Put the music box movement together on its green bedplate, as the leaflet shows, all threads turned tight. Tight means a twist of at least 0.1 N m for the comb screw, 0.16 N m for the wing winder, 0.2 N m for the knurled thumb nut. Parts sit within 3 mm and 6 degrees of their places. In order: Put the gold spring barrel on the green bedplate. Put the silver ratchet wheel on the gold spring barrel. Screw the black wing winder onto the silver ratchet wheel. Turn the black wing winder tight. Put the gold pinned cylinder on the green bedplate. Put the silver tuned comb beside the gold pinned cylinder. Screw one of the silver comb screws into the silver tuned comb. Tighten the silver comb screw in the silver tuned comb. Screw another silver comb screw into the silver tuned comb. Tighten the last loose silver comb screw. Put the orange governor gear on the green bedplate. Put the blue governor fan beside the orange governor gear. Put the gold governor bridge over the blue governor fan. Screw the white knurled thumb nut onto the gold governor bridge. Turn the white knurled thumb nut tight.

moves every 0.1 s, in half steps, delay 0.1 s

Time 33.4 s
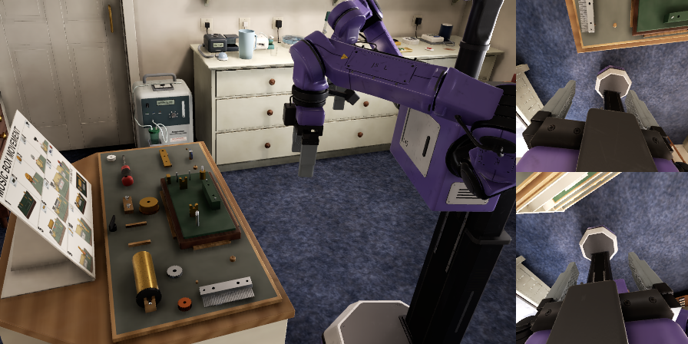C530 R561605532500600500495500600094e592558610 L530606445500600500495500600094e603561404

hold
B503500496
B511500484
B522499468
L492502504 B532499452
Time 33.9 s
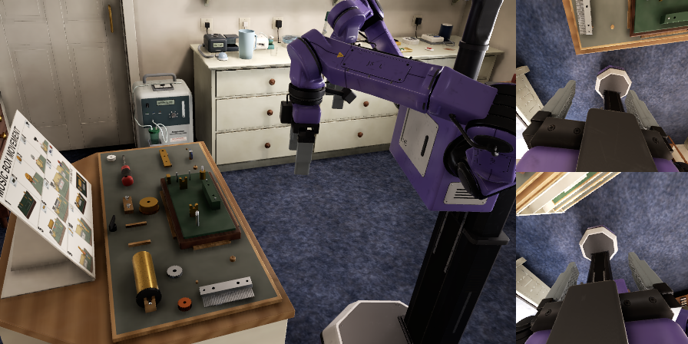C530 R559605535499600501499499600094e592558612 L524606449499600500499500600094e594561406

R490504506 B541498441
L492502506 B547497432
B551497425
L500500504 B552496425
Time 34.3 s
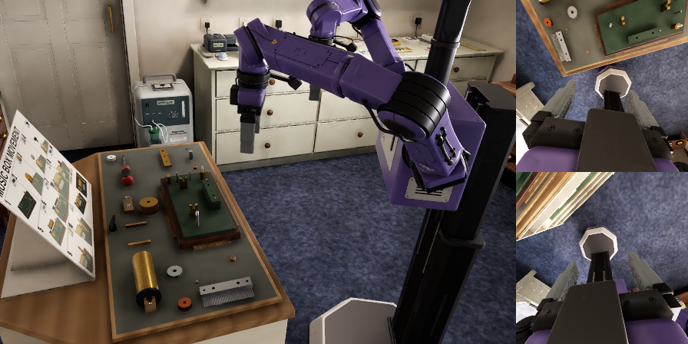C530 R547605550500600501515499599094e592558619 L499606471500600500515500599094e568561414

B550497427
B546497433
B539498444
B531498456
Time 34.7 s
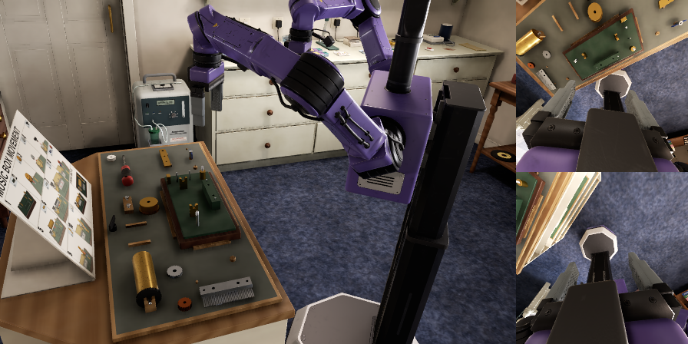C530 R536605573500600500536500593094e596558631 L472607506500600500536500593094e522561439

L506496496 B520499472
B509499488
R504498494 L506496492
hold
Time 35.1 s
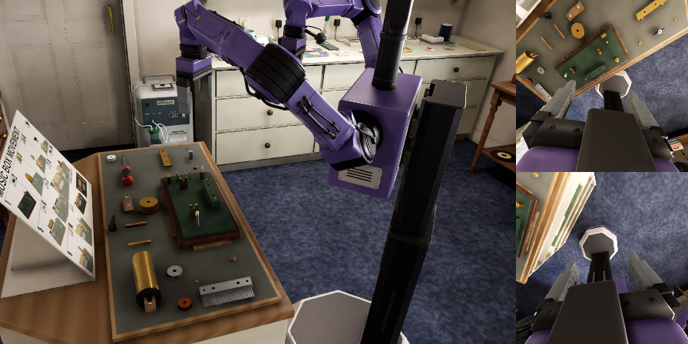C530 R534605578500600500541500591094e597558633 L467606515500600500541500591094e514560445

hold
hold
hold
hold
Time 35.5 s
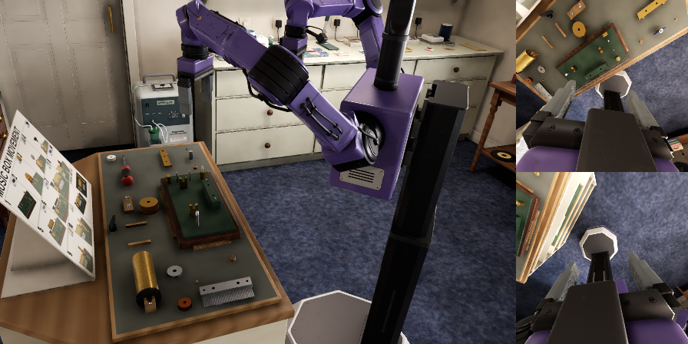C530 R534605578500600500541500591094e597558633 L467606514500600500541500591094e514561445

R502498498 L502500498
hold
hold
hold
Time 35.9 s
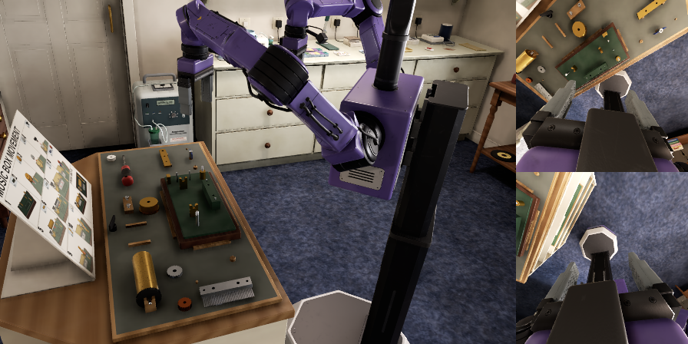C530 R534605578500600500541500591094e597558633 L467606514500600500541500591094e514561445

hold
L496510502500500498500
L488534504502502492500e492500514
L474572508502502484500e486500530
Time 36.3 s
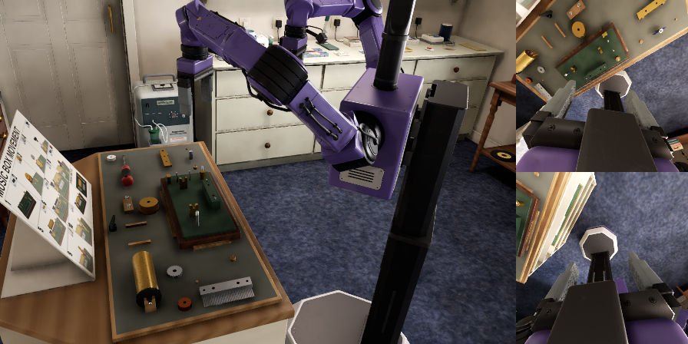C530 R534605578500600500541500591094e597558633 L467608514501600500541499591094e513561446

L454610506504502480500e480500546
L434642498506502480500e472504560
L414660480508502488500e470506568
L400662456506502498500e470510572
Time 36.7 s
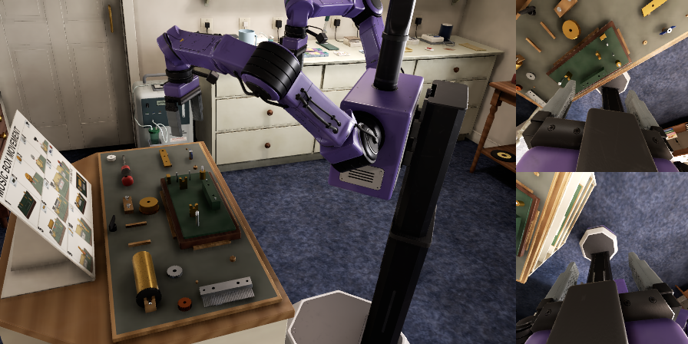C530 R534605578500600500541500591094e597558633 L459625515512599502542493591094e511561452

L390650434502502510500e472514570
L390624422496504520500e476514564
L402592422494506524500e482512552
L426560436492506522500e490508538
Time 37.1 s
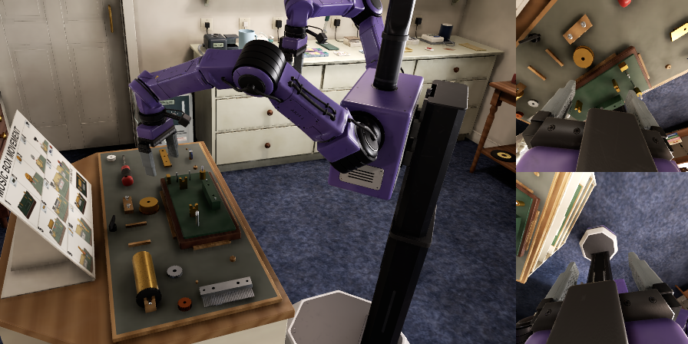C530 R534605578500600501541500591094e597558633 L440651504507600502544495590094e505564465

L454532458494504516500e496504522
Le500500512
hold
hold
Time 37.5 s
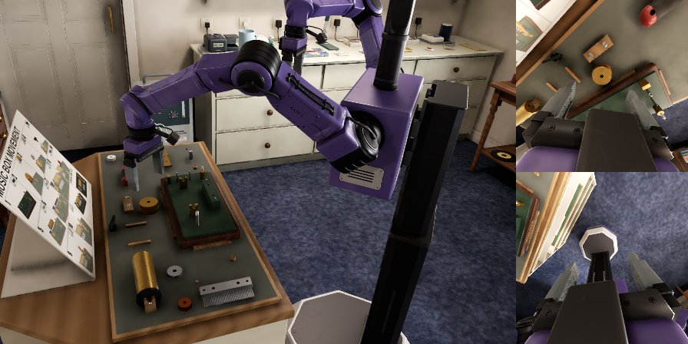C530 R534605578500600500541500591094e597558633 L434655498500600500546500589094e504565468

hold
L500516500500500500468
L500536500
L500556500
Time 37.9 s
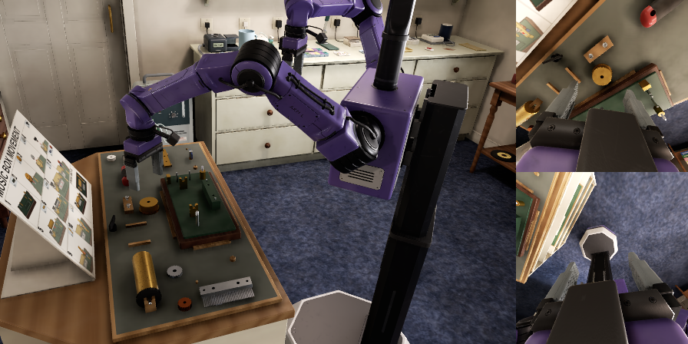C530 R534605578500600500541500591094e597558633 L434657499500600500546500589062e503565469

L500564500
L500570500
L500570500
L500564500
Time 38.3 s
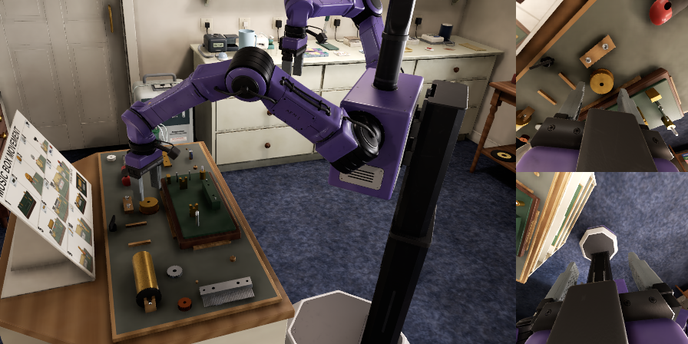C530 R534605578500600500541500591094e597558633 L434667499500600500546500589062e501569470

L500554500
L500536500
hold
hold
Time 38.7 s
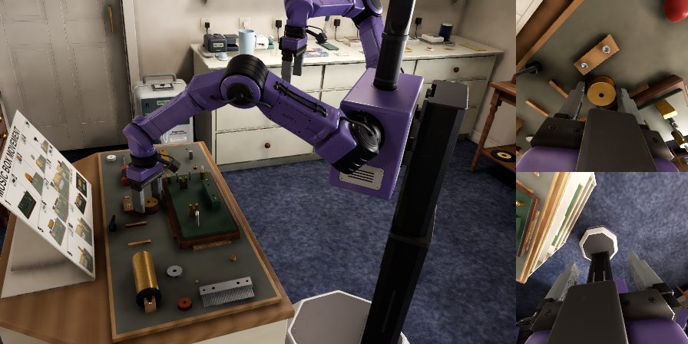C530 R534605578500600500541500591094e597558633 L434675499500600500546500589062e498573471

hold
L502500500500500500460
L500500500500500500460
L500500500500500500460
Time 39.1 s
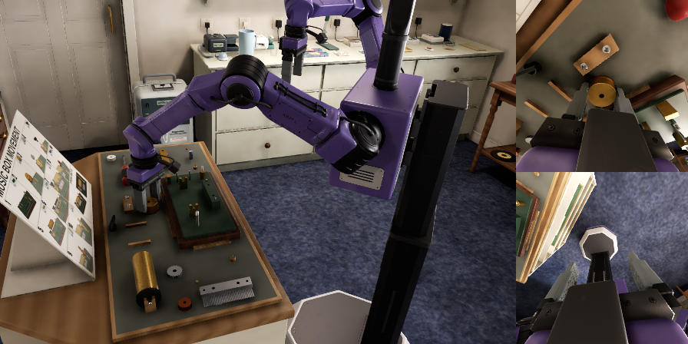C530 R534605578500600500541500591094e597558633 L434675499500600500546500589048e498573471

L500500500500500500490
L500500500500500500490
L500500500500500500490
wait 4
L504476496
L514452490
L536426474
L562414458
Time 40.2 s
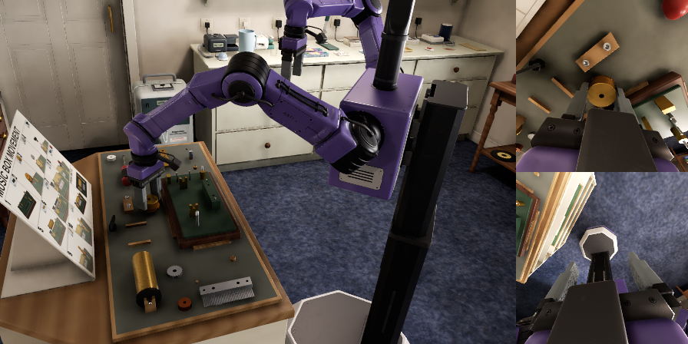C530 R534605578500600500541500591094e597558633 L436670497500600500546500589049e501569469

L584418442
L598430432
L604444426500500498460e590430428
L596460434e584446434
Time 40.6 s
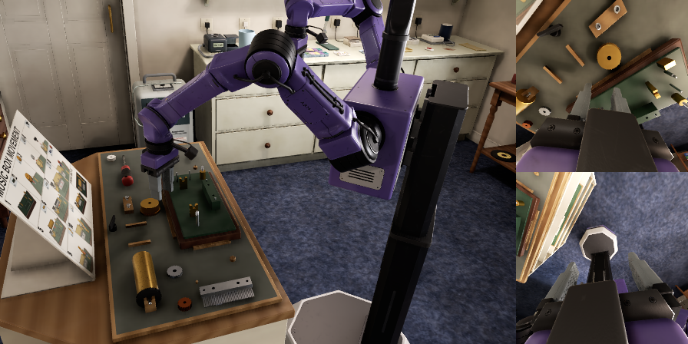C530 R534605578500600500541500591094e597558633 L450657487499600500546500589030e514555459

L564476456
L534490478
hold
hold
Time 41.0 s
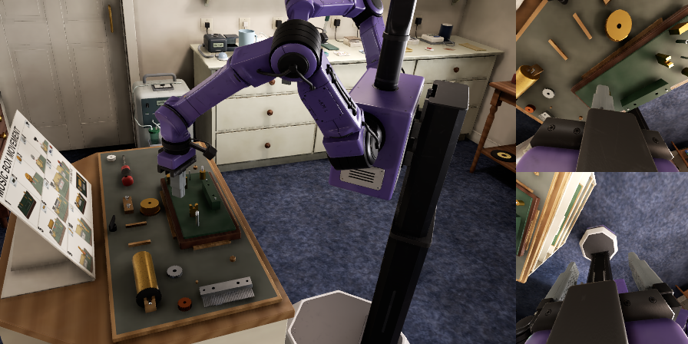C530 R534605578500600500541500591094e597558633 L459654481499600500546500589000e522551453

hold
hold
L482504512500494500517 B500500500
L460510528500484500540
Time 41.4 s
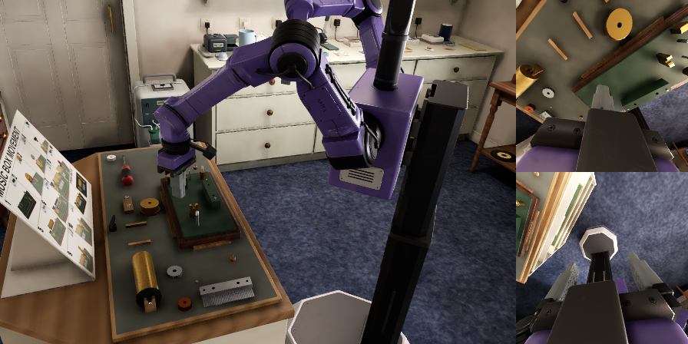C530 R534605578500600500541500591094e597558633 L458654481500600500545500589009e521551454

L430522550500470500540
L410532564500456500527
L400546570500450500500
L406556566500448500500
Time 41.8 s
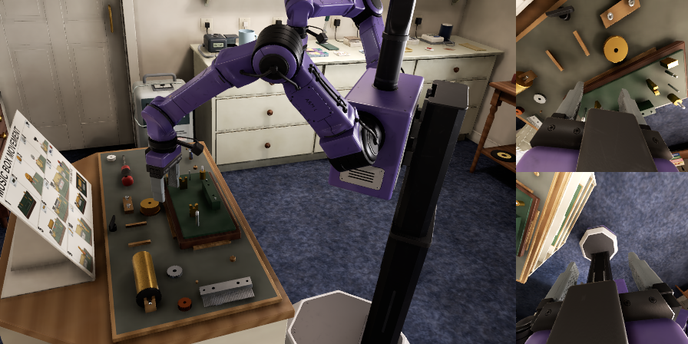C530 R534605578500600500541500591094e597558633 L445659490501600500526500597066e510558465

L430560548500462502500
L458556530502476502500
L482538512
hold
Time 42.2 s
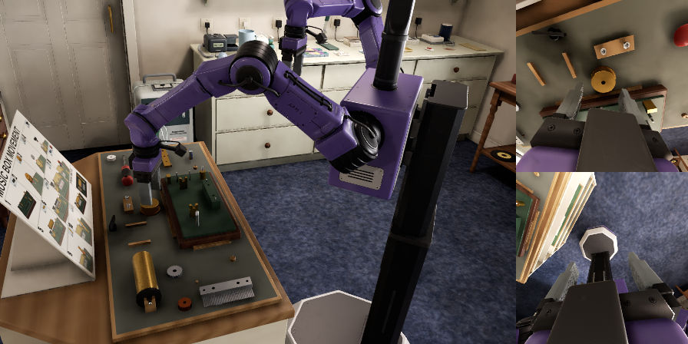C530 R534605578500600500541500591094e597558633 L436668497501600500509500600066e502567473

hold
hold
L500500500
hold
L498508500
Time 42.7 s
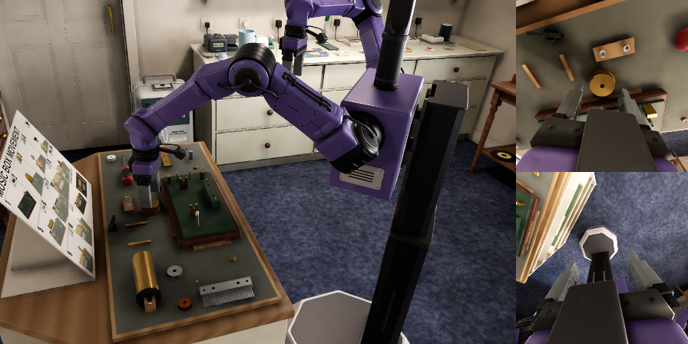C530 R534605578500600500541500591094e597558633 L436669497500600500508500600066e502567473

L494524502498500500500
L494536502
L494542502
L498536500500500502500
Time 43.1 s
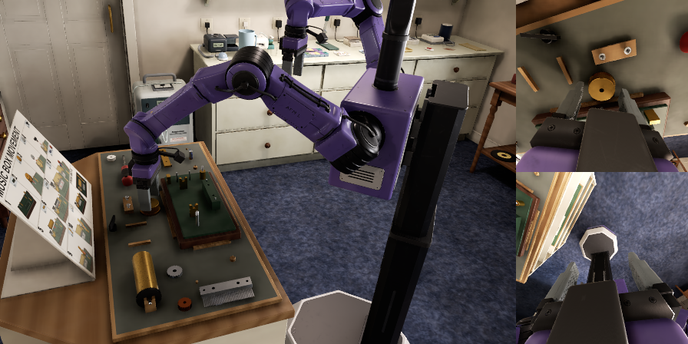C530 R534605578500600500541500591094e597558633 L435673497500600500508500600066e500570475

L500522500
hold
L500502500
hold
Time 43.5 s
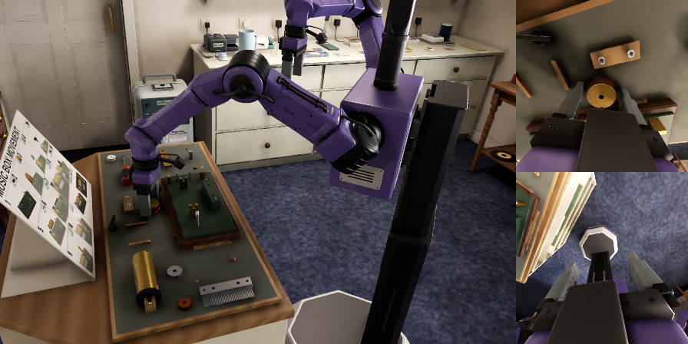C530 R534605578500600500541500591094e597558633 L435676497499600500508500600066e499571475

L500500500500500500460
L500500500500500500460
L500500500500500500460
L500500500500500500490
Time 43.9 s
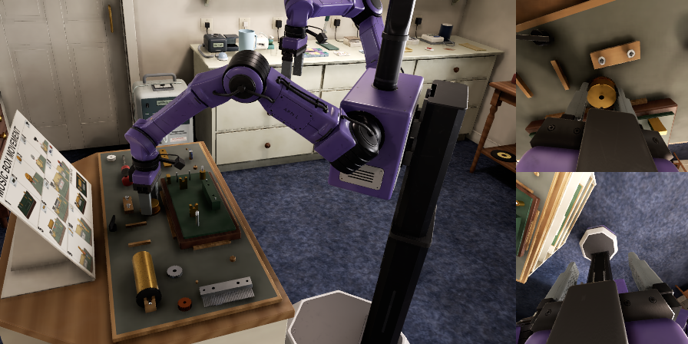C530 R534605578500600500541500591094e597558633 L435676497499600500508500600049e499572475

L500500500500500500490
L500500500500500500490
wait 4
L504476496500502500500
L512452492500504500500
L534426476500514500500
L560414460500522500500e556426444
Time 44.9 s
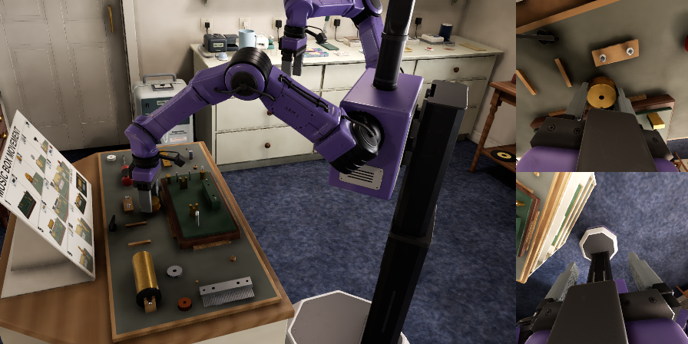C530 R534605578500600500541500591094e597558633 L437671496499600500511500599049e502567473

L582418446500530500500
L596428436500534498500
L604442430500534498500
L606452428500534498500
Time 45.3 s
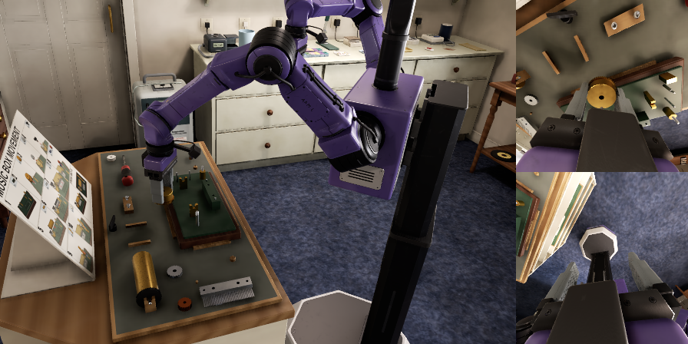C530 R534605578500600500541500591094e597558633 L449660488499600500526500597049e511557464

L608462428500532498500
L606474430498530498500
L584494444498522498500
L558510462e540484486
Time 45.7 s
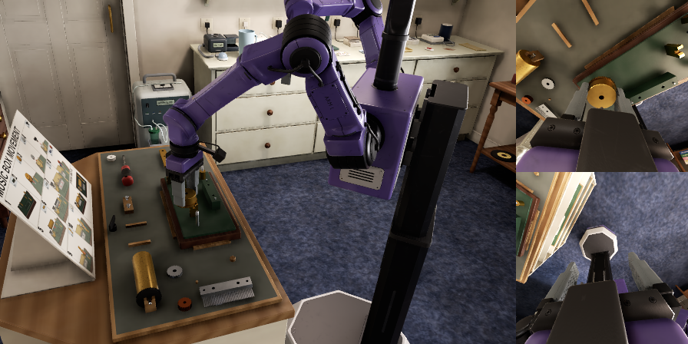C530 R534605578500600500541500591094e597558633 L468654475499600500544500590049e530547450

L530514480e514492504
Le504494510
hold
hold
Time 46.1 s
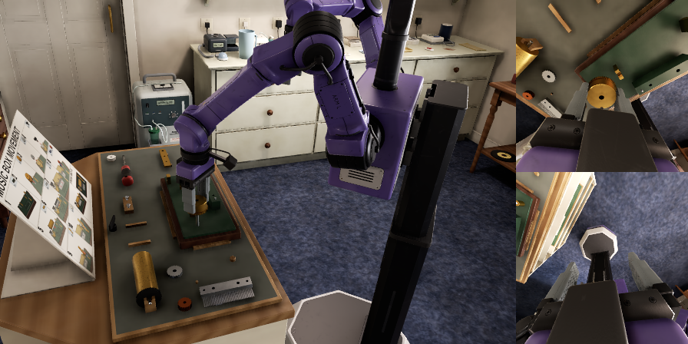C530 R534605578500600500541500591094e597558633 L471656472500600500546500589049e531546450

hold
hold
L500506500
L500516500502500500500
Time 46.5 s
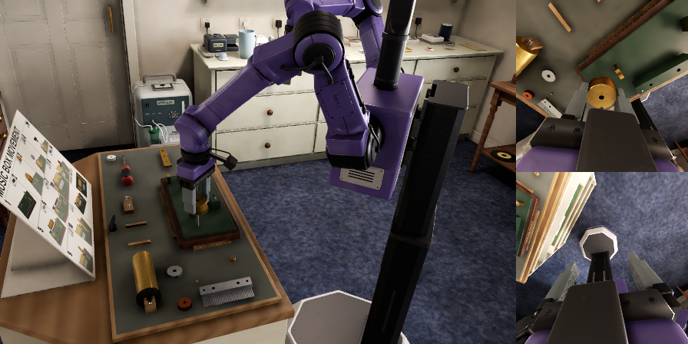C530 R534605578500600500541500591094e597558633 L471656472500600500546500589049e531546450

L502528500
L502538500
L502546500
L500550500
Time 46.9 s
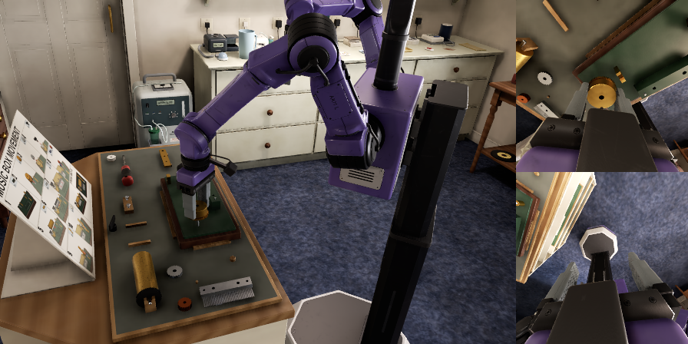C530 R534605578500600500541500591094e597558633 L471661472500600501546500589049e528548451

L500546500
L500538500
L502522500
L502510500
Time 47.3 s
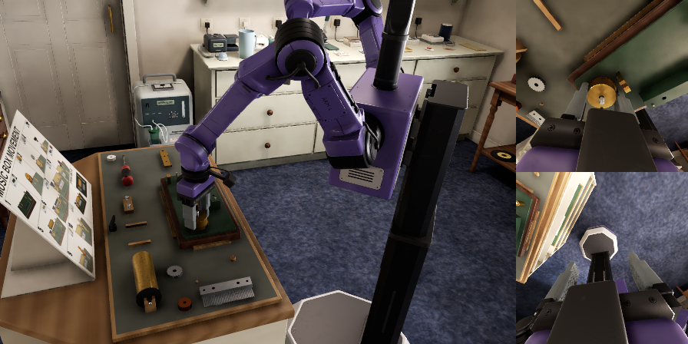C530 R534605578500600500541500591094e597558633 L471668472500600501546499589049e524550452

hold
hold
hold
L502504500500500500510
L502504500500500500508
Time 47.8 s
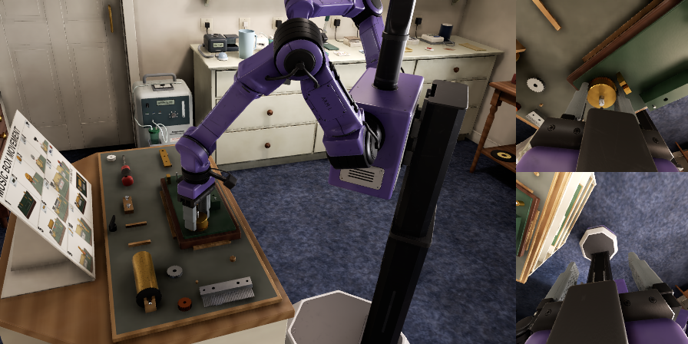C530 R534605578500600500541500591094e597558633 L471668472500600500546500589050e523550452

L500502500
hold
L500486500
L500462500
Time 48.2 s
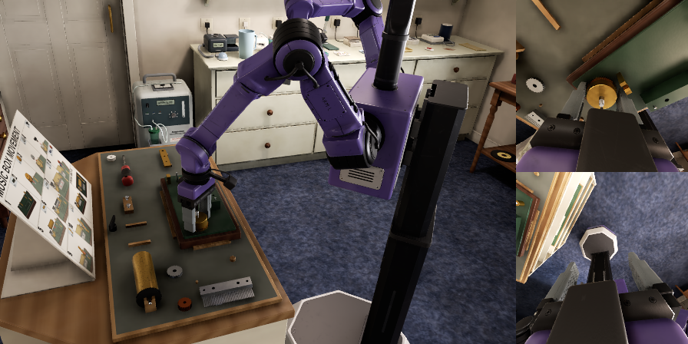C530 R534605578500600500541500591094e597558633 L471669472500600500546500589057e523550452

L496438488
L492422464e552478480
L484432432e544482488
L476458400e526494486
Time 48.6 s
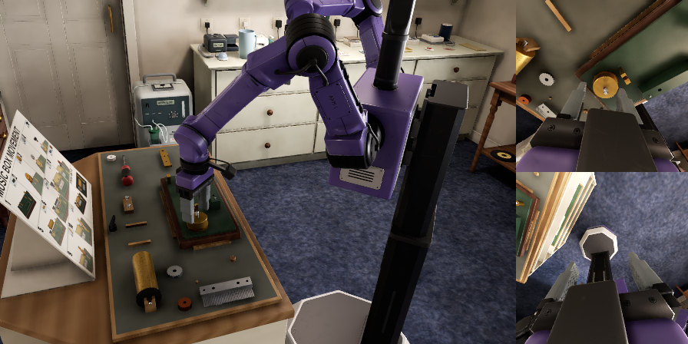C530 R534605578500600500541500591094e597558633 L470658467499600500546500589057e531547450

L470494380500500498497e498506488
L468524372e472518492
L470552378e450526502
L472574390e438538498
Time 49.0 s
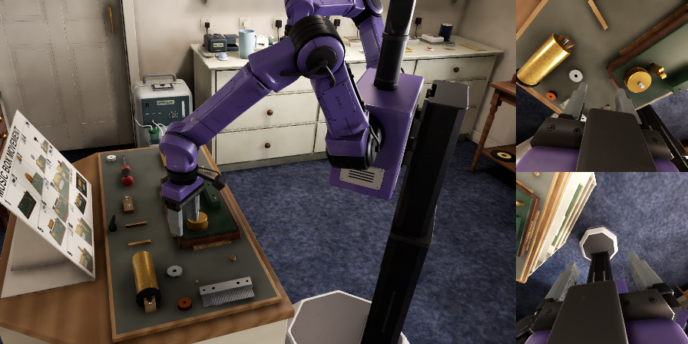C530 R534605578500600500541500591094e597558633 L466658450500600501546499589054e530548448

L480582414e438544488
L486578446
L494560472498500502497
hold
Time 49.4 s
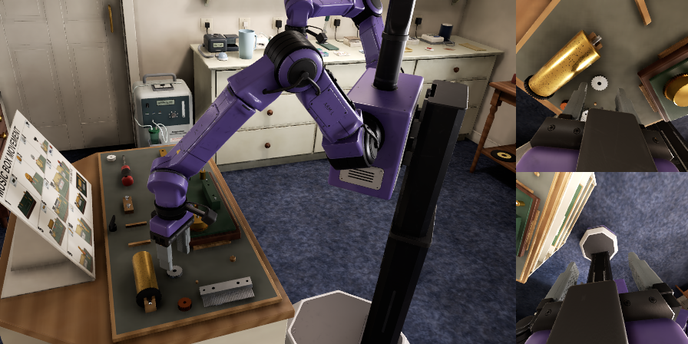C530 R534605578500600500541500591094e597558633 L462672436501600501546499589051e519556446

hold
hold
hold
L500502500
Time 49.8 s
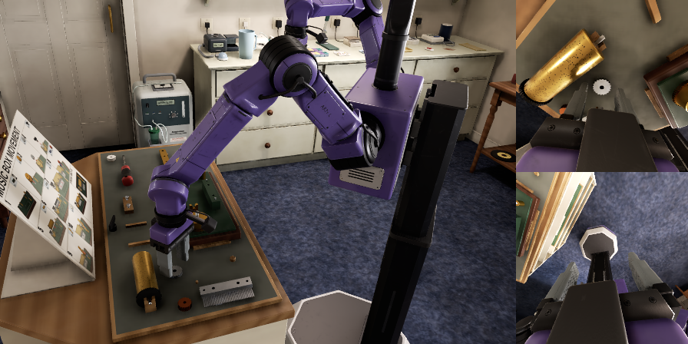C530 R534605578500600500541500591094e597558633 L462673436500600500546500589051e518556446

hold
hold
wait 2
L500508500
L500518502
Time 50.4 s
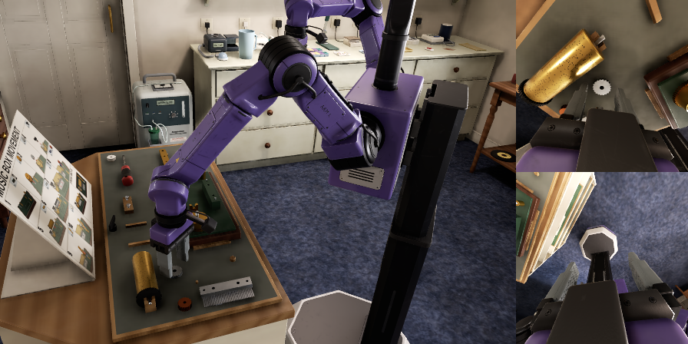C530 R534605578500600500541500591094e597558633 L462674436500600500546500589051e518556446

L498524502
L498522502
L500514500
hold
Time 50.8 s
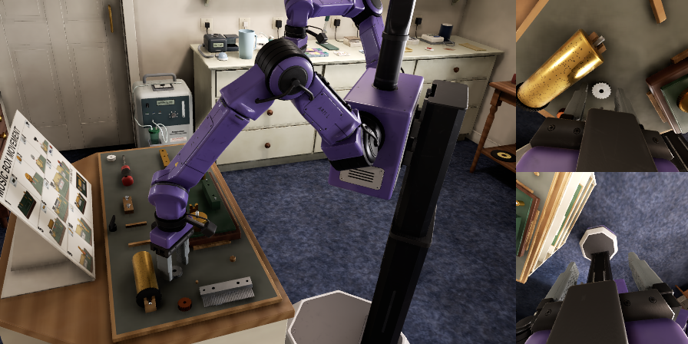C530 R534605578500600500541500591094e597558633 L462677436500600500546500589051e516558445

hold
hold
L500500500500500500460
L500500500500500500460
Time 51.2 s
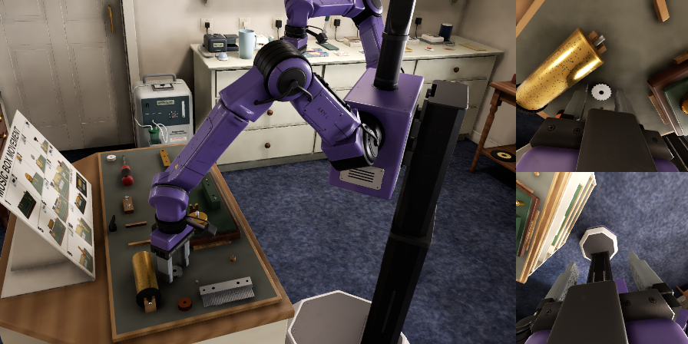C530 R534605578500600500541500591094e597558633 L462678436500600500546500589040e516558445

L500500500500500500460
L500500500
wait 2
L500480502
L502458510
L508432530
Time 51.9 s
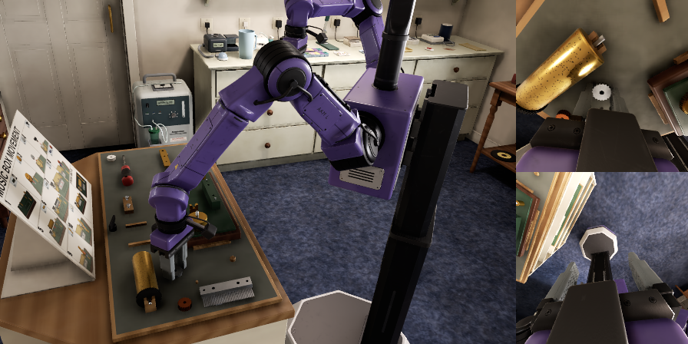C530 R534605578500600500541500591094e597558633 L462676436500600500546500589034e517557446

L516420552
L520420576
L524428592
L526440604
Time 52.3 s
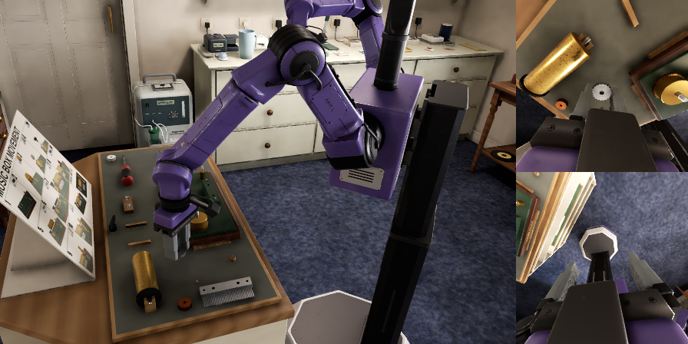C530 R534605578500600500541500591094e597558633 L464664445499600500546501589034e525549453

L528448610
L530460612
L528474608
L522494584
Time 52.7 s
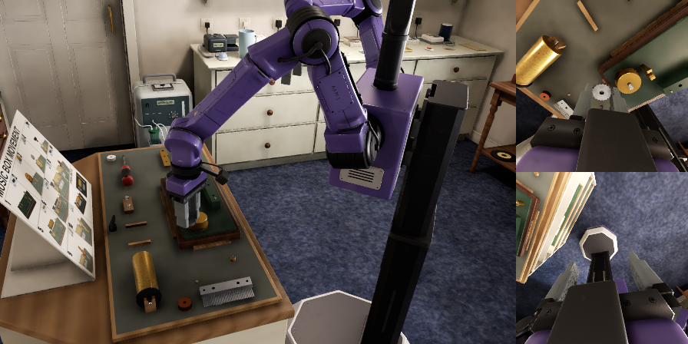C530 R534605578500600501541500591094e597558633 L468656460499600500546501589034e530544461

L514510556
L508516528
hold
hold
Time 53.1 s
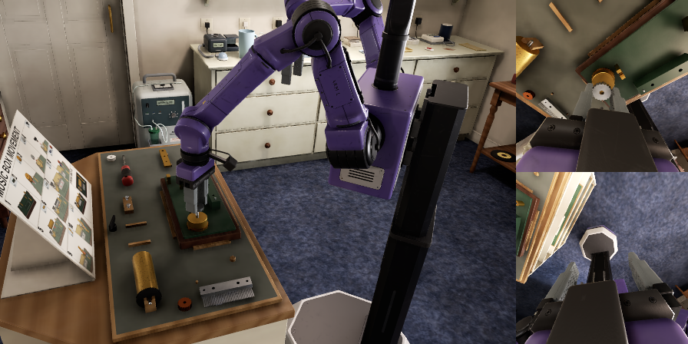C530 R534605578500600500541500591094e597558633 L471657472500600500546500589034e531543466

hold
hold
hold
L498506500
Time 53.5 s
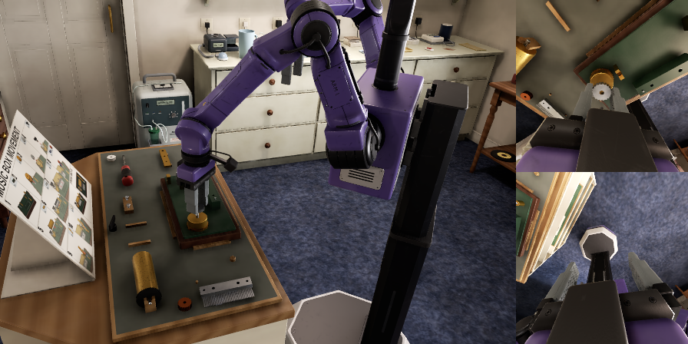C530 R534605578500600500541500591094e597558633 L472657472500600500546500589034e531543466

L498514500
L498524500
L500530500
L500530500
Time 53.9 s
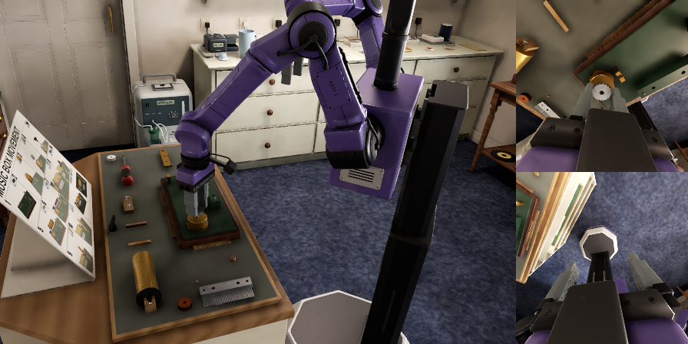C530 R534605578500600500541500591094e597558633 L471660472500600500546500589034e529544467

L500526500
L500516500
hold
hold
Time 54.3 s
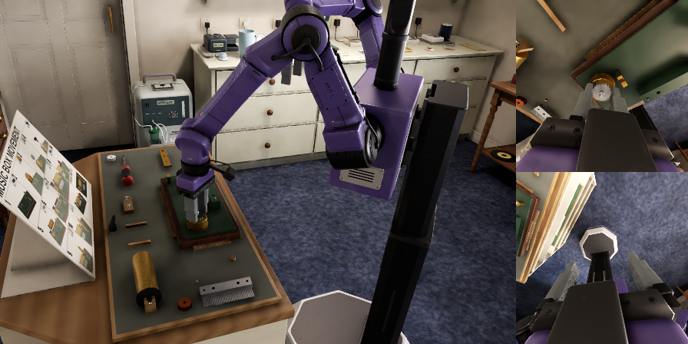C530 R534605578500600500541500591094e597558633 L471663472500600500546500589034e527545467

hold
L500504500500500500510
L500504500500500500509
hold
hold
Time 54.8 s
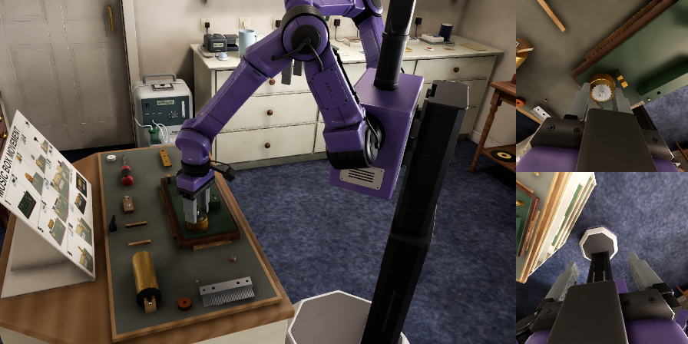C530 R534605578500600500541500591094e597558633 L471664472500600500546500589043e526545467

L500496500500498500500
L492482500500494500500
L480466502500484500500
L452462502500456500500
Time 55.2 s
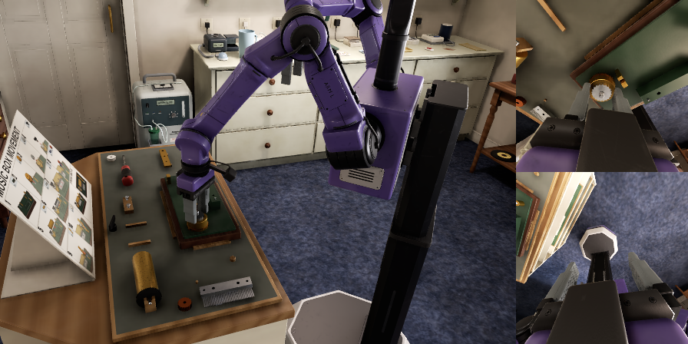C530 R534605578500600500541500591094e597558633 L471662472500600500544500590043e527545467

L426466502500424500500
L408480502500398500500
L398490504500384500489
L396500504500378500500
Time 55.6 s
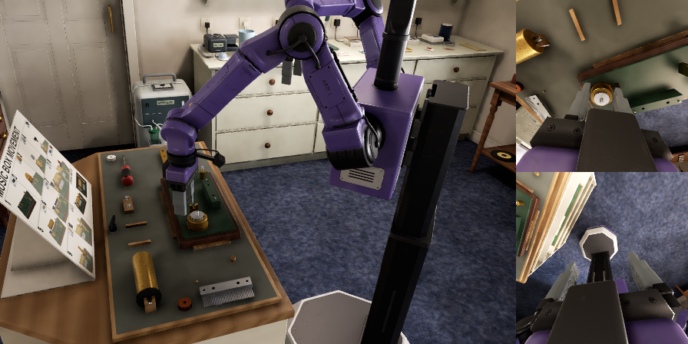C530 R534605578500600500541500591094e597558633 L459657472500600500503500600043e521548475

L396506504500378500489
L398510502500378502500
L398514502500378502500
L396516502500376502500
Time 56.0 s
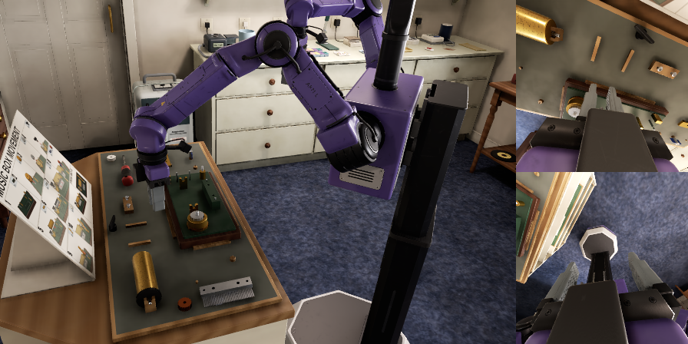C530 R534605578500600500541500591094e597558633 L442658473501600500438501578021e510559484

L396522502500378502500
L396528502500384502500
L400534502500398502500
L422538502500428502500
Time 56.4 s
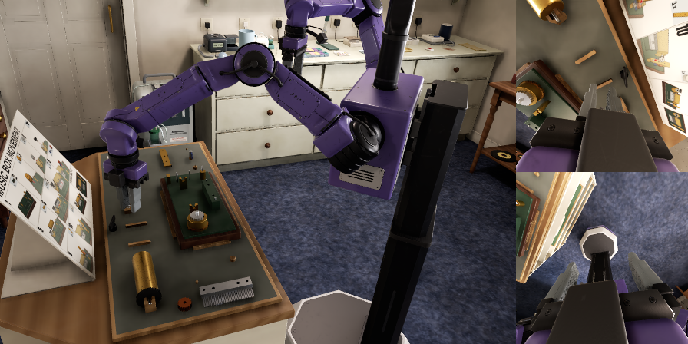C530 R534605578500600500541500591094e597558633 L425662474501600500402501521021e499575485

L448538500500458502500
L474528498
hold
hold
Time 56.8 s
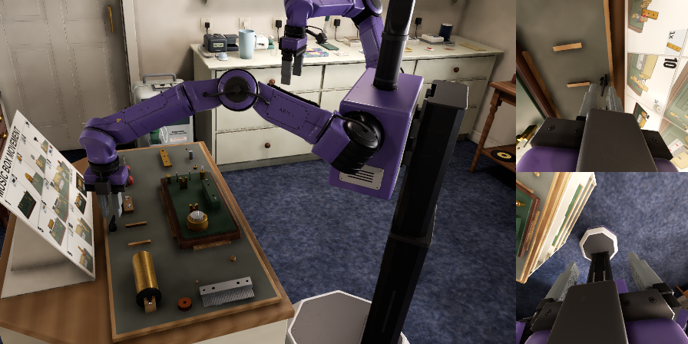C530 R534605578500600500541500591094e597558633 L416667474501600500400501496021e494584484

hold
hold
hold
L498514500
L498528502
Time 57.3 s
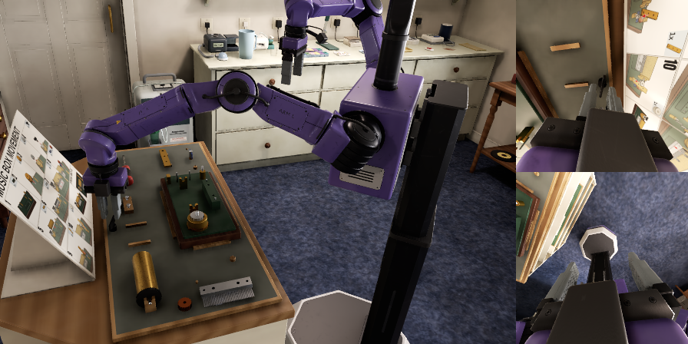C530 R534605578500600500541500591094e597558633 L416668474500600500400500496021e494584484

L498538502
L498538500
L500526500
hold
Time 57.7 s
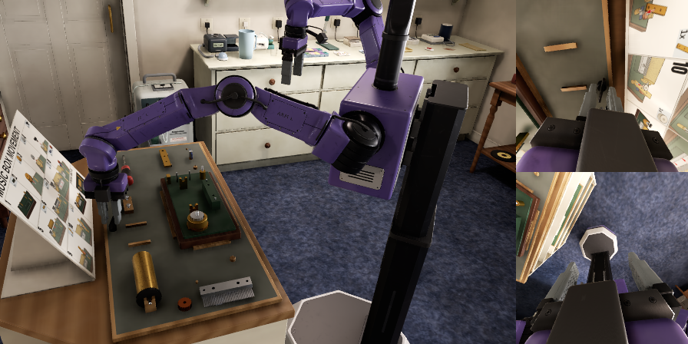C530 R534605578500600500541500591094e597558633 L416673474500600500400500496021e493588484

hold
hold
hold
L500500500500500500479
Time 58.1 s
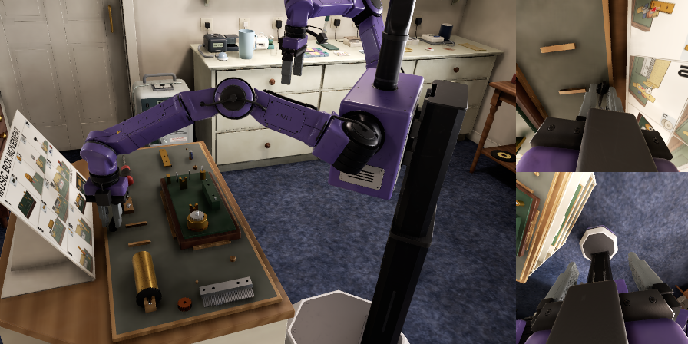C530 R534605578500600500541500591094e597558633 L416674474500600500400500496021e493588484

hold
hold
hold
hold
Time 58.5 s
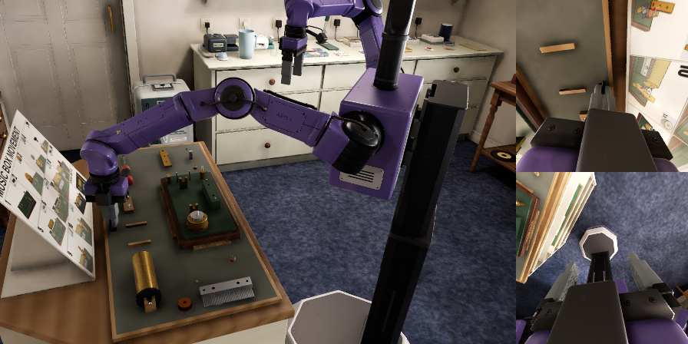C530 R534605578500600500541500591094e597558633 L416674474500600500400500496004e493588484

hold
L506478500
L516454500500498500500
L544430498500492500500
L574422498500486500500
L602426496498482500500
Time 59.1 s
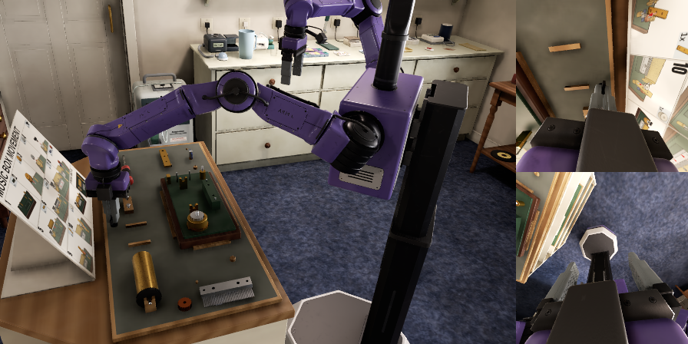C530 R534605578500600500541500591094e597558633 L419667474500600500400500494004e498577486

L618436496498480498500
L628448496500478498500e590404542
L630456494500478498500
L632462494500478498500
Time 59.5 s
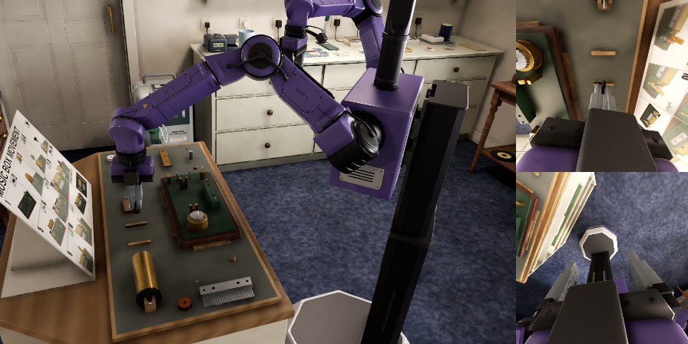C530 R534605578500600500541500591094e597558633 L438657474499600500401499483004e512560492

L634468494500478498500
L634476494500480498500
L628484494500482498500
L602500496500488498500
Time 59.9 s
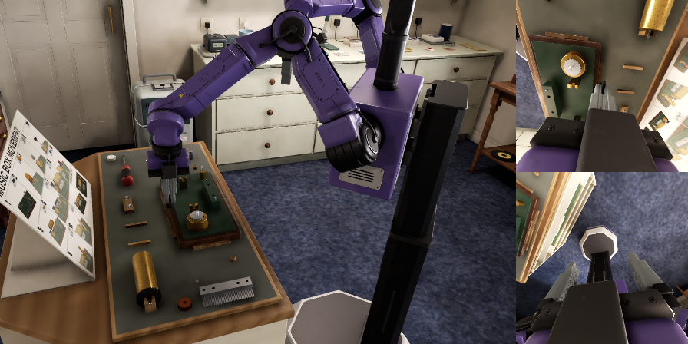C530 R534605578500600500541500591094e597558633 L460652473498600500404499471004e528550497

L570514498500492496500
L536518500
L514512500
hold
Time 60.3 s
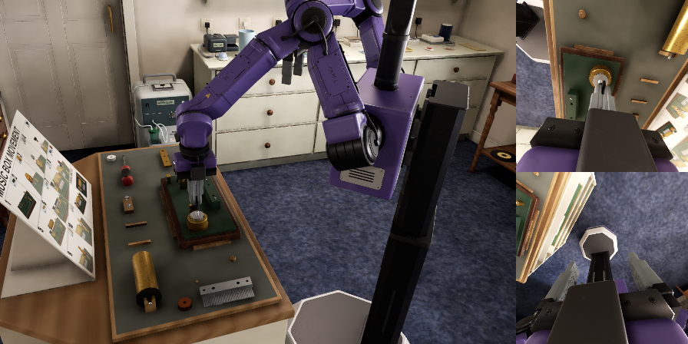C530 R534605578500600500541500591094e597558633 L471653472500600500406500467004e533548498

hold
hold
hold
hold
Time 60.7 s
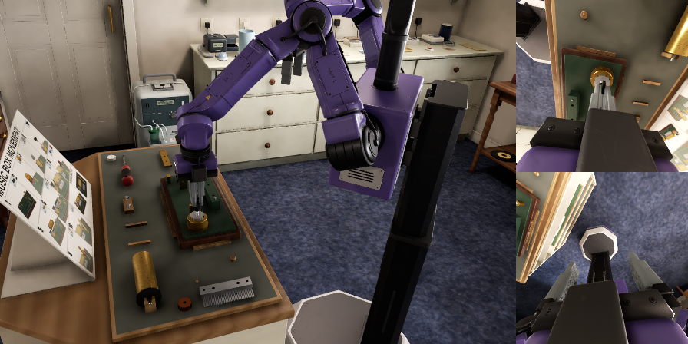C530 R534605578500600500541500591094e597558633 L471653472500600500406500467004e533548498

L500508500500500502500
L500514500
L502520500
L500518500
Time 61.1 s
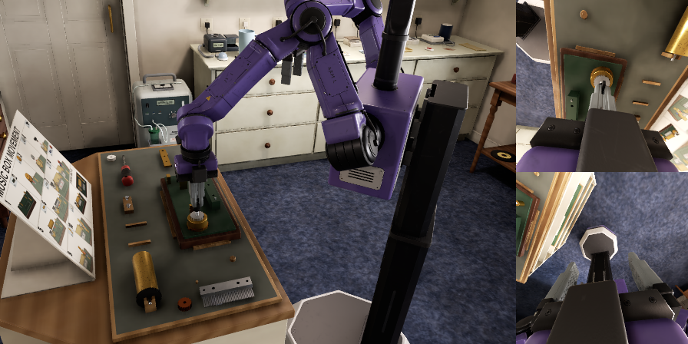C530 R534605578500600500541500591094e597558633 L471655472500600500406500467004e532548498

L500514500
hold
L500504500
hold
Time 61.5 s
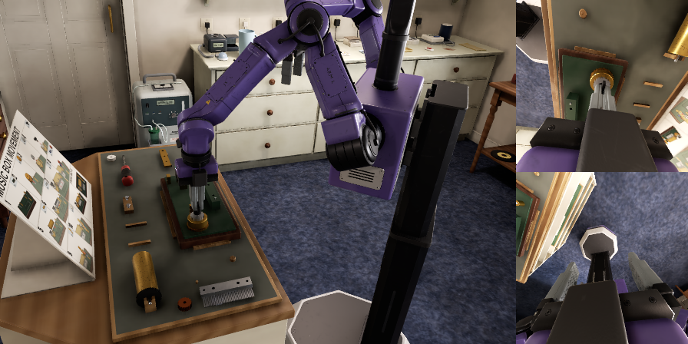C530 R534605578500600500541500591094e597558633 L471657472499600500406499467004e531549498

hold
L500504500500548500500
L500504500500596500500
L500504500500636500500e498480446
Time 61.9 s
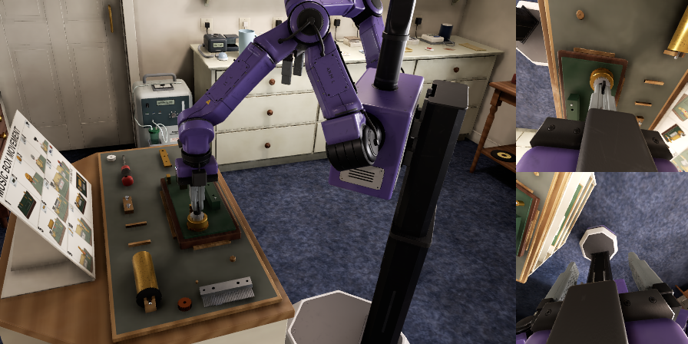C530 R534605578500600500541500591094e597558633 L471657472499600500401499486004e531548495

L500504500500648500500
L500504500500652498500
L500504500500652498500
L500504500500652500500
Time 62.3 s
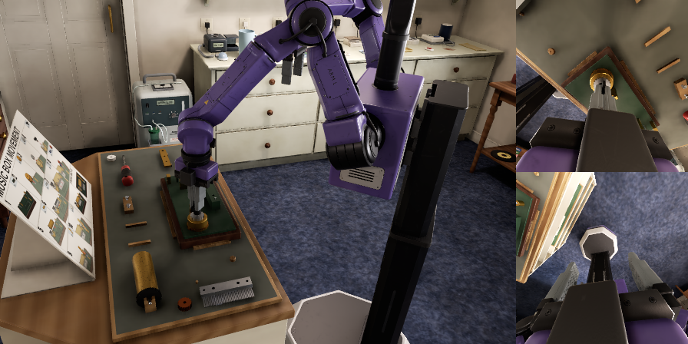C530 R534605578500600500541500591094e597558633 L471657472500600500424500565004e531544485

L500504500500652500500
L500504500500652500500
L500504500500652500500
L500504500500652500500
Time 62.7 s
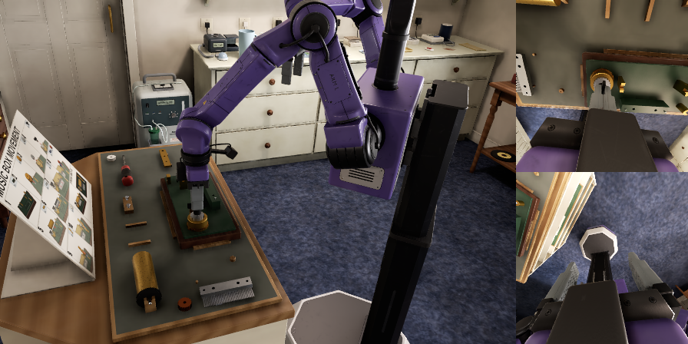C530 R534605578500600500541500591094e597558633 L471657472500600500489500599004e531543475

L500504500502652498500
L500502500502652498500
L500502500500652498500
L500502500500654500500
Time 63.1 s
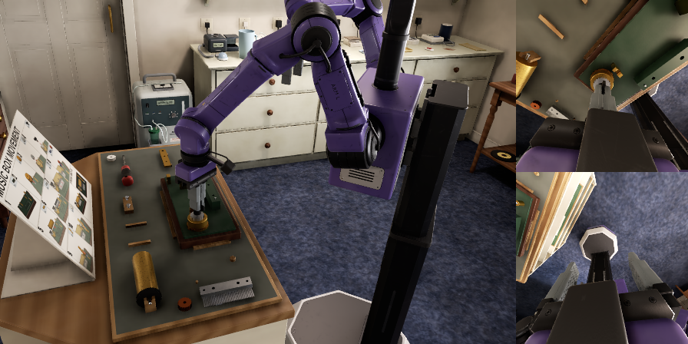C530 R534605578500600500541500591094e597558633 L471657472500600500575500566004e531544458

L500502500500654500500e496528418
L500502500500654500500e496522444
L500502500500652500500e498512472
L500502500500652500500e498504492
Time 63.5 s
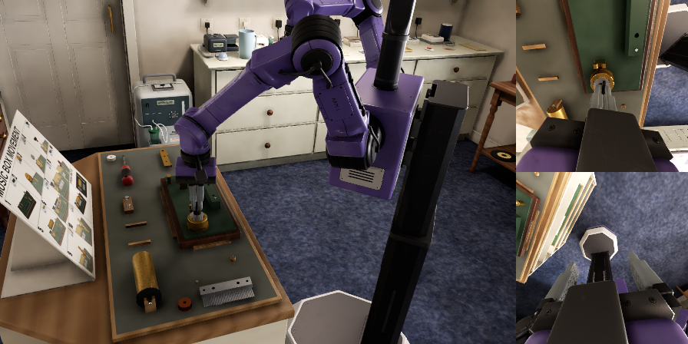C530 R534605578500600500541500591094e597558633 L471657472500600500599500485004e530548447

L500502500500652500500e498502498
L500502500500652500500e500500500
L500502500500650500500e500500502
L500502500500650500500e500500502
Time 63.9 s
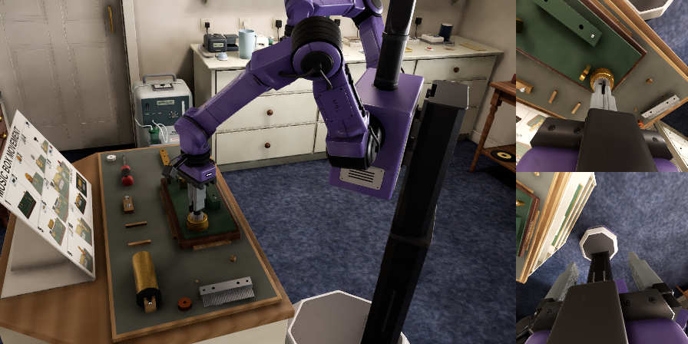C530 R534605578500600500541500591094e597558633 L471657472500600500553500415004e530548447

L500502500500644500500e500500502
L500502500500604500500
L500502500500558500500
hold
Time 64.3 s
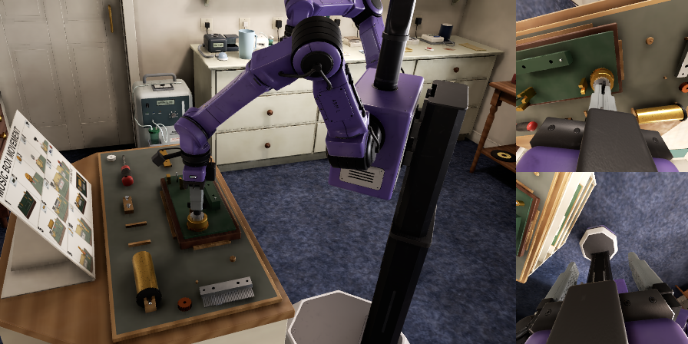C530 R534605578500600500541500591094e597558633 L471657472500600500490500400004e530548446

hold
hold
hold
L500502500500454500540
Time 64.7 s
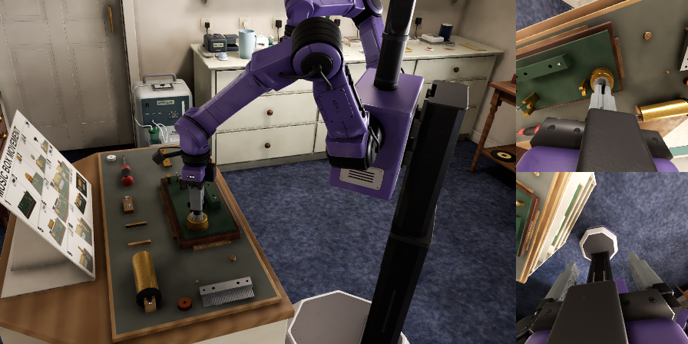C530 R534605578500600500541500591094e597558633 L471657472500600500488500401004e530548446

L500502500500406500540e502478564
L500502500500368500540
L500500500498356500519
L500498500500354500500
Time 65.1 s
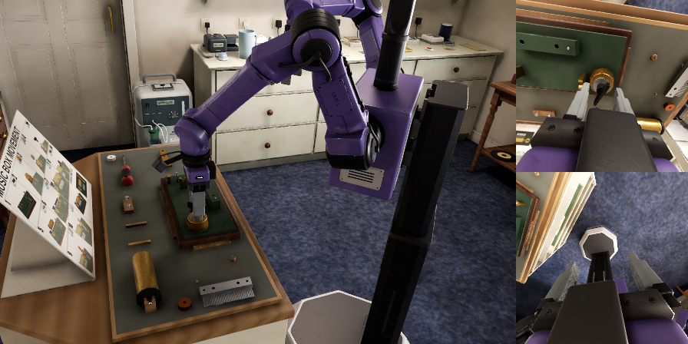C530 R534605578500600500541500591094e597558633 L471657472500600500547500412056e531545457

L500498500500354500500
L500500500500354500500
L500500500500354500500e500498588
L500500500500354500500
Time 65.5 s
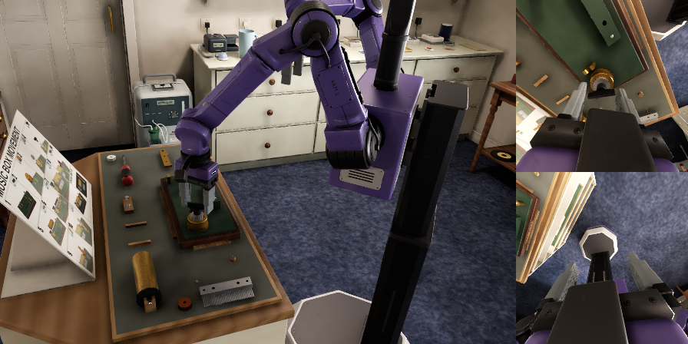C530 R534605578500600501541500591094e597558633 L472657472500600500597500476056e531543471

L500498500500354500500
L500500500500354500500
L500500500500356500500
L500500500500356500500e498518576
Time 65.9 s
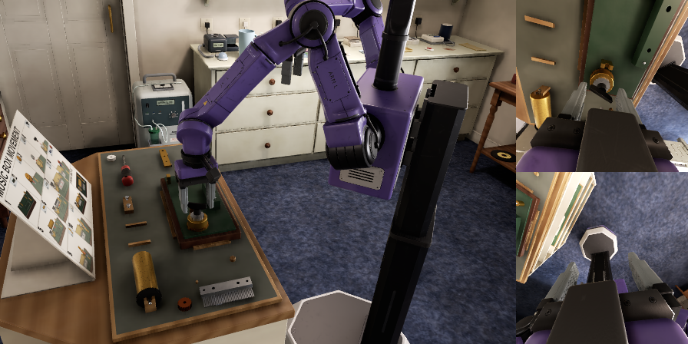C530 R534605578500600500541500591094e597558633 L472657472500600500588500547056e531544481

L500500500500356500500
L500500500500354500500
L500500500500354500500
L500500500500354500500
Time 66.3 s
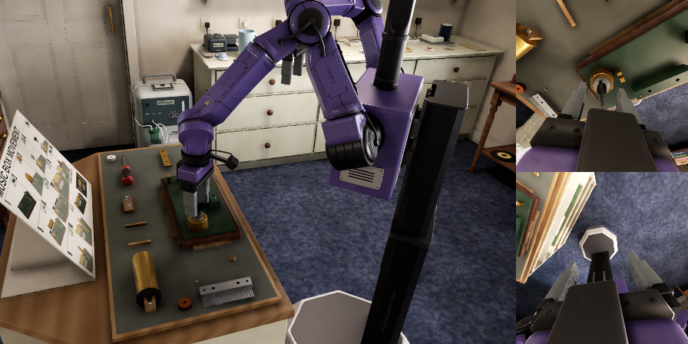C530 R534605578500600500541500591094e597558633 L472657472500600500514500599056e531548495

L500500500500354500500e498516532
L498500500500354500500e500508514
L500500500500354500500e500500500
L500500500500354500500e500500498
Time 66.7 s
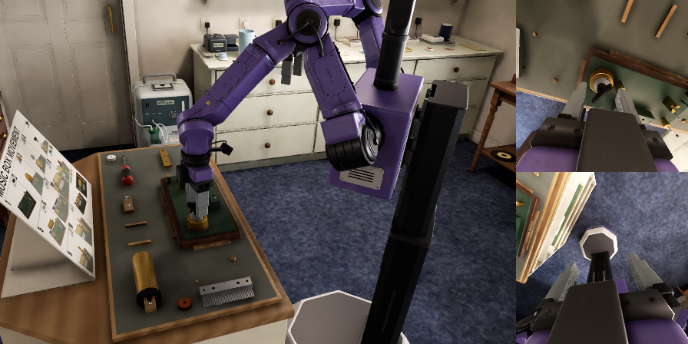C530 R534605578500600500541500591094e597558633 L471657472500600500436500577056e531550500

L500500500500354500500e500500502
L500500500500354500500e500502504
L500500500500354502500e500500502
L500500500500354502500e502498500
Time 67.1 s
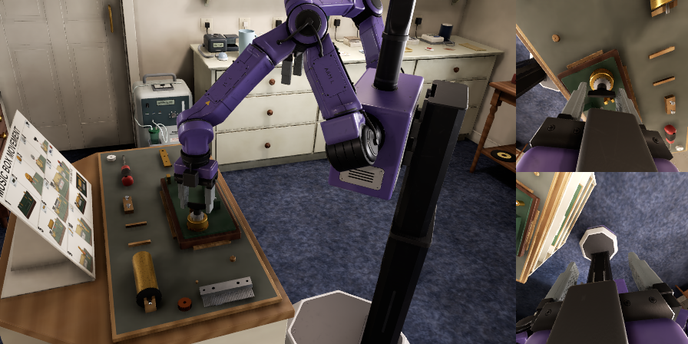C530 R534605578500600500541500591094e597558633 L471657472500600500400500504056e531550500

L500500500500354502500e502500502
L502500500500354500500e500500498
L500500500500354500500e500500498
L500498500500354500500
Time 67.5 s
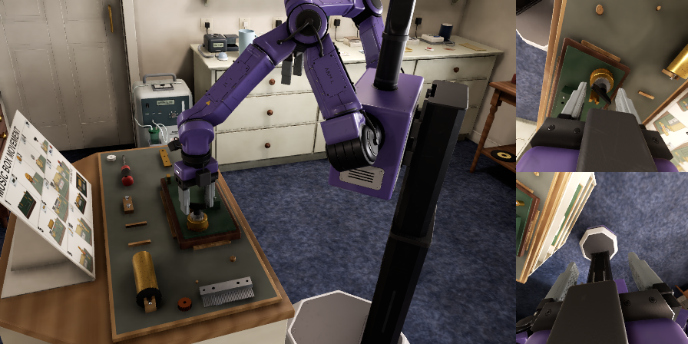C530 R534605578500600500541500591094e597558633 L471657472500600500430500428056e531550500

L500500500500362500460
L500500500500400500460
L500500500500444500460
L500500500500480500483
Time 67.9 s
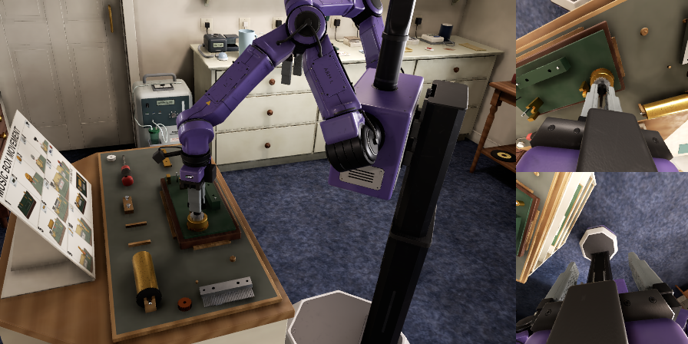C530 R534605578500600500541500591094e597558633 L471657472500600500486500401005e531552503

hold
hold
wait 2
L500500500500546500500
L500500500500594500500
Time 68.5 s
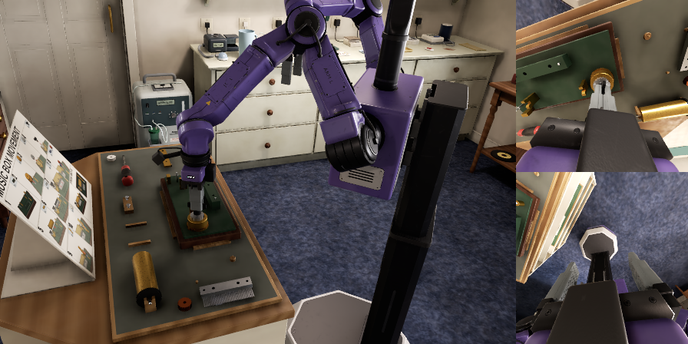C530 R534605578500600500541500591094e597558633 L471657472500600500488500401004e531552504

L500500500500632500500
L500500500500644500500
L500500500502646500500
L500500500502646500500
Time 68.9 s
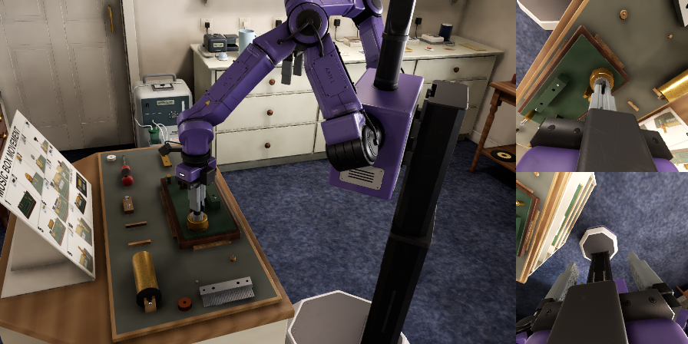C530 R534605578500600500541500591094e597558633 L471657472500600499426499432004e531548495

L500500500502646500500
L500500500500646500500
L500500500500646500500
L500500500500646500500
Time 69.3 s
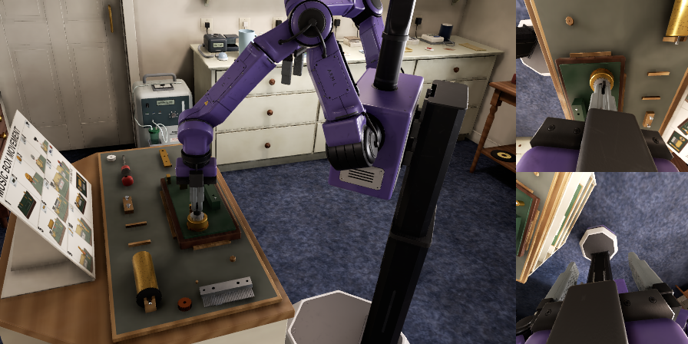C530 R534605578500600500541500591094e597558633 L471657472500600500400500510004e531544483

L500500500500646498500
L500500500500646498500
L500500500500646500500
L500498500502646500500
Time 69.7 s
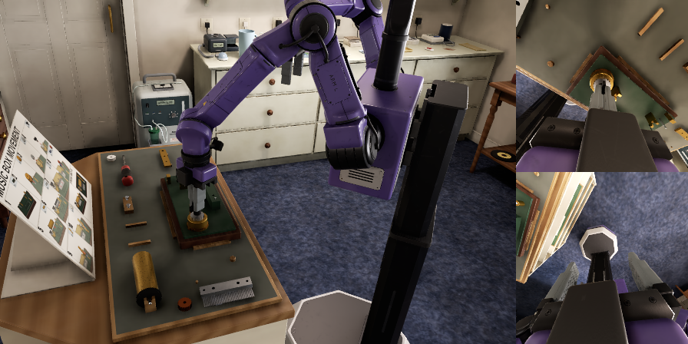C530 R534605578500600500541500591094e597558633 L471657472500600500441500580004e531543471

L500498500502646500500
L500498500502646498500
L500498500500646500500
L500498500500646500500
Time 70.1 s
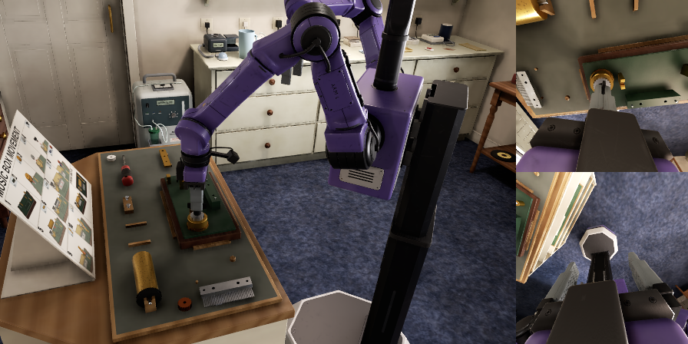C530 R534605578500600500541500591094e597558633 L471657472500600500520500598004e531545457

L500498500500646500500e496524422
L500498500500646498500e496518448
L500498500500646498500e498510474
L500498500500646500500e500504492
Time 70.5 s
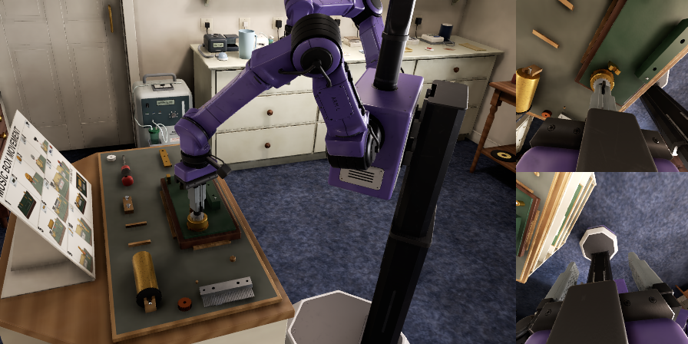C530 R534605578500600500541500591094e597558633 L471657472500600500586500551004e530548447

L500498500500646500500e500500500
L500498500500646500500e500498502
L500498500500646500500e500498502
L500498500500646500500e502498502
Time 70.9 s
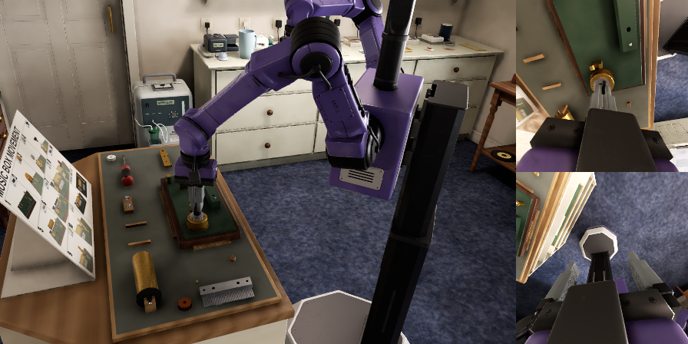C530 R534605578500600500541500591094e597558633 L471657472501600500595500470004e530548447

L500498500500646500500e502498502
L500498500500646500500e502498500
L500498500500646500500e502498500
L500498500500640500500e502498500
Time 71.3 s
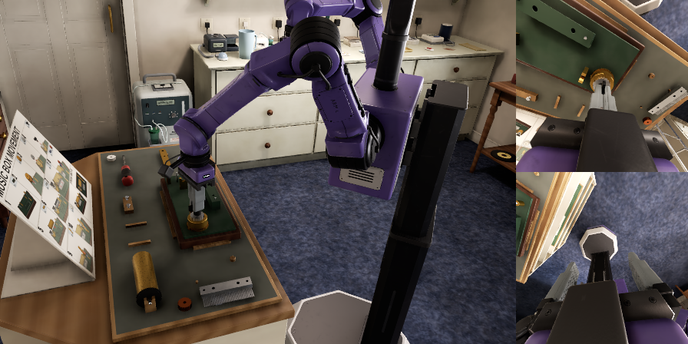C530 R534605578500600500541500591094e597558633 L471657472501600500542500409004e530548447

L500498500500600500500
L500498500500556500500
hold
hold
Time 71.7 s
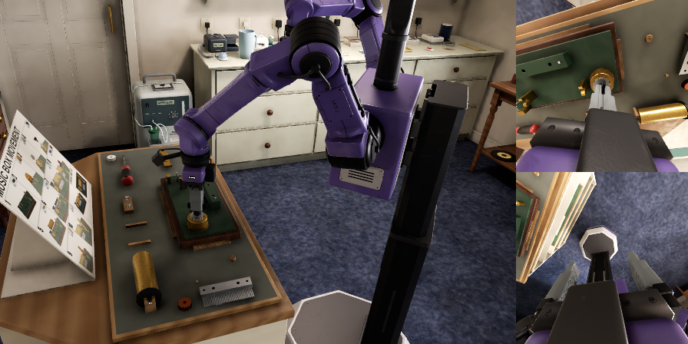C530 R534605578500600500541500591094e597558633 L471657472500600500489500401004e530548446

hold
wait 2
Le504496508
L500496500
hold
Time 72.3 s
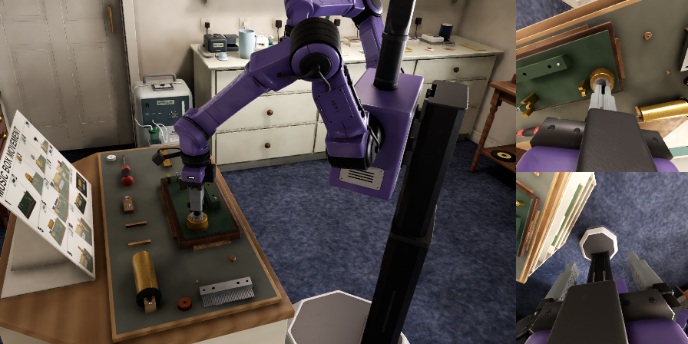C530 R534605578500600500541500591094e597558633 L471657472500600500488500401004e530548447

hold
hold
L500496500500454502540
L500496500500406500540
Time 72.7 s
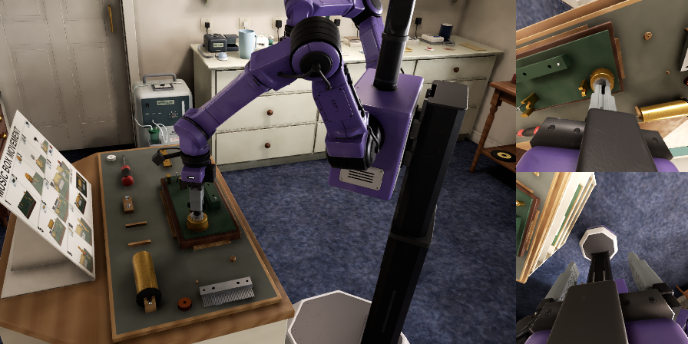C530 R534605578500600500541500591094e597558633 L471657472500600500492500400024e530548448

L502498500500368500532e504472586
L502500500500358500500
L500500500498356500500
L500500500500354500500
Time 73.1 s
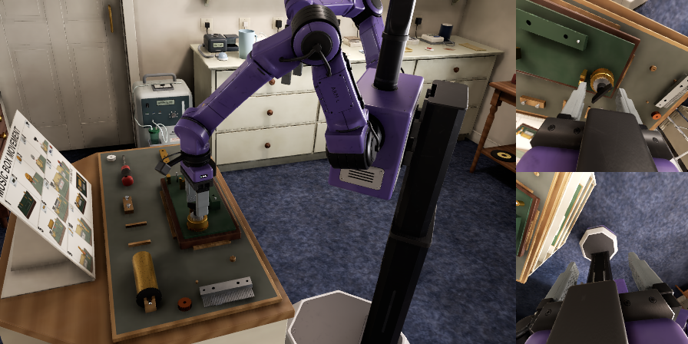C530 R534605578500600500541500591094e597558633 L471657472500600500564500423056e531544462

L500500500500354500500
L500498500500354500500
L500500500500354500500e500504584
L500500500500354500500
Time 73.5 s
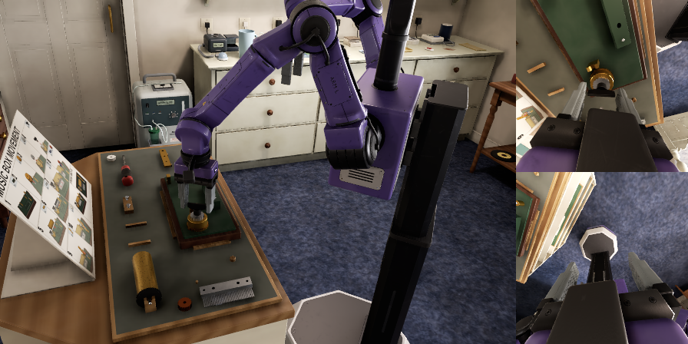C530 R534605578500600501541500591094e597558633 L471657472500600500600500497056e531543475

L500500500500354500500
L500500500500356500500
L500498500500356500500e500518572
L500500500500356500500
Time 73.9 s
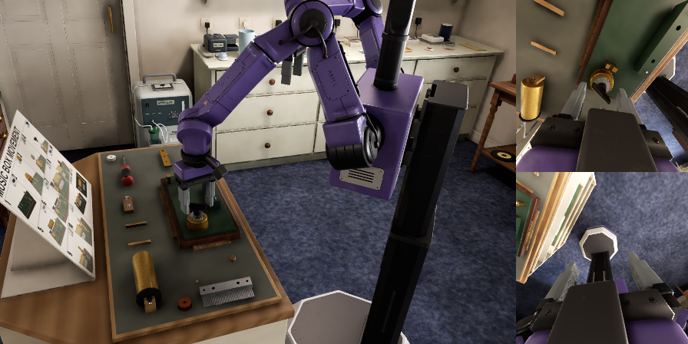C530 R534605578500600500541500591094e597558633 L471657472500600500569500572056e531545488

L500500500500354500500
L500500500500354500500
L500500500500354500500
L500500500500354500500e498514532
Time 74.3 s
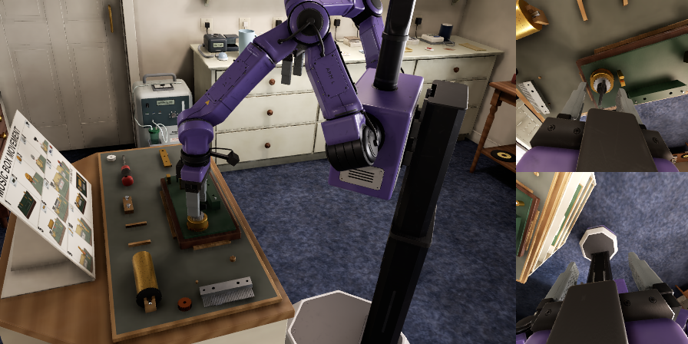C530 R534605578500600500541500591094e597558633 L471657472500600500493500600056e531549498

L500500500500354500500e500506516
L500500500500354500500e500500502
L500500500500354500500e500500500
L500500500500354502500e502500502
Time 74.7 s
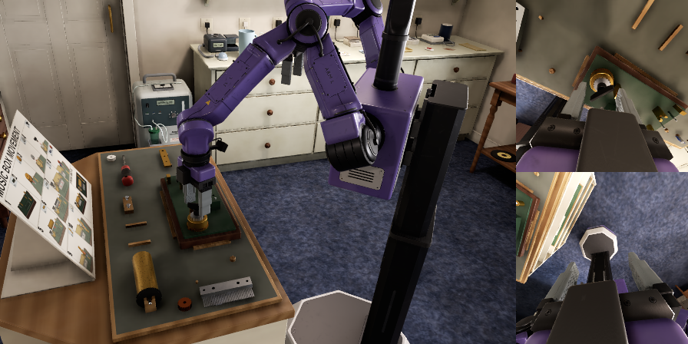C530 R534605578500600500541500591094e597558633 L471657472500600500421500562056e531550500

L500500500500354502500e502498498
L500500500500354502500e502498498
L500498500502354500500e500498494
L502500500502354500500e500498498
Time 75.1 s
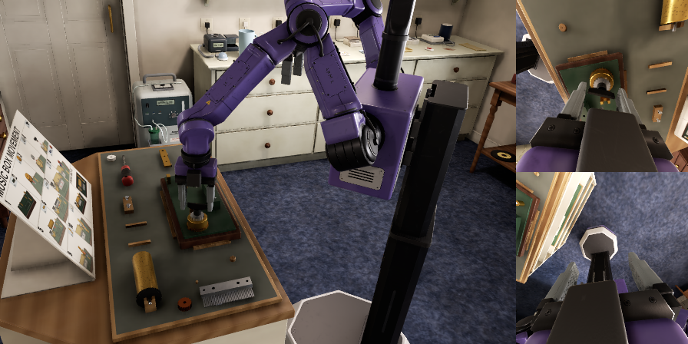C530 R534605578500600500541500591094e597558633 L471657472500600500401500483056e531550500

L500500500500354500500e500500502
L500500500500354500500e500502504
L500500500500354500500
L500498500500360500460
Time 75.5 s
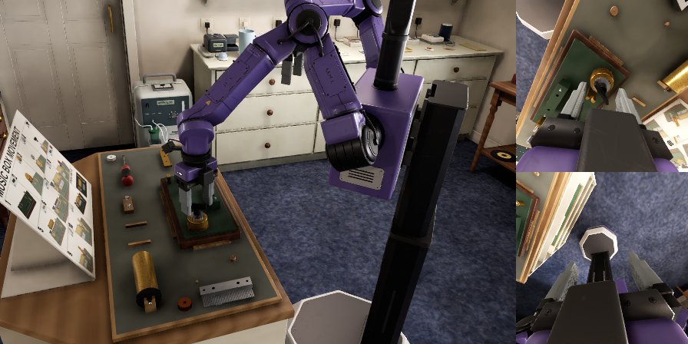C530 R534605578500600500541500591094e597558633 L471657472500600500446500416056e531550500

L500500500500400500460
L500500500500446500460
L500500500500482500476
hold
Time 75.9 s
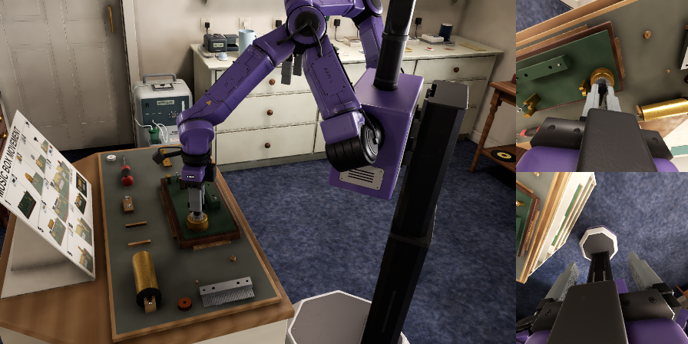C530 R534605578500600500541500591094e597558633 L471657472500600500488500401004e531552504

hold
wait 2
L500500500500546500500
L500500500500592500500
L500500500500630500500
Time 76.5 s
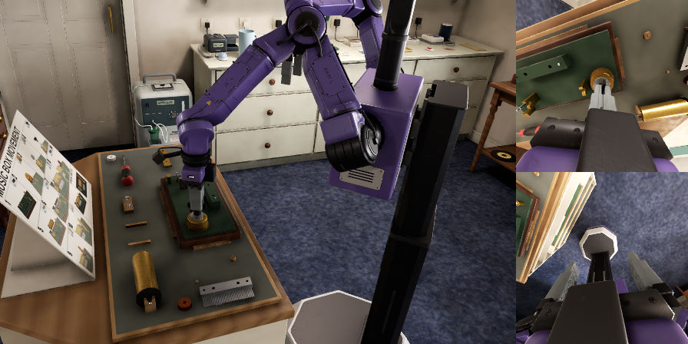C530 R534605578500600500541500591094e597558633 L471657472500600500477500403004e531551502

L500500500500642500500
L500500500500646500500
L500500500500648500500
L500500500500648498500
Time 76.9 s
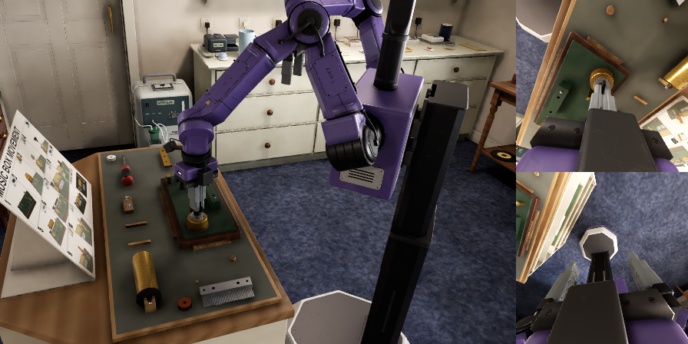C530 R534605578500600500541500591094e597558633 L471657472499600500414499449004e531547493

L500500500500646498500
L500500500500646498500
L500500500500646500500
L500500500500646500500
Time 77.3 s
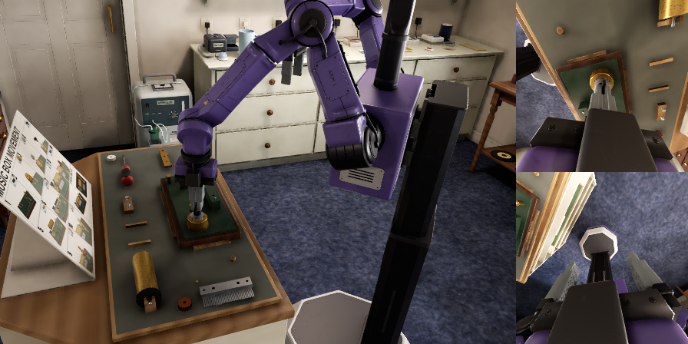C530 R534605578500600500541500591094e597558633 L471657472500600500405500530004e531544481

L500500500500646500500
L500500500500646500500
L500500500502646500500
L500500500502646500500
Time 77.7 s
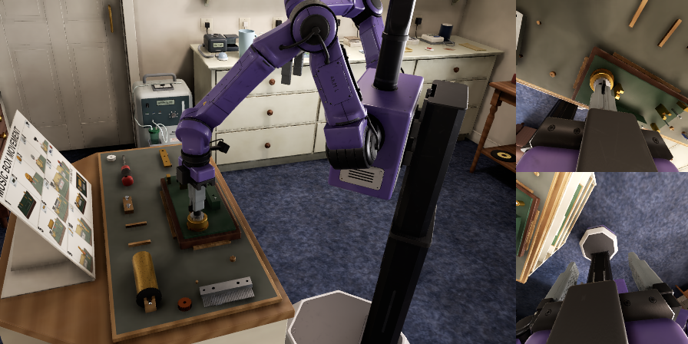C530 R534605578500600500541500591094e597558633 L471657472500600500459500591004e531543468

L500500500502646500500
L500500500500646500500
L500500500500646500500
L500500500500646500500
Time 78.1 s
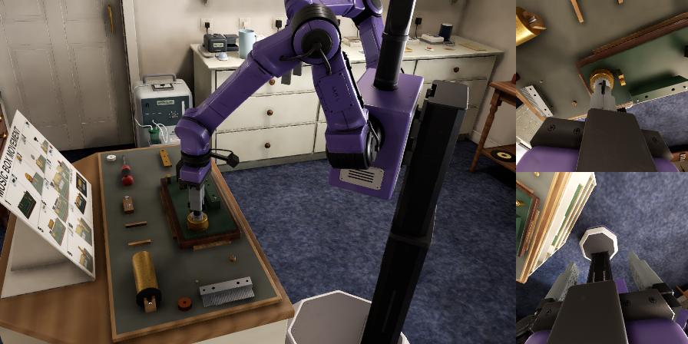C530 R534605578500600500541500591094e597558633 L471657472500600500540500592004e531545454

L500500500500646498500e496520442
L500500500500646498500e496512470
L500500500500646500500e498504492
L500500500500646500500e500500500
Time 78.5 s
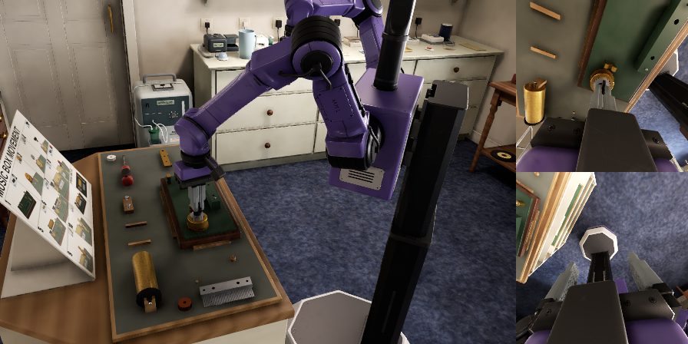C530 R534605578500600500541500591094e597558633 L471657472500600500595500531004e530548447

L500500500500646500500e500500500
L500500500500646500500e500500500
L500500500500646500500e500500500
L500500500500646500500e500500502
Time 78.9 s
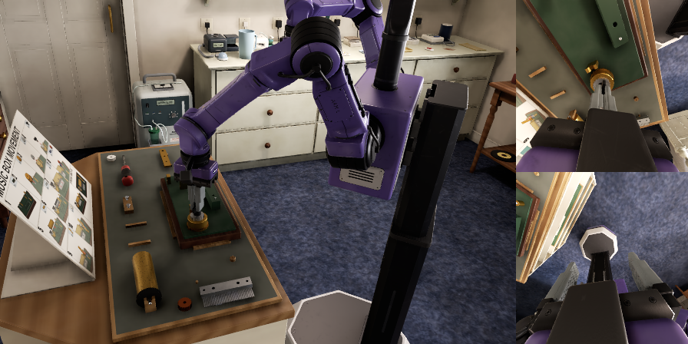C530 R534605578500600500541500591094e597558633 L471657472500600500587500451004e530548447

L500500500500646500500e500498502
L500500500500646500500e500498502
L500500500500638500500e500498500
L500500500500600500500
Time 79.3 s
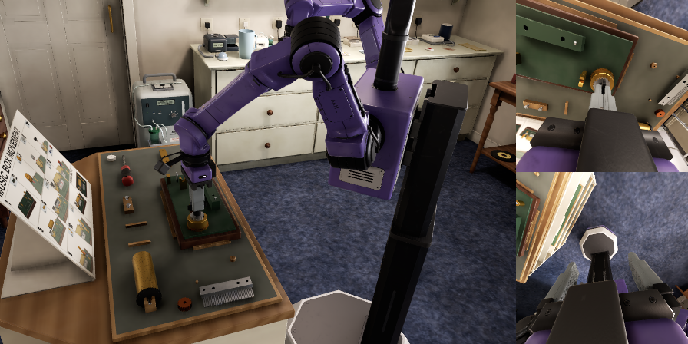C530 R534605578500600500541500591094e597558633 L471657472500600500522500402004e530548447

L500500500500556500500e502500500
hold
hold
hold
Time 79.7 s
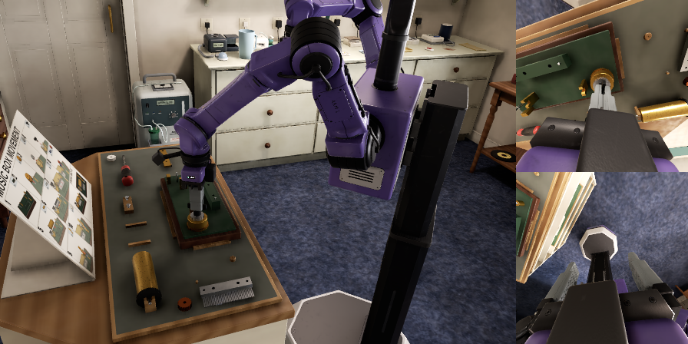C530 R534605578500600500541500591094e597558633 L471657472500600500488500401004e530548447

hold
L500500500500454500540
L500500500500406500540
L500500500500368500540
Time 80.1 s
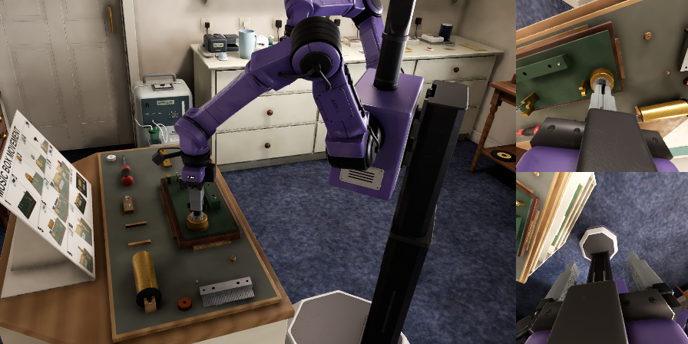C530 R534605578500600500541500591094e597558633 L471657472500600500499500400021e530547450

L500500500500356500519
L500500500500354500500
L500500500500354500500
L500500500498354500500e502490592
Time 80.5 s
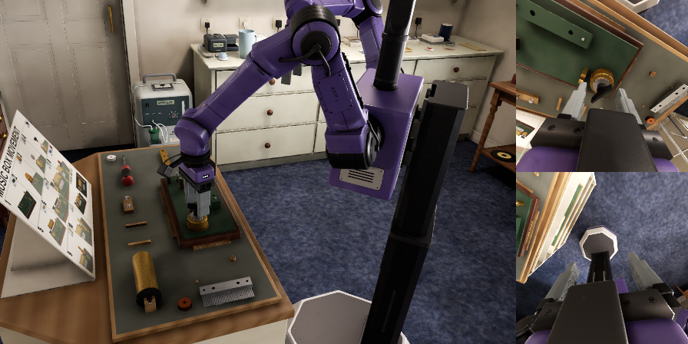C530 R534605578500600500541500591094e597558633 L471657472500600500572500431056e531544464

L500498500498356500500
L500498500500356500500
L500498500500356500500
L500500500500354500500e500510580
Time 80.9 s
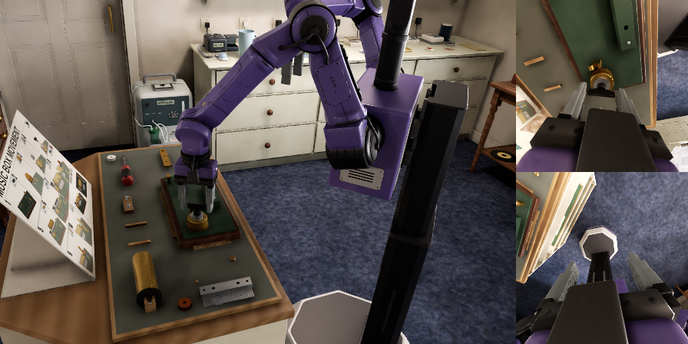C530 R534605578500600500541500591094e597558633 L471657472500600500600500507056e531543477

L500500500500354500500
L500500500500354500500
L500500502500354500500
L500500500500354500500e498522568
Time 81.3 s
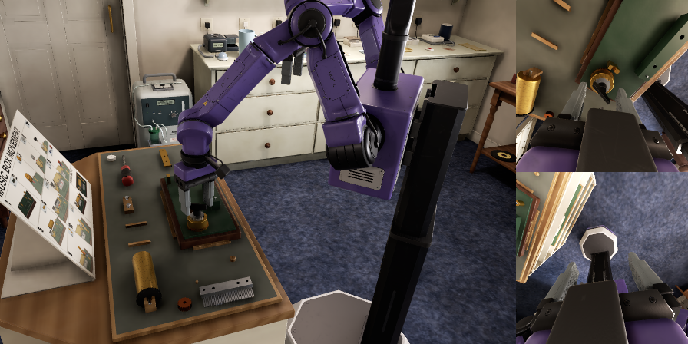C530 R534605578500600500541500591094e597558633 L471657472500600500561500579056e531546490

L500500500500354500500
L500500500500356500500
L500500500500356500500e500516536
L500500500500354500500e500508516
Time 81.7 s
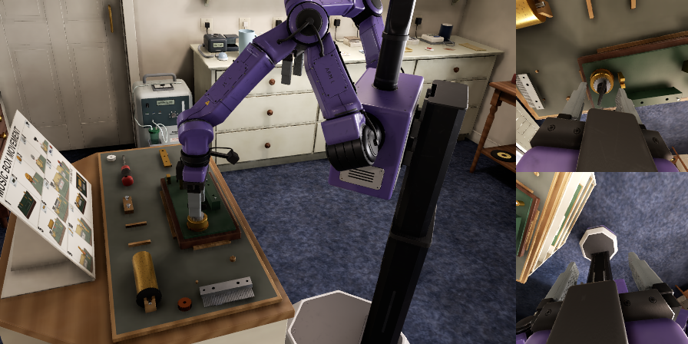C530 R534605578500600500541500591094e597558633 L471657472500600500483500599056e531550499

L500500500500354500500e500502502
L500500500500354500500e502496494
L500500500500354502500e502498496
L500500500500354502500e502498500
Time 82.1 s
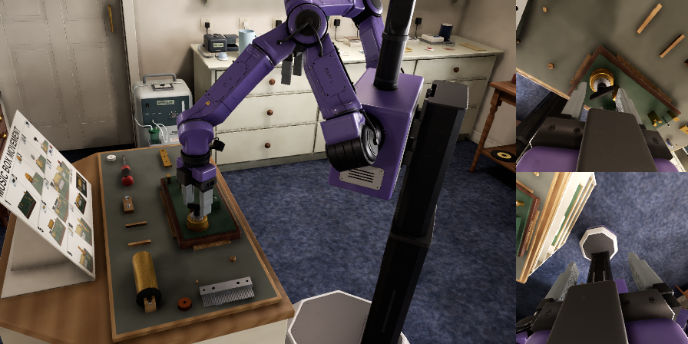C530 R534605578500600500541500591094e597558633 L471657472500600500415500553056e531550499

L500500500500354500500e500500500
L500500500500354500500e500500500
L500500500500354500500e500502502
L500500500500354500500e500502504
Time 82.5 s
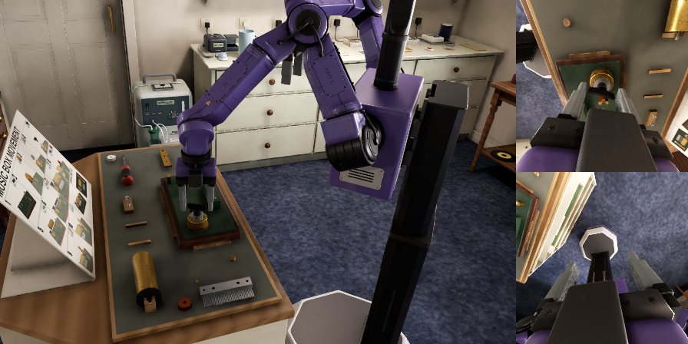C530 R534605578500600500541500591094e597558633 L471657472500600500404500473056e531550500

L502500500500354500500e500500502
L502500500500354500500
L500500500500360500460
L500500500500400500460
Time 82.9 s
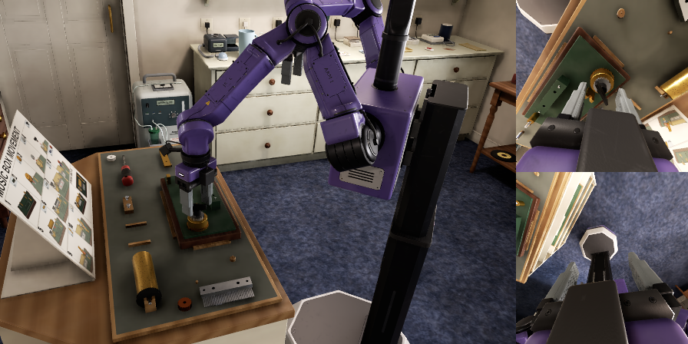C530 R534605578500600500541500591094e597558633 L472657472500600500455500410056e531551502

L498500500500444500460
L500500500500480500477
hold
hold
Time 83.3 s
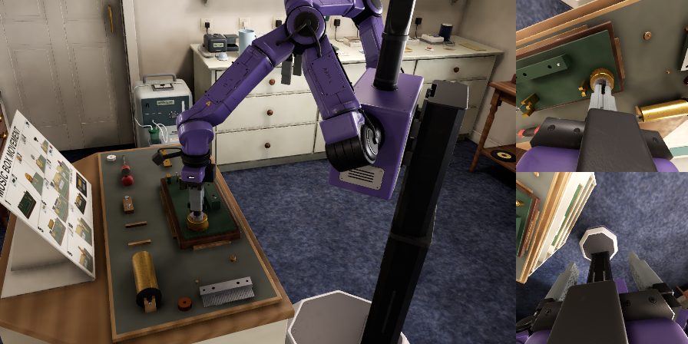C530 R534605578500600500541500591094e597558633 L471657472500600500489500401004e531552504

hold
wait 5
L502500500500548500500
L502500500500594500500
L502500500500632500500
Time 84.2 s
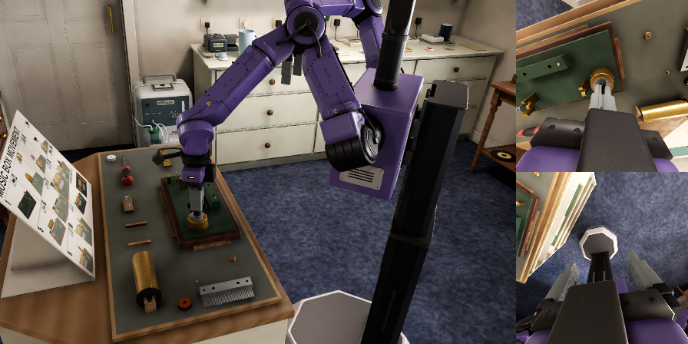C530 R534605578500600500541500591094e597558633 L471657472500600500477500403004e531551502

L502500500500642500500
L502500500502646500500
L502500500502646500500
L502500500500648500500
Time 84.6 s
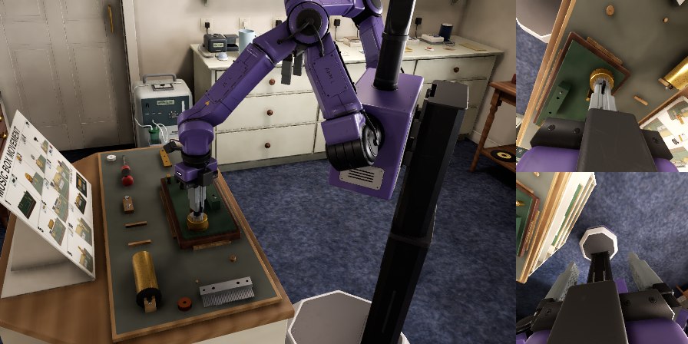C530 R534605578500600500541500591094e597558633 L471657472500600499414499449004e531547493

L502502500500646500500
L502502500500646498500
L502502500500646498500
L502502500500648498500
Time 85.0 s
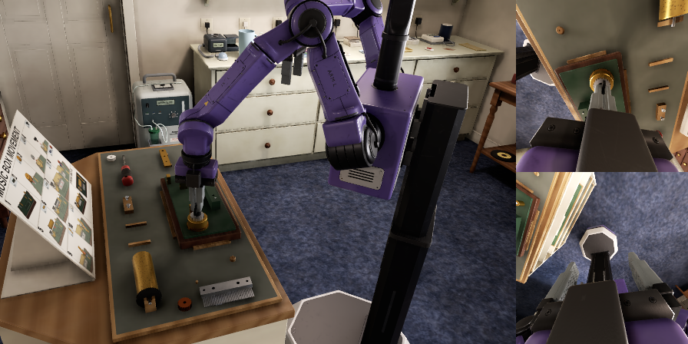C530 R534605578500600500541500591094e597558633 L471657472499600500404500530004e531544481

L502502500500648498500
L502502500500646498500
L502502500502646498500
L502502500502646498500
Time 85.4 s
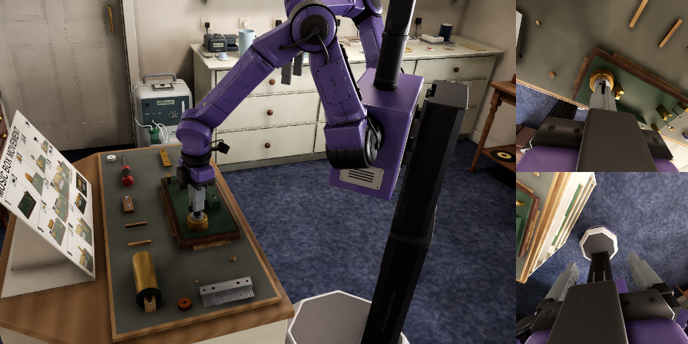C530 R534605578500600500541500591094e597558633 L471657472500600499458500591004e531543468

L502502500502646498500e498514404
L502502500500646498500
L502502500500646498500
L502502500500646498500
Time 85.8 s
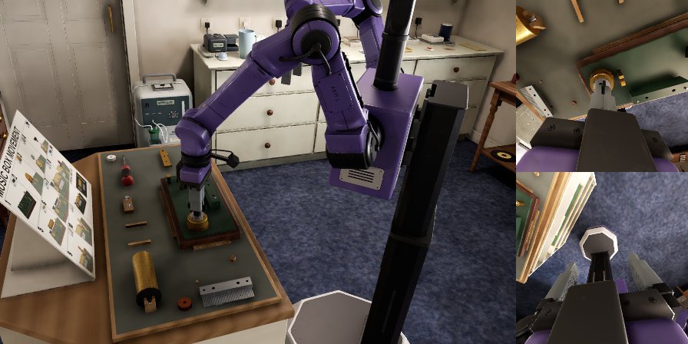C530 R534605578500600500541500591094e597558633 L471657472500600500530500595004e531545457

L502502500500646498500e494522440
L502502500500646498500e496514468
L502502500500646498500e496504490
L502502500500646500500e498502498
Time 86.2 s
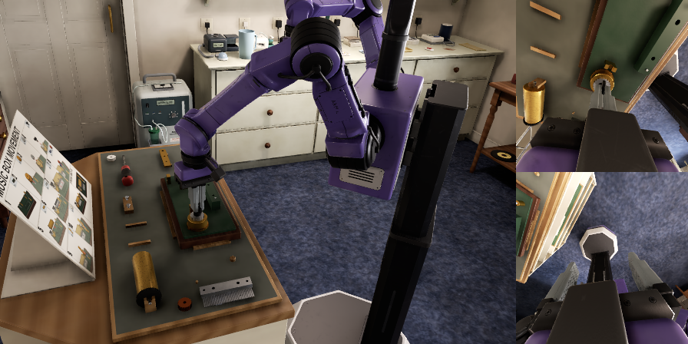C530 R534605578500600500541500591094e597558633 L471658472500600500595500532004e530549446

L502502500500646500500e498500500
L502502500498646500500e498500502
L502502500498648500500e498500502
L502502500498648500500e500500502
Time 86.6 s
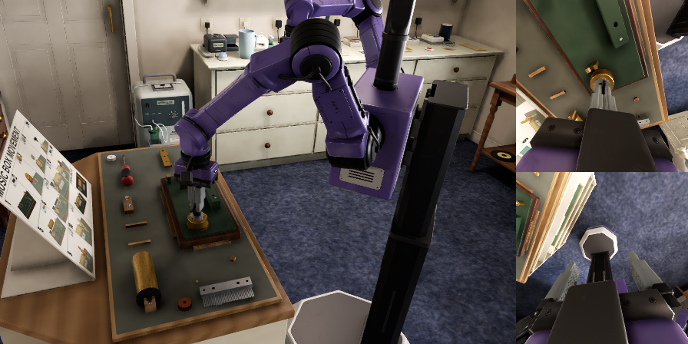C530 R534605578500600500541500591094e597558633 L471658472500600500587500451004e530549445

L502502500500648500500e500500504
L502502500500646500500e500498504
L502502500500638500500e500498504
L502502500500600500500
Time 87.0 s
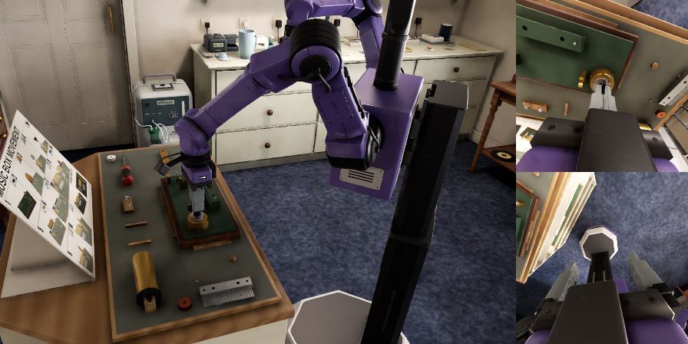C530 R534605578500600500541500591094e597558633 L471658472500600500522500402004e530549445

hold
hold
L502502500500504500500
hold
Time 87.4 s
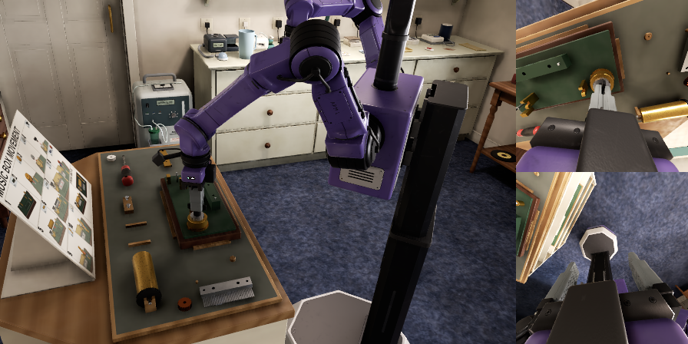C530 R534605578500600500541500591094e597558633 L471658472500600500488500401004e530549445

hold
L502502500500456500540
L502502500500412500540e502476562
L502502500500376500540
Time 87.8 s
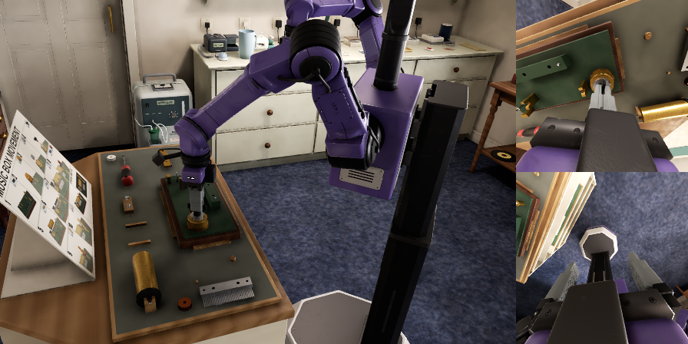C530 R534605578500600500541500591094e597558633 L471658472500600500491500400004e530549445

L498498502498364500522
L498498500498362500500
L498498500500362500500
L500500498500362502500
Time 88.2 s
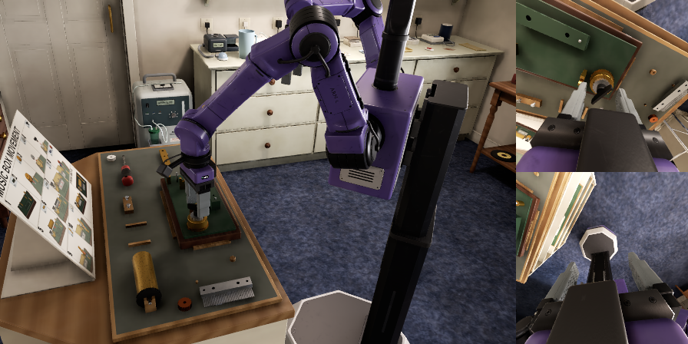C530 R534605578500600500541500591094e597558633 L472658472501600500568499426056e530544462

L500500500500364502500
L500500500500364500500
L500498502500364500500e500504578
L500500500500364500500
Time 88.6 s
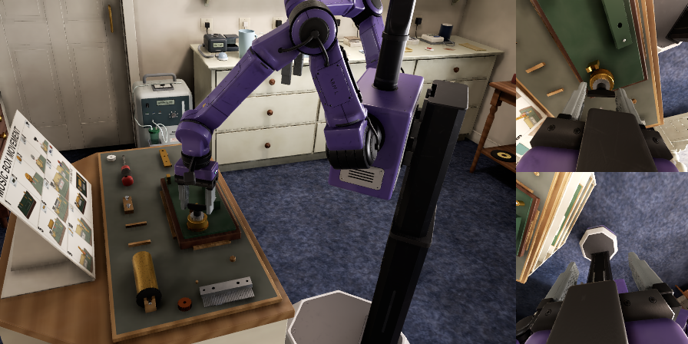C530 R534605578500600501541500591094e597558633 L472658472500600500599500486056e531543471

L500500500500364500500
L500500500500364500500
L500500500500364500500e498516570
L500500500500364500500
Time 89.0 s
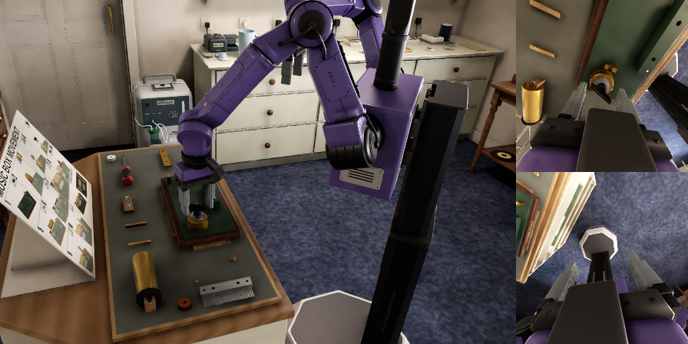C530 R534605578500600500541500591094e597558633 L472658472500600500573500568056e531545486

L500500500500370500460
L500500500500408500460
L500500500500450500460
hold
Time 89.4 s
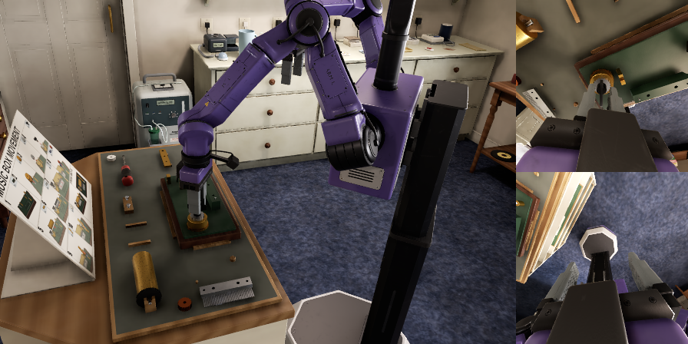C530 R534605578500600500541500591094e597558633 L472658472500600500519500598015e531547494

hold
hold
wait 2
L502500500502542500505e500496484
L502500500500586500500
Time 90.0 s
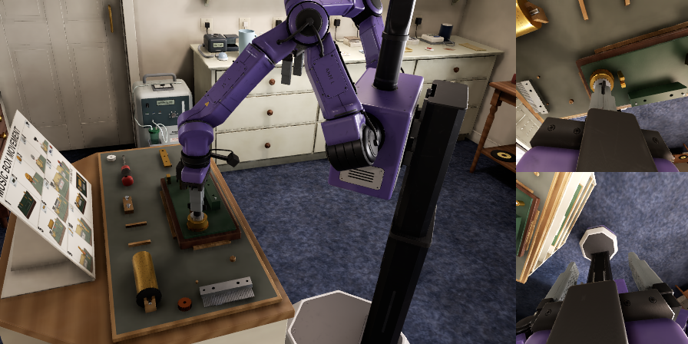C530 R534605578500600500541500591094e597558633 L471658472500600500512500599004e531547494

L502500500500620500500
L502500500500630500500
L502500500500624498500
L502500500500612498500
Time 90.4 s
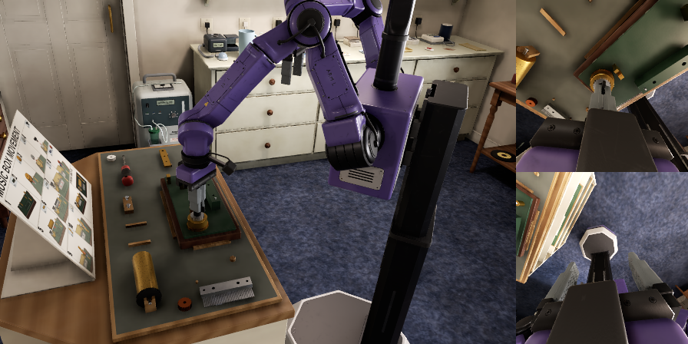C530 R534605578500600500541500591094e597558633 L471658472500600500569500572004e531545485

L502500500500592498500e498492456
L502500500500572500500
L502500500500546500500
hold
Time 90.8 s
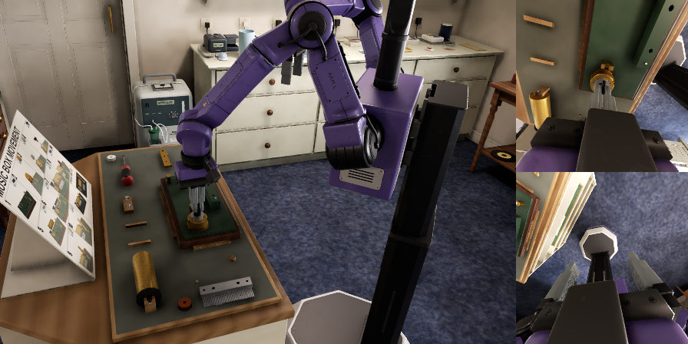C530 R534605578500600500541500591094e597558633 L471658472500600500594500534004e531544480

L500500500500512500505
hold
hold
L502500500500504500505
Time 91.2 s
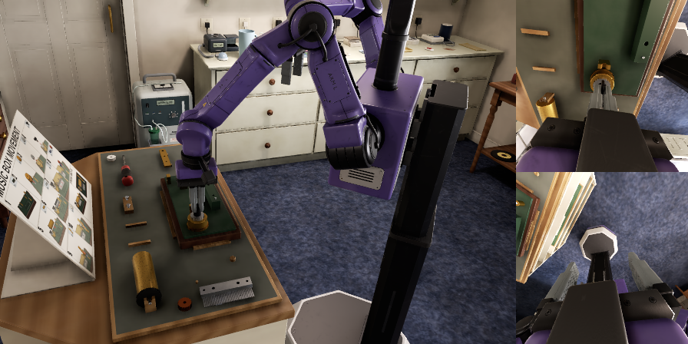C530 R534605578500600500541500591094e597558633 L471658472500600500597500525006e531544478

hold
hold
L502500500500502500510
hold
L498494500
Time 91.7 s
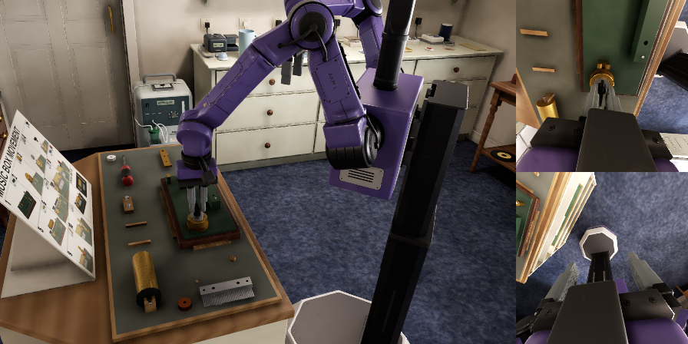C530 R534605578500600500541500591094e597558633 L472658472500600500597500524017e531544478

L498476496
L494454490
L484440466500498500500
L470438438500496500500
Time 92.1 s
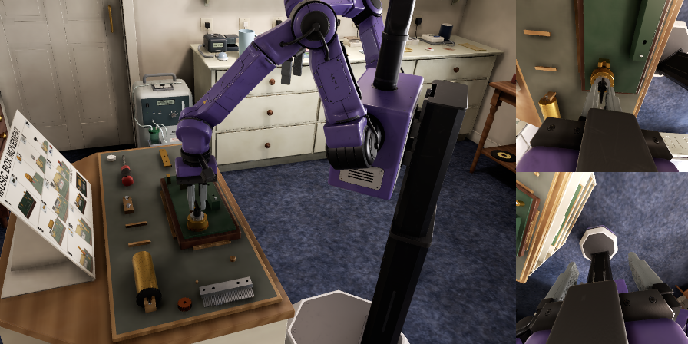C530 R534605578500600500541500591094e597558633 L471654471500600500597500523017e534542477

L456456408500494498500e484506462
L446480390500492498522e462516454
L442506382500492498500e444526448
L442522380498492500528e438534442
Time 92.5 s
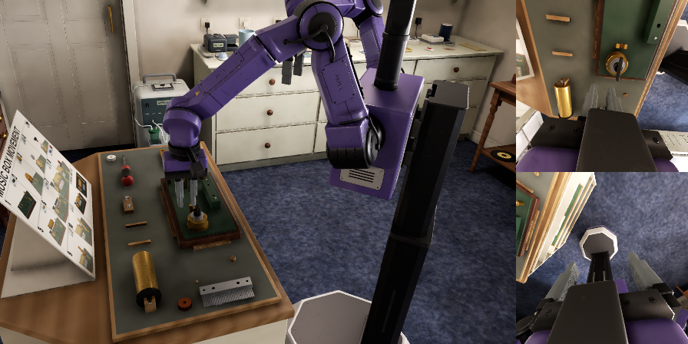C530 R534605578500600500541500591094e597558633 L465647459500600500597500526034e532543472

L444534382498492500500e436542440
L446542384498492502500e436550440
L448552390498492502500
L452558398498494502500
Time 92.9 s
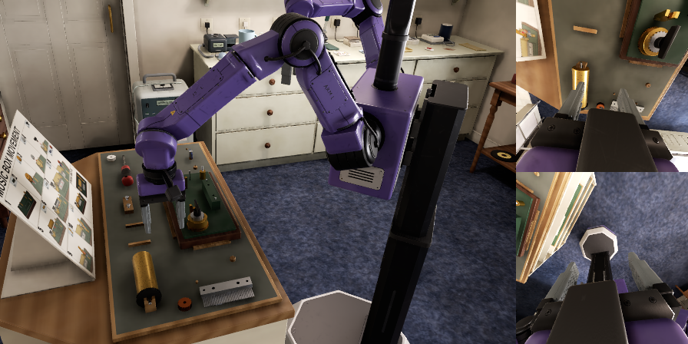C530 R534605578500600500541500591094e597558633 L455652438501600500595499531062e519552459

L464558422
L476552450
L488534476500498502500
hold
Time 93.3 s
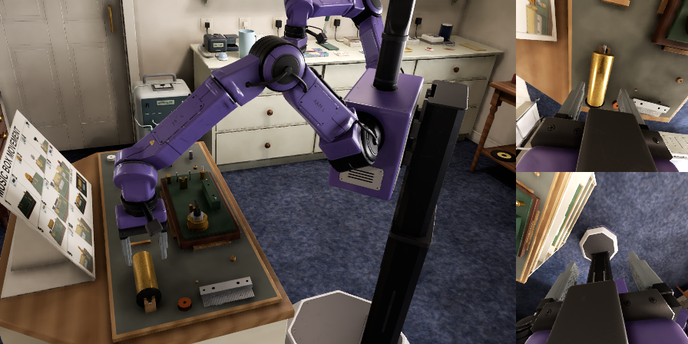C530 R534605577500600500541500591094e597558633 L449661425501600500594499533062e512559453

hold
hold
hold
hold
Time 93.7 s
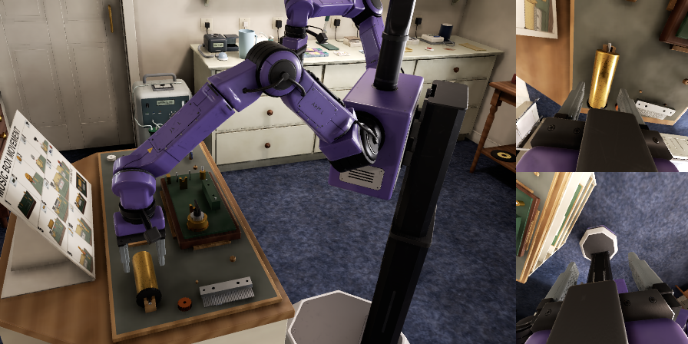C530 R534605578500600500541500591094e597558633 L448662425500600500594500534062e512560452

hold
L500514502
L500530502
L500546500
L498554500
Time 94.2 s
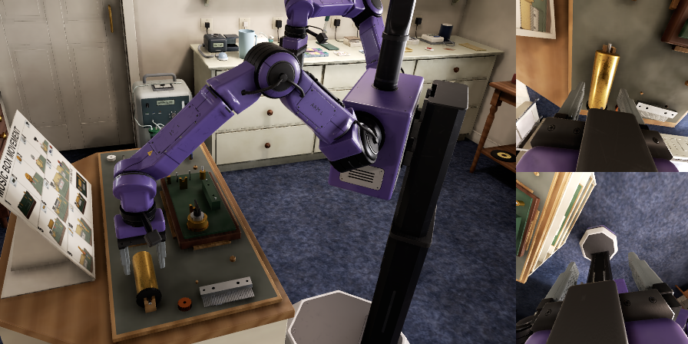C530 R534605578500600500541500591094e597558633 L448665425500600500594500534062e511560452

L500552500
L500544500498502500500
L502526500
L500512500
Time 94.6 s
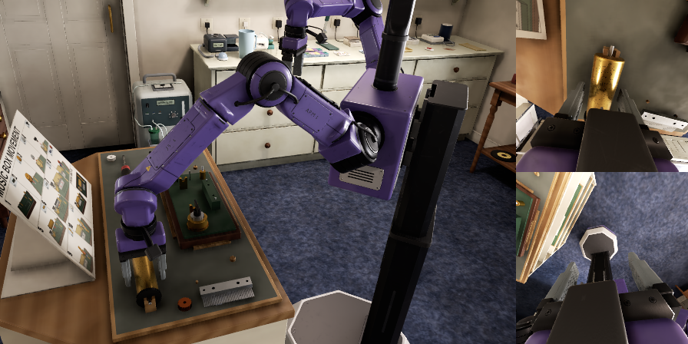C530 R534605578500600500541500591094e597558633 L448674425500600500594500533062e507565451

hold
hold
hold
L500500500500498500460
L500500500500498500460
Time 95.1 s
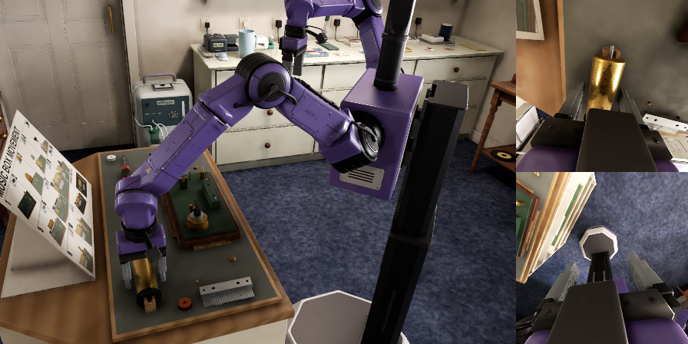C530 R534605578500600500541500591094e597558633 L448674425500600499594500533054e507565451

L500500500500500500460
L500500500500500500490
L500500500500500500490
L500500500500500500490
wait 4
L500476500
L500452502
L502426508
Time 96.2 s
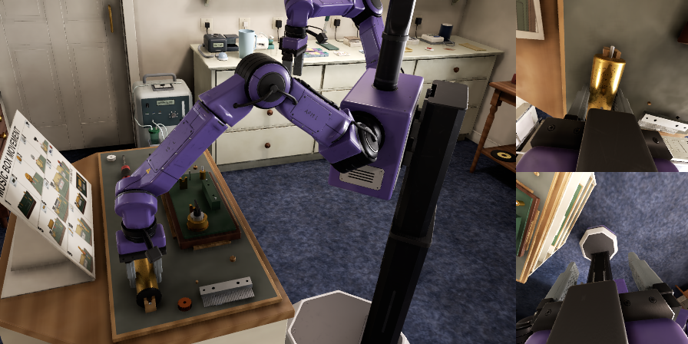C530 R534605578500600500541500591094e597558633 L448674425501600499594500533043e507565451

L506414522
L512416552e536450542
L516422580e538448558
L520434606e540448568
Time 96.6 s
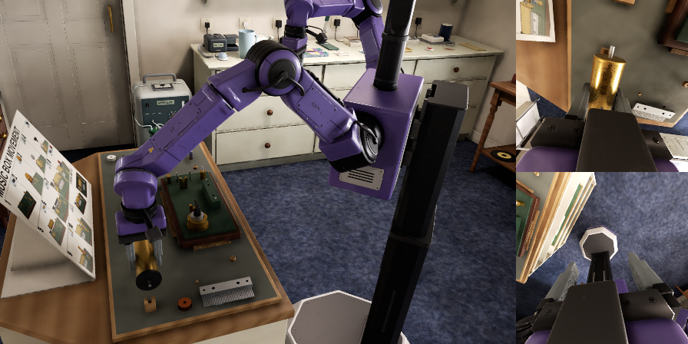C530 R534605577500600501541500591094e597558633 L449660429500600499594500533043e514556457

L522442620e542452570
L524450626e544458570
L524454630502500500500e544466570
L526460632e542472570
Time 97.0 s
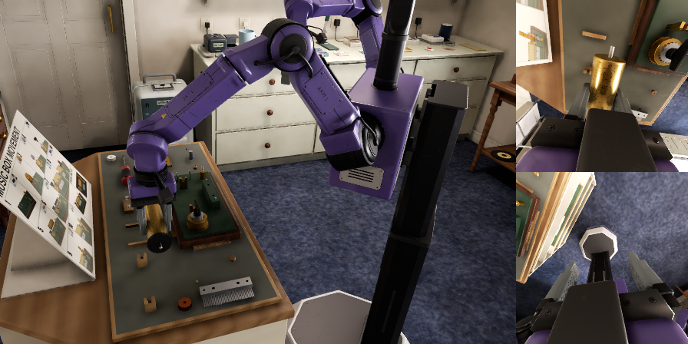C530 R534605578500600501541500591094e597558633 L452651448500600499594500533043e521549469

L526466634
L526474634
L526480634
L526490636
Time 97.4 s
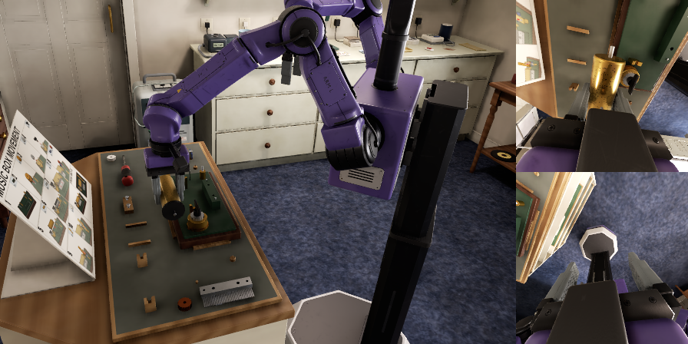C530 R534605578500600501541500591094e597558633 L457646470500600499594500533043e528545480

L526502634
L524524624e510510562
L520546608e496518558
L514558576e484522544
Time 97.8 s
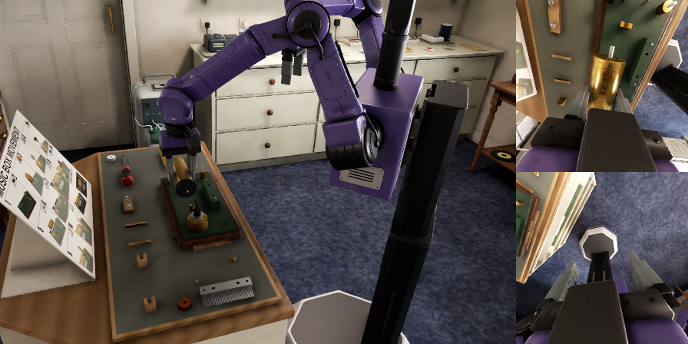C530 R534605578500600501541500591094e597558633 L460646489500600499594500533043e531545487

L508558542
L504540516
hold
hold
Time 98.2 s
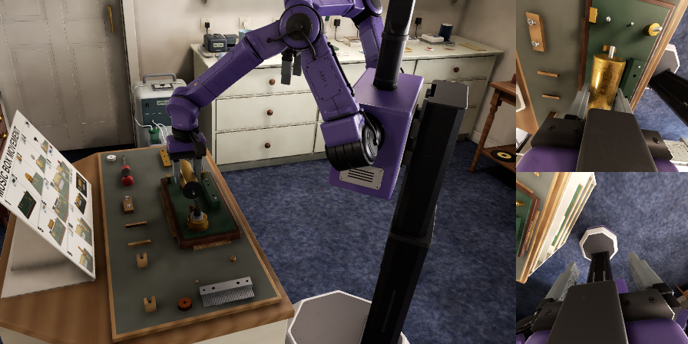C530 R534605578500600500541500591094e597558633 L462656499500600500594500533043e528549493

hold
hold
hold
L500504500
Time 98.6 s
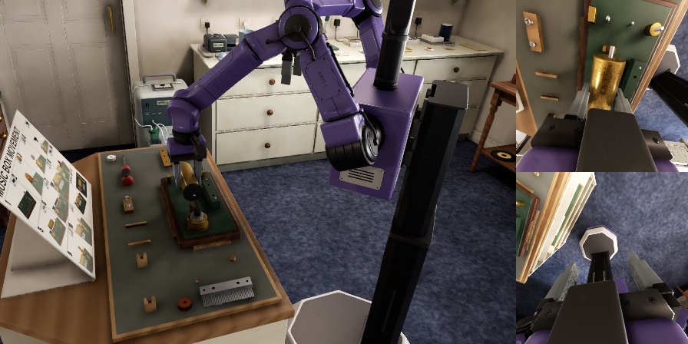C530 R534605578500600500541500591094e597558633 L462656499500600500594500533043e528549493

L500512500
L500520502
L500526502
L500534502
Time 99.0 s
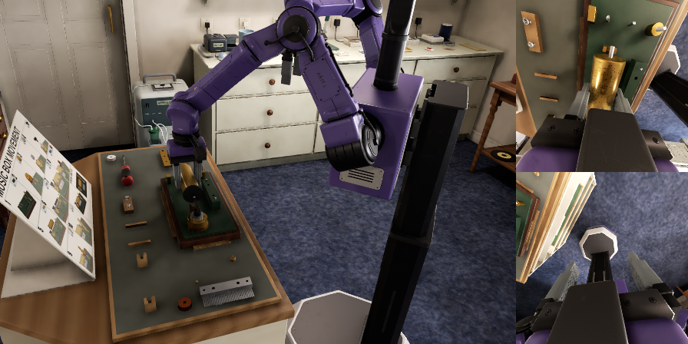C530 R534605578500600500541500591094e597558633 L462658499500600500594500533043e526550493

L500540500
L502538500
L502530500
L502516500
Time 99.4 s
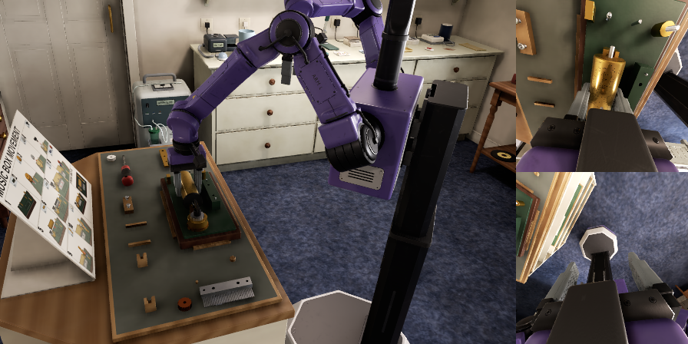C530 R534605578500600500541500591094e597558633 L462665499500600500594500533043e522552494

hold
hold
hold
L500502500500500500510
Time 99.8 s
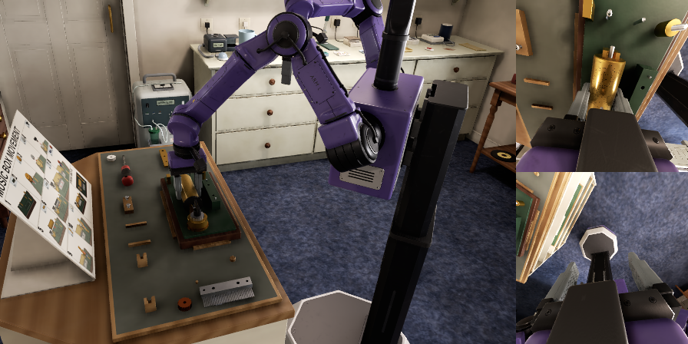C530 R534605578500600500541500591094e597558633 L462666499500600500594500533043e522553494

L500502500500500500509
hold
hold
L500496498
L502476498
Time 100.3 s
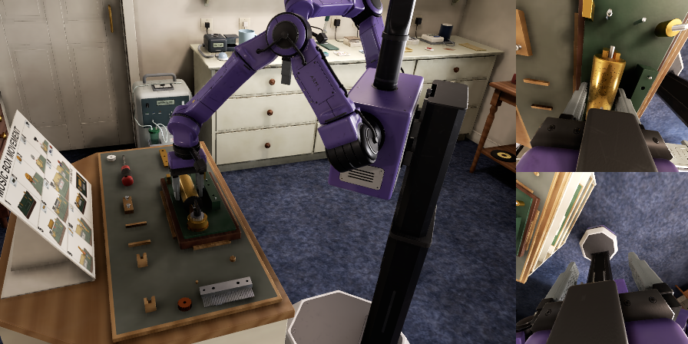C530 R534605578500600500541500591094e597558633 L462666499500600500594500533052e522553494

L502452494500498500500
L510430478500490500500
L520422454500478500500e554464484
L532432424500460500500e558464480
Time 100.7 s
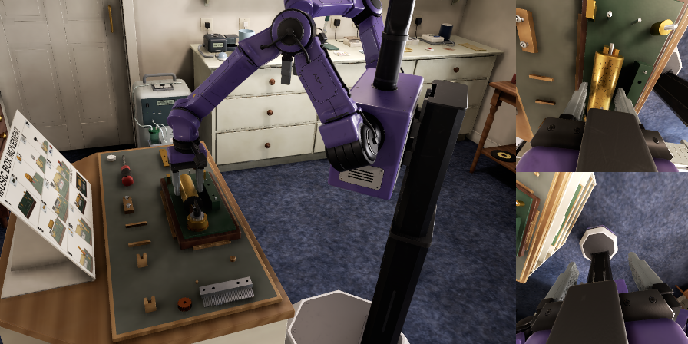C530 R534605578500600500541500591094e597558633 L463659497500600500593500536052e528548492

L542450400500442500494e554468480
L548472384500432500500e542476480
L552488376500426498494e530482482
L554502374500426498500e518488482
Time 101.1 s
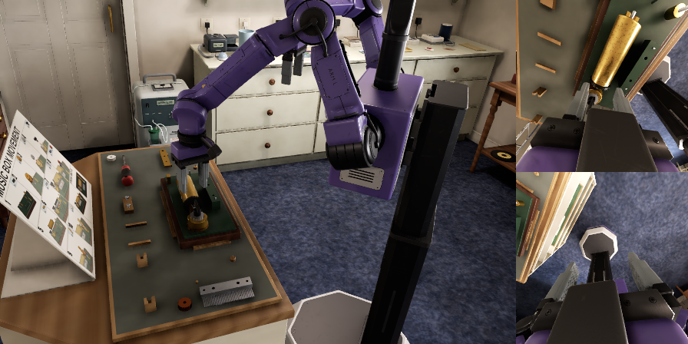C530 R534605578500600500541500591094e597558633 L469651481499600500578500563040e536543488

L554510374500424498500e506492480
L552518376500424500500e496496478
L552524376500424500500e486500476
L552532376498426500500
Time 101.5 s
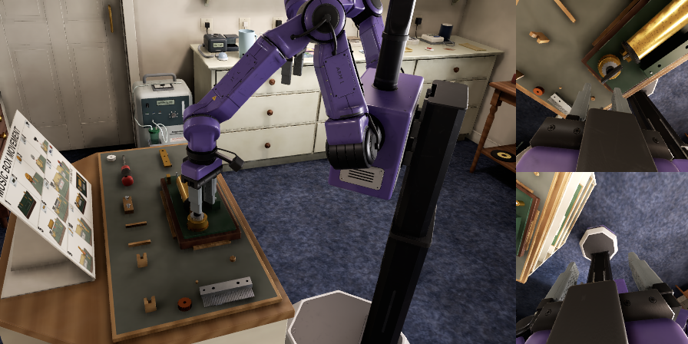C530 R534605578500600500541500591094e597558633 L478652460500600501545499589040e536542484

L552536376498426498500
L550544378498426498500
L550550382498428498500
L546560390498436500500
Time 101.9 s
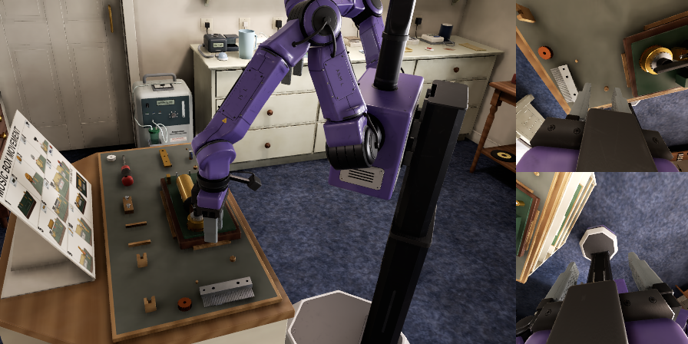C530 R534605578500600500541500591094e597558633 L486658441500600501504499600040e530544477

L542568400498450500500
L530568426498466500500
L520562454
L508540480
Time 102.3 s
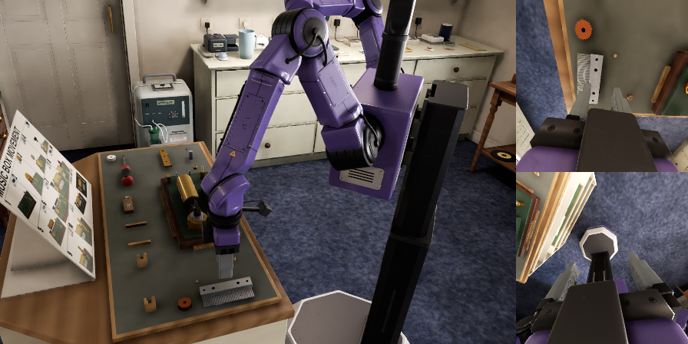C530 R534605578500600500541500591094e597558633 L492669426500600501477499597040e522548465

L504520494
hold
hold
hold
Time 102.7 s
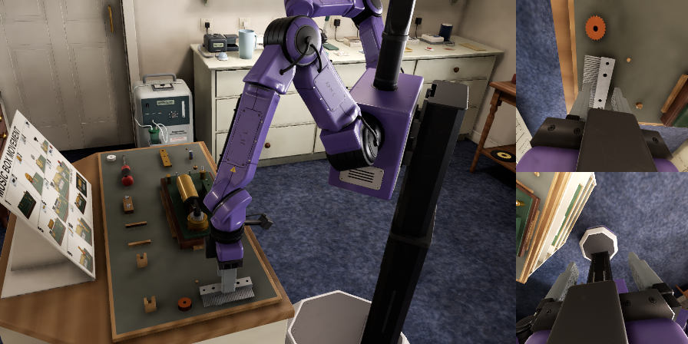C530 R534605578500600500541500591094e597558633 L493672424500600500475500597040e521549464

hold
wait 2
L498500500
hold
hold
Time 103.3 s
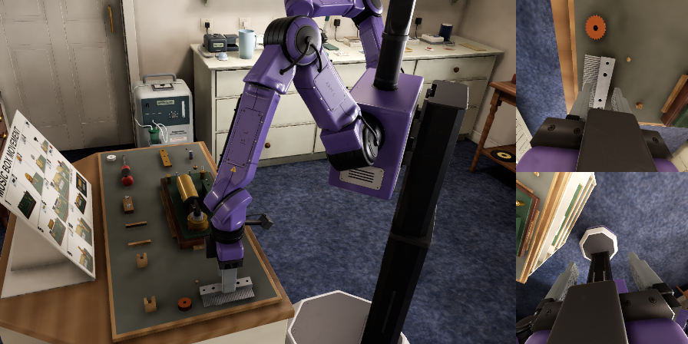C530 R534605578500600500541500591094e597558633 L493672424500600500475500597040e521549464

hold
hold
L500510500500498494500
L500518502502498488500
L500526502502498488500
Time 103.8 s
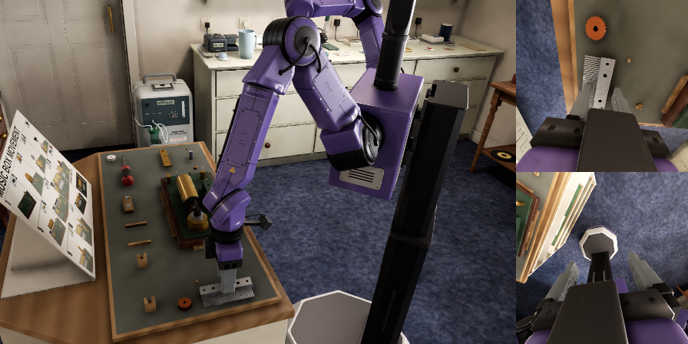C530 R534605578500600500541500591094e597558633 L493674424503600500475500597040e519551464

L500524502
L500518500
L502508500
hold
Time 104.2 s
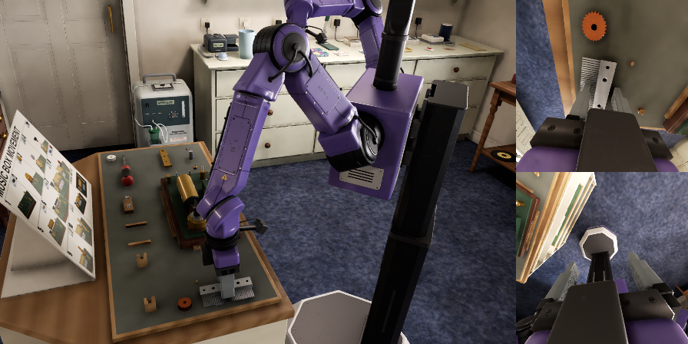C530 R534605578500600500541500591094e597558633 L493677424506600501474500597040e516553463

hold
hold
L498500500500500500460
hold
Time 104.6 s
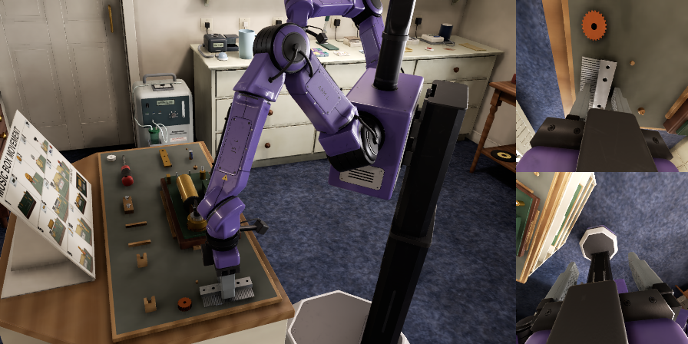C530 R534605578500600500541500591094e597558633 L493677424506600501474500597023e516553463

hold
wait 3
L500476502
L500450508500506500500e524478536
L496418526500520500500
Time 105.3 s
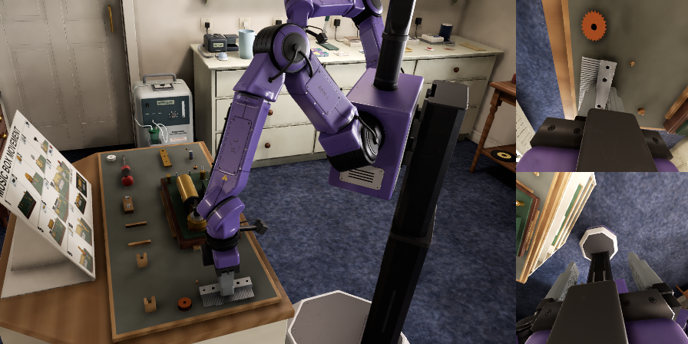C530 R534605578500600500541500591094e597558633 L492676424506600501474500597024e517552465

L492400548500536502500
L486398576500552502500
L482408594500562502500
L480426610500568502500
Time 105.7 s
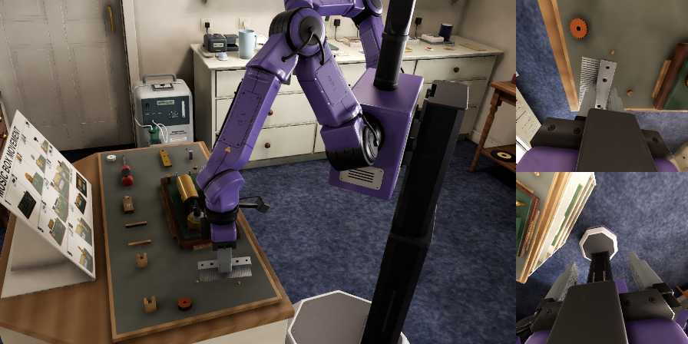C530 R534605578500600501541500591094e597558633 L491660433505600500495500600024e529544477

L478440618500572502500
L476454626502572502500e568486552
L476462630502572502500
L474472632502572502500
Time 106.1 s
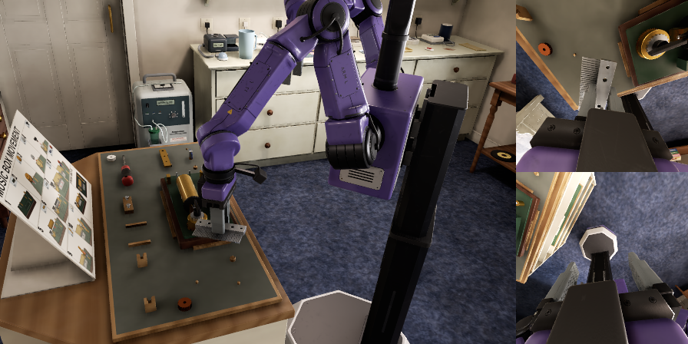C530 R534605578500600501541500591094e597558633 L487651452503600498534501594024e541541487

L474480634502572502500
L474488636504572502500
L474496636504572500500
L474504636504572500500e496506516
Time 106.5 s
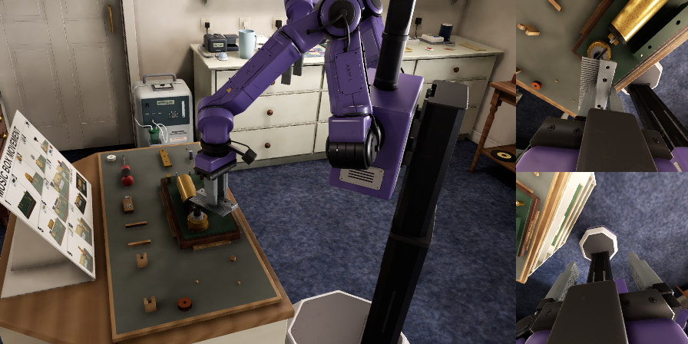C530 R534605578500600500541500591094e597558633 L483648474501600498568501573024e546541490

L474514636504570502500
L476532630504560502500
L478546618504548502500
L484554584502530500500
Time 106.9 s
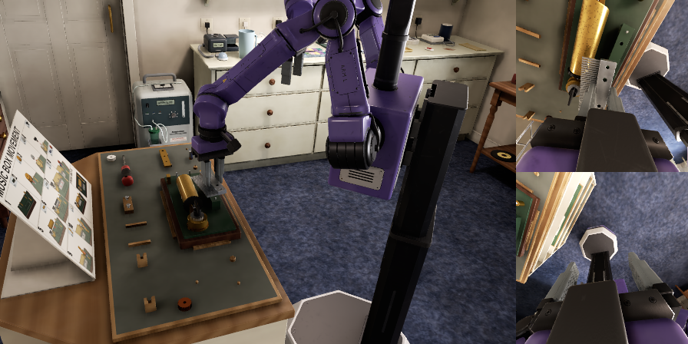C530 R534605578500600501541500591094e597558633 L479650493500600499589500546024e544542493

L490552550502516500500
L496538522
hold
hold
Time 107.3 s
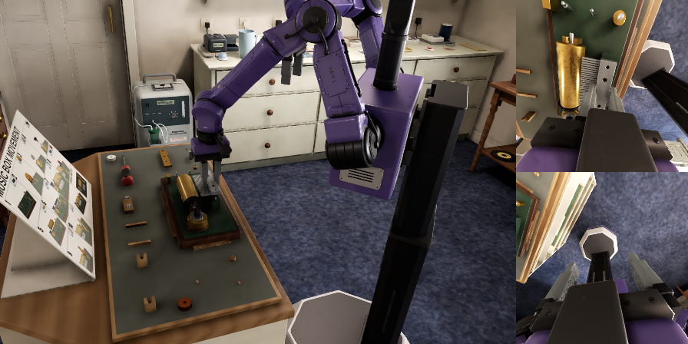C530 R534605578500600500541500591094e597558633 L477659504500600500594500534024e537546497

hold
hold
hold
L502506500
L502514500500502500500
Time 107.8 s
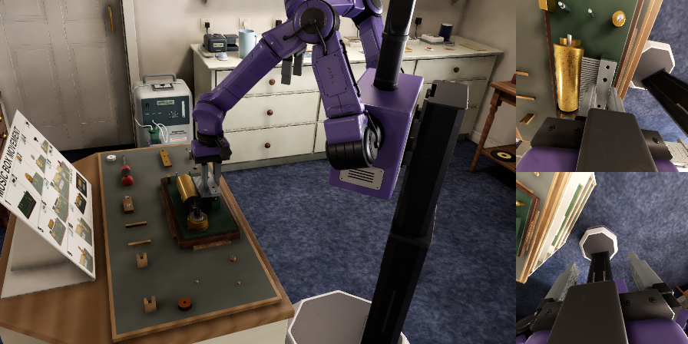C530 R534605578500600500541500591094e597558633 L477659504500600500594500533024e537546497

L502520500
L500520500
hold
L502506500
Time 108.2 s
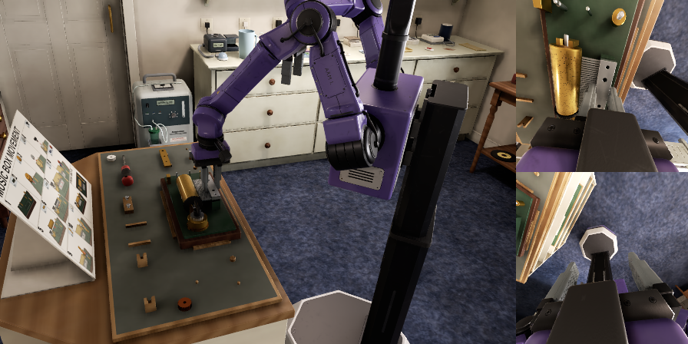C530 R534605578500600500541500591094e597558633 L477663504500600500595500533024e534547497

hold
L502500500
L500500500500500500500
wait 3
L500502500500500500510
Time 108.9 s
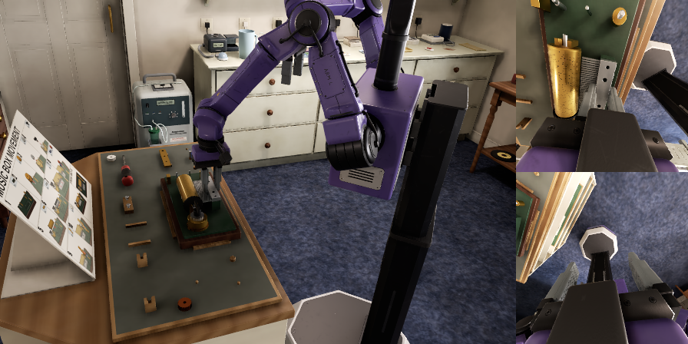C530 R534605578500600500541500591094e597558633 L477663504500600500594500533024e534547497

L500502500500500500507
hold
hold
L500490500
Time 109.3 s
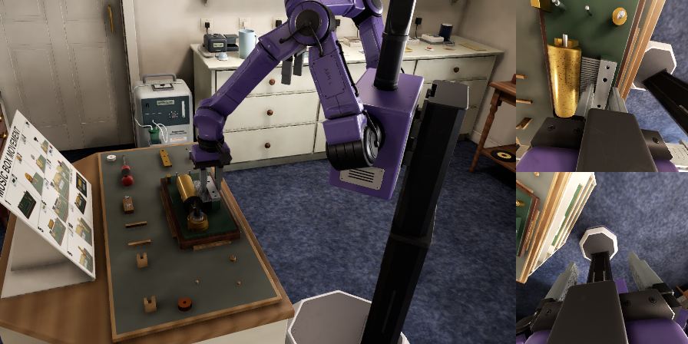C530 R534605578500600500541500591094e597558633 L477663504500600500594500533031e534547497

L498468500500498500500e522492504
L484450498500484500500
L458442494500462500500
L430452490500434500500e480512504
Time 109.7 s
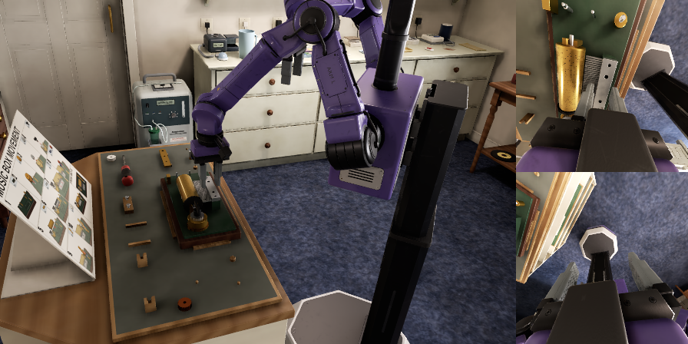C530 R534605578500600500541500591094e597558633 L475657504500600500592500540031e538546497

L402472484500406500500e450528508
L386492482500388500500e428544516
L380508480500378500500e418558526
L380518482500376500496e414568526
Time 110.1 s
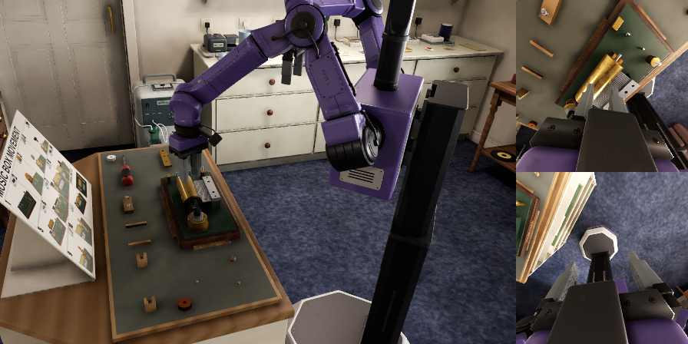C530 R534605578500600500541500591094e597559633 L460653501500600500562500578031e531549499

L382524482500374500500e412576520
L384530482500376502500
L384538482500374502500
L386546482500380502500
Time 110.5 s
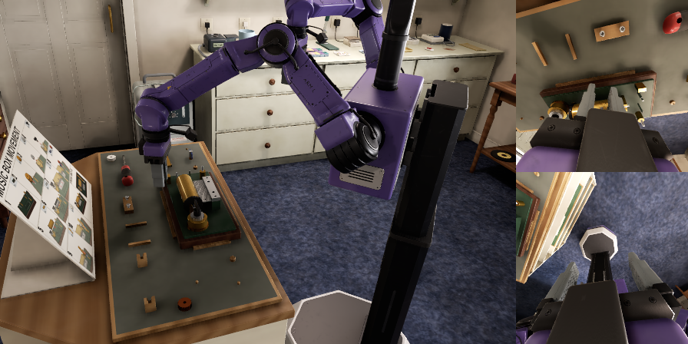C530 R534605578500600500541500591094e597558633 L441657499501600500496500600027e517561502

L388554482500390502500
L406556486500416502500
L434554490500448502500
L464542494
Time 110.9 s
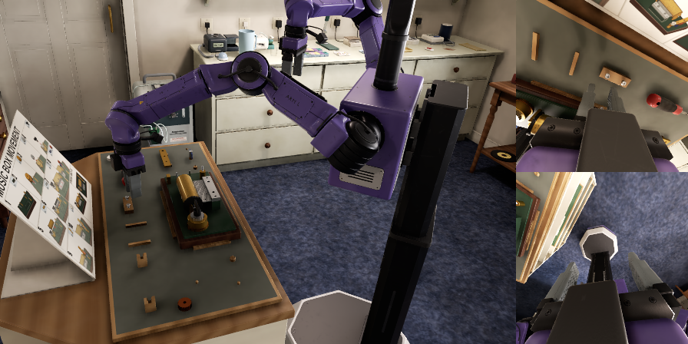C530 R534605578500600500541500591094e597558633 L423667496501600500438501579027e500581498

L486526498500492502500
hold
hold
hold
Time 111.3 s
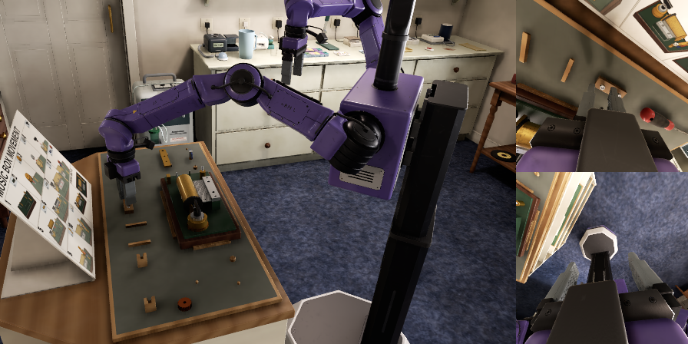C530 R534605578500600500541500591094e597558633 L421670496501600500436501576027e499584497

hold
L498510500500500502500
L498518502
L498526502
L500524502
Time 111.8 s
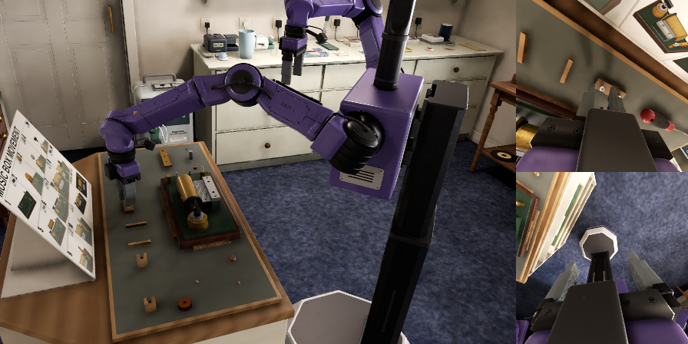C530 R534605578500600500541500591094e597558633 L421672496500600500436500576027e498585498

L500518500
hold
hold
hold
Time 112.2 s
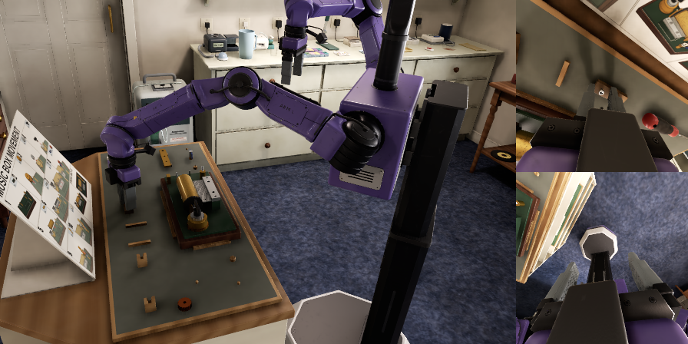C530 R534605578500600500541500591094e597558633 L420674496500600500436500576027e498586498

L500498500502500500473
hold
hold
L500500500
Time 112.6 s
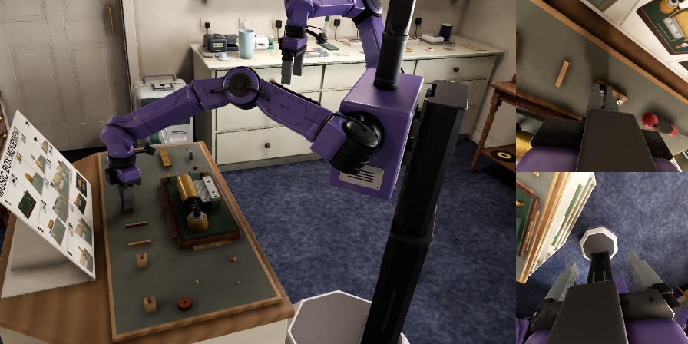C530 R534605578500600500541500591094e597558633 L420674496500600501436499576010e498586497

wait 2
L502478500
L506454500500494500500
L528430500500474500500e534446522
L556420502498448500500
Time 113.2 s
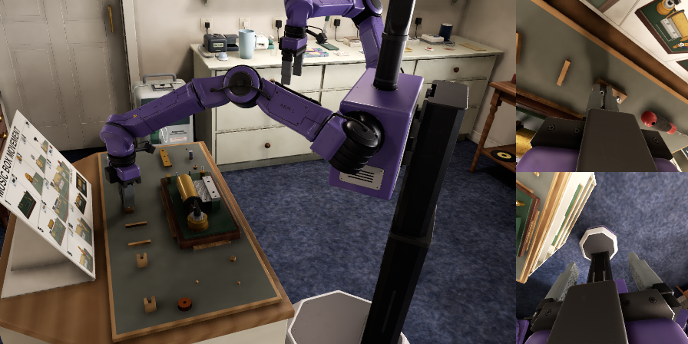C530 R534605578500600500541500591094e597558633 L421670496499600501434499575010e500582498

L584424502498416500500
L602430502500392500500e586406540
L616442502500378498500e590400516
L622450502502372498500e592396490
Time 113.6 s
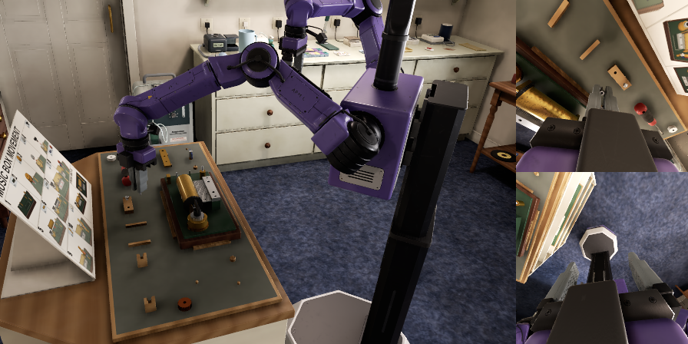C530 R534605578500600500541500591094e597558633 L434658496498600500407498538010e513567505

L626460502500370496500e592400474
L628464504500370498500e594408464
L630472506500370498500e598424472
L632478506502374498500e604444496
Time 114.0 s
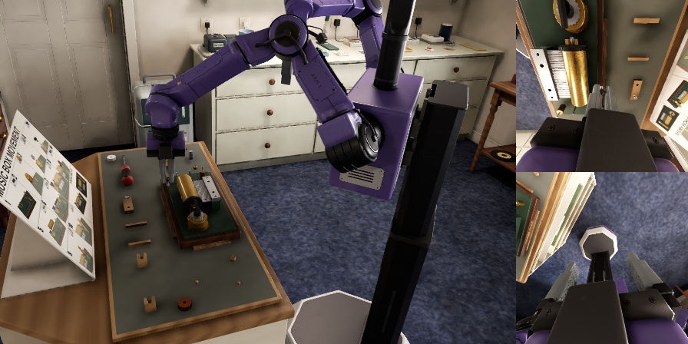C530 R534605578500600500541500591094e597558633 L454651496499600500406499466010e529551501

L630494504502384498500e600460506
L622508504500400498500e588470504
L590526502500432498500e552480492
L556536502500462498500e518490492
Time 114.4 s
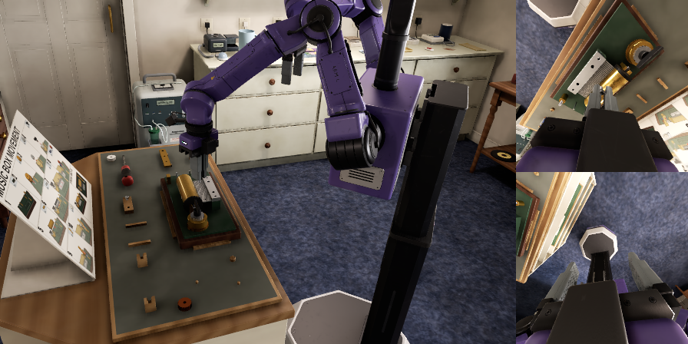C530 R534605578500600500541500591094e597558633 L472650497499600500440499420010e541546501

L524530500
L508520500500496498500
L502506500
hold
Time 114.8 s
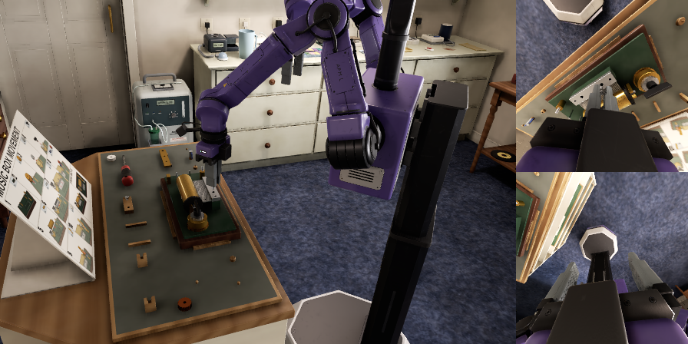C530 R534605578500600500541500591094e597558633 L479655497500600500454500411010e543545500

hold
hold
L500506500
L500514500502500500500
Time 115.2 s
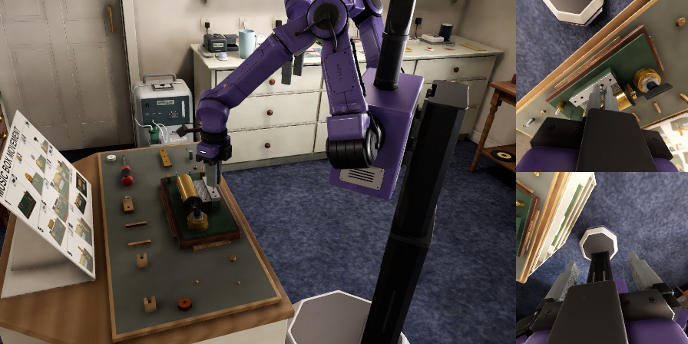C530 R534605578500600500541500591094e597558633 L480655497500600500454500411010e543545500

L500522500
L500524500
L500524500
L502522500
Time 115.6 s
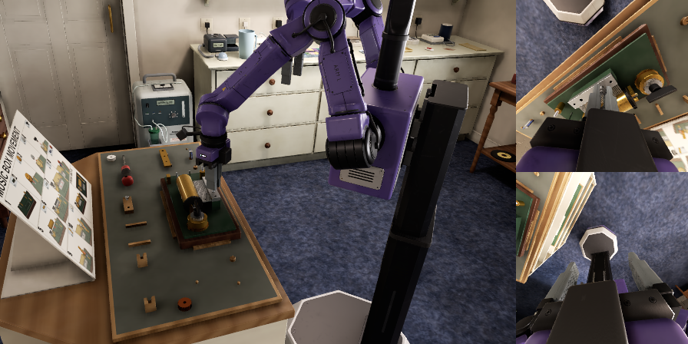C530 R534605578500600500541500591094e597558633 L480658497500600500454500411010e541546500

L502516500
hold
hold
hold
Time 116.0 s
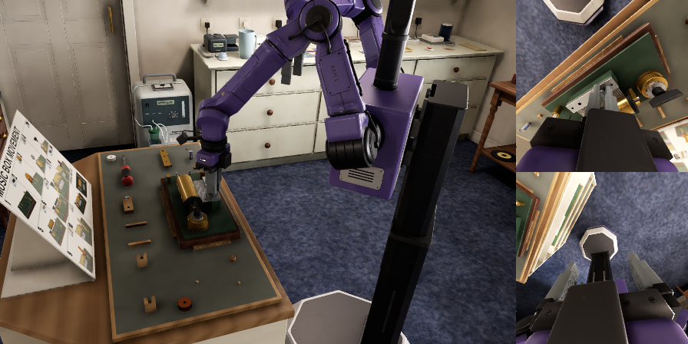C530 R534605578500600500541500591094e597558633 L480660497500600500454500411010e540546500

hold
L502502500500548500500
L502502500500596500500
L502502500500636500500
L500502500500648498500
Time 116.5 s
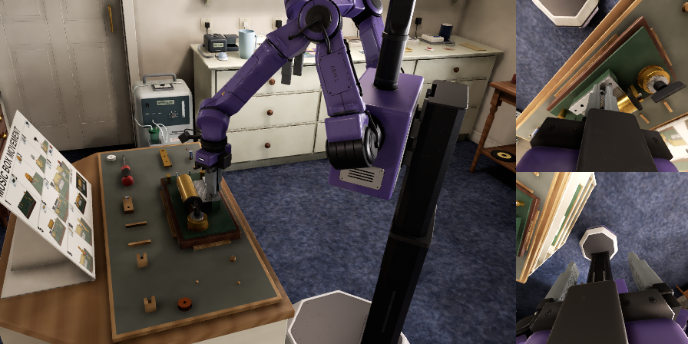C530 R534605578500600500541500591094e597558633 L480660497499600500437500422010e539545498

L500502500500652498500
L500502500500654498500
L500502500500654500500e472494418
L502502500500654500500
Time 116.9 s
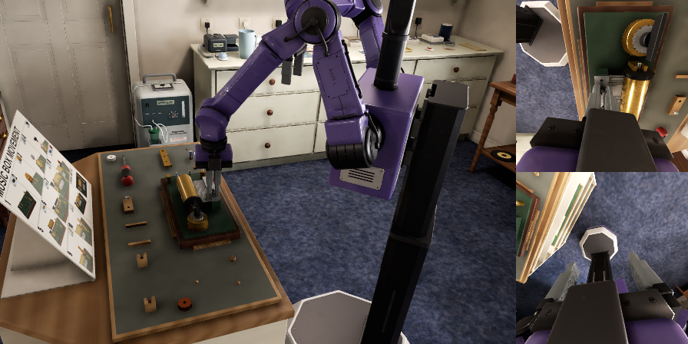C530 R534605578500600500541500591094e597558633 L479660497500600500400500507010e534543484

L502502500500652498500
L502502500500652498500
L502502500500652498500e468514410
L502502500500654498500
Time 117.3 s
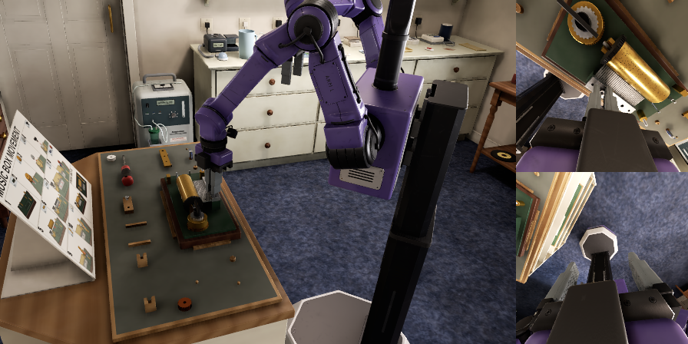C530 R534605578500600500541500591094e597558633 L479660497499600500440500580010e530543471

L502502500500654498500
L502502500500654498500
L502502500500652498500e468540408
L502502500500652498500
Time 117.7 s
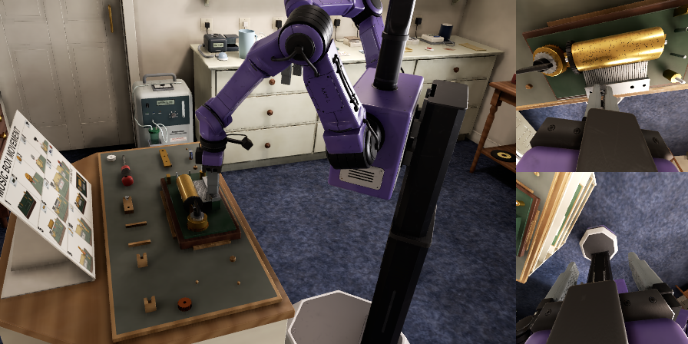C530 R534605578500600500541500591094e597558633 L479660497499600500523500597010e525547457

L502502500500652498500
L502502500500652498500e468558414
L502502500500654500500
L502502500500654500500
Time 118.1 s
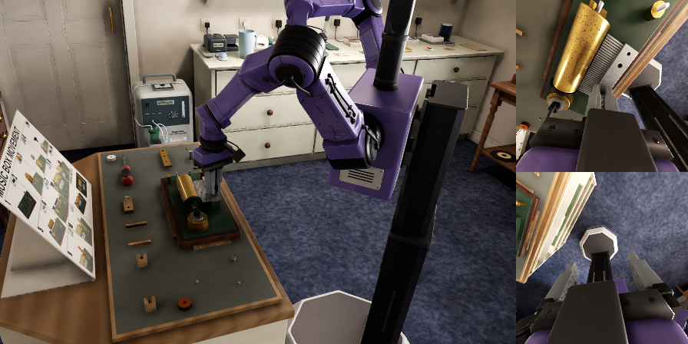C530 R534605578500600500541500591094e597558633 L479660497500600500589500546010e520556443

L502502500500654500500e474568430
L500502500500652498500
L500502500500652498500
L500502500500652498500e480570450
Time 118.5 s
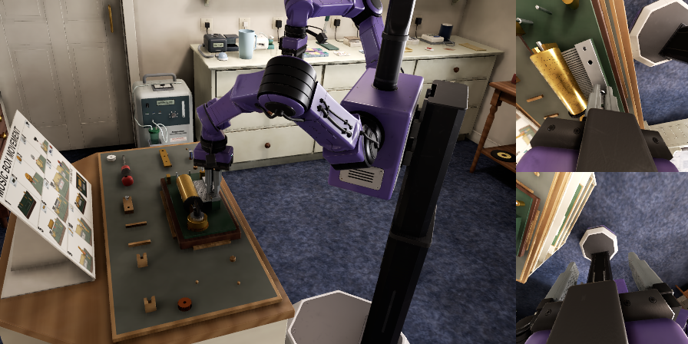C530 R534605578500600500541500591094e597558633 L480660497500600500592500462010e516567433

L500502500500652500500
L500502500502652500500
L500502500502652500500
L500502500500654500500e490554472
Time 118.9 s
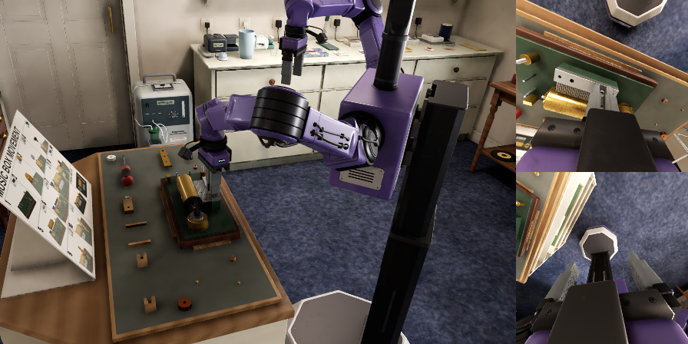C530 R534605578500600500541500591094e597558633 L480660497500600500531500405010e514577426

L500502500500654500500
L500502500500644500500
L500500500500604500500
L500500500500558500500
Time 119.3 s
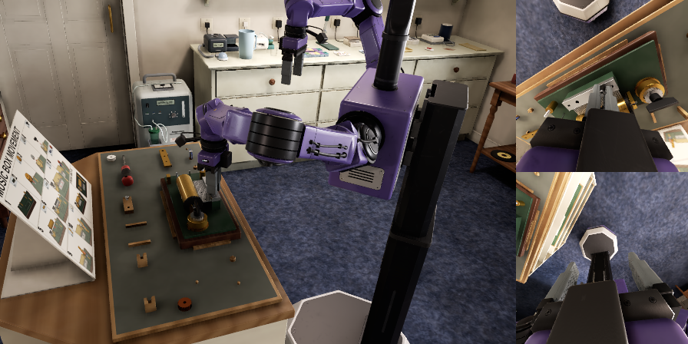C530 R534605578500600500541500591094e597558633 L480660497500600500449500414010e513583423

hold
hold
hold
hold
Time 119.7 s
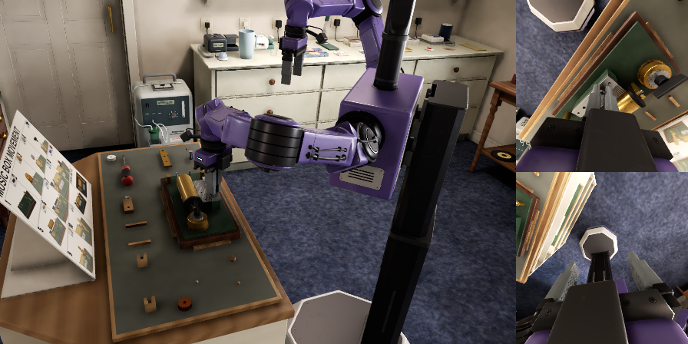C530 R534605578500600500541500591094e597558633 L480660497500600500436500423010e513584423

L500500500500498500510
L500500500500490500507
L500500500500452500500
L500500500500406500500e502480510
L500500500500370500500
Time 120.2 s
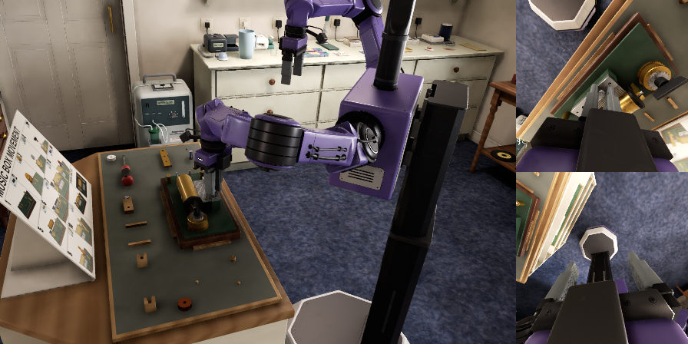C530 R534605578500600500541500591094e597558633 L480660497500600500447500415017e513583424

L500500500500354500500
L500500500500350500500e508454522
L500500500500348500500
L500500500500348500500
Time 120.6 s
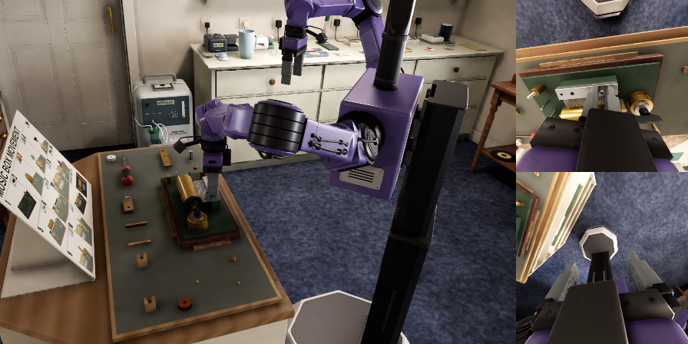C530 R534605578500600500541500591094e597558633 L479660497500600500525500403017e514576427

L500500500500348500500e514442536
L500498500500348500500
L500498500500348500500
L500498500500348500500e522436554
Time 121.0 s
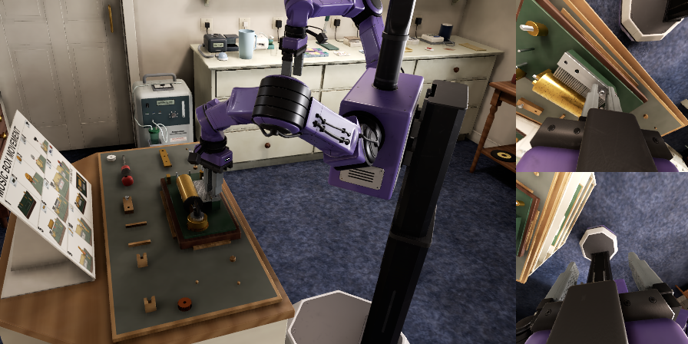C530 R534605578500600500541500591094e597558633 L480661497500600500590500457017e517565434

L500500500500350500500
L502500500500350500500
L500500500500350500500e526442572
L500498500500348500500
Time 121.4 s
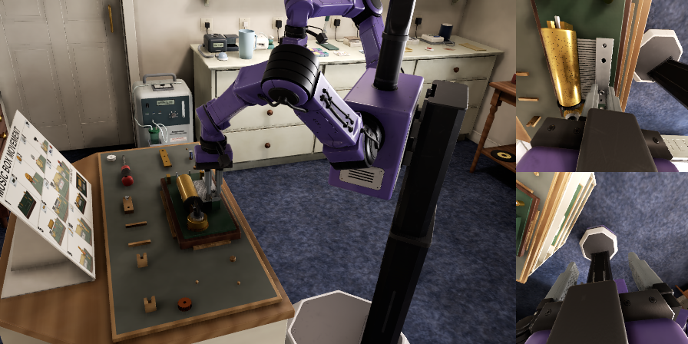C530 R534605578500600500541500591094e597558633 L480661497500600500591500541017e521555445

L500498500500348500500
L500498500500348500500e528456582
L500500500500350500500
L500500500500350500500
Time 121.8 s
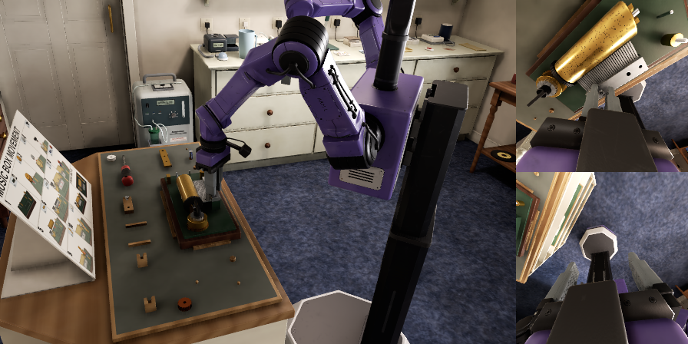C530 R534605578500600500541500591094e597558633 L480660497500600500528500596017e526547458

L500500500500350500500
L500500500500350500500e528482582
L500500500500350500500
L500500500500350500500
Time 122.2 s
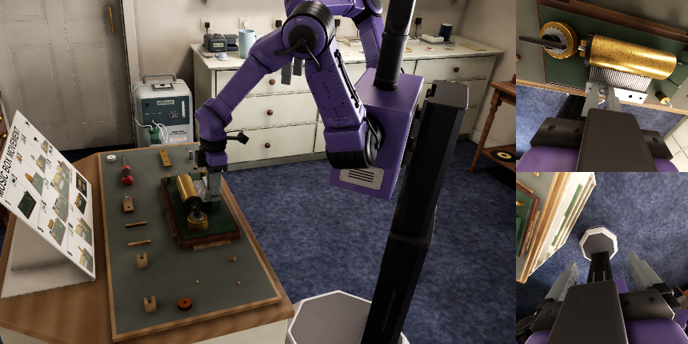C530 R534605578500600501541500591094e597558633 L480660497500600500454500589017e529544469

L500500500500348502500
L500500500500348502500e524500576
L500500500500348502500
L500498500500350500500
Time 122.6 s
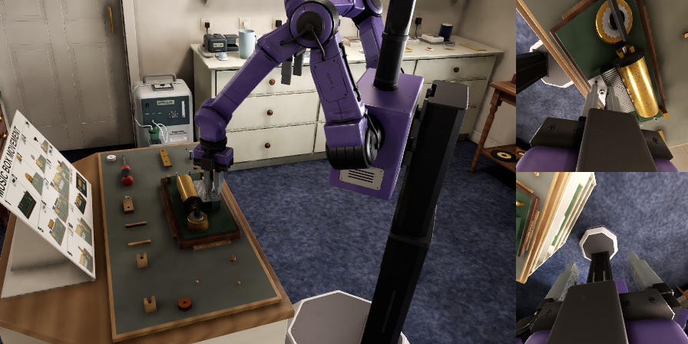C530 R534605578500600500541500591094e597558633 L480661497500600500401500512017e535543486

L500500498500350500500
L500500500500350500500
L500500500500358500500
L500498500500398500500
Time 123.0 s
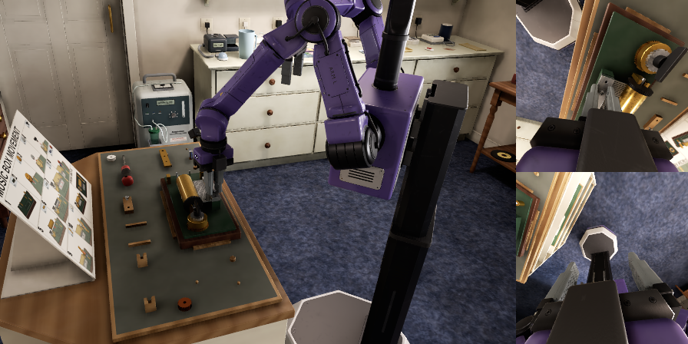C530 R534605578500600501541500591094e597558633 L480661497500600500427500432017e538546498

L500500500500444500500
L500500500
hold
hold
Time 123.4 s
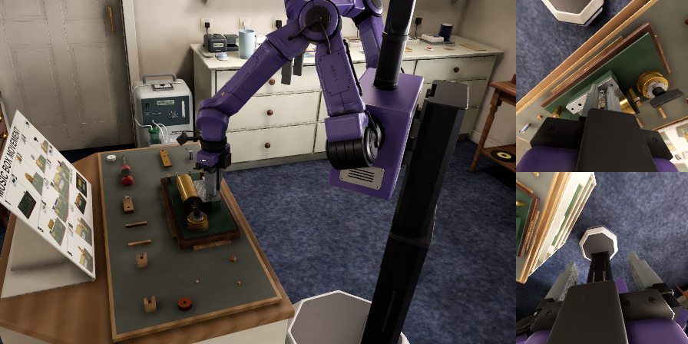C530 R534605578500600500541500591094e597558633 L480660497500600500454500411017e539547501

hold
L500500500500502500483
L500500500500510500500
L500500500500548500500
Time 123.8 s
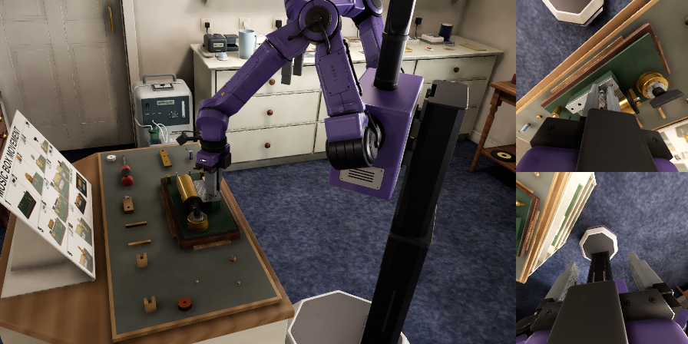C530 R534605578500600500541500591094e597558633 L480660497500600500453500412010e539547501

L500500500500594500500
L500500500500630500500e482482434
L500500500502646500500
L500500500502652500500
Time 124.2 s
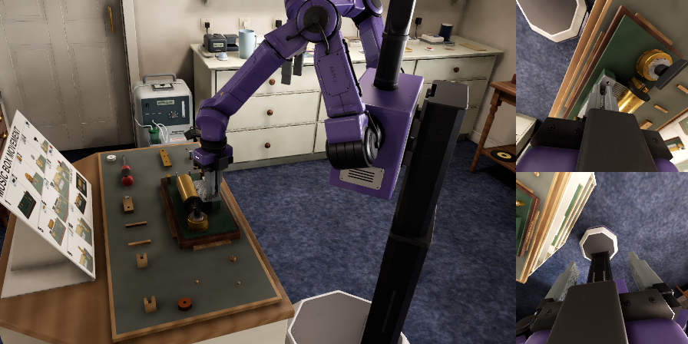C530 R534605578500600500541500591094e597558633 L480660497500600499411500455010e537544493

L500500500502652500500
L500500500500652498500
L500500500500650498500
L500500500500650498500e472502414
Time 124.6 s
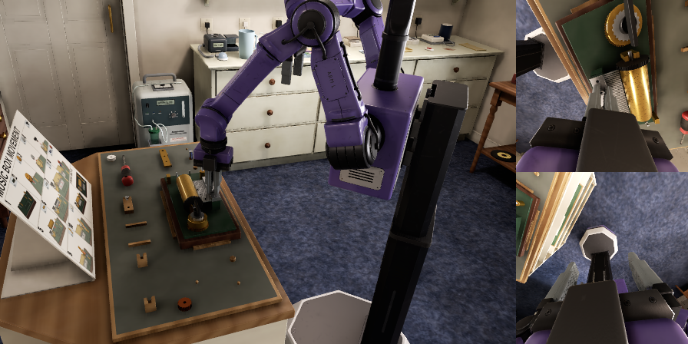C530 R534605578500600500541500591094e597558633 L479660497500600499408500539010e533543481

L500500500502650498500
L502500500502652498500
L502500500502652498500
L502500500500652500500
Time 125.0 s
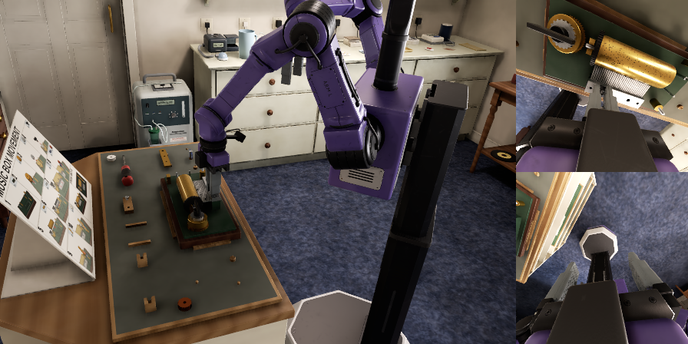C530 R534605578500600500541500591094e597558633 L479661497500600500470500596010e528545466

L502500500500650500500e470530410
L502500500500650500500
L502500500500650498500
L502500500500650498500e468552412
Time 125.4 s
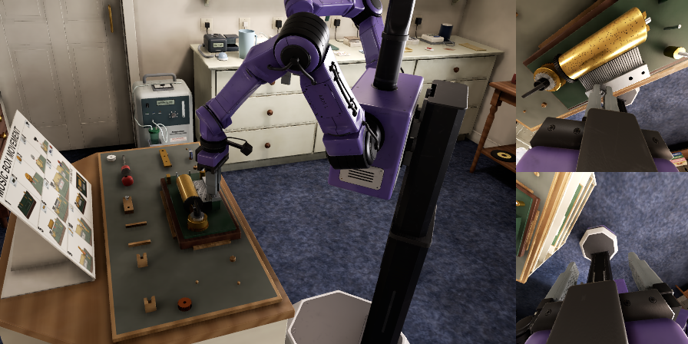C530 R534605578500600500541500591094e597558633 L479661497499600500554500584010e524550452

L502500500500650498500
L502500500500650498500
L502500500500652500500e474566426
L502500500500652500500
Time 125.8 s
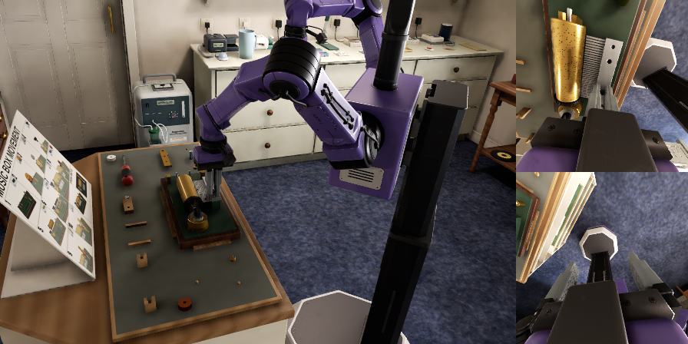C530 R534605578500600500541500591094e597558633 L480661497500600499599500514010e519559440

L500498500502652500500
L500498500502650498500e480568446
L500498500500650498500
L500498500500650500500
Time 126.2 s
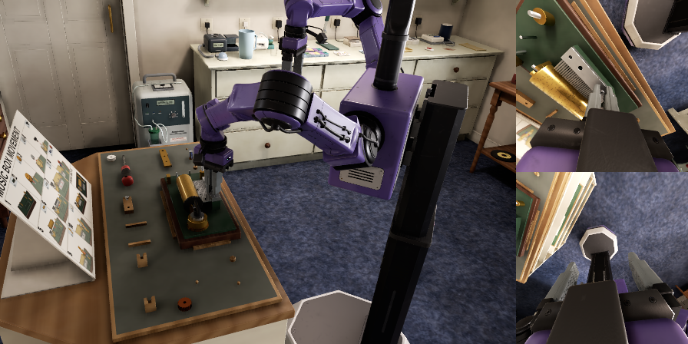C530 R534605578500600500541500591094e597558633 L480661497500600500575500434010e515570430

L500498500500650500500e486562466
L500498500502652500500
L500498500502652500500
L500498500502652500500
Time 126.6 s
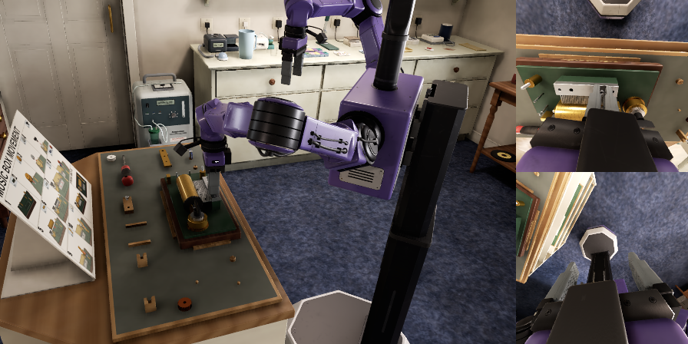C530 R534605578500600500541500591094e597558633 L480661497501600500498500400010e513580425

L500498500502644500500
L500498500500602500500
L500498500500556500500
hold
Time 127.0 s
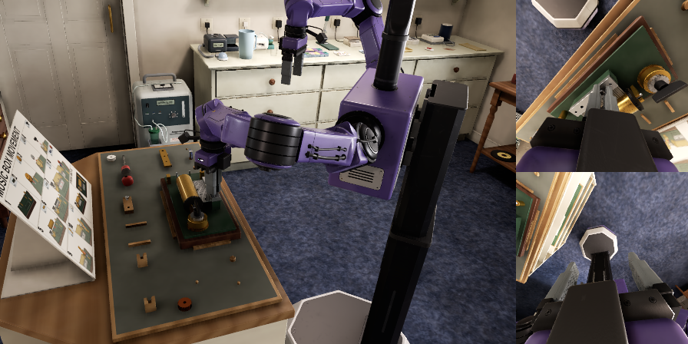C530 R534605578500600500541500591094e597558633 L480661497500600500438500422010e512584423

hold
hold
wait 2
L500498500500500500510
L500498500500492500507
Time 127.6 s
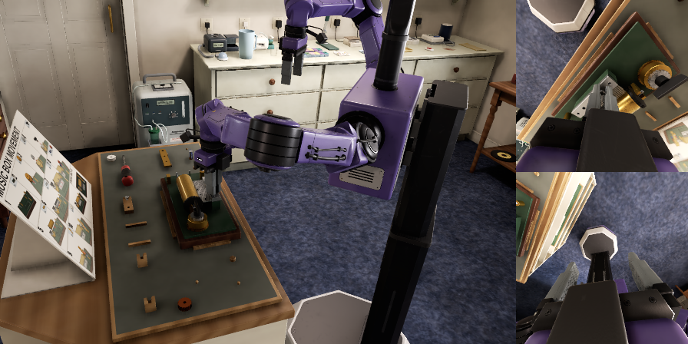C530 R534605578500600500541500591094e597558633 L480661497500600500436500423014e512584423

L500500500500452500500
L500500500500406500500e504482506
L500500500500368502500
L502500500500354500500
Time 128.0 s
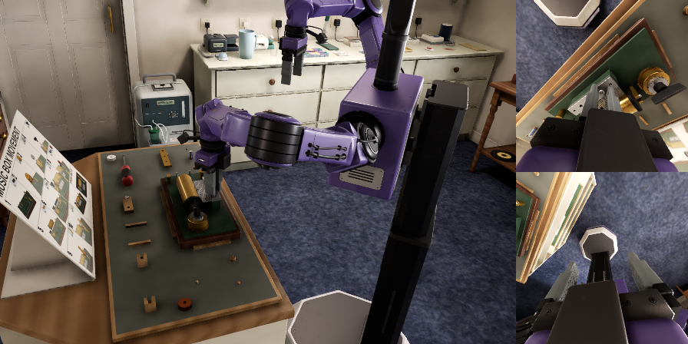C530 R534605578500600500541500591094e597558633 L479660497500600500462500407017e513582424

L502500500500350500500e510454520
L502500500500348500500
L500500500500348500500e512446530
L500498500500348500500
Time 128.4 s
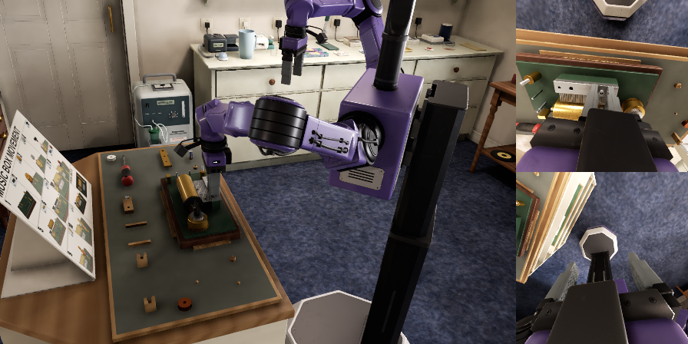C530 R534605578500600500541500591094e597558633 L480661497500600500545500411017e515573428

L500498500500348500500e516440540
L500498500498348500500
L500500500500348500500e518438554
L500500500500350500500
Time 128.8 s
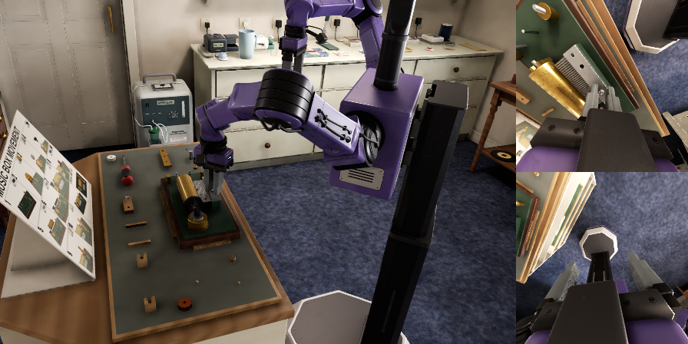C530 R534605578500600501541500591094e597558633 L480661497500600500597500477017e518563436

L500500500500350500500
L500498500500350500500e526442572
L500498500500348500500
L500498500500348500500
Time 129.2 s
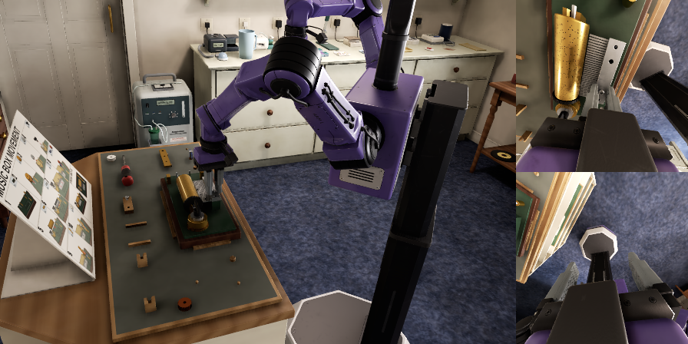C530 R534605578500600501541500591094e597558633 L480661497500600500581500559017e522553447

L500498500500348500500e528456582
L500500500500350500500
L500500500500350500500
L500500500500350500500
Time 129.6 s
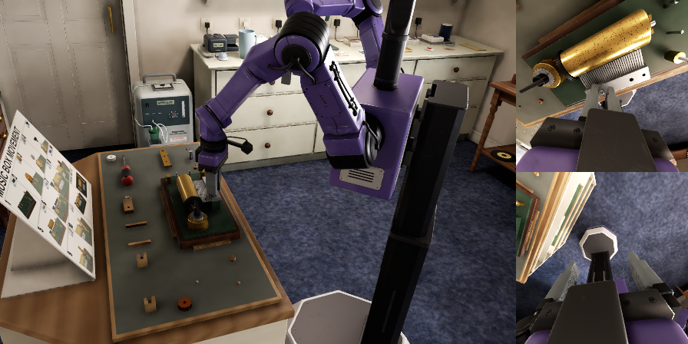C530 R534605578500600500541500591094e597558633 L480660497500600500507500600017e527546461

L500500500500350500500e528480582
L500500500500350500500
L500500500500348500500
L498500500500348500500
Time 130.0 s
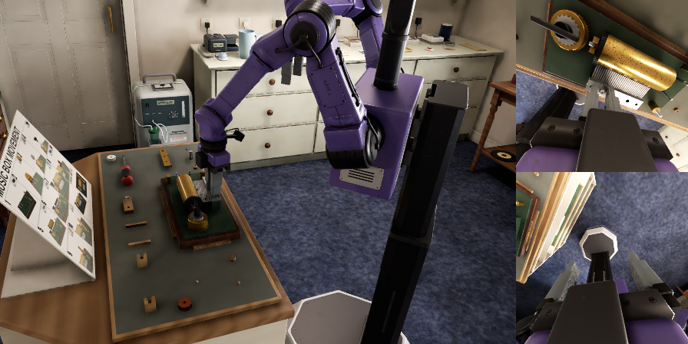C530 R534605578500600500541500591094e597558633 L480661497500600500428500570017e531543475

L498498500500350502500e526500576
L500498500500350502500
L500498500500350500500
L500500500500350500500
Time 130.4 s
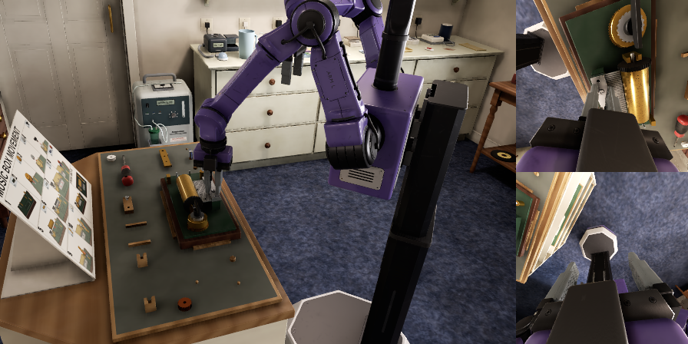C530 R534605578500600500541500591094e597558633 L480660497500600500400500501017e535543485

L500500500500350500500
L500500500500358500500
L500500500500396500500
hold
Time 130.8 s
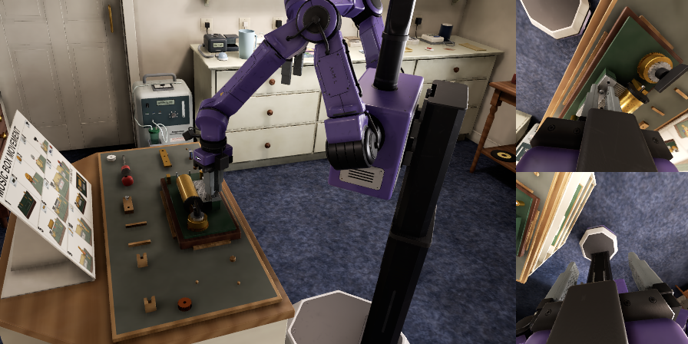C530 R534605578500600500541500591094e597558633 L480660497500600500441500419017e539546500

hold
hold
hold
hold
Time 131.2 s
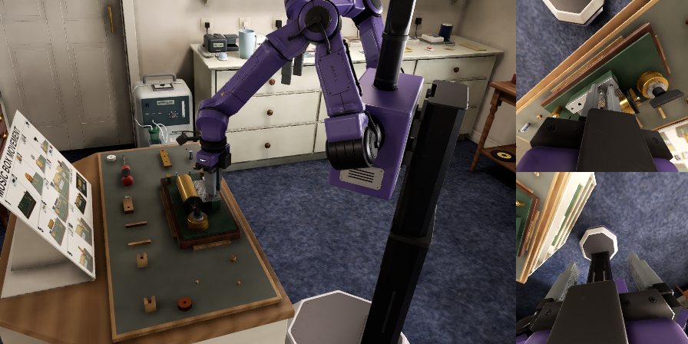C530 R534605578500600500541500591094e597558633 L479660497500600500454500411017e539547501

L500500500500500500483
L500500500500508500500
L500500500500548500500e492490472
L500500500500594500500
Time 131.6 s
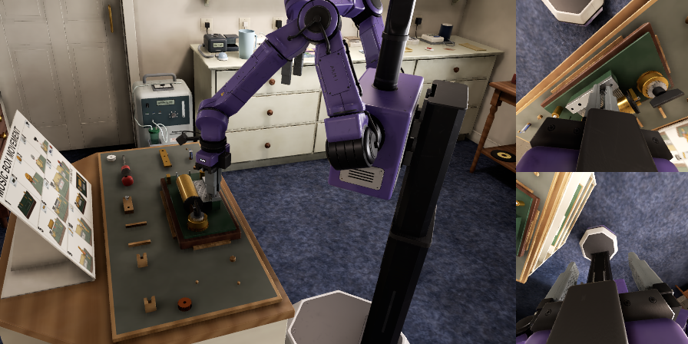C530 R534605578500600500541500591094e597558633 L480660497500600500452500412010e539547501

L500500500500632500500
L500500500500646500500
L500500500502650500500
L500500500502650500500
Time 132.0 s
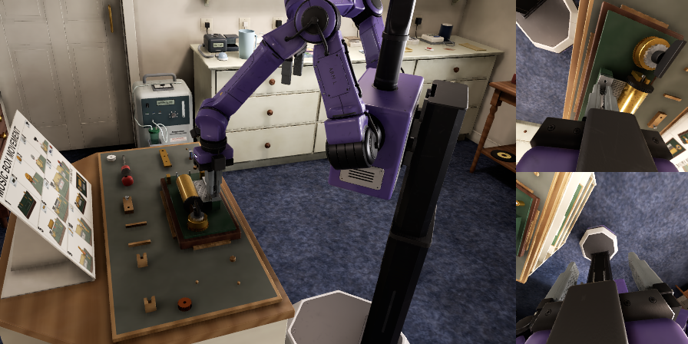C530 R534605578500600500541500591094e597558633 L480660497500600499403500475010e536544490

L500500500502652498500e474494416
L500500500500652498500
L500500500500652498500
L500500500500650498500e472508412
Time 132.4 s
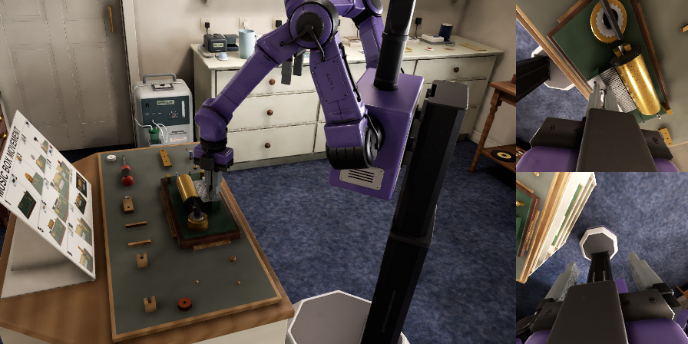C530 R534605578500600500541500591094e597558633 L480661497500600499419500558010e532543477

L500500500502650498500
L500500500502650498500
L500500500502652498500
L500500500502650500500
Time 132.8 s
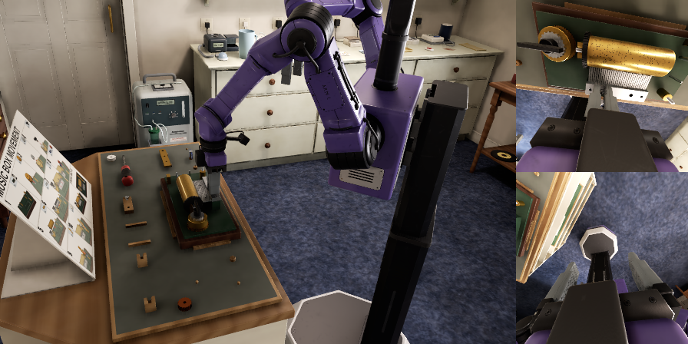C530 R534605578500600500541500591094e597558633 L480661497500600500491500600010e527546462

L500500500502650500500e470538410
L500500500500650500500
L500500500500652500500e468552412
L500500500500652500500
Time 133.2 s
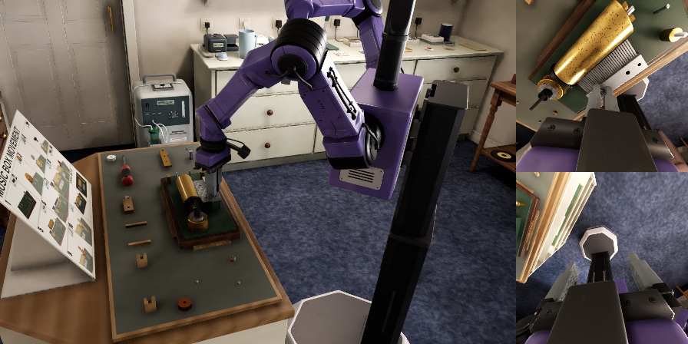C530 R534605578500600500541500591094e597558633 L480661497500600499570500571010e522552449

L500500500502650500500
L500500500502650498500e474566426
L500500500500650498500
L500500500500652500500e478570440
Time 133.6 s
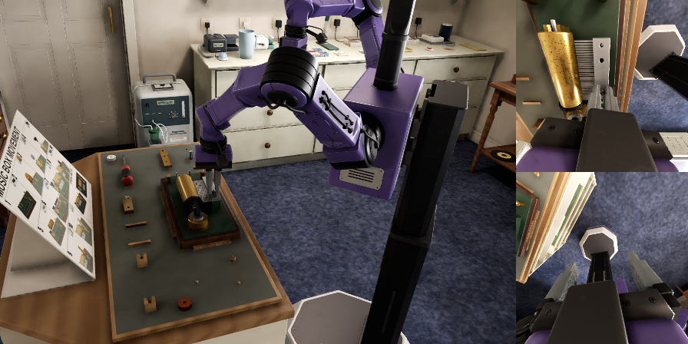C530 R534605578500600500541500591094e597558633 L480661497500600500600500492010e518562436

L500502500500650500500
L500502500502650500500
L500502500502650500500e484566460
L500502500502652500500
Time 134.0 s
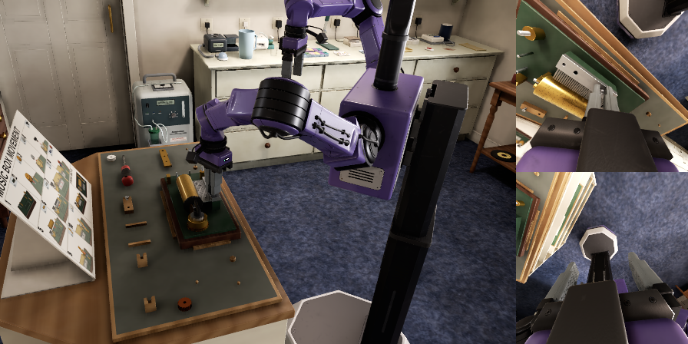C530 R534605578500600500541500591094e597558633 L480661497500600500559500419010e515573429

L500502500500652500500
L500502500500652500500
L500502500500650500500e492548478
L500502500500644500500
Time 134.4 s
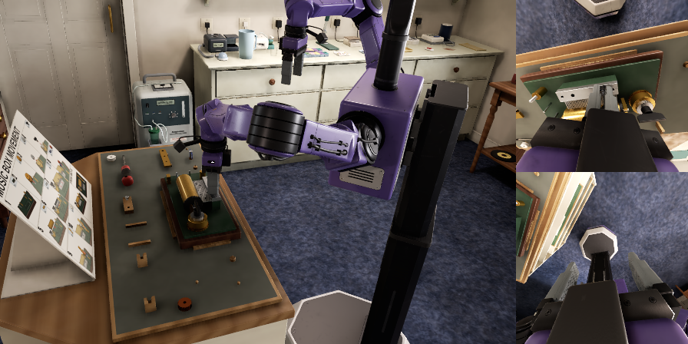C530 R534605578500600500541500591094e597558633 L479661497500600500476500403010e513581424

L500502500500604500500
hold
hold
hold
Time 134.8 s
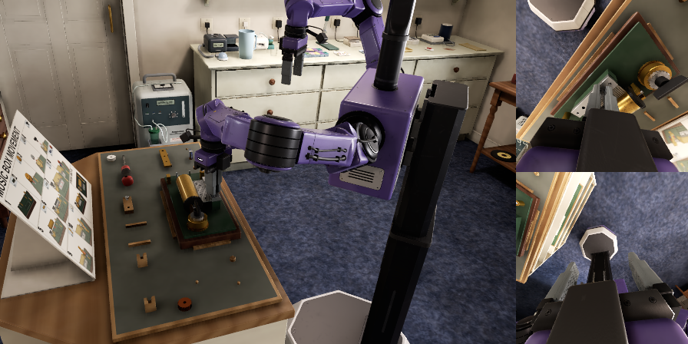C530 R534605578500600500541500591094e597558633 L479661497500600500436499423010e512585423

hold
L500500500500500498510
L500500500500492500507
L500500500500452500500
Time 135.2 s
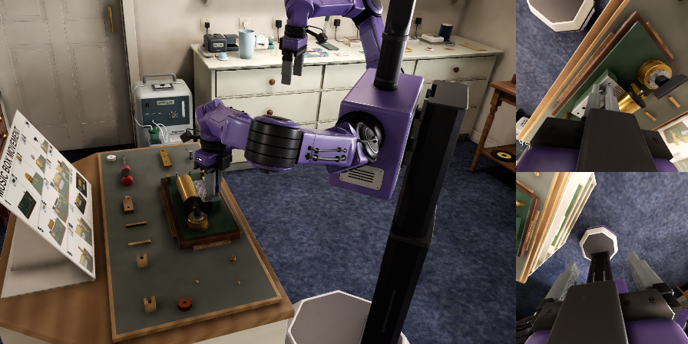C530 R534605578500600500541500591094e597558633 L479661497500600500436500423017e512585423

L502500500500406500500
L502500500500368500500e506468512
L500500500500354500500
L500500500500350500500
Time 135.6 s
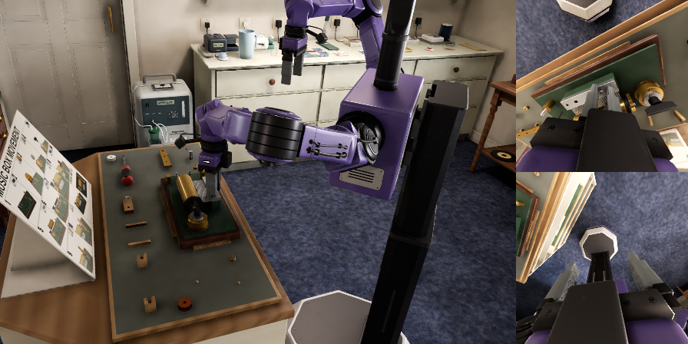C530 R534605578500600500541500591094e597558633 L480661497500600500493500400017e513580425

L500500500500348500500e510450524
L500500500500348500500
L500500500500348500500
L500500500500348500500e516440540
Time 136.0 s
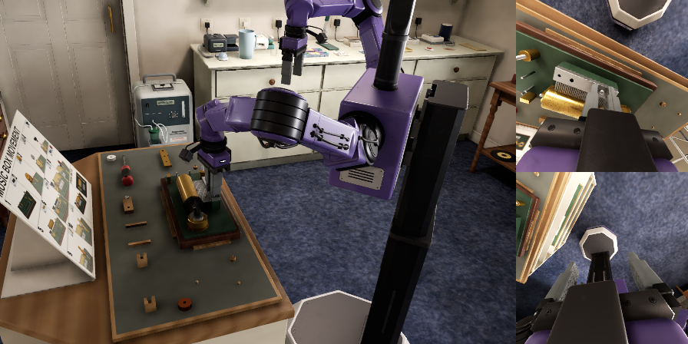C530 R534605578500600500541500591094e597558633 L480661497500600500571500430017e515571429

L500498500500348500500
L500498500500348500500e520438552
L500498500500348500500
L500498500500350500500e522438566
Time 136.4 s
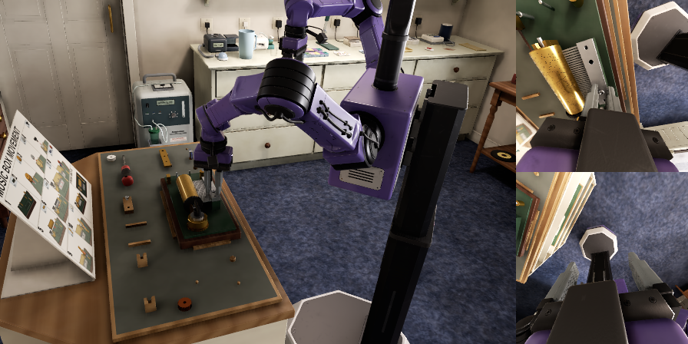C530 R534605578500600500541500591094e597558633 L480661497500600500600500510017e518561438

L500498500500350500500
L500500500500350500500e526446576
L500500500500348500500
L500500500500348500500
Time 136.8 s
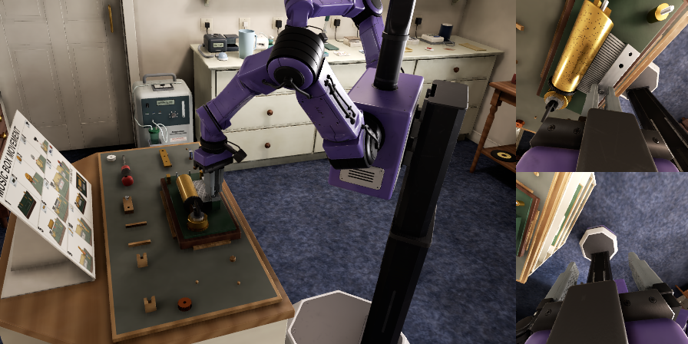C530 R534605578500600501541500591094e597558633 L480661497500600500557500582017e523551450

L500498500500348500500e528462582
L500498500500350500500
L498498500500350500500
L498500500500350500500
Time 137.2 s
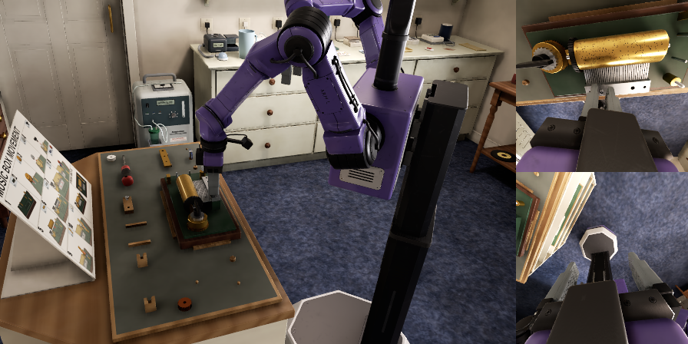C530 R534605578500600500541500591094e597558633 L480661497500600500474500597017e528545464

L500500500500350500500
L500500500500350500500e526490578
L500498500500350500500
L500498498500348500500
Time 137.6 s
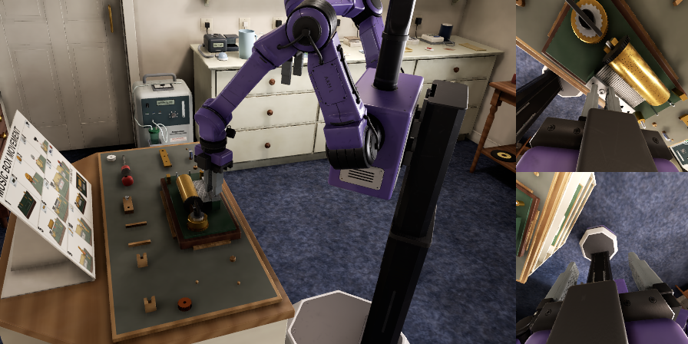C530 R534605578500600500541500591094e597558633 L480661497500600500410500543017e532543478

L500500500500348502500
L500500500500350502500e524506572
L500500500500350502500
L500500500500350500500
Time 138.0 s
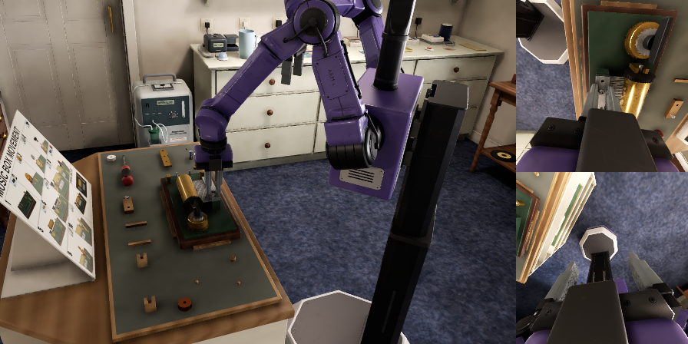C530 R534605578500600500541500591094e597558633 L480661497500600500405500469017e535543488

L500500500500356500500
L500500500500398500500
L500500500500444500500
L500500500
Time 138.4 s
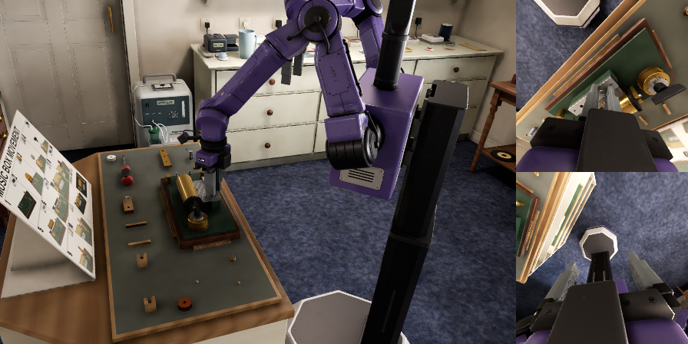C530 R534605578500600500541500591094e597558633 L480660497500600500451500413017e539546499

hold
hold
hold
L500500500500500500483
hold
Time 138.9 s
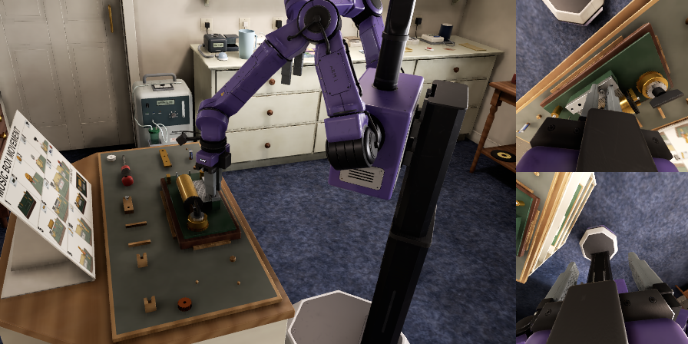C530 R534605578500600500541500591094e597558633 L479661497500600500454500411017e539546500

hold
hold
L500500500500526500500
L500500500500572500500
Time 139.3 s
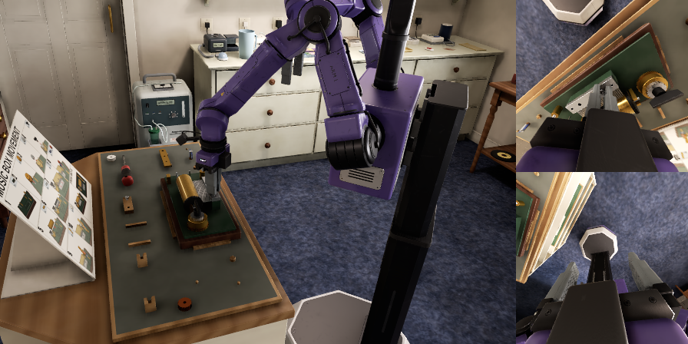C530 R534605578500600500541500591094e597558633 L479660497500600500455500411009e539546500

L500500500500616500500
L500500500500640500500
L500500500502646500500e478484422
L500500500502648498500
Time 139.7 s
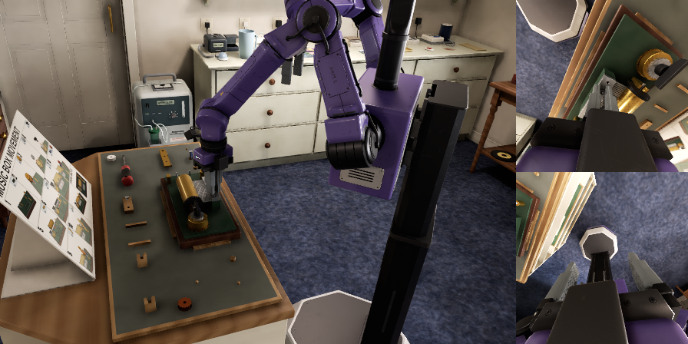C530 R534605578500600500541500591094e597558633 L479660497500600499411499454009e536544491

L500500500502648498500
L500500500500650498500
L500500500500648500500e474502416
L500500500500648500500
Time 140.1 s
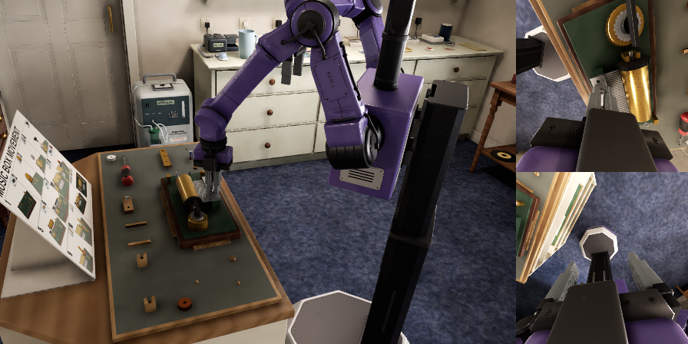C530 R534605578500600500541500591094e597558633 L480660497500600499407500537009e532543478

L500500500502648498500
L500500500502648498500
L500500500502650498500
L500500500500648500500e470528412
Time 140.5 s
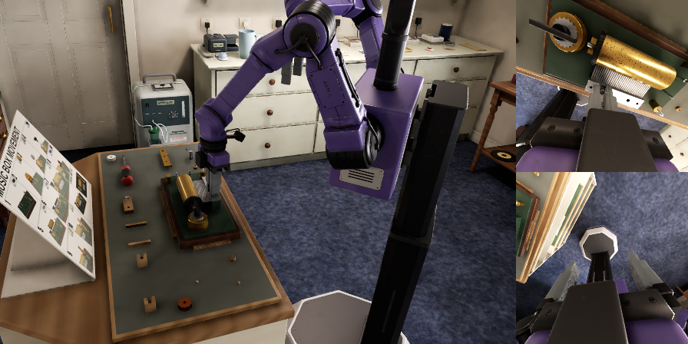C530 R534605578500600500541500591094e597558633 L480661497500600500467500594009e528545464

L500500500500648500500
L500500500500648500500
L500500500502648498500
L500502500502648498500e470554416
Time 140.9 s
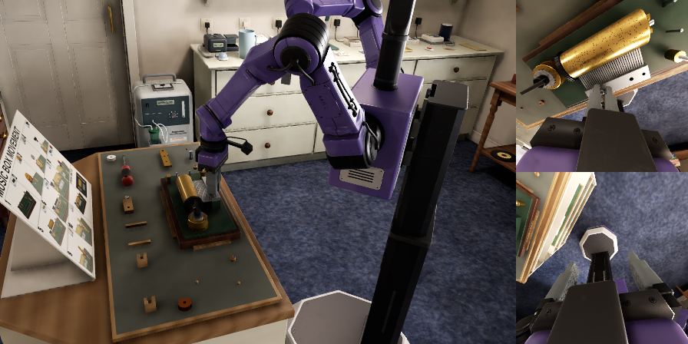C530 R534605578500600500541500591094e597558633 L480661497500600500549501587009e523551450

L500502500500648498500
L500502500500650500500e472564424
L500502500500650500500
L500502500502648500500
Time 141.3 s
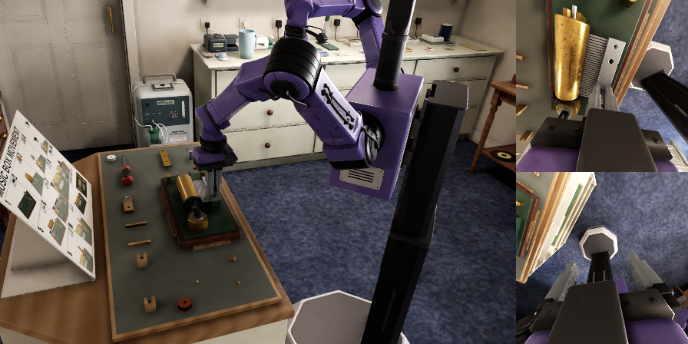C530 R534605578500600500541500591094e597558633 L480661497500600499598500520009e518561438

L500502500502648500500e480568442
L500502500502648500500
L500502500500648500500e482566456
L500502500500648500500
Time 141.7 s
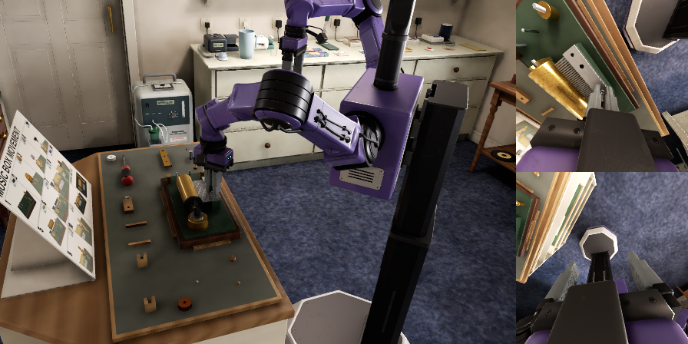C530 R534605578500600500541500591094e597558633 L479661497500600500579500439009e515571429

L500502500500642500500
L500502500500628500500
L500502500500606500500e492538482
L500502500500582500500
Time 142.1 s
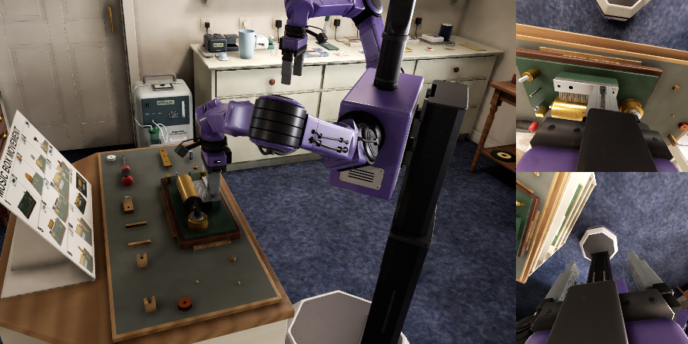C530 R534605578500600500541500591094e597558633 L479661497500600500513500401009e513579425

L500502500500556500500
L500502500500532500500
hold
L502502500
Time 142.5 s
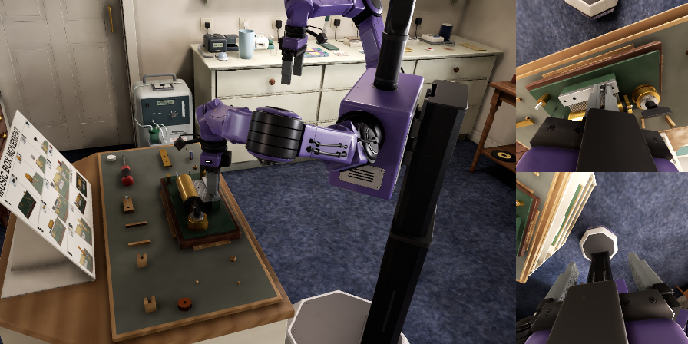C530 R534605578500600500541500591094e597558633 L479661497500600500482500402009e513581424

hold
hold
L502502500500500498510
L502502500500500498509
hold
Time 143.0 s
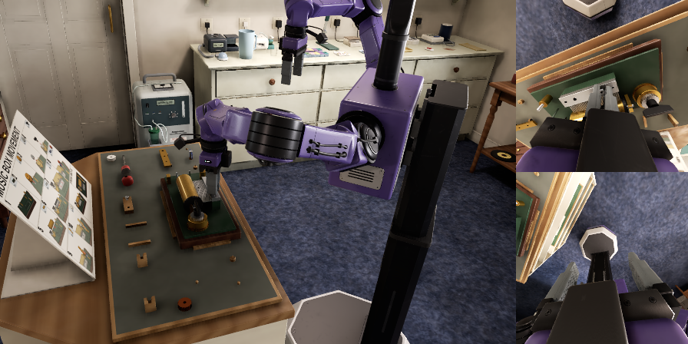C530 R534605578500600500541500591094e597558633 L480661497500600500480500402019e513581424

hold
L496490500500498500500
L488472502500494500500
L466460504500476500500
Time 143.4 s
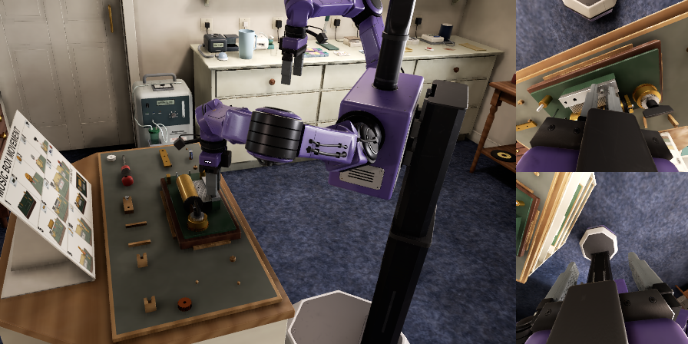C530 R534605578500600500541500591094e597558633 L479659497500600500481500402018e513581424

L434460508500446500500
L404472512500414500500
L386486514500392500500e468460576
L378498516500380500504e462468584
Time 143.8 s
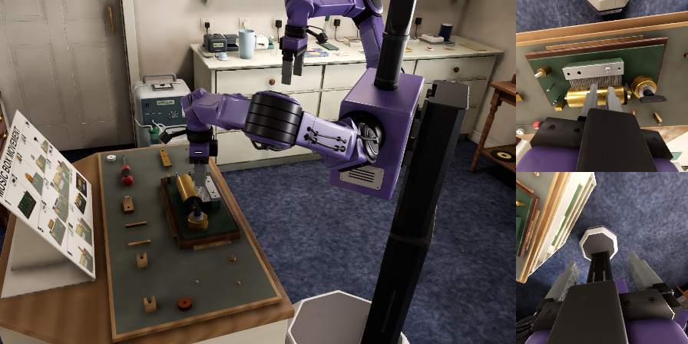C530 R534605578500600501541500591094e597558633 L466654499501600500521500402018e510574433

L376506516500374502500e458480592
L376514514500372502505
L376520514500372502500
L376524514500372502500
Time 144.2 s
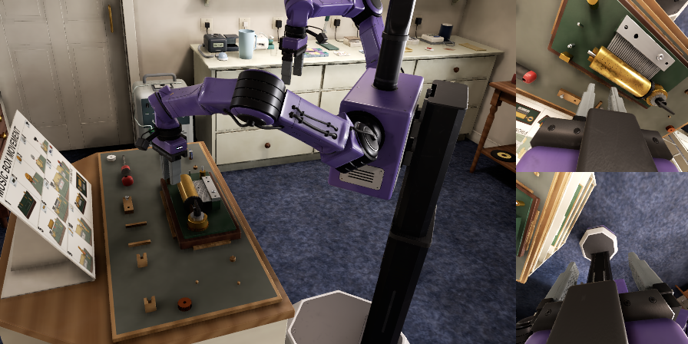C530 R534605578500600501541500591094e597558633 L448655501501600500574499433027e505572444

L378530516500372502500
L380540516500378502500
L384550514498388502500
L404556512500412504500
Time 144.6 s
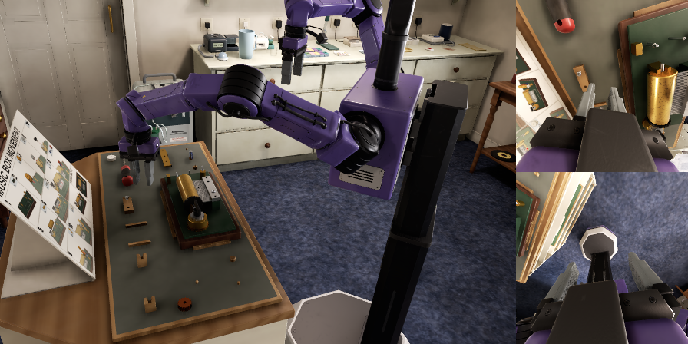C530 R534605578500600501541500591094e597558633 L426662504501600500600499506027e495579467

L436558508500446504500
L466548504500474504500
hold
hold
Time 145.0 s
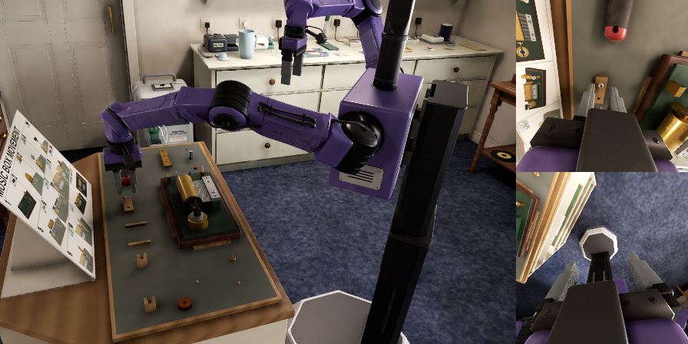C530 R534605578500600500541500591094e597558633 L418669505500600500595500530027e492588474

hold
hold
hold
L500510500
L500520500
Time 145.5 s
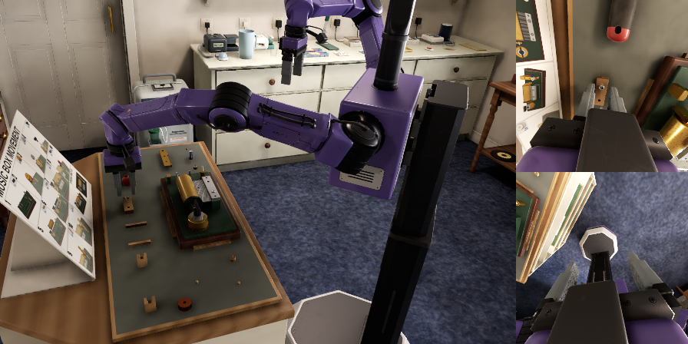C530 R534605578500600500541500591094e597558633 L417670505500600500595500530027e491589475

L500526500
L498526500
hold
hold
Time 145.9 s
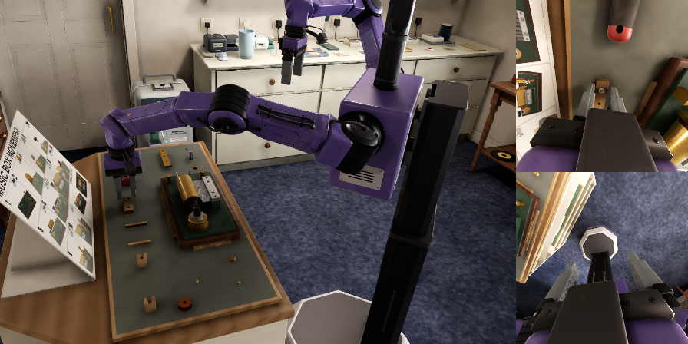C530 R534605578500600500541500591094e597558633 L417674505500600500595500530027e491592475

hold
L502500500
L502500500500500498473
hold
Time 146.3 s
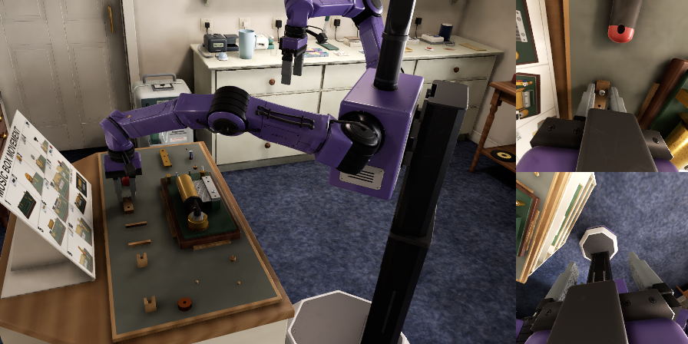C530 R534605578500600500541500591094e597558633 L417674505500600500595500530027e491592475

L500500500
hold
hold
hold
L500478500
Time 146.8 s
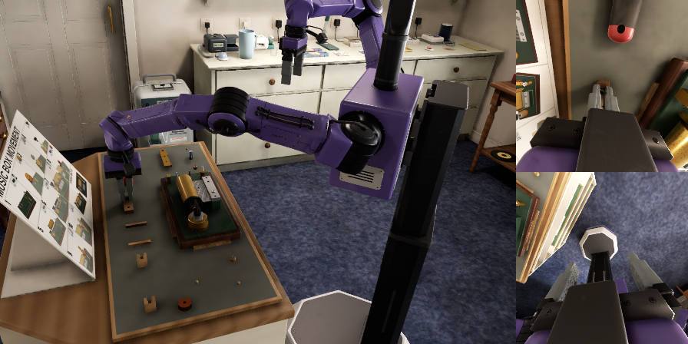C530 R534605578500600500541500591094e597558633 L417674505501600500595499530010e491593476

L506454502500496500500
L526430504500474502500e518436474
L554422506500448500500e532408468
L582424508500416500500e548386468
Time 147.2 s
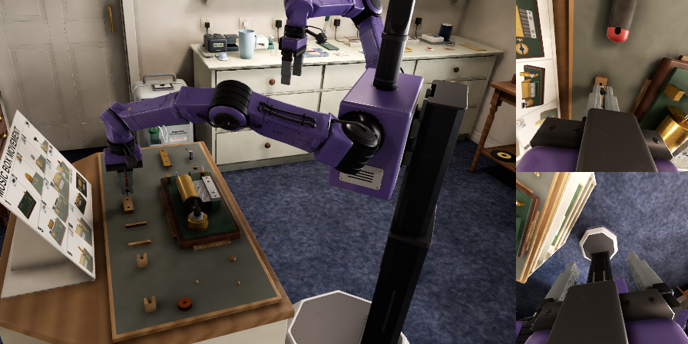C530 R534605578500600500541500591094e597558633 L420666506500600500591500541010e493584472

L602432508500392498500
L614442510500378498500
L620450510500372498500
L622458510500370498500
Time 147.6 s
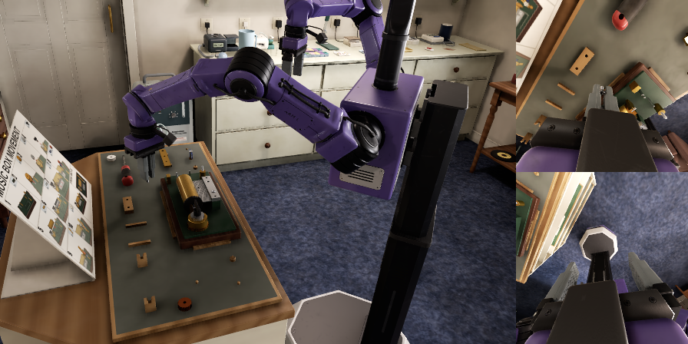C530 R534605578500600500541500591094e597558633 L435656507499600500557500582010e501569470

L624464508500370498500
L626472508500370498500
L628480510500372498500
L626494510500382498500
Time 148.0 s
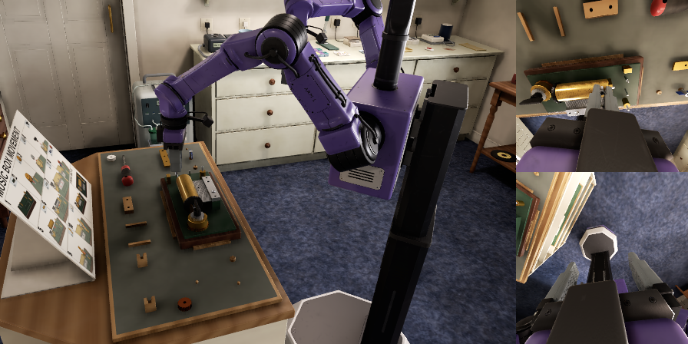C530 R534605578500600500541500591094e597558633 L458650509499600500478499598010e521549477

L618508510500400498500e590458544
L588524506500432498500
L554536502500462498500
L522530500
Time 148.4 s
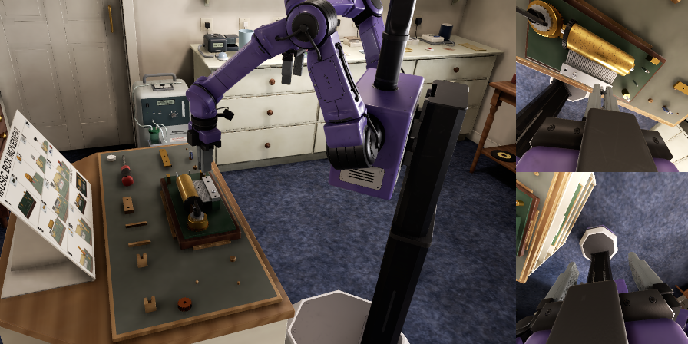C530 R534605578500600500541500591094e597558633 L474653510500600500437500578010e533544483

hold
hold
hold
L502500500
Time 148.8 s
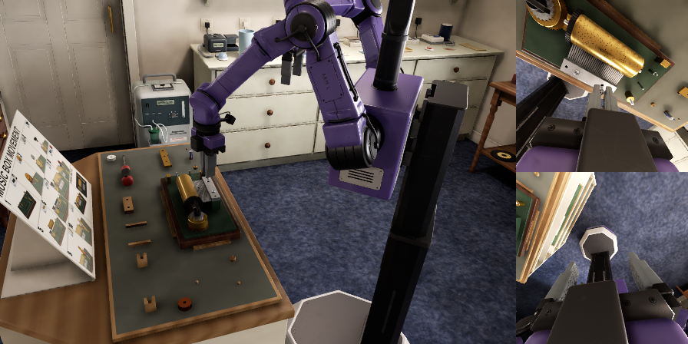C530 R534605578500600500541500591094e597558633 L475655510500600500436500577010e532544484

hold
L500504500
L500510500
L500516500
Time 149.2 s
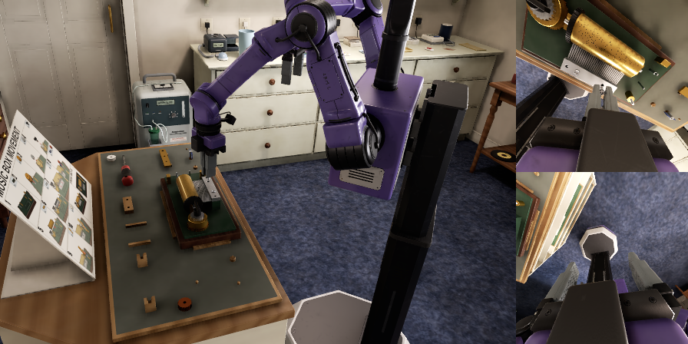C530 R534605578500600500541500591094e597558633 L475656510500600500436500577010e532544484

L500522500500498502500
L500524500
L500524500
L500518500500500500500
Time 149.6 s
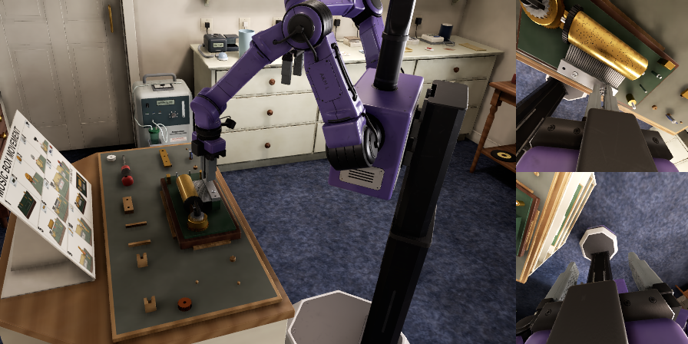C530 R534605578500600500541500591094e597558633 L475659510499600500435500576010e530545486

hold
hold
hold
hold
L500504500500546500500
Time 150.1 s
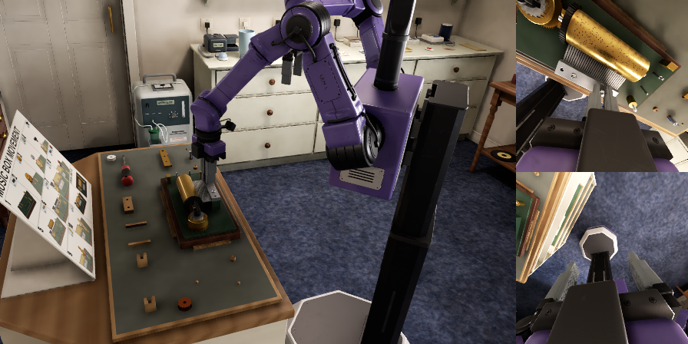C530 R534605578500600500541500591094e597558633 L475660511499600500435500576010e529546486

L500504500500592500500
L500504500500630498500
L500504500500642498500
L500504500500644498500e460516420
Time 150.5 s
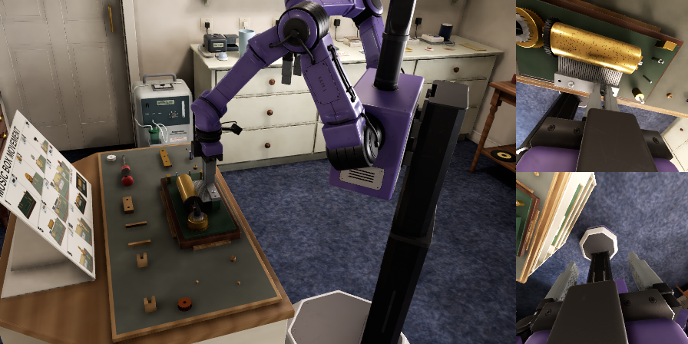C530 R534605578500600500541500591094e597558633 L475660510499600500479500598010e526546478

L500504500500646498500
L500504500500646498500
L500504500500646498500
L500502500500646500500e462538420
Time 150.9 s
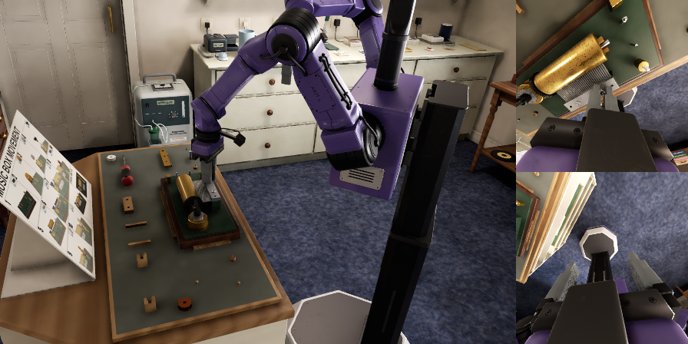C530 R534605578500600500541500591094e597558633 L475660510500600500557500582010e519550466

L500502500500644500500
L500502500500646500500
L500502500500646498500
L500502500500646498500
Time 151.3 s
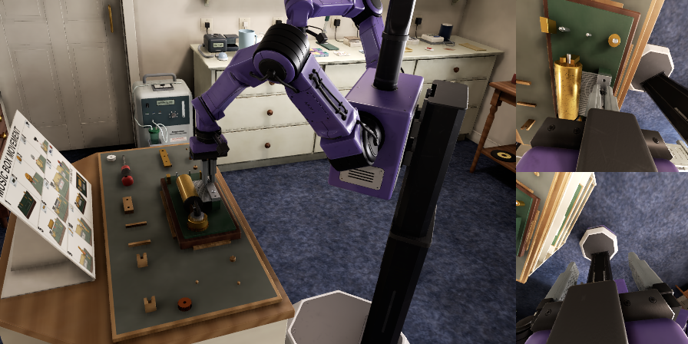C530 R534605578500600500541500591094e597558633 L475660510500600500597500524010e515555456

L500502500500644498500e468560438
L500502500502644500500
L500502500502646500500
L500502500502646500500
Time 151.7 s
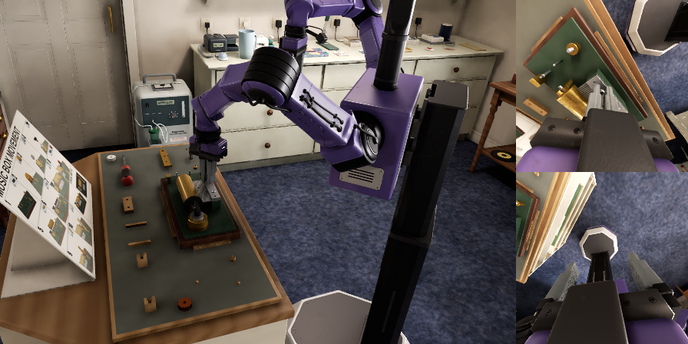C530 R534605578500600500541500591094e597558633 L475660510500600500578500437010e509566445

L500502500500646500500e478556462
L500502500500646500500
L500502500500646500500
L500502500500646500500
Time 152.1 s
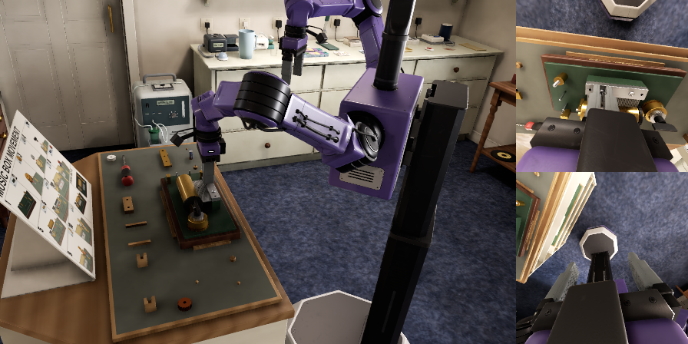C530 R534605578500600500541500591094e597558633 L475660510500600500506500400010e506574439

L500500500500644500500e488546478
L500500500500644500500
L500500500500644500500
L500500500500644500500
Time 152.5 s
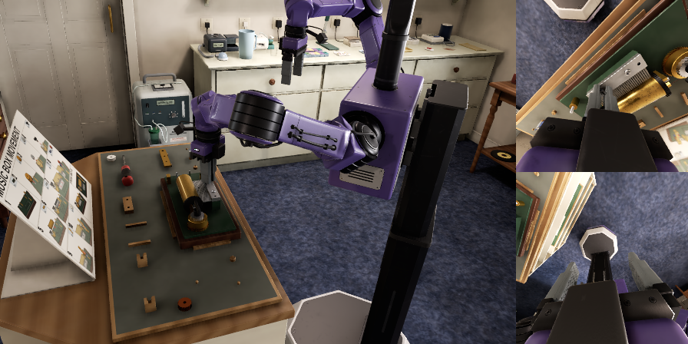C530 R534605578500600500541500591094e597558633 L475660511500600500431500428010e504581436

L500500500500636500500e492536488
L500500500500598500500
L500500500500554500500
hold
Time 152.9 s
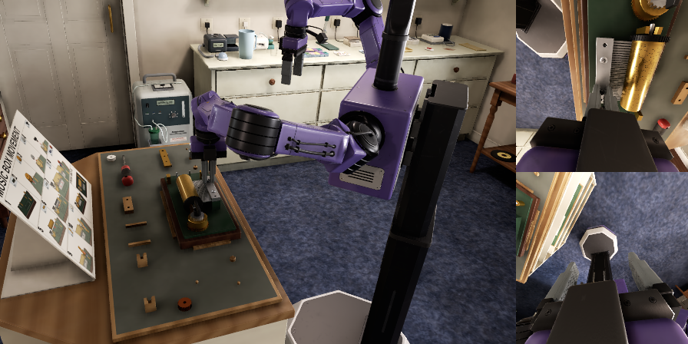C530 R534605578500600500541500591094e597558633 L475660511500600500401500490010e503586434

hold
hold
hold
L500500500500500500510
L500500500500492500507
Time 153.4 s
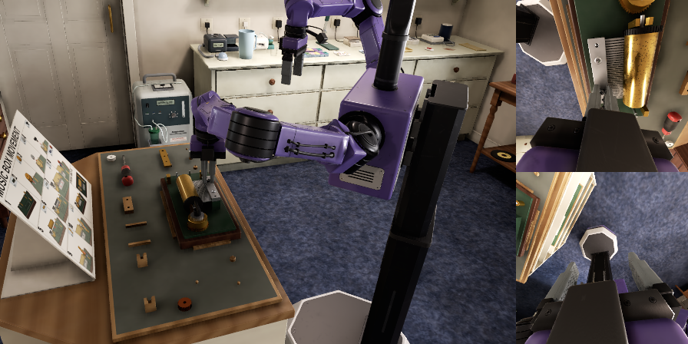C530 R534605578500600500541500591094e597558633 L475660511500600500400500494010e503586434

L500500500500452500500
L500500500500406500500
L500500500500370500500e506470512
L502500500500356500500
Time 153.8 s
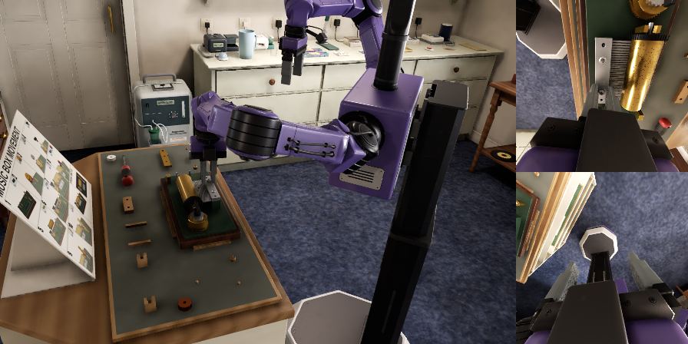C530 R534605578500600500541500591094e597558633 L475660511500600500407500464017e504583435

L502500500500350500500
L500498500500350500500e510460518
L500498500500350500500
L500498500500350500500
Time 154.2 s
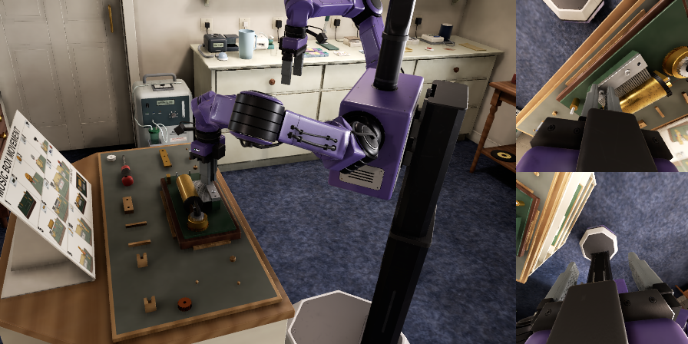C530 R534605578500600500541500591094e597558633 L475660511500600500465500406017e505577438

L500500500500350500500
L500500500500348500500e516450532
L500500498500350500500
L500500498500350500500
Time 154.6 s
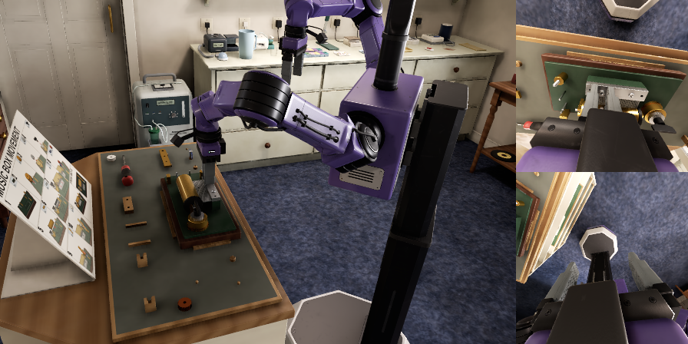C530 R534605578500600500541500591094e597558633 L475660511500600500549500413017e508568443

L500500498500350500500
L500498500500350500500e528446554
L500498500500350500500
L500498500500350500500
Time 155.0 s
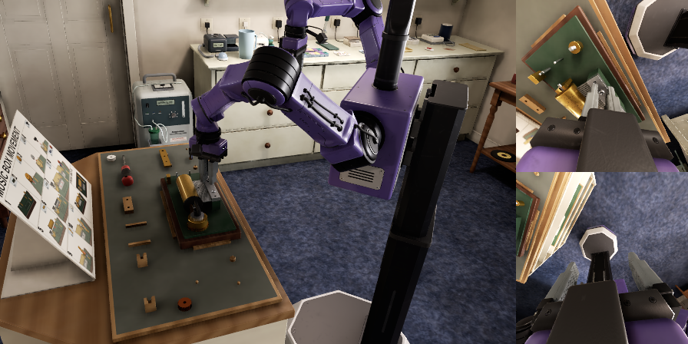C530 R534605578500600500541500591094e597558633 L475661510500600500598500480017e513559451

L500500500500350500500e532452568
L500500500500350500500
L500500500500350500500
L500500500500350500500
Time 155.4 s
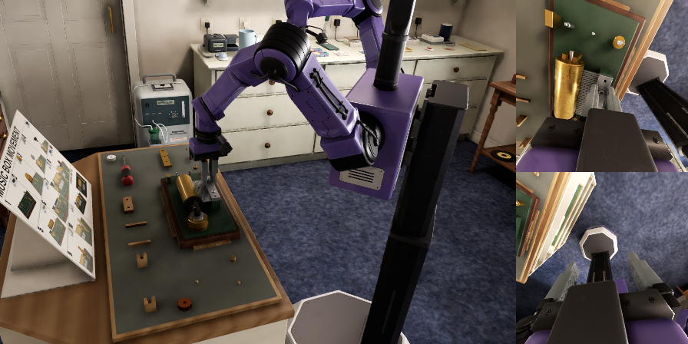C530 R534605578500600500541500591094e597558633 L475661510500600500579500561017e518551463

L500498500500350500500e536472576
L500498500500350500500
L500498500500350500500
L498500500500350500500
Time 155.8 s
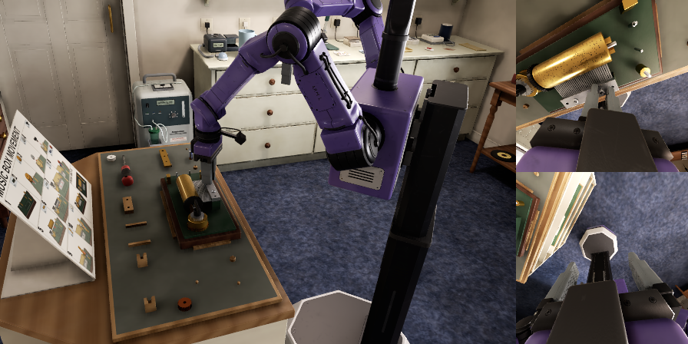C530 R534605578500600500541500591094e597558633 L475660510500600500505500600017e524547476

L498500500500350500500
L500500500500350500500
L500500500500350500500e532500566
L500498500500352502500
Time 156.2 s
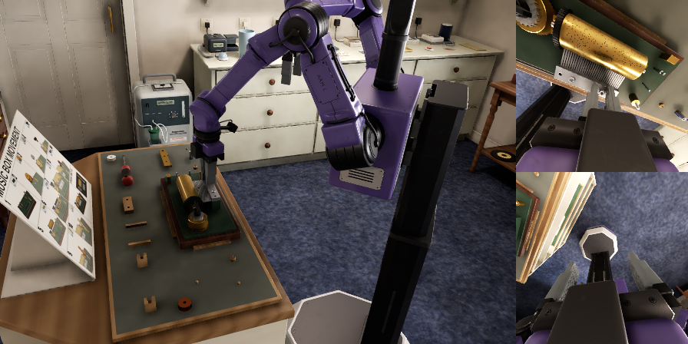C530 R534605578500600500541500591094e597558633 L475660510500600500427500569017e530546489

L500500500500352502500
L500500500500350500500e524510554
L500500500500350500500e520510546
L500500500500358500500
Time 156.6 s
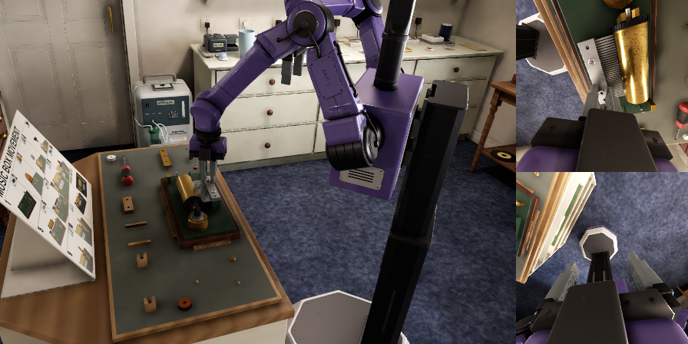C530 R534605578500600500541500591094e597558633 L475660510500600500401500490017e534548498

L500500498500398500500
L500500500500444500500
hold
L500500500
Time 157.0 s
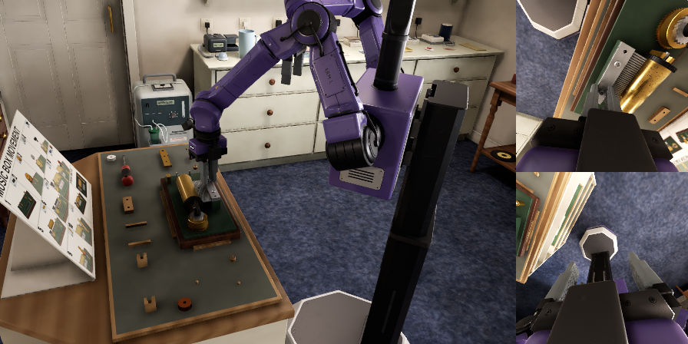C530 R534605578500600500541500591094e597558633 L475660510500600500421500439017e536549503

hold
hold
L500500500500502500483
L500500500500510500500
L500500500500548500500
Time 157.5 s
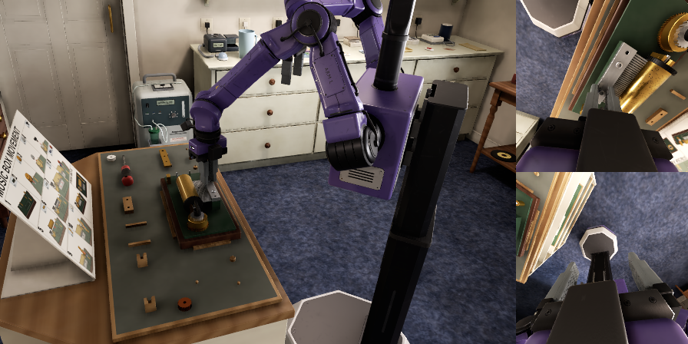C530 R534605578500600500541500591094e597558633 L475660510500600500421500439010e536549503

L500500500500594500500
L500500500500630500500
L500500500500646500500
L500500500502648500500
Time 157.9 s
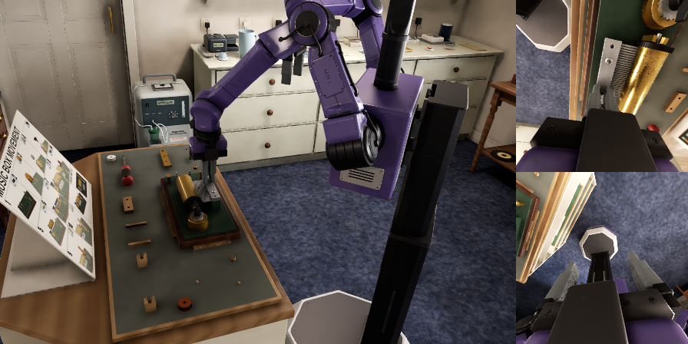C530 R534605578500600500541500591094e597558633 L475660510500600499403500475010e534548498

L500500500502650498500e464492422
L500500500502650498500
L500500500500650498500
L500500500500650500500
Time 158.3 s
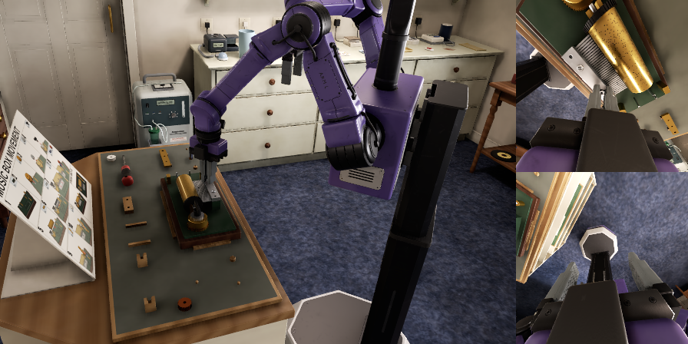C530 R534605578500600500541500591094e597558633 L475660510500600500425500566010e528546484

L500500500500650500500e462512418
L500500500500650498500
L500500500500650498500
L500500500500648498500
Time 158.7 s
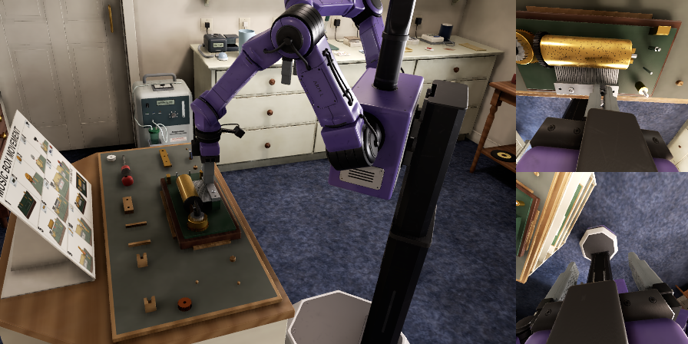C530 R534605578500600500541500591094e597558633 L475660510500600500501500600010e522548471

L500500500502648500500
L500500500502648500500e462542420
L500500500500650500500
L500500500500650500500
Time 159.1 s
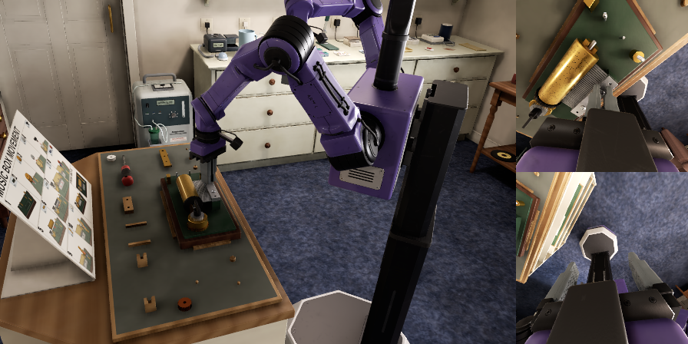C530 R534605578500600500541500591094e597558633 L475660510500600500569500573010e517552461

L500500500500650498500e464556430
L500500500500650498500
L500500500500650498500
L500500500502650500500
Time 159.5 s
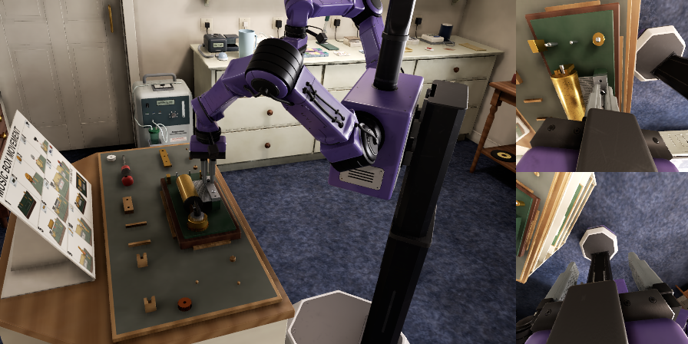C530 R534605578500600500541500591094e597558633 L475661510500600499599500484010e510563448

L500502500502650500500e476560452
L500502500502650500500
L500502500500650500500
L500502500500650500500e484552468
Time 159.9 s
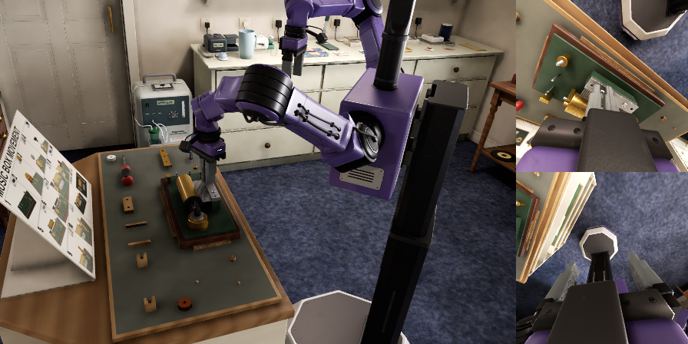C530 R534605578500600500541500591094e597558633 L475661510500600500553500415010e507572441

L500502500500650500500
L500502500500650500500
L500502500500650500500
L500502500500650500500e490544480
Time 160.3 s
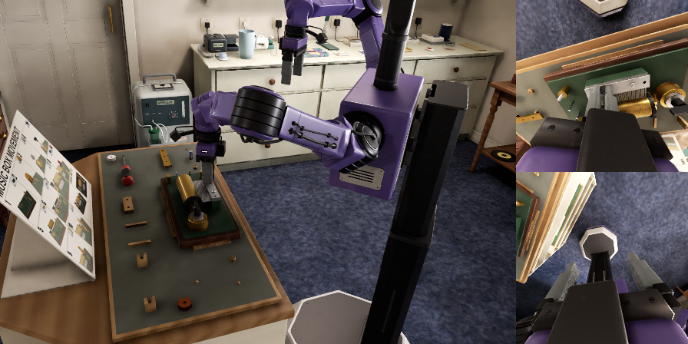C530 R534605578500600500541500591094e597558633 L475661510500600499470499405010e505579437

L500502500500650498500
L500502500500650498500
L500502500500642498500
L500502500500602500500
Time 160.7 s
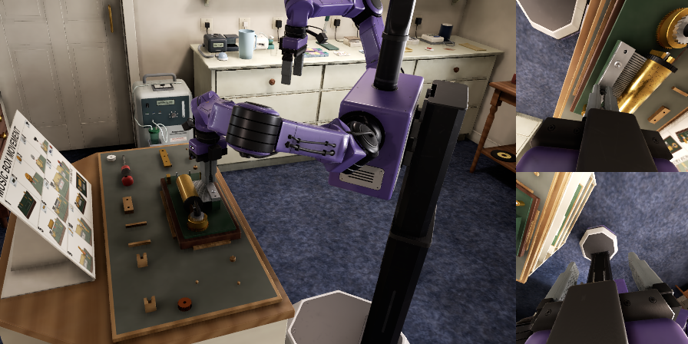C530 R534605578500600500541500591094e597558633 L475661510500600499408500461010e503586434

L500502500500556500500
hold
hold
hold
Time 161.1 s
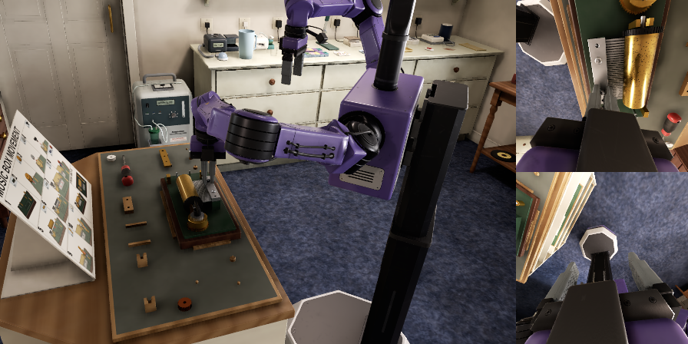C530 R534605578500600500541500591094e597558633 L475661510500600500400500494010e503587434

hold
L500500500500500500510
L500500500500492500507
L500500500500452500500
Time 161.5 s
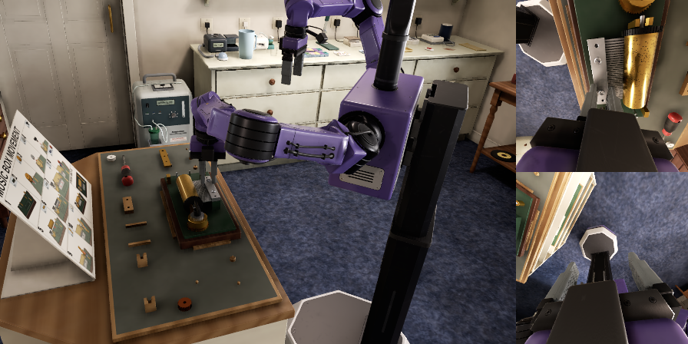C530 R534605578500600500541500591094e597558633 L475661510500600500400500494017e503587434

L500500500500406500500e502486504
L500500500500370500500
L500500500500354500500
L500500500500350500500
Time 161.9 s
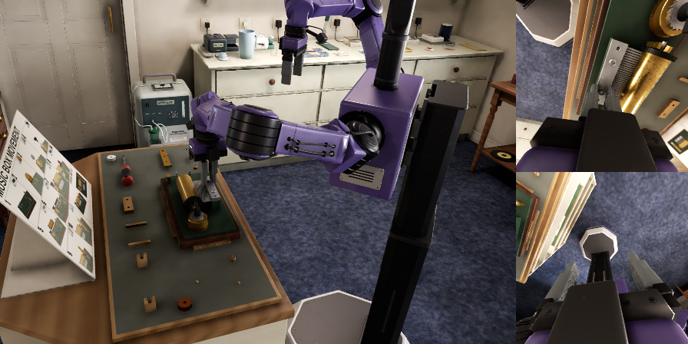C530 R534605578500600500541500591094e597558633 L475661510500600500422500437017e503583435

L500500500500350500500e510462514
L500500500500350500500
L500500500500350500500
L500498500500348500500e514454524
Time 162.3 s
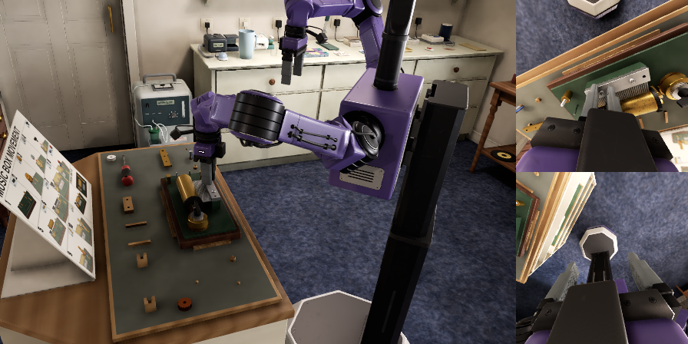C530 R534605578500600500541500591094e597558633 L475661510501600500497500400017e505577438

L500500500500348500500
L500500500500350500500
L500498500498350500500e518448538
L502498500498350500500
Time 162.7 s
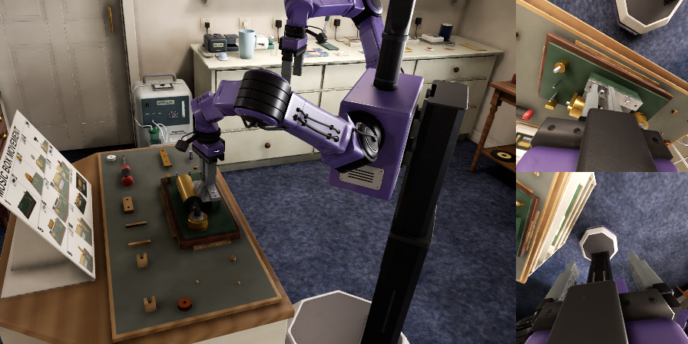C530 R534605578500600500541500591094e597558633 L475661510500600500574500432017e508568443

L500498500500350500500
L500500500500350500500e526444552
L500500500500350500500
L500498500500350500500
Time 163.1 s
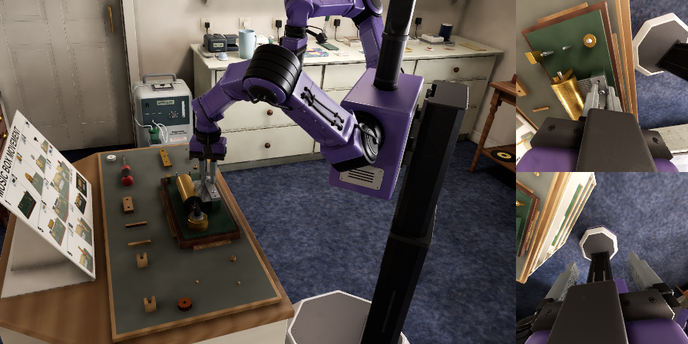C530 R534605578500600500541500591094e597558633 L475661510500600500599500512017e512559451

L500498500500350500500e532452566
L500498500500350500500
L500500500500350500500
L500500500500350500500
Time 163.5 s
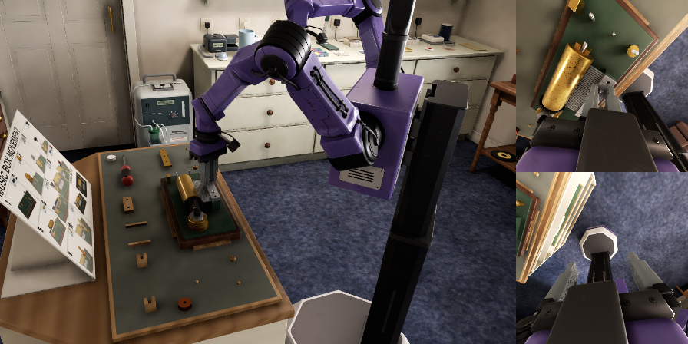C530 R534605578500600500541500591094e597558633 L475661511500600500556500583017e518551463

L498498500500350500500e536472576
L498498500500350500500
L500498500500350500500
L500500498500350500500
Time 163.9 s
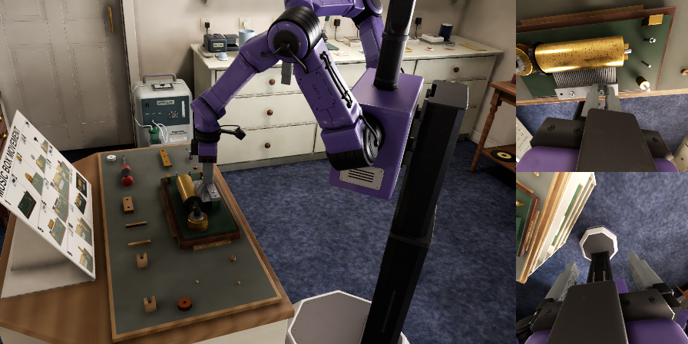C530 R534605578500600500541500591094e597558633 L475661511500600500473500596017e524547476

L500500500500350500500
L500500500500350500500e532496570
L500498500500352500500
L500498500500352500500
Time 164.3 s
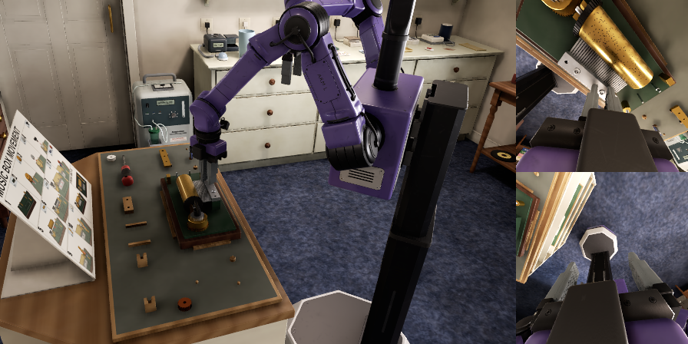C530 R534605578500600500541500591094e597558633 L475661511500600500409500542017e530546488

L500500500500350500500
L500500500500350502500
L500500500500358500500
L500500500500398500500
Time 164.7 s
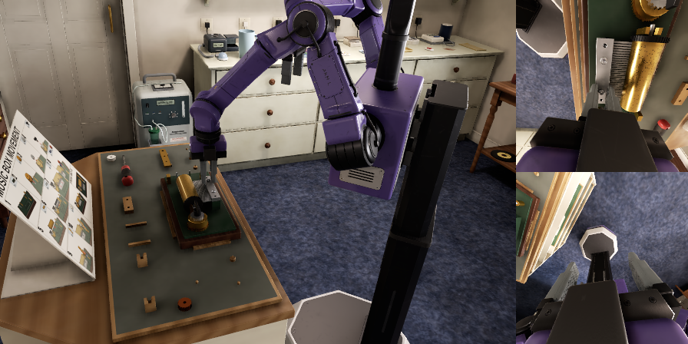C530 R534605578500600500541500591094e597558633 L475660510500600500409500459017e535548500

hold
hold
hold
hold
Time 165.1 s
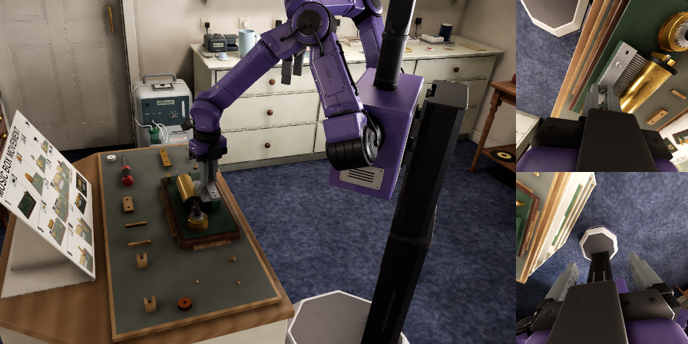C530 R534605578500600500541500591094e597558633 L475660510500600500421500439017e536549503

hold
L500500500500500500483
L500500500500508500500
L500500500500548500500
L500500500500594500500
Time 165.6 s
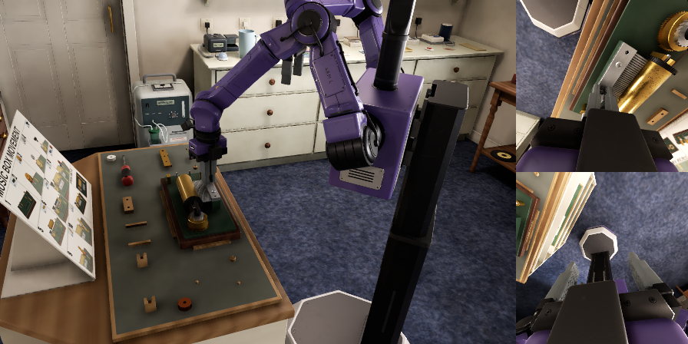C530 R534605578500600500541500591094e597558633 L475660511500600500417500444010e536549502

L500500500500630500500e474484438
L500500500500646500500
L500500500500648500500
L500500500502650498500
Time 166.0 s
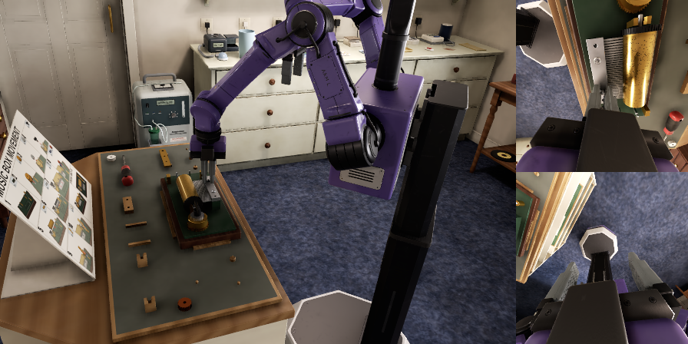C530 R534605578500600500541500591094e597558633 L475660511499600499402500518010e532546492

L500500500502650498500
L500500500500650498500
L500500500500650500500e464508420
L500500500500650500500
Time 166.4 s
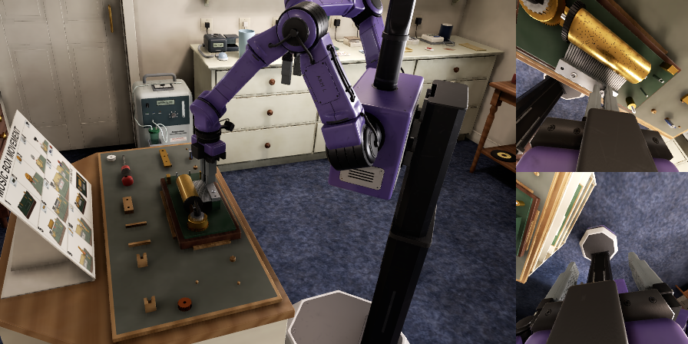C530 R534605578500600500541500591094e597558633 L475661510500600500440500580010e528546483

L500500500500650498500
L500500500502650498500
L500500500502650498500
L500500500502648500500e460536416
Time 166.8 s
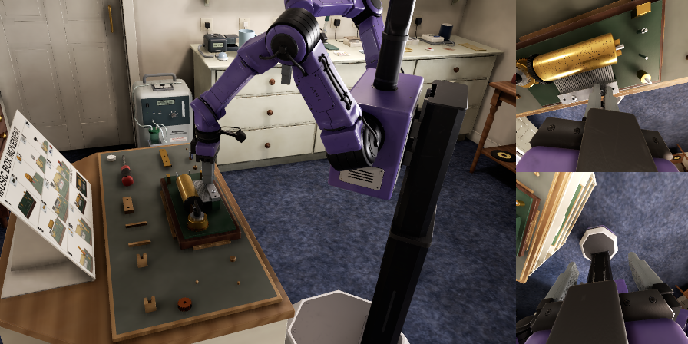C530 R534605578500600500541500591094e597558633 L475661510500600500533500595010e520549467

L500500500500648500500
L500500500500648500500
L500500500500650498500
L500500500500650498500e466558430
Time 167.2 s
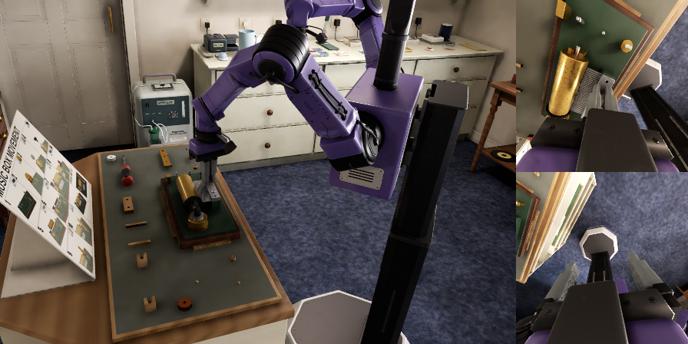C530 R534605578500600500541500591094e597558633 L475661510500600500593500537010e514556455

L500500500500650498500
L500500500502650500500
L500500500502650500500
L500500500502650500500e476558452
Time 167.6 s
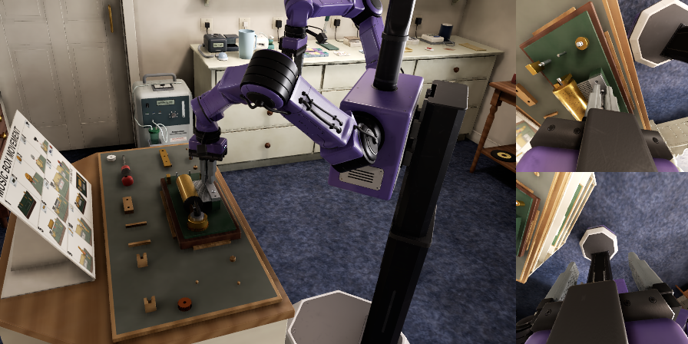C530 R534605578500600500541500591094e597559633 L475661510500600500593500464010e510563447

L500500500500650500500
L500500500500650500500
L500500500500650500500e484552470
L500500500500650500500
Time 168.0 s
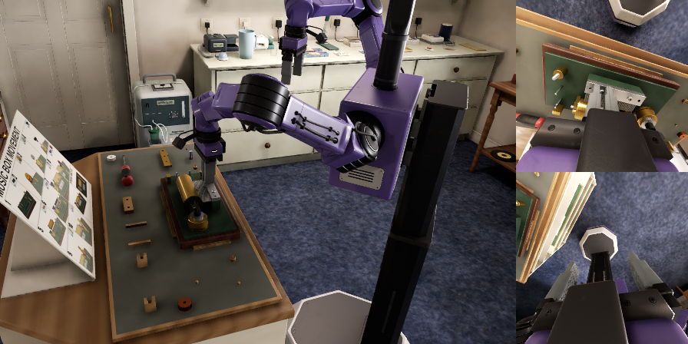C530 R534605578500600500541500591094e597558633 L475661510500600500533500406010e507572440

L500500500500650500500
L500500500500650498500
L500500500500650498500e490544480
L500500500500650498500
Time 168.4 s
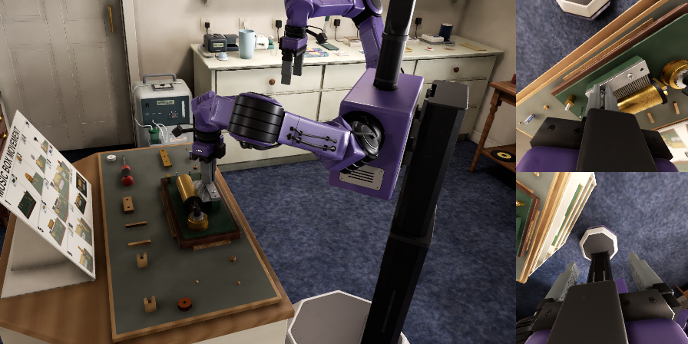C530 R534605578500600500541500591094e597558633 L475661510500600499441499419010e504581436

L500500500502650500500
L500500500502642500500
L500500500502602500500
L500500500500556500500
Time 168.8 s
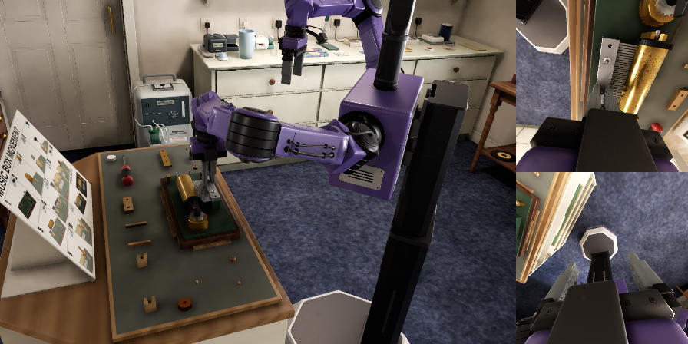C530 R534605578500600500541500591094e597558633 L475661510500600500402500479010e503586434

hold
hold
hold
hold
L500500500500500500510
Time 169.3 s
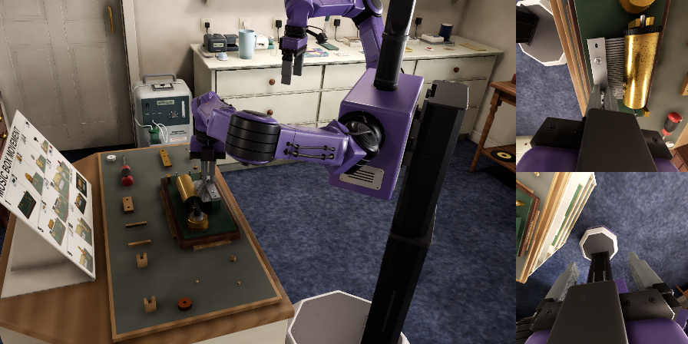C530 R534605578500600500541500591094e597558633 L475661510500600500400500494010e503587434

L500500500500492500507
L500500500500452500500
L500500500500406500500e502484506
L500500500500370500500
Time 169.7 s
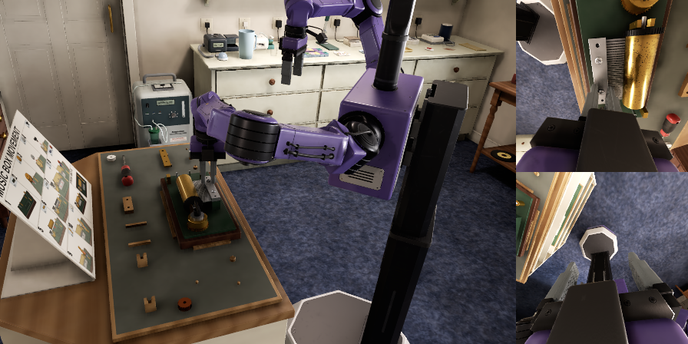C530 R534605578500600500541500591094e597558633 L475661510500600500402500481017e503586434

L500500500500354500500
L502500500500350500500
L502500500500350500500e508464514
L500500500500350500500
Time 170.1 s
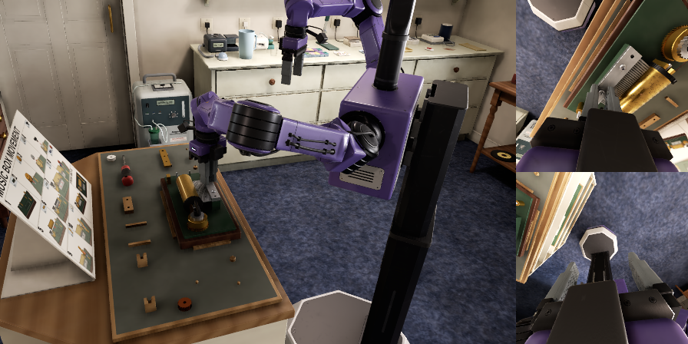C530 R534605578500600500541500591094e597558633 L475661510500600500446500416017e504580436

L500500500500350500500
L500498500500350500500
L500498500500350500500e516452528
L500498500500350500500
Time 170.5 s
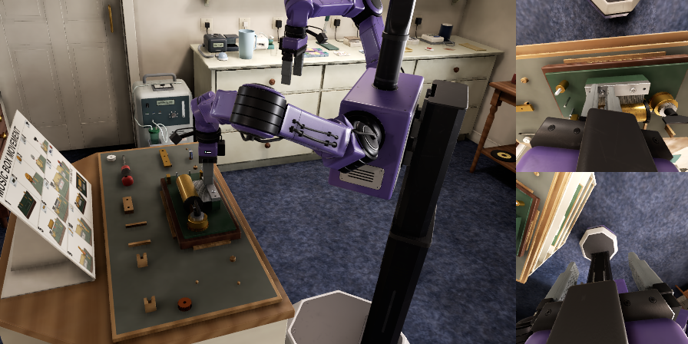C530 R534605578500600500541500591094e597558633 L475661510500600500529500404017e506573440

L500500500500350500500e518452534
L500498500500350500500
L500498500500350500500
L500498500500348500500e526444552
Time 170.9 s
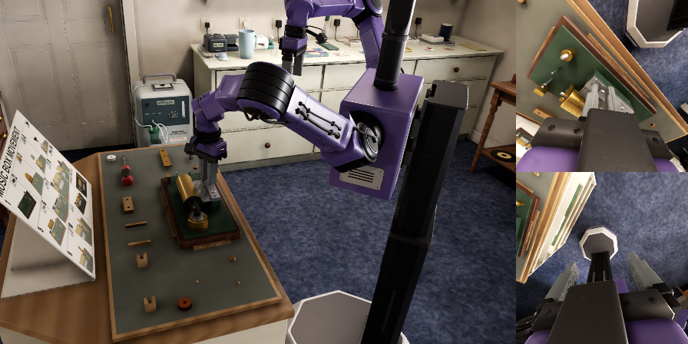C530 R534605578500600500541500591094e597558633 L475661511500600500591500459017e510564446

L500500500500348500500
L500500500500350500500
L500500500500350500500
L500498498500350500500e534456570
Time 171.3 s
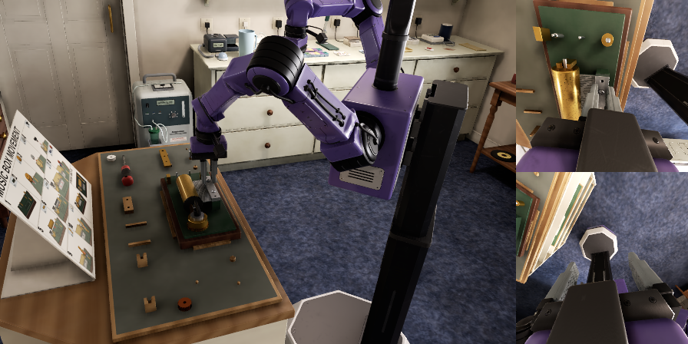C530 R534605578500600500541500591094e597558633 L475661511500600500590500543017e515555457

L500498500500350500500
L500498500500350500500
L498498500500350500500
L498498500500350500500e534476574
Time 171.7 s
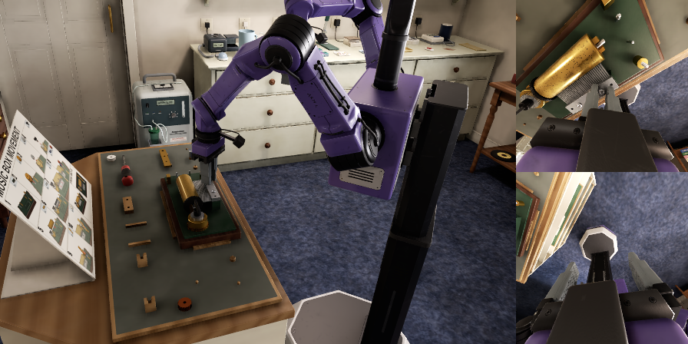C530 R534605578500600500541500591094e597558633 L475661510500600500526500597017e521549469

L498500500500350500500
L500500500500350500500
L500500498500352500500
L500498500500352500500
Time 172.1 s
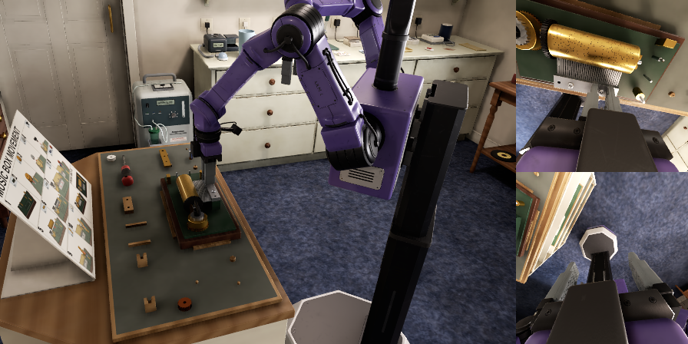C530 R534605578500600501541500591094e597558633 L475661511500600500444500583017e527546482

L500498500500352502500
L500498500500350502500e532504566
L500500500500350502500
L500500500500350500500
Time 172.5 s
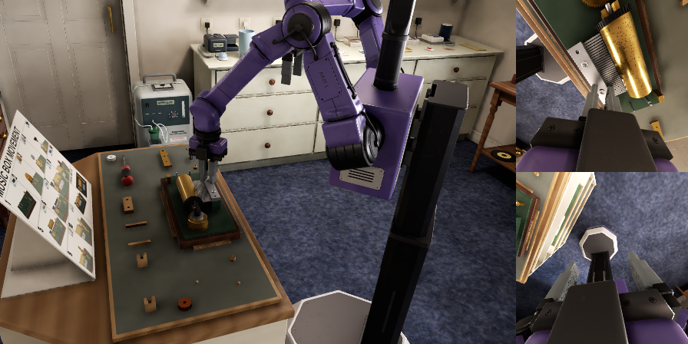C530 R534605578500600500541500591094e597558633 L475660510500600499401500511017e532546493

L500500500500358500500
L500500500500398500500
hold
L502500500500482500500
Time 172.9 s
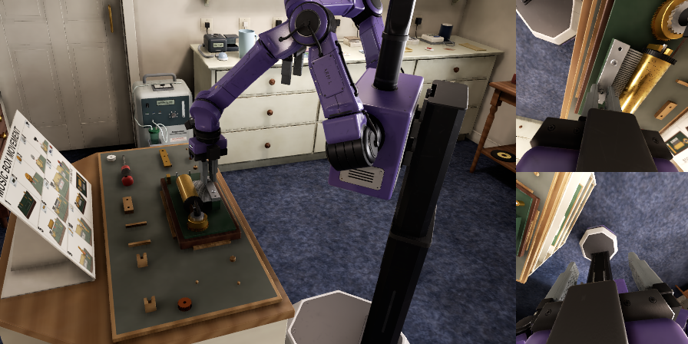C530 R534605578500600500541500591094e597558633 L475660511500600500419500442017e536549502

L500500498500496500500
hold
hold
L500500500500500500483
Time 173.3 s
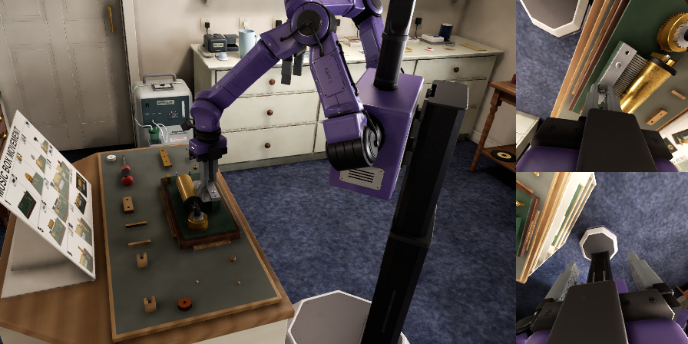C530 R534605578500600500541500591094e597558633 L475660510500600500421500438017e536549502

hold
hold
hold
L500500500500526500500
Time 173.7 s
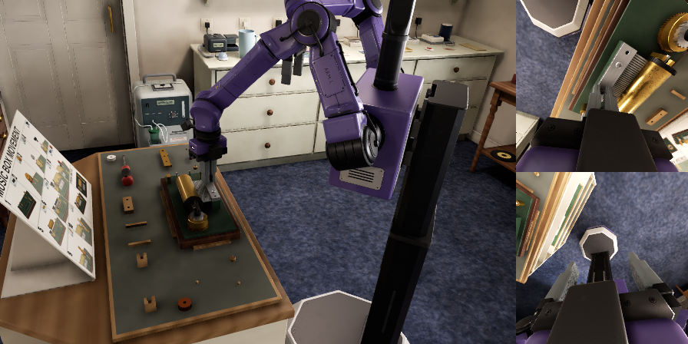C530 R534605578500600500541500591094e597558633 L475660510500600500421500438009e536549502

L500500500500570500500
L500500500500614500500
L500500500500638500500
L500500500502646500500
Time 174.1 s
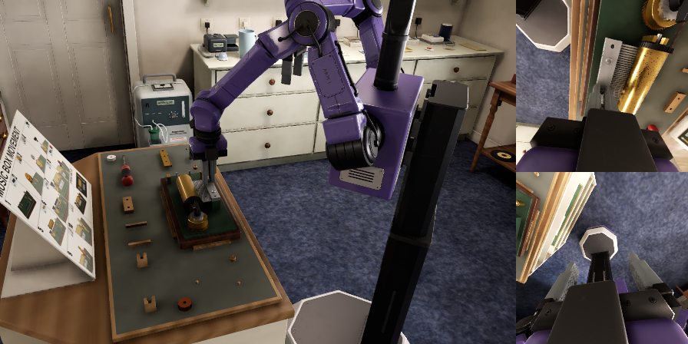C530 R534605578500600500541500591094e597558633 L475660510500600499403500475009e534548499

L500500500502648498500
L500500500502648498500e464496420
L500500500500648498500
L500500500500648500500
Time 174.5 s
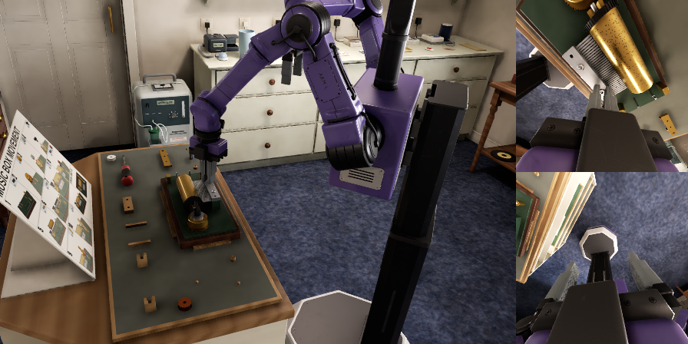C530 R534605578500600500541500591094e597558633 L475660510500600500423500564009e528546484

L500500500500648500500
L500500500502646498500e462514418
L500500500502646498500
L500500500500646498500
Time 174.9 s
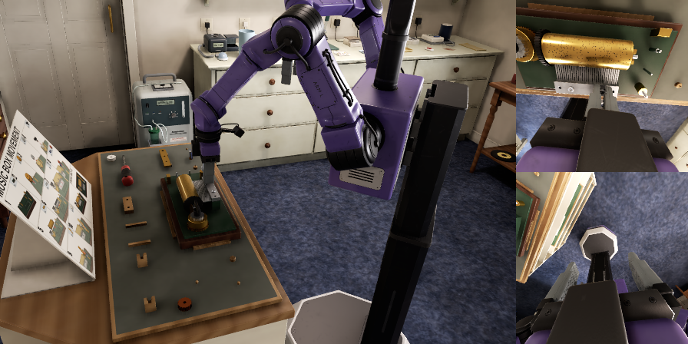C530 R534605578500600500541500591094e597558633 L475660510500600500497500600009e522548472

L500500500500648500500e462532418
L500502500500648500500
L500502500502648500500
L500502500502648498500
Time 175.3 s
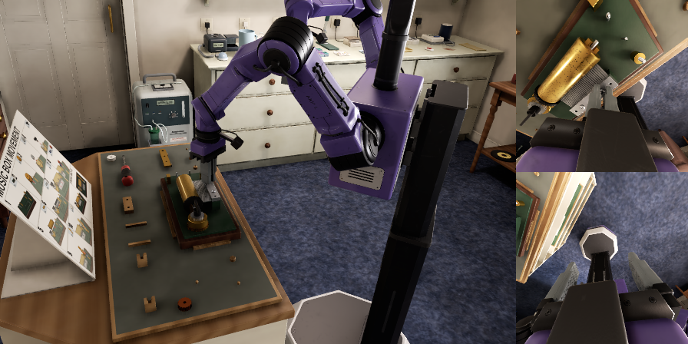C530 R534605578500600500541500591094e597558633 L475660510500600500573501568009e516553459

L500502500502648498500e464554428
L500502500500648498500
L500502500500646500500
L500502500500646500500e472558446
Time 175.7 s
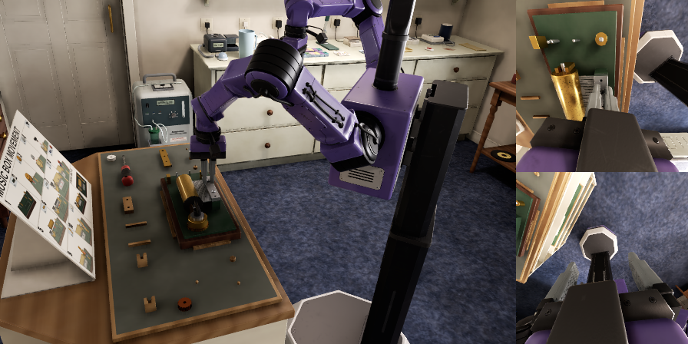C530 R534605578500600500541500591094e597558633 L475660510500600500599500490009e511562449

L500502500500648500500
L500502500500648500500
L500502500500648498500e480556462
L500502500500648498500
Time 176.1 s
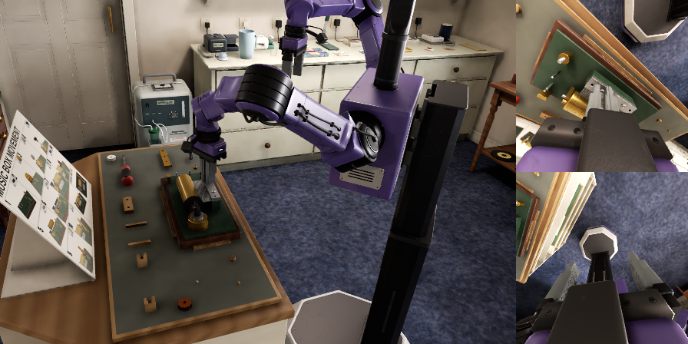C530 R534605578500600500541500591094e597558633 L475661510500600500558500419009e507571441

L500502500500648498500
L500502500500648500500
L500502500502648500500e490544476
L500502500502640500500
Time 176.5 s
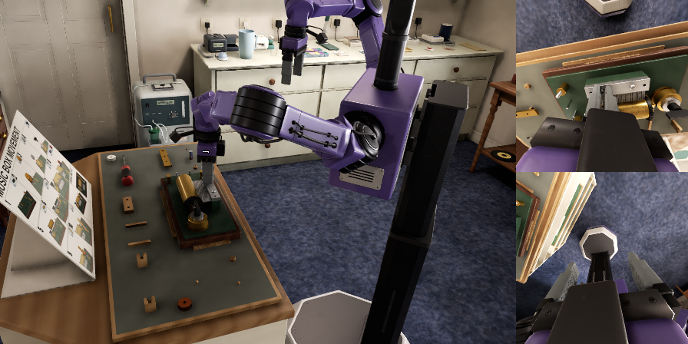C530 R534605578500600500541500591094e597558633 L475661510500600499478499402009e505578437

L500502500500626500500
L500502500500604500500e494530486
L500502500500582500500
L500502500500558500500
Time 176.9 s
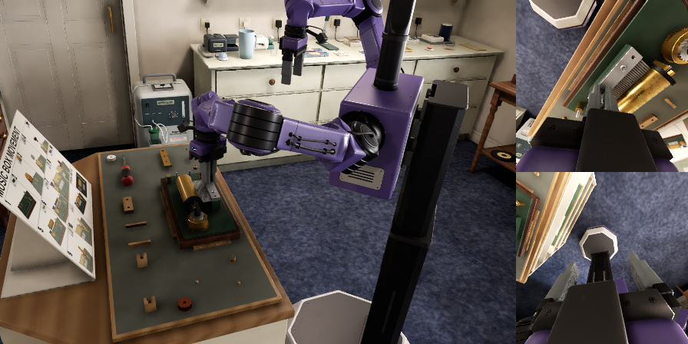C530 R534605578500600500541500591094e597558633 L475661510500600500424500435009e504584435

hold
hold
hold
hold
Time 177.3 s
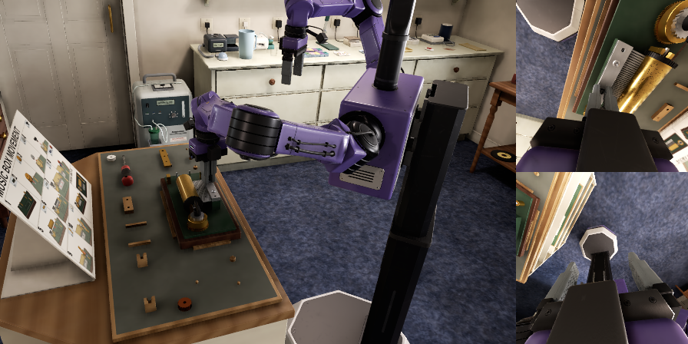C530 R534605578500600500541500591094e597558633 L475661511500600500415500447010e503585434

L500502500500500498510
L500502500500500500508
hold
hold
L500496500500498500500
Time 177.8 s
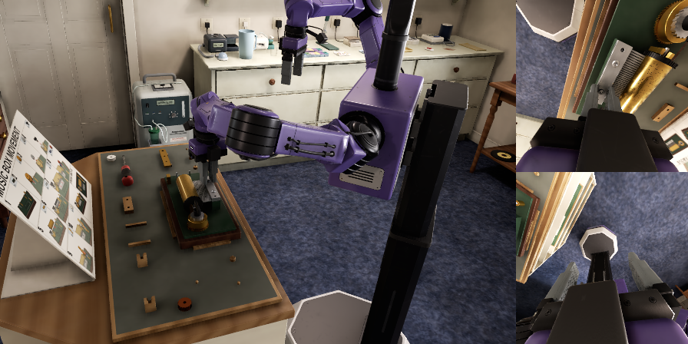C530 R534605578500600500541500591094e597558633 L475661510500600500415500447018e503585434

L492480504500490500500
L480464506500474500500
L464462512500440500500
L452470516500404500500
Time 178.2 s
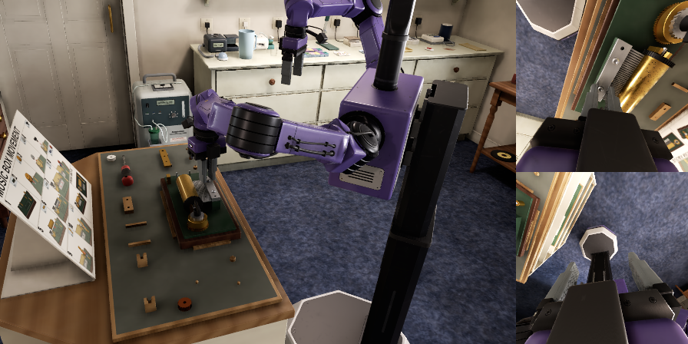C530 R534605578500600500541500591094e597558633 L473657511500600500420500440018e504582436

L446482520500378500500e492464548
L448490518500366500517e492466550
L450494516500364500500
L452496516500362500533
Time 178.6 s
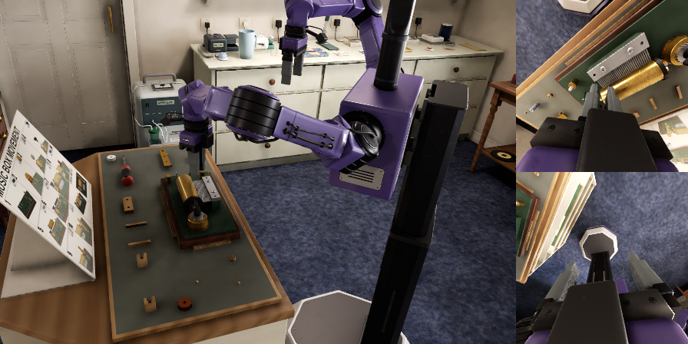C530 R534605578500600500541500591094e597558633 L465654514500600500475500403033e503576444

L454498516500362500500
L454498516500360500500e500466560
L452500516500362502500e500472560
L452502516500362502500e500476562
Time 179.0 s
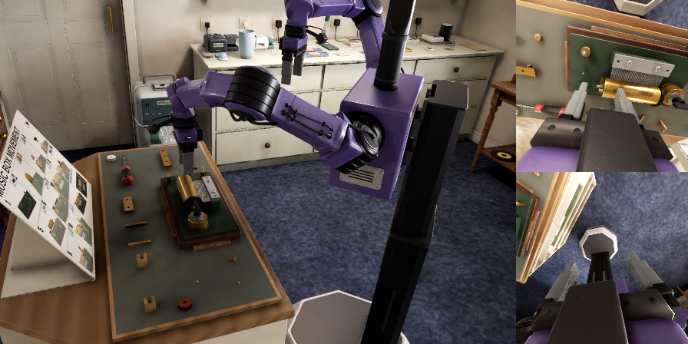C530 R534605578500600501541500591094e597558633 L457654517501600500551500414052e502570454

L452504516500362502500e500478566
L452504516500362500500e500482570
L452504516500362500500e500488572
L452504516500362500500e500494572
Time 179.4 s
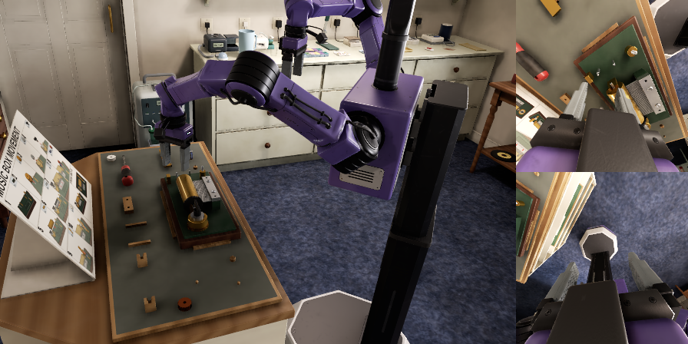C530 R534605578500600501541500591094e597558633 L449655519501600500597499476052e502567465

L452504516500362502500e498498570
L452506516500362502500e498504570
L454506516500362502500e496510568
L454508516500362500500
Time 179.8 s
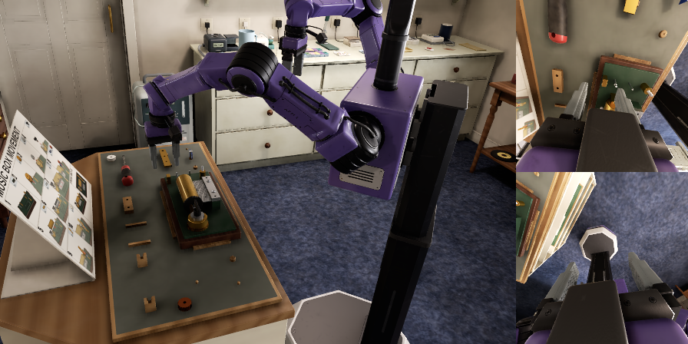C530 R534605578500600501541500591094e597558633 L441656522500600500585500553052e502568477

L454508518500362500500
L452510518500362500500
L452510516500362502500
L452510516500362502500
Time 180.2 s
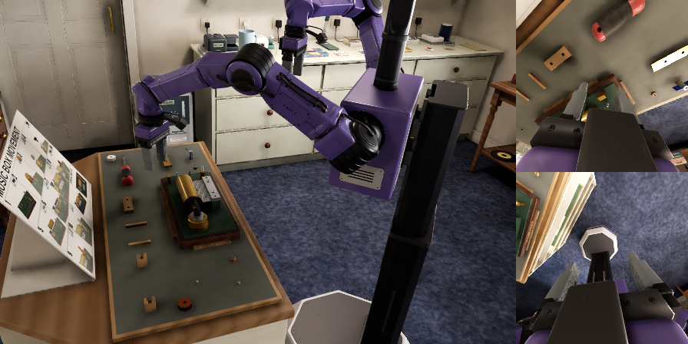C530 R534605578500600501541500591094e597558633 L433657525501600500522500598052e501573488

L454512516500362500500
L456512518504364492500
L464512524520374474500
L470510528542384458500
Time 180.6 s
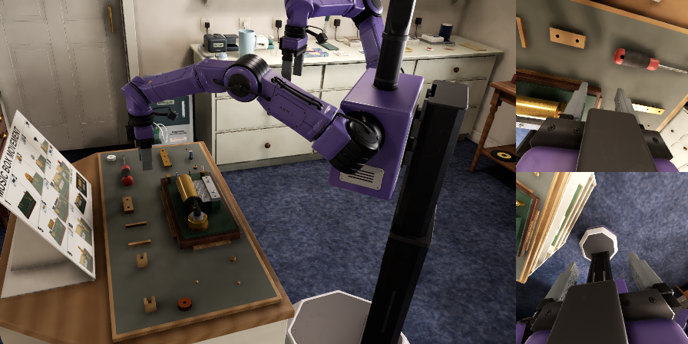C530 R534605578500600500541500591094e597558633 L426659528502600502446500584052e497584494

L472510530566394450500
L468506528580400454500
L462502530592402464500
L454498532596402478500
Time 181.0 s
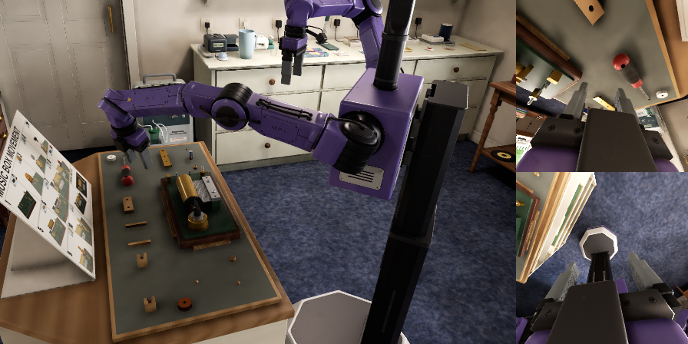C530 R534605578500600500541500591094e597558633 L421661533516589542407499537052e491596484

L444500534598402492500
L438506530594406502500
L444522520570428508500
L458534508544452508500
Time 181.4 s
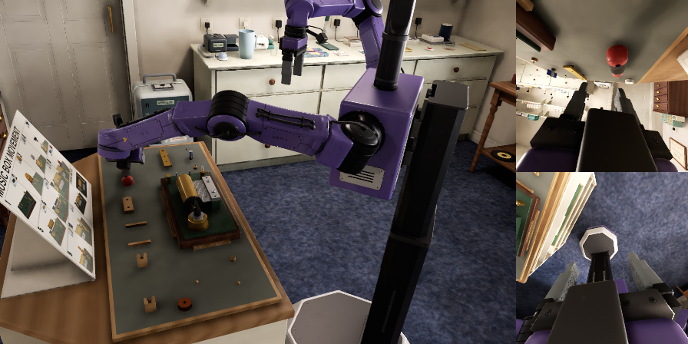C530 R534605578500600500541500591094e597558633 L413661538491558581401499489052e490594469

L474530504522476506500
hold
hold
L502500500500498502500
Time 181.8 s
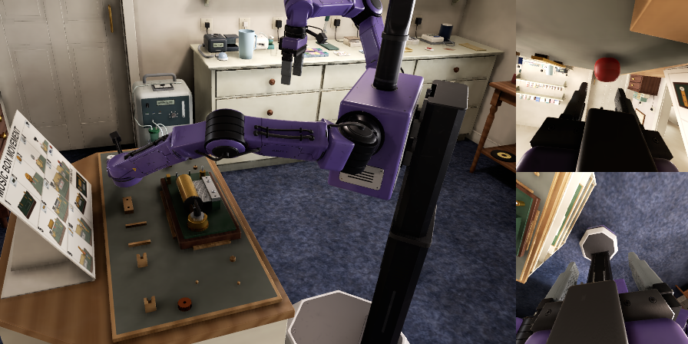C530 R534605578500600500541500591094e597558633 L407666539471541587405500468052e490601463

hold
hold
hold
L500516502
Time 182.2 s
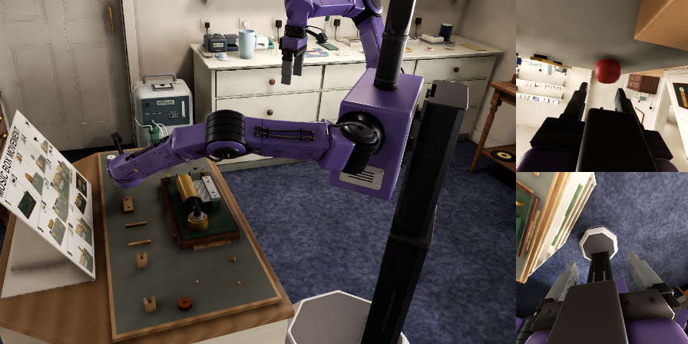C530 R534605578500600500541500591094e597558633 L408666539470541586405500467052e490600462

L502534504
L502550504
L502550504
L500536500
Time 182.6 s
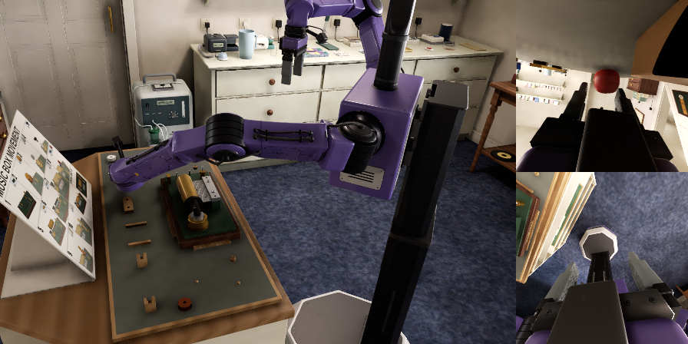C530 R534605578500600500541500591094e597558633 L408671540470541586405500468052e489605464

hold
hold
hold
L500500500500498500460
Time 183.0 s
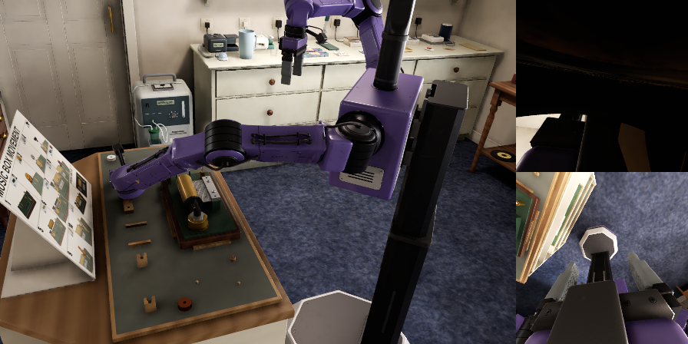C530 R534605578500600500541500591094e597558633 L408675540470541586405500468052e489607464

L500500500500498500460
L500500500500500500463
hold
hold
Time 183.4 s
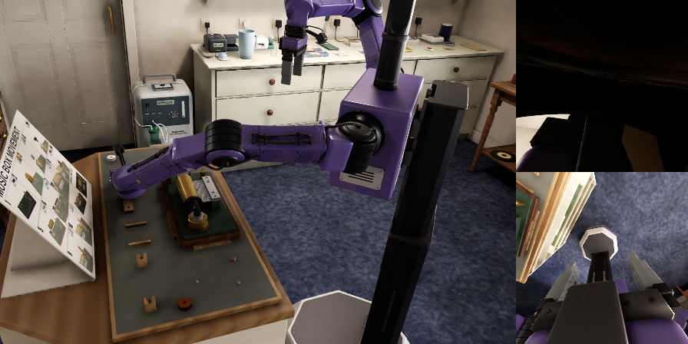C530 R534605578500600500541500591094e597558633 L408675540470541586406500467036e489607464

hold
L502476500498500498500
L506450500496504498500
L516416496486514496500
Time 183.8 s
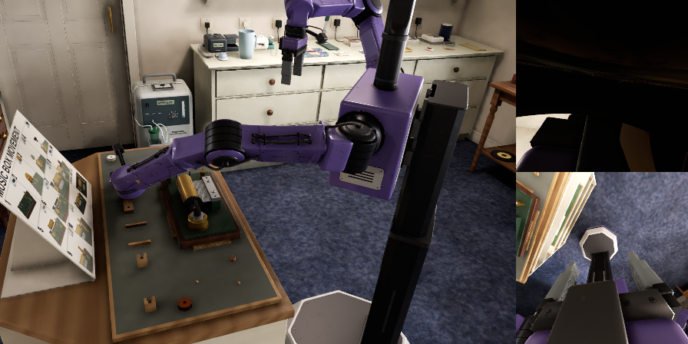C530 R534605578500600500541500591094e597558633 L408673540470541586405500467036e489604464

L530396490472526492500
L548386480456538490500
L562388470444546490500
L576398458436552492500
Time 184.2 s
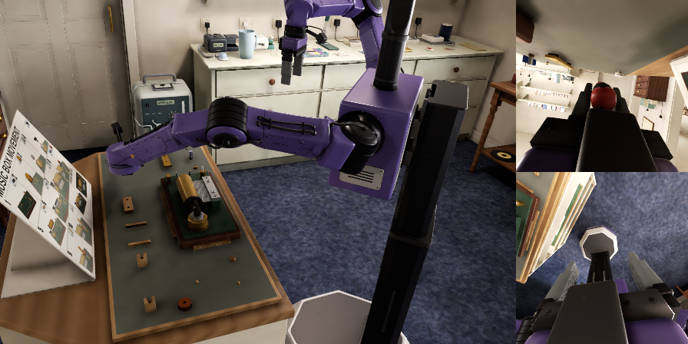C530 R534605578500600500541500591094e597558633 L413657538485555582402499482036e492587467

L586404450434552496500
L594412444432554502500
L598416440434554506500
L604422436434554512500
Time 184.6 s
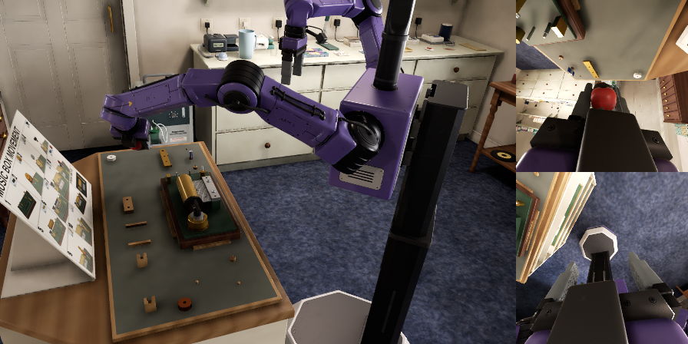C530 R534605578500600500541500591094e597558633 L427642530506582558401499512036e500569472

L604428434436554516500
L608434432436554520500
L608438430438554524500
L608442430440554528500
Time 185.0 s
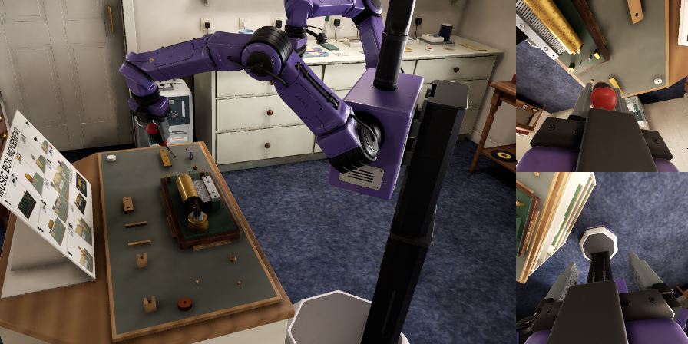C530 R534605578500600500541500591094e597558633 L444630520509597523409498541036e516552476

L604448432446552530500
L580462446458540526500
L554476464472526518500
L532486478484516510500
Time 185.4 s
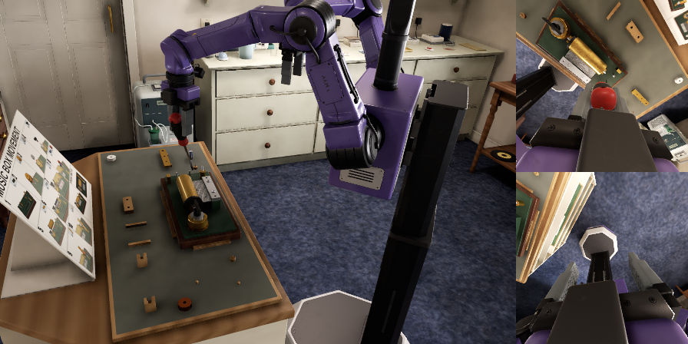C530 R534605578500600500541500591094e597558633 L459622510494600494423499564036e536541479

L522492486490512508500
L522496486490510506500e526490486
L538508488488512498500e482502424
L538506488488512498500e429530346
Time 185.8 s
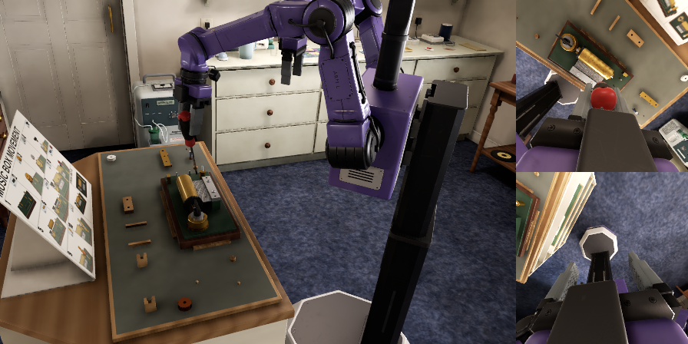C530 R534605578500600500541500591094e597558633 L463621507489599488428500569036e540540476

L518490488492512510500e411554312
L502478484496508518500e440550354
L502478484496508518500e482528418
L536484478490512514500e496530424
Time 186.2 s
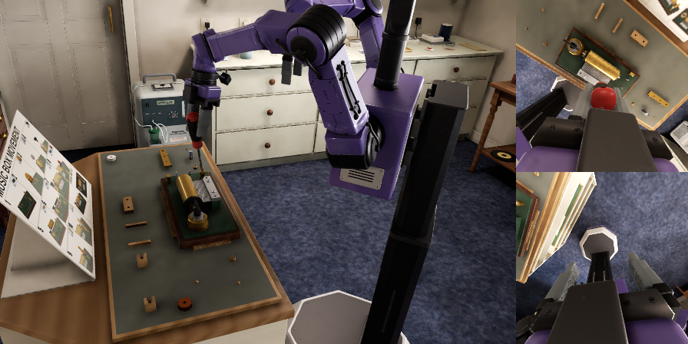C530 R534605578500600500541500591094e597558633 L467621505485598484432502574036e530546454

L572486468484518516500e486558390
L578494464486518516500e478572382
L562508464492512512500e482562410
L534516474496506506500e488536454
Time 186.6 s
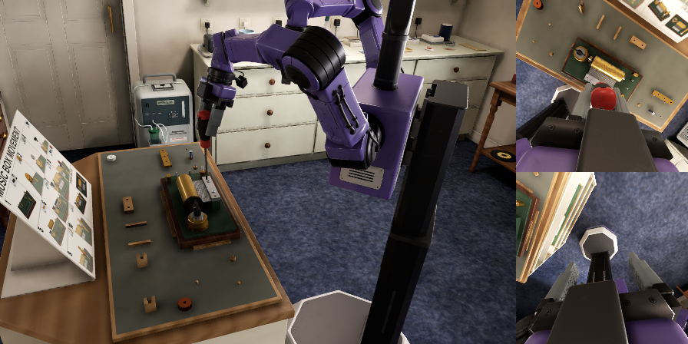C530 R534605578500600500541500591094e597558633 L477618500473594479440500580036e528556435

Le494516482
hold
L504500504
hold
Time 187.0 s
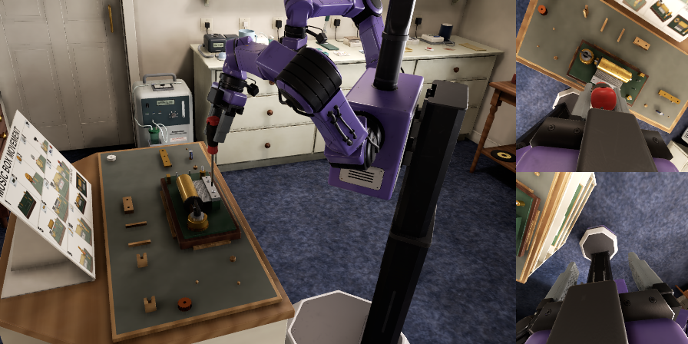C530 R534605578500600500541500591094e597558633 L480620498471593479441500581036e527558432

hold
hold
L502506500500516498500e482530480
L502512502498530496500e466558462
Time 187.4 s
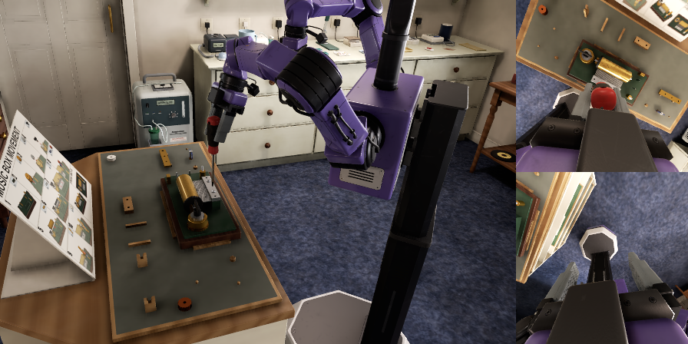C530 R534605577500600501541500591094e597558633 L480620497471593479441500581036e526559432

L502518500500538496500e460574456
L498518496500532498500e466568464
L498518496500520500500e476550476
L500516500500512500500e482536486
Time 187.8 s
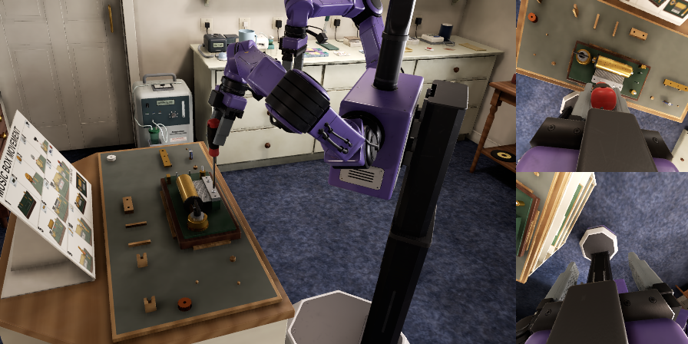C530 R534605578500600500541500591094e597558633 L480623497469594484457501590036e520570425

L502510502500512500500e484534486
L502506502500520500500e484542482
L502502500500534500500
L500502498500548500500e490566468
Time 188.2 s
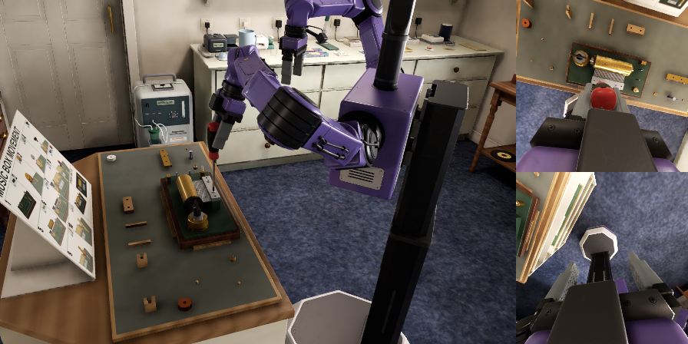C530 R534605578500600500541500591094e597558633 L480624498467594487466501594036e518576423

L500502498500556500500
L500502498500558500500
L500502498500554500500
L500502498500546500500
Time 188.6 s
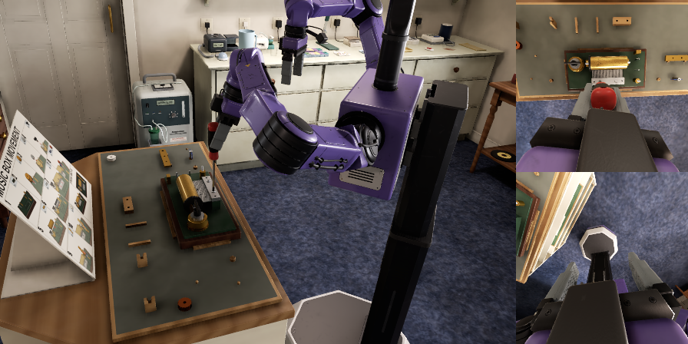C530 R534605578500600500541500591094e597559633 L480624497465594497495501600036e518586417

L500502500500532500500
hold
hold
hold
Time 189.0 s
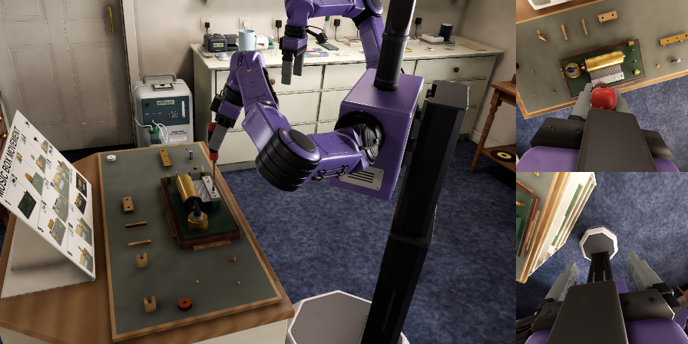C530 R534605578500600500541500591094e597558633 L480624497465594503511501599036e519589415

L500502500
hold
L500502500500500500500
L500500500500496500500
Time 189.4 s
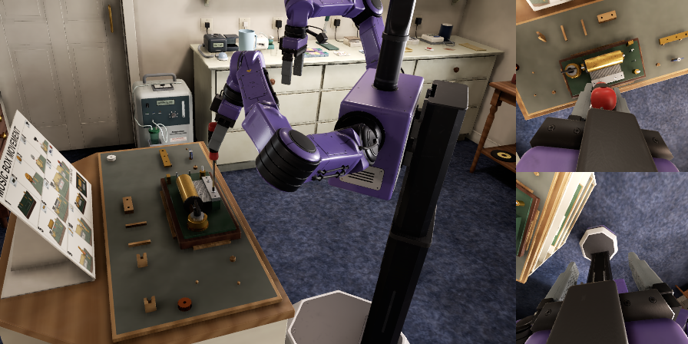C530 R534605578500600500541500591094e597558633 L480624497465593503511501599036e519589415

L498492504500490500500
L496476508500484500500
L492466520500474500500
L490466534500464500500e480434550
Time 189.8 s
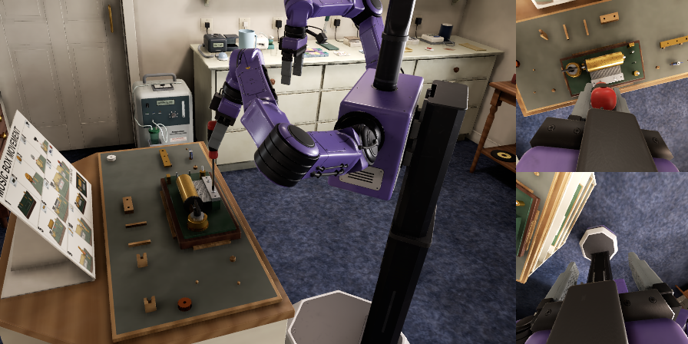C530 R534605578500600501541500591094e597558633 L480622498465594500504501600036e518585418

L486478542500454500500
L484488546500450500500
L484498542502450500500
L486502538502454502500
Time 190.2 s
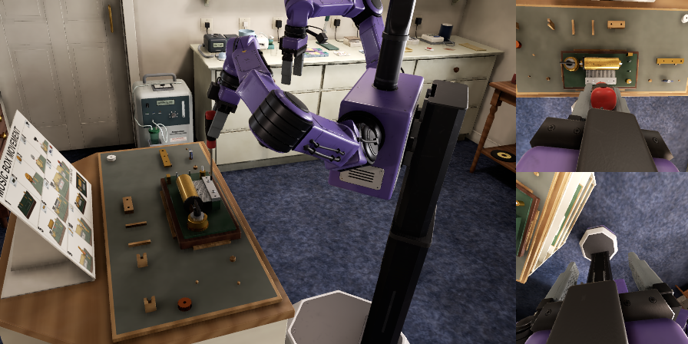C530 R534605578500600501541500591094e597558633 L478619504466594492480502598036e515575426

L490506532502458502500
L492506528500464502500e490466552
L494506522500474500500
hold
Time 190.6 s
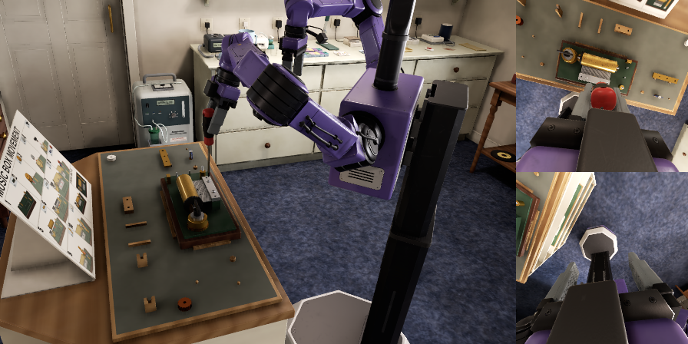C530 R534605578500600501541500591094e597558633 L476620510469594483456501590036e513566438

hold
hold
hold
hold
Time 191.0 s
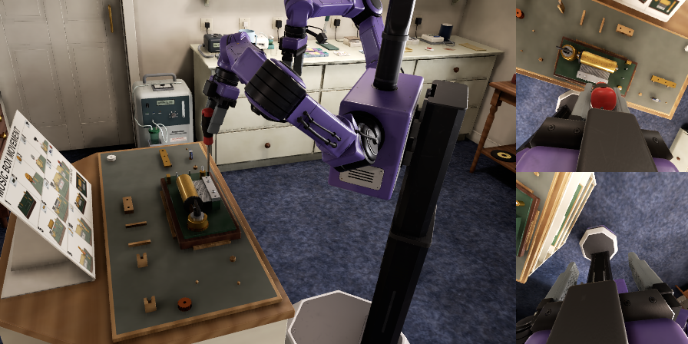C530 R534605578500600500541500591094e597558633 L475621511469594483454501589036e513565439

L502508500500502500500
L502518500500506500500
L502524498
L500522498
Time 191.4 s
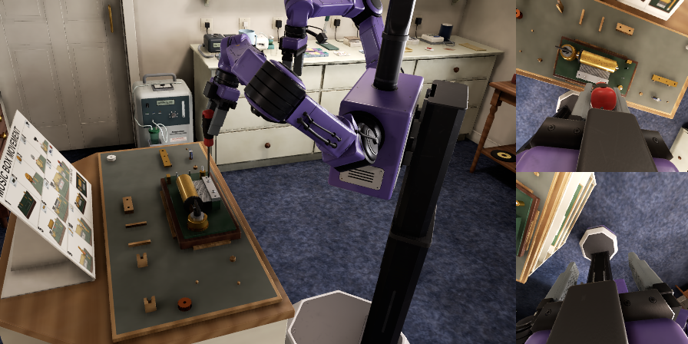C530 R534605578500600500541500591094e597558633 L476623511469594484456501590036e512566438

L500514498500510500500
L500506500500522500500
L500502500500540500500
L500500500500552500500e494544462
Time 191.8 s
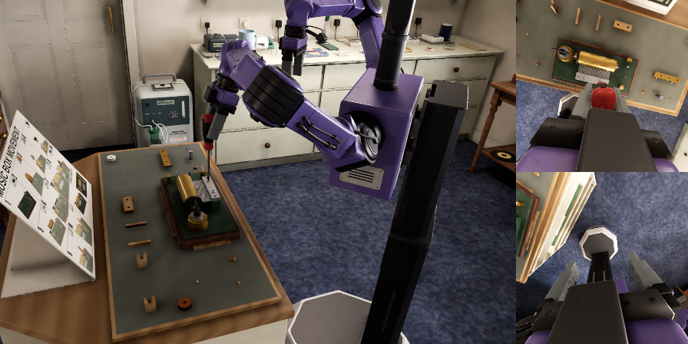C530 R534605578500600500541500591094e597558633 L476624511467594487466501594036e512569436

L500500498500560500500
L500500498500562498500
L500500498500560498500
L500500500500552500500
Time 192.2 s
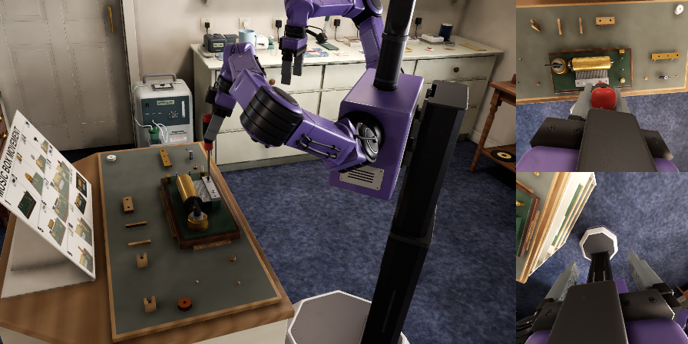C530 R534605578500600500541500591094e597558633 L475624510465594499499501600036e511577429

L502500500500534500500
L502500500500518500500
hold
hold
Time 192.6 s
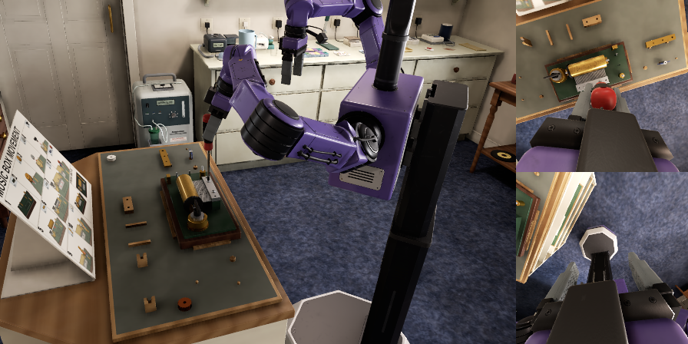C530 R534605578500600500541500591094e597558633 L476624510465594504513501599036e512580426

hold
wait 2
L500498500500498500500
L500494502500492498500
L492478504500490498500
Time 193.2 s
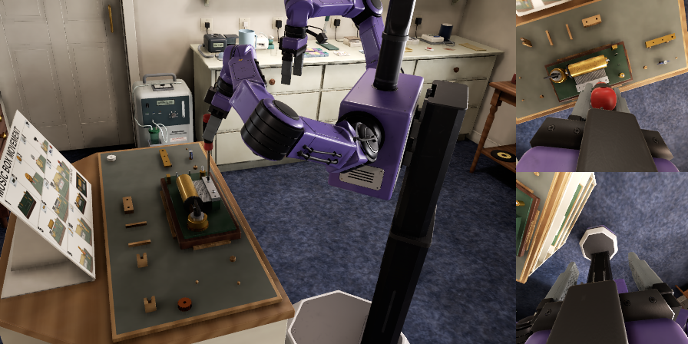C530 R534605578500600500541500591094e597558633 L476624510465594503512501599036e512579427

L480464508500488496500
L450468516500476486500e480470548
L422488526500460470500e464468578
L398516536506436452500e448474606
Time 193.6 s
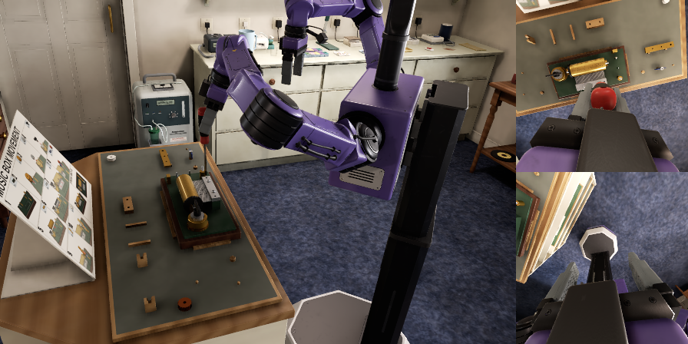C530 R535605577500600501541500591094e597558633 L469620512472596499500501600036e509575433

L388536544512420440500e442488620
L388548548522408436500e440512618
L390556550530404436500e442538608
L392562552540402440500e444564590
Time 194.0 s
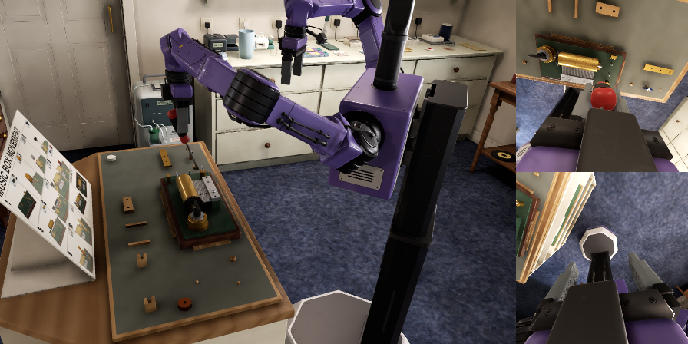C530 R534605578500600500541500591094e597558633 L453625519504600501460501592036e502573449

L390566554548402446500e448584572
L390574556556402454500
L388578556562402462500
L390584554568402470500
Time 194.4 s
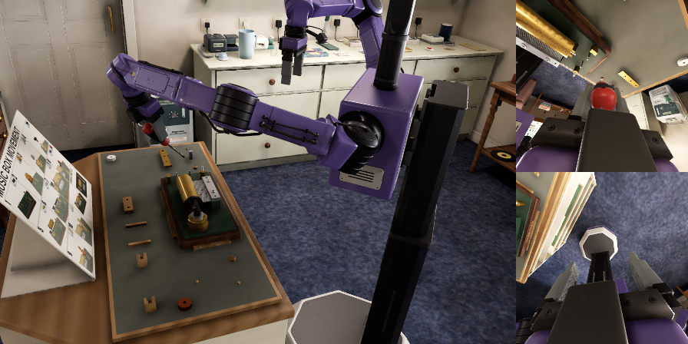C530 R534605578500600500541500591094e597558633 L434638530525588541414501551036e492589464

L390588550572400478500
L394596542574400488500
L402602534574404498500
L418612522562416506500
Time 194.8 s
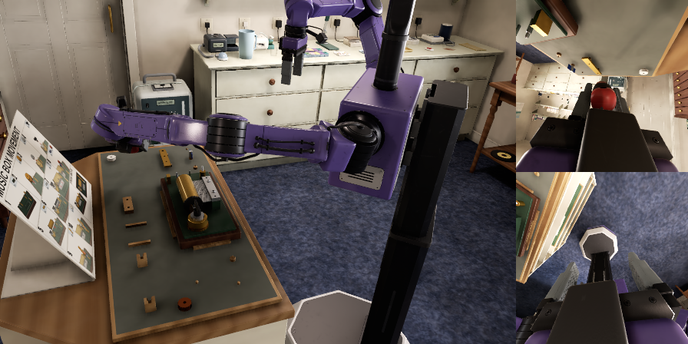C530 R534605578500600500541500591094e597558633 L416653538499560580400500499036e490603457

L436616512548432508500
L462606502528456506500
L482586498514476504500
L494556498
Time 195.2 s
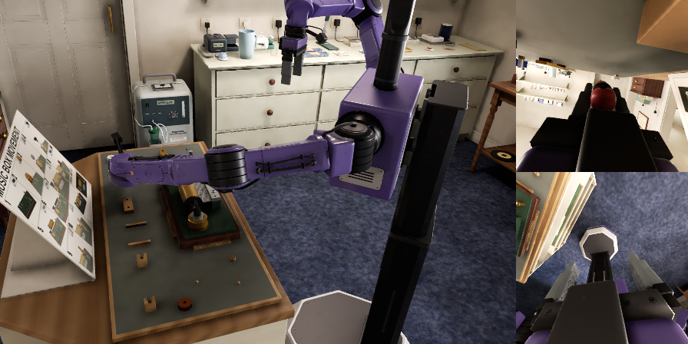C530 R534605578500600500541500591094e597558633 L408671540472542587405501469036e491618453

L500532500
hold
hold
hold
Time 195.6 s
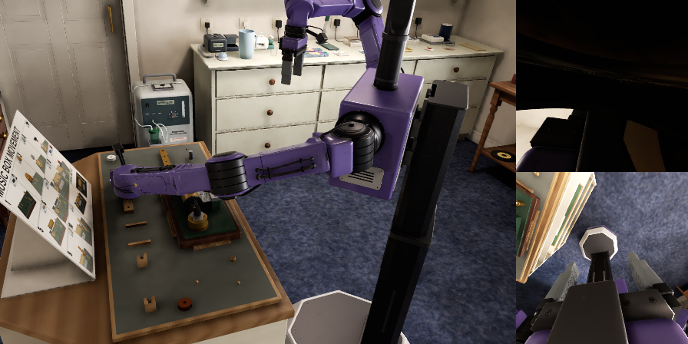C530 R534605578500600500541500591094e597558633 L408674540470540587405500467036e492620454

L500504500500500500514
hold
hold
L500498500
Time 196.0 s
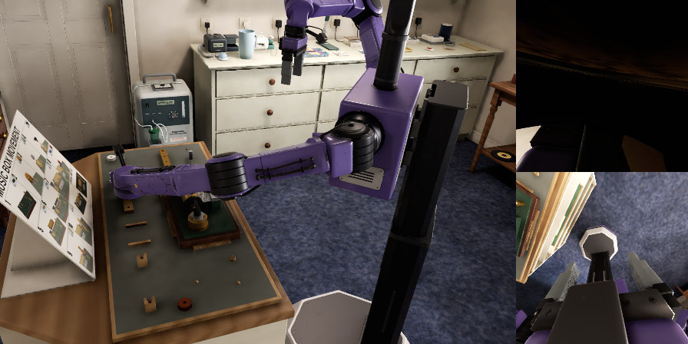C530 R534605578500600500541500591094e597558633 L408675540470540587405500467050e492621454

L502494498
L506476490498500500500e504488478
L512456476496502500500
L530442444490508498500
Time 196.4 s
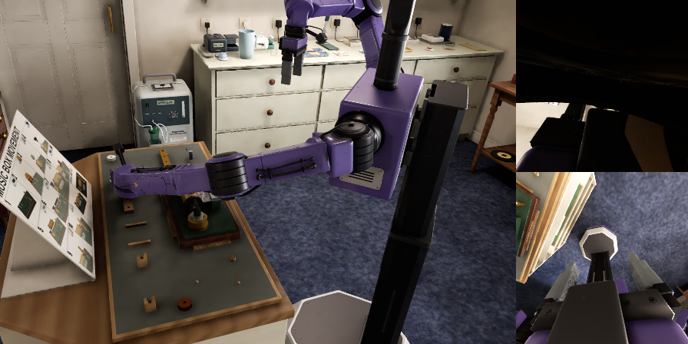C530 R534605578500600500541500591094e597558633 L409672539470541586405500467050e492619451

L548442412484516494500
L564454386474526492500
L572466374468532490497
L576478368462536492500
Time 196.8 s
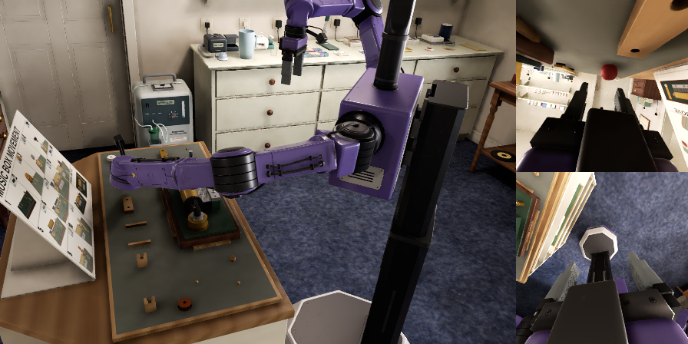C530 R534605578500600500541500591094e597558633 L417664523481552583402499478049e497608438

L576486364460538492496
L576490362458540494500e544472440
L576494360458540496500
L576496360456540500500
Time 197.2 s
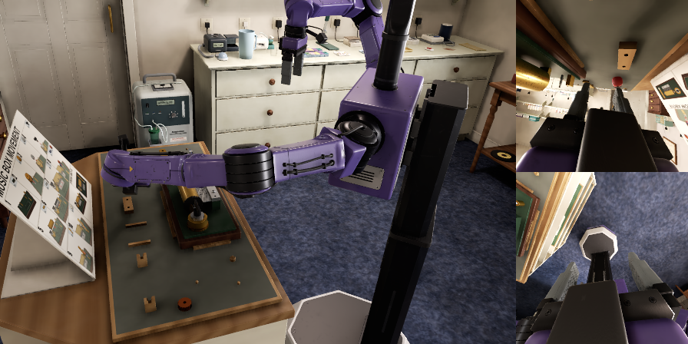C530 R534605578500600500541500591094e597558633 L430661501499570572400499499045e504602427

L574498358458540502500
L572500358458540504500
L572502358458540504500
L572504358458538506500
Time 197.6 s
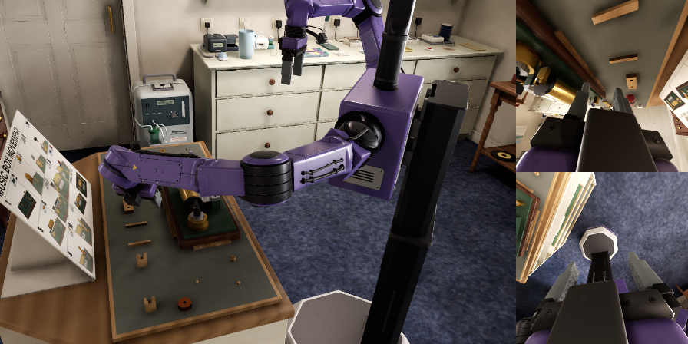C530 R534605578500600500541500591094e597558633 L441661477510584553402499521045e513602417

L570506356458538508500
L568506356460538512500
L568508356462540514500
L566510356462538516500
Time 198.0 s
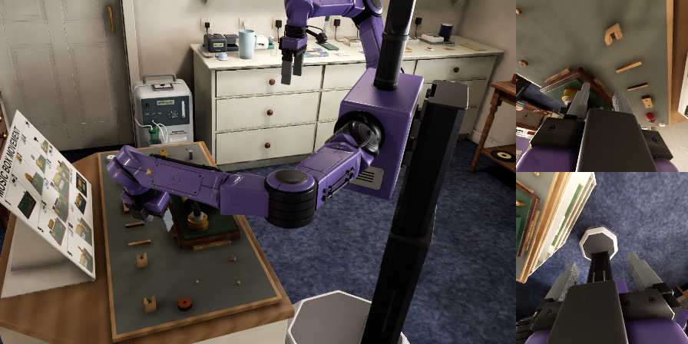C530 R534605578500600500541500591094e597558633 L452662454512594531409499541045e524609408

L566512356462538518500
L564516358464536518500e592574470
L564518360466534518500
L564524362472530516500
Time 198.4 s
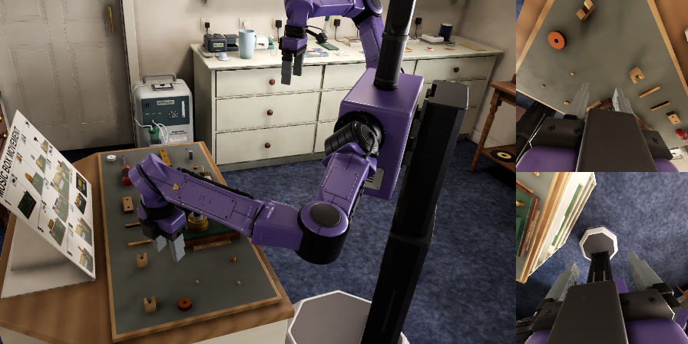C530 R534605578500600500541500591094e597558633 L461664434506599512418498557045e536619403

L560530370480522512500
L548540400488514506500
L532546434492508502500
L516534468
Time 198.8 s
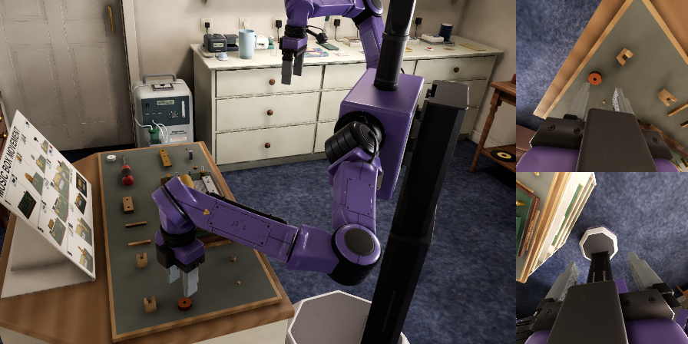C530 R534605578500600500541500591094e597558633 L471670413500600501426499567045e553631402

hold
L502506496
hold
hold
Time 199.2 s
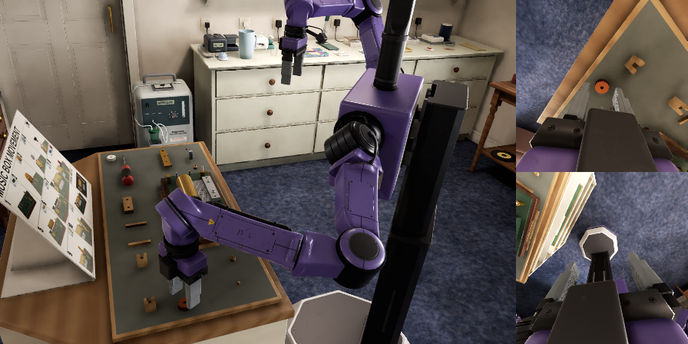C530 R534605578500600500541500591094e597558633 L472672412500600500426500568045e554632402

hold
L500510500e500510504
L500518502500498500500
L500526502
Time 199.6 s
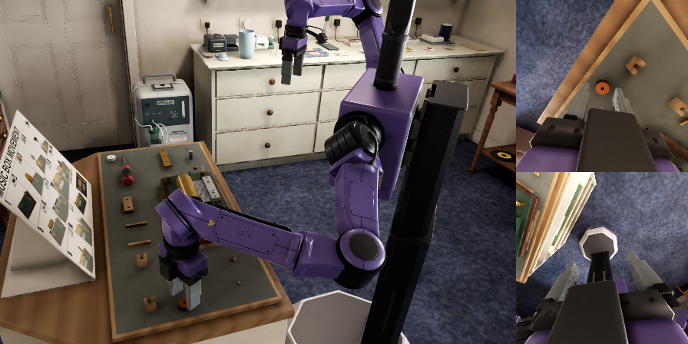C530 R534605578500600500541500591094e597558633 L472674412500600500426500567045e554633403

L500524500
L500518500
L500508500
hold
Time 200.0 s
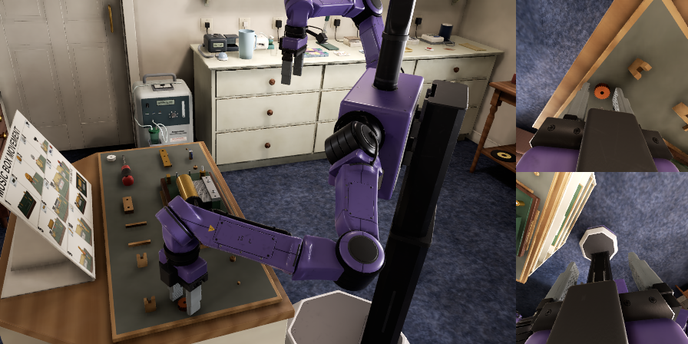C530 R534605578500600500541500591094e597558633 L472677412500600500426500567045e554634403

hold
L500500500500500500460
L500500500500500500460
L500500500500500500466
hold
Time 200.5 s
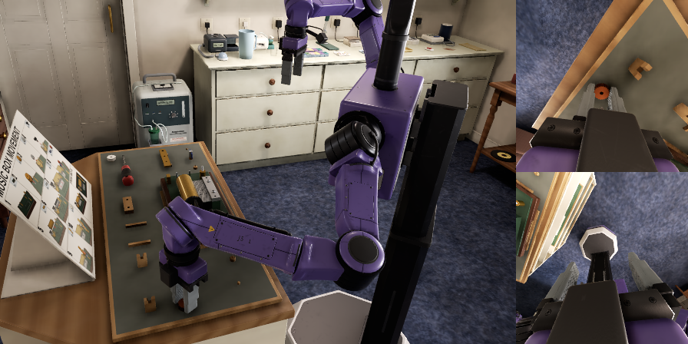C530 R534605578500600500541500591094e597558633 L472677412500600500426500567027e554634403

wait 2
L498480508
L496460522500502500500
L490442554500504500500
L484436586500506500500e458460494
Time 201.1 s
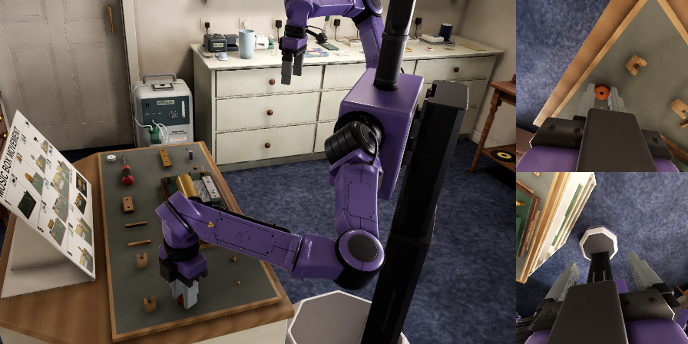C530 R534605578500600501541500591094e597558633 L471672415500600500426500567027e553632402

L478440612500510500500e446456496
L476446624500512500500e438452500
L476456630502514500500e432446504
L476460632502516500500e426442510
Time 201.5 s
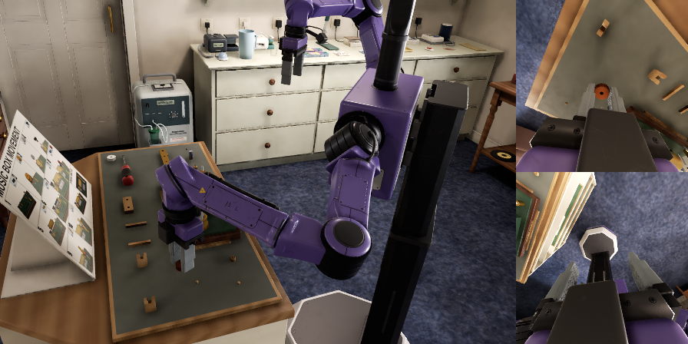C530 R534605578500600500541500591094e597558633 L467663434500600499430500572027e543624402

L476464634502516500500
L474466634502516500500
L474468634502516500500
L474472634502516500500
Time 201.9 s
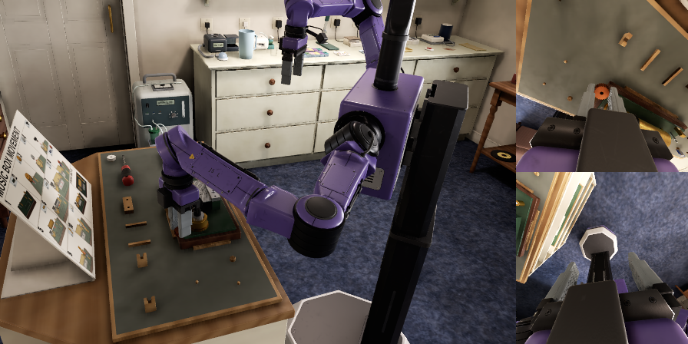C530 R534605578500600501541500591094e597558633 L463657456500600499437501578027e529613405

L474474636502514500500
L474476636500514500500
L474478638502514502500
L474480638502516502500
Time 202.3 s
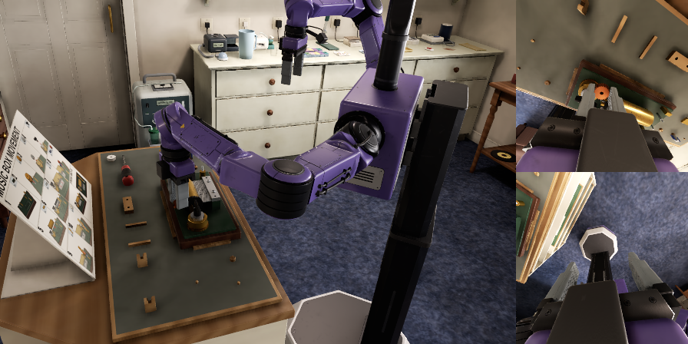C530 R534605578500600501541500591094e597558633 L459653478501600499444501583027e515599416

L474484638502516502500
L472488638502516502500e430450602
L472492638502516502500e434462608
L472500638502514502500e440474612
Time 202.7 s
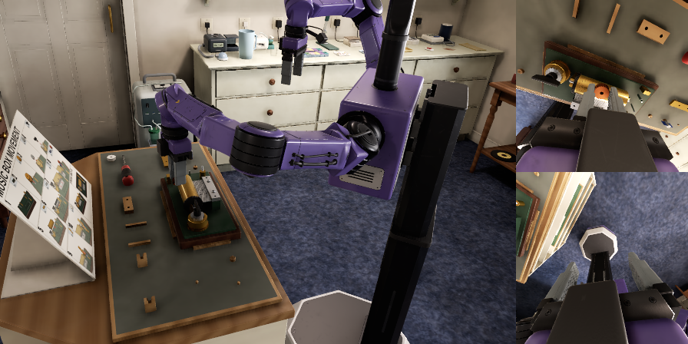C530 R534605578500600501541500591094e597558633 L455651500500600499452501587027e503589432

L472510634502512500500e446484616
L474524624502508502500e454496612
L480536592502506502500e468508582
L488542558e480516550
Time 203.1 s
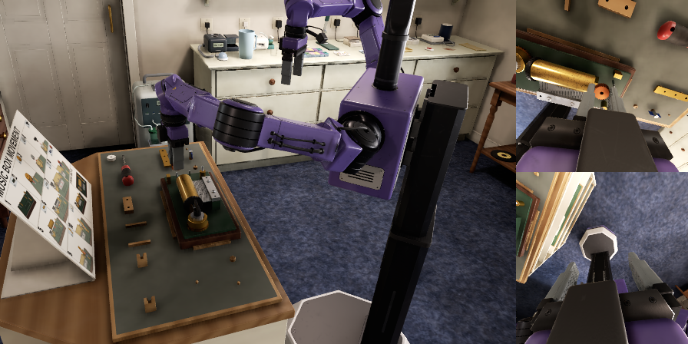C530 R534605578500600500541500591094e597558633 L451654521501600499457501590027e495588451

L494532526
hold
L498506500
hold
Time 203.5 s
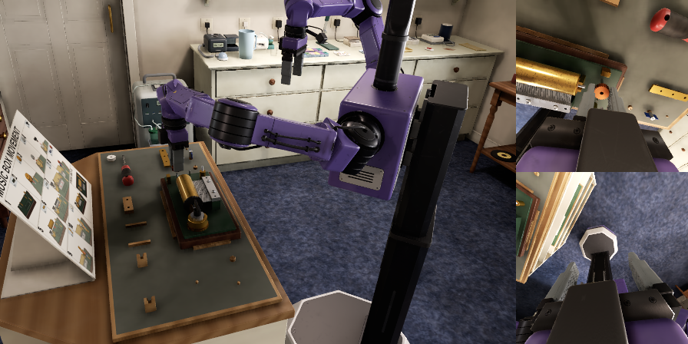C530 R534605578500600500541500591094e597559633 L450659524500600500457500590027e494589454

hold
hold
L500506500
L500512500
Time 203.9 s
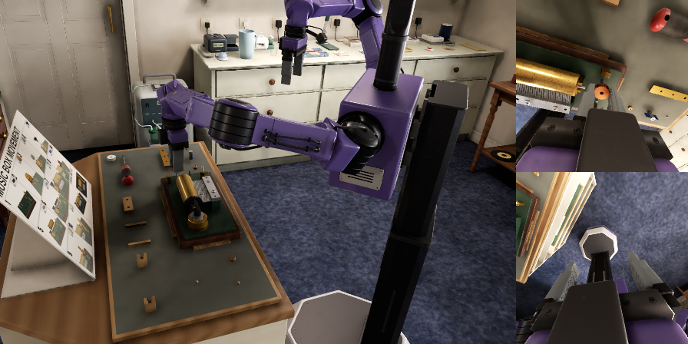C530 R534605578500600500541500591094e597559633 L450659524500600500457500590027e494589453

L500522500
L498528500
L498536500
L500542500
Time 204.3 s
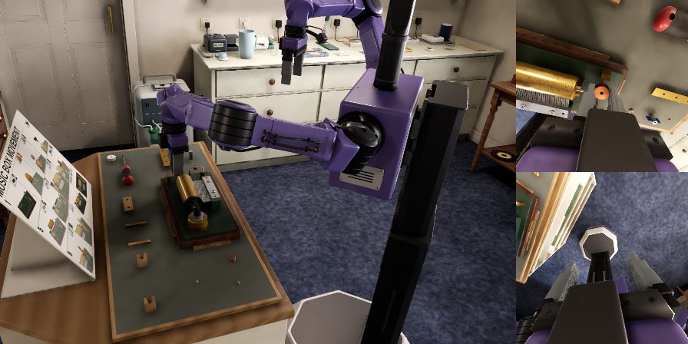C530 R534605578500600500541500591094e597559633 L450663524500600500457500590027e493591454

L500540500
L500532500
L500518500
hold
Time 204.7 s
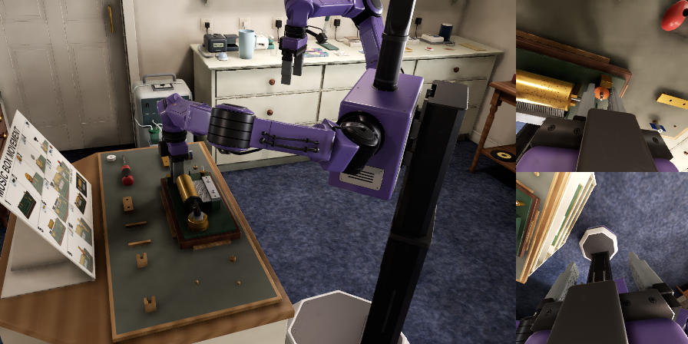C530 R534605578500600500541500591094e597559633 L450669524500600500457500590027e492593455

hold
hold
L500504500500500498510
L500504500500500498509
L500502500
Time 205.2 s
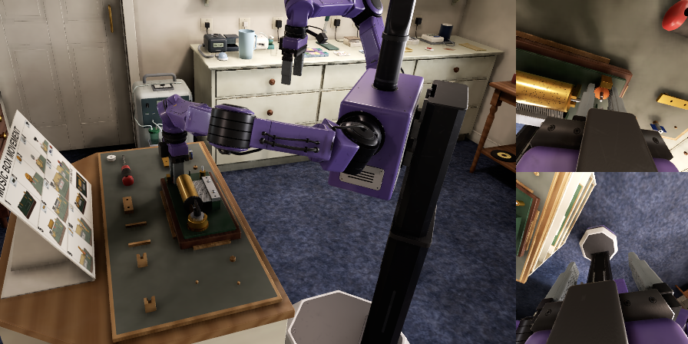C530 R534605578500600500541500591094e597559633 L450669524500600500457500590037e492593455

hold
L502494500
L502476502500502502500e502496494
L502454508500510500500
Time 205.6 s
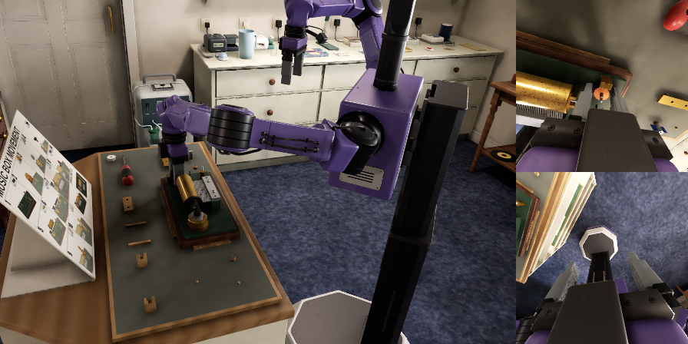C530 R534605578500600500541500591094e597558633 L450669524501600500457500590036e492593455

L502432530500538500500
L504426556500568500500
L506438588500596500500e490496566
L508460610500612500497e486514586
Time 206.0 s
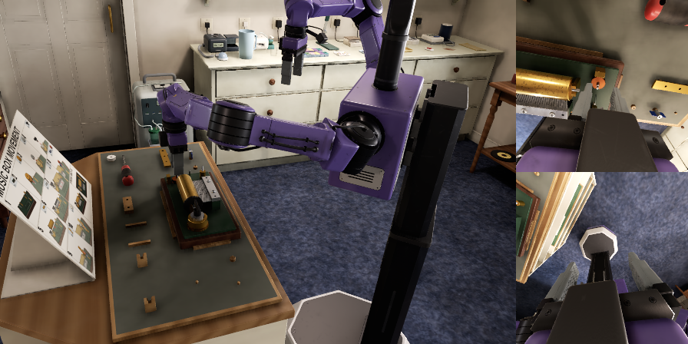C530 R534605577500600501541500591094e597558633 L450660528500600500473500596036e492590457

L508488624500622500500e484530606
L508508628500626500496e490540614
L510522630500626500500e498546622
L510532628502624502500e506550622
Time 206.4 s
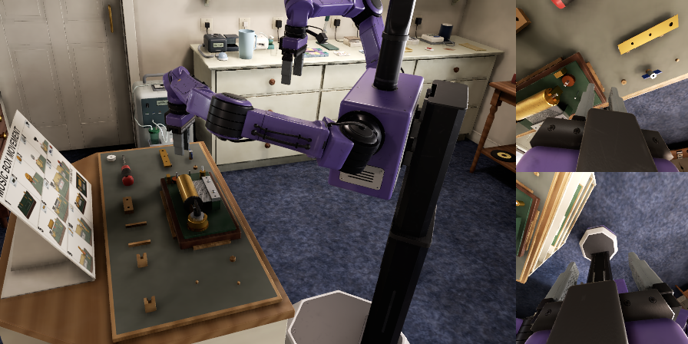C530 R534605578500600501541500591094e597558633 L452656549501600499547500589029e490596478

L512540626502614502500e516556626
L510548616502600502500
L508550588502570502500
L504546556502540502500
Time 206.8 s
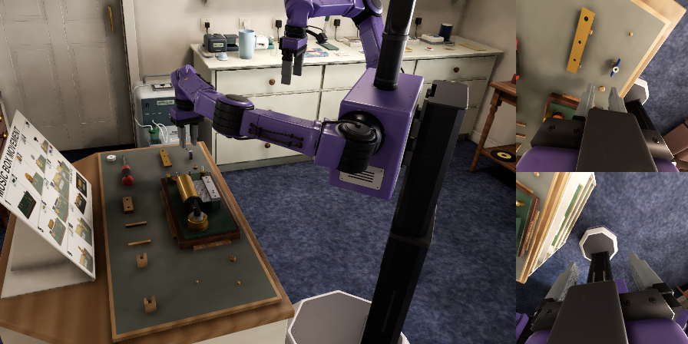C530 R534605578500600501541500591094e597558633 L454663569501600499590500543029e494605498

L500532526
hold
hold
hold
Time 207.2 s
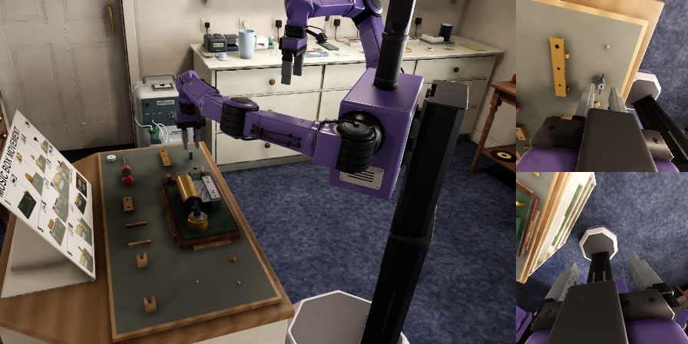C530 R534605578500600500541500591094e597558633 L454668575500600500595500532029e496607502

hold
L498514502
L498526502
L498536502
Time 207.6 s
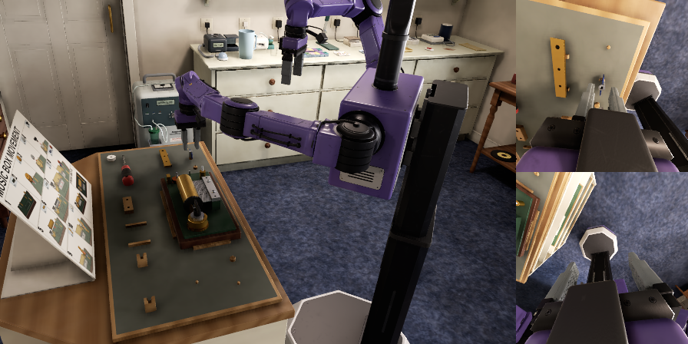C530 R534605578500600500541500591094e597558633 L454669575500600500594500533029e496608502

L498534502
L500524502
L500512500
hold
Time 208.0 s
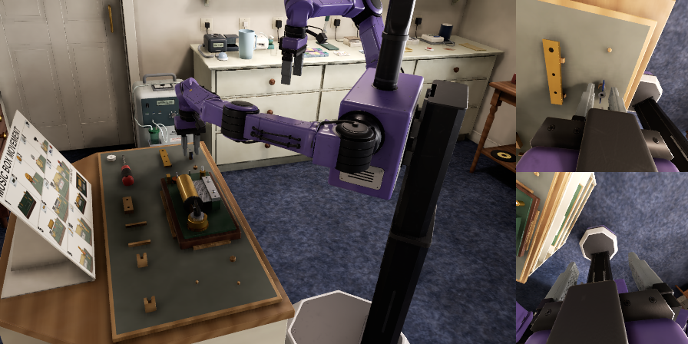C530 R534605578500600500541500591094e597558633 L454674575500600500594500533029e496610503

hold
hold
L500500500498500500471
hold
hold
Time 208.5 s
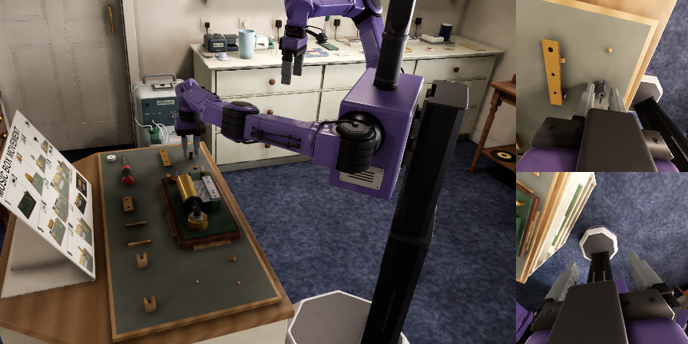C530 R534605578500600500541500591094e597558633 L454674575500600500594500533013e496610503

hold
hold
hold
L500476496
L502454488e490480478
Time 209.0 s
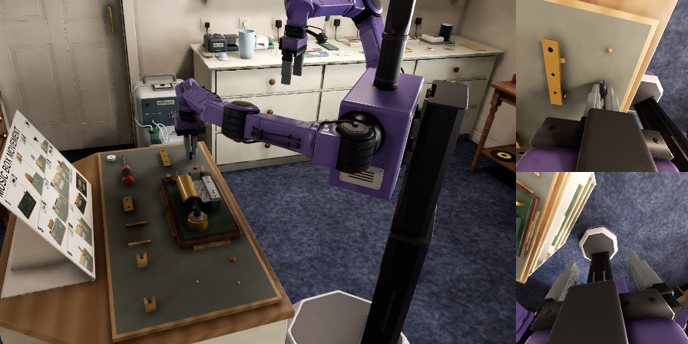C530 R534605578500600500541500591094e597558633 L454674575500600499594500533012e496610503

L504432456e474466438
L510426424
L512432390
L516444372
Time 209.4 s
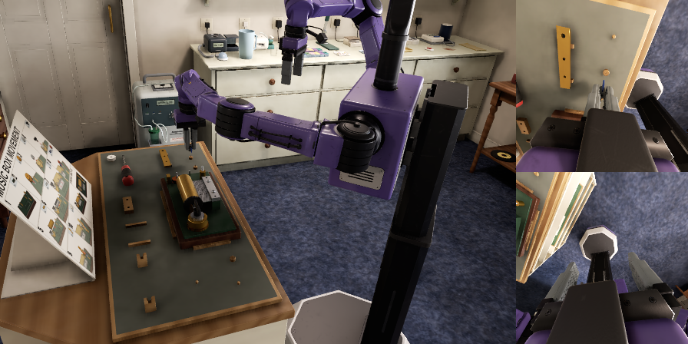C530 R534605578500600500541500591094e597558633 L455663565499600500594501533012e491603489

L518458362500498496500e484470352
L520466360e496482354
L518476360e508492356
L518486364e516496370
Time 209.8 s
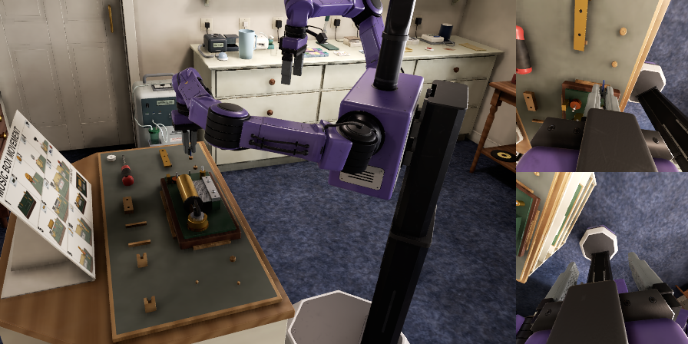C530 R534605578500600500541500591094e597558633 L457656543499600501594500533012e490599465

L514502390
L510516424
L506518462
hold
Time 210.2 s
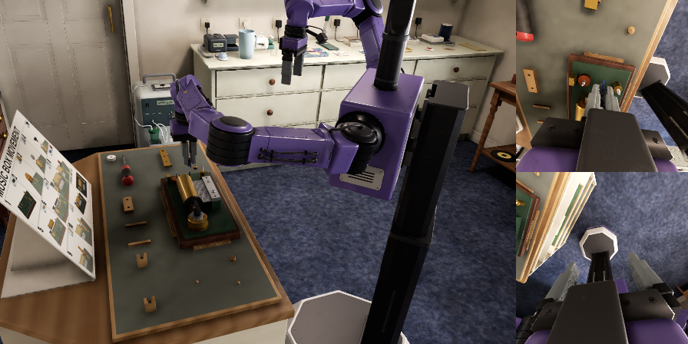C530 R534605577500600500541500591094e597558633 L459657528500600500594500534012e492599452

hold
hold
L500500498
hold
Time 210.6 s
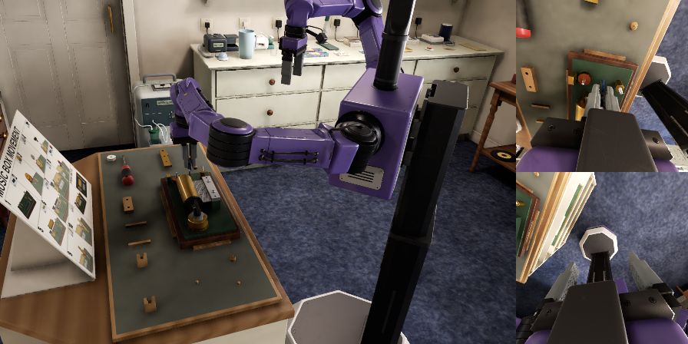C530 R534605578500600500541500591094e597558633 L459658527500600500594500534012e492600450

hold
L500506498500500502500
L500514498
L500522498
L500530498
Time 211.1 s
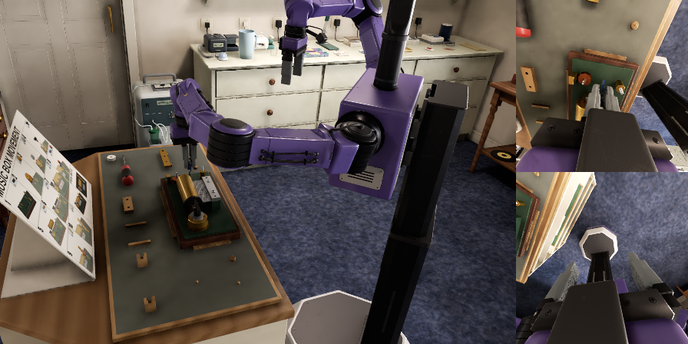C530 R534605578500600500541500591094e597558633 L459659527500600500594500534012e492600450

L500538500
L500544500
L500540500e498522500
L500532500
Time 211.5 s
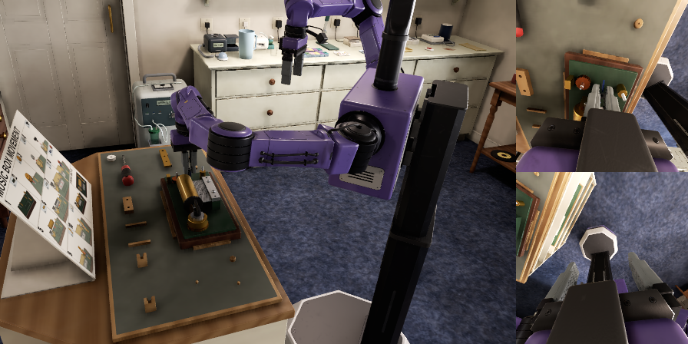C530 R534605578500600500541500591094e597558633 L459665527500600500594500534012e492603450

L500518500
hold
hold
hold
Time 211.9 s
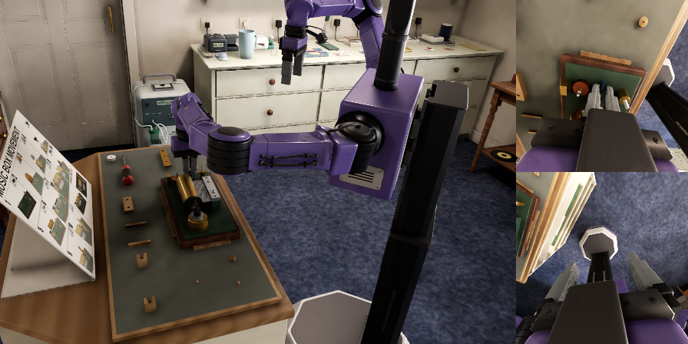C530 R534605578500600500541500591094e597558633 L459668527499600500594501534012e492604450

hold
L500504498500502500510
L500504498500502500508
L500502500
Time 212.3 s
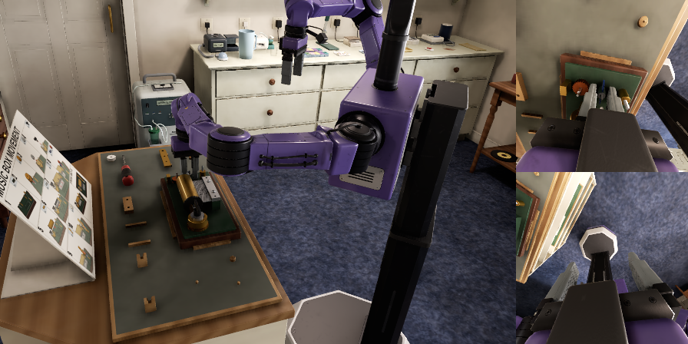C530 R534605578500600500541500591094e597558633 L459669527499600500594501533020e492604450

hold
L502486500
L500466500
L500438500500500500522
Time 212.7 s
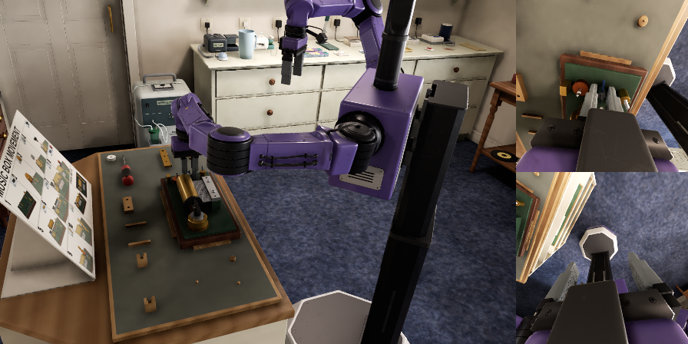C530 R534605578500600500541500591094e597558633 L459667527500600500594500533020e492604450

L500410500e504464500
L510390494500500500540e508456494
L524382484500500500522e514452482
L548392470500500500518e522454462
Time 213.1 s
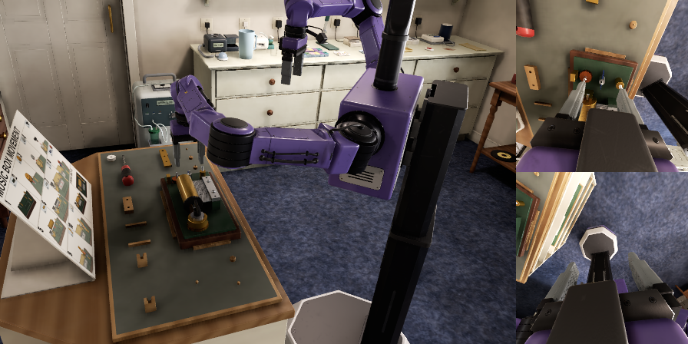C530 R534605578500600500541500591094e597558633 L460651526499600500594501533064e493597449

L572410454e532462440
L590428440498500498511e538472428
L600442434
L592452438498500498505
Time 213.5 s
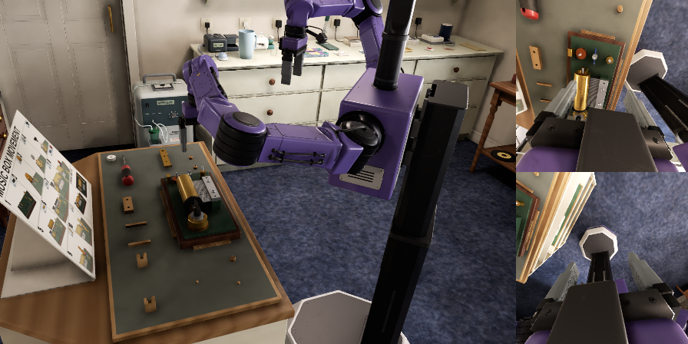C530 R534605578500600500541500591094e597558633 L471639519499600500594501533089e497592441

L574464450
L550476468
L528488482
hold
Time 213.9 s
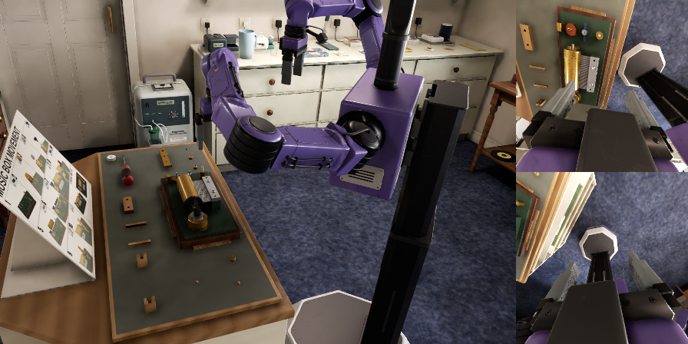C530 R534605578500600500541500591094e597558633 L483632511499600500594501533094e504590431

hold
hold
hold
L500500500 B500500502
B501500508
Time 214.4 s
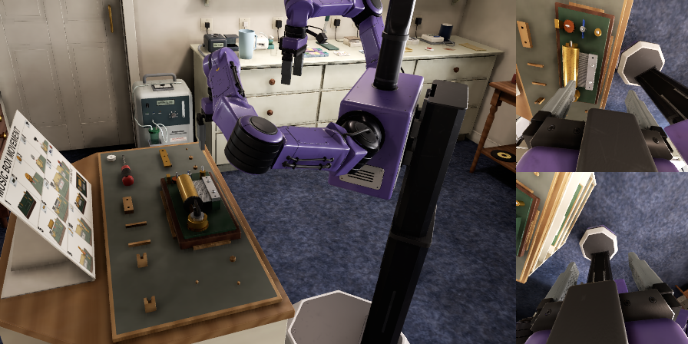C530 R534605578500600500541500591094e597558633 L483632511500600500594500533094e504590430

B501500517
B502500527
B502500536
B503500545
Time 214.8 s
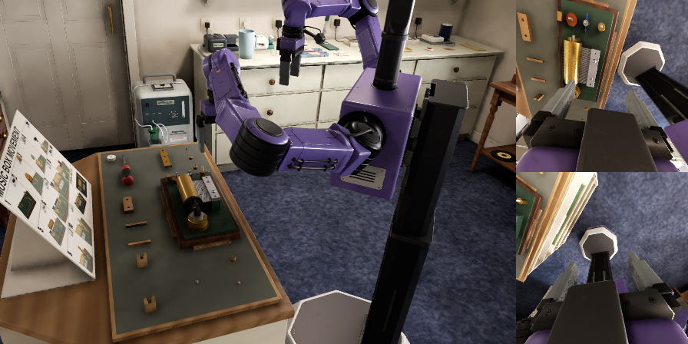C530 R531605574500600500536500593094e589558633 L484632505500600500593500538094e510590424

R498500498 L500500498 B503500553
B504500560
B505500566
R500500498 L500500498 B506500572
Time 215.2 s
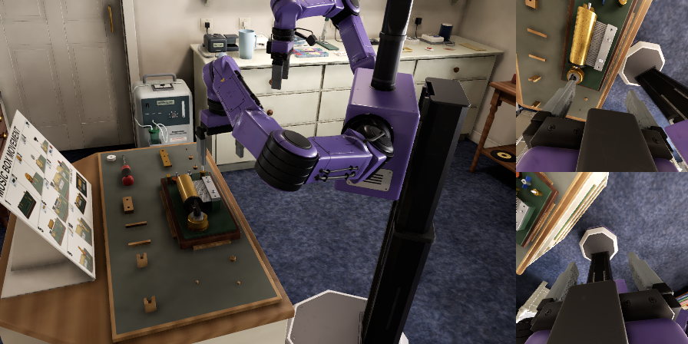C530 R522605563500600500521500598094e569558629 L486632487500600500586500552094e525590411

L500500498 B506500577
L500500498500498500500 B505500582
L502500498 B505500585
B506500587
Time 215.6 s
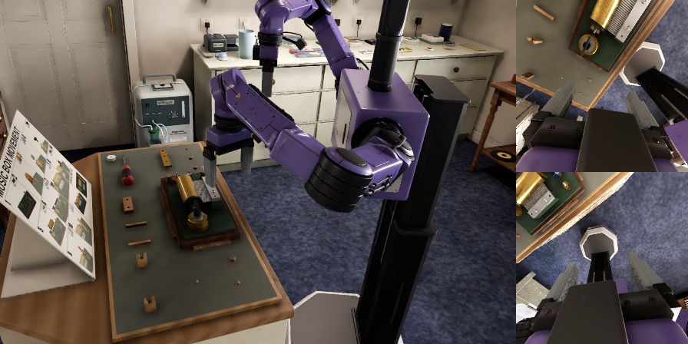C530 R512605545500600500499500600094e543558619 L494632463500600500572500569094e550590397

B507500588
B507500589
B506500588
B506500586
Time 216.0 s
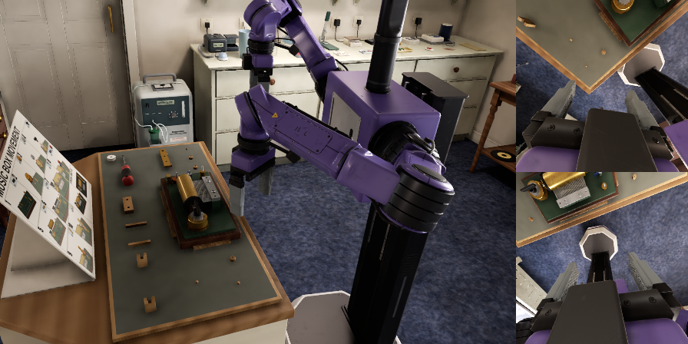C530 R506605522500600500475500597094e518558602 L509632438500600500552500585094e579590388

B506500583
B506500579
B505500574
B505500568
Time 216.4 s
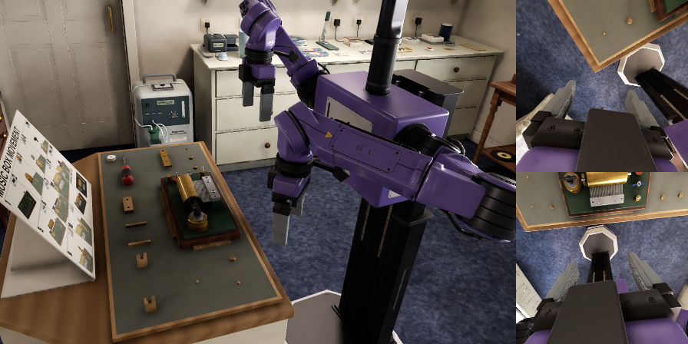C530 R506605503500600500456500590094e504558587 L526632422500600500534500594094e601590387

B505500561
B504500554
B503500546
L498500502 B503500537
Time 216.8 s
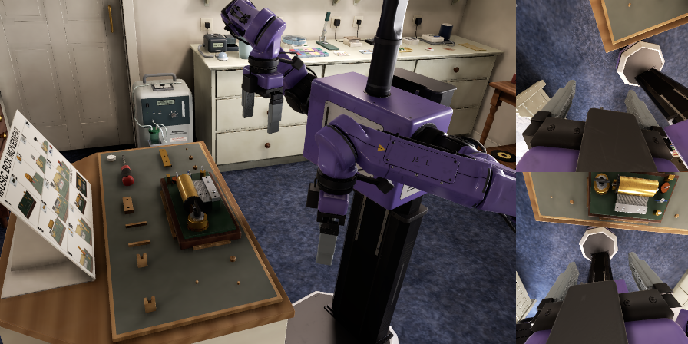C530 R509605486500600500439500579094e490558566 L544632409500600500515500599094e627590390

B502500528
R498500502 B502500519
L498500502500502500500 B501500509
L498498502
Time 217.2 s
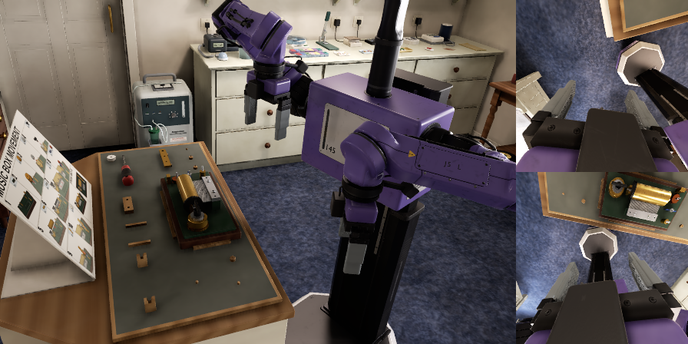C530 R511605479499600500433500575094e486558559 L552632405500600500508500600094e634590392

hold
hold
R500500502
hold
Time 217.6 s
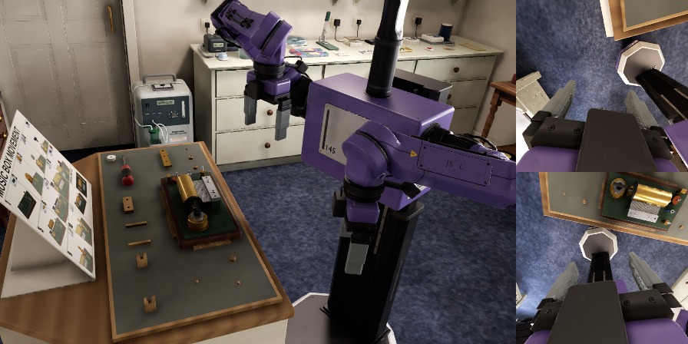C530 R511605479500600500433500575094e486558559 L551632406500600500509500600094e633590392

hold
hold
R494502500500502502500
R484506498498504508500
R466514494496506516500
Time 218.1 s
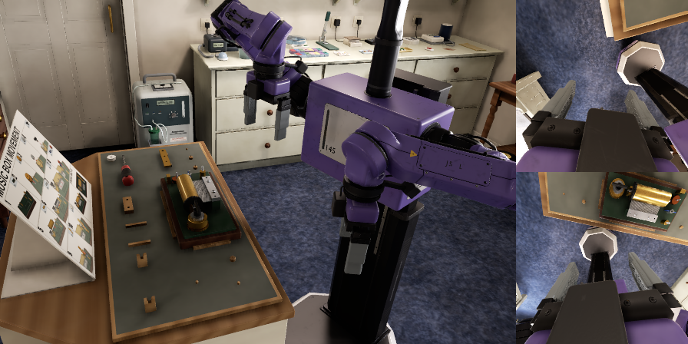C530 R510606479498600500434499575094e487558559 L551632406500600500509500600094e633590391

R446522492492510526500
R428530486490512534500e510490512
R420542480488514540500e516484508
R422556472488514540500e522478496
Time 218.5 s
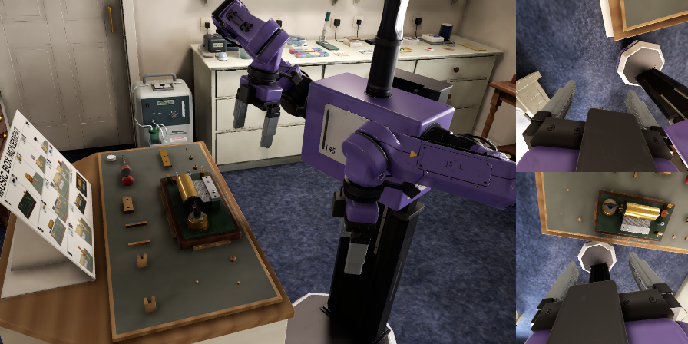C530 R500610477482598496440492579094e488557561 L551632406500600500509500600094e633590391

R432568466488512536500e526474482
R444580462488510532500e530470468
R452592462488508528500e536468458
R456602468488506524500e540466448
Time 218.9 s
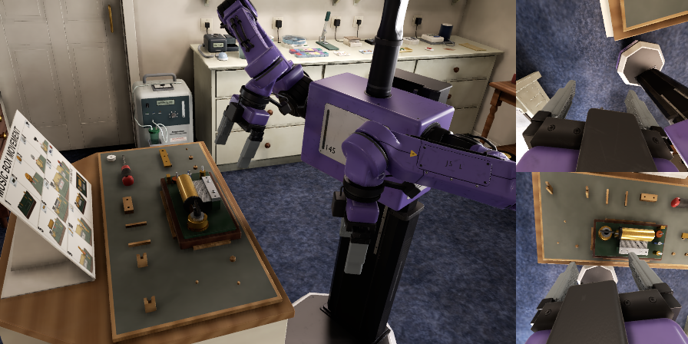C530 R489623471463592492447486584094e492553556 L551632406500600500509500600094e633590392

R456608476488506520500e546466444
R454610488486504516500e550468440
R452612502486506512500e556470438
R452610518484506508500e562472438
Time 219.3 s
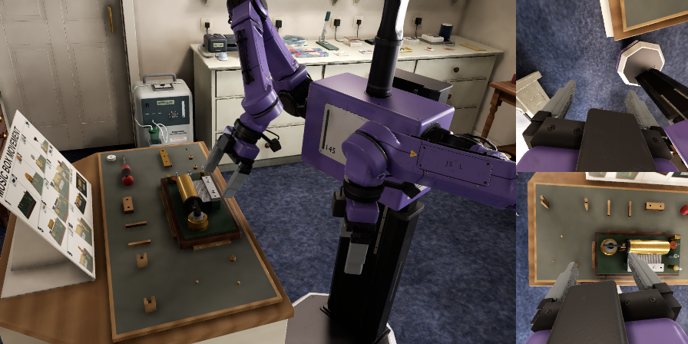C530 R482641468453587487451487586094e500547546 L551632405500600500509500600094e633590391

R450606536484510502500e568474436
R448598554484512496500e574478436
R444584568484516492500e576482436
R436564576478524486500e568488442
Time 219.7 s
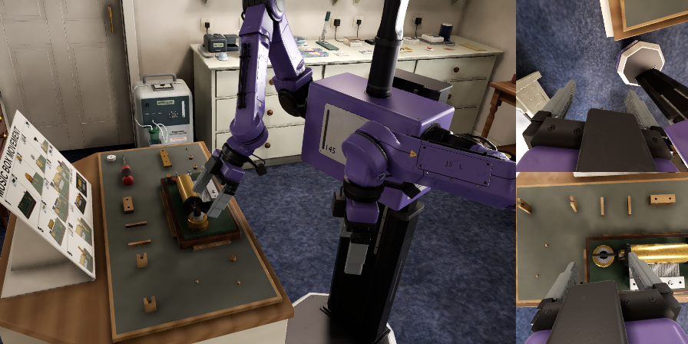C530 R473657476452586482457495590094e511544535 L551632406500600500509500600094e633590391

R420536568468536480500e550494458
R496506502500500500500
R496504502
hold
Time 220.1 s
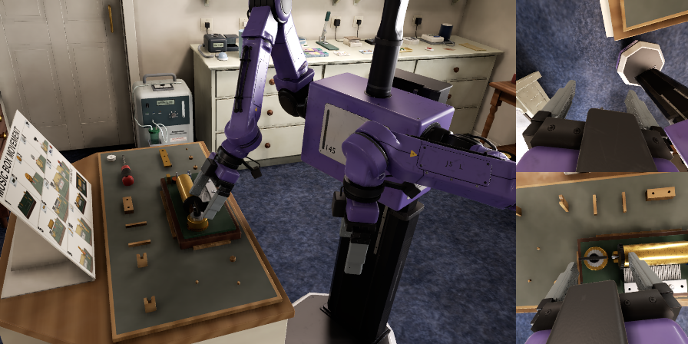C530 R472658477452586482457495590094e512543535 L551632406500600500509500600094e633590392

hold
hold
hold
R500474500
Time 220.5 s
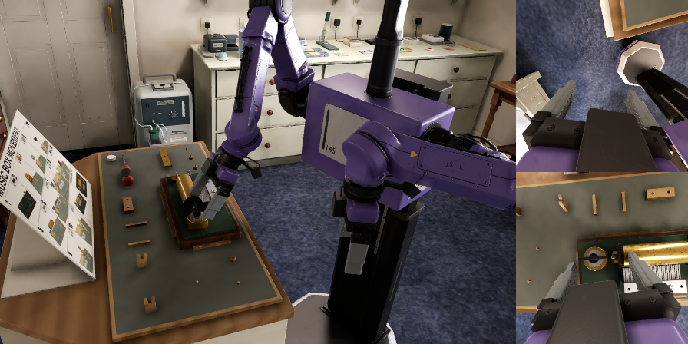C530 R472658477452586482457495590094e512543535 L551632406500600500509500600094e633590392

R500444500
R500410500
R500396500
R500400500e492496588
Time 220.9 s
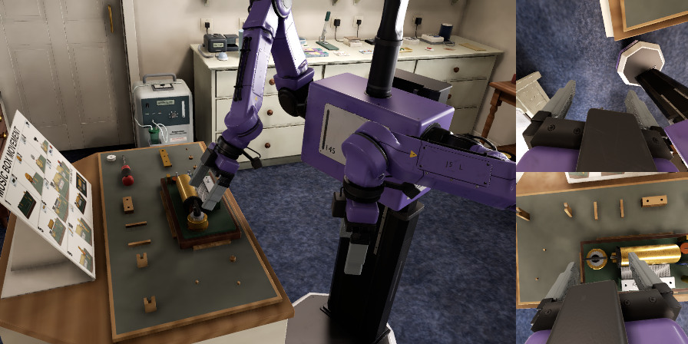C530 R472647477452586482457495590094e513541546 L551632406500600500509500600094e633590392

R500418500e478506576
R500448500e476510552
hold
hold
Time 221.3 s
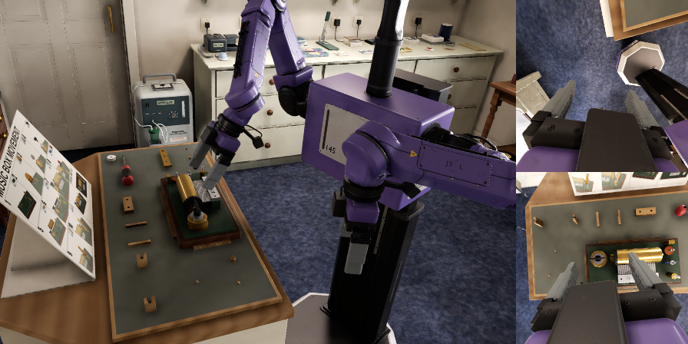C530 R472636477453586482457495590094e510542556 L551632406500600500509500600094e633590392

hold
hold
R498500500
R492500498496502500500
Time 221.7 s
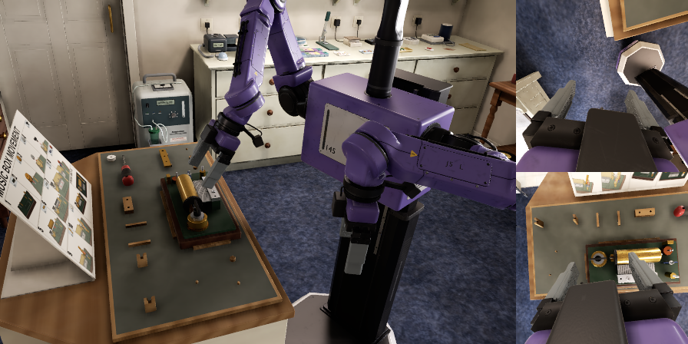C530 R472636477452586482457495590094e510542556 L551632406500600500509500600094e633590392

R480500496492506500500
R466502492486512500500
R450502490478518502500e496500492
R434502488472522502500e498500490
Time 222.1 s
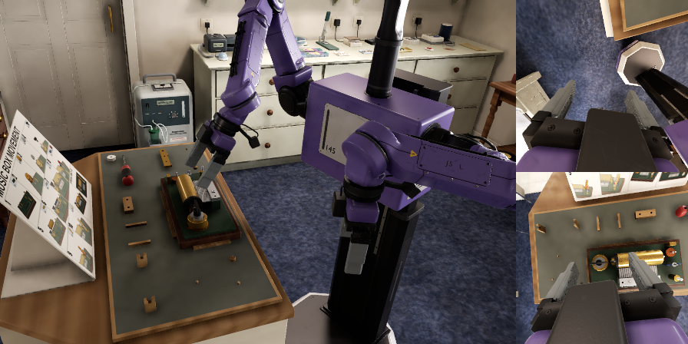C530 R468636476451585479463501593094e508543555 L551632406500600500509500600094e633590392

R418500488466526502500e498500488
R406502492460528502500e494502488
R396502498456530500500e492504488
R390504508454530496500e492504486
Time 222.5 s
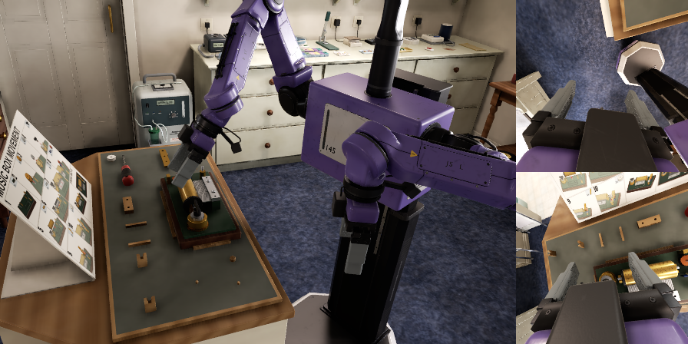C530 R455636474447580471475518595094e508543554 L551632406500600500509500600094e633590392

R388504518452532492500e492504486
R388506532454532488500e490504484
R392510546456530484500e490506484
R400514564460528478500e490506484
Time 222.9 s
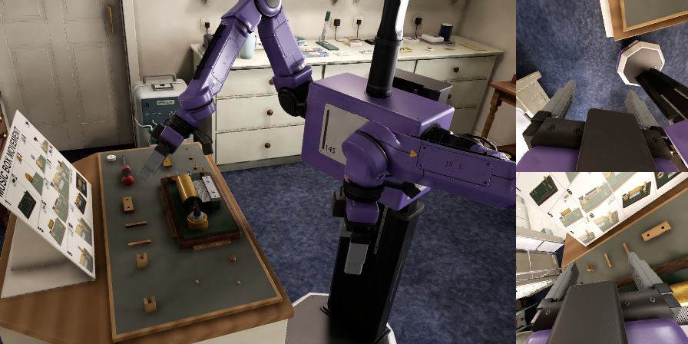C530 R437637477445573461493543590094e506544552 L551632406500600500509500600094e633590392

R410518582464528472500e490506484
R422520600470530466500e490506486
R438524618478530460500e488506488
R456528634486534454500e490506488
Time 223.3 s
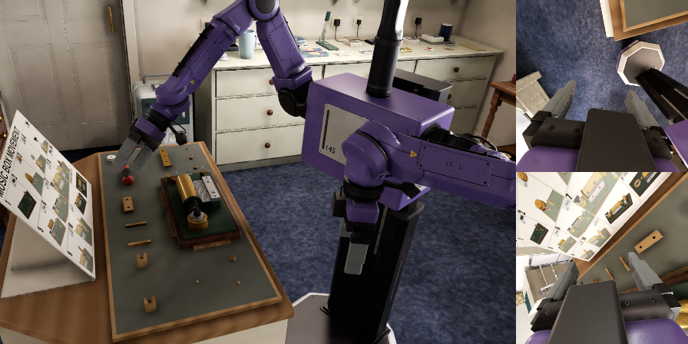C530 R422640490450573454515560579094e504545549 L551632406500600500509500600094e633590392

R472528648494536450500e492506486
R489526660502540446500e494506484
R505520670510544446500e494506484
R517512676518546446500e494504482
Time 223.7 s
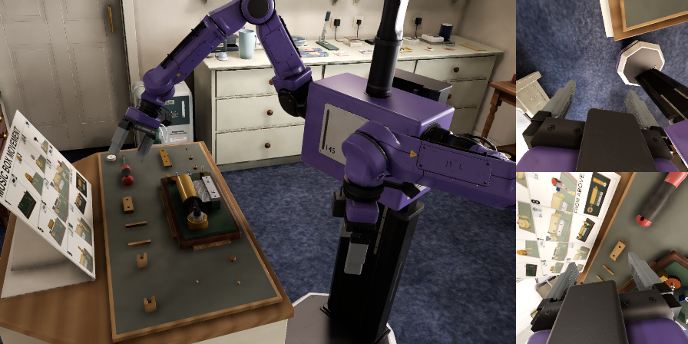C530 R418645515463584460547554570094e503546547 L551632406500600500509500600094e633590392

R527502674522548448500e496504484
R535494668526550452500e494504484
R541488658528550458500e496504486
R542480642528546462500e498504486
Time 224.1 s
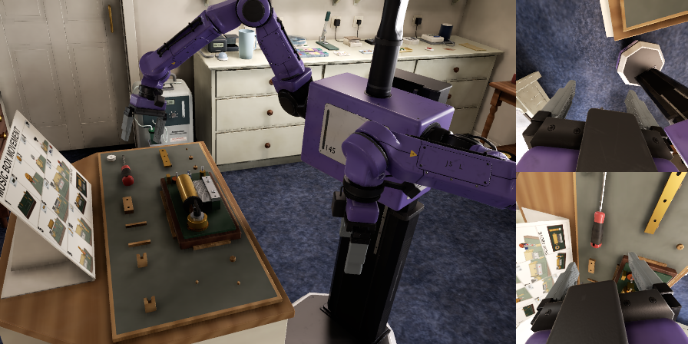C530 R423645547483597481579525555094e502546545 L551632406500600500509500600094e633590392

R542478624526542468500e498504488
R538476602524536474500e498504490
R530478578520528480500e498502492
R522484554514520486500
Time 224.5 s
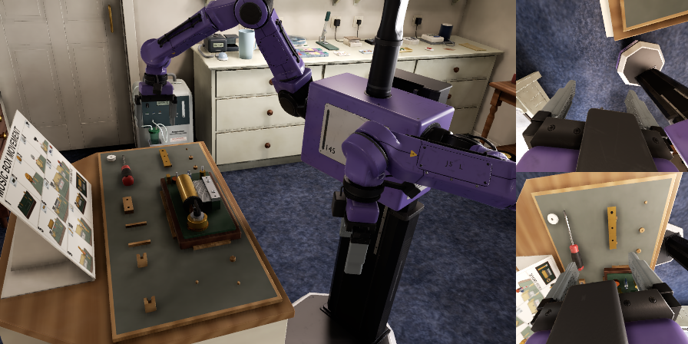C530 R430641565497600496592504538094e502547544 L551632406500600500509500600094e633590392

R512490530
hold
R502500502502502500500
R500500500
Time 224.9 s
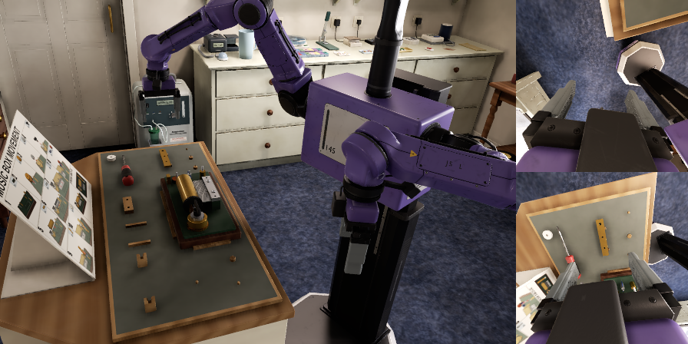C530 R431640569500600500594500534094e501547543 L551632406500600500509500600094e633590392

hold
hold
R502522500500500500486
R502550502500500500460
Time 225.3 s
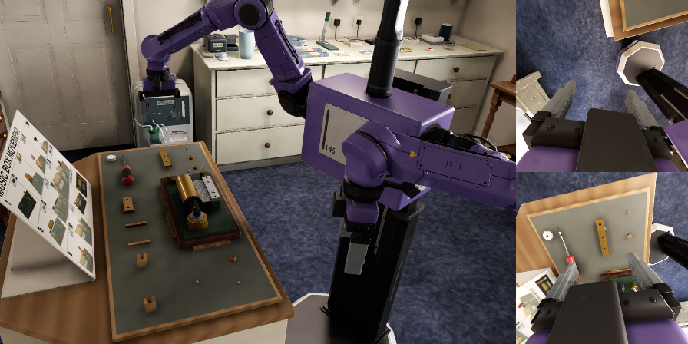C530 R431640569500600500594500533080e501547543 L551632406500600500509500600094e633590392

R504586502500500500460
R502608504500500500484
R504624504
R504624502
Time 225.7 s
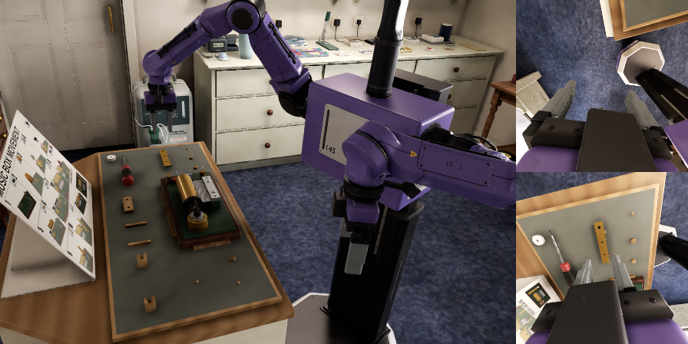C530 R432656570500600500594500534038e494552544 L551632406500600500509500600094e633590392

R504604502
R502578500
R502544500
hold
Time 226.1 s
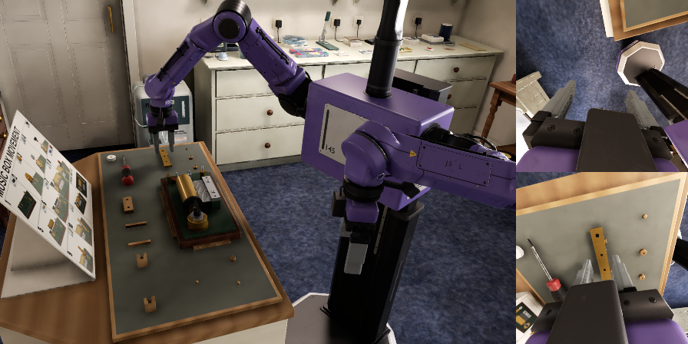C530 R432671570500600500594500534038e487558546 L551632406500600500509500600094e633590392

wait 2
R500500500
hold
R500506500
R500516500
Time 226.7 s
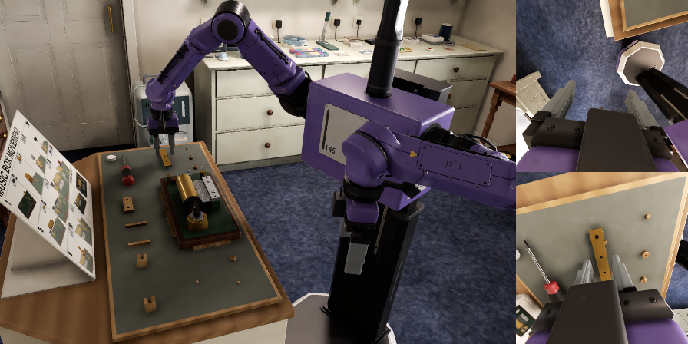C530 R432672570500600500594500534038e487558546 L551632406500600500509500600094e633590392

R500526500
R498530500
R498524500
R500514500
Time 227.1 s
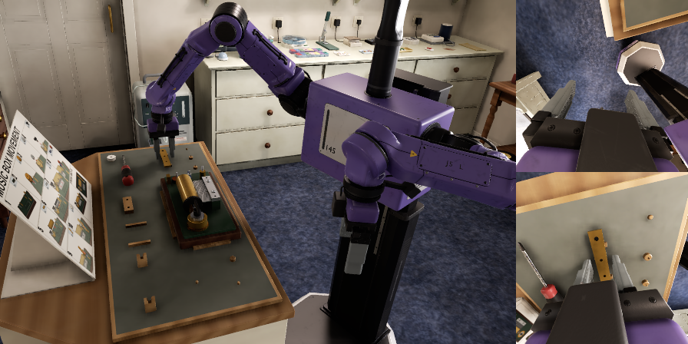C530 R432676570500600500594500534038e485560547 L551632406500600500509500600094e633590392

hold
hold
R500500500
R500500500500500500462
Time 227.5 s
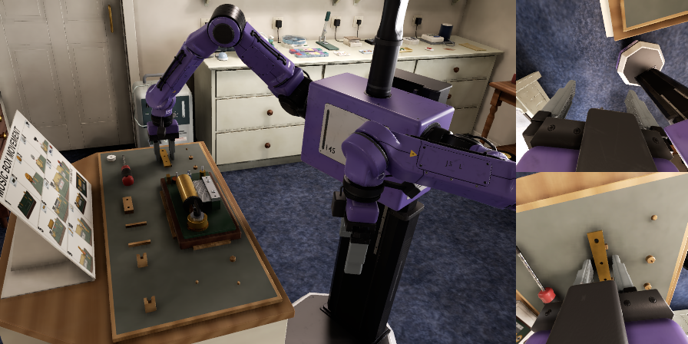C530 R432677570500600500594500534038e484560547 L551632406500600500509500600094e633590392

hold
hold
hold
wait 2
R504476494500508500500
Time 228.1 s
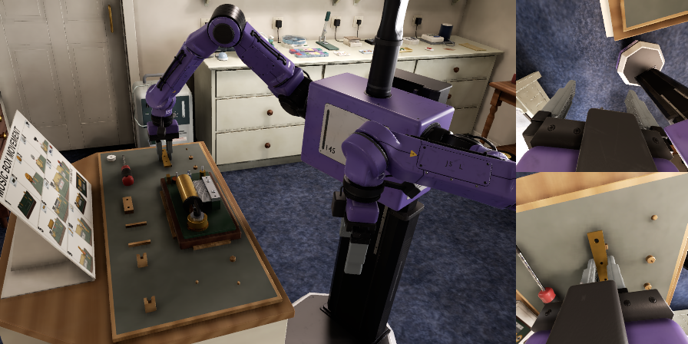C530 R432677570500600500594500534021e484560547 L551632406500600500509500600094e633590392

R510450482500520500500
R526426454500554500500
R544420424500590500500
R558426400500618498500
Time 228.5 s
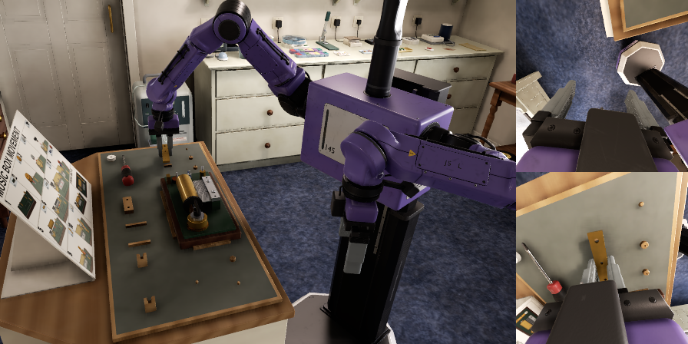C530 R435668564499600500600501510021e491555539 L551632406500600499509500600094e633590392

R564436386500630498500
R568450380498634498500
R570460378498634498500
R572470378498630498500e606498414
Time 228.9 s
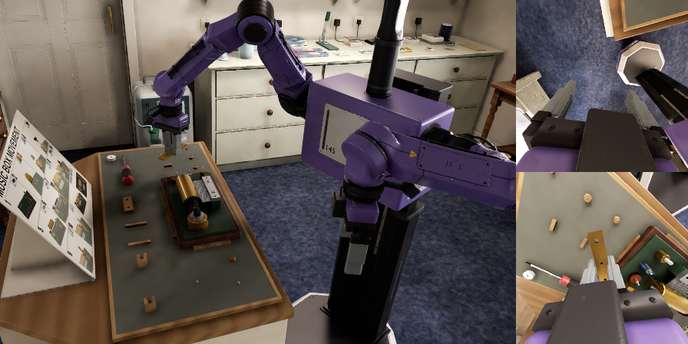C530 R446658545500600500579500439021e507552520 L551632406500600500509500600094e633590392

R570480382500618498500e596492448
R558498404500584498500e568486482
R540512434500548500500e534486504
R520516464500520500500e510490510
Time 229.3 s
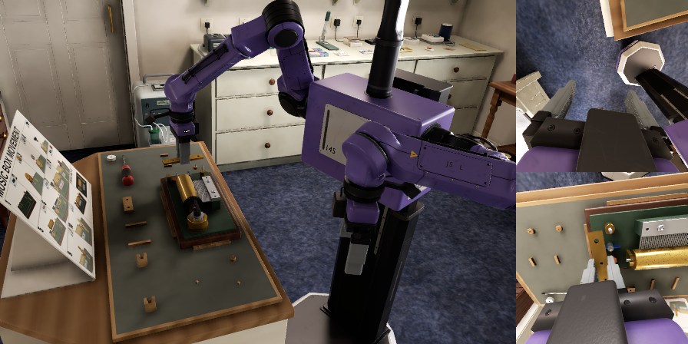C530 R456657528500600500537501407021e520550513 L552632405500600500509500600094e633590392

Re500494508
hold
hold
hold
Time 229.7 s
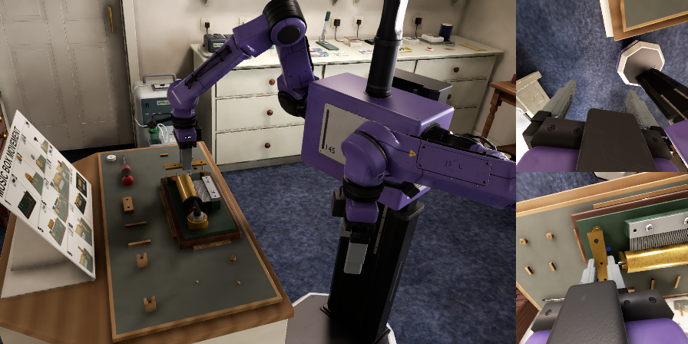C530 R457658526500600500534500406021e520550514 L551632406500600500509500600094e633590391

R502498500
hold
R502506502498500500500
R504512502
R504522502
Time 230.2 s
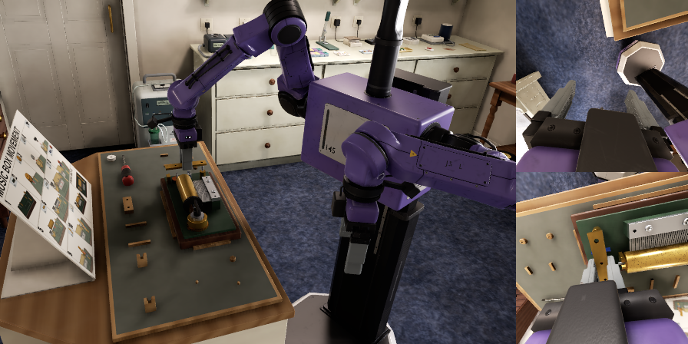C530 R457659526500600500534500406021e520550515 L551632406500600500509500600094e633590392

R502528502
R502530502
R500526502
R500518500500500500500
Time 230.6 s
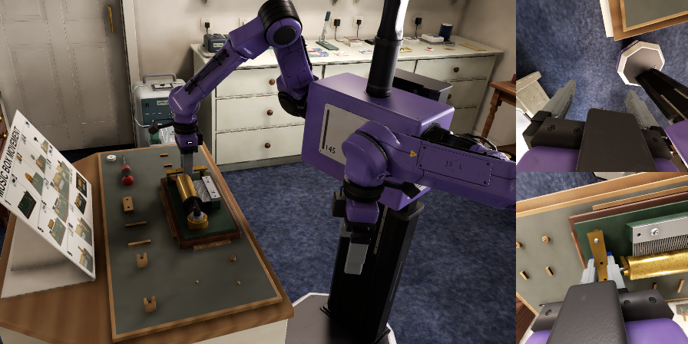C530 R457664527500600500534500406021e517551515 L551632406500600500509500600094e633590392

hold
hold
hold
hold
R500502500500500500510
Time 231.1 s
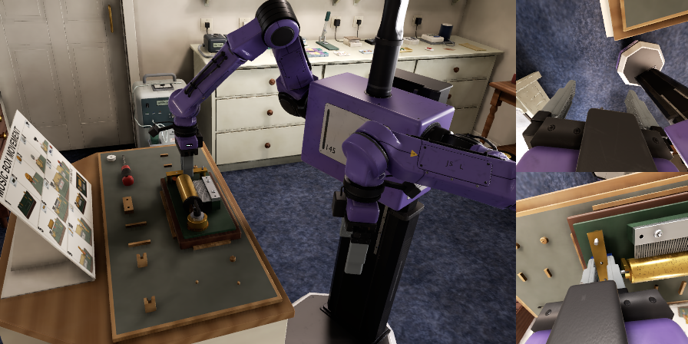C530 R457665527500600500534500406021e516551514 L551632406500600500509500600094e633590392

R500502500500500500508
hold
hold
R498488502
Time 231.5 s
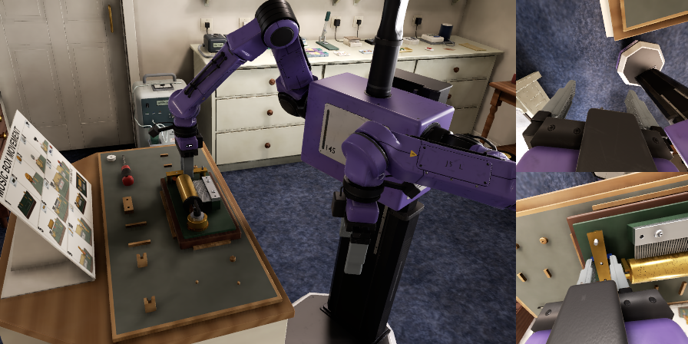C530 R457665527500600500534500406029e516551514 L551632406500600500509500600094e633590392

R494470504500498500500
R474460514500484500500
R446464530500458500500
R420476546500426500500
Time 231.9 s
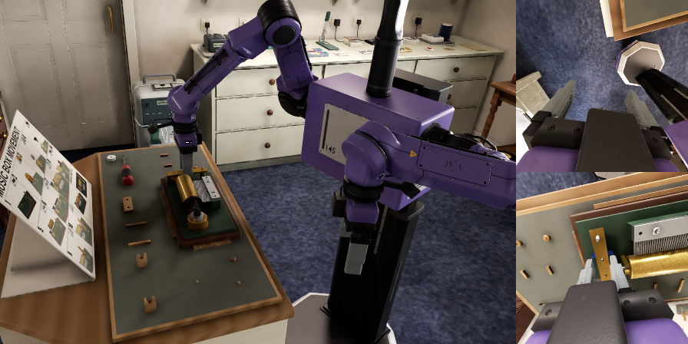C530 R455660528500600500538500408029e516550516 L551632405500600500509500600094e633590392

R404490556500398500500
R400500558500380500507
R400504558500370500500
R400506556500368502506
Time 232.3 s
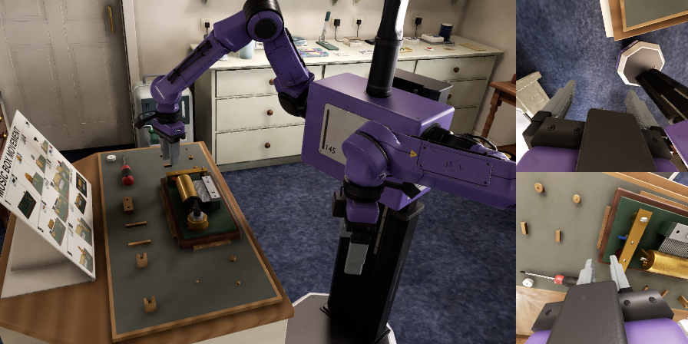C530 R442658535501600500576499435036e506550525 L551632406500600500509500600094e633590392

R400508556500366502500
R400512556500366502500
R400514556500366502500
R400516556498368502500
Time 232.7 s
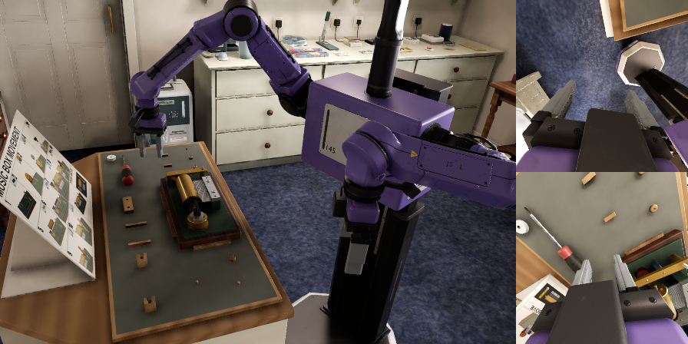C530 R424660546501600500599499515042e489556543 L551632406500600500509500600094e633590392

R402516558498368502500
R402518556498368502500
R400520556500366502500
R398526556500372502500
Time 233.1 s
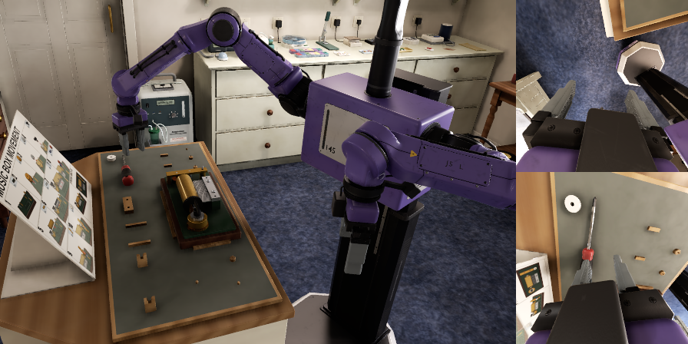C530 R410662554501600500568499573042e481564554 L551632406500600500509500600094e633590392

R394532558500382502500
R408538554500410502500
R432542544500444504500
R460536526500474504500
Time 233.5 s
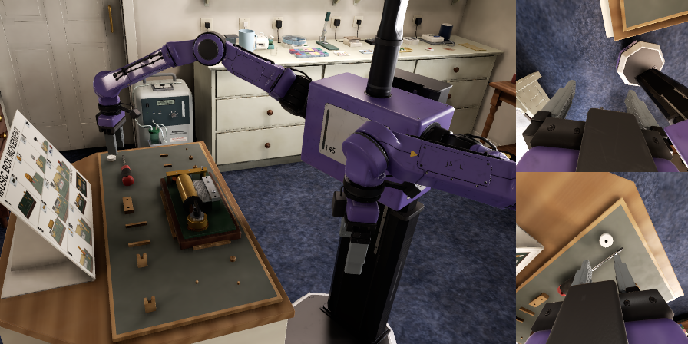C530 R392668564501600500503500600042e470587563 L551632406500600500509500600094e633590392

R482522510
hold
R498502498
R498500498500500500500
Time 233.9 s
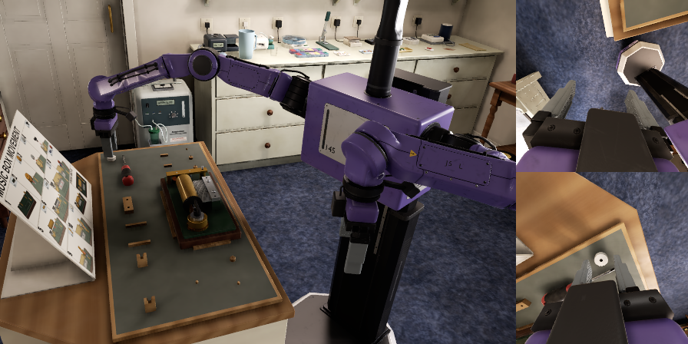C530 R388672566500600500495500600042e468592563 L551632406500600500509500600094e633590392

hold
hold
hold
R504512498498500500500
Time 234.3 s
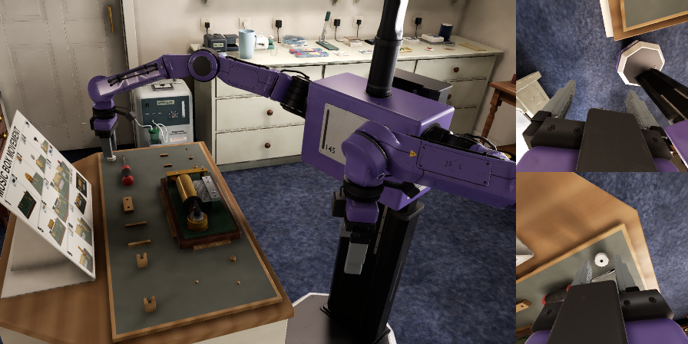C530 R388672566500600500495500600042e468592563 L551632406500600500509500600094e633590391

R504524498
R504532498
R500530500
R500520500
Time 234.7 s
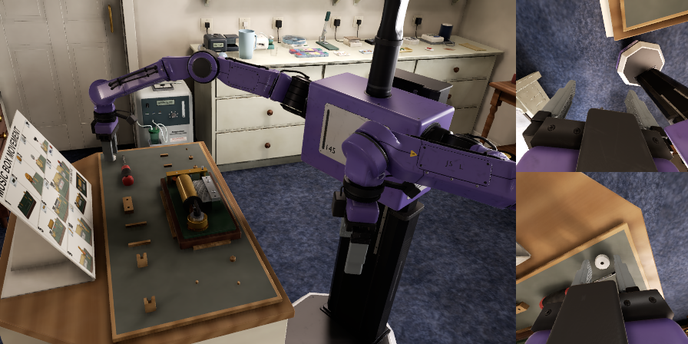C530 R388676566500600500495500600042e468594563 L551632406500600500509500600094e633590392

hold
hold
hold
R500500500500500500460
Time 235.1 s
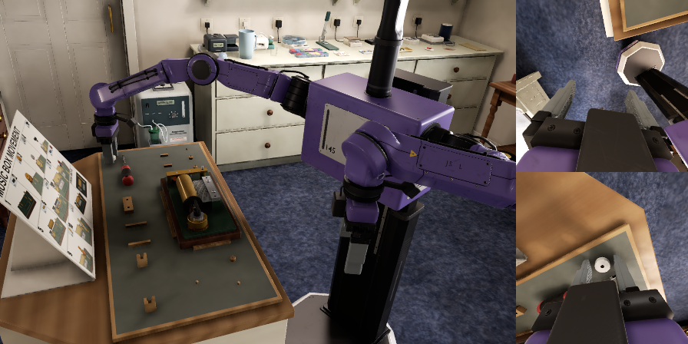C530 R388677566500600500495500600042e468595563 L551632406500600500509500600094e633590392

R500500500500500500460
R500500500500500500472
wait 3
R508478496500496500500
R522456490500486500500
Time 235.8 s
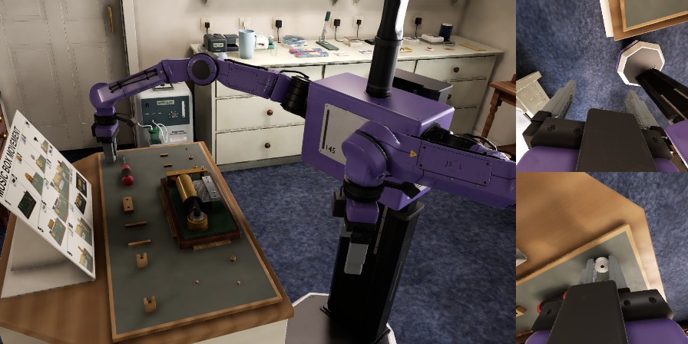C530 R388677566500600500495500600025e468595563 L551632406500600500509500600094e633590392

R550436476500454500500
R580434464500420500500
R600440456500390500500
R610450452500374498500
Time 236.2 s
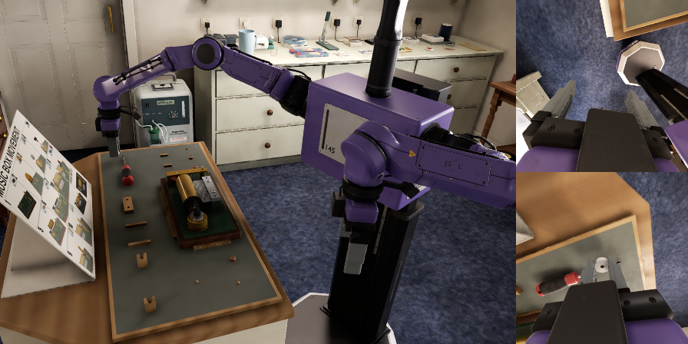C530 R396668562499600500468500595025e475576568 L551632406500600500509500600094e633590391

R612460452500366498500
R610466450502362498500
R610470450500360500500e564442542
R612472450500360500500e564436514
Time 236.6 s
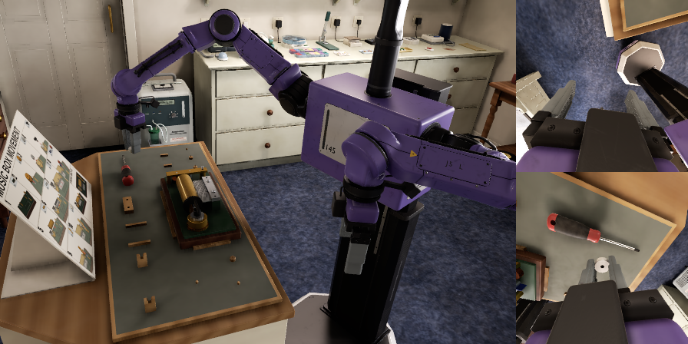C530 R414661554499600500412500547025e486564576 L551632406500600500509500600094e633590392

R614474450500362498500e566430486
R616476450502362498500e568426462
R616478450502362498500e572424436
R616482450500362500500e580422412
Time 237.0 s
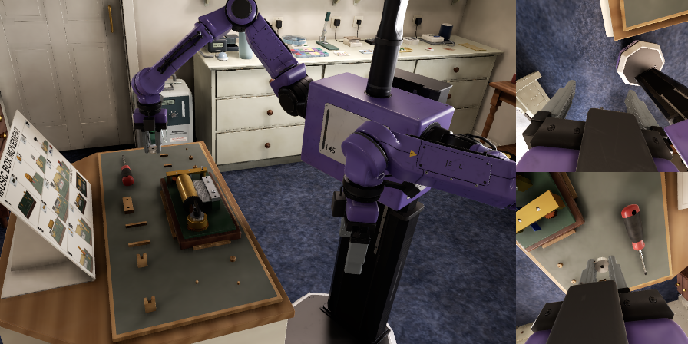C530 R433657546499600500404500471025e497552572 L551632406500600500509500600094e633590392

R616484452500362500500e588426390
R618486450500364500500e596438378
R620488448500376498500e606452366
R620494448500394498500e610468364
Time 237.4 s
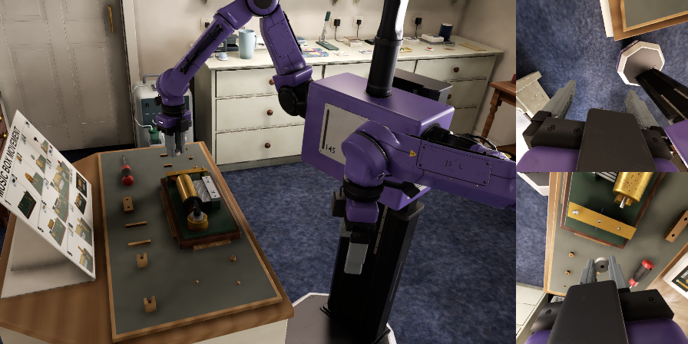C530 R452654538499600500452500412025e513541553 L551632406500600500509500600094e633590392

R598508458500426498500e586484394
R570518472500458498500e550496438
R538518486e518500476
Re504500492
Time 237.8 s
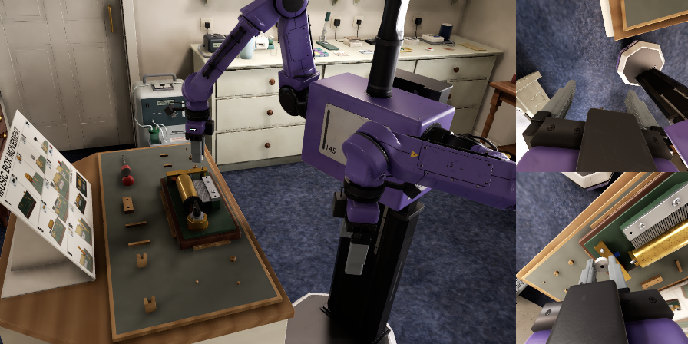C530 R467655531499600501491501400025e524539539 L552632405500600500509500600094e633590392

hold
hold
hold
hold
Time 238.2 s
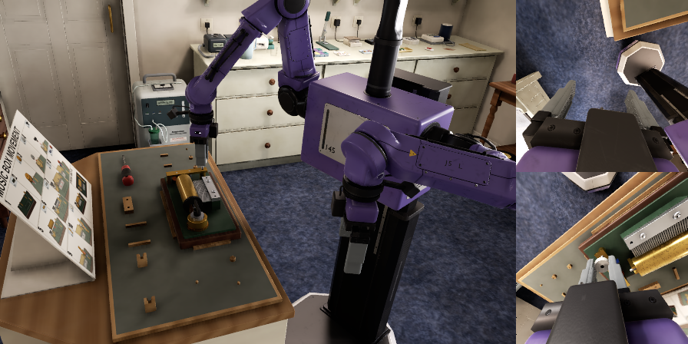C530 R468656531500600500492500400025e524539539 L551632406500600500509500600094e633590391

hold
R498508500
R496514500498500500500
R498518500
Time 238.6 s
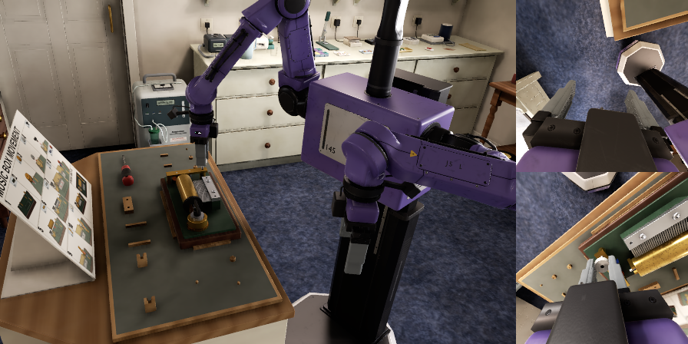C530 R468657531500600500492500400025e523539539 L551632406500600500509500600094e633590392

R498516500
R500516502
R500516500
R500516500
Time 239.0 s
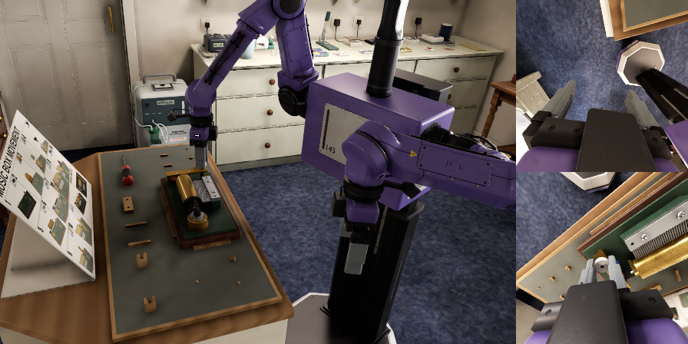C530 R468659531500600499492499400025e520540539 L552632406500600500509500600094e633590391

R498512500
hold
hold
hold
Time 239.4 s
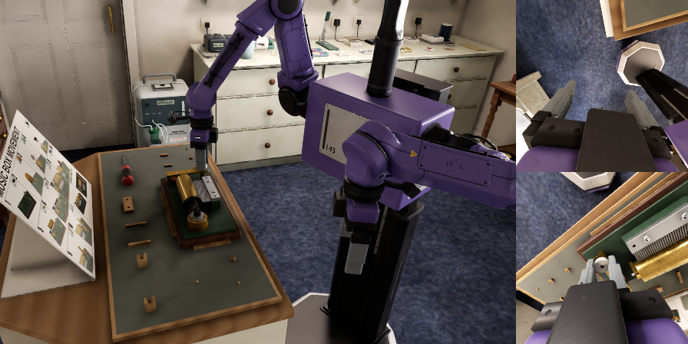C530 R468660531500600500492500400025e519540539 L552632406500600500509500600094e633590392

R498504500500548500500
R498504500500598500500e516510446
R498504502502640500500
R498504502502652500500
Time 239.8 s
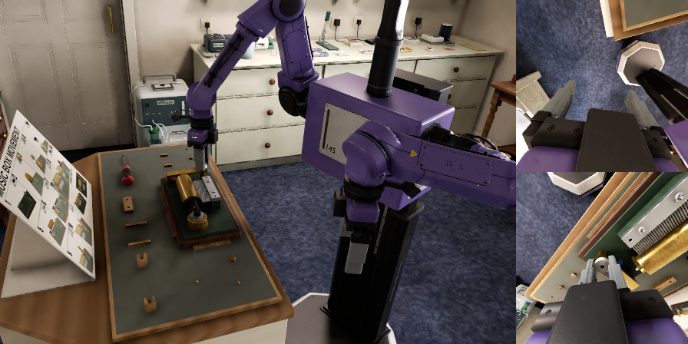C530 R468660531500600499452499412025e521541533 L552632406500600500509500600094e633590392

R500502502502656500500e524524422
R500502502502656500500
R500502502502656500500e518524438
R500502502502656498500e508516462
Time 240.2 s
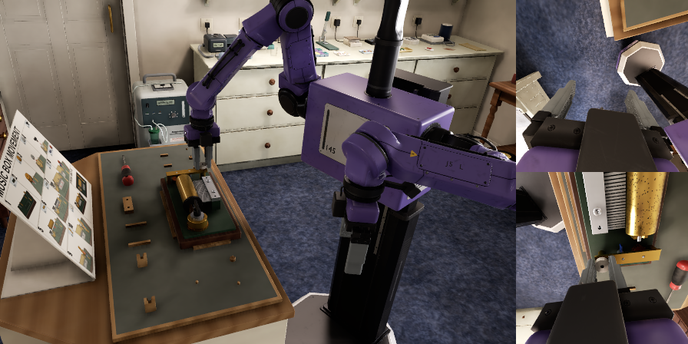C530 R468660531499600499402499481025e525544522 L551632405500600500509500600094e633590392

R500502500502656498500e502510478
R500502500500656498500e500506488
R502502500500656498500e500504492
R502502500500658498500e500502496
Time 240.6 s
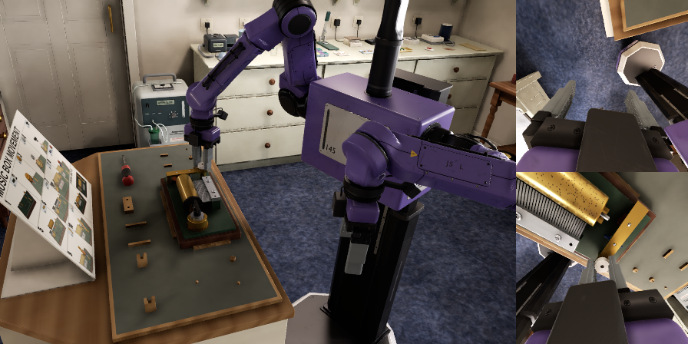C530 R468660531499600500423499564025e526546519 L551632406500600500509500600094e633590392

R502502500500658498500e498500502
R502502500500658498500e496500504
R500502500500656498500e496498504
R500502500500656498500e496500502
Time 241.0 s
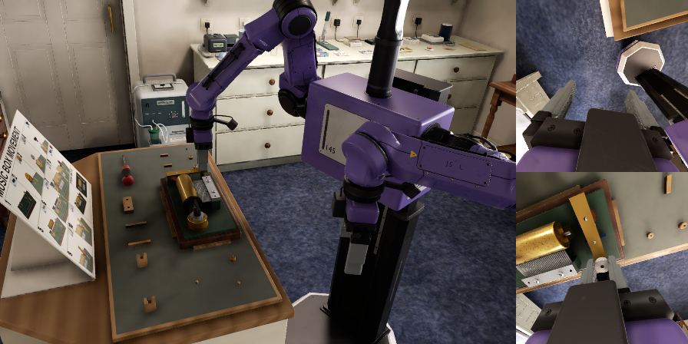C530 R468660531500600500501500600025e526546519 L551632406500600500509500600094e633590392

R500500498500656500500e498500502
R500500498500656500500e498500500
R500500498500656500500e498500500
R500500500500656500500e500502498
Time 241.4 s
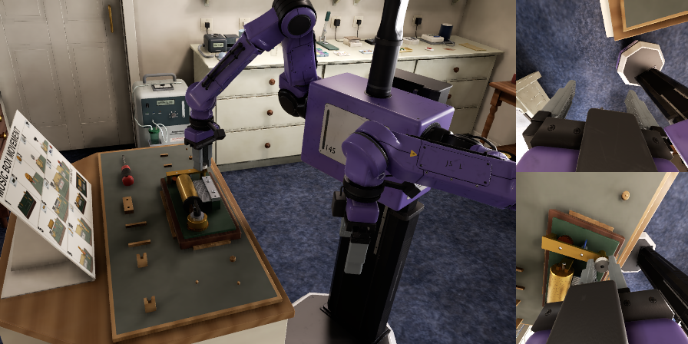C530 R468660531500600500578500562025e526546519 L551632406500600500509500600094e633590391

R500500500500656500500e500502498
R498500500500656500500e500502498
R498500500500654500500e498500498
R498500500500646500500e498498502
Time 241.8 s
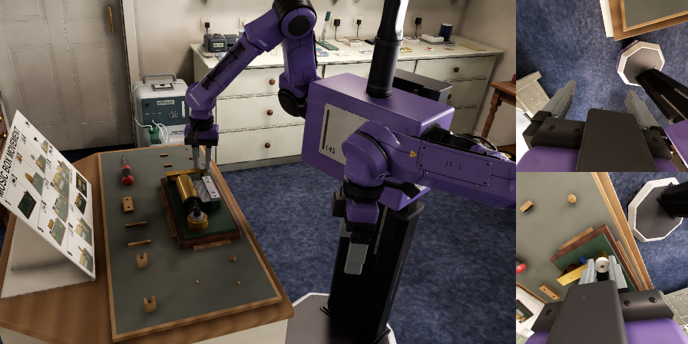C530 R468661531500600500598500479025e526546519 L551632406500600500509500600094e633590392

R498500500500606500500
Re498498506
R498500500500522500500
hold
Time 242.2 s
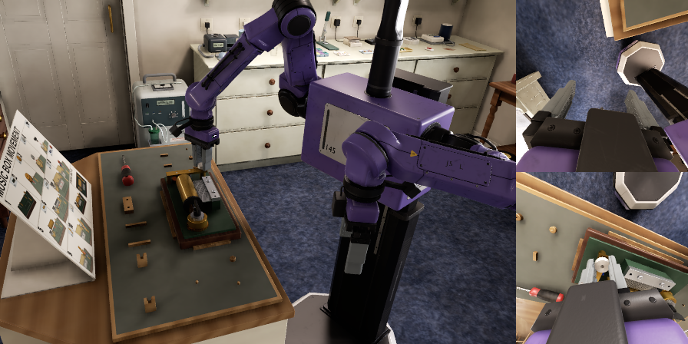C530 R468661531500600500578500437025e525546519 L551632406500600500509500600094e633590392

hold
hold
R498500500500498500510
R498500500500490500509
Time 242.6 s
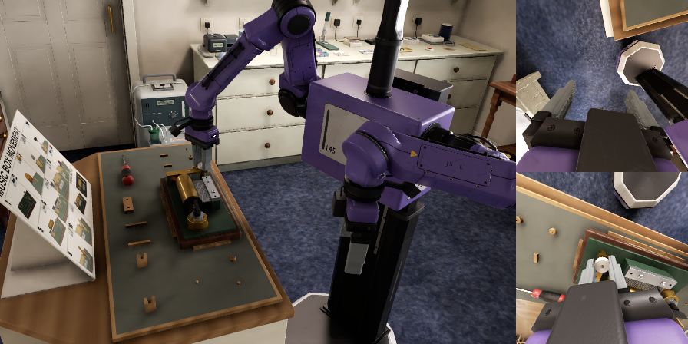C530 R468661531500600500577500436030e525545520 L551632406500600500509500600094e633590392

R500500500500450500500
R502500500500404500500
R502500500500366500500
R502500500500350500500
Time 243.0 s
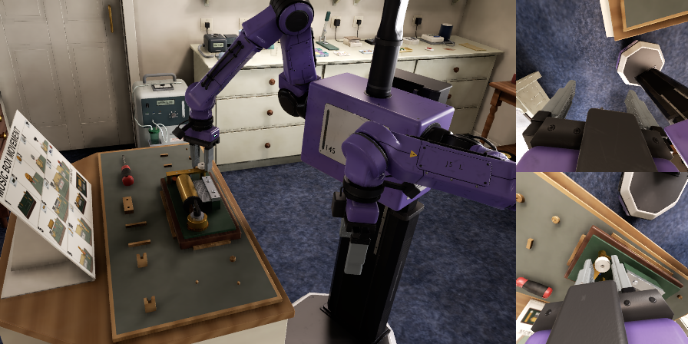C530 R468661530500600500596500474034e524543525 L551632405500600500509500600094e633590392

R500500500500346500500
R500500500498344500500
R500498500498346500500
R502498500498346500500
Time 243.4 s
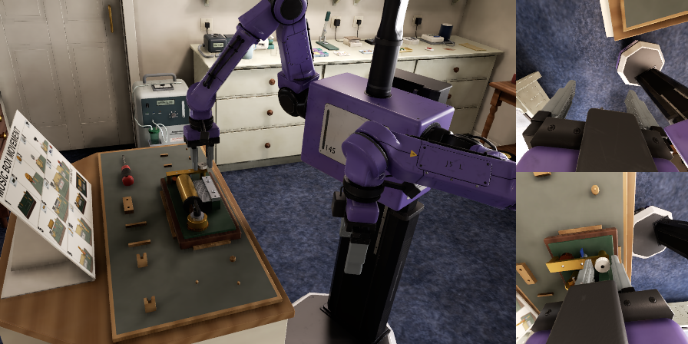C530 R468661531501600500581500558034e520540537 L551632405500600500509500600094e633590392

R500500500500346502500
R500500500500346502500e484498550
R500500500500346500500e492500526
R500500500500346500500e498500506
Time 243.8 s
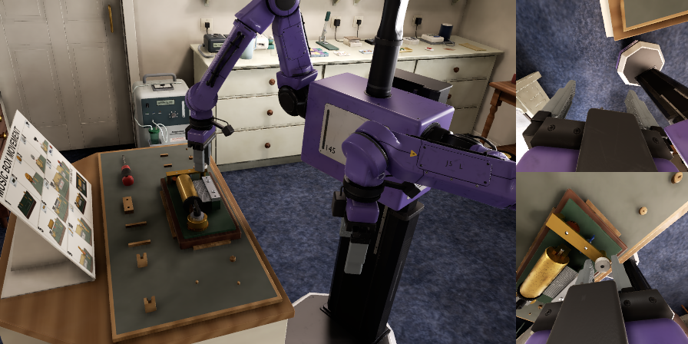C530 R468661531500600500507500600034e518539546 L551632406500600500509500600094e633590392

R500500498500346500500e498500500
R500500500500344500500e500500498
R500500500500344500500e500500498
R500500502500344500500e500500498
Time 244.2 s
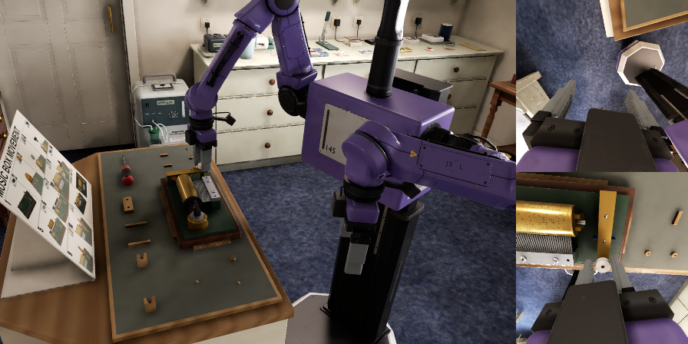C530 R468661531500600500427500568034e517540546 L551632406500600500509500600094e633590392

R500500500500346500500e502500498
R500500500500346500500e502500498
R500500500500346500500e502500498
R500500500498344500500e502498498
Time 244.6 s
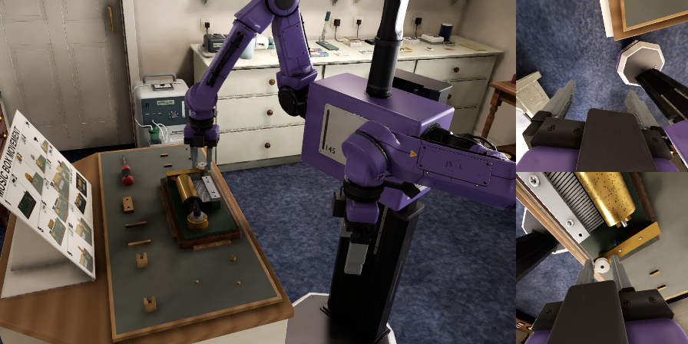C530 R468661530500600500401500487034e518540546 L551632406500600500509500600094e633590392

R500500500498344500500e500498498
R500500500498346500500e500498498
R500500500500346502500e502500500
R500500500500354502500e502500500
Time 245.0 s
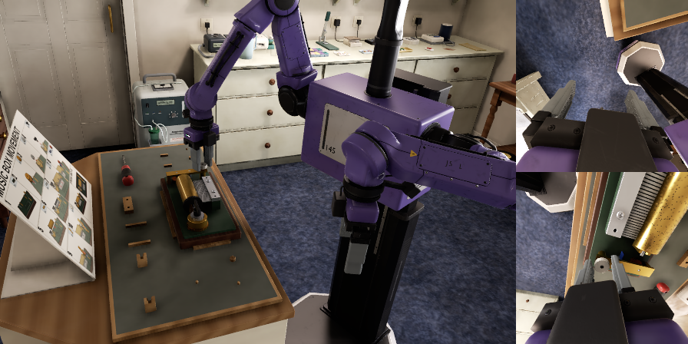C530 R468661531500600500448500415034e517540546 L551632406500600500509500600094e633590391

R500500500500394502500
R500500500500442500500e500500500
hold
hold
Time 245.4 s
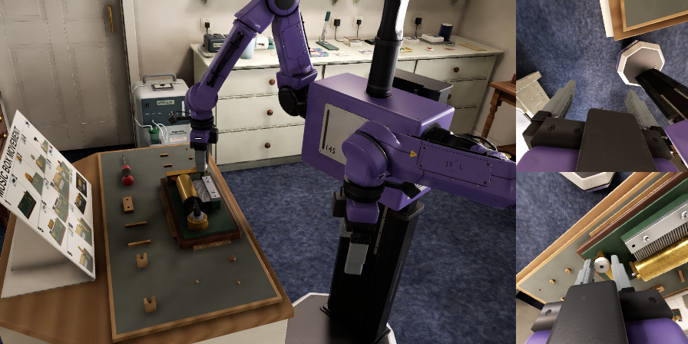C530 R468661530500600500492500400034e518540546 L551632406500600500509500600094e633590392

hold
R500498500500500500500
hold
R500500500500500500466
hold
R500500500500526500500
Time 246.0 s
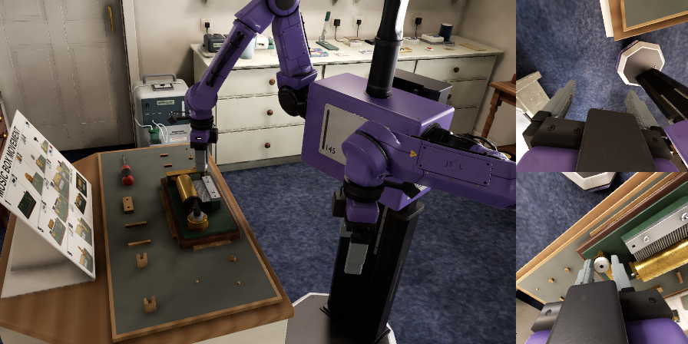C530 R468660531500600500492500400025e518540546 L551632406500600500509500600094e633590392

R500500500500574500500
R502500500500618500500e520504438
R502500500500644500500
R500500500500652500500
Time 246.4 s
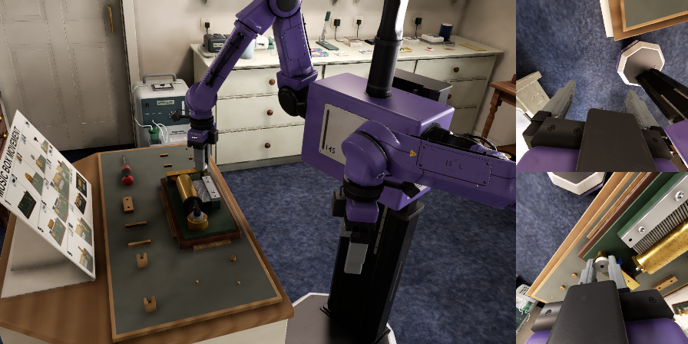C530 R468660531500600500452500412025e520540538 L551632406500600500509500600094e633590392

R500500500500654500500e522516420
R500500500502654500500
R500500500502654500500
R500500500502654500500
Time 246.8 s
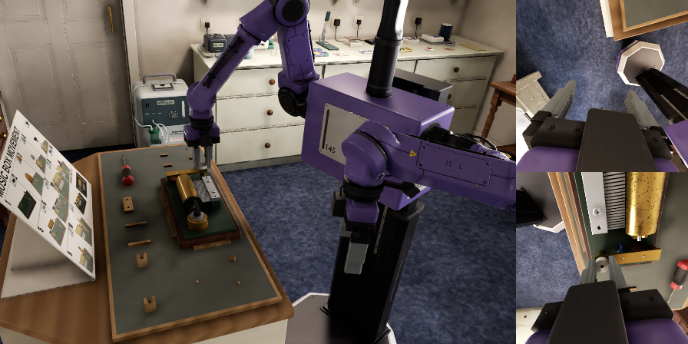C530 R468660531500600500402500482025e524543526 L551632406500600500509500600094e633590391

R500500500502654500500
R500500500502654500500e510516468
R500500500502654498500e504508486
R500500500500654498500e500502498
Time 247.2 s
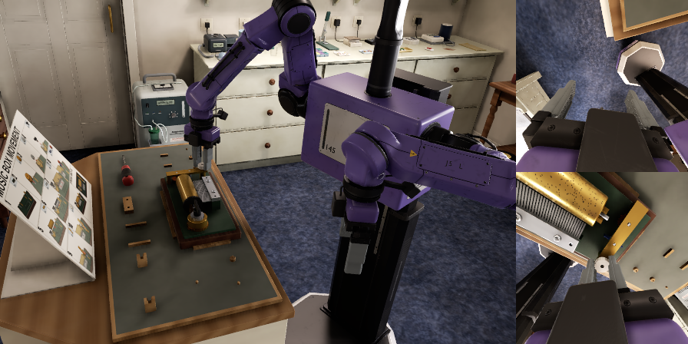C530 R468660531500600500417500556025e526545519 L551632406500600500509500600094e633590392

R500500500500656500500e500502498
R500500500500656500500e498500498
R500500500500656500500e498500498
R500500500500654500500e498498504
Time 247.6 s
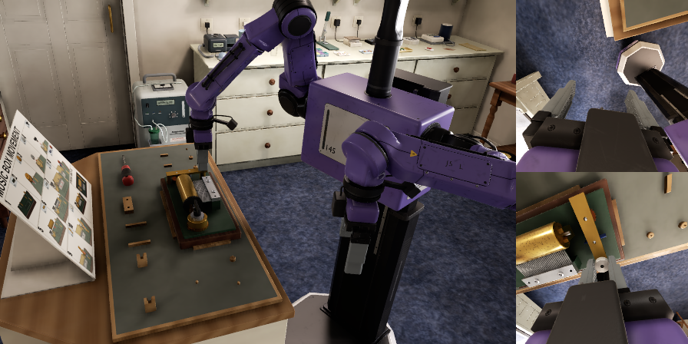C530 R468660531500600500502500600025e526546519 L551632406500600500509500600094e633590392

R500500500500654500500e498498504
R500500500500656500500e498500504
R500500500500656500500e500500502
R500500500500656500500e500500502
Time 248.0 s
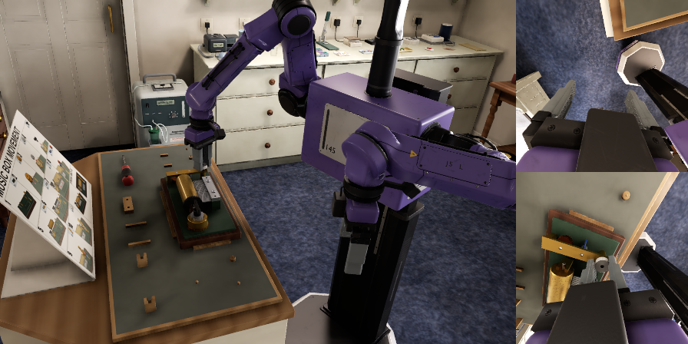C530 R468661531500600500578500562025e526545519 L551632406500600500509500600094e633590391

R500500500500654500500e500500502
R500500500500654500500e500500500
R500500500500656500500e500502498
R500500500500630498500e498500502
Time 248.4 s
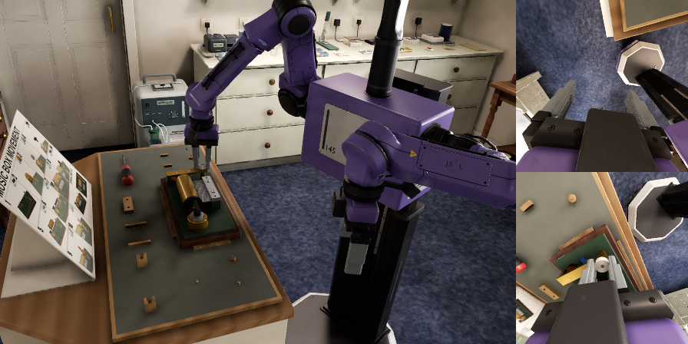C530 R468661530500600500599500490025e526545519 L551632406500600500509500600094e633590392

R500500500500582498500
hold
hold
R500500500500502500500
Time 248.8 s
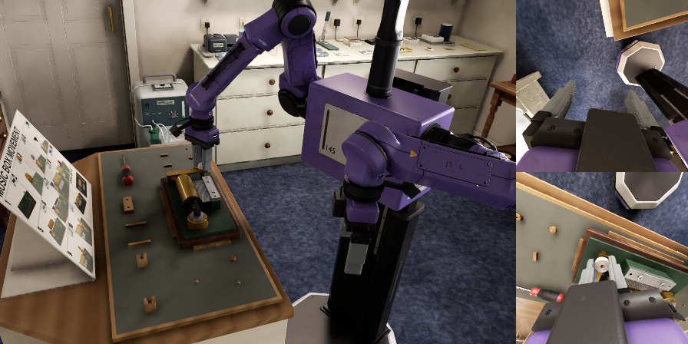C530 R468661531500600500578500437025e526546519 L551632406500600500509500600094e633590392

hold
hold
R500498500500500500510
R500498500500492500509
R500500500500450500500
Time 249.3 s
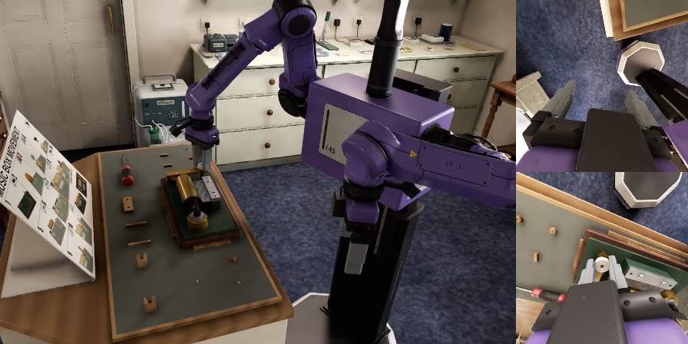C530 R468660530500600500578500437035e526546519 L551632406500600500509500600094e633590392

R500500500500404500500
R500500500500366500500
R500500500500350500500
R500500500500346500500
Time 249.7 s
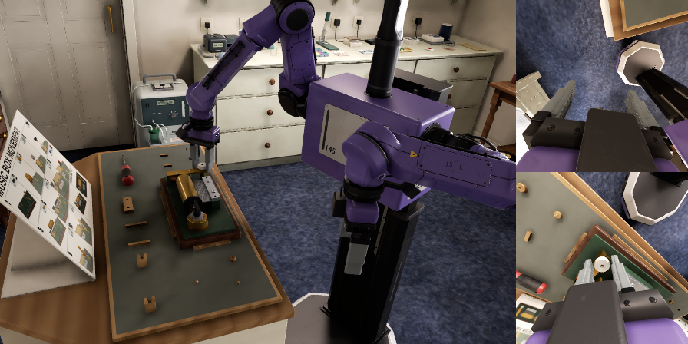C530 R468660531500600500599500485034e524542527 L551632406500600500509500600094e633590392

R502500500500346500500
R500500500498346500500
R500500500500346500500
R500500500500346500500
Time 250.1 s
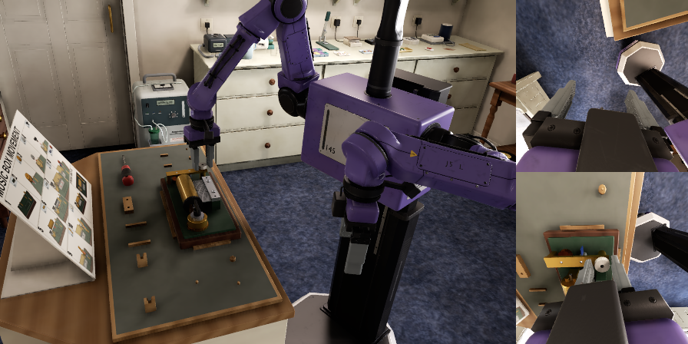C530 R468661531500600500574500567034e520540539 L551632405500600500509500600094e633590392

R500498500500346500500e482496552
R500500500500346500500e490498528
R500500500500346500500e496500508
R500500500500346500500e500500500
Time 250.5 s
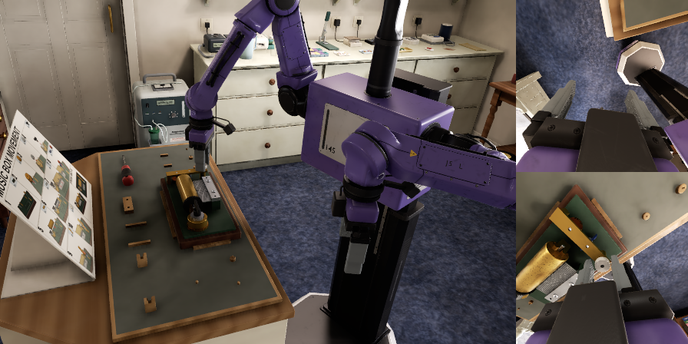C530 R468660531500600500496500600034e517539546 L551632406500600500509500600094e633590392

R500500500500346500500e500500498
R500500500500344500500e502500498
R500500500500344500500e500500498
R500500500500344500500e502500498
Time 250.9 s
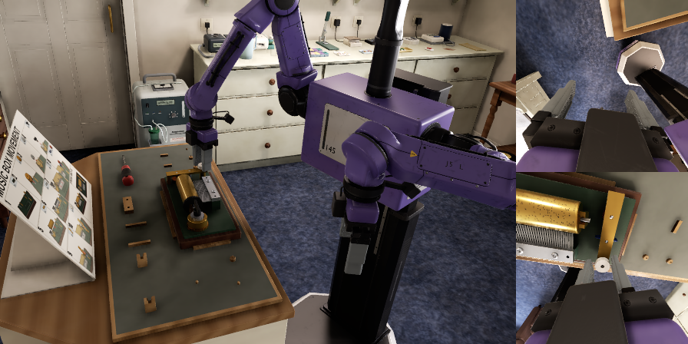C530 R468661531500600500420500560034e517540546 L551632406500600500509500600094e633590392

R500500500500346500500e502500498
R500500500500346500500e502500498
R500500500500346500500e502498498
R500500500498344500500e500498498
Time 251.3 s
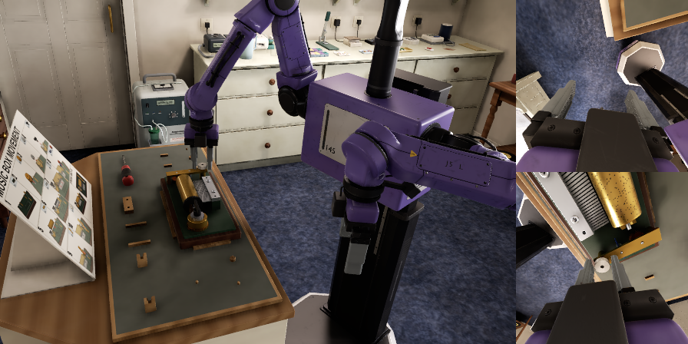C530 R468661531500600500403500476034e518540546 L551632406500600500509500600094e633590392

R500500500498344500500e500498498
R500500500498344500500e502500500
R500500500500354502500e502500500
R500500500500394502500e502500500
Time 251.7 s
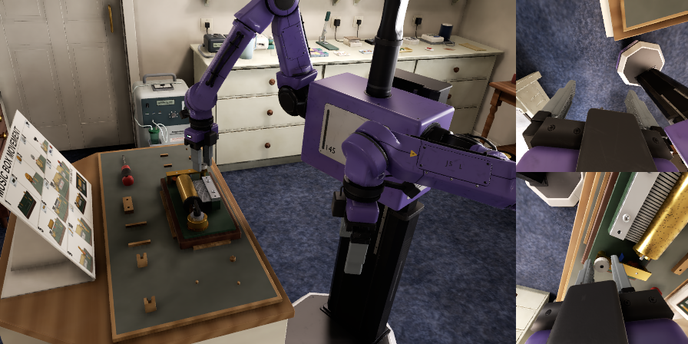C530 R468661530500600500458500409034e517540546 L551632406500600500509500600094e633590392

hold
hold
hold
hold
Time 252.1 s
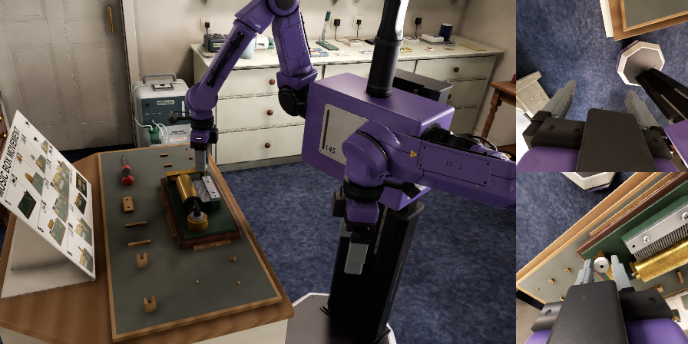C530 R468661530500600500492500400034e518540546 L551632406500600500509500600094e633590392

hold
R500498500500500500466
R500500500500508500500
R500500500500550500500
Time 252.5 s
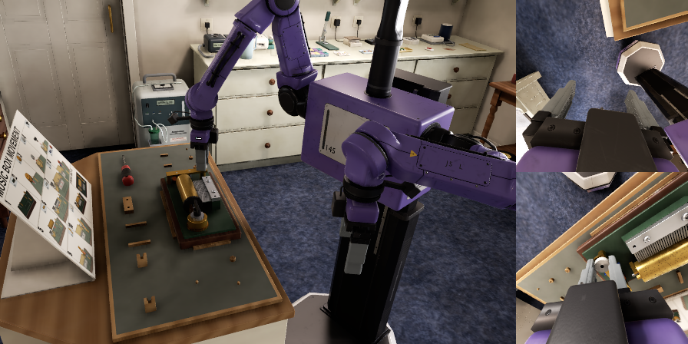C530 R468661531500600500491500400026e518540546 L551632406500600500509500600094e633590391

R500500500500596500500e516502450
R500500500500634500500
R500500500500650500500
R500500500500654500500e524514420
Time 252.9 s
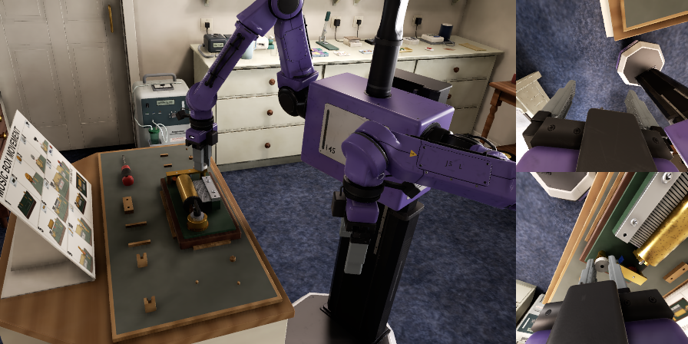C530 R468661531500600500442500418025e520540540 L551632406500600500509500600094e633590392

R500500500500654500500
R500500500502654500500
R500500500502654500500e522526426
R500500500502654500500
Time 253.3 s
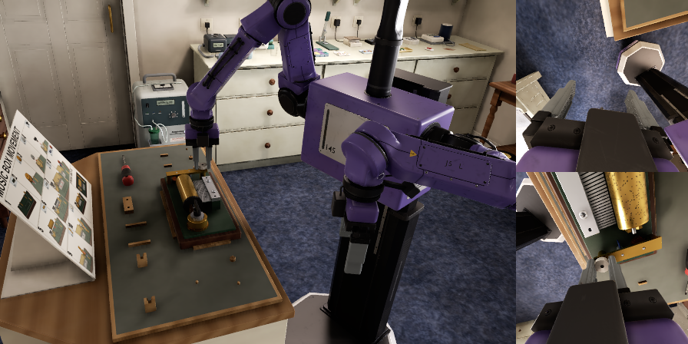C530 R468661531500600500400500504025e524543525 L551632406500600500509500600094e633590391

R500500500500654498500e512518456
R500500500500654498500e504510478
R500500500500654498500e500504494
R500500500500654498500e498502498
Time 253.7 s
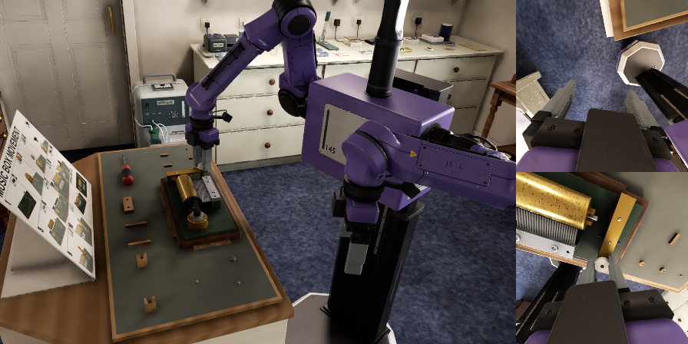C530 R468661531500600500439500580025e526546519 L551632406500600500509500600094e633590391

R500500500500656498500e498500502
R500500500500656500500e496498502
R500500500500656500500e498498504
R500500500500656500500e498500500
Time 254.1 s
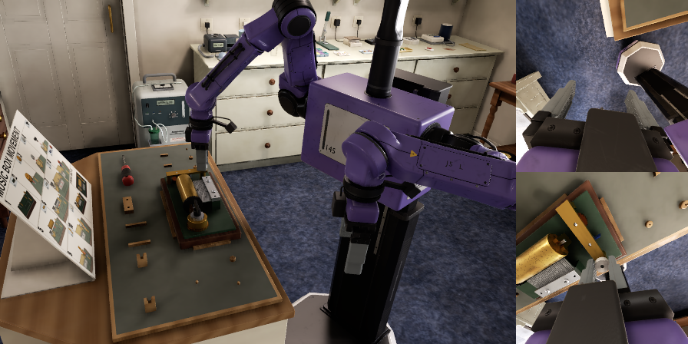C530 R468661531500600500523500597025e525546519 L551632406500600500509500600094e633590392

R500500500500654500500e500502498
R500500500500654500500e498500504
R500500500500654500500e498498504
R500500500500656500500e498500502
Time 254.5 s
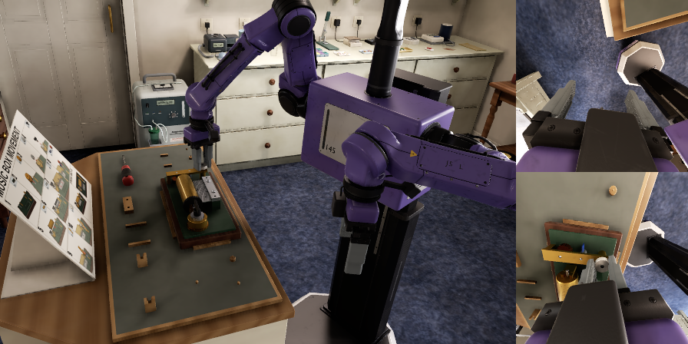C530 R468661531500600500590500544025e525546519 L551632406500600500509500600094e633590392

R500500500500656498500e500502498
R500500500500656498500e500502498
R500500500500648498500e498500504
R500500500500606500500
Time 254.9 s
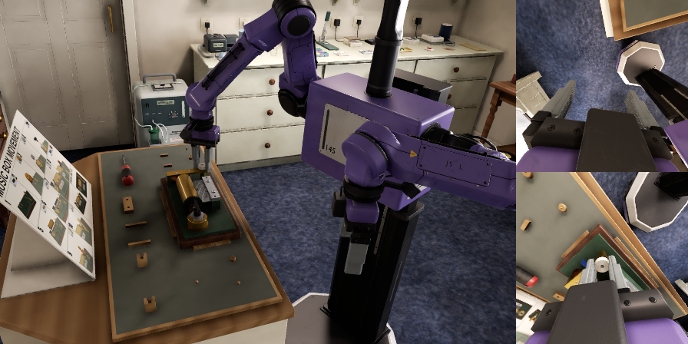C530 R468661531500600500591500458025e526546519 L551632406500600500509500600094e633590392

R500500500500558500500e498498506
hold
hold
hold
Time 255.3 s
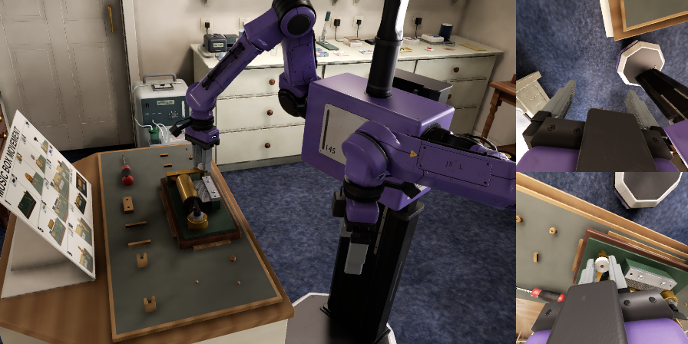C530 R468661531500600500577500437025e526545520 L551632406500600500509500600094e633590392

hold
R500500500500500498510
R500500500500492500509
R500500500500450500500
R500500500500404500500
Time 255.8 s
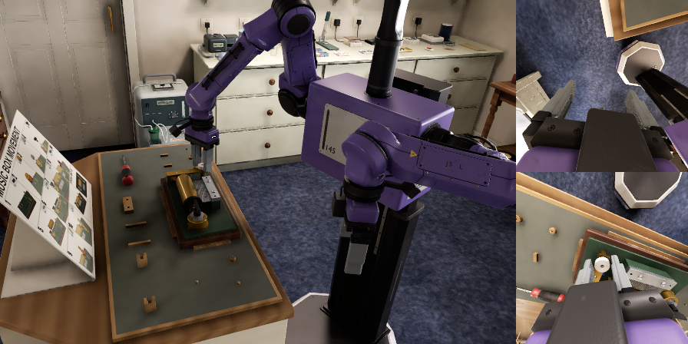C530 R468661531500600500581500442034e525545520 L551632406500600500509500600094e633590392

R500500500500366500500
R500500500500350500500
R500500500500346500500
R500500500500346500500
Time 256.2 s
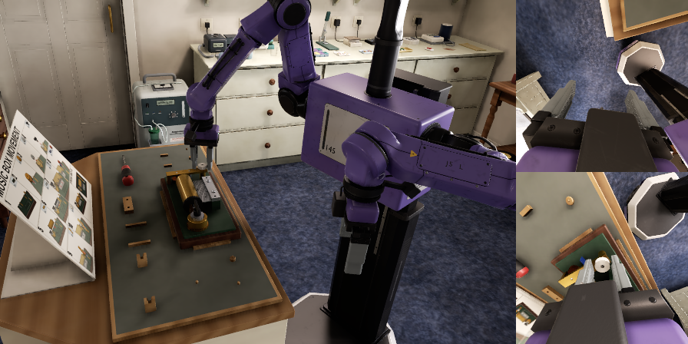C530 R468661531500600500598500518034e522542530 L551632406500600500509500600094e633590392

R500498500498346500500
R500500500498346500500
R500500500500346500500
R500500500500346500500e482498554
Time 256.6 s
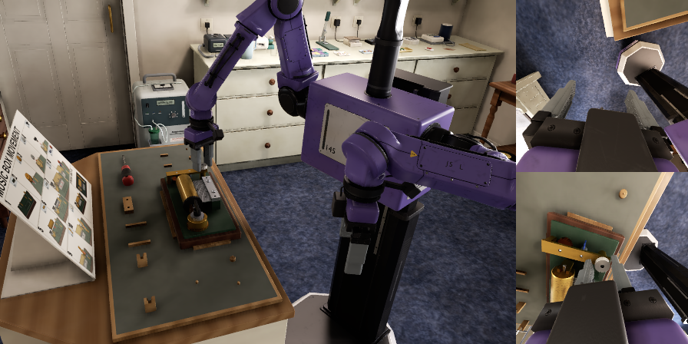C530 R468661531500600500549500587034e518540543 L551632406500600500509500600094e633590392

R500500498500346500500e490498530
R500500500500346500500e496500510
R500500500500346500500e500500500
R500500500500344500500e502500498
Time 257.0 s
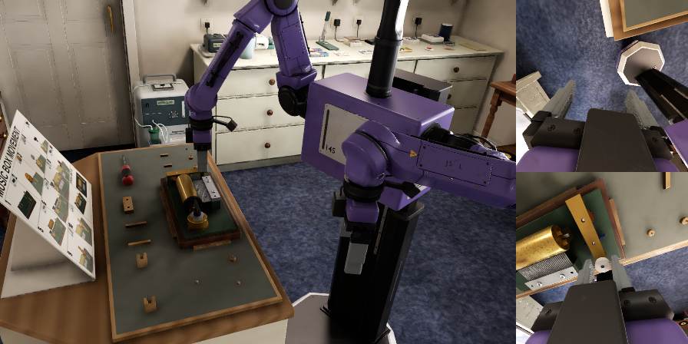C530 R468661531500600500463500593034e517540547 L551632406500600500509500600094e633590392

R500500500500344500500e502500498
R500500500498344500500e502498498
R500500500498346500500e502498498
R500500500500346500500e502498498
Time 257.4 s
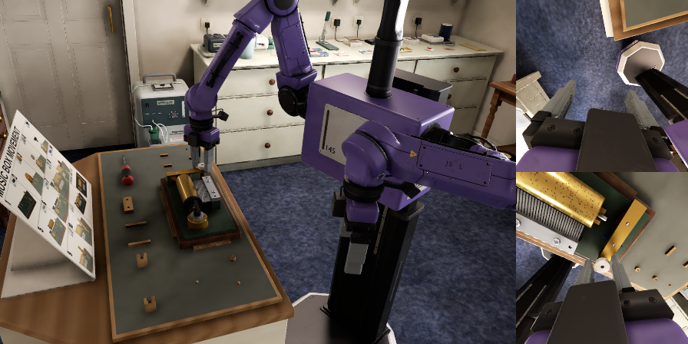C530 R468661530500600500405500530034e517540547 L551632406500600500509500600094e633590392

R500500500500346502500e502498498
R500500500500344502500e502498498
R500500500500344500500e502498498
R500500500500344500500e500500500
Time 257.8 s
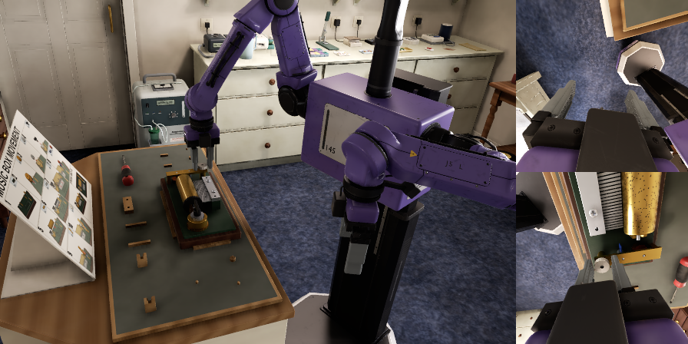C530 R468661530500600500416500445034e517540546 L551632406500600500509500600094e633590391

R500500500500346500500e502500500
R500500500498354500500e502500500
R500500500498394500500
hold
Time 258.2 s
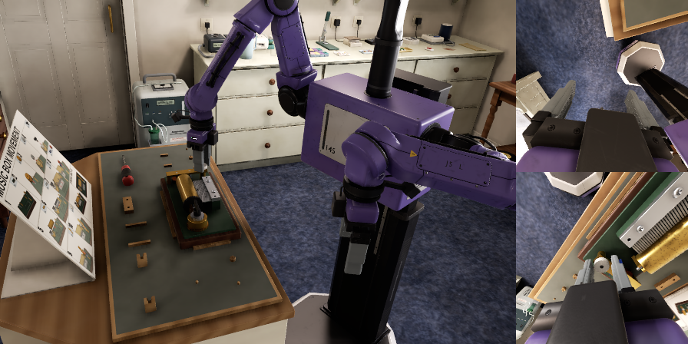C530 R468661530500600500483500401034e517540546 L551632406500600500509500600094e633590392

hold
hold
hold
R502498500500500500466
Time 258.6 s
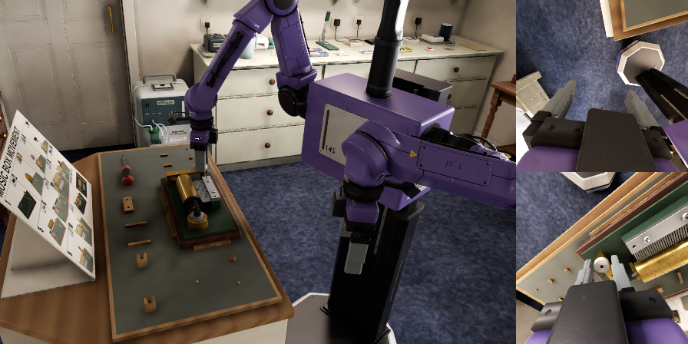C530 R468661530500600500492500400034e517540547 L551632406500600500509500600094e633590392

R502500502500508500500
R500500502500550500500e510498468
R500500500500596500500
R500500500502634500500
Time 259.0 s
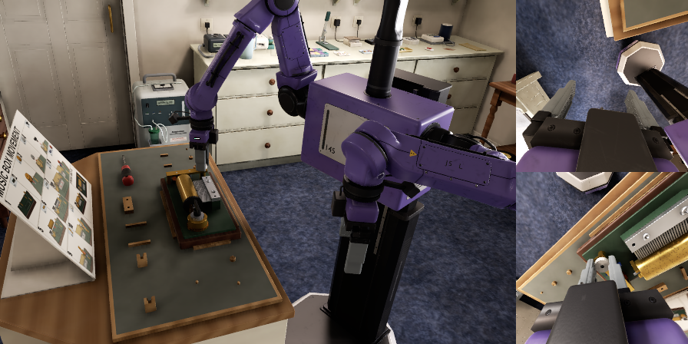C530 R468661531500600500470500404026e518540543 L551632406500600500509500600094e633590392

R500500500502650500500
R500500500502654500500e526514418
R500500500502654500500
R500500500502654498500
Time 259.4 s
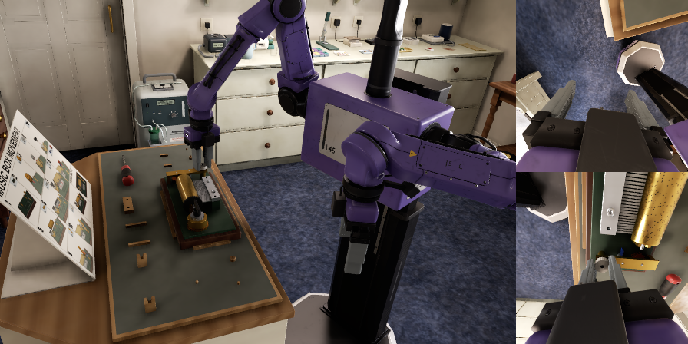C530 R468661531500600499408499461026e522541531 L551632406500600500509500600094e633590391

R500500500502654498500e522526422
R500500500502654498500
R500500500502654498500e514522446
R500500500502654498500e506512472
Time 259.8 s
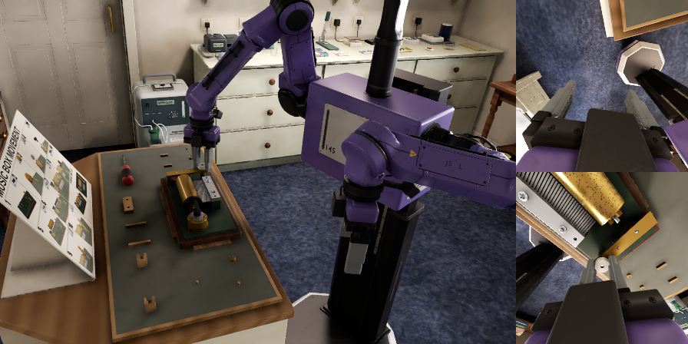C530 R468661531500600500411500546026e525545520 L551632406500600500509500600094e633590392

R500500500502654500500e500504492
R500500500500654500500e500500500
R500500500500656500500e498500500
R500500500500656500500e500502498
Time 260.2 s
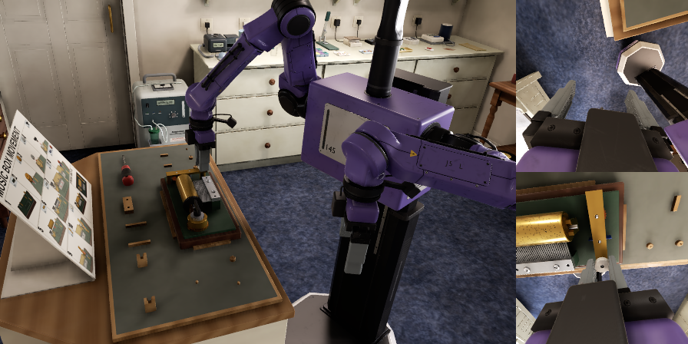C530 R468661531500600500468500595026e525546519 L551632406500600500509500600094e633590392

R500500500500656500500e498498504
R500500500500654500500e498498504
R500500500500654500500e498500502
R500500500500656500500e500502498
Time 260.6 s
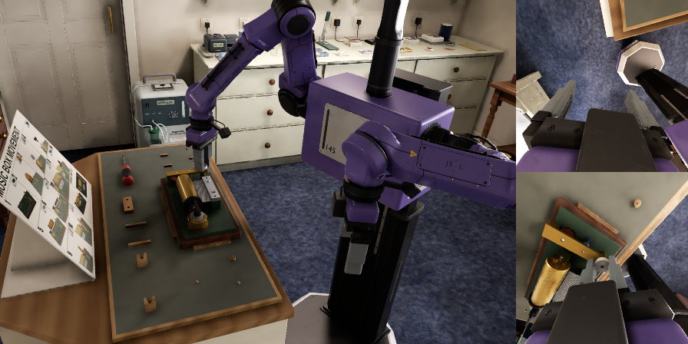C530 R468661531500600500563500578026e525545519 L551632406500600500509500600094e633590391

R500500500500656500500e500502498
R500500500500656498500e500502498
R500500500500654498500e498502500
R500500500500654498500e498500500
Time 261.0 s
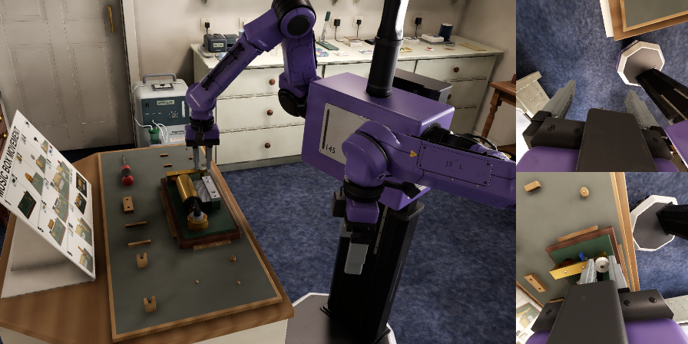C530 R468661531500600500600500501026e525546519 L551632406500600500509500600094e633590392

R500500500500648498500e498500500
R500500500500606498500
R500500500500558498500
hold
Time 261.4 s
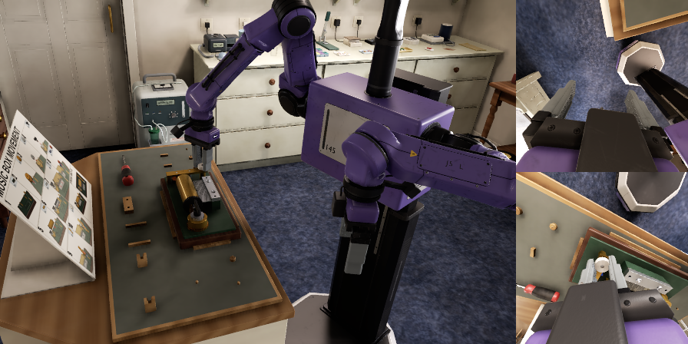C530 R468661531500600500580500440026e525546519 L551632406500600500509500600094e633590392

R500500500500506500500
hold
hold
hold
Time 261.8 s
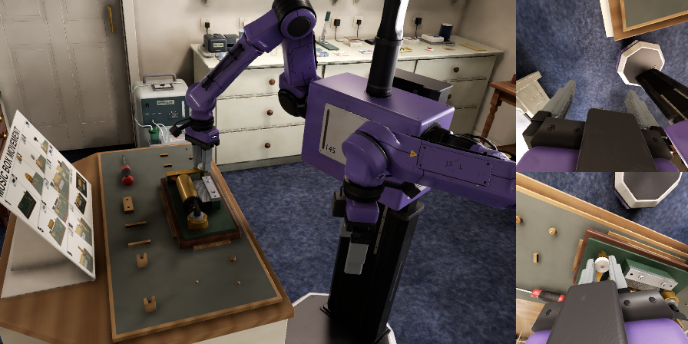C530 R468661531500600500577500437026e526546518 L551632406500600500509500600094e633590392

R500500500500500500510
R500500500500490500508
R500500500500450500500
R500500500500404500500
R500500500500366500500
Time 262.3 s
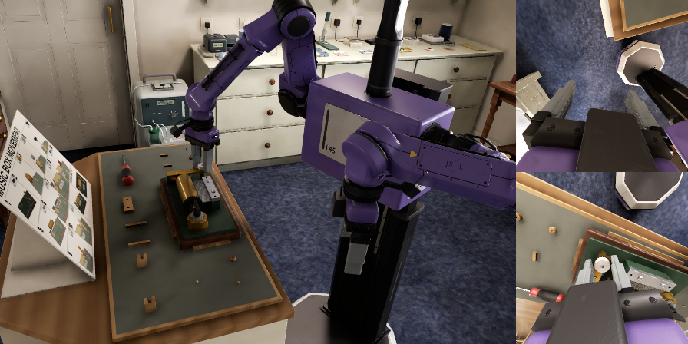C530 R468661530500600500585500448034e525545521 L551632405500600500509500600094e633590392

R500500500500350500500
R500500500500346500500
R500500500500346500500e476480580
R500500500500346500500
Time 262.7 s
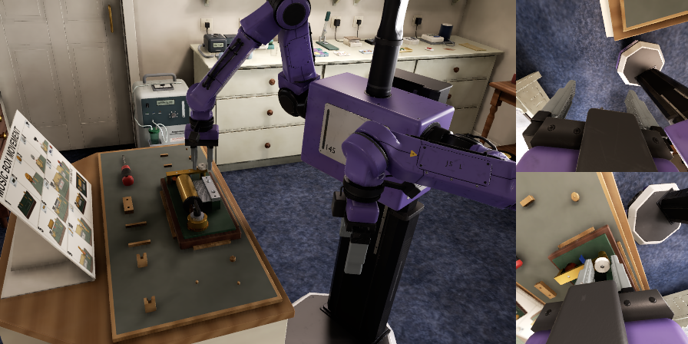C530 R468661531500600500598500518034e522542529 L551632406500600500509500600094e633590391

R500500500498346500500
R500500500498346500500
R500500500500346500500e480496564
R500500500500346500500e488500536
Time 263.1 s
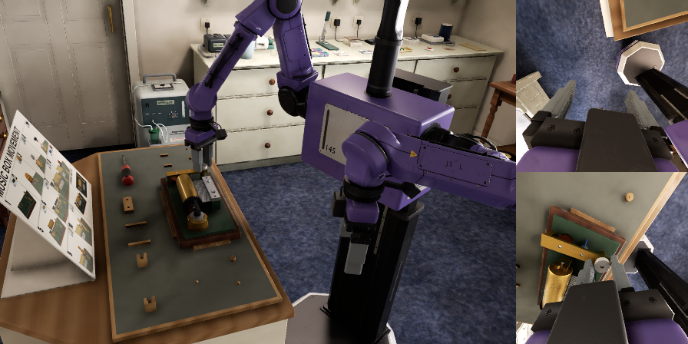C530 R468661531500600500539500592034e517540545 L551632406500600500509500600094e633590392

R500498500500346500500e496500514
R500500498500346500500e500500502
R500500500500344502500e500500500
R500500500500344502500e500500498
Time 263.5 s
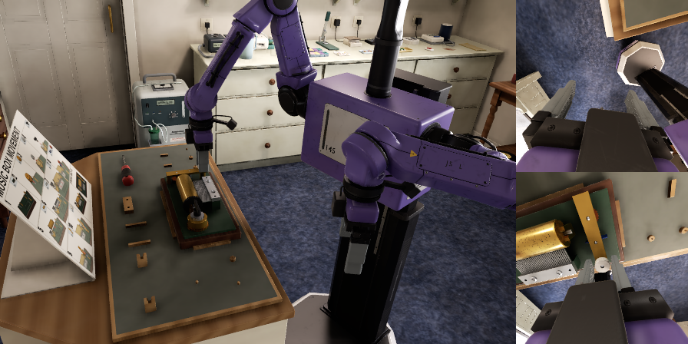C530 R468661530500600500453500588034e517540547 L551632406500600500509500600094e633590392

R500500500500344500500e500498498
R500500500500346500500e500500498
R500500500500346500500e500500498
R500500500500346500500e502500498
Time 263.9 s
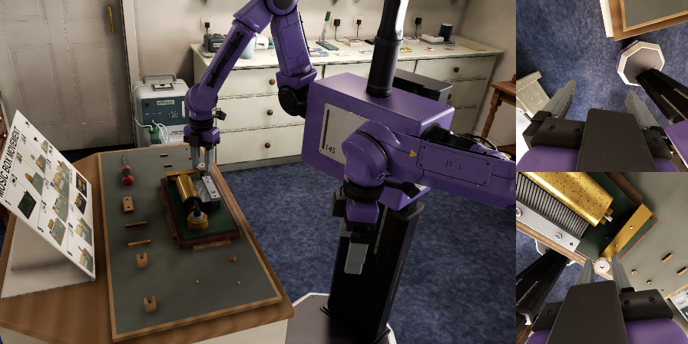C530 R468661531500600500402500519034e516540547 L551632406500600500509500600094e633590392

R500500500500346500500e502500498
R500500500500344500500e502500498
R500500500498344500500e502500498
R500500500498344500500e502498498
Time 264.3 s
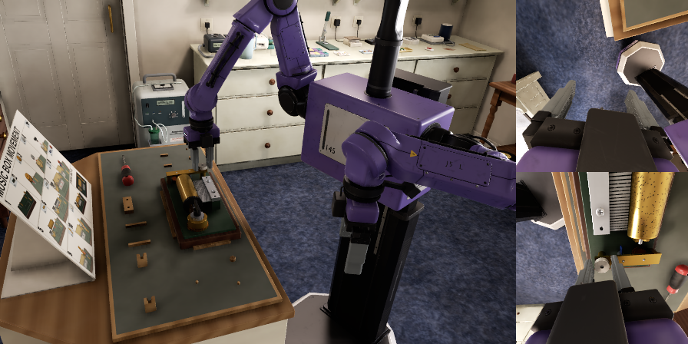C530 R468661530500600500423500436034e517540547 L551632406500600500509500600094e633590392

R500500500498354502500e502498500
R500500500500394502500
hold
hold
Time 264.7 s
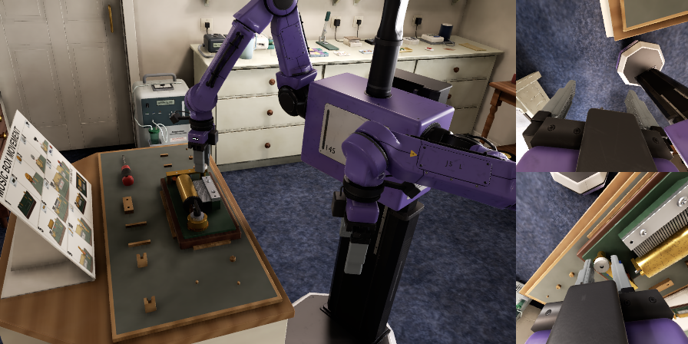C530 R468661530500600500487500401034e517540547 L551632406500600500509500600094e633590391

R500500500500496500500
hold
hold
R500500500500500500466
hold
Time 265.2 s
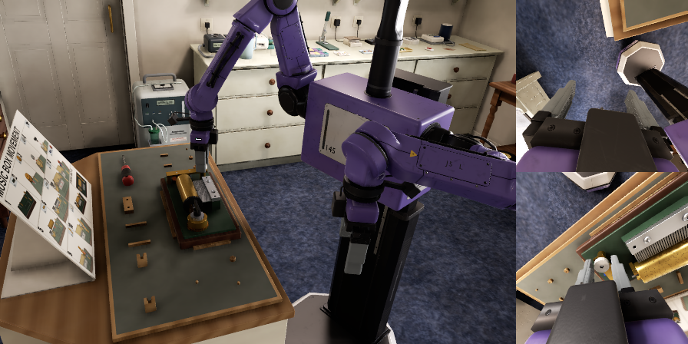C530 R468661530500600500492500400034e516540547 L551632406500600500509500600094e633590392

hold
hold
R500500500500526500500
R500500500500572500500e514500460
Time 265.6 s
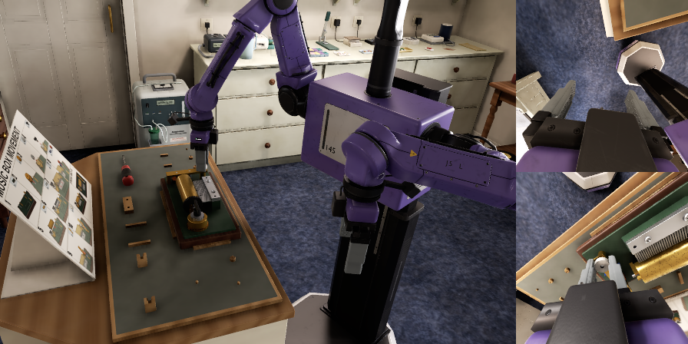C530 R468661531500600500490500401026e517540547 L551632406500600500509500600094e633590391

R502500500500616500500
R500500500500642500500
R500500500500650500500e524510422
R500500500500652500500
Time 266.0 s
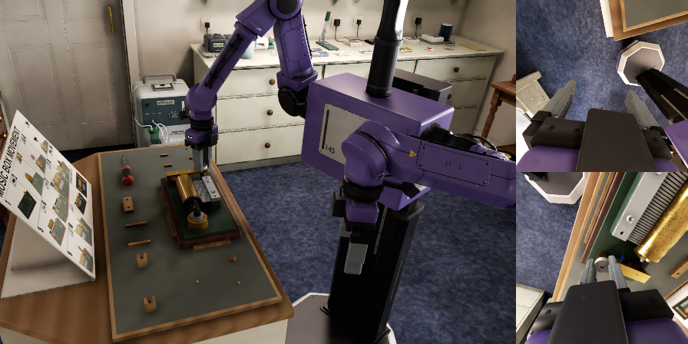C530 R468661531500600500427500432026e520540537 L551632406500600500509500600094e633590392

R500500500502652500500
R500500500502652500500e524522422
R500500500502652498500
R500500500502652498500
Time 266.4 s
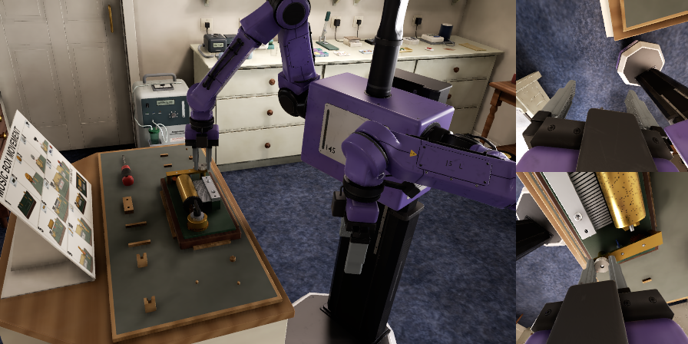C530 R468661531500600500401500512026e524543525 L551632406500600500509500600094e633590392

R500500500502652498500e512518456
R500500500502652498500e506510476
R500498500500652500500e502504492
R500498500500652500500e500500498
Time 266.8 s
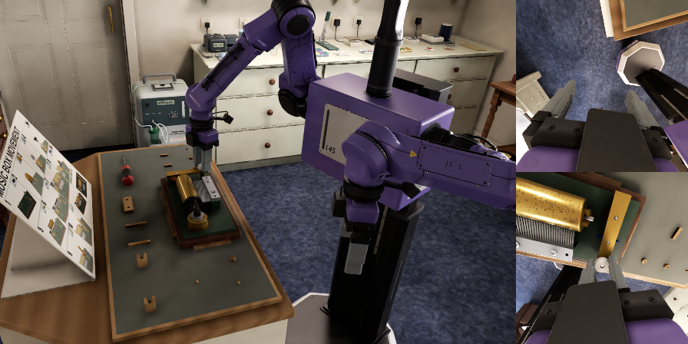C530 R468661531500600500445500584026e525546519 L551632406500600500509500600094e633590391

R500498500500654500500e500500502
R500498500500654500500e500500502
R500498500500654500500e500500502
R500498500500652500500e500500500
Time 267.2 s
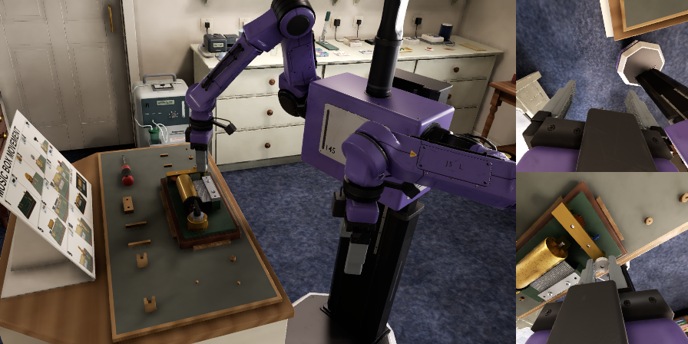C530 R468661531500600500530500596026e525546519 L551632406500600500509500600094e633590392

R500498500500652500500e502502498
R500498500500652500500e502502498
R500498500500644498500e500500502
R500498500500630498500e498500502
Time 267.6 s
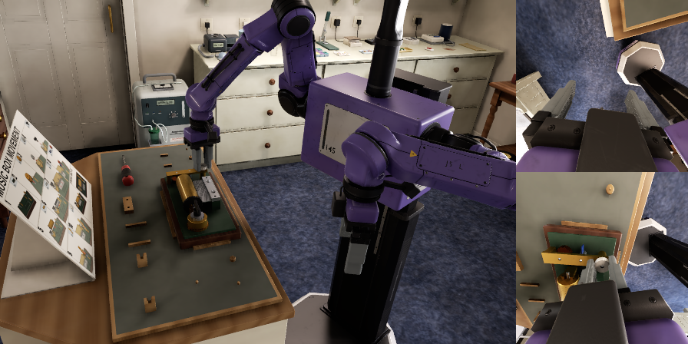C530 R468661530500600500591500540026e525546519 L551632406500600500509500600094e633590392

R500498500500608500500e498498504
R500500500502586500500
R500500500502560500500
R500500500500536500500
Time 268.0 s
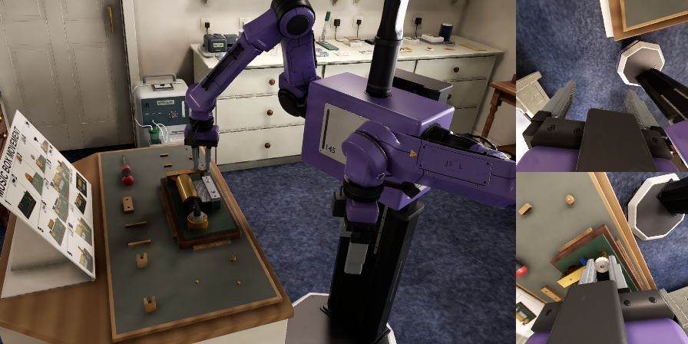C530 R468661530500600500599500489026e525546518 L551632406500600500509500600094e633589391

hold
hold
hold
R500500502500502500510
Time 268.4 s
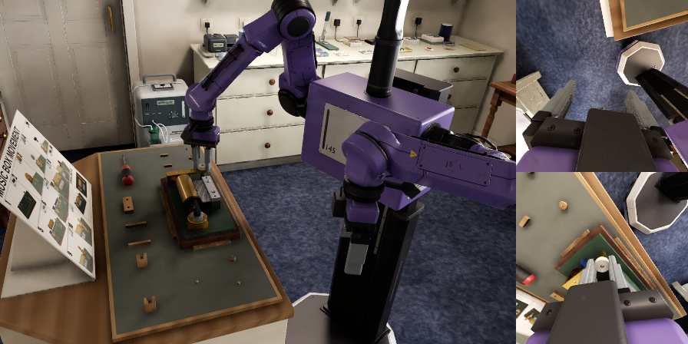C530 R468661530500600500598500482026e525546518 L551632406500600500509500600094e633590391

R500500502500502500508
hold
hold
R500496500
R500478500e516492512
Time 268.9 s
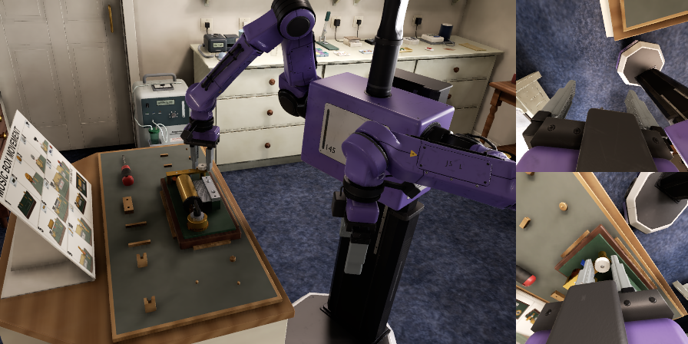C530 R468661531500600500598500481034e525546518 L551632406500600500509500600094e633590391

R500456500500500500522e532484524
R500428500e552480528
R500406500500500500540e566478534
R500406500500500500527e562482530
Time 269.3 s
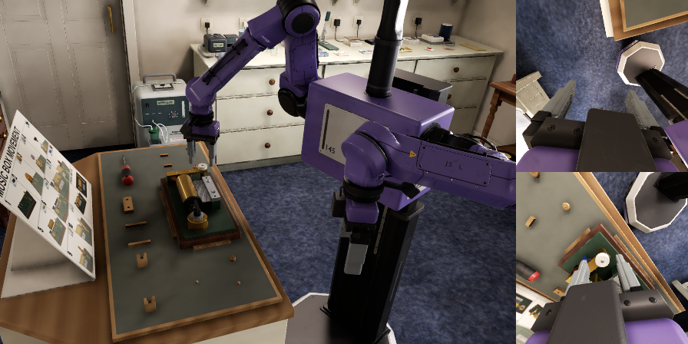C530 R468654531500600499598500481070e533543522 L551632406500600500509500600094e633590391

R500436500e540488522
R500470500
hold
hold
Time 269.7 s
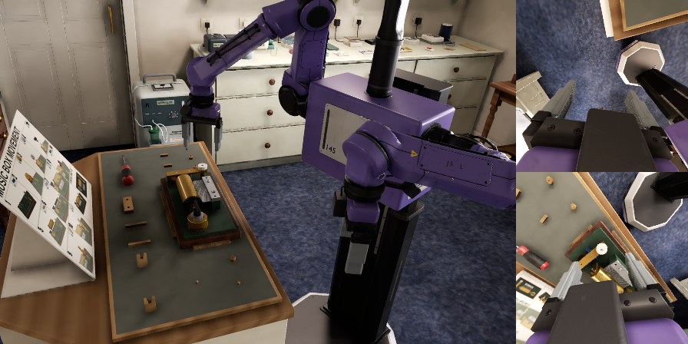C530 R468643531499600499598500481083e538542525 L552632406500600500509500600094e633590391

R500500500
hold
hold
R490490516500500500511
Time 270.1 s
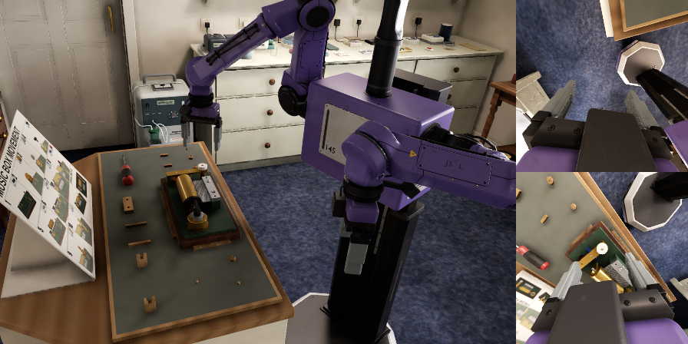C530 R468643530500600499598500481083e538542525 L551632406500600500509500600094e633590392

R478480536
R464466558
R454458574
R450454584
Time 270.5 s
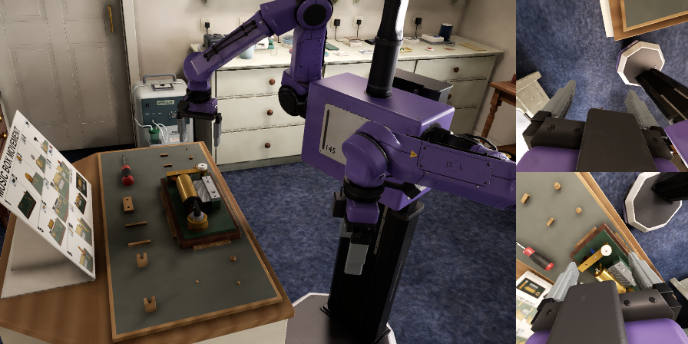C530 R465640536500600499598500481094e535540528 L551632405500600500509500600094e633590391

R450454584502500500500
R456460572
R466470554e474500512
R480482532e484502500
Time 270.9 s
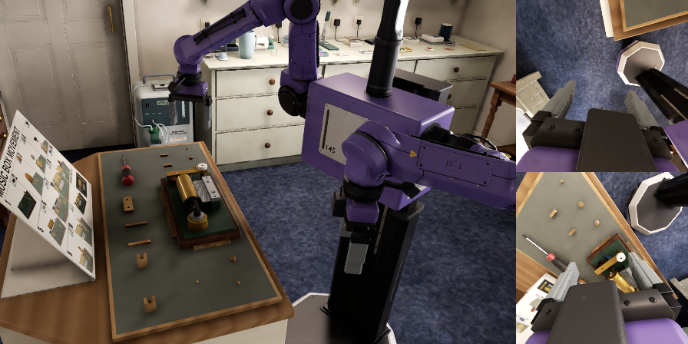C530 R457632549500600499598500481094e529539533 L551632406500600500509500600094e633590391

R490490516
hold
hold
R500500500
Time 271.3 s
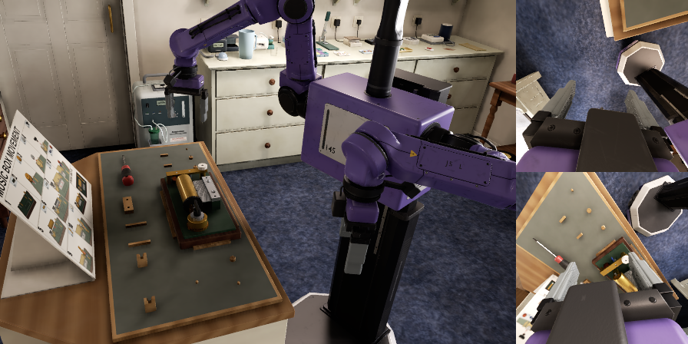C530 R455631552500600500598500481094e528540533 L551632406500600500509500600094e633590392

hold
hold
hold
hold
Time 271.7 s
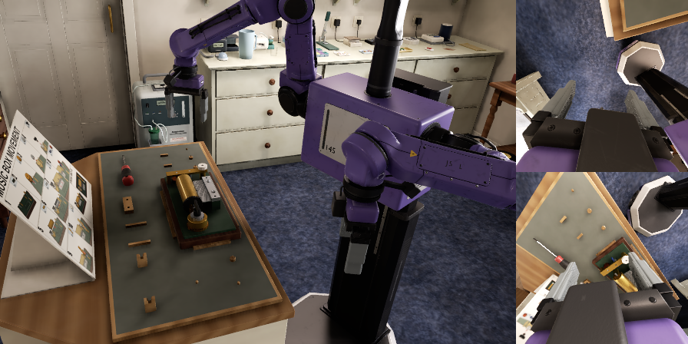C530 R455631552500600500598500481094e528540533 L551632406500600500509500600094e633590392

hold
hold
hold
hold
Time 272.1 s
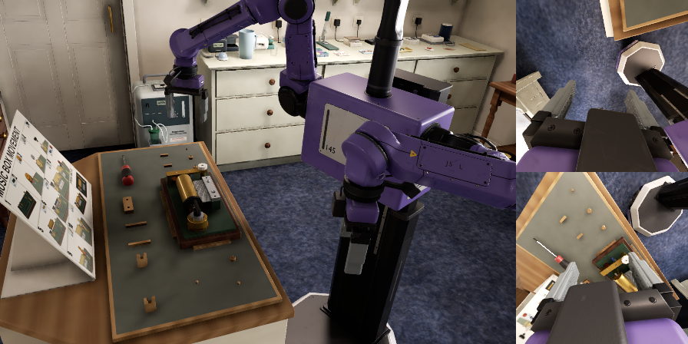C530 R455631552500600500598500481094e528540533 L551632406500600500509500600094e633590392

done
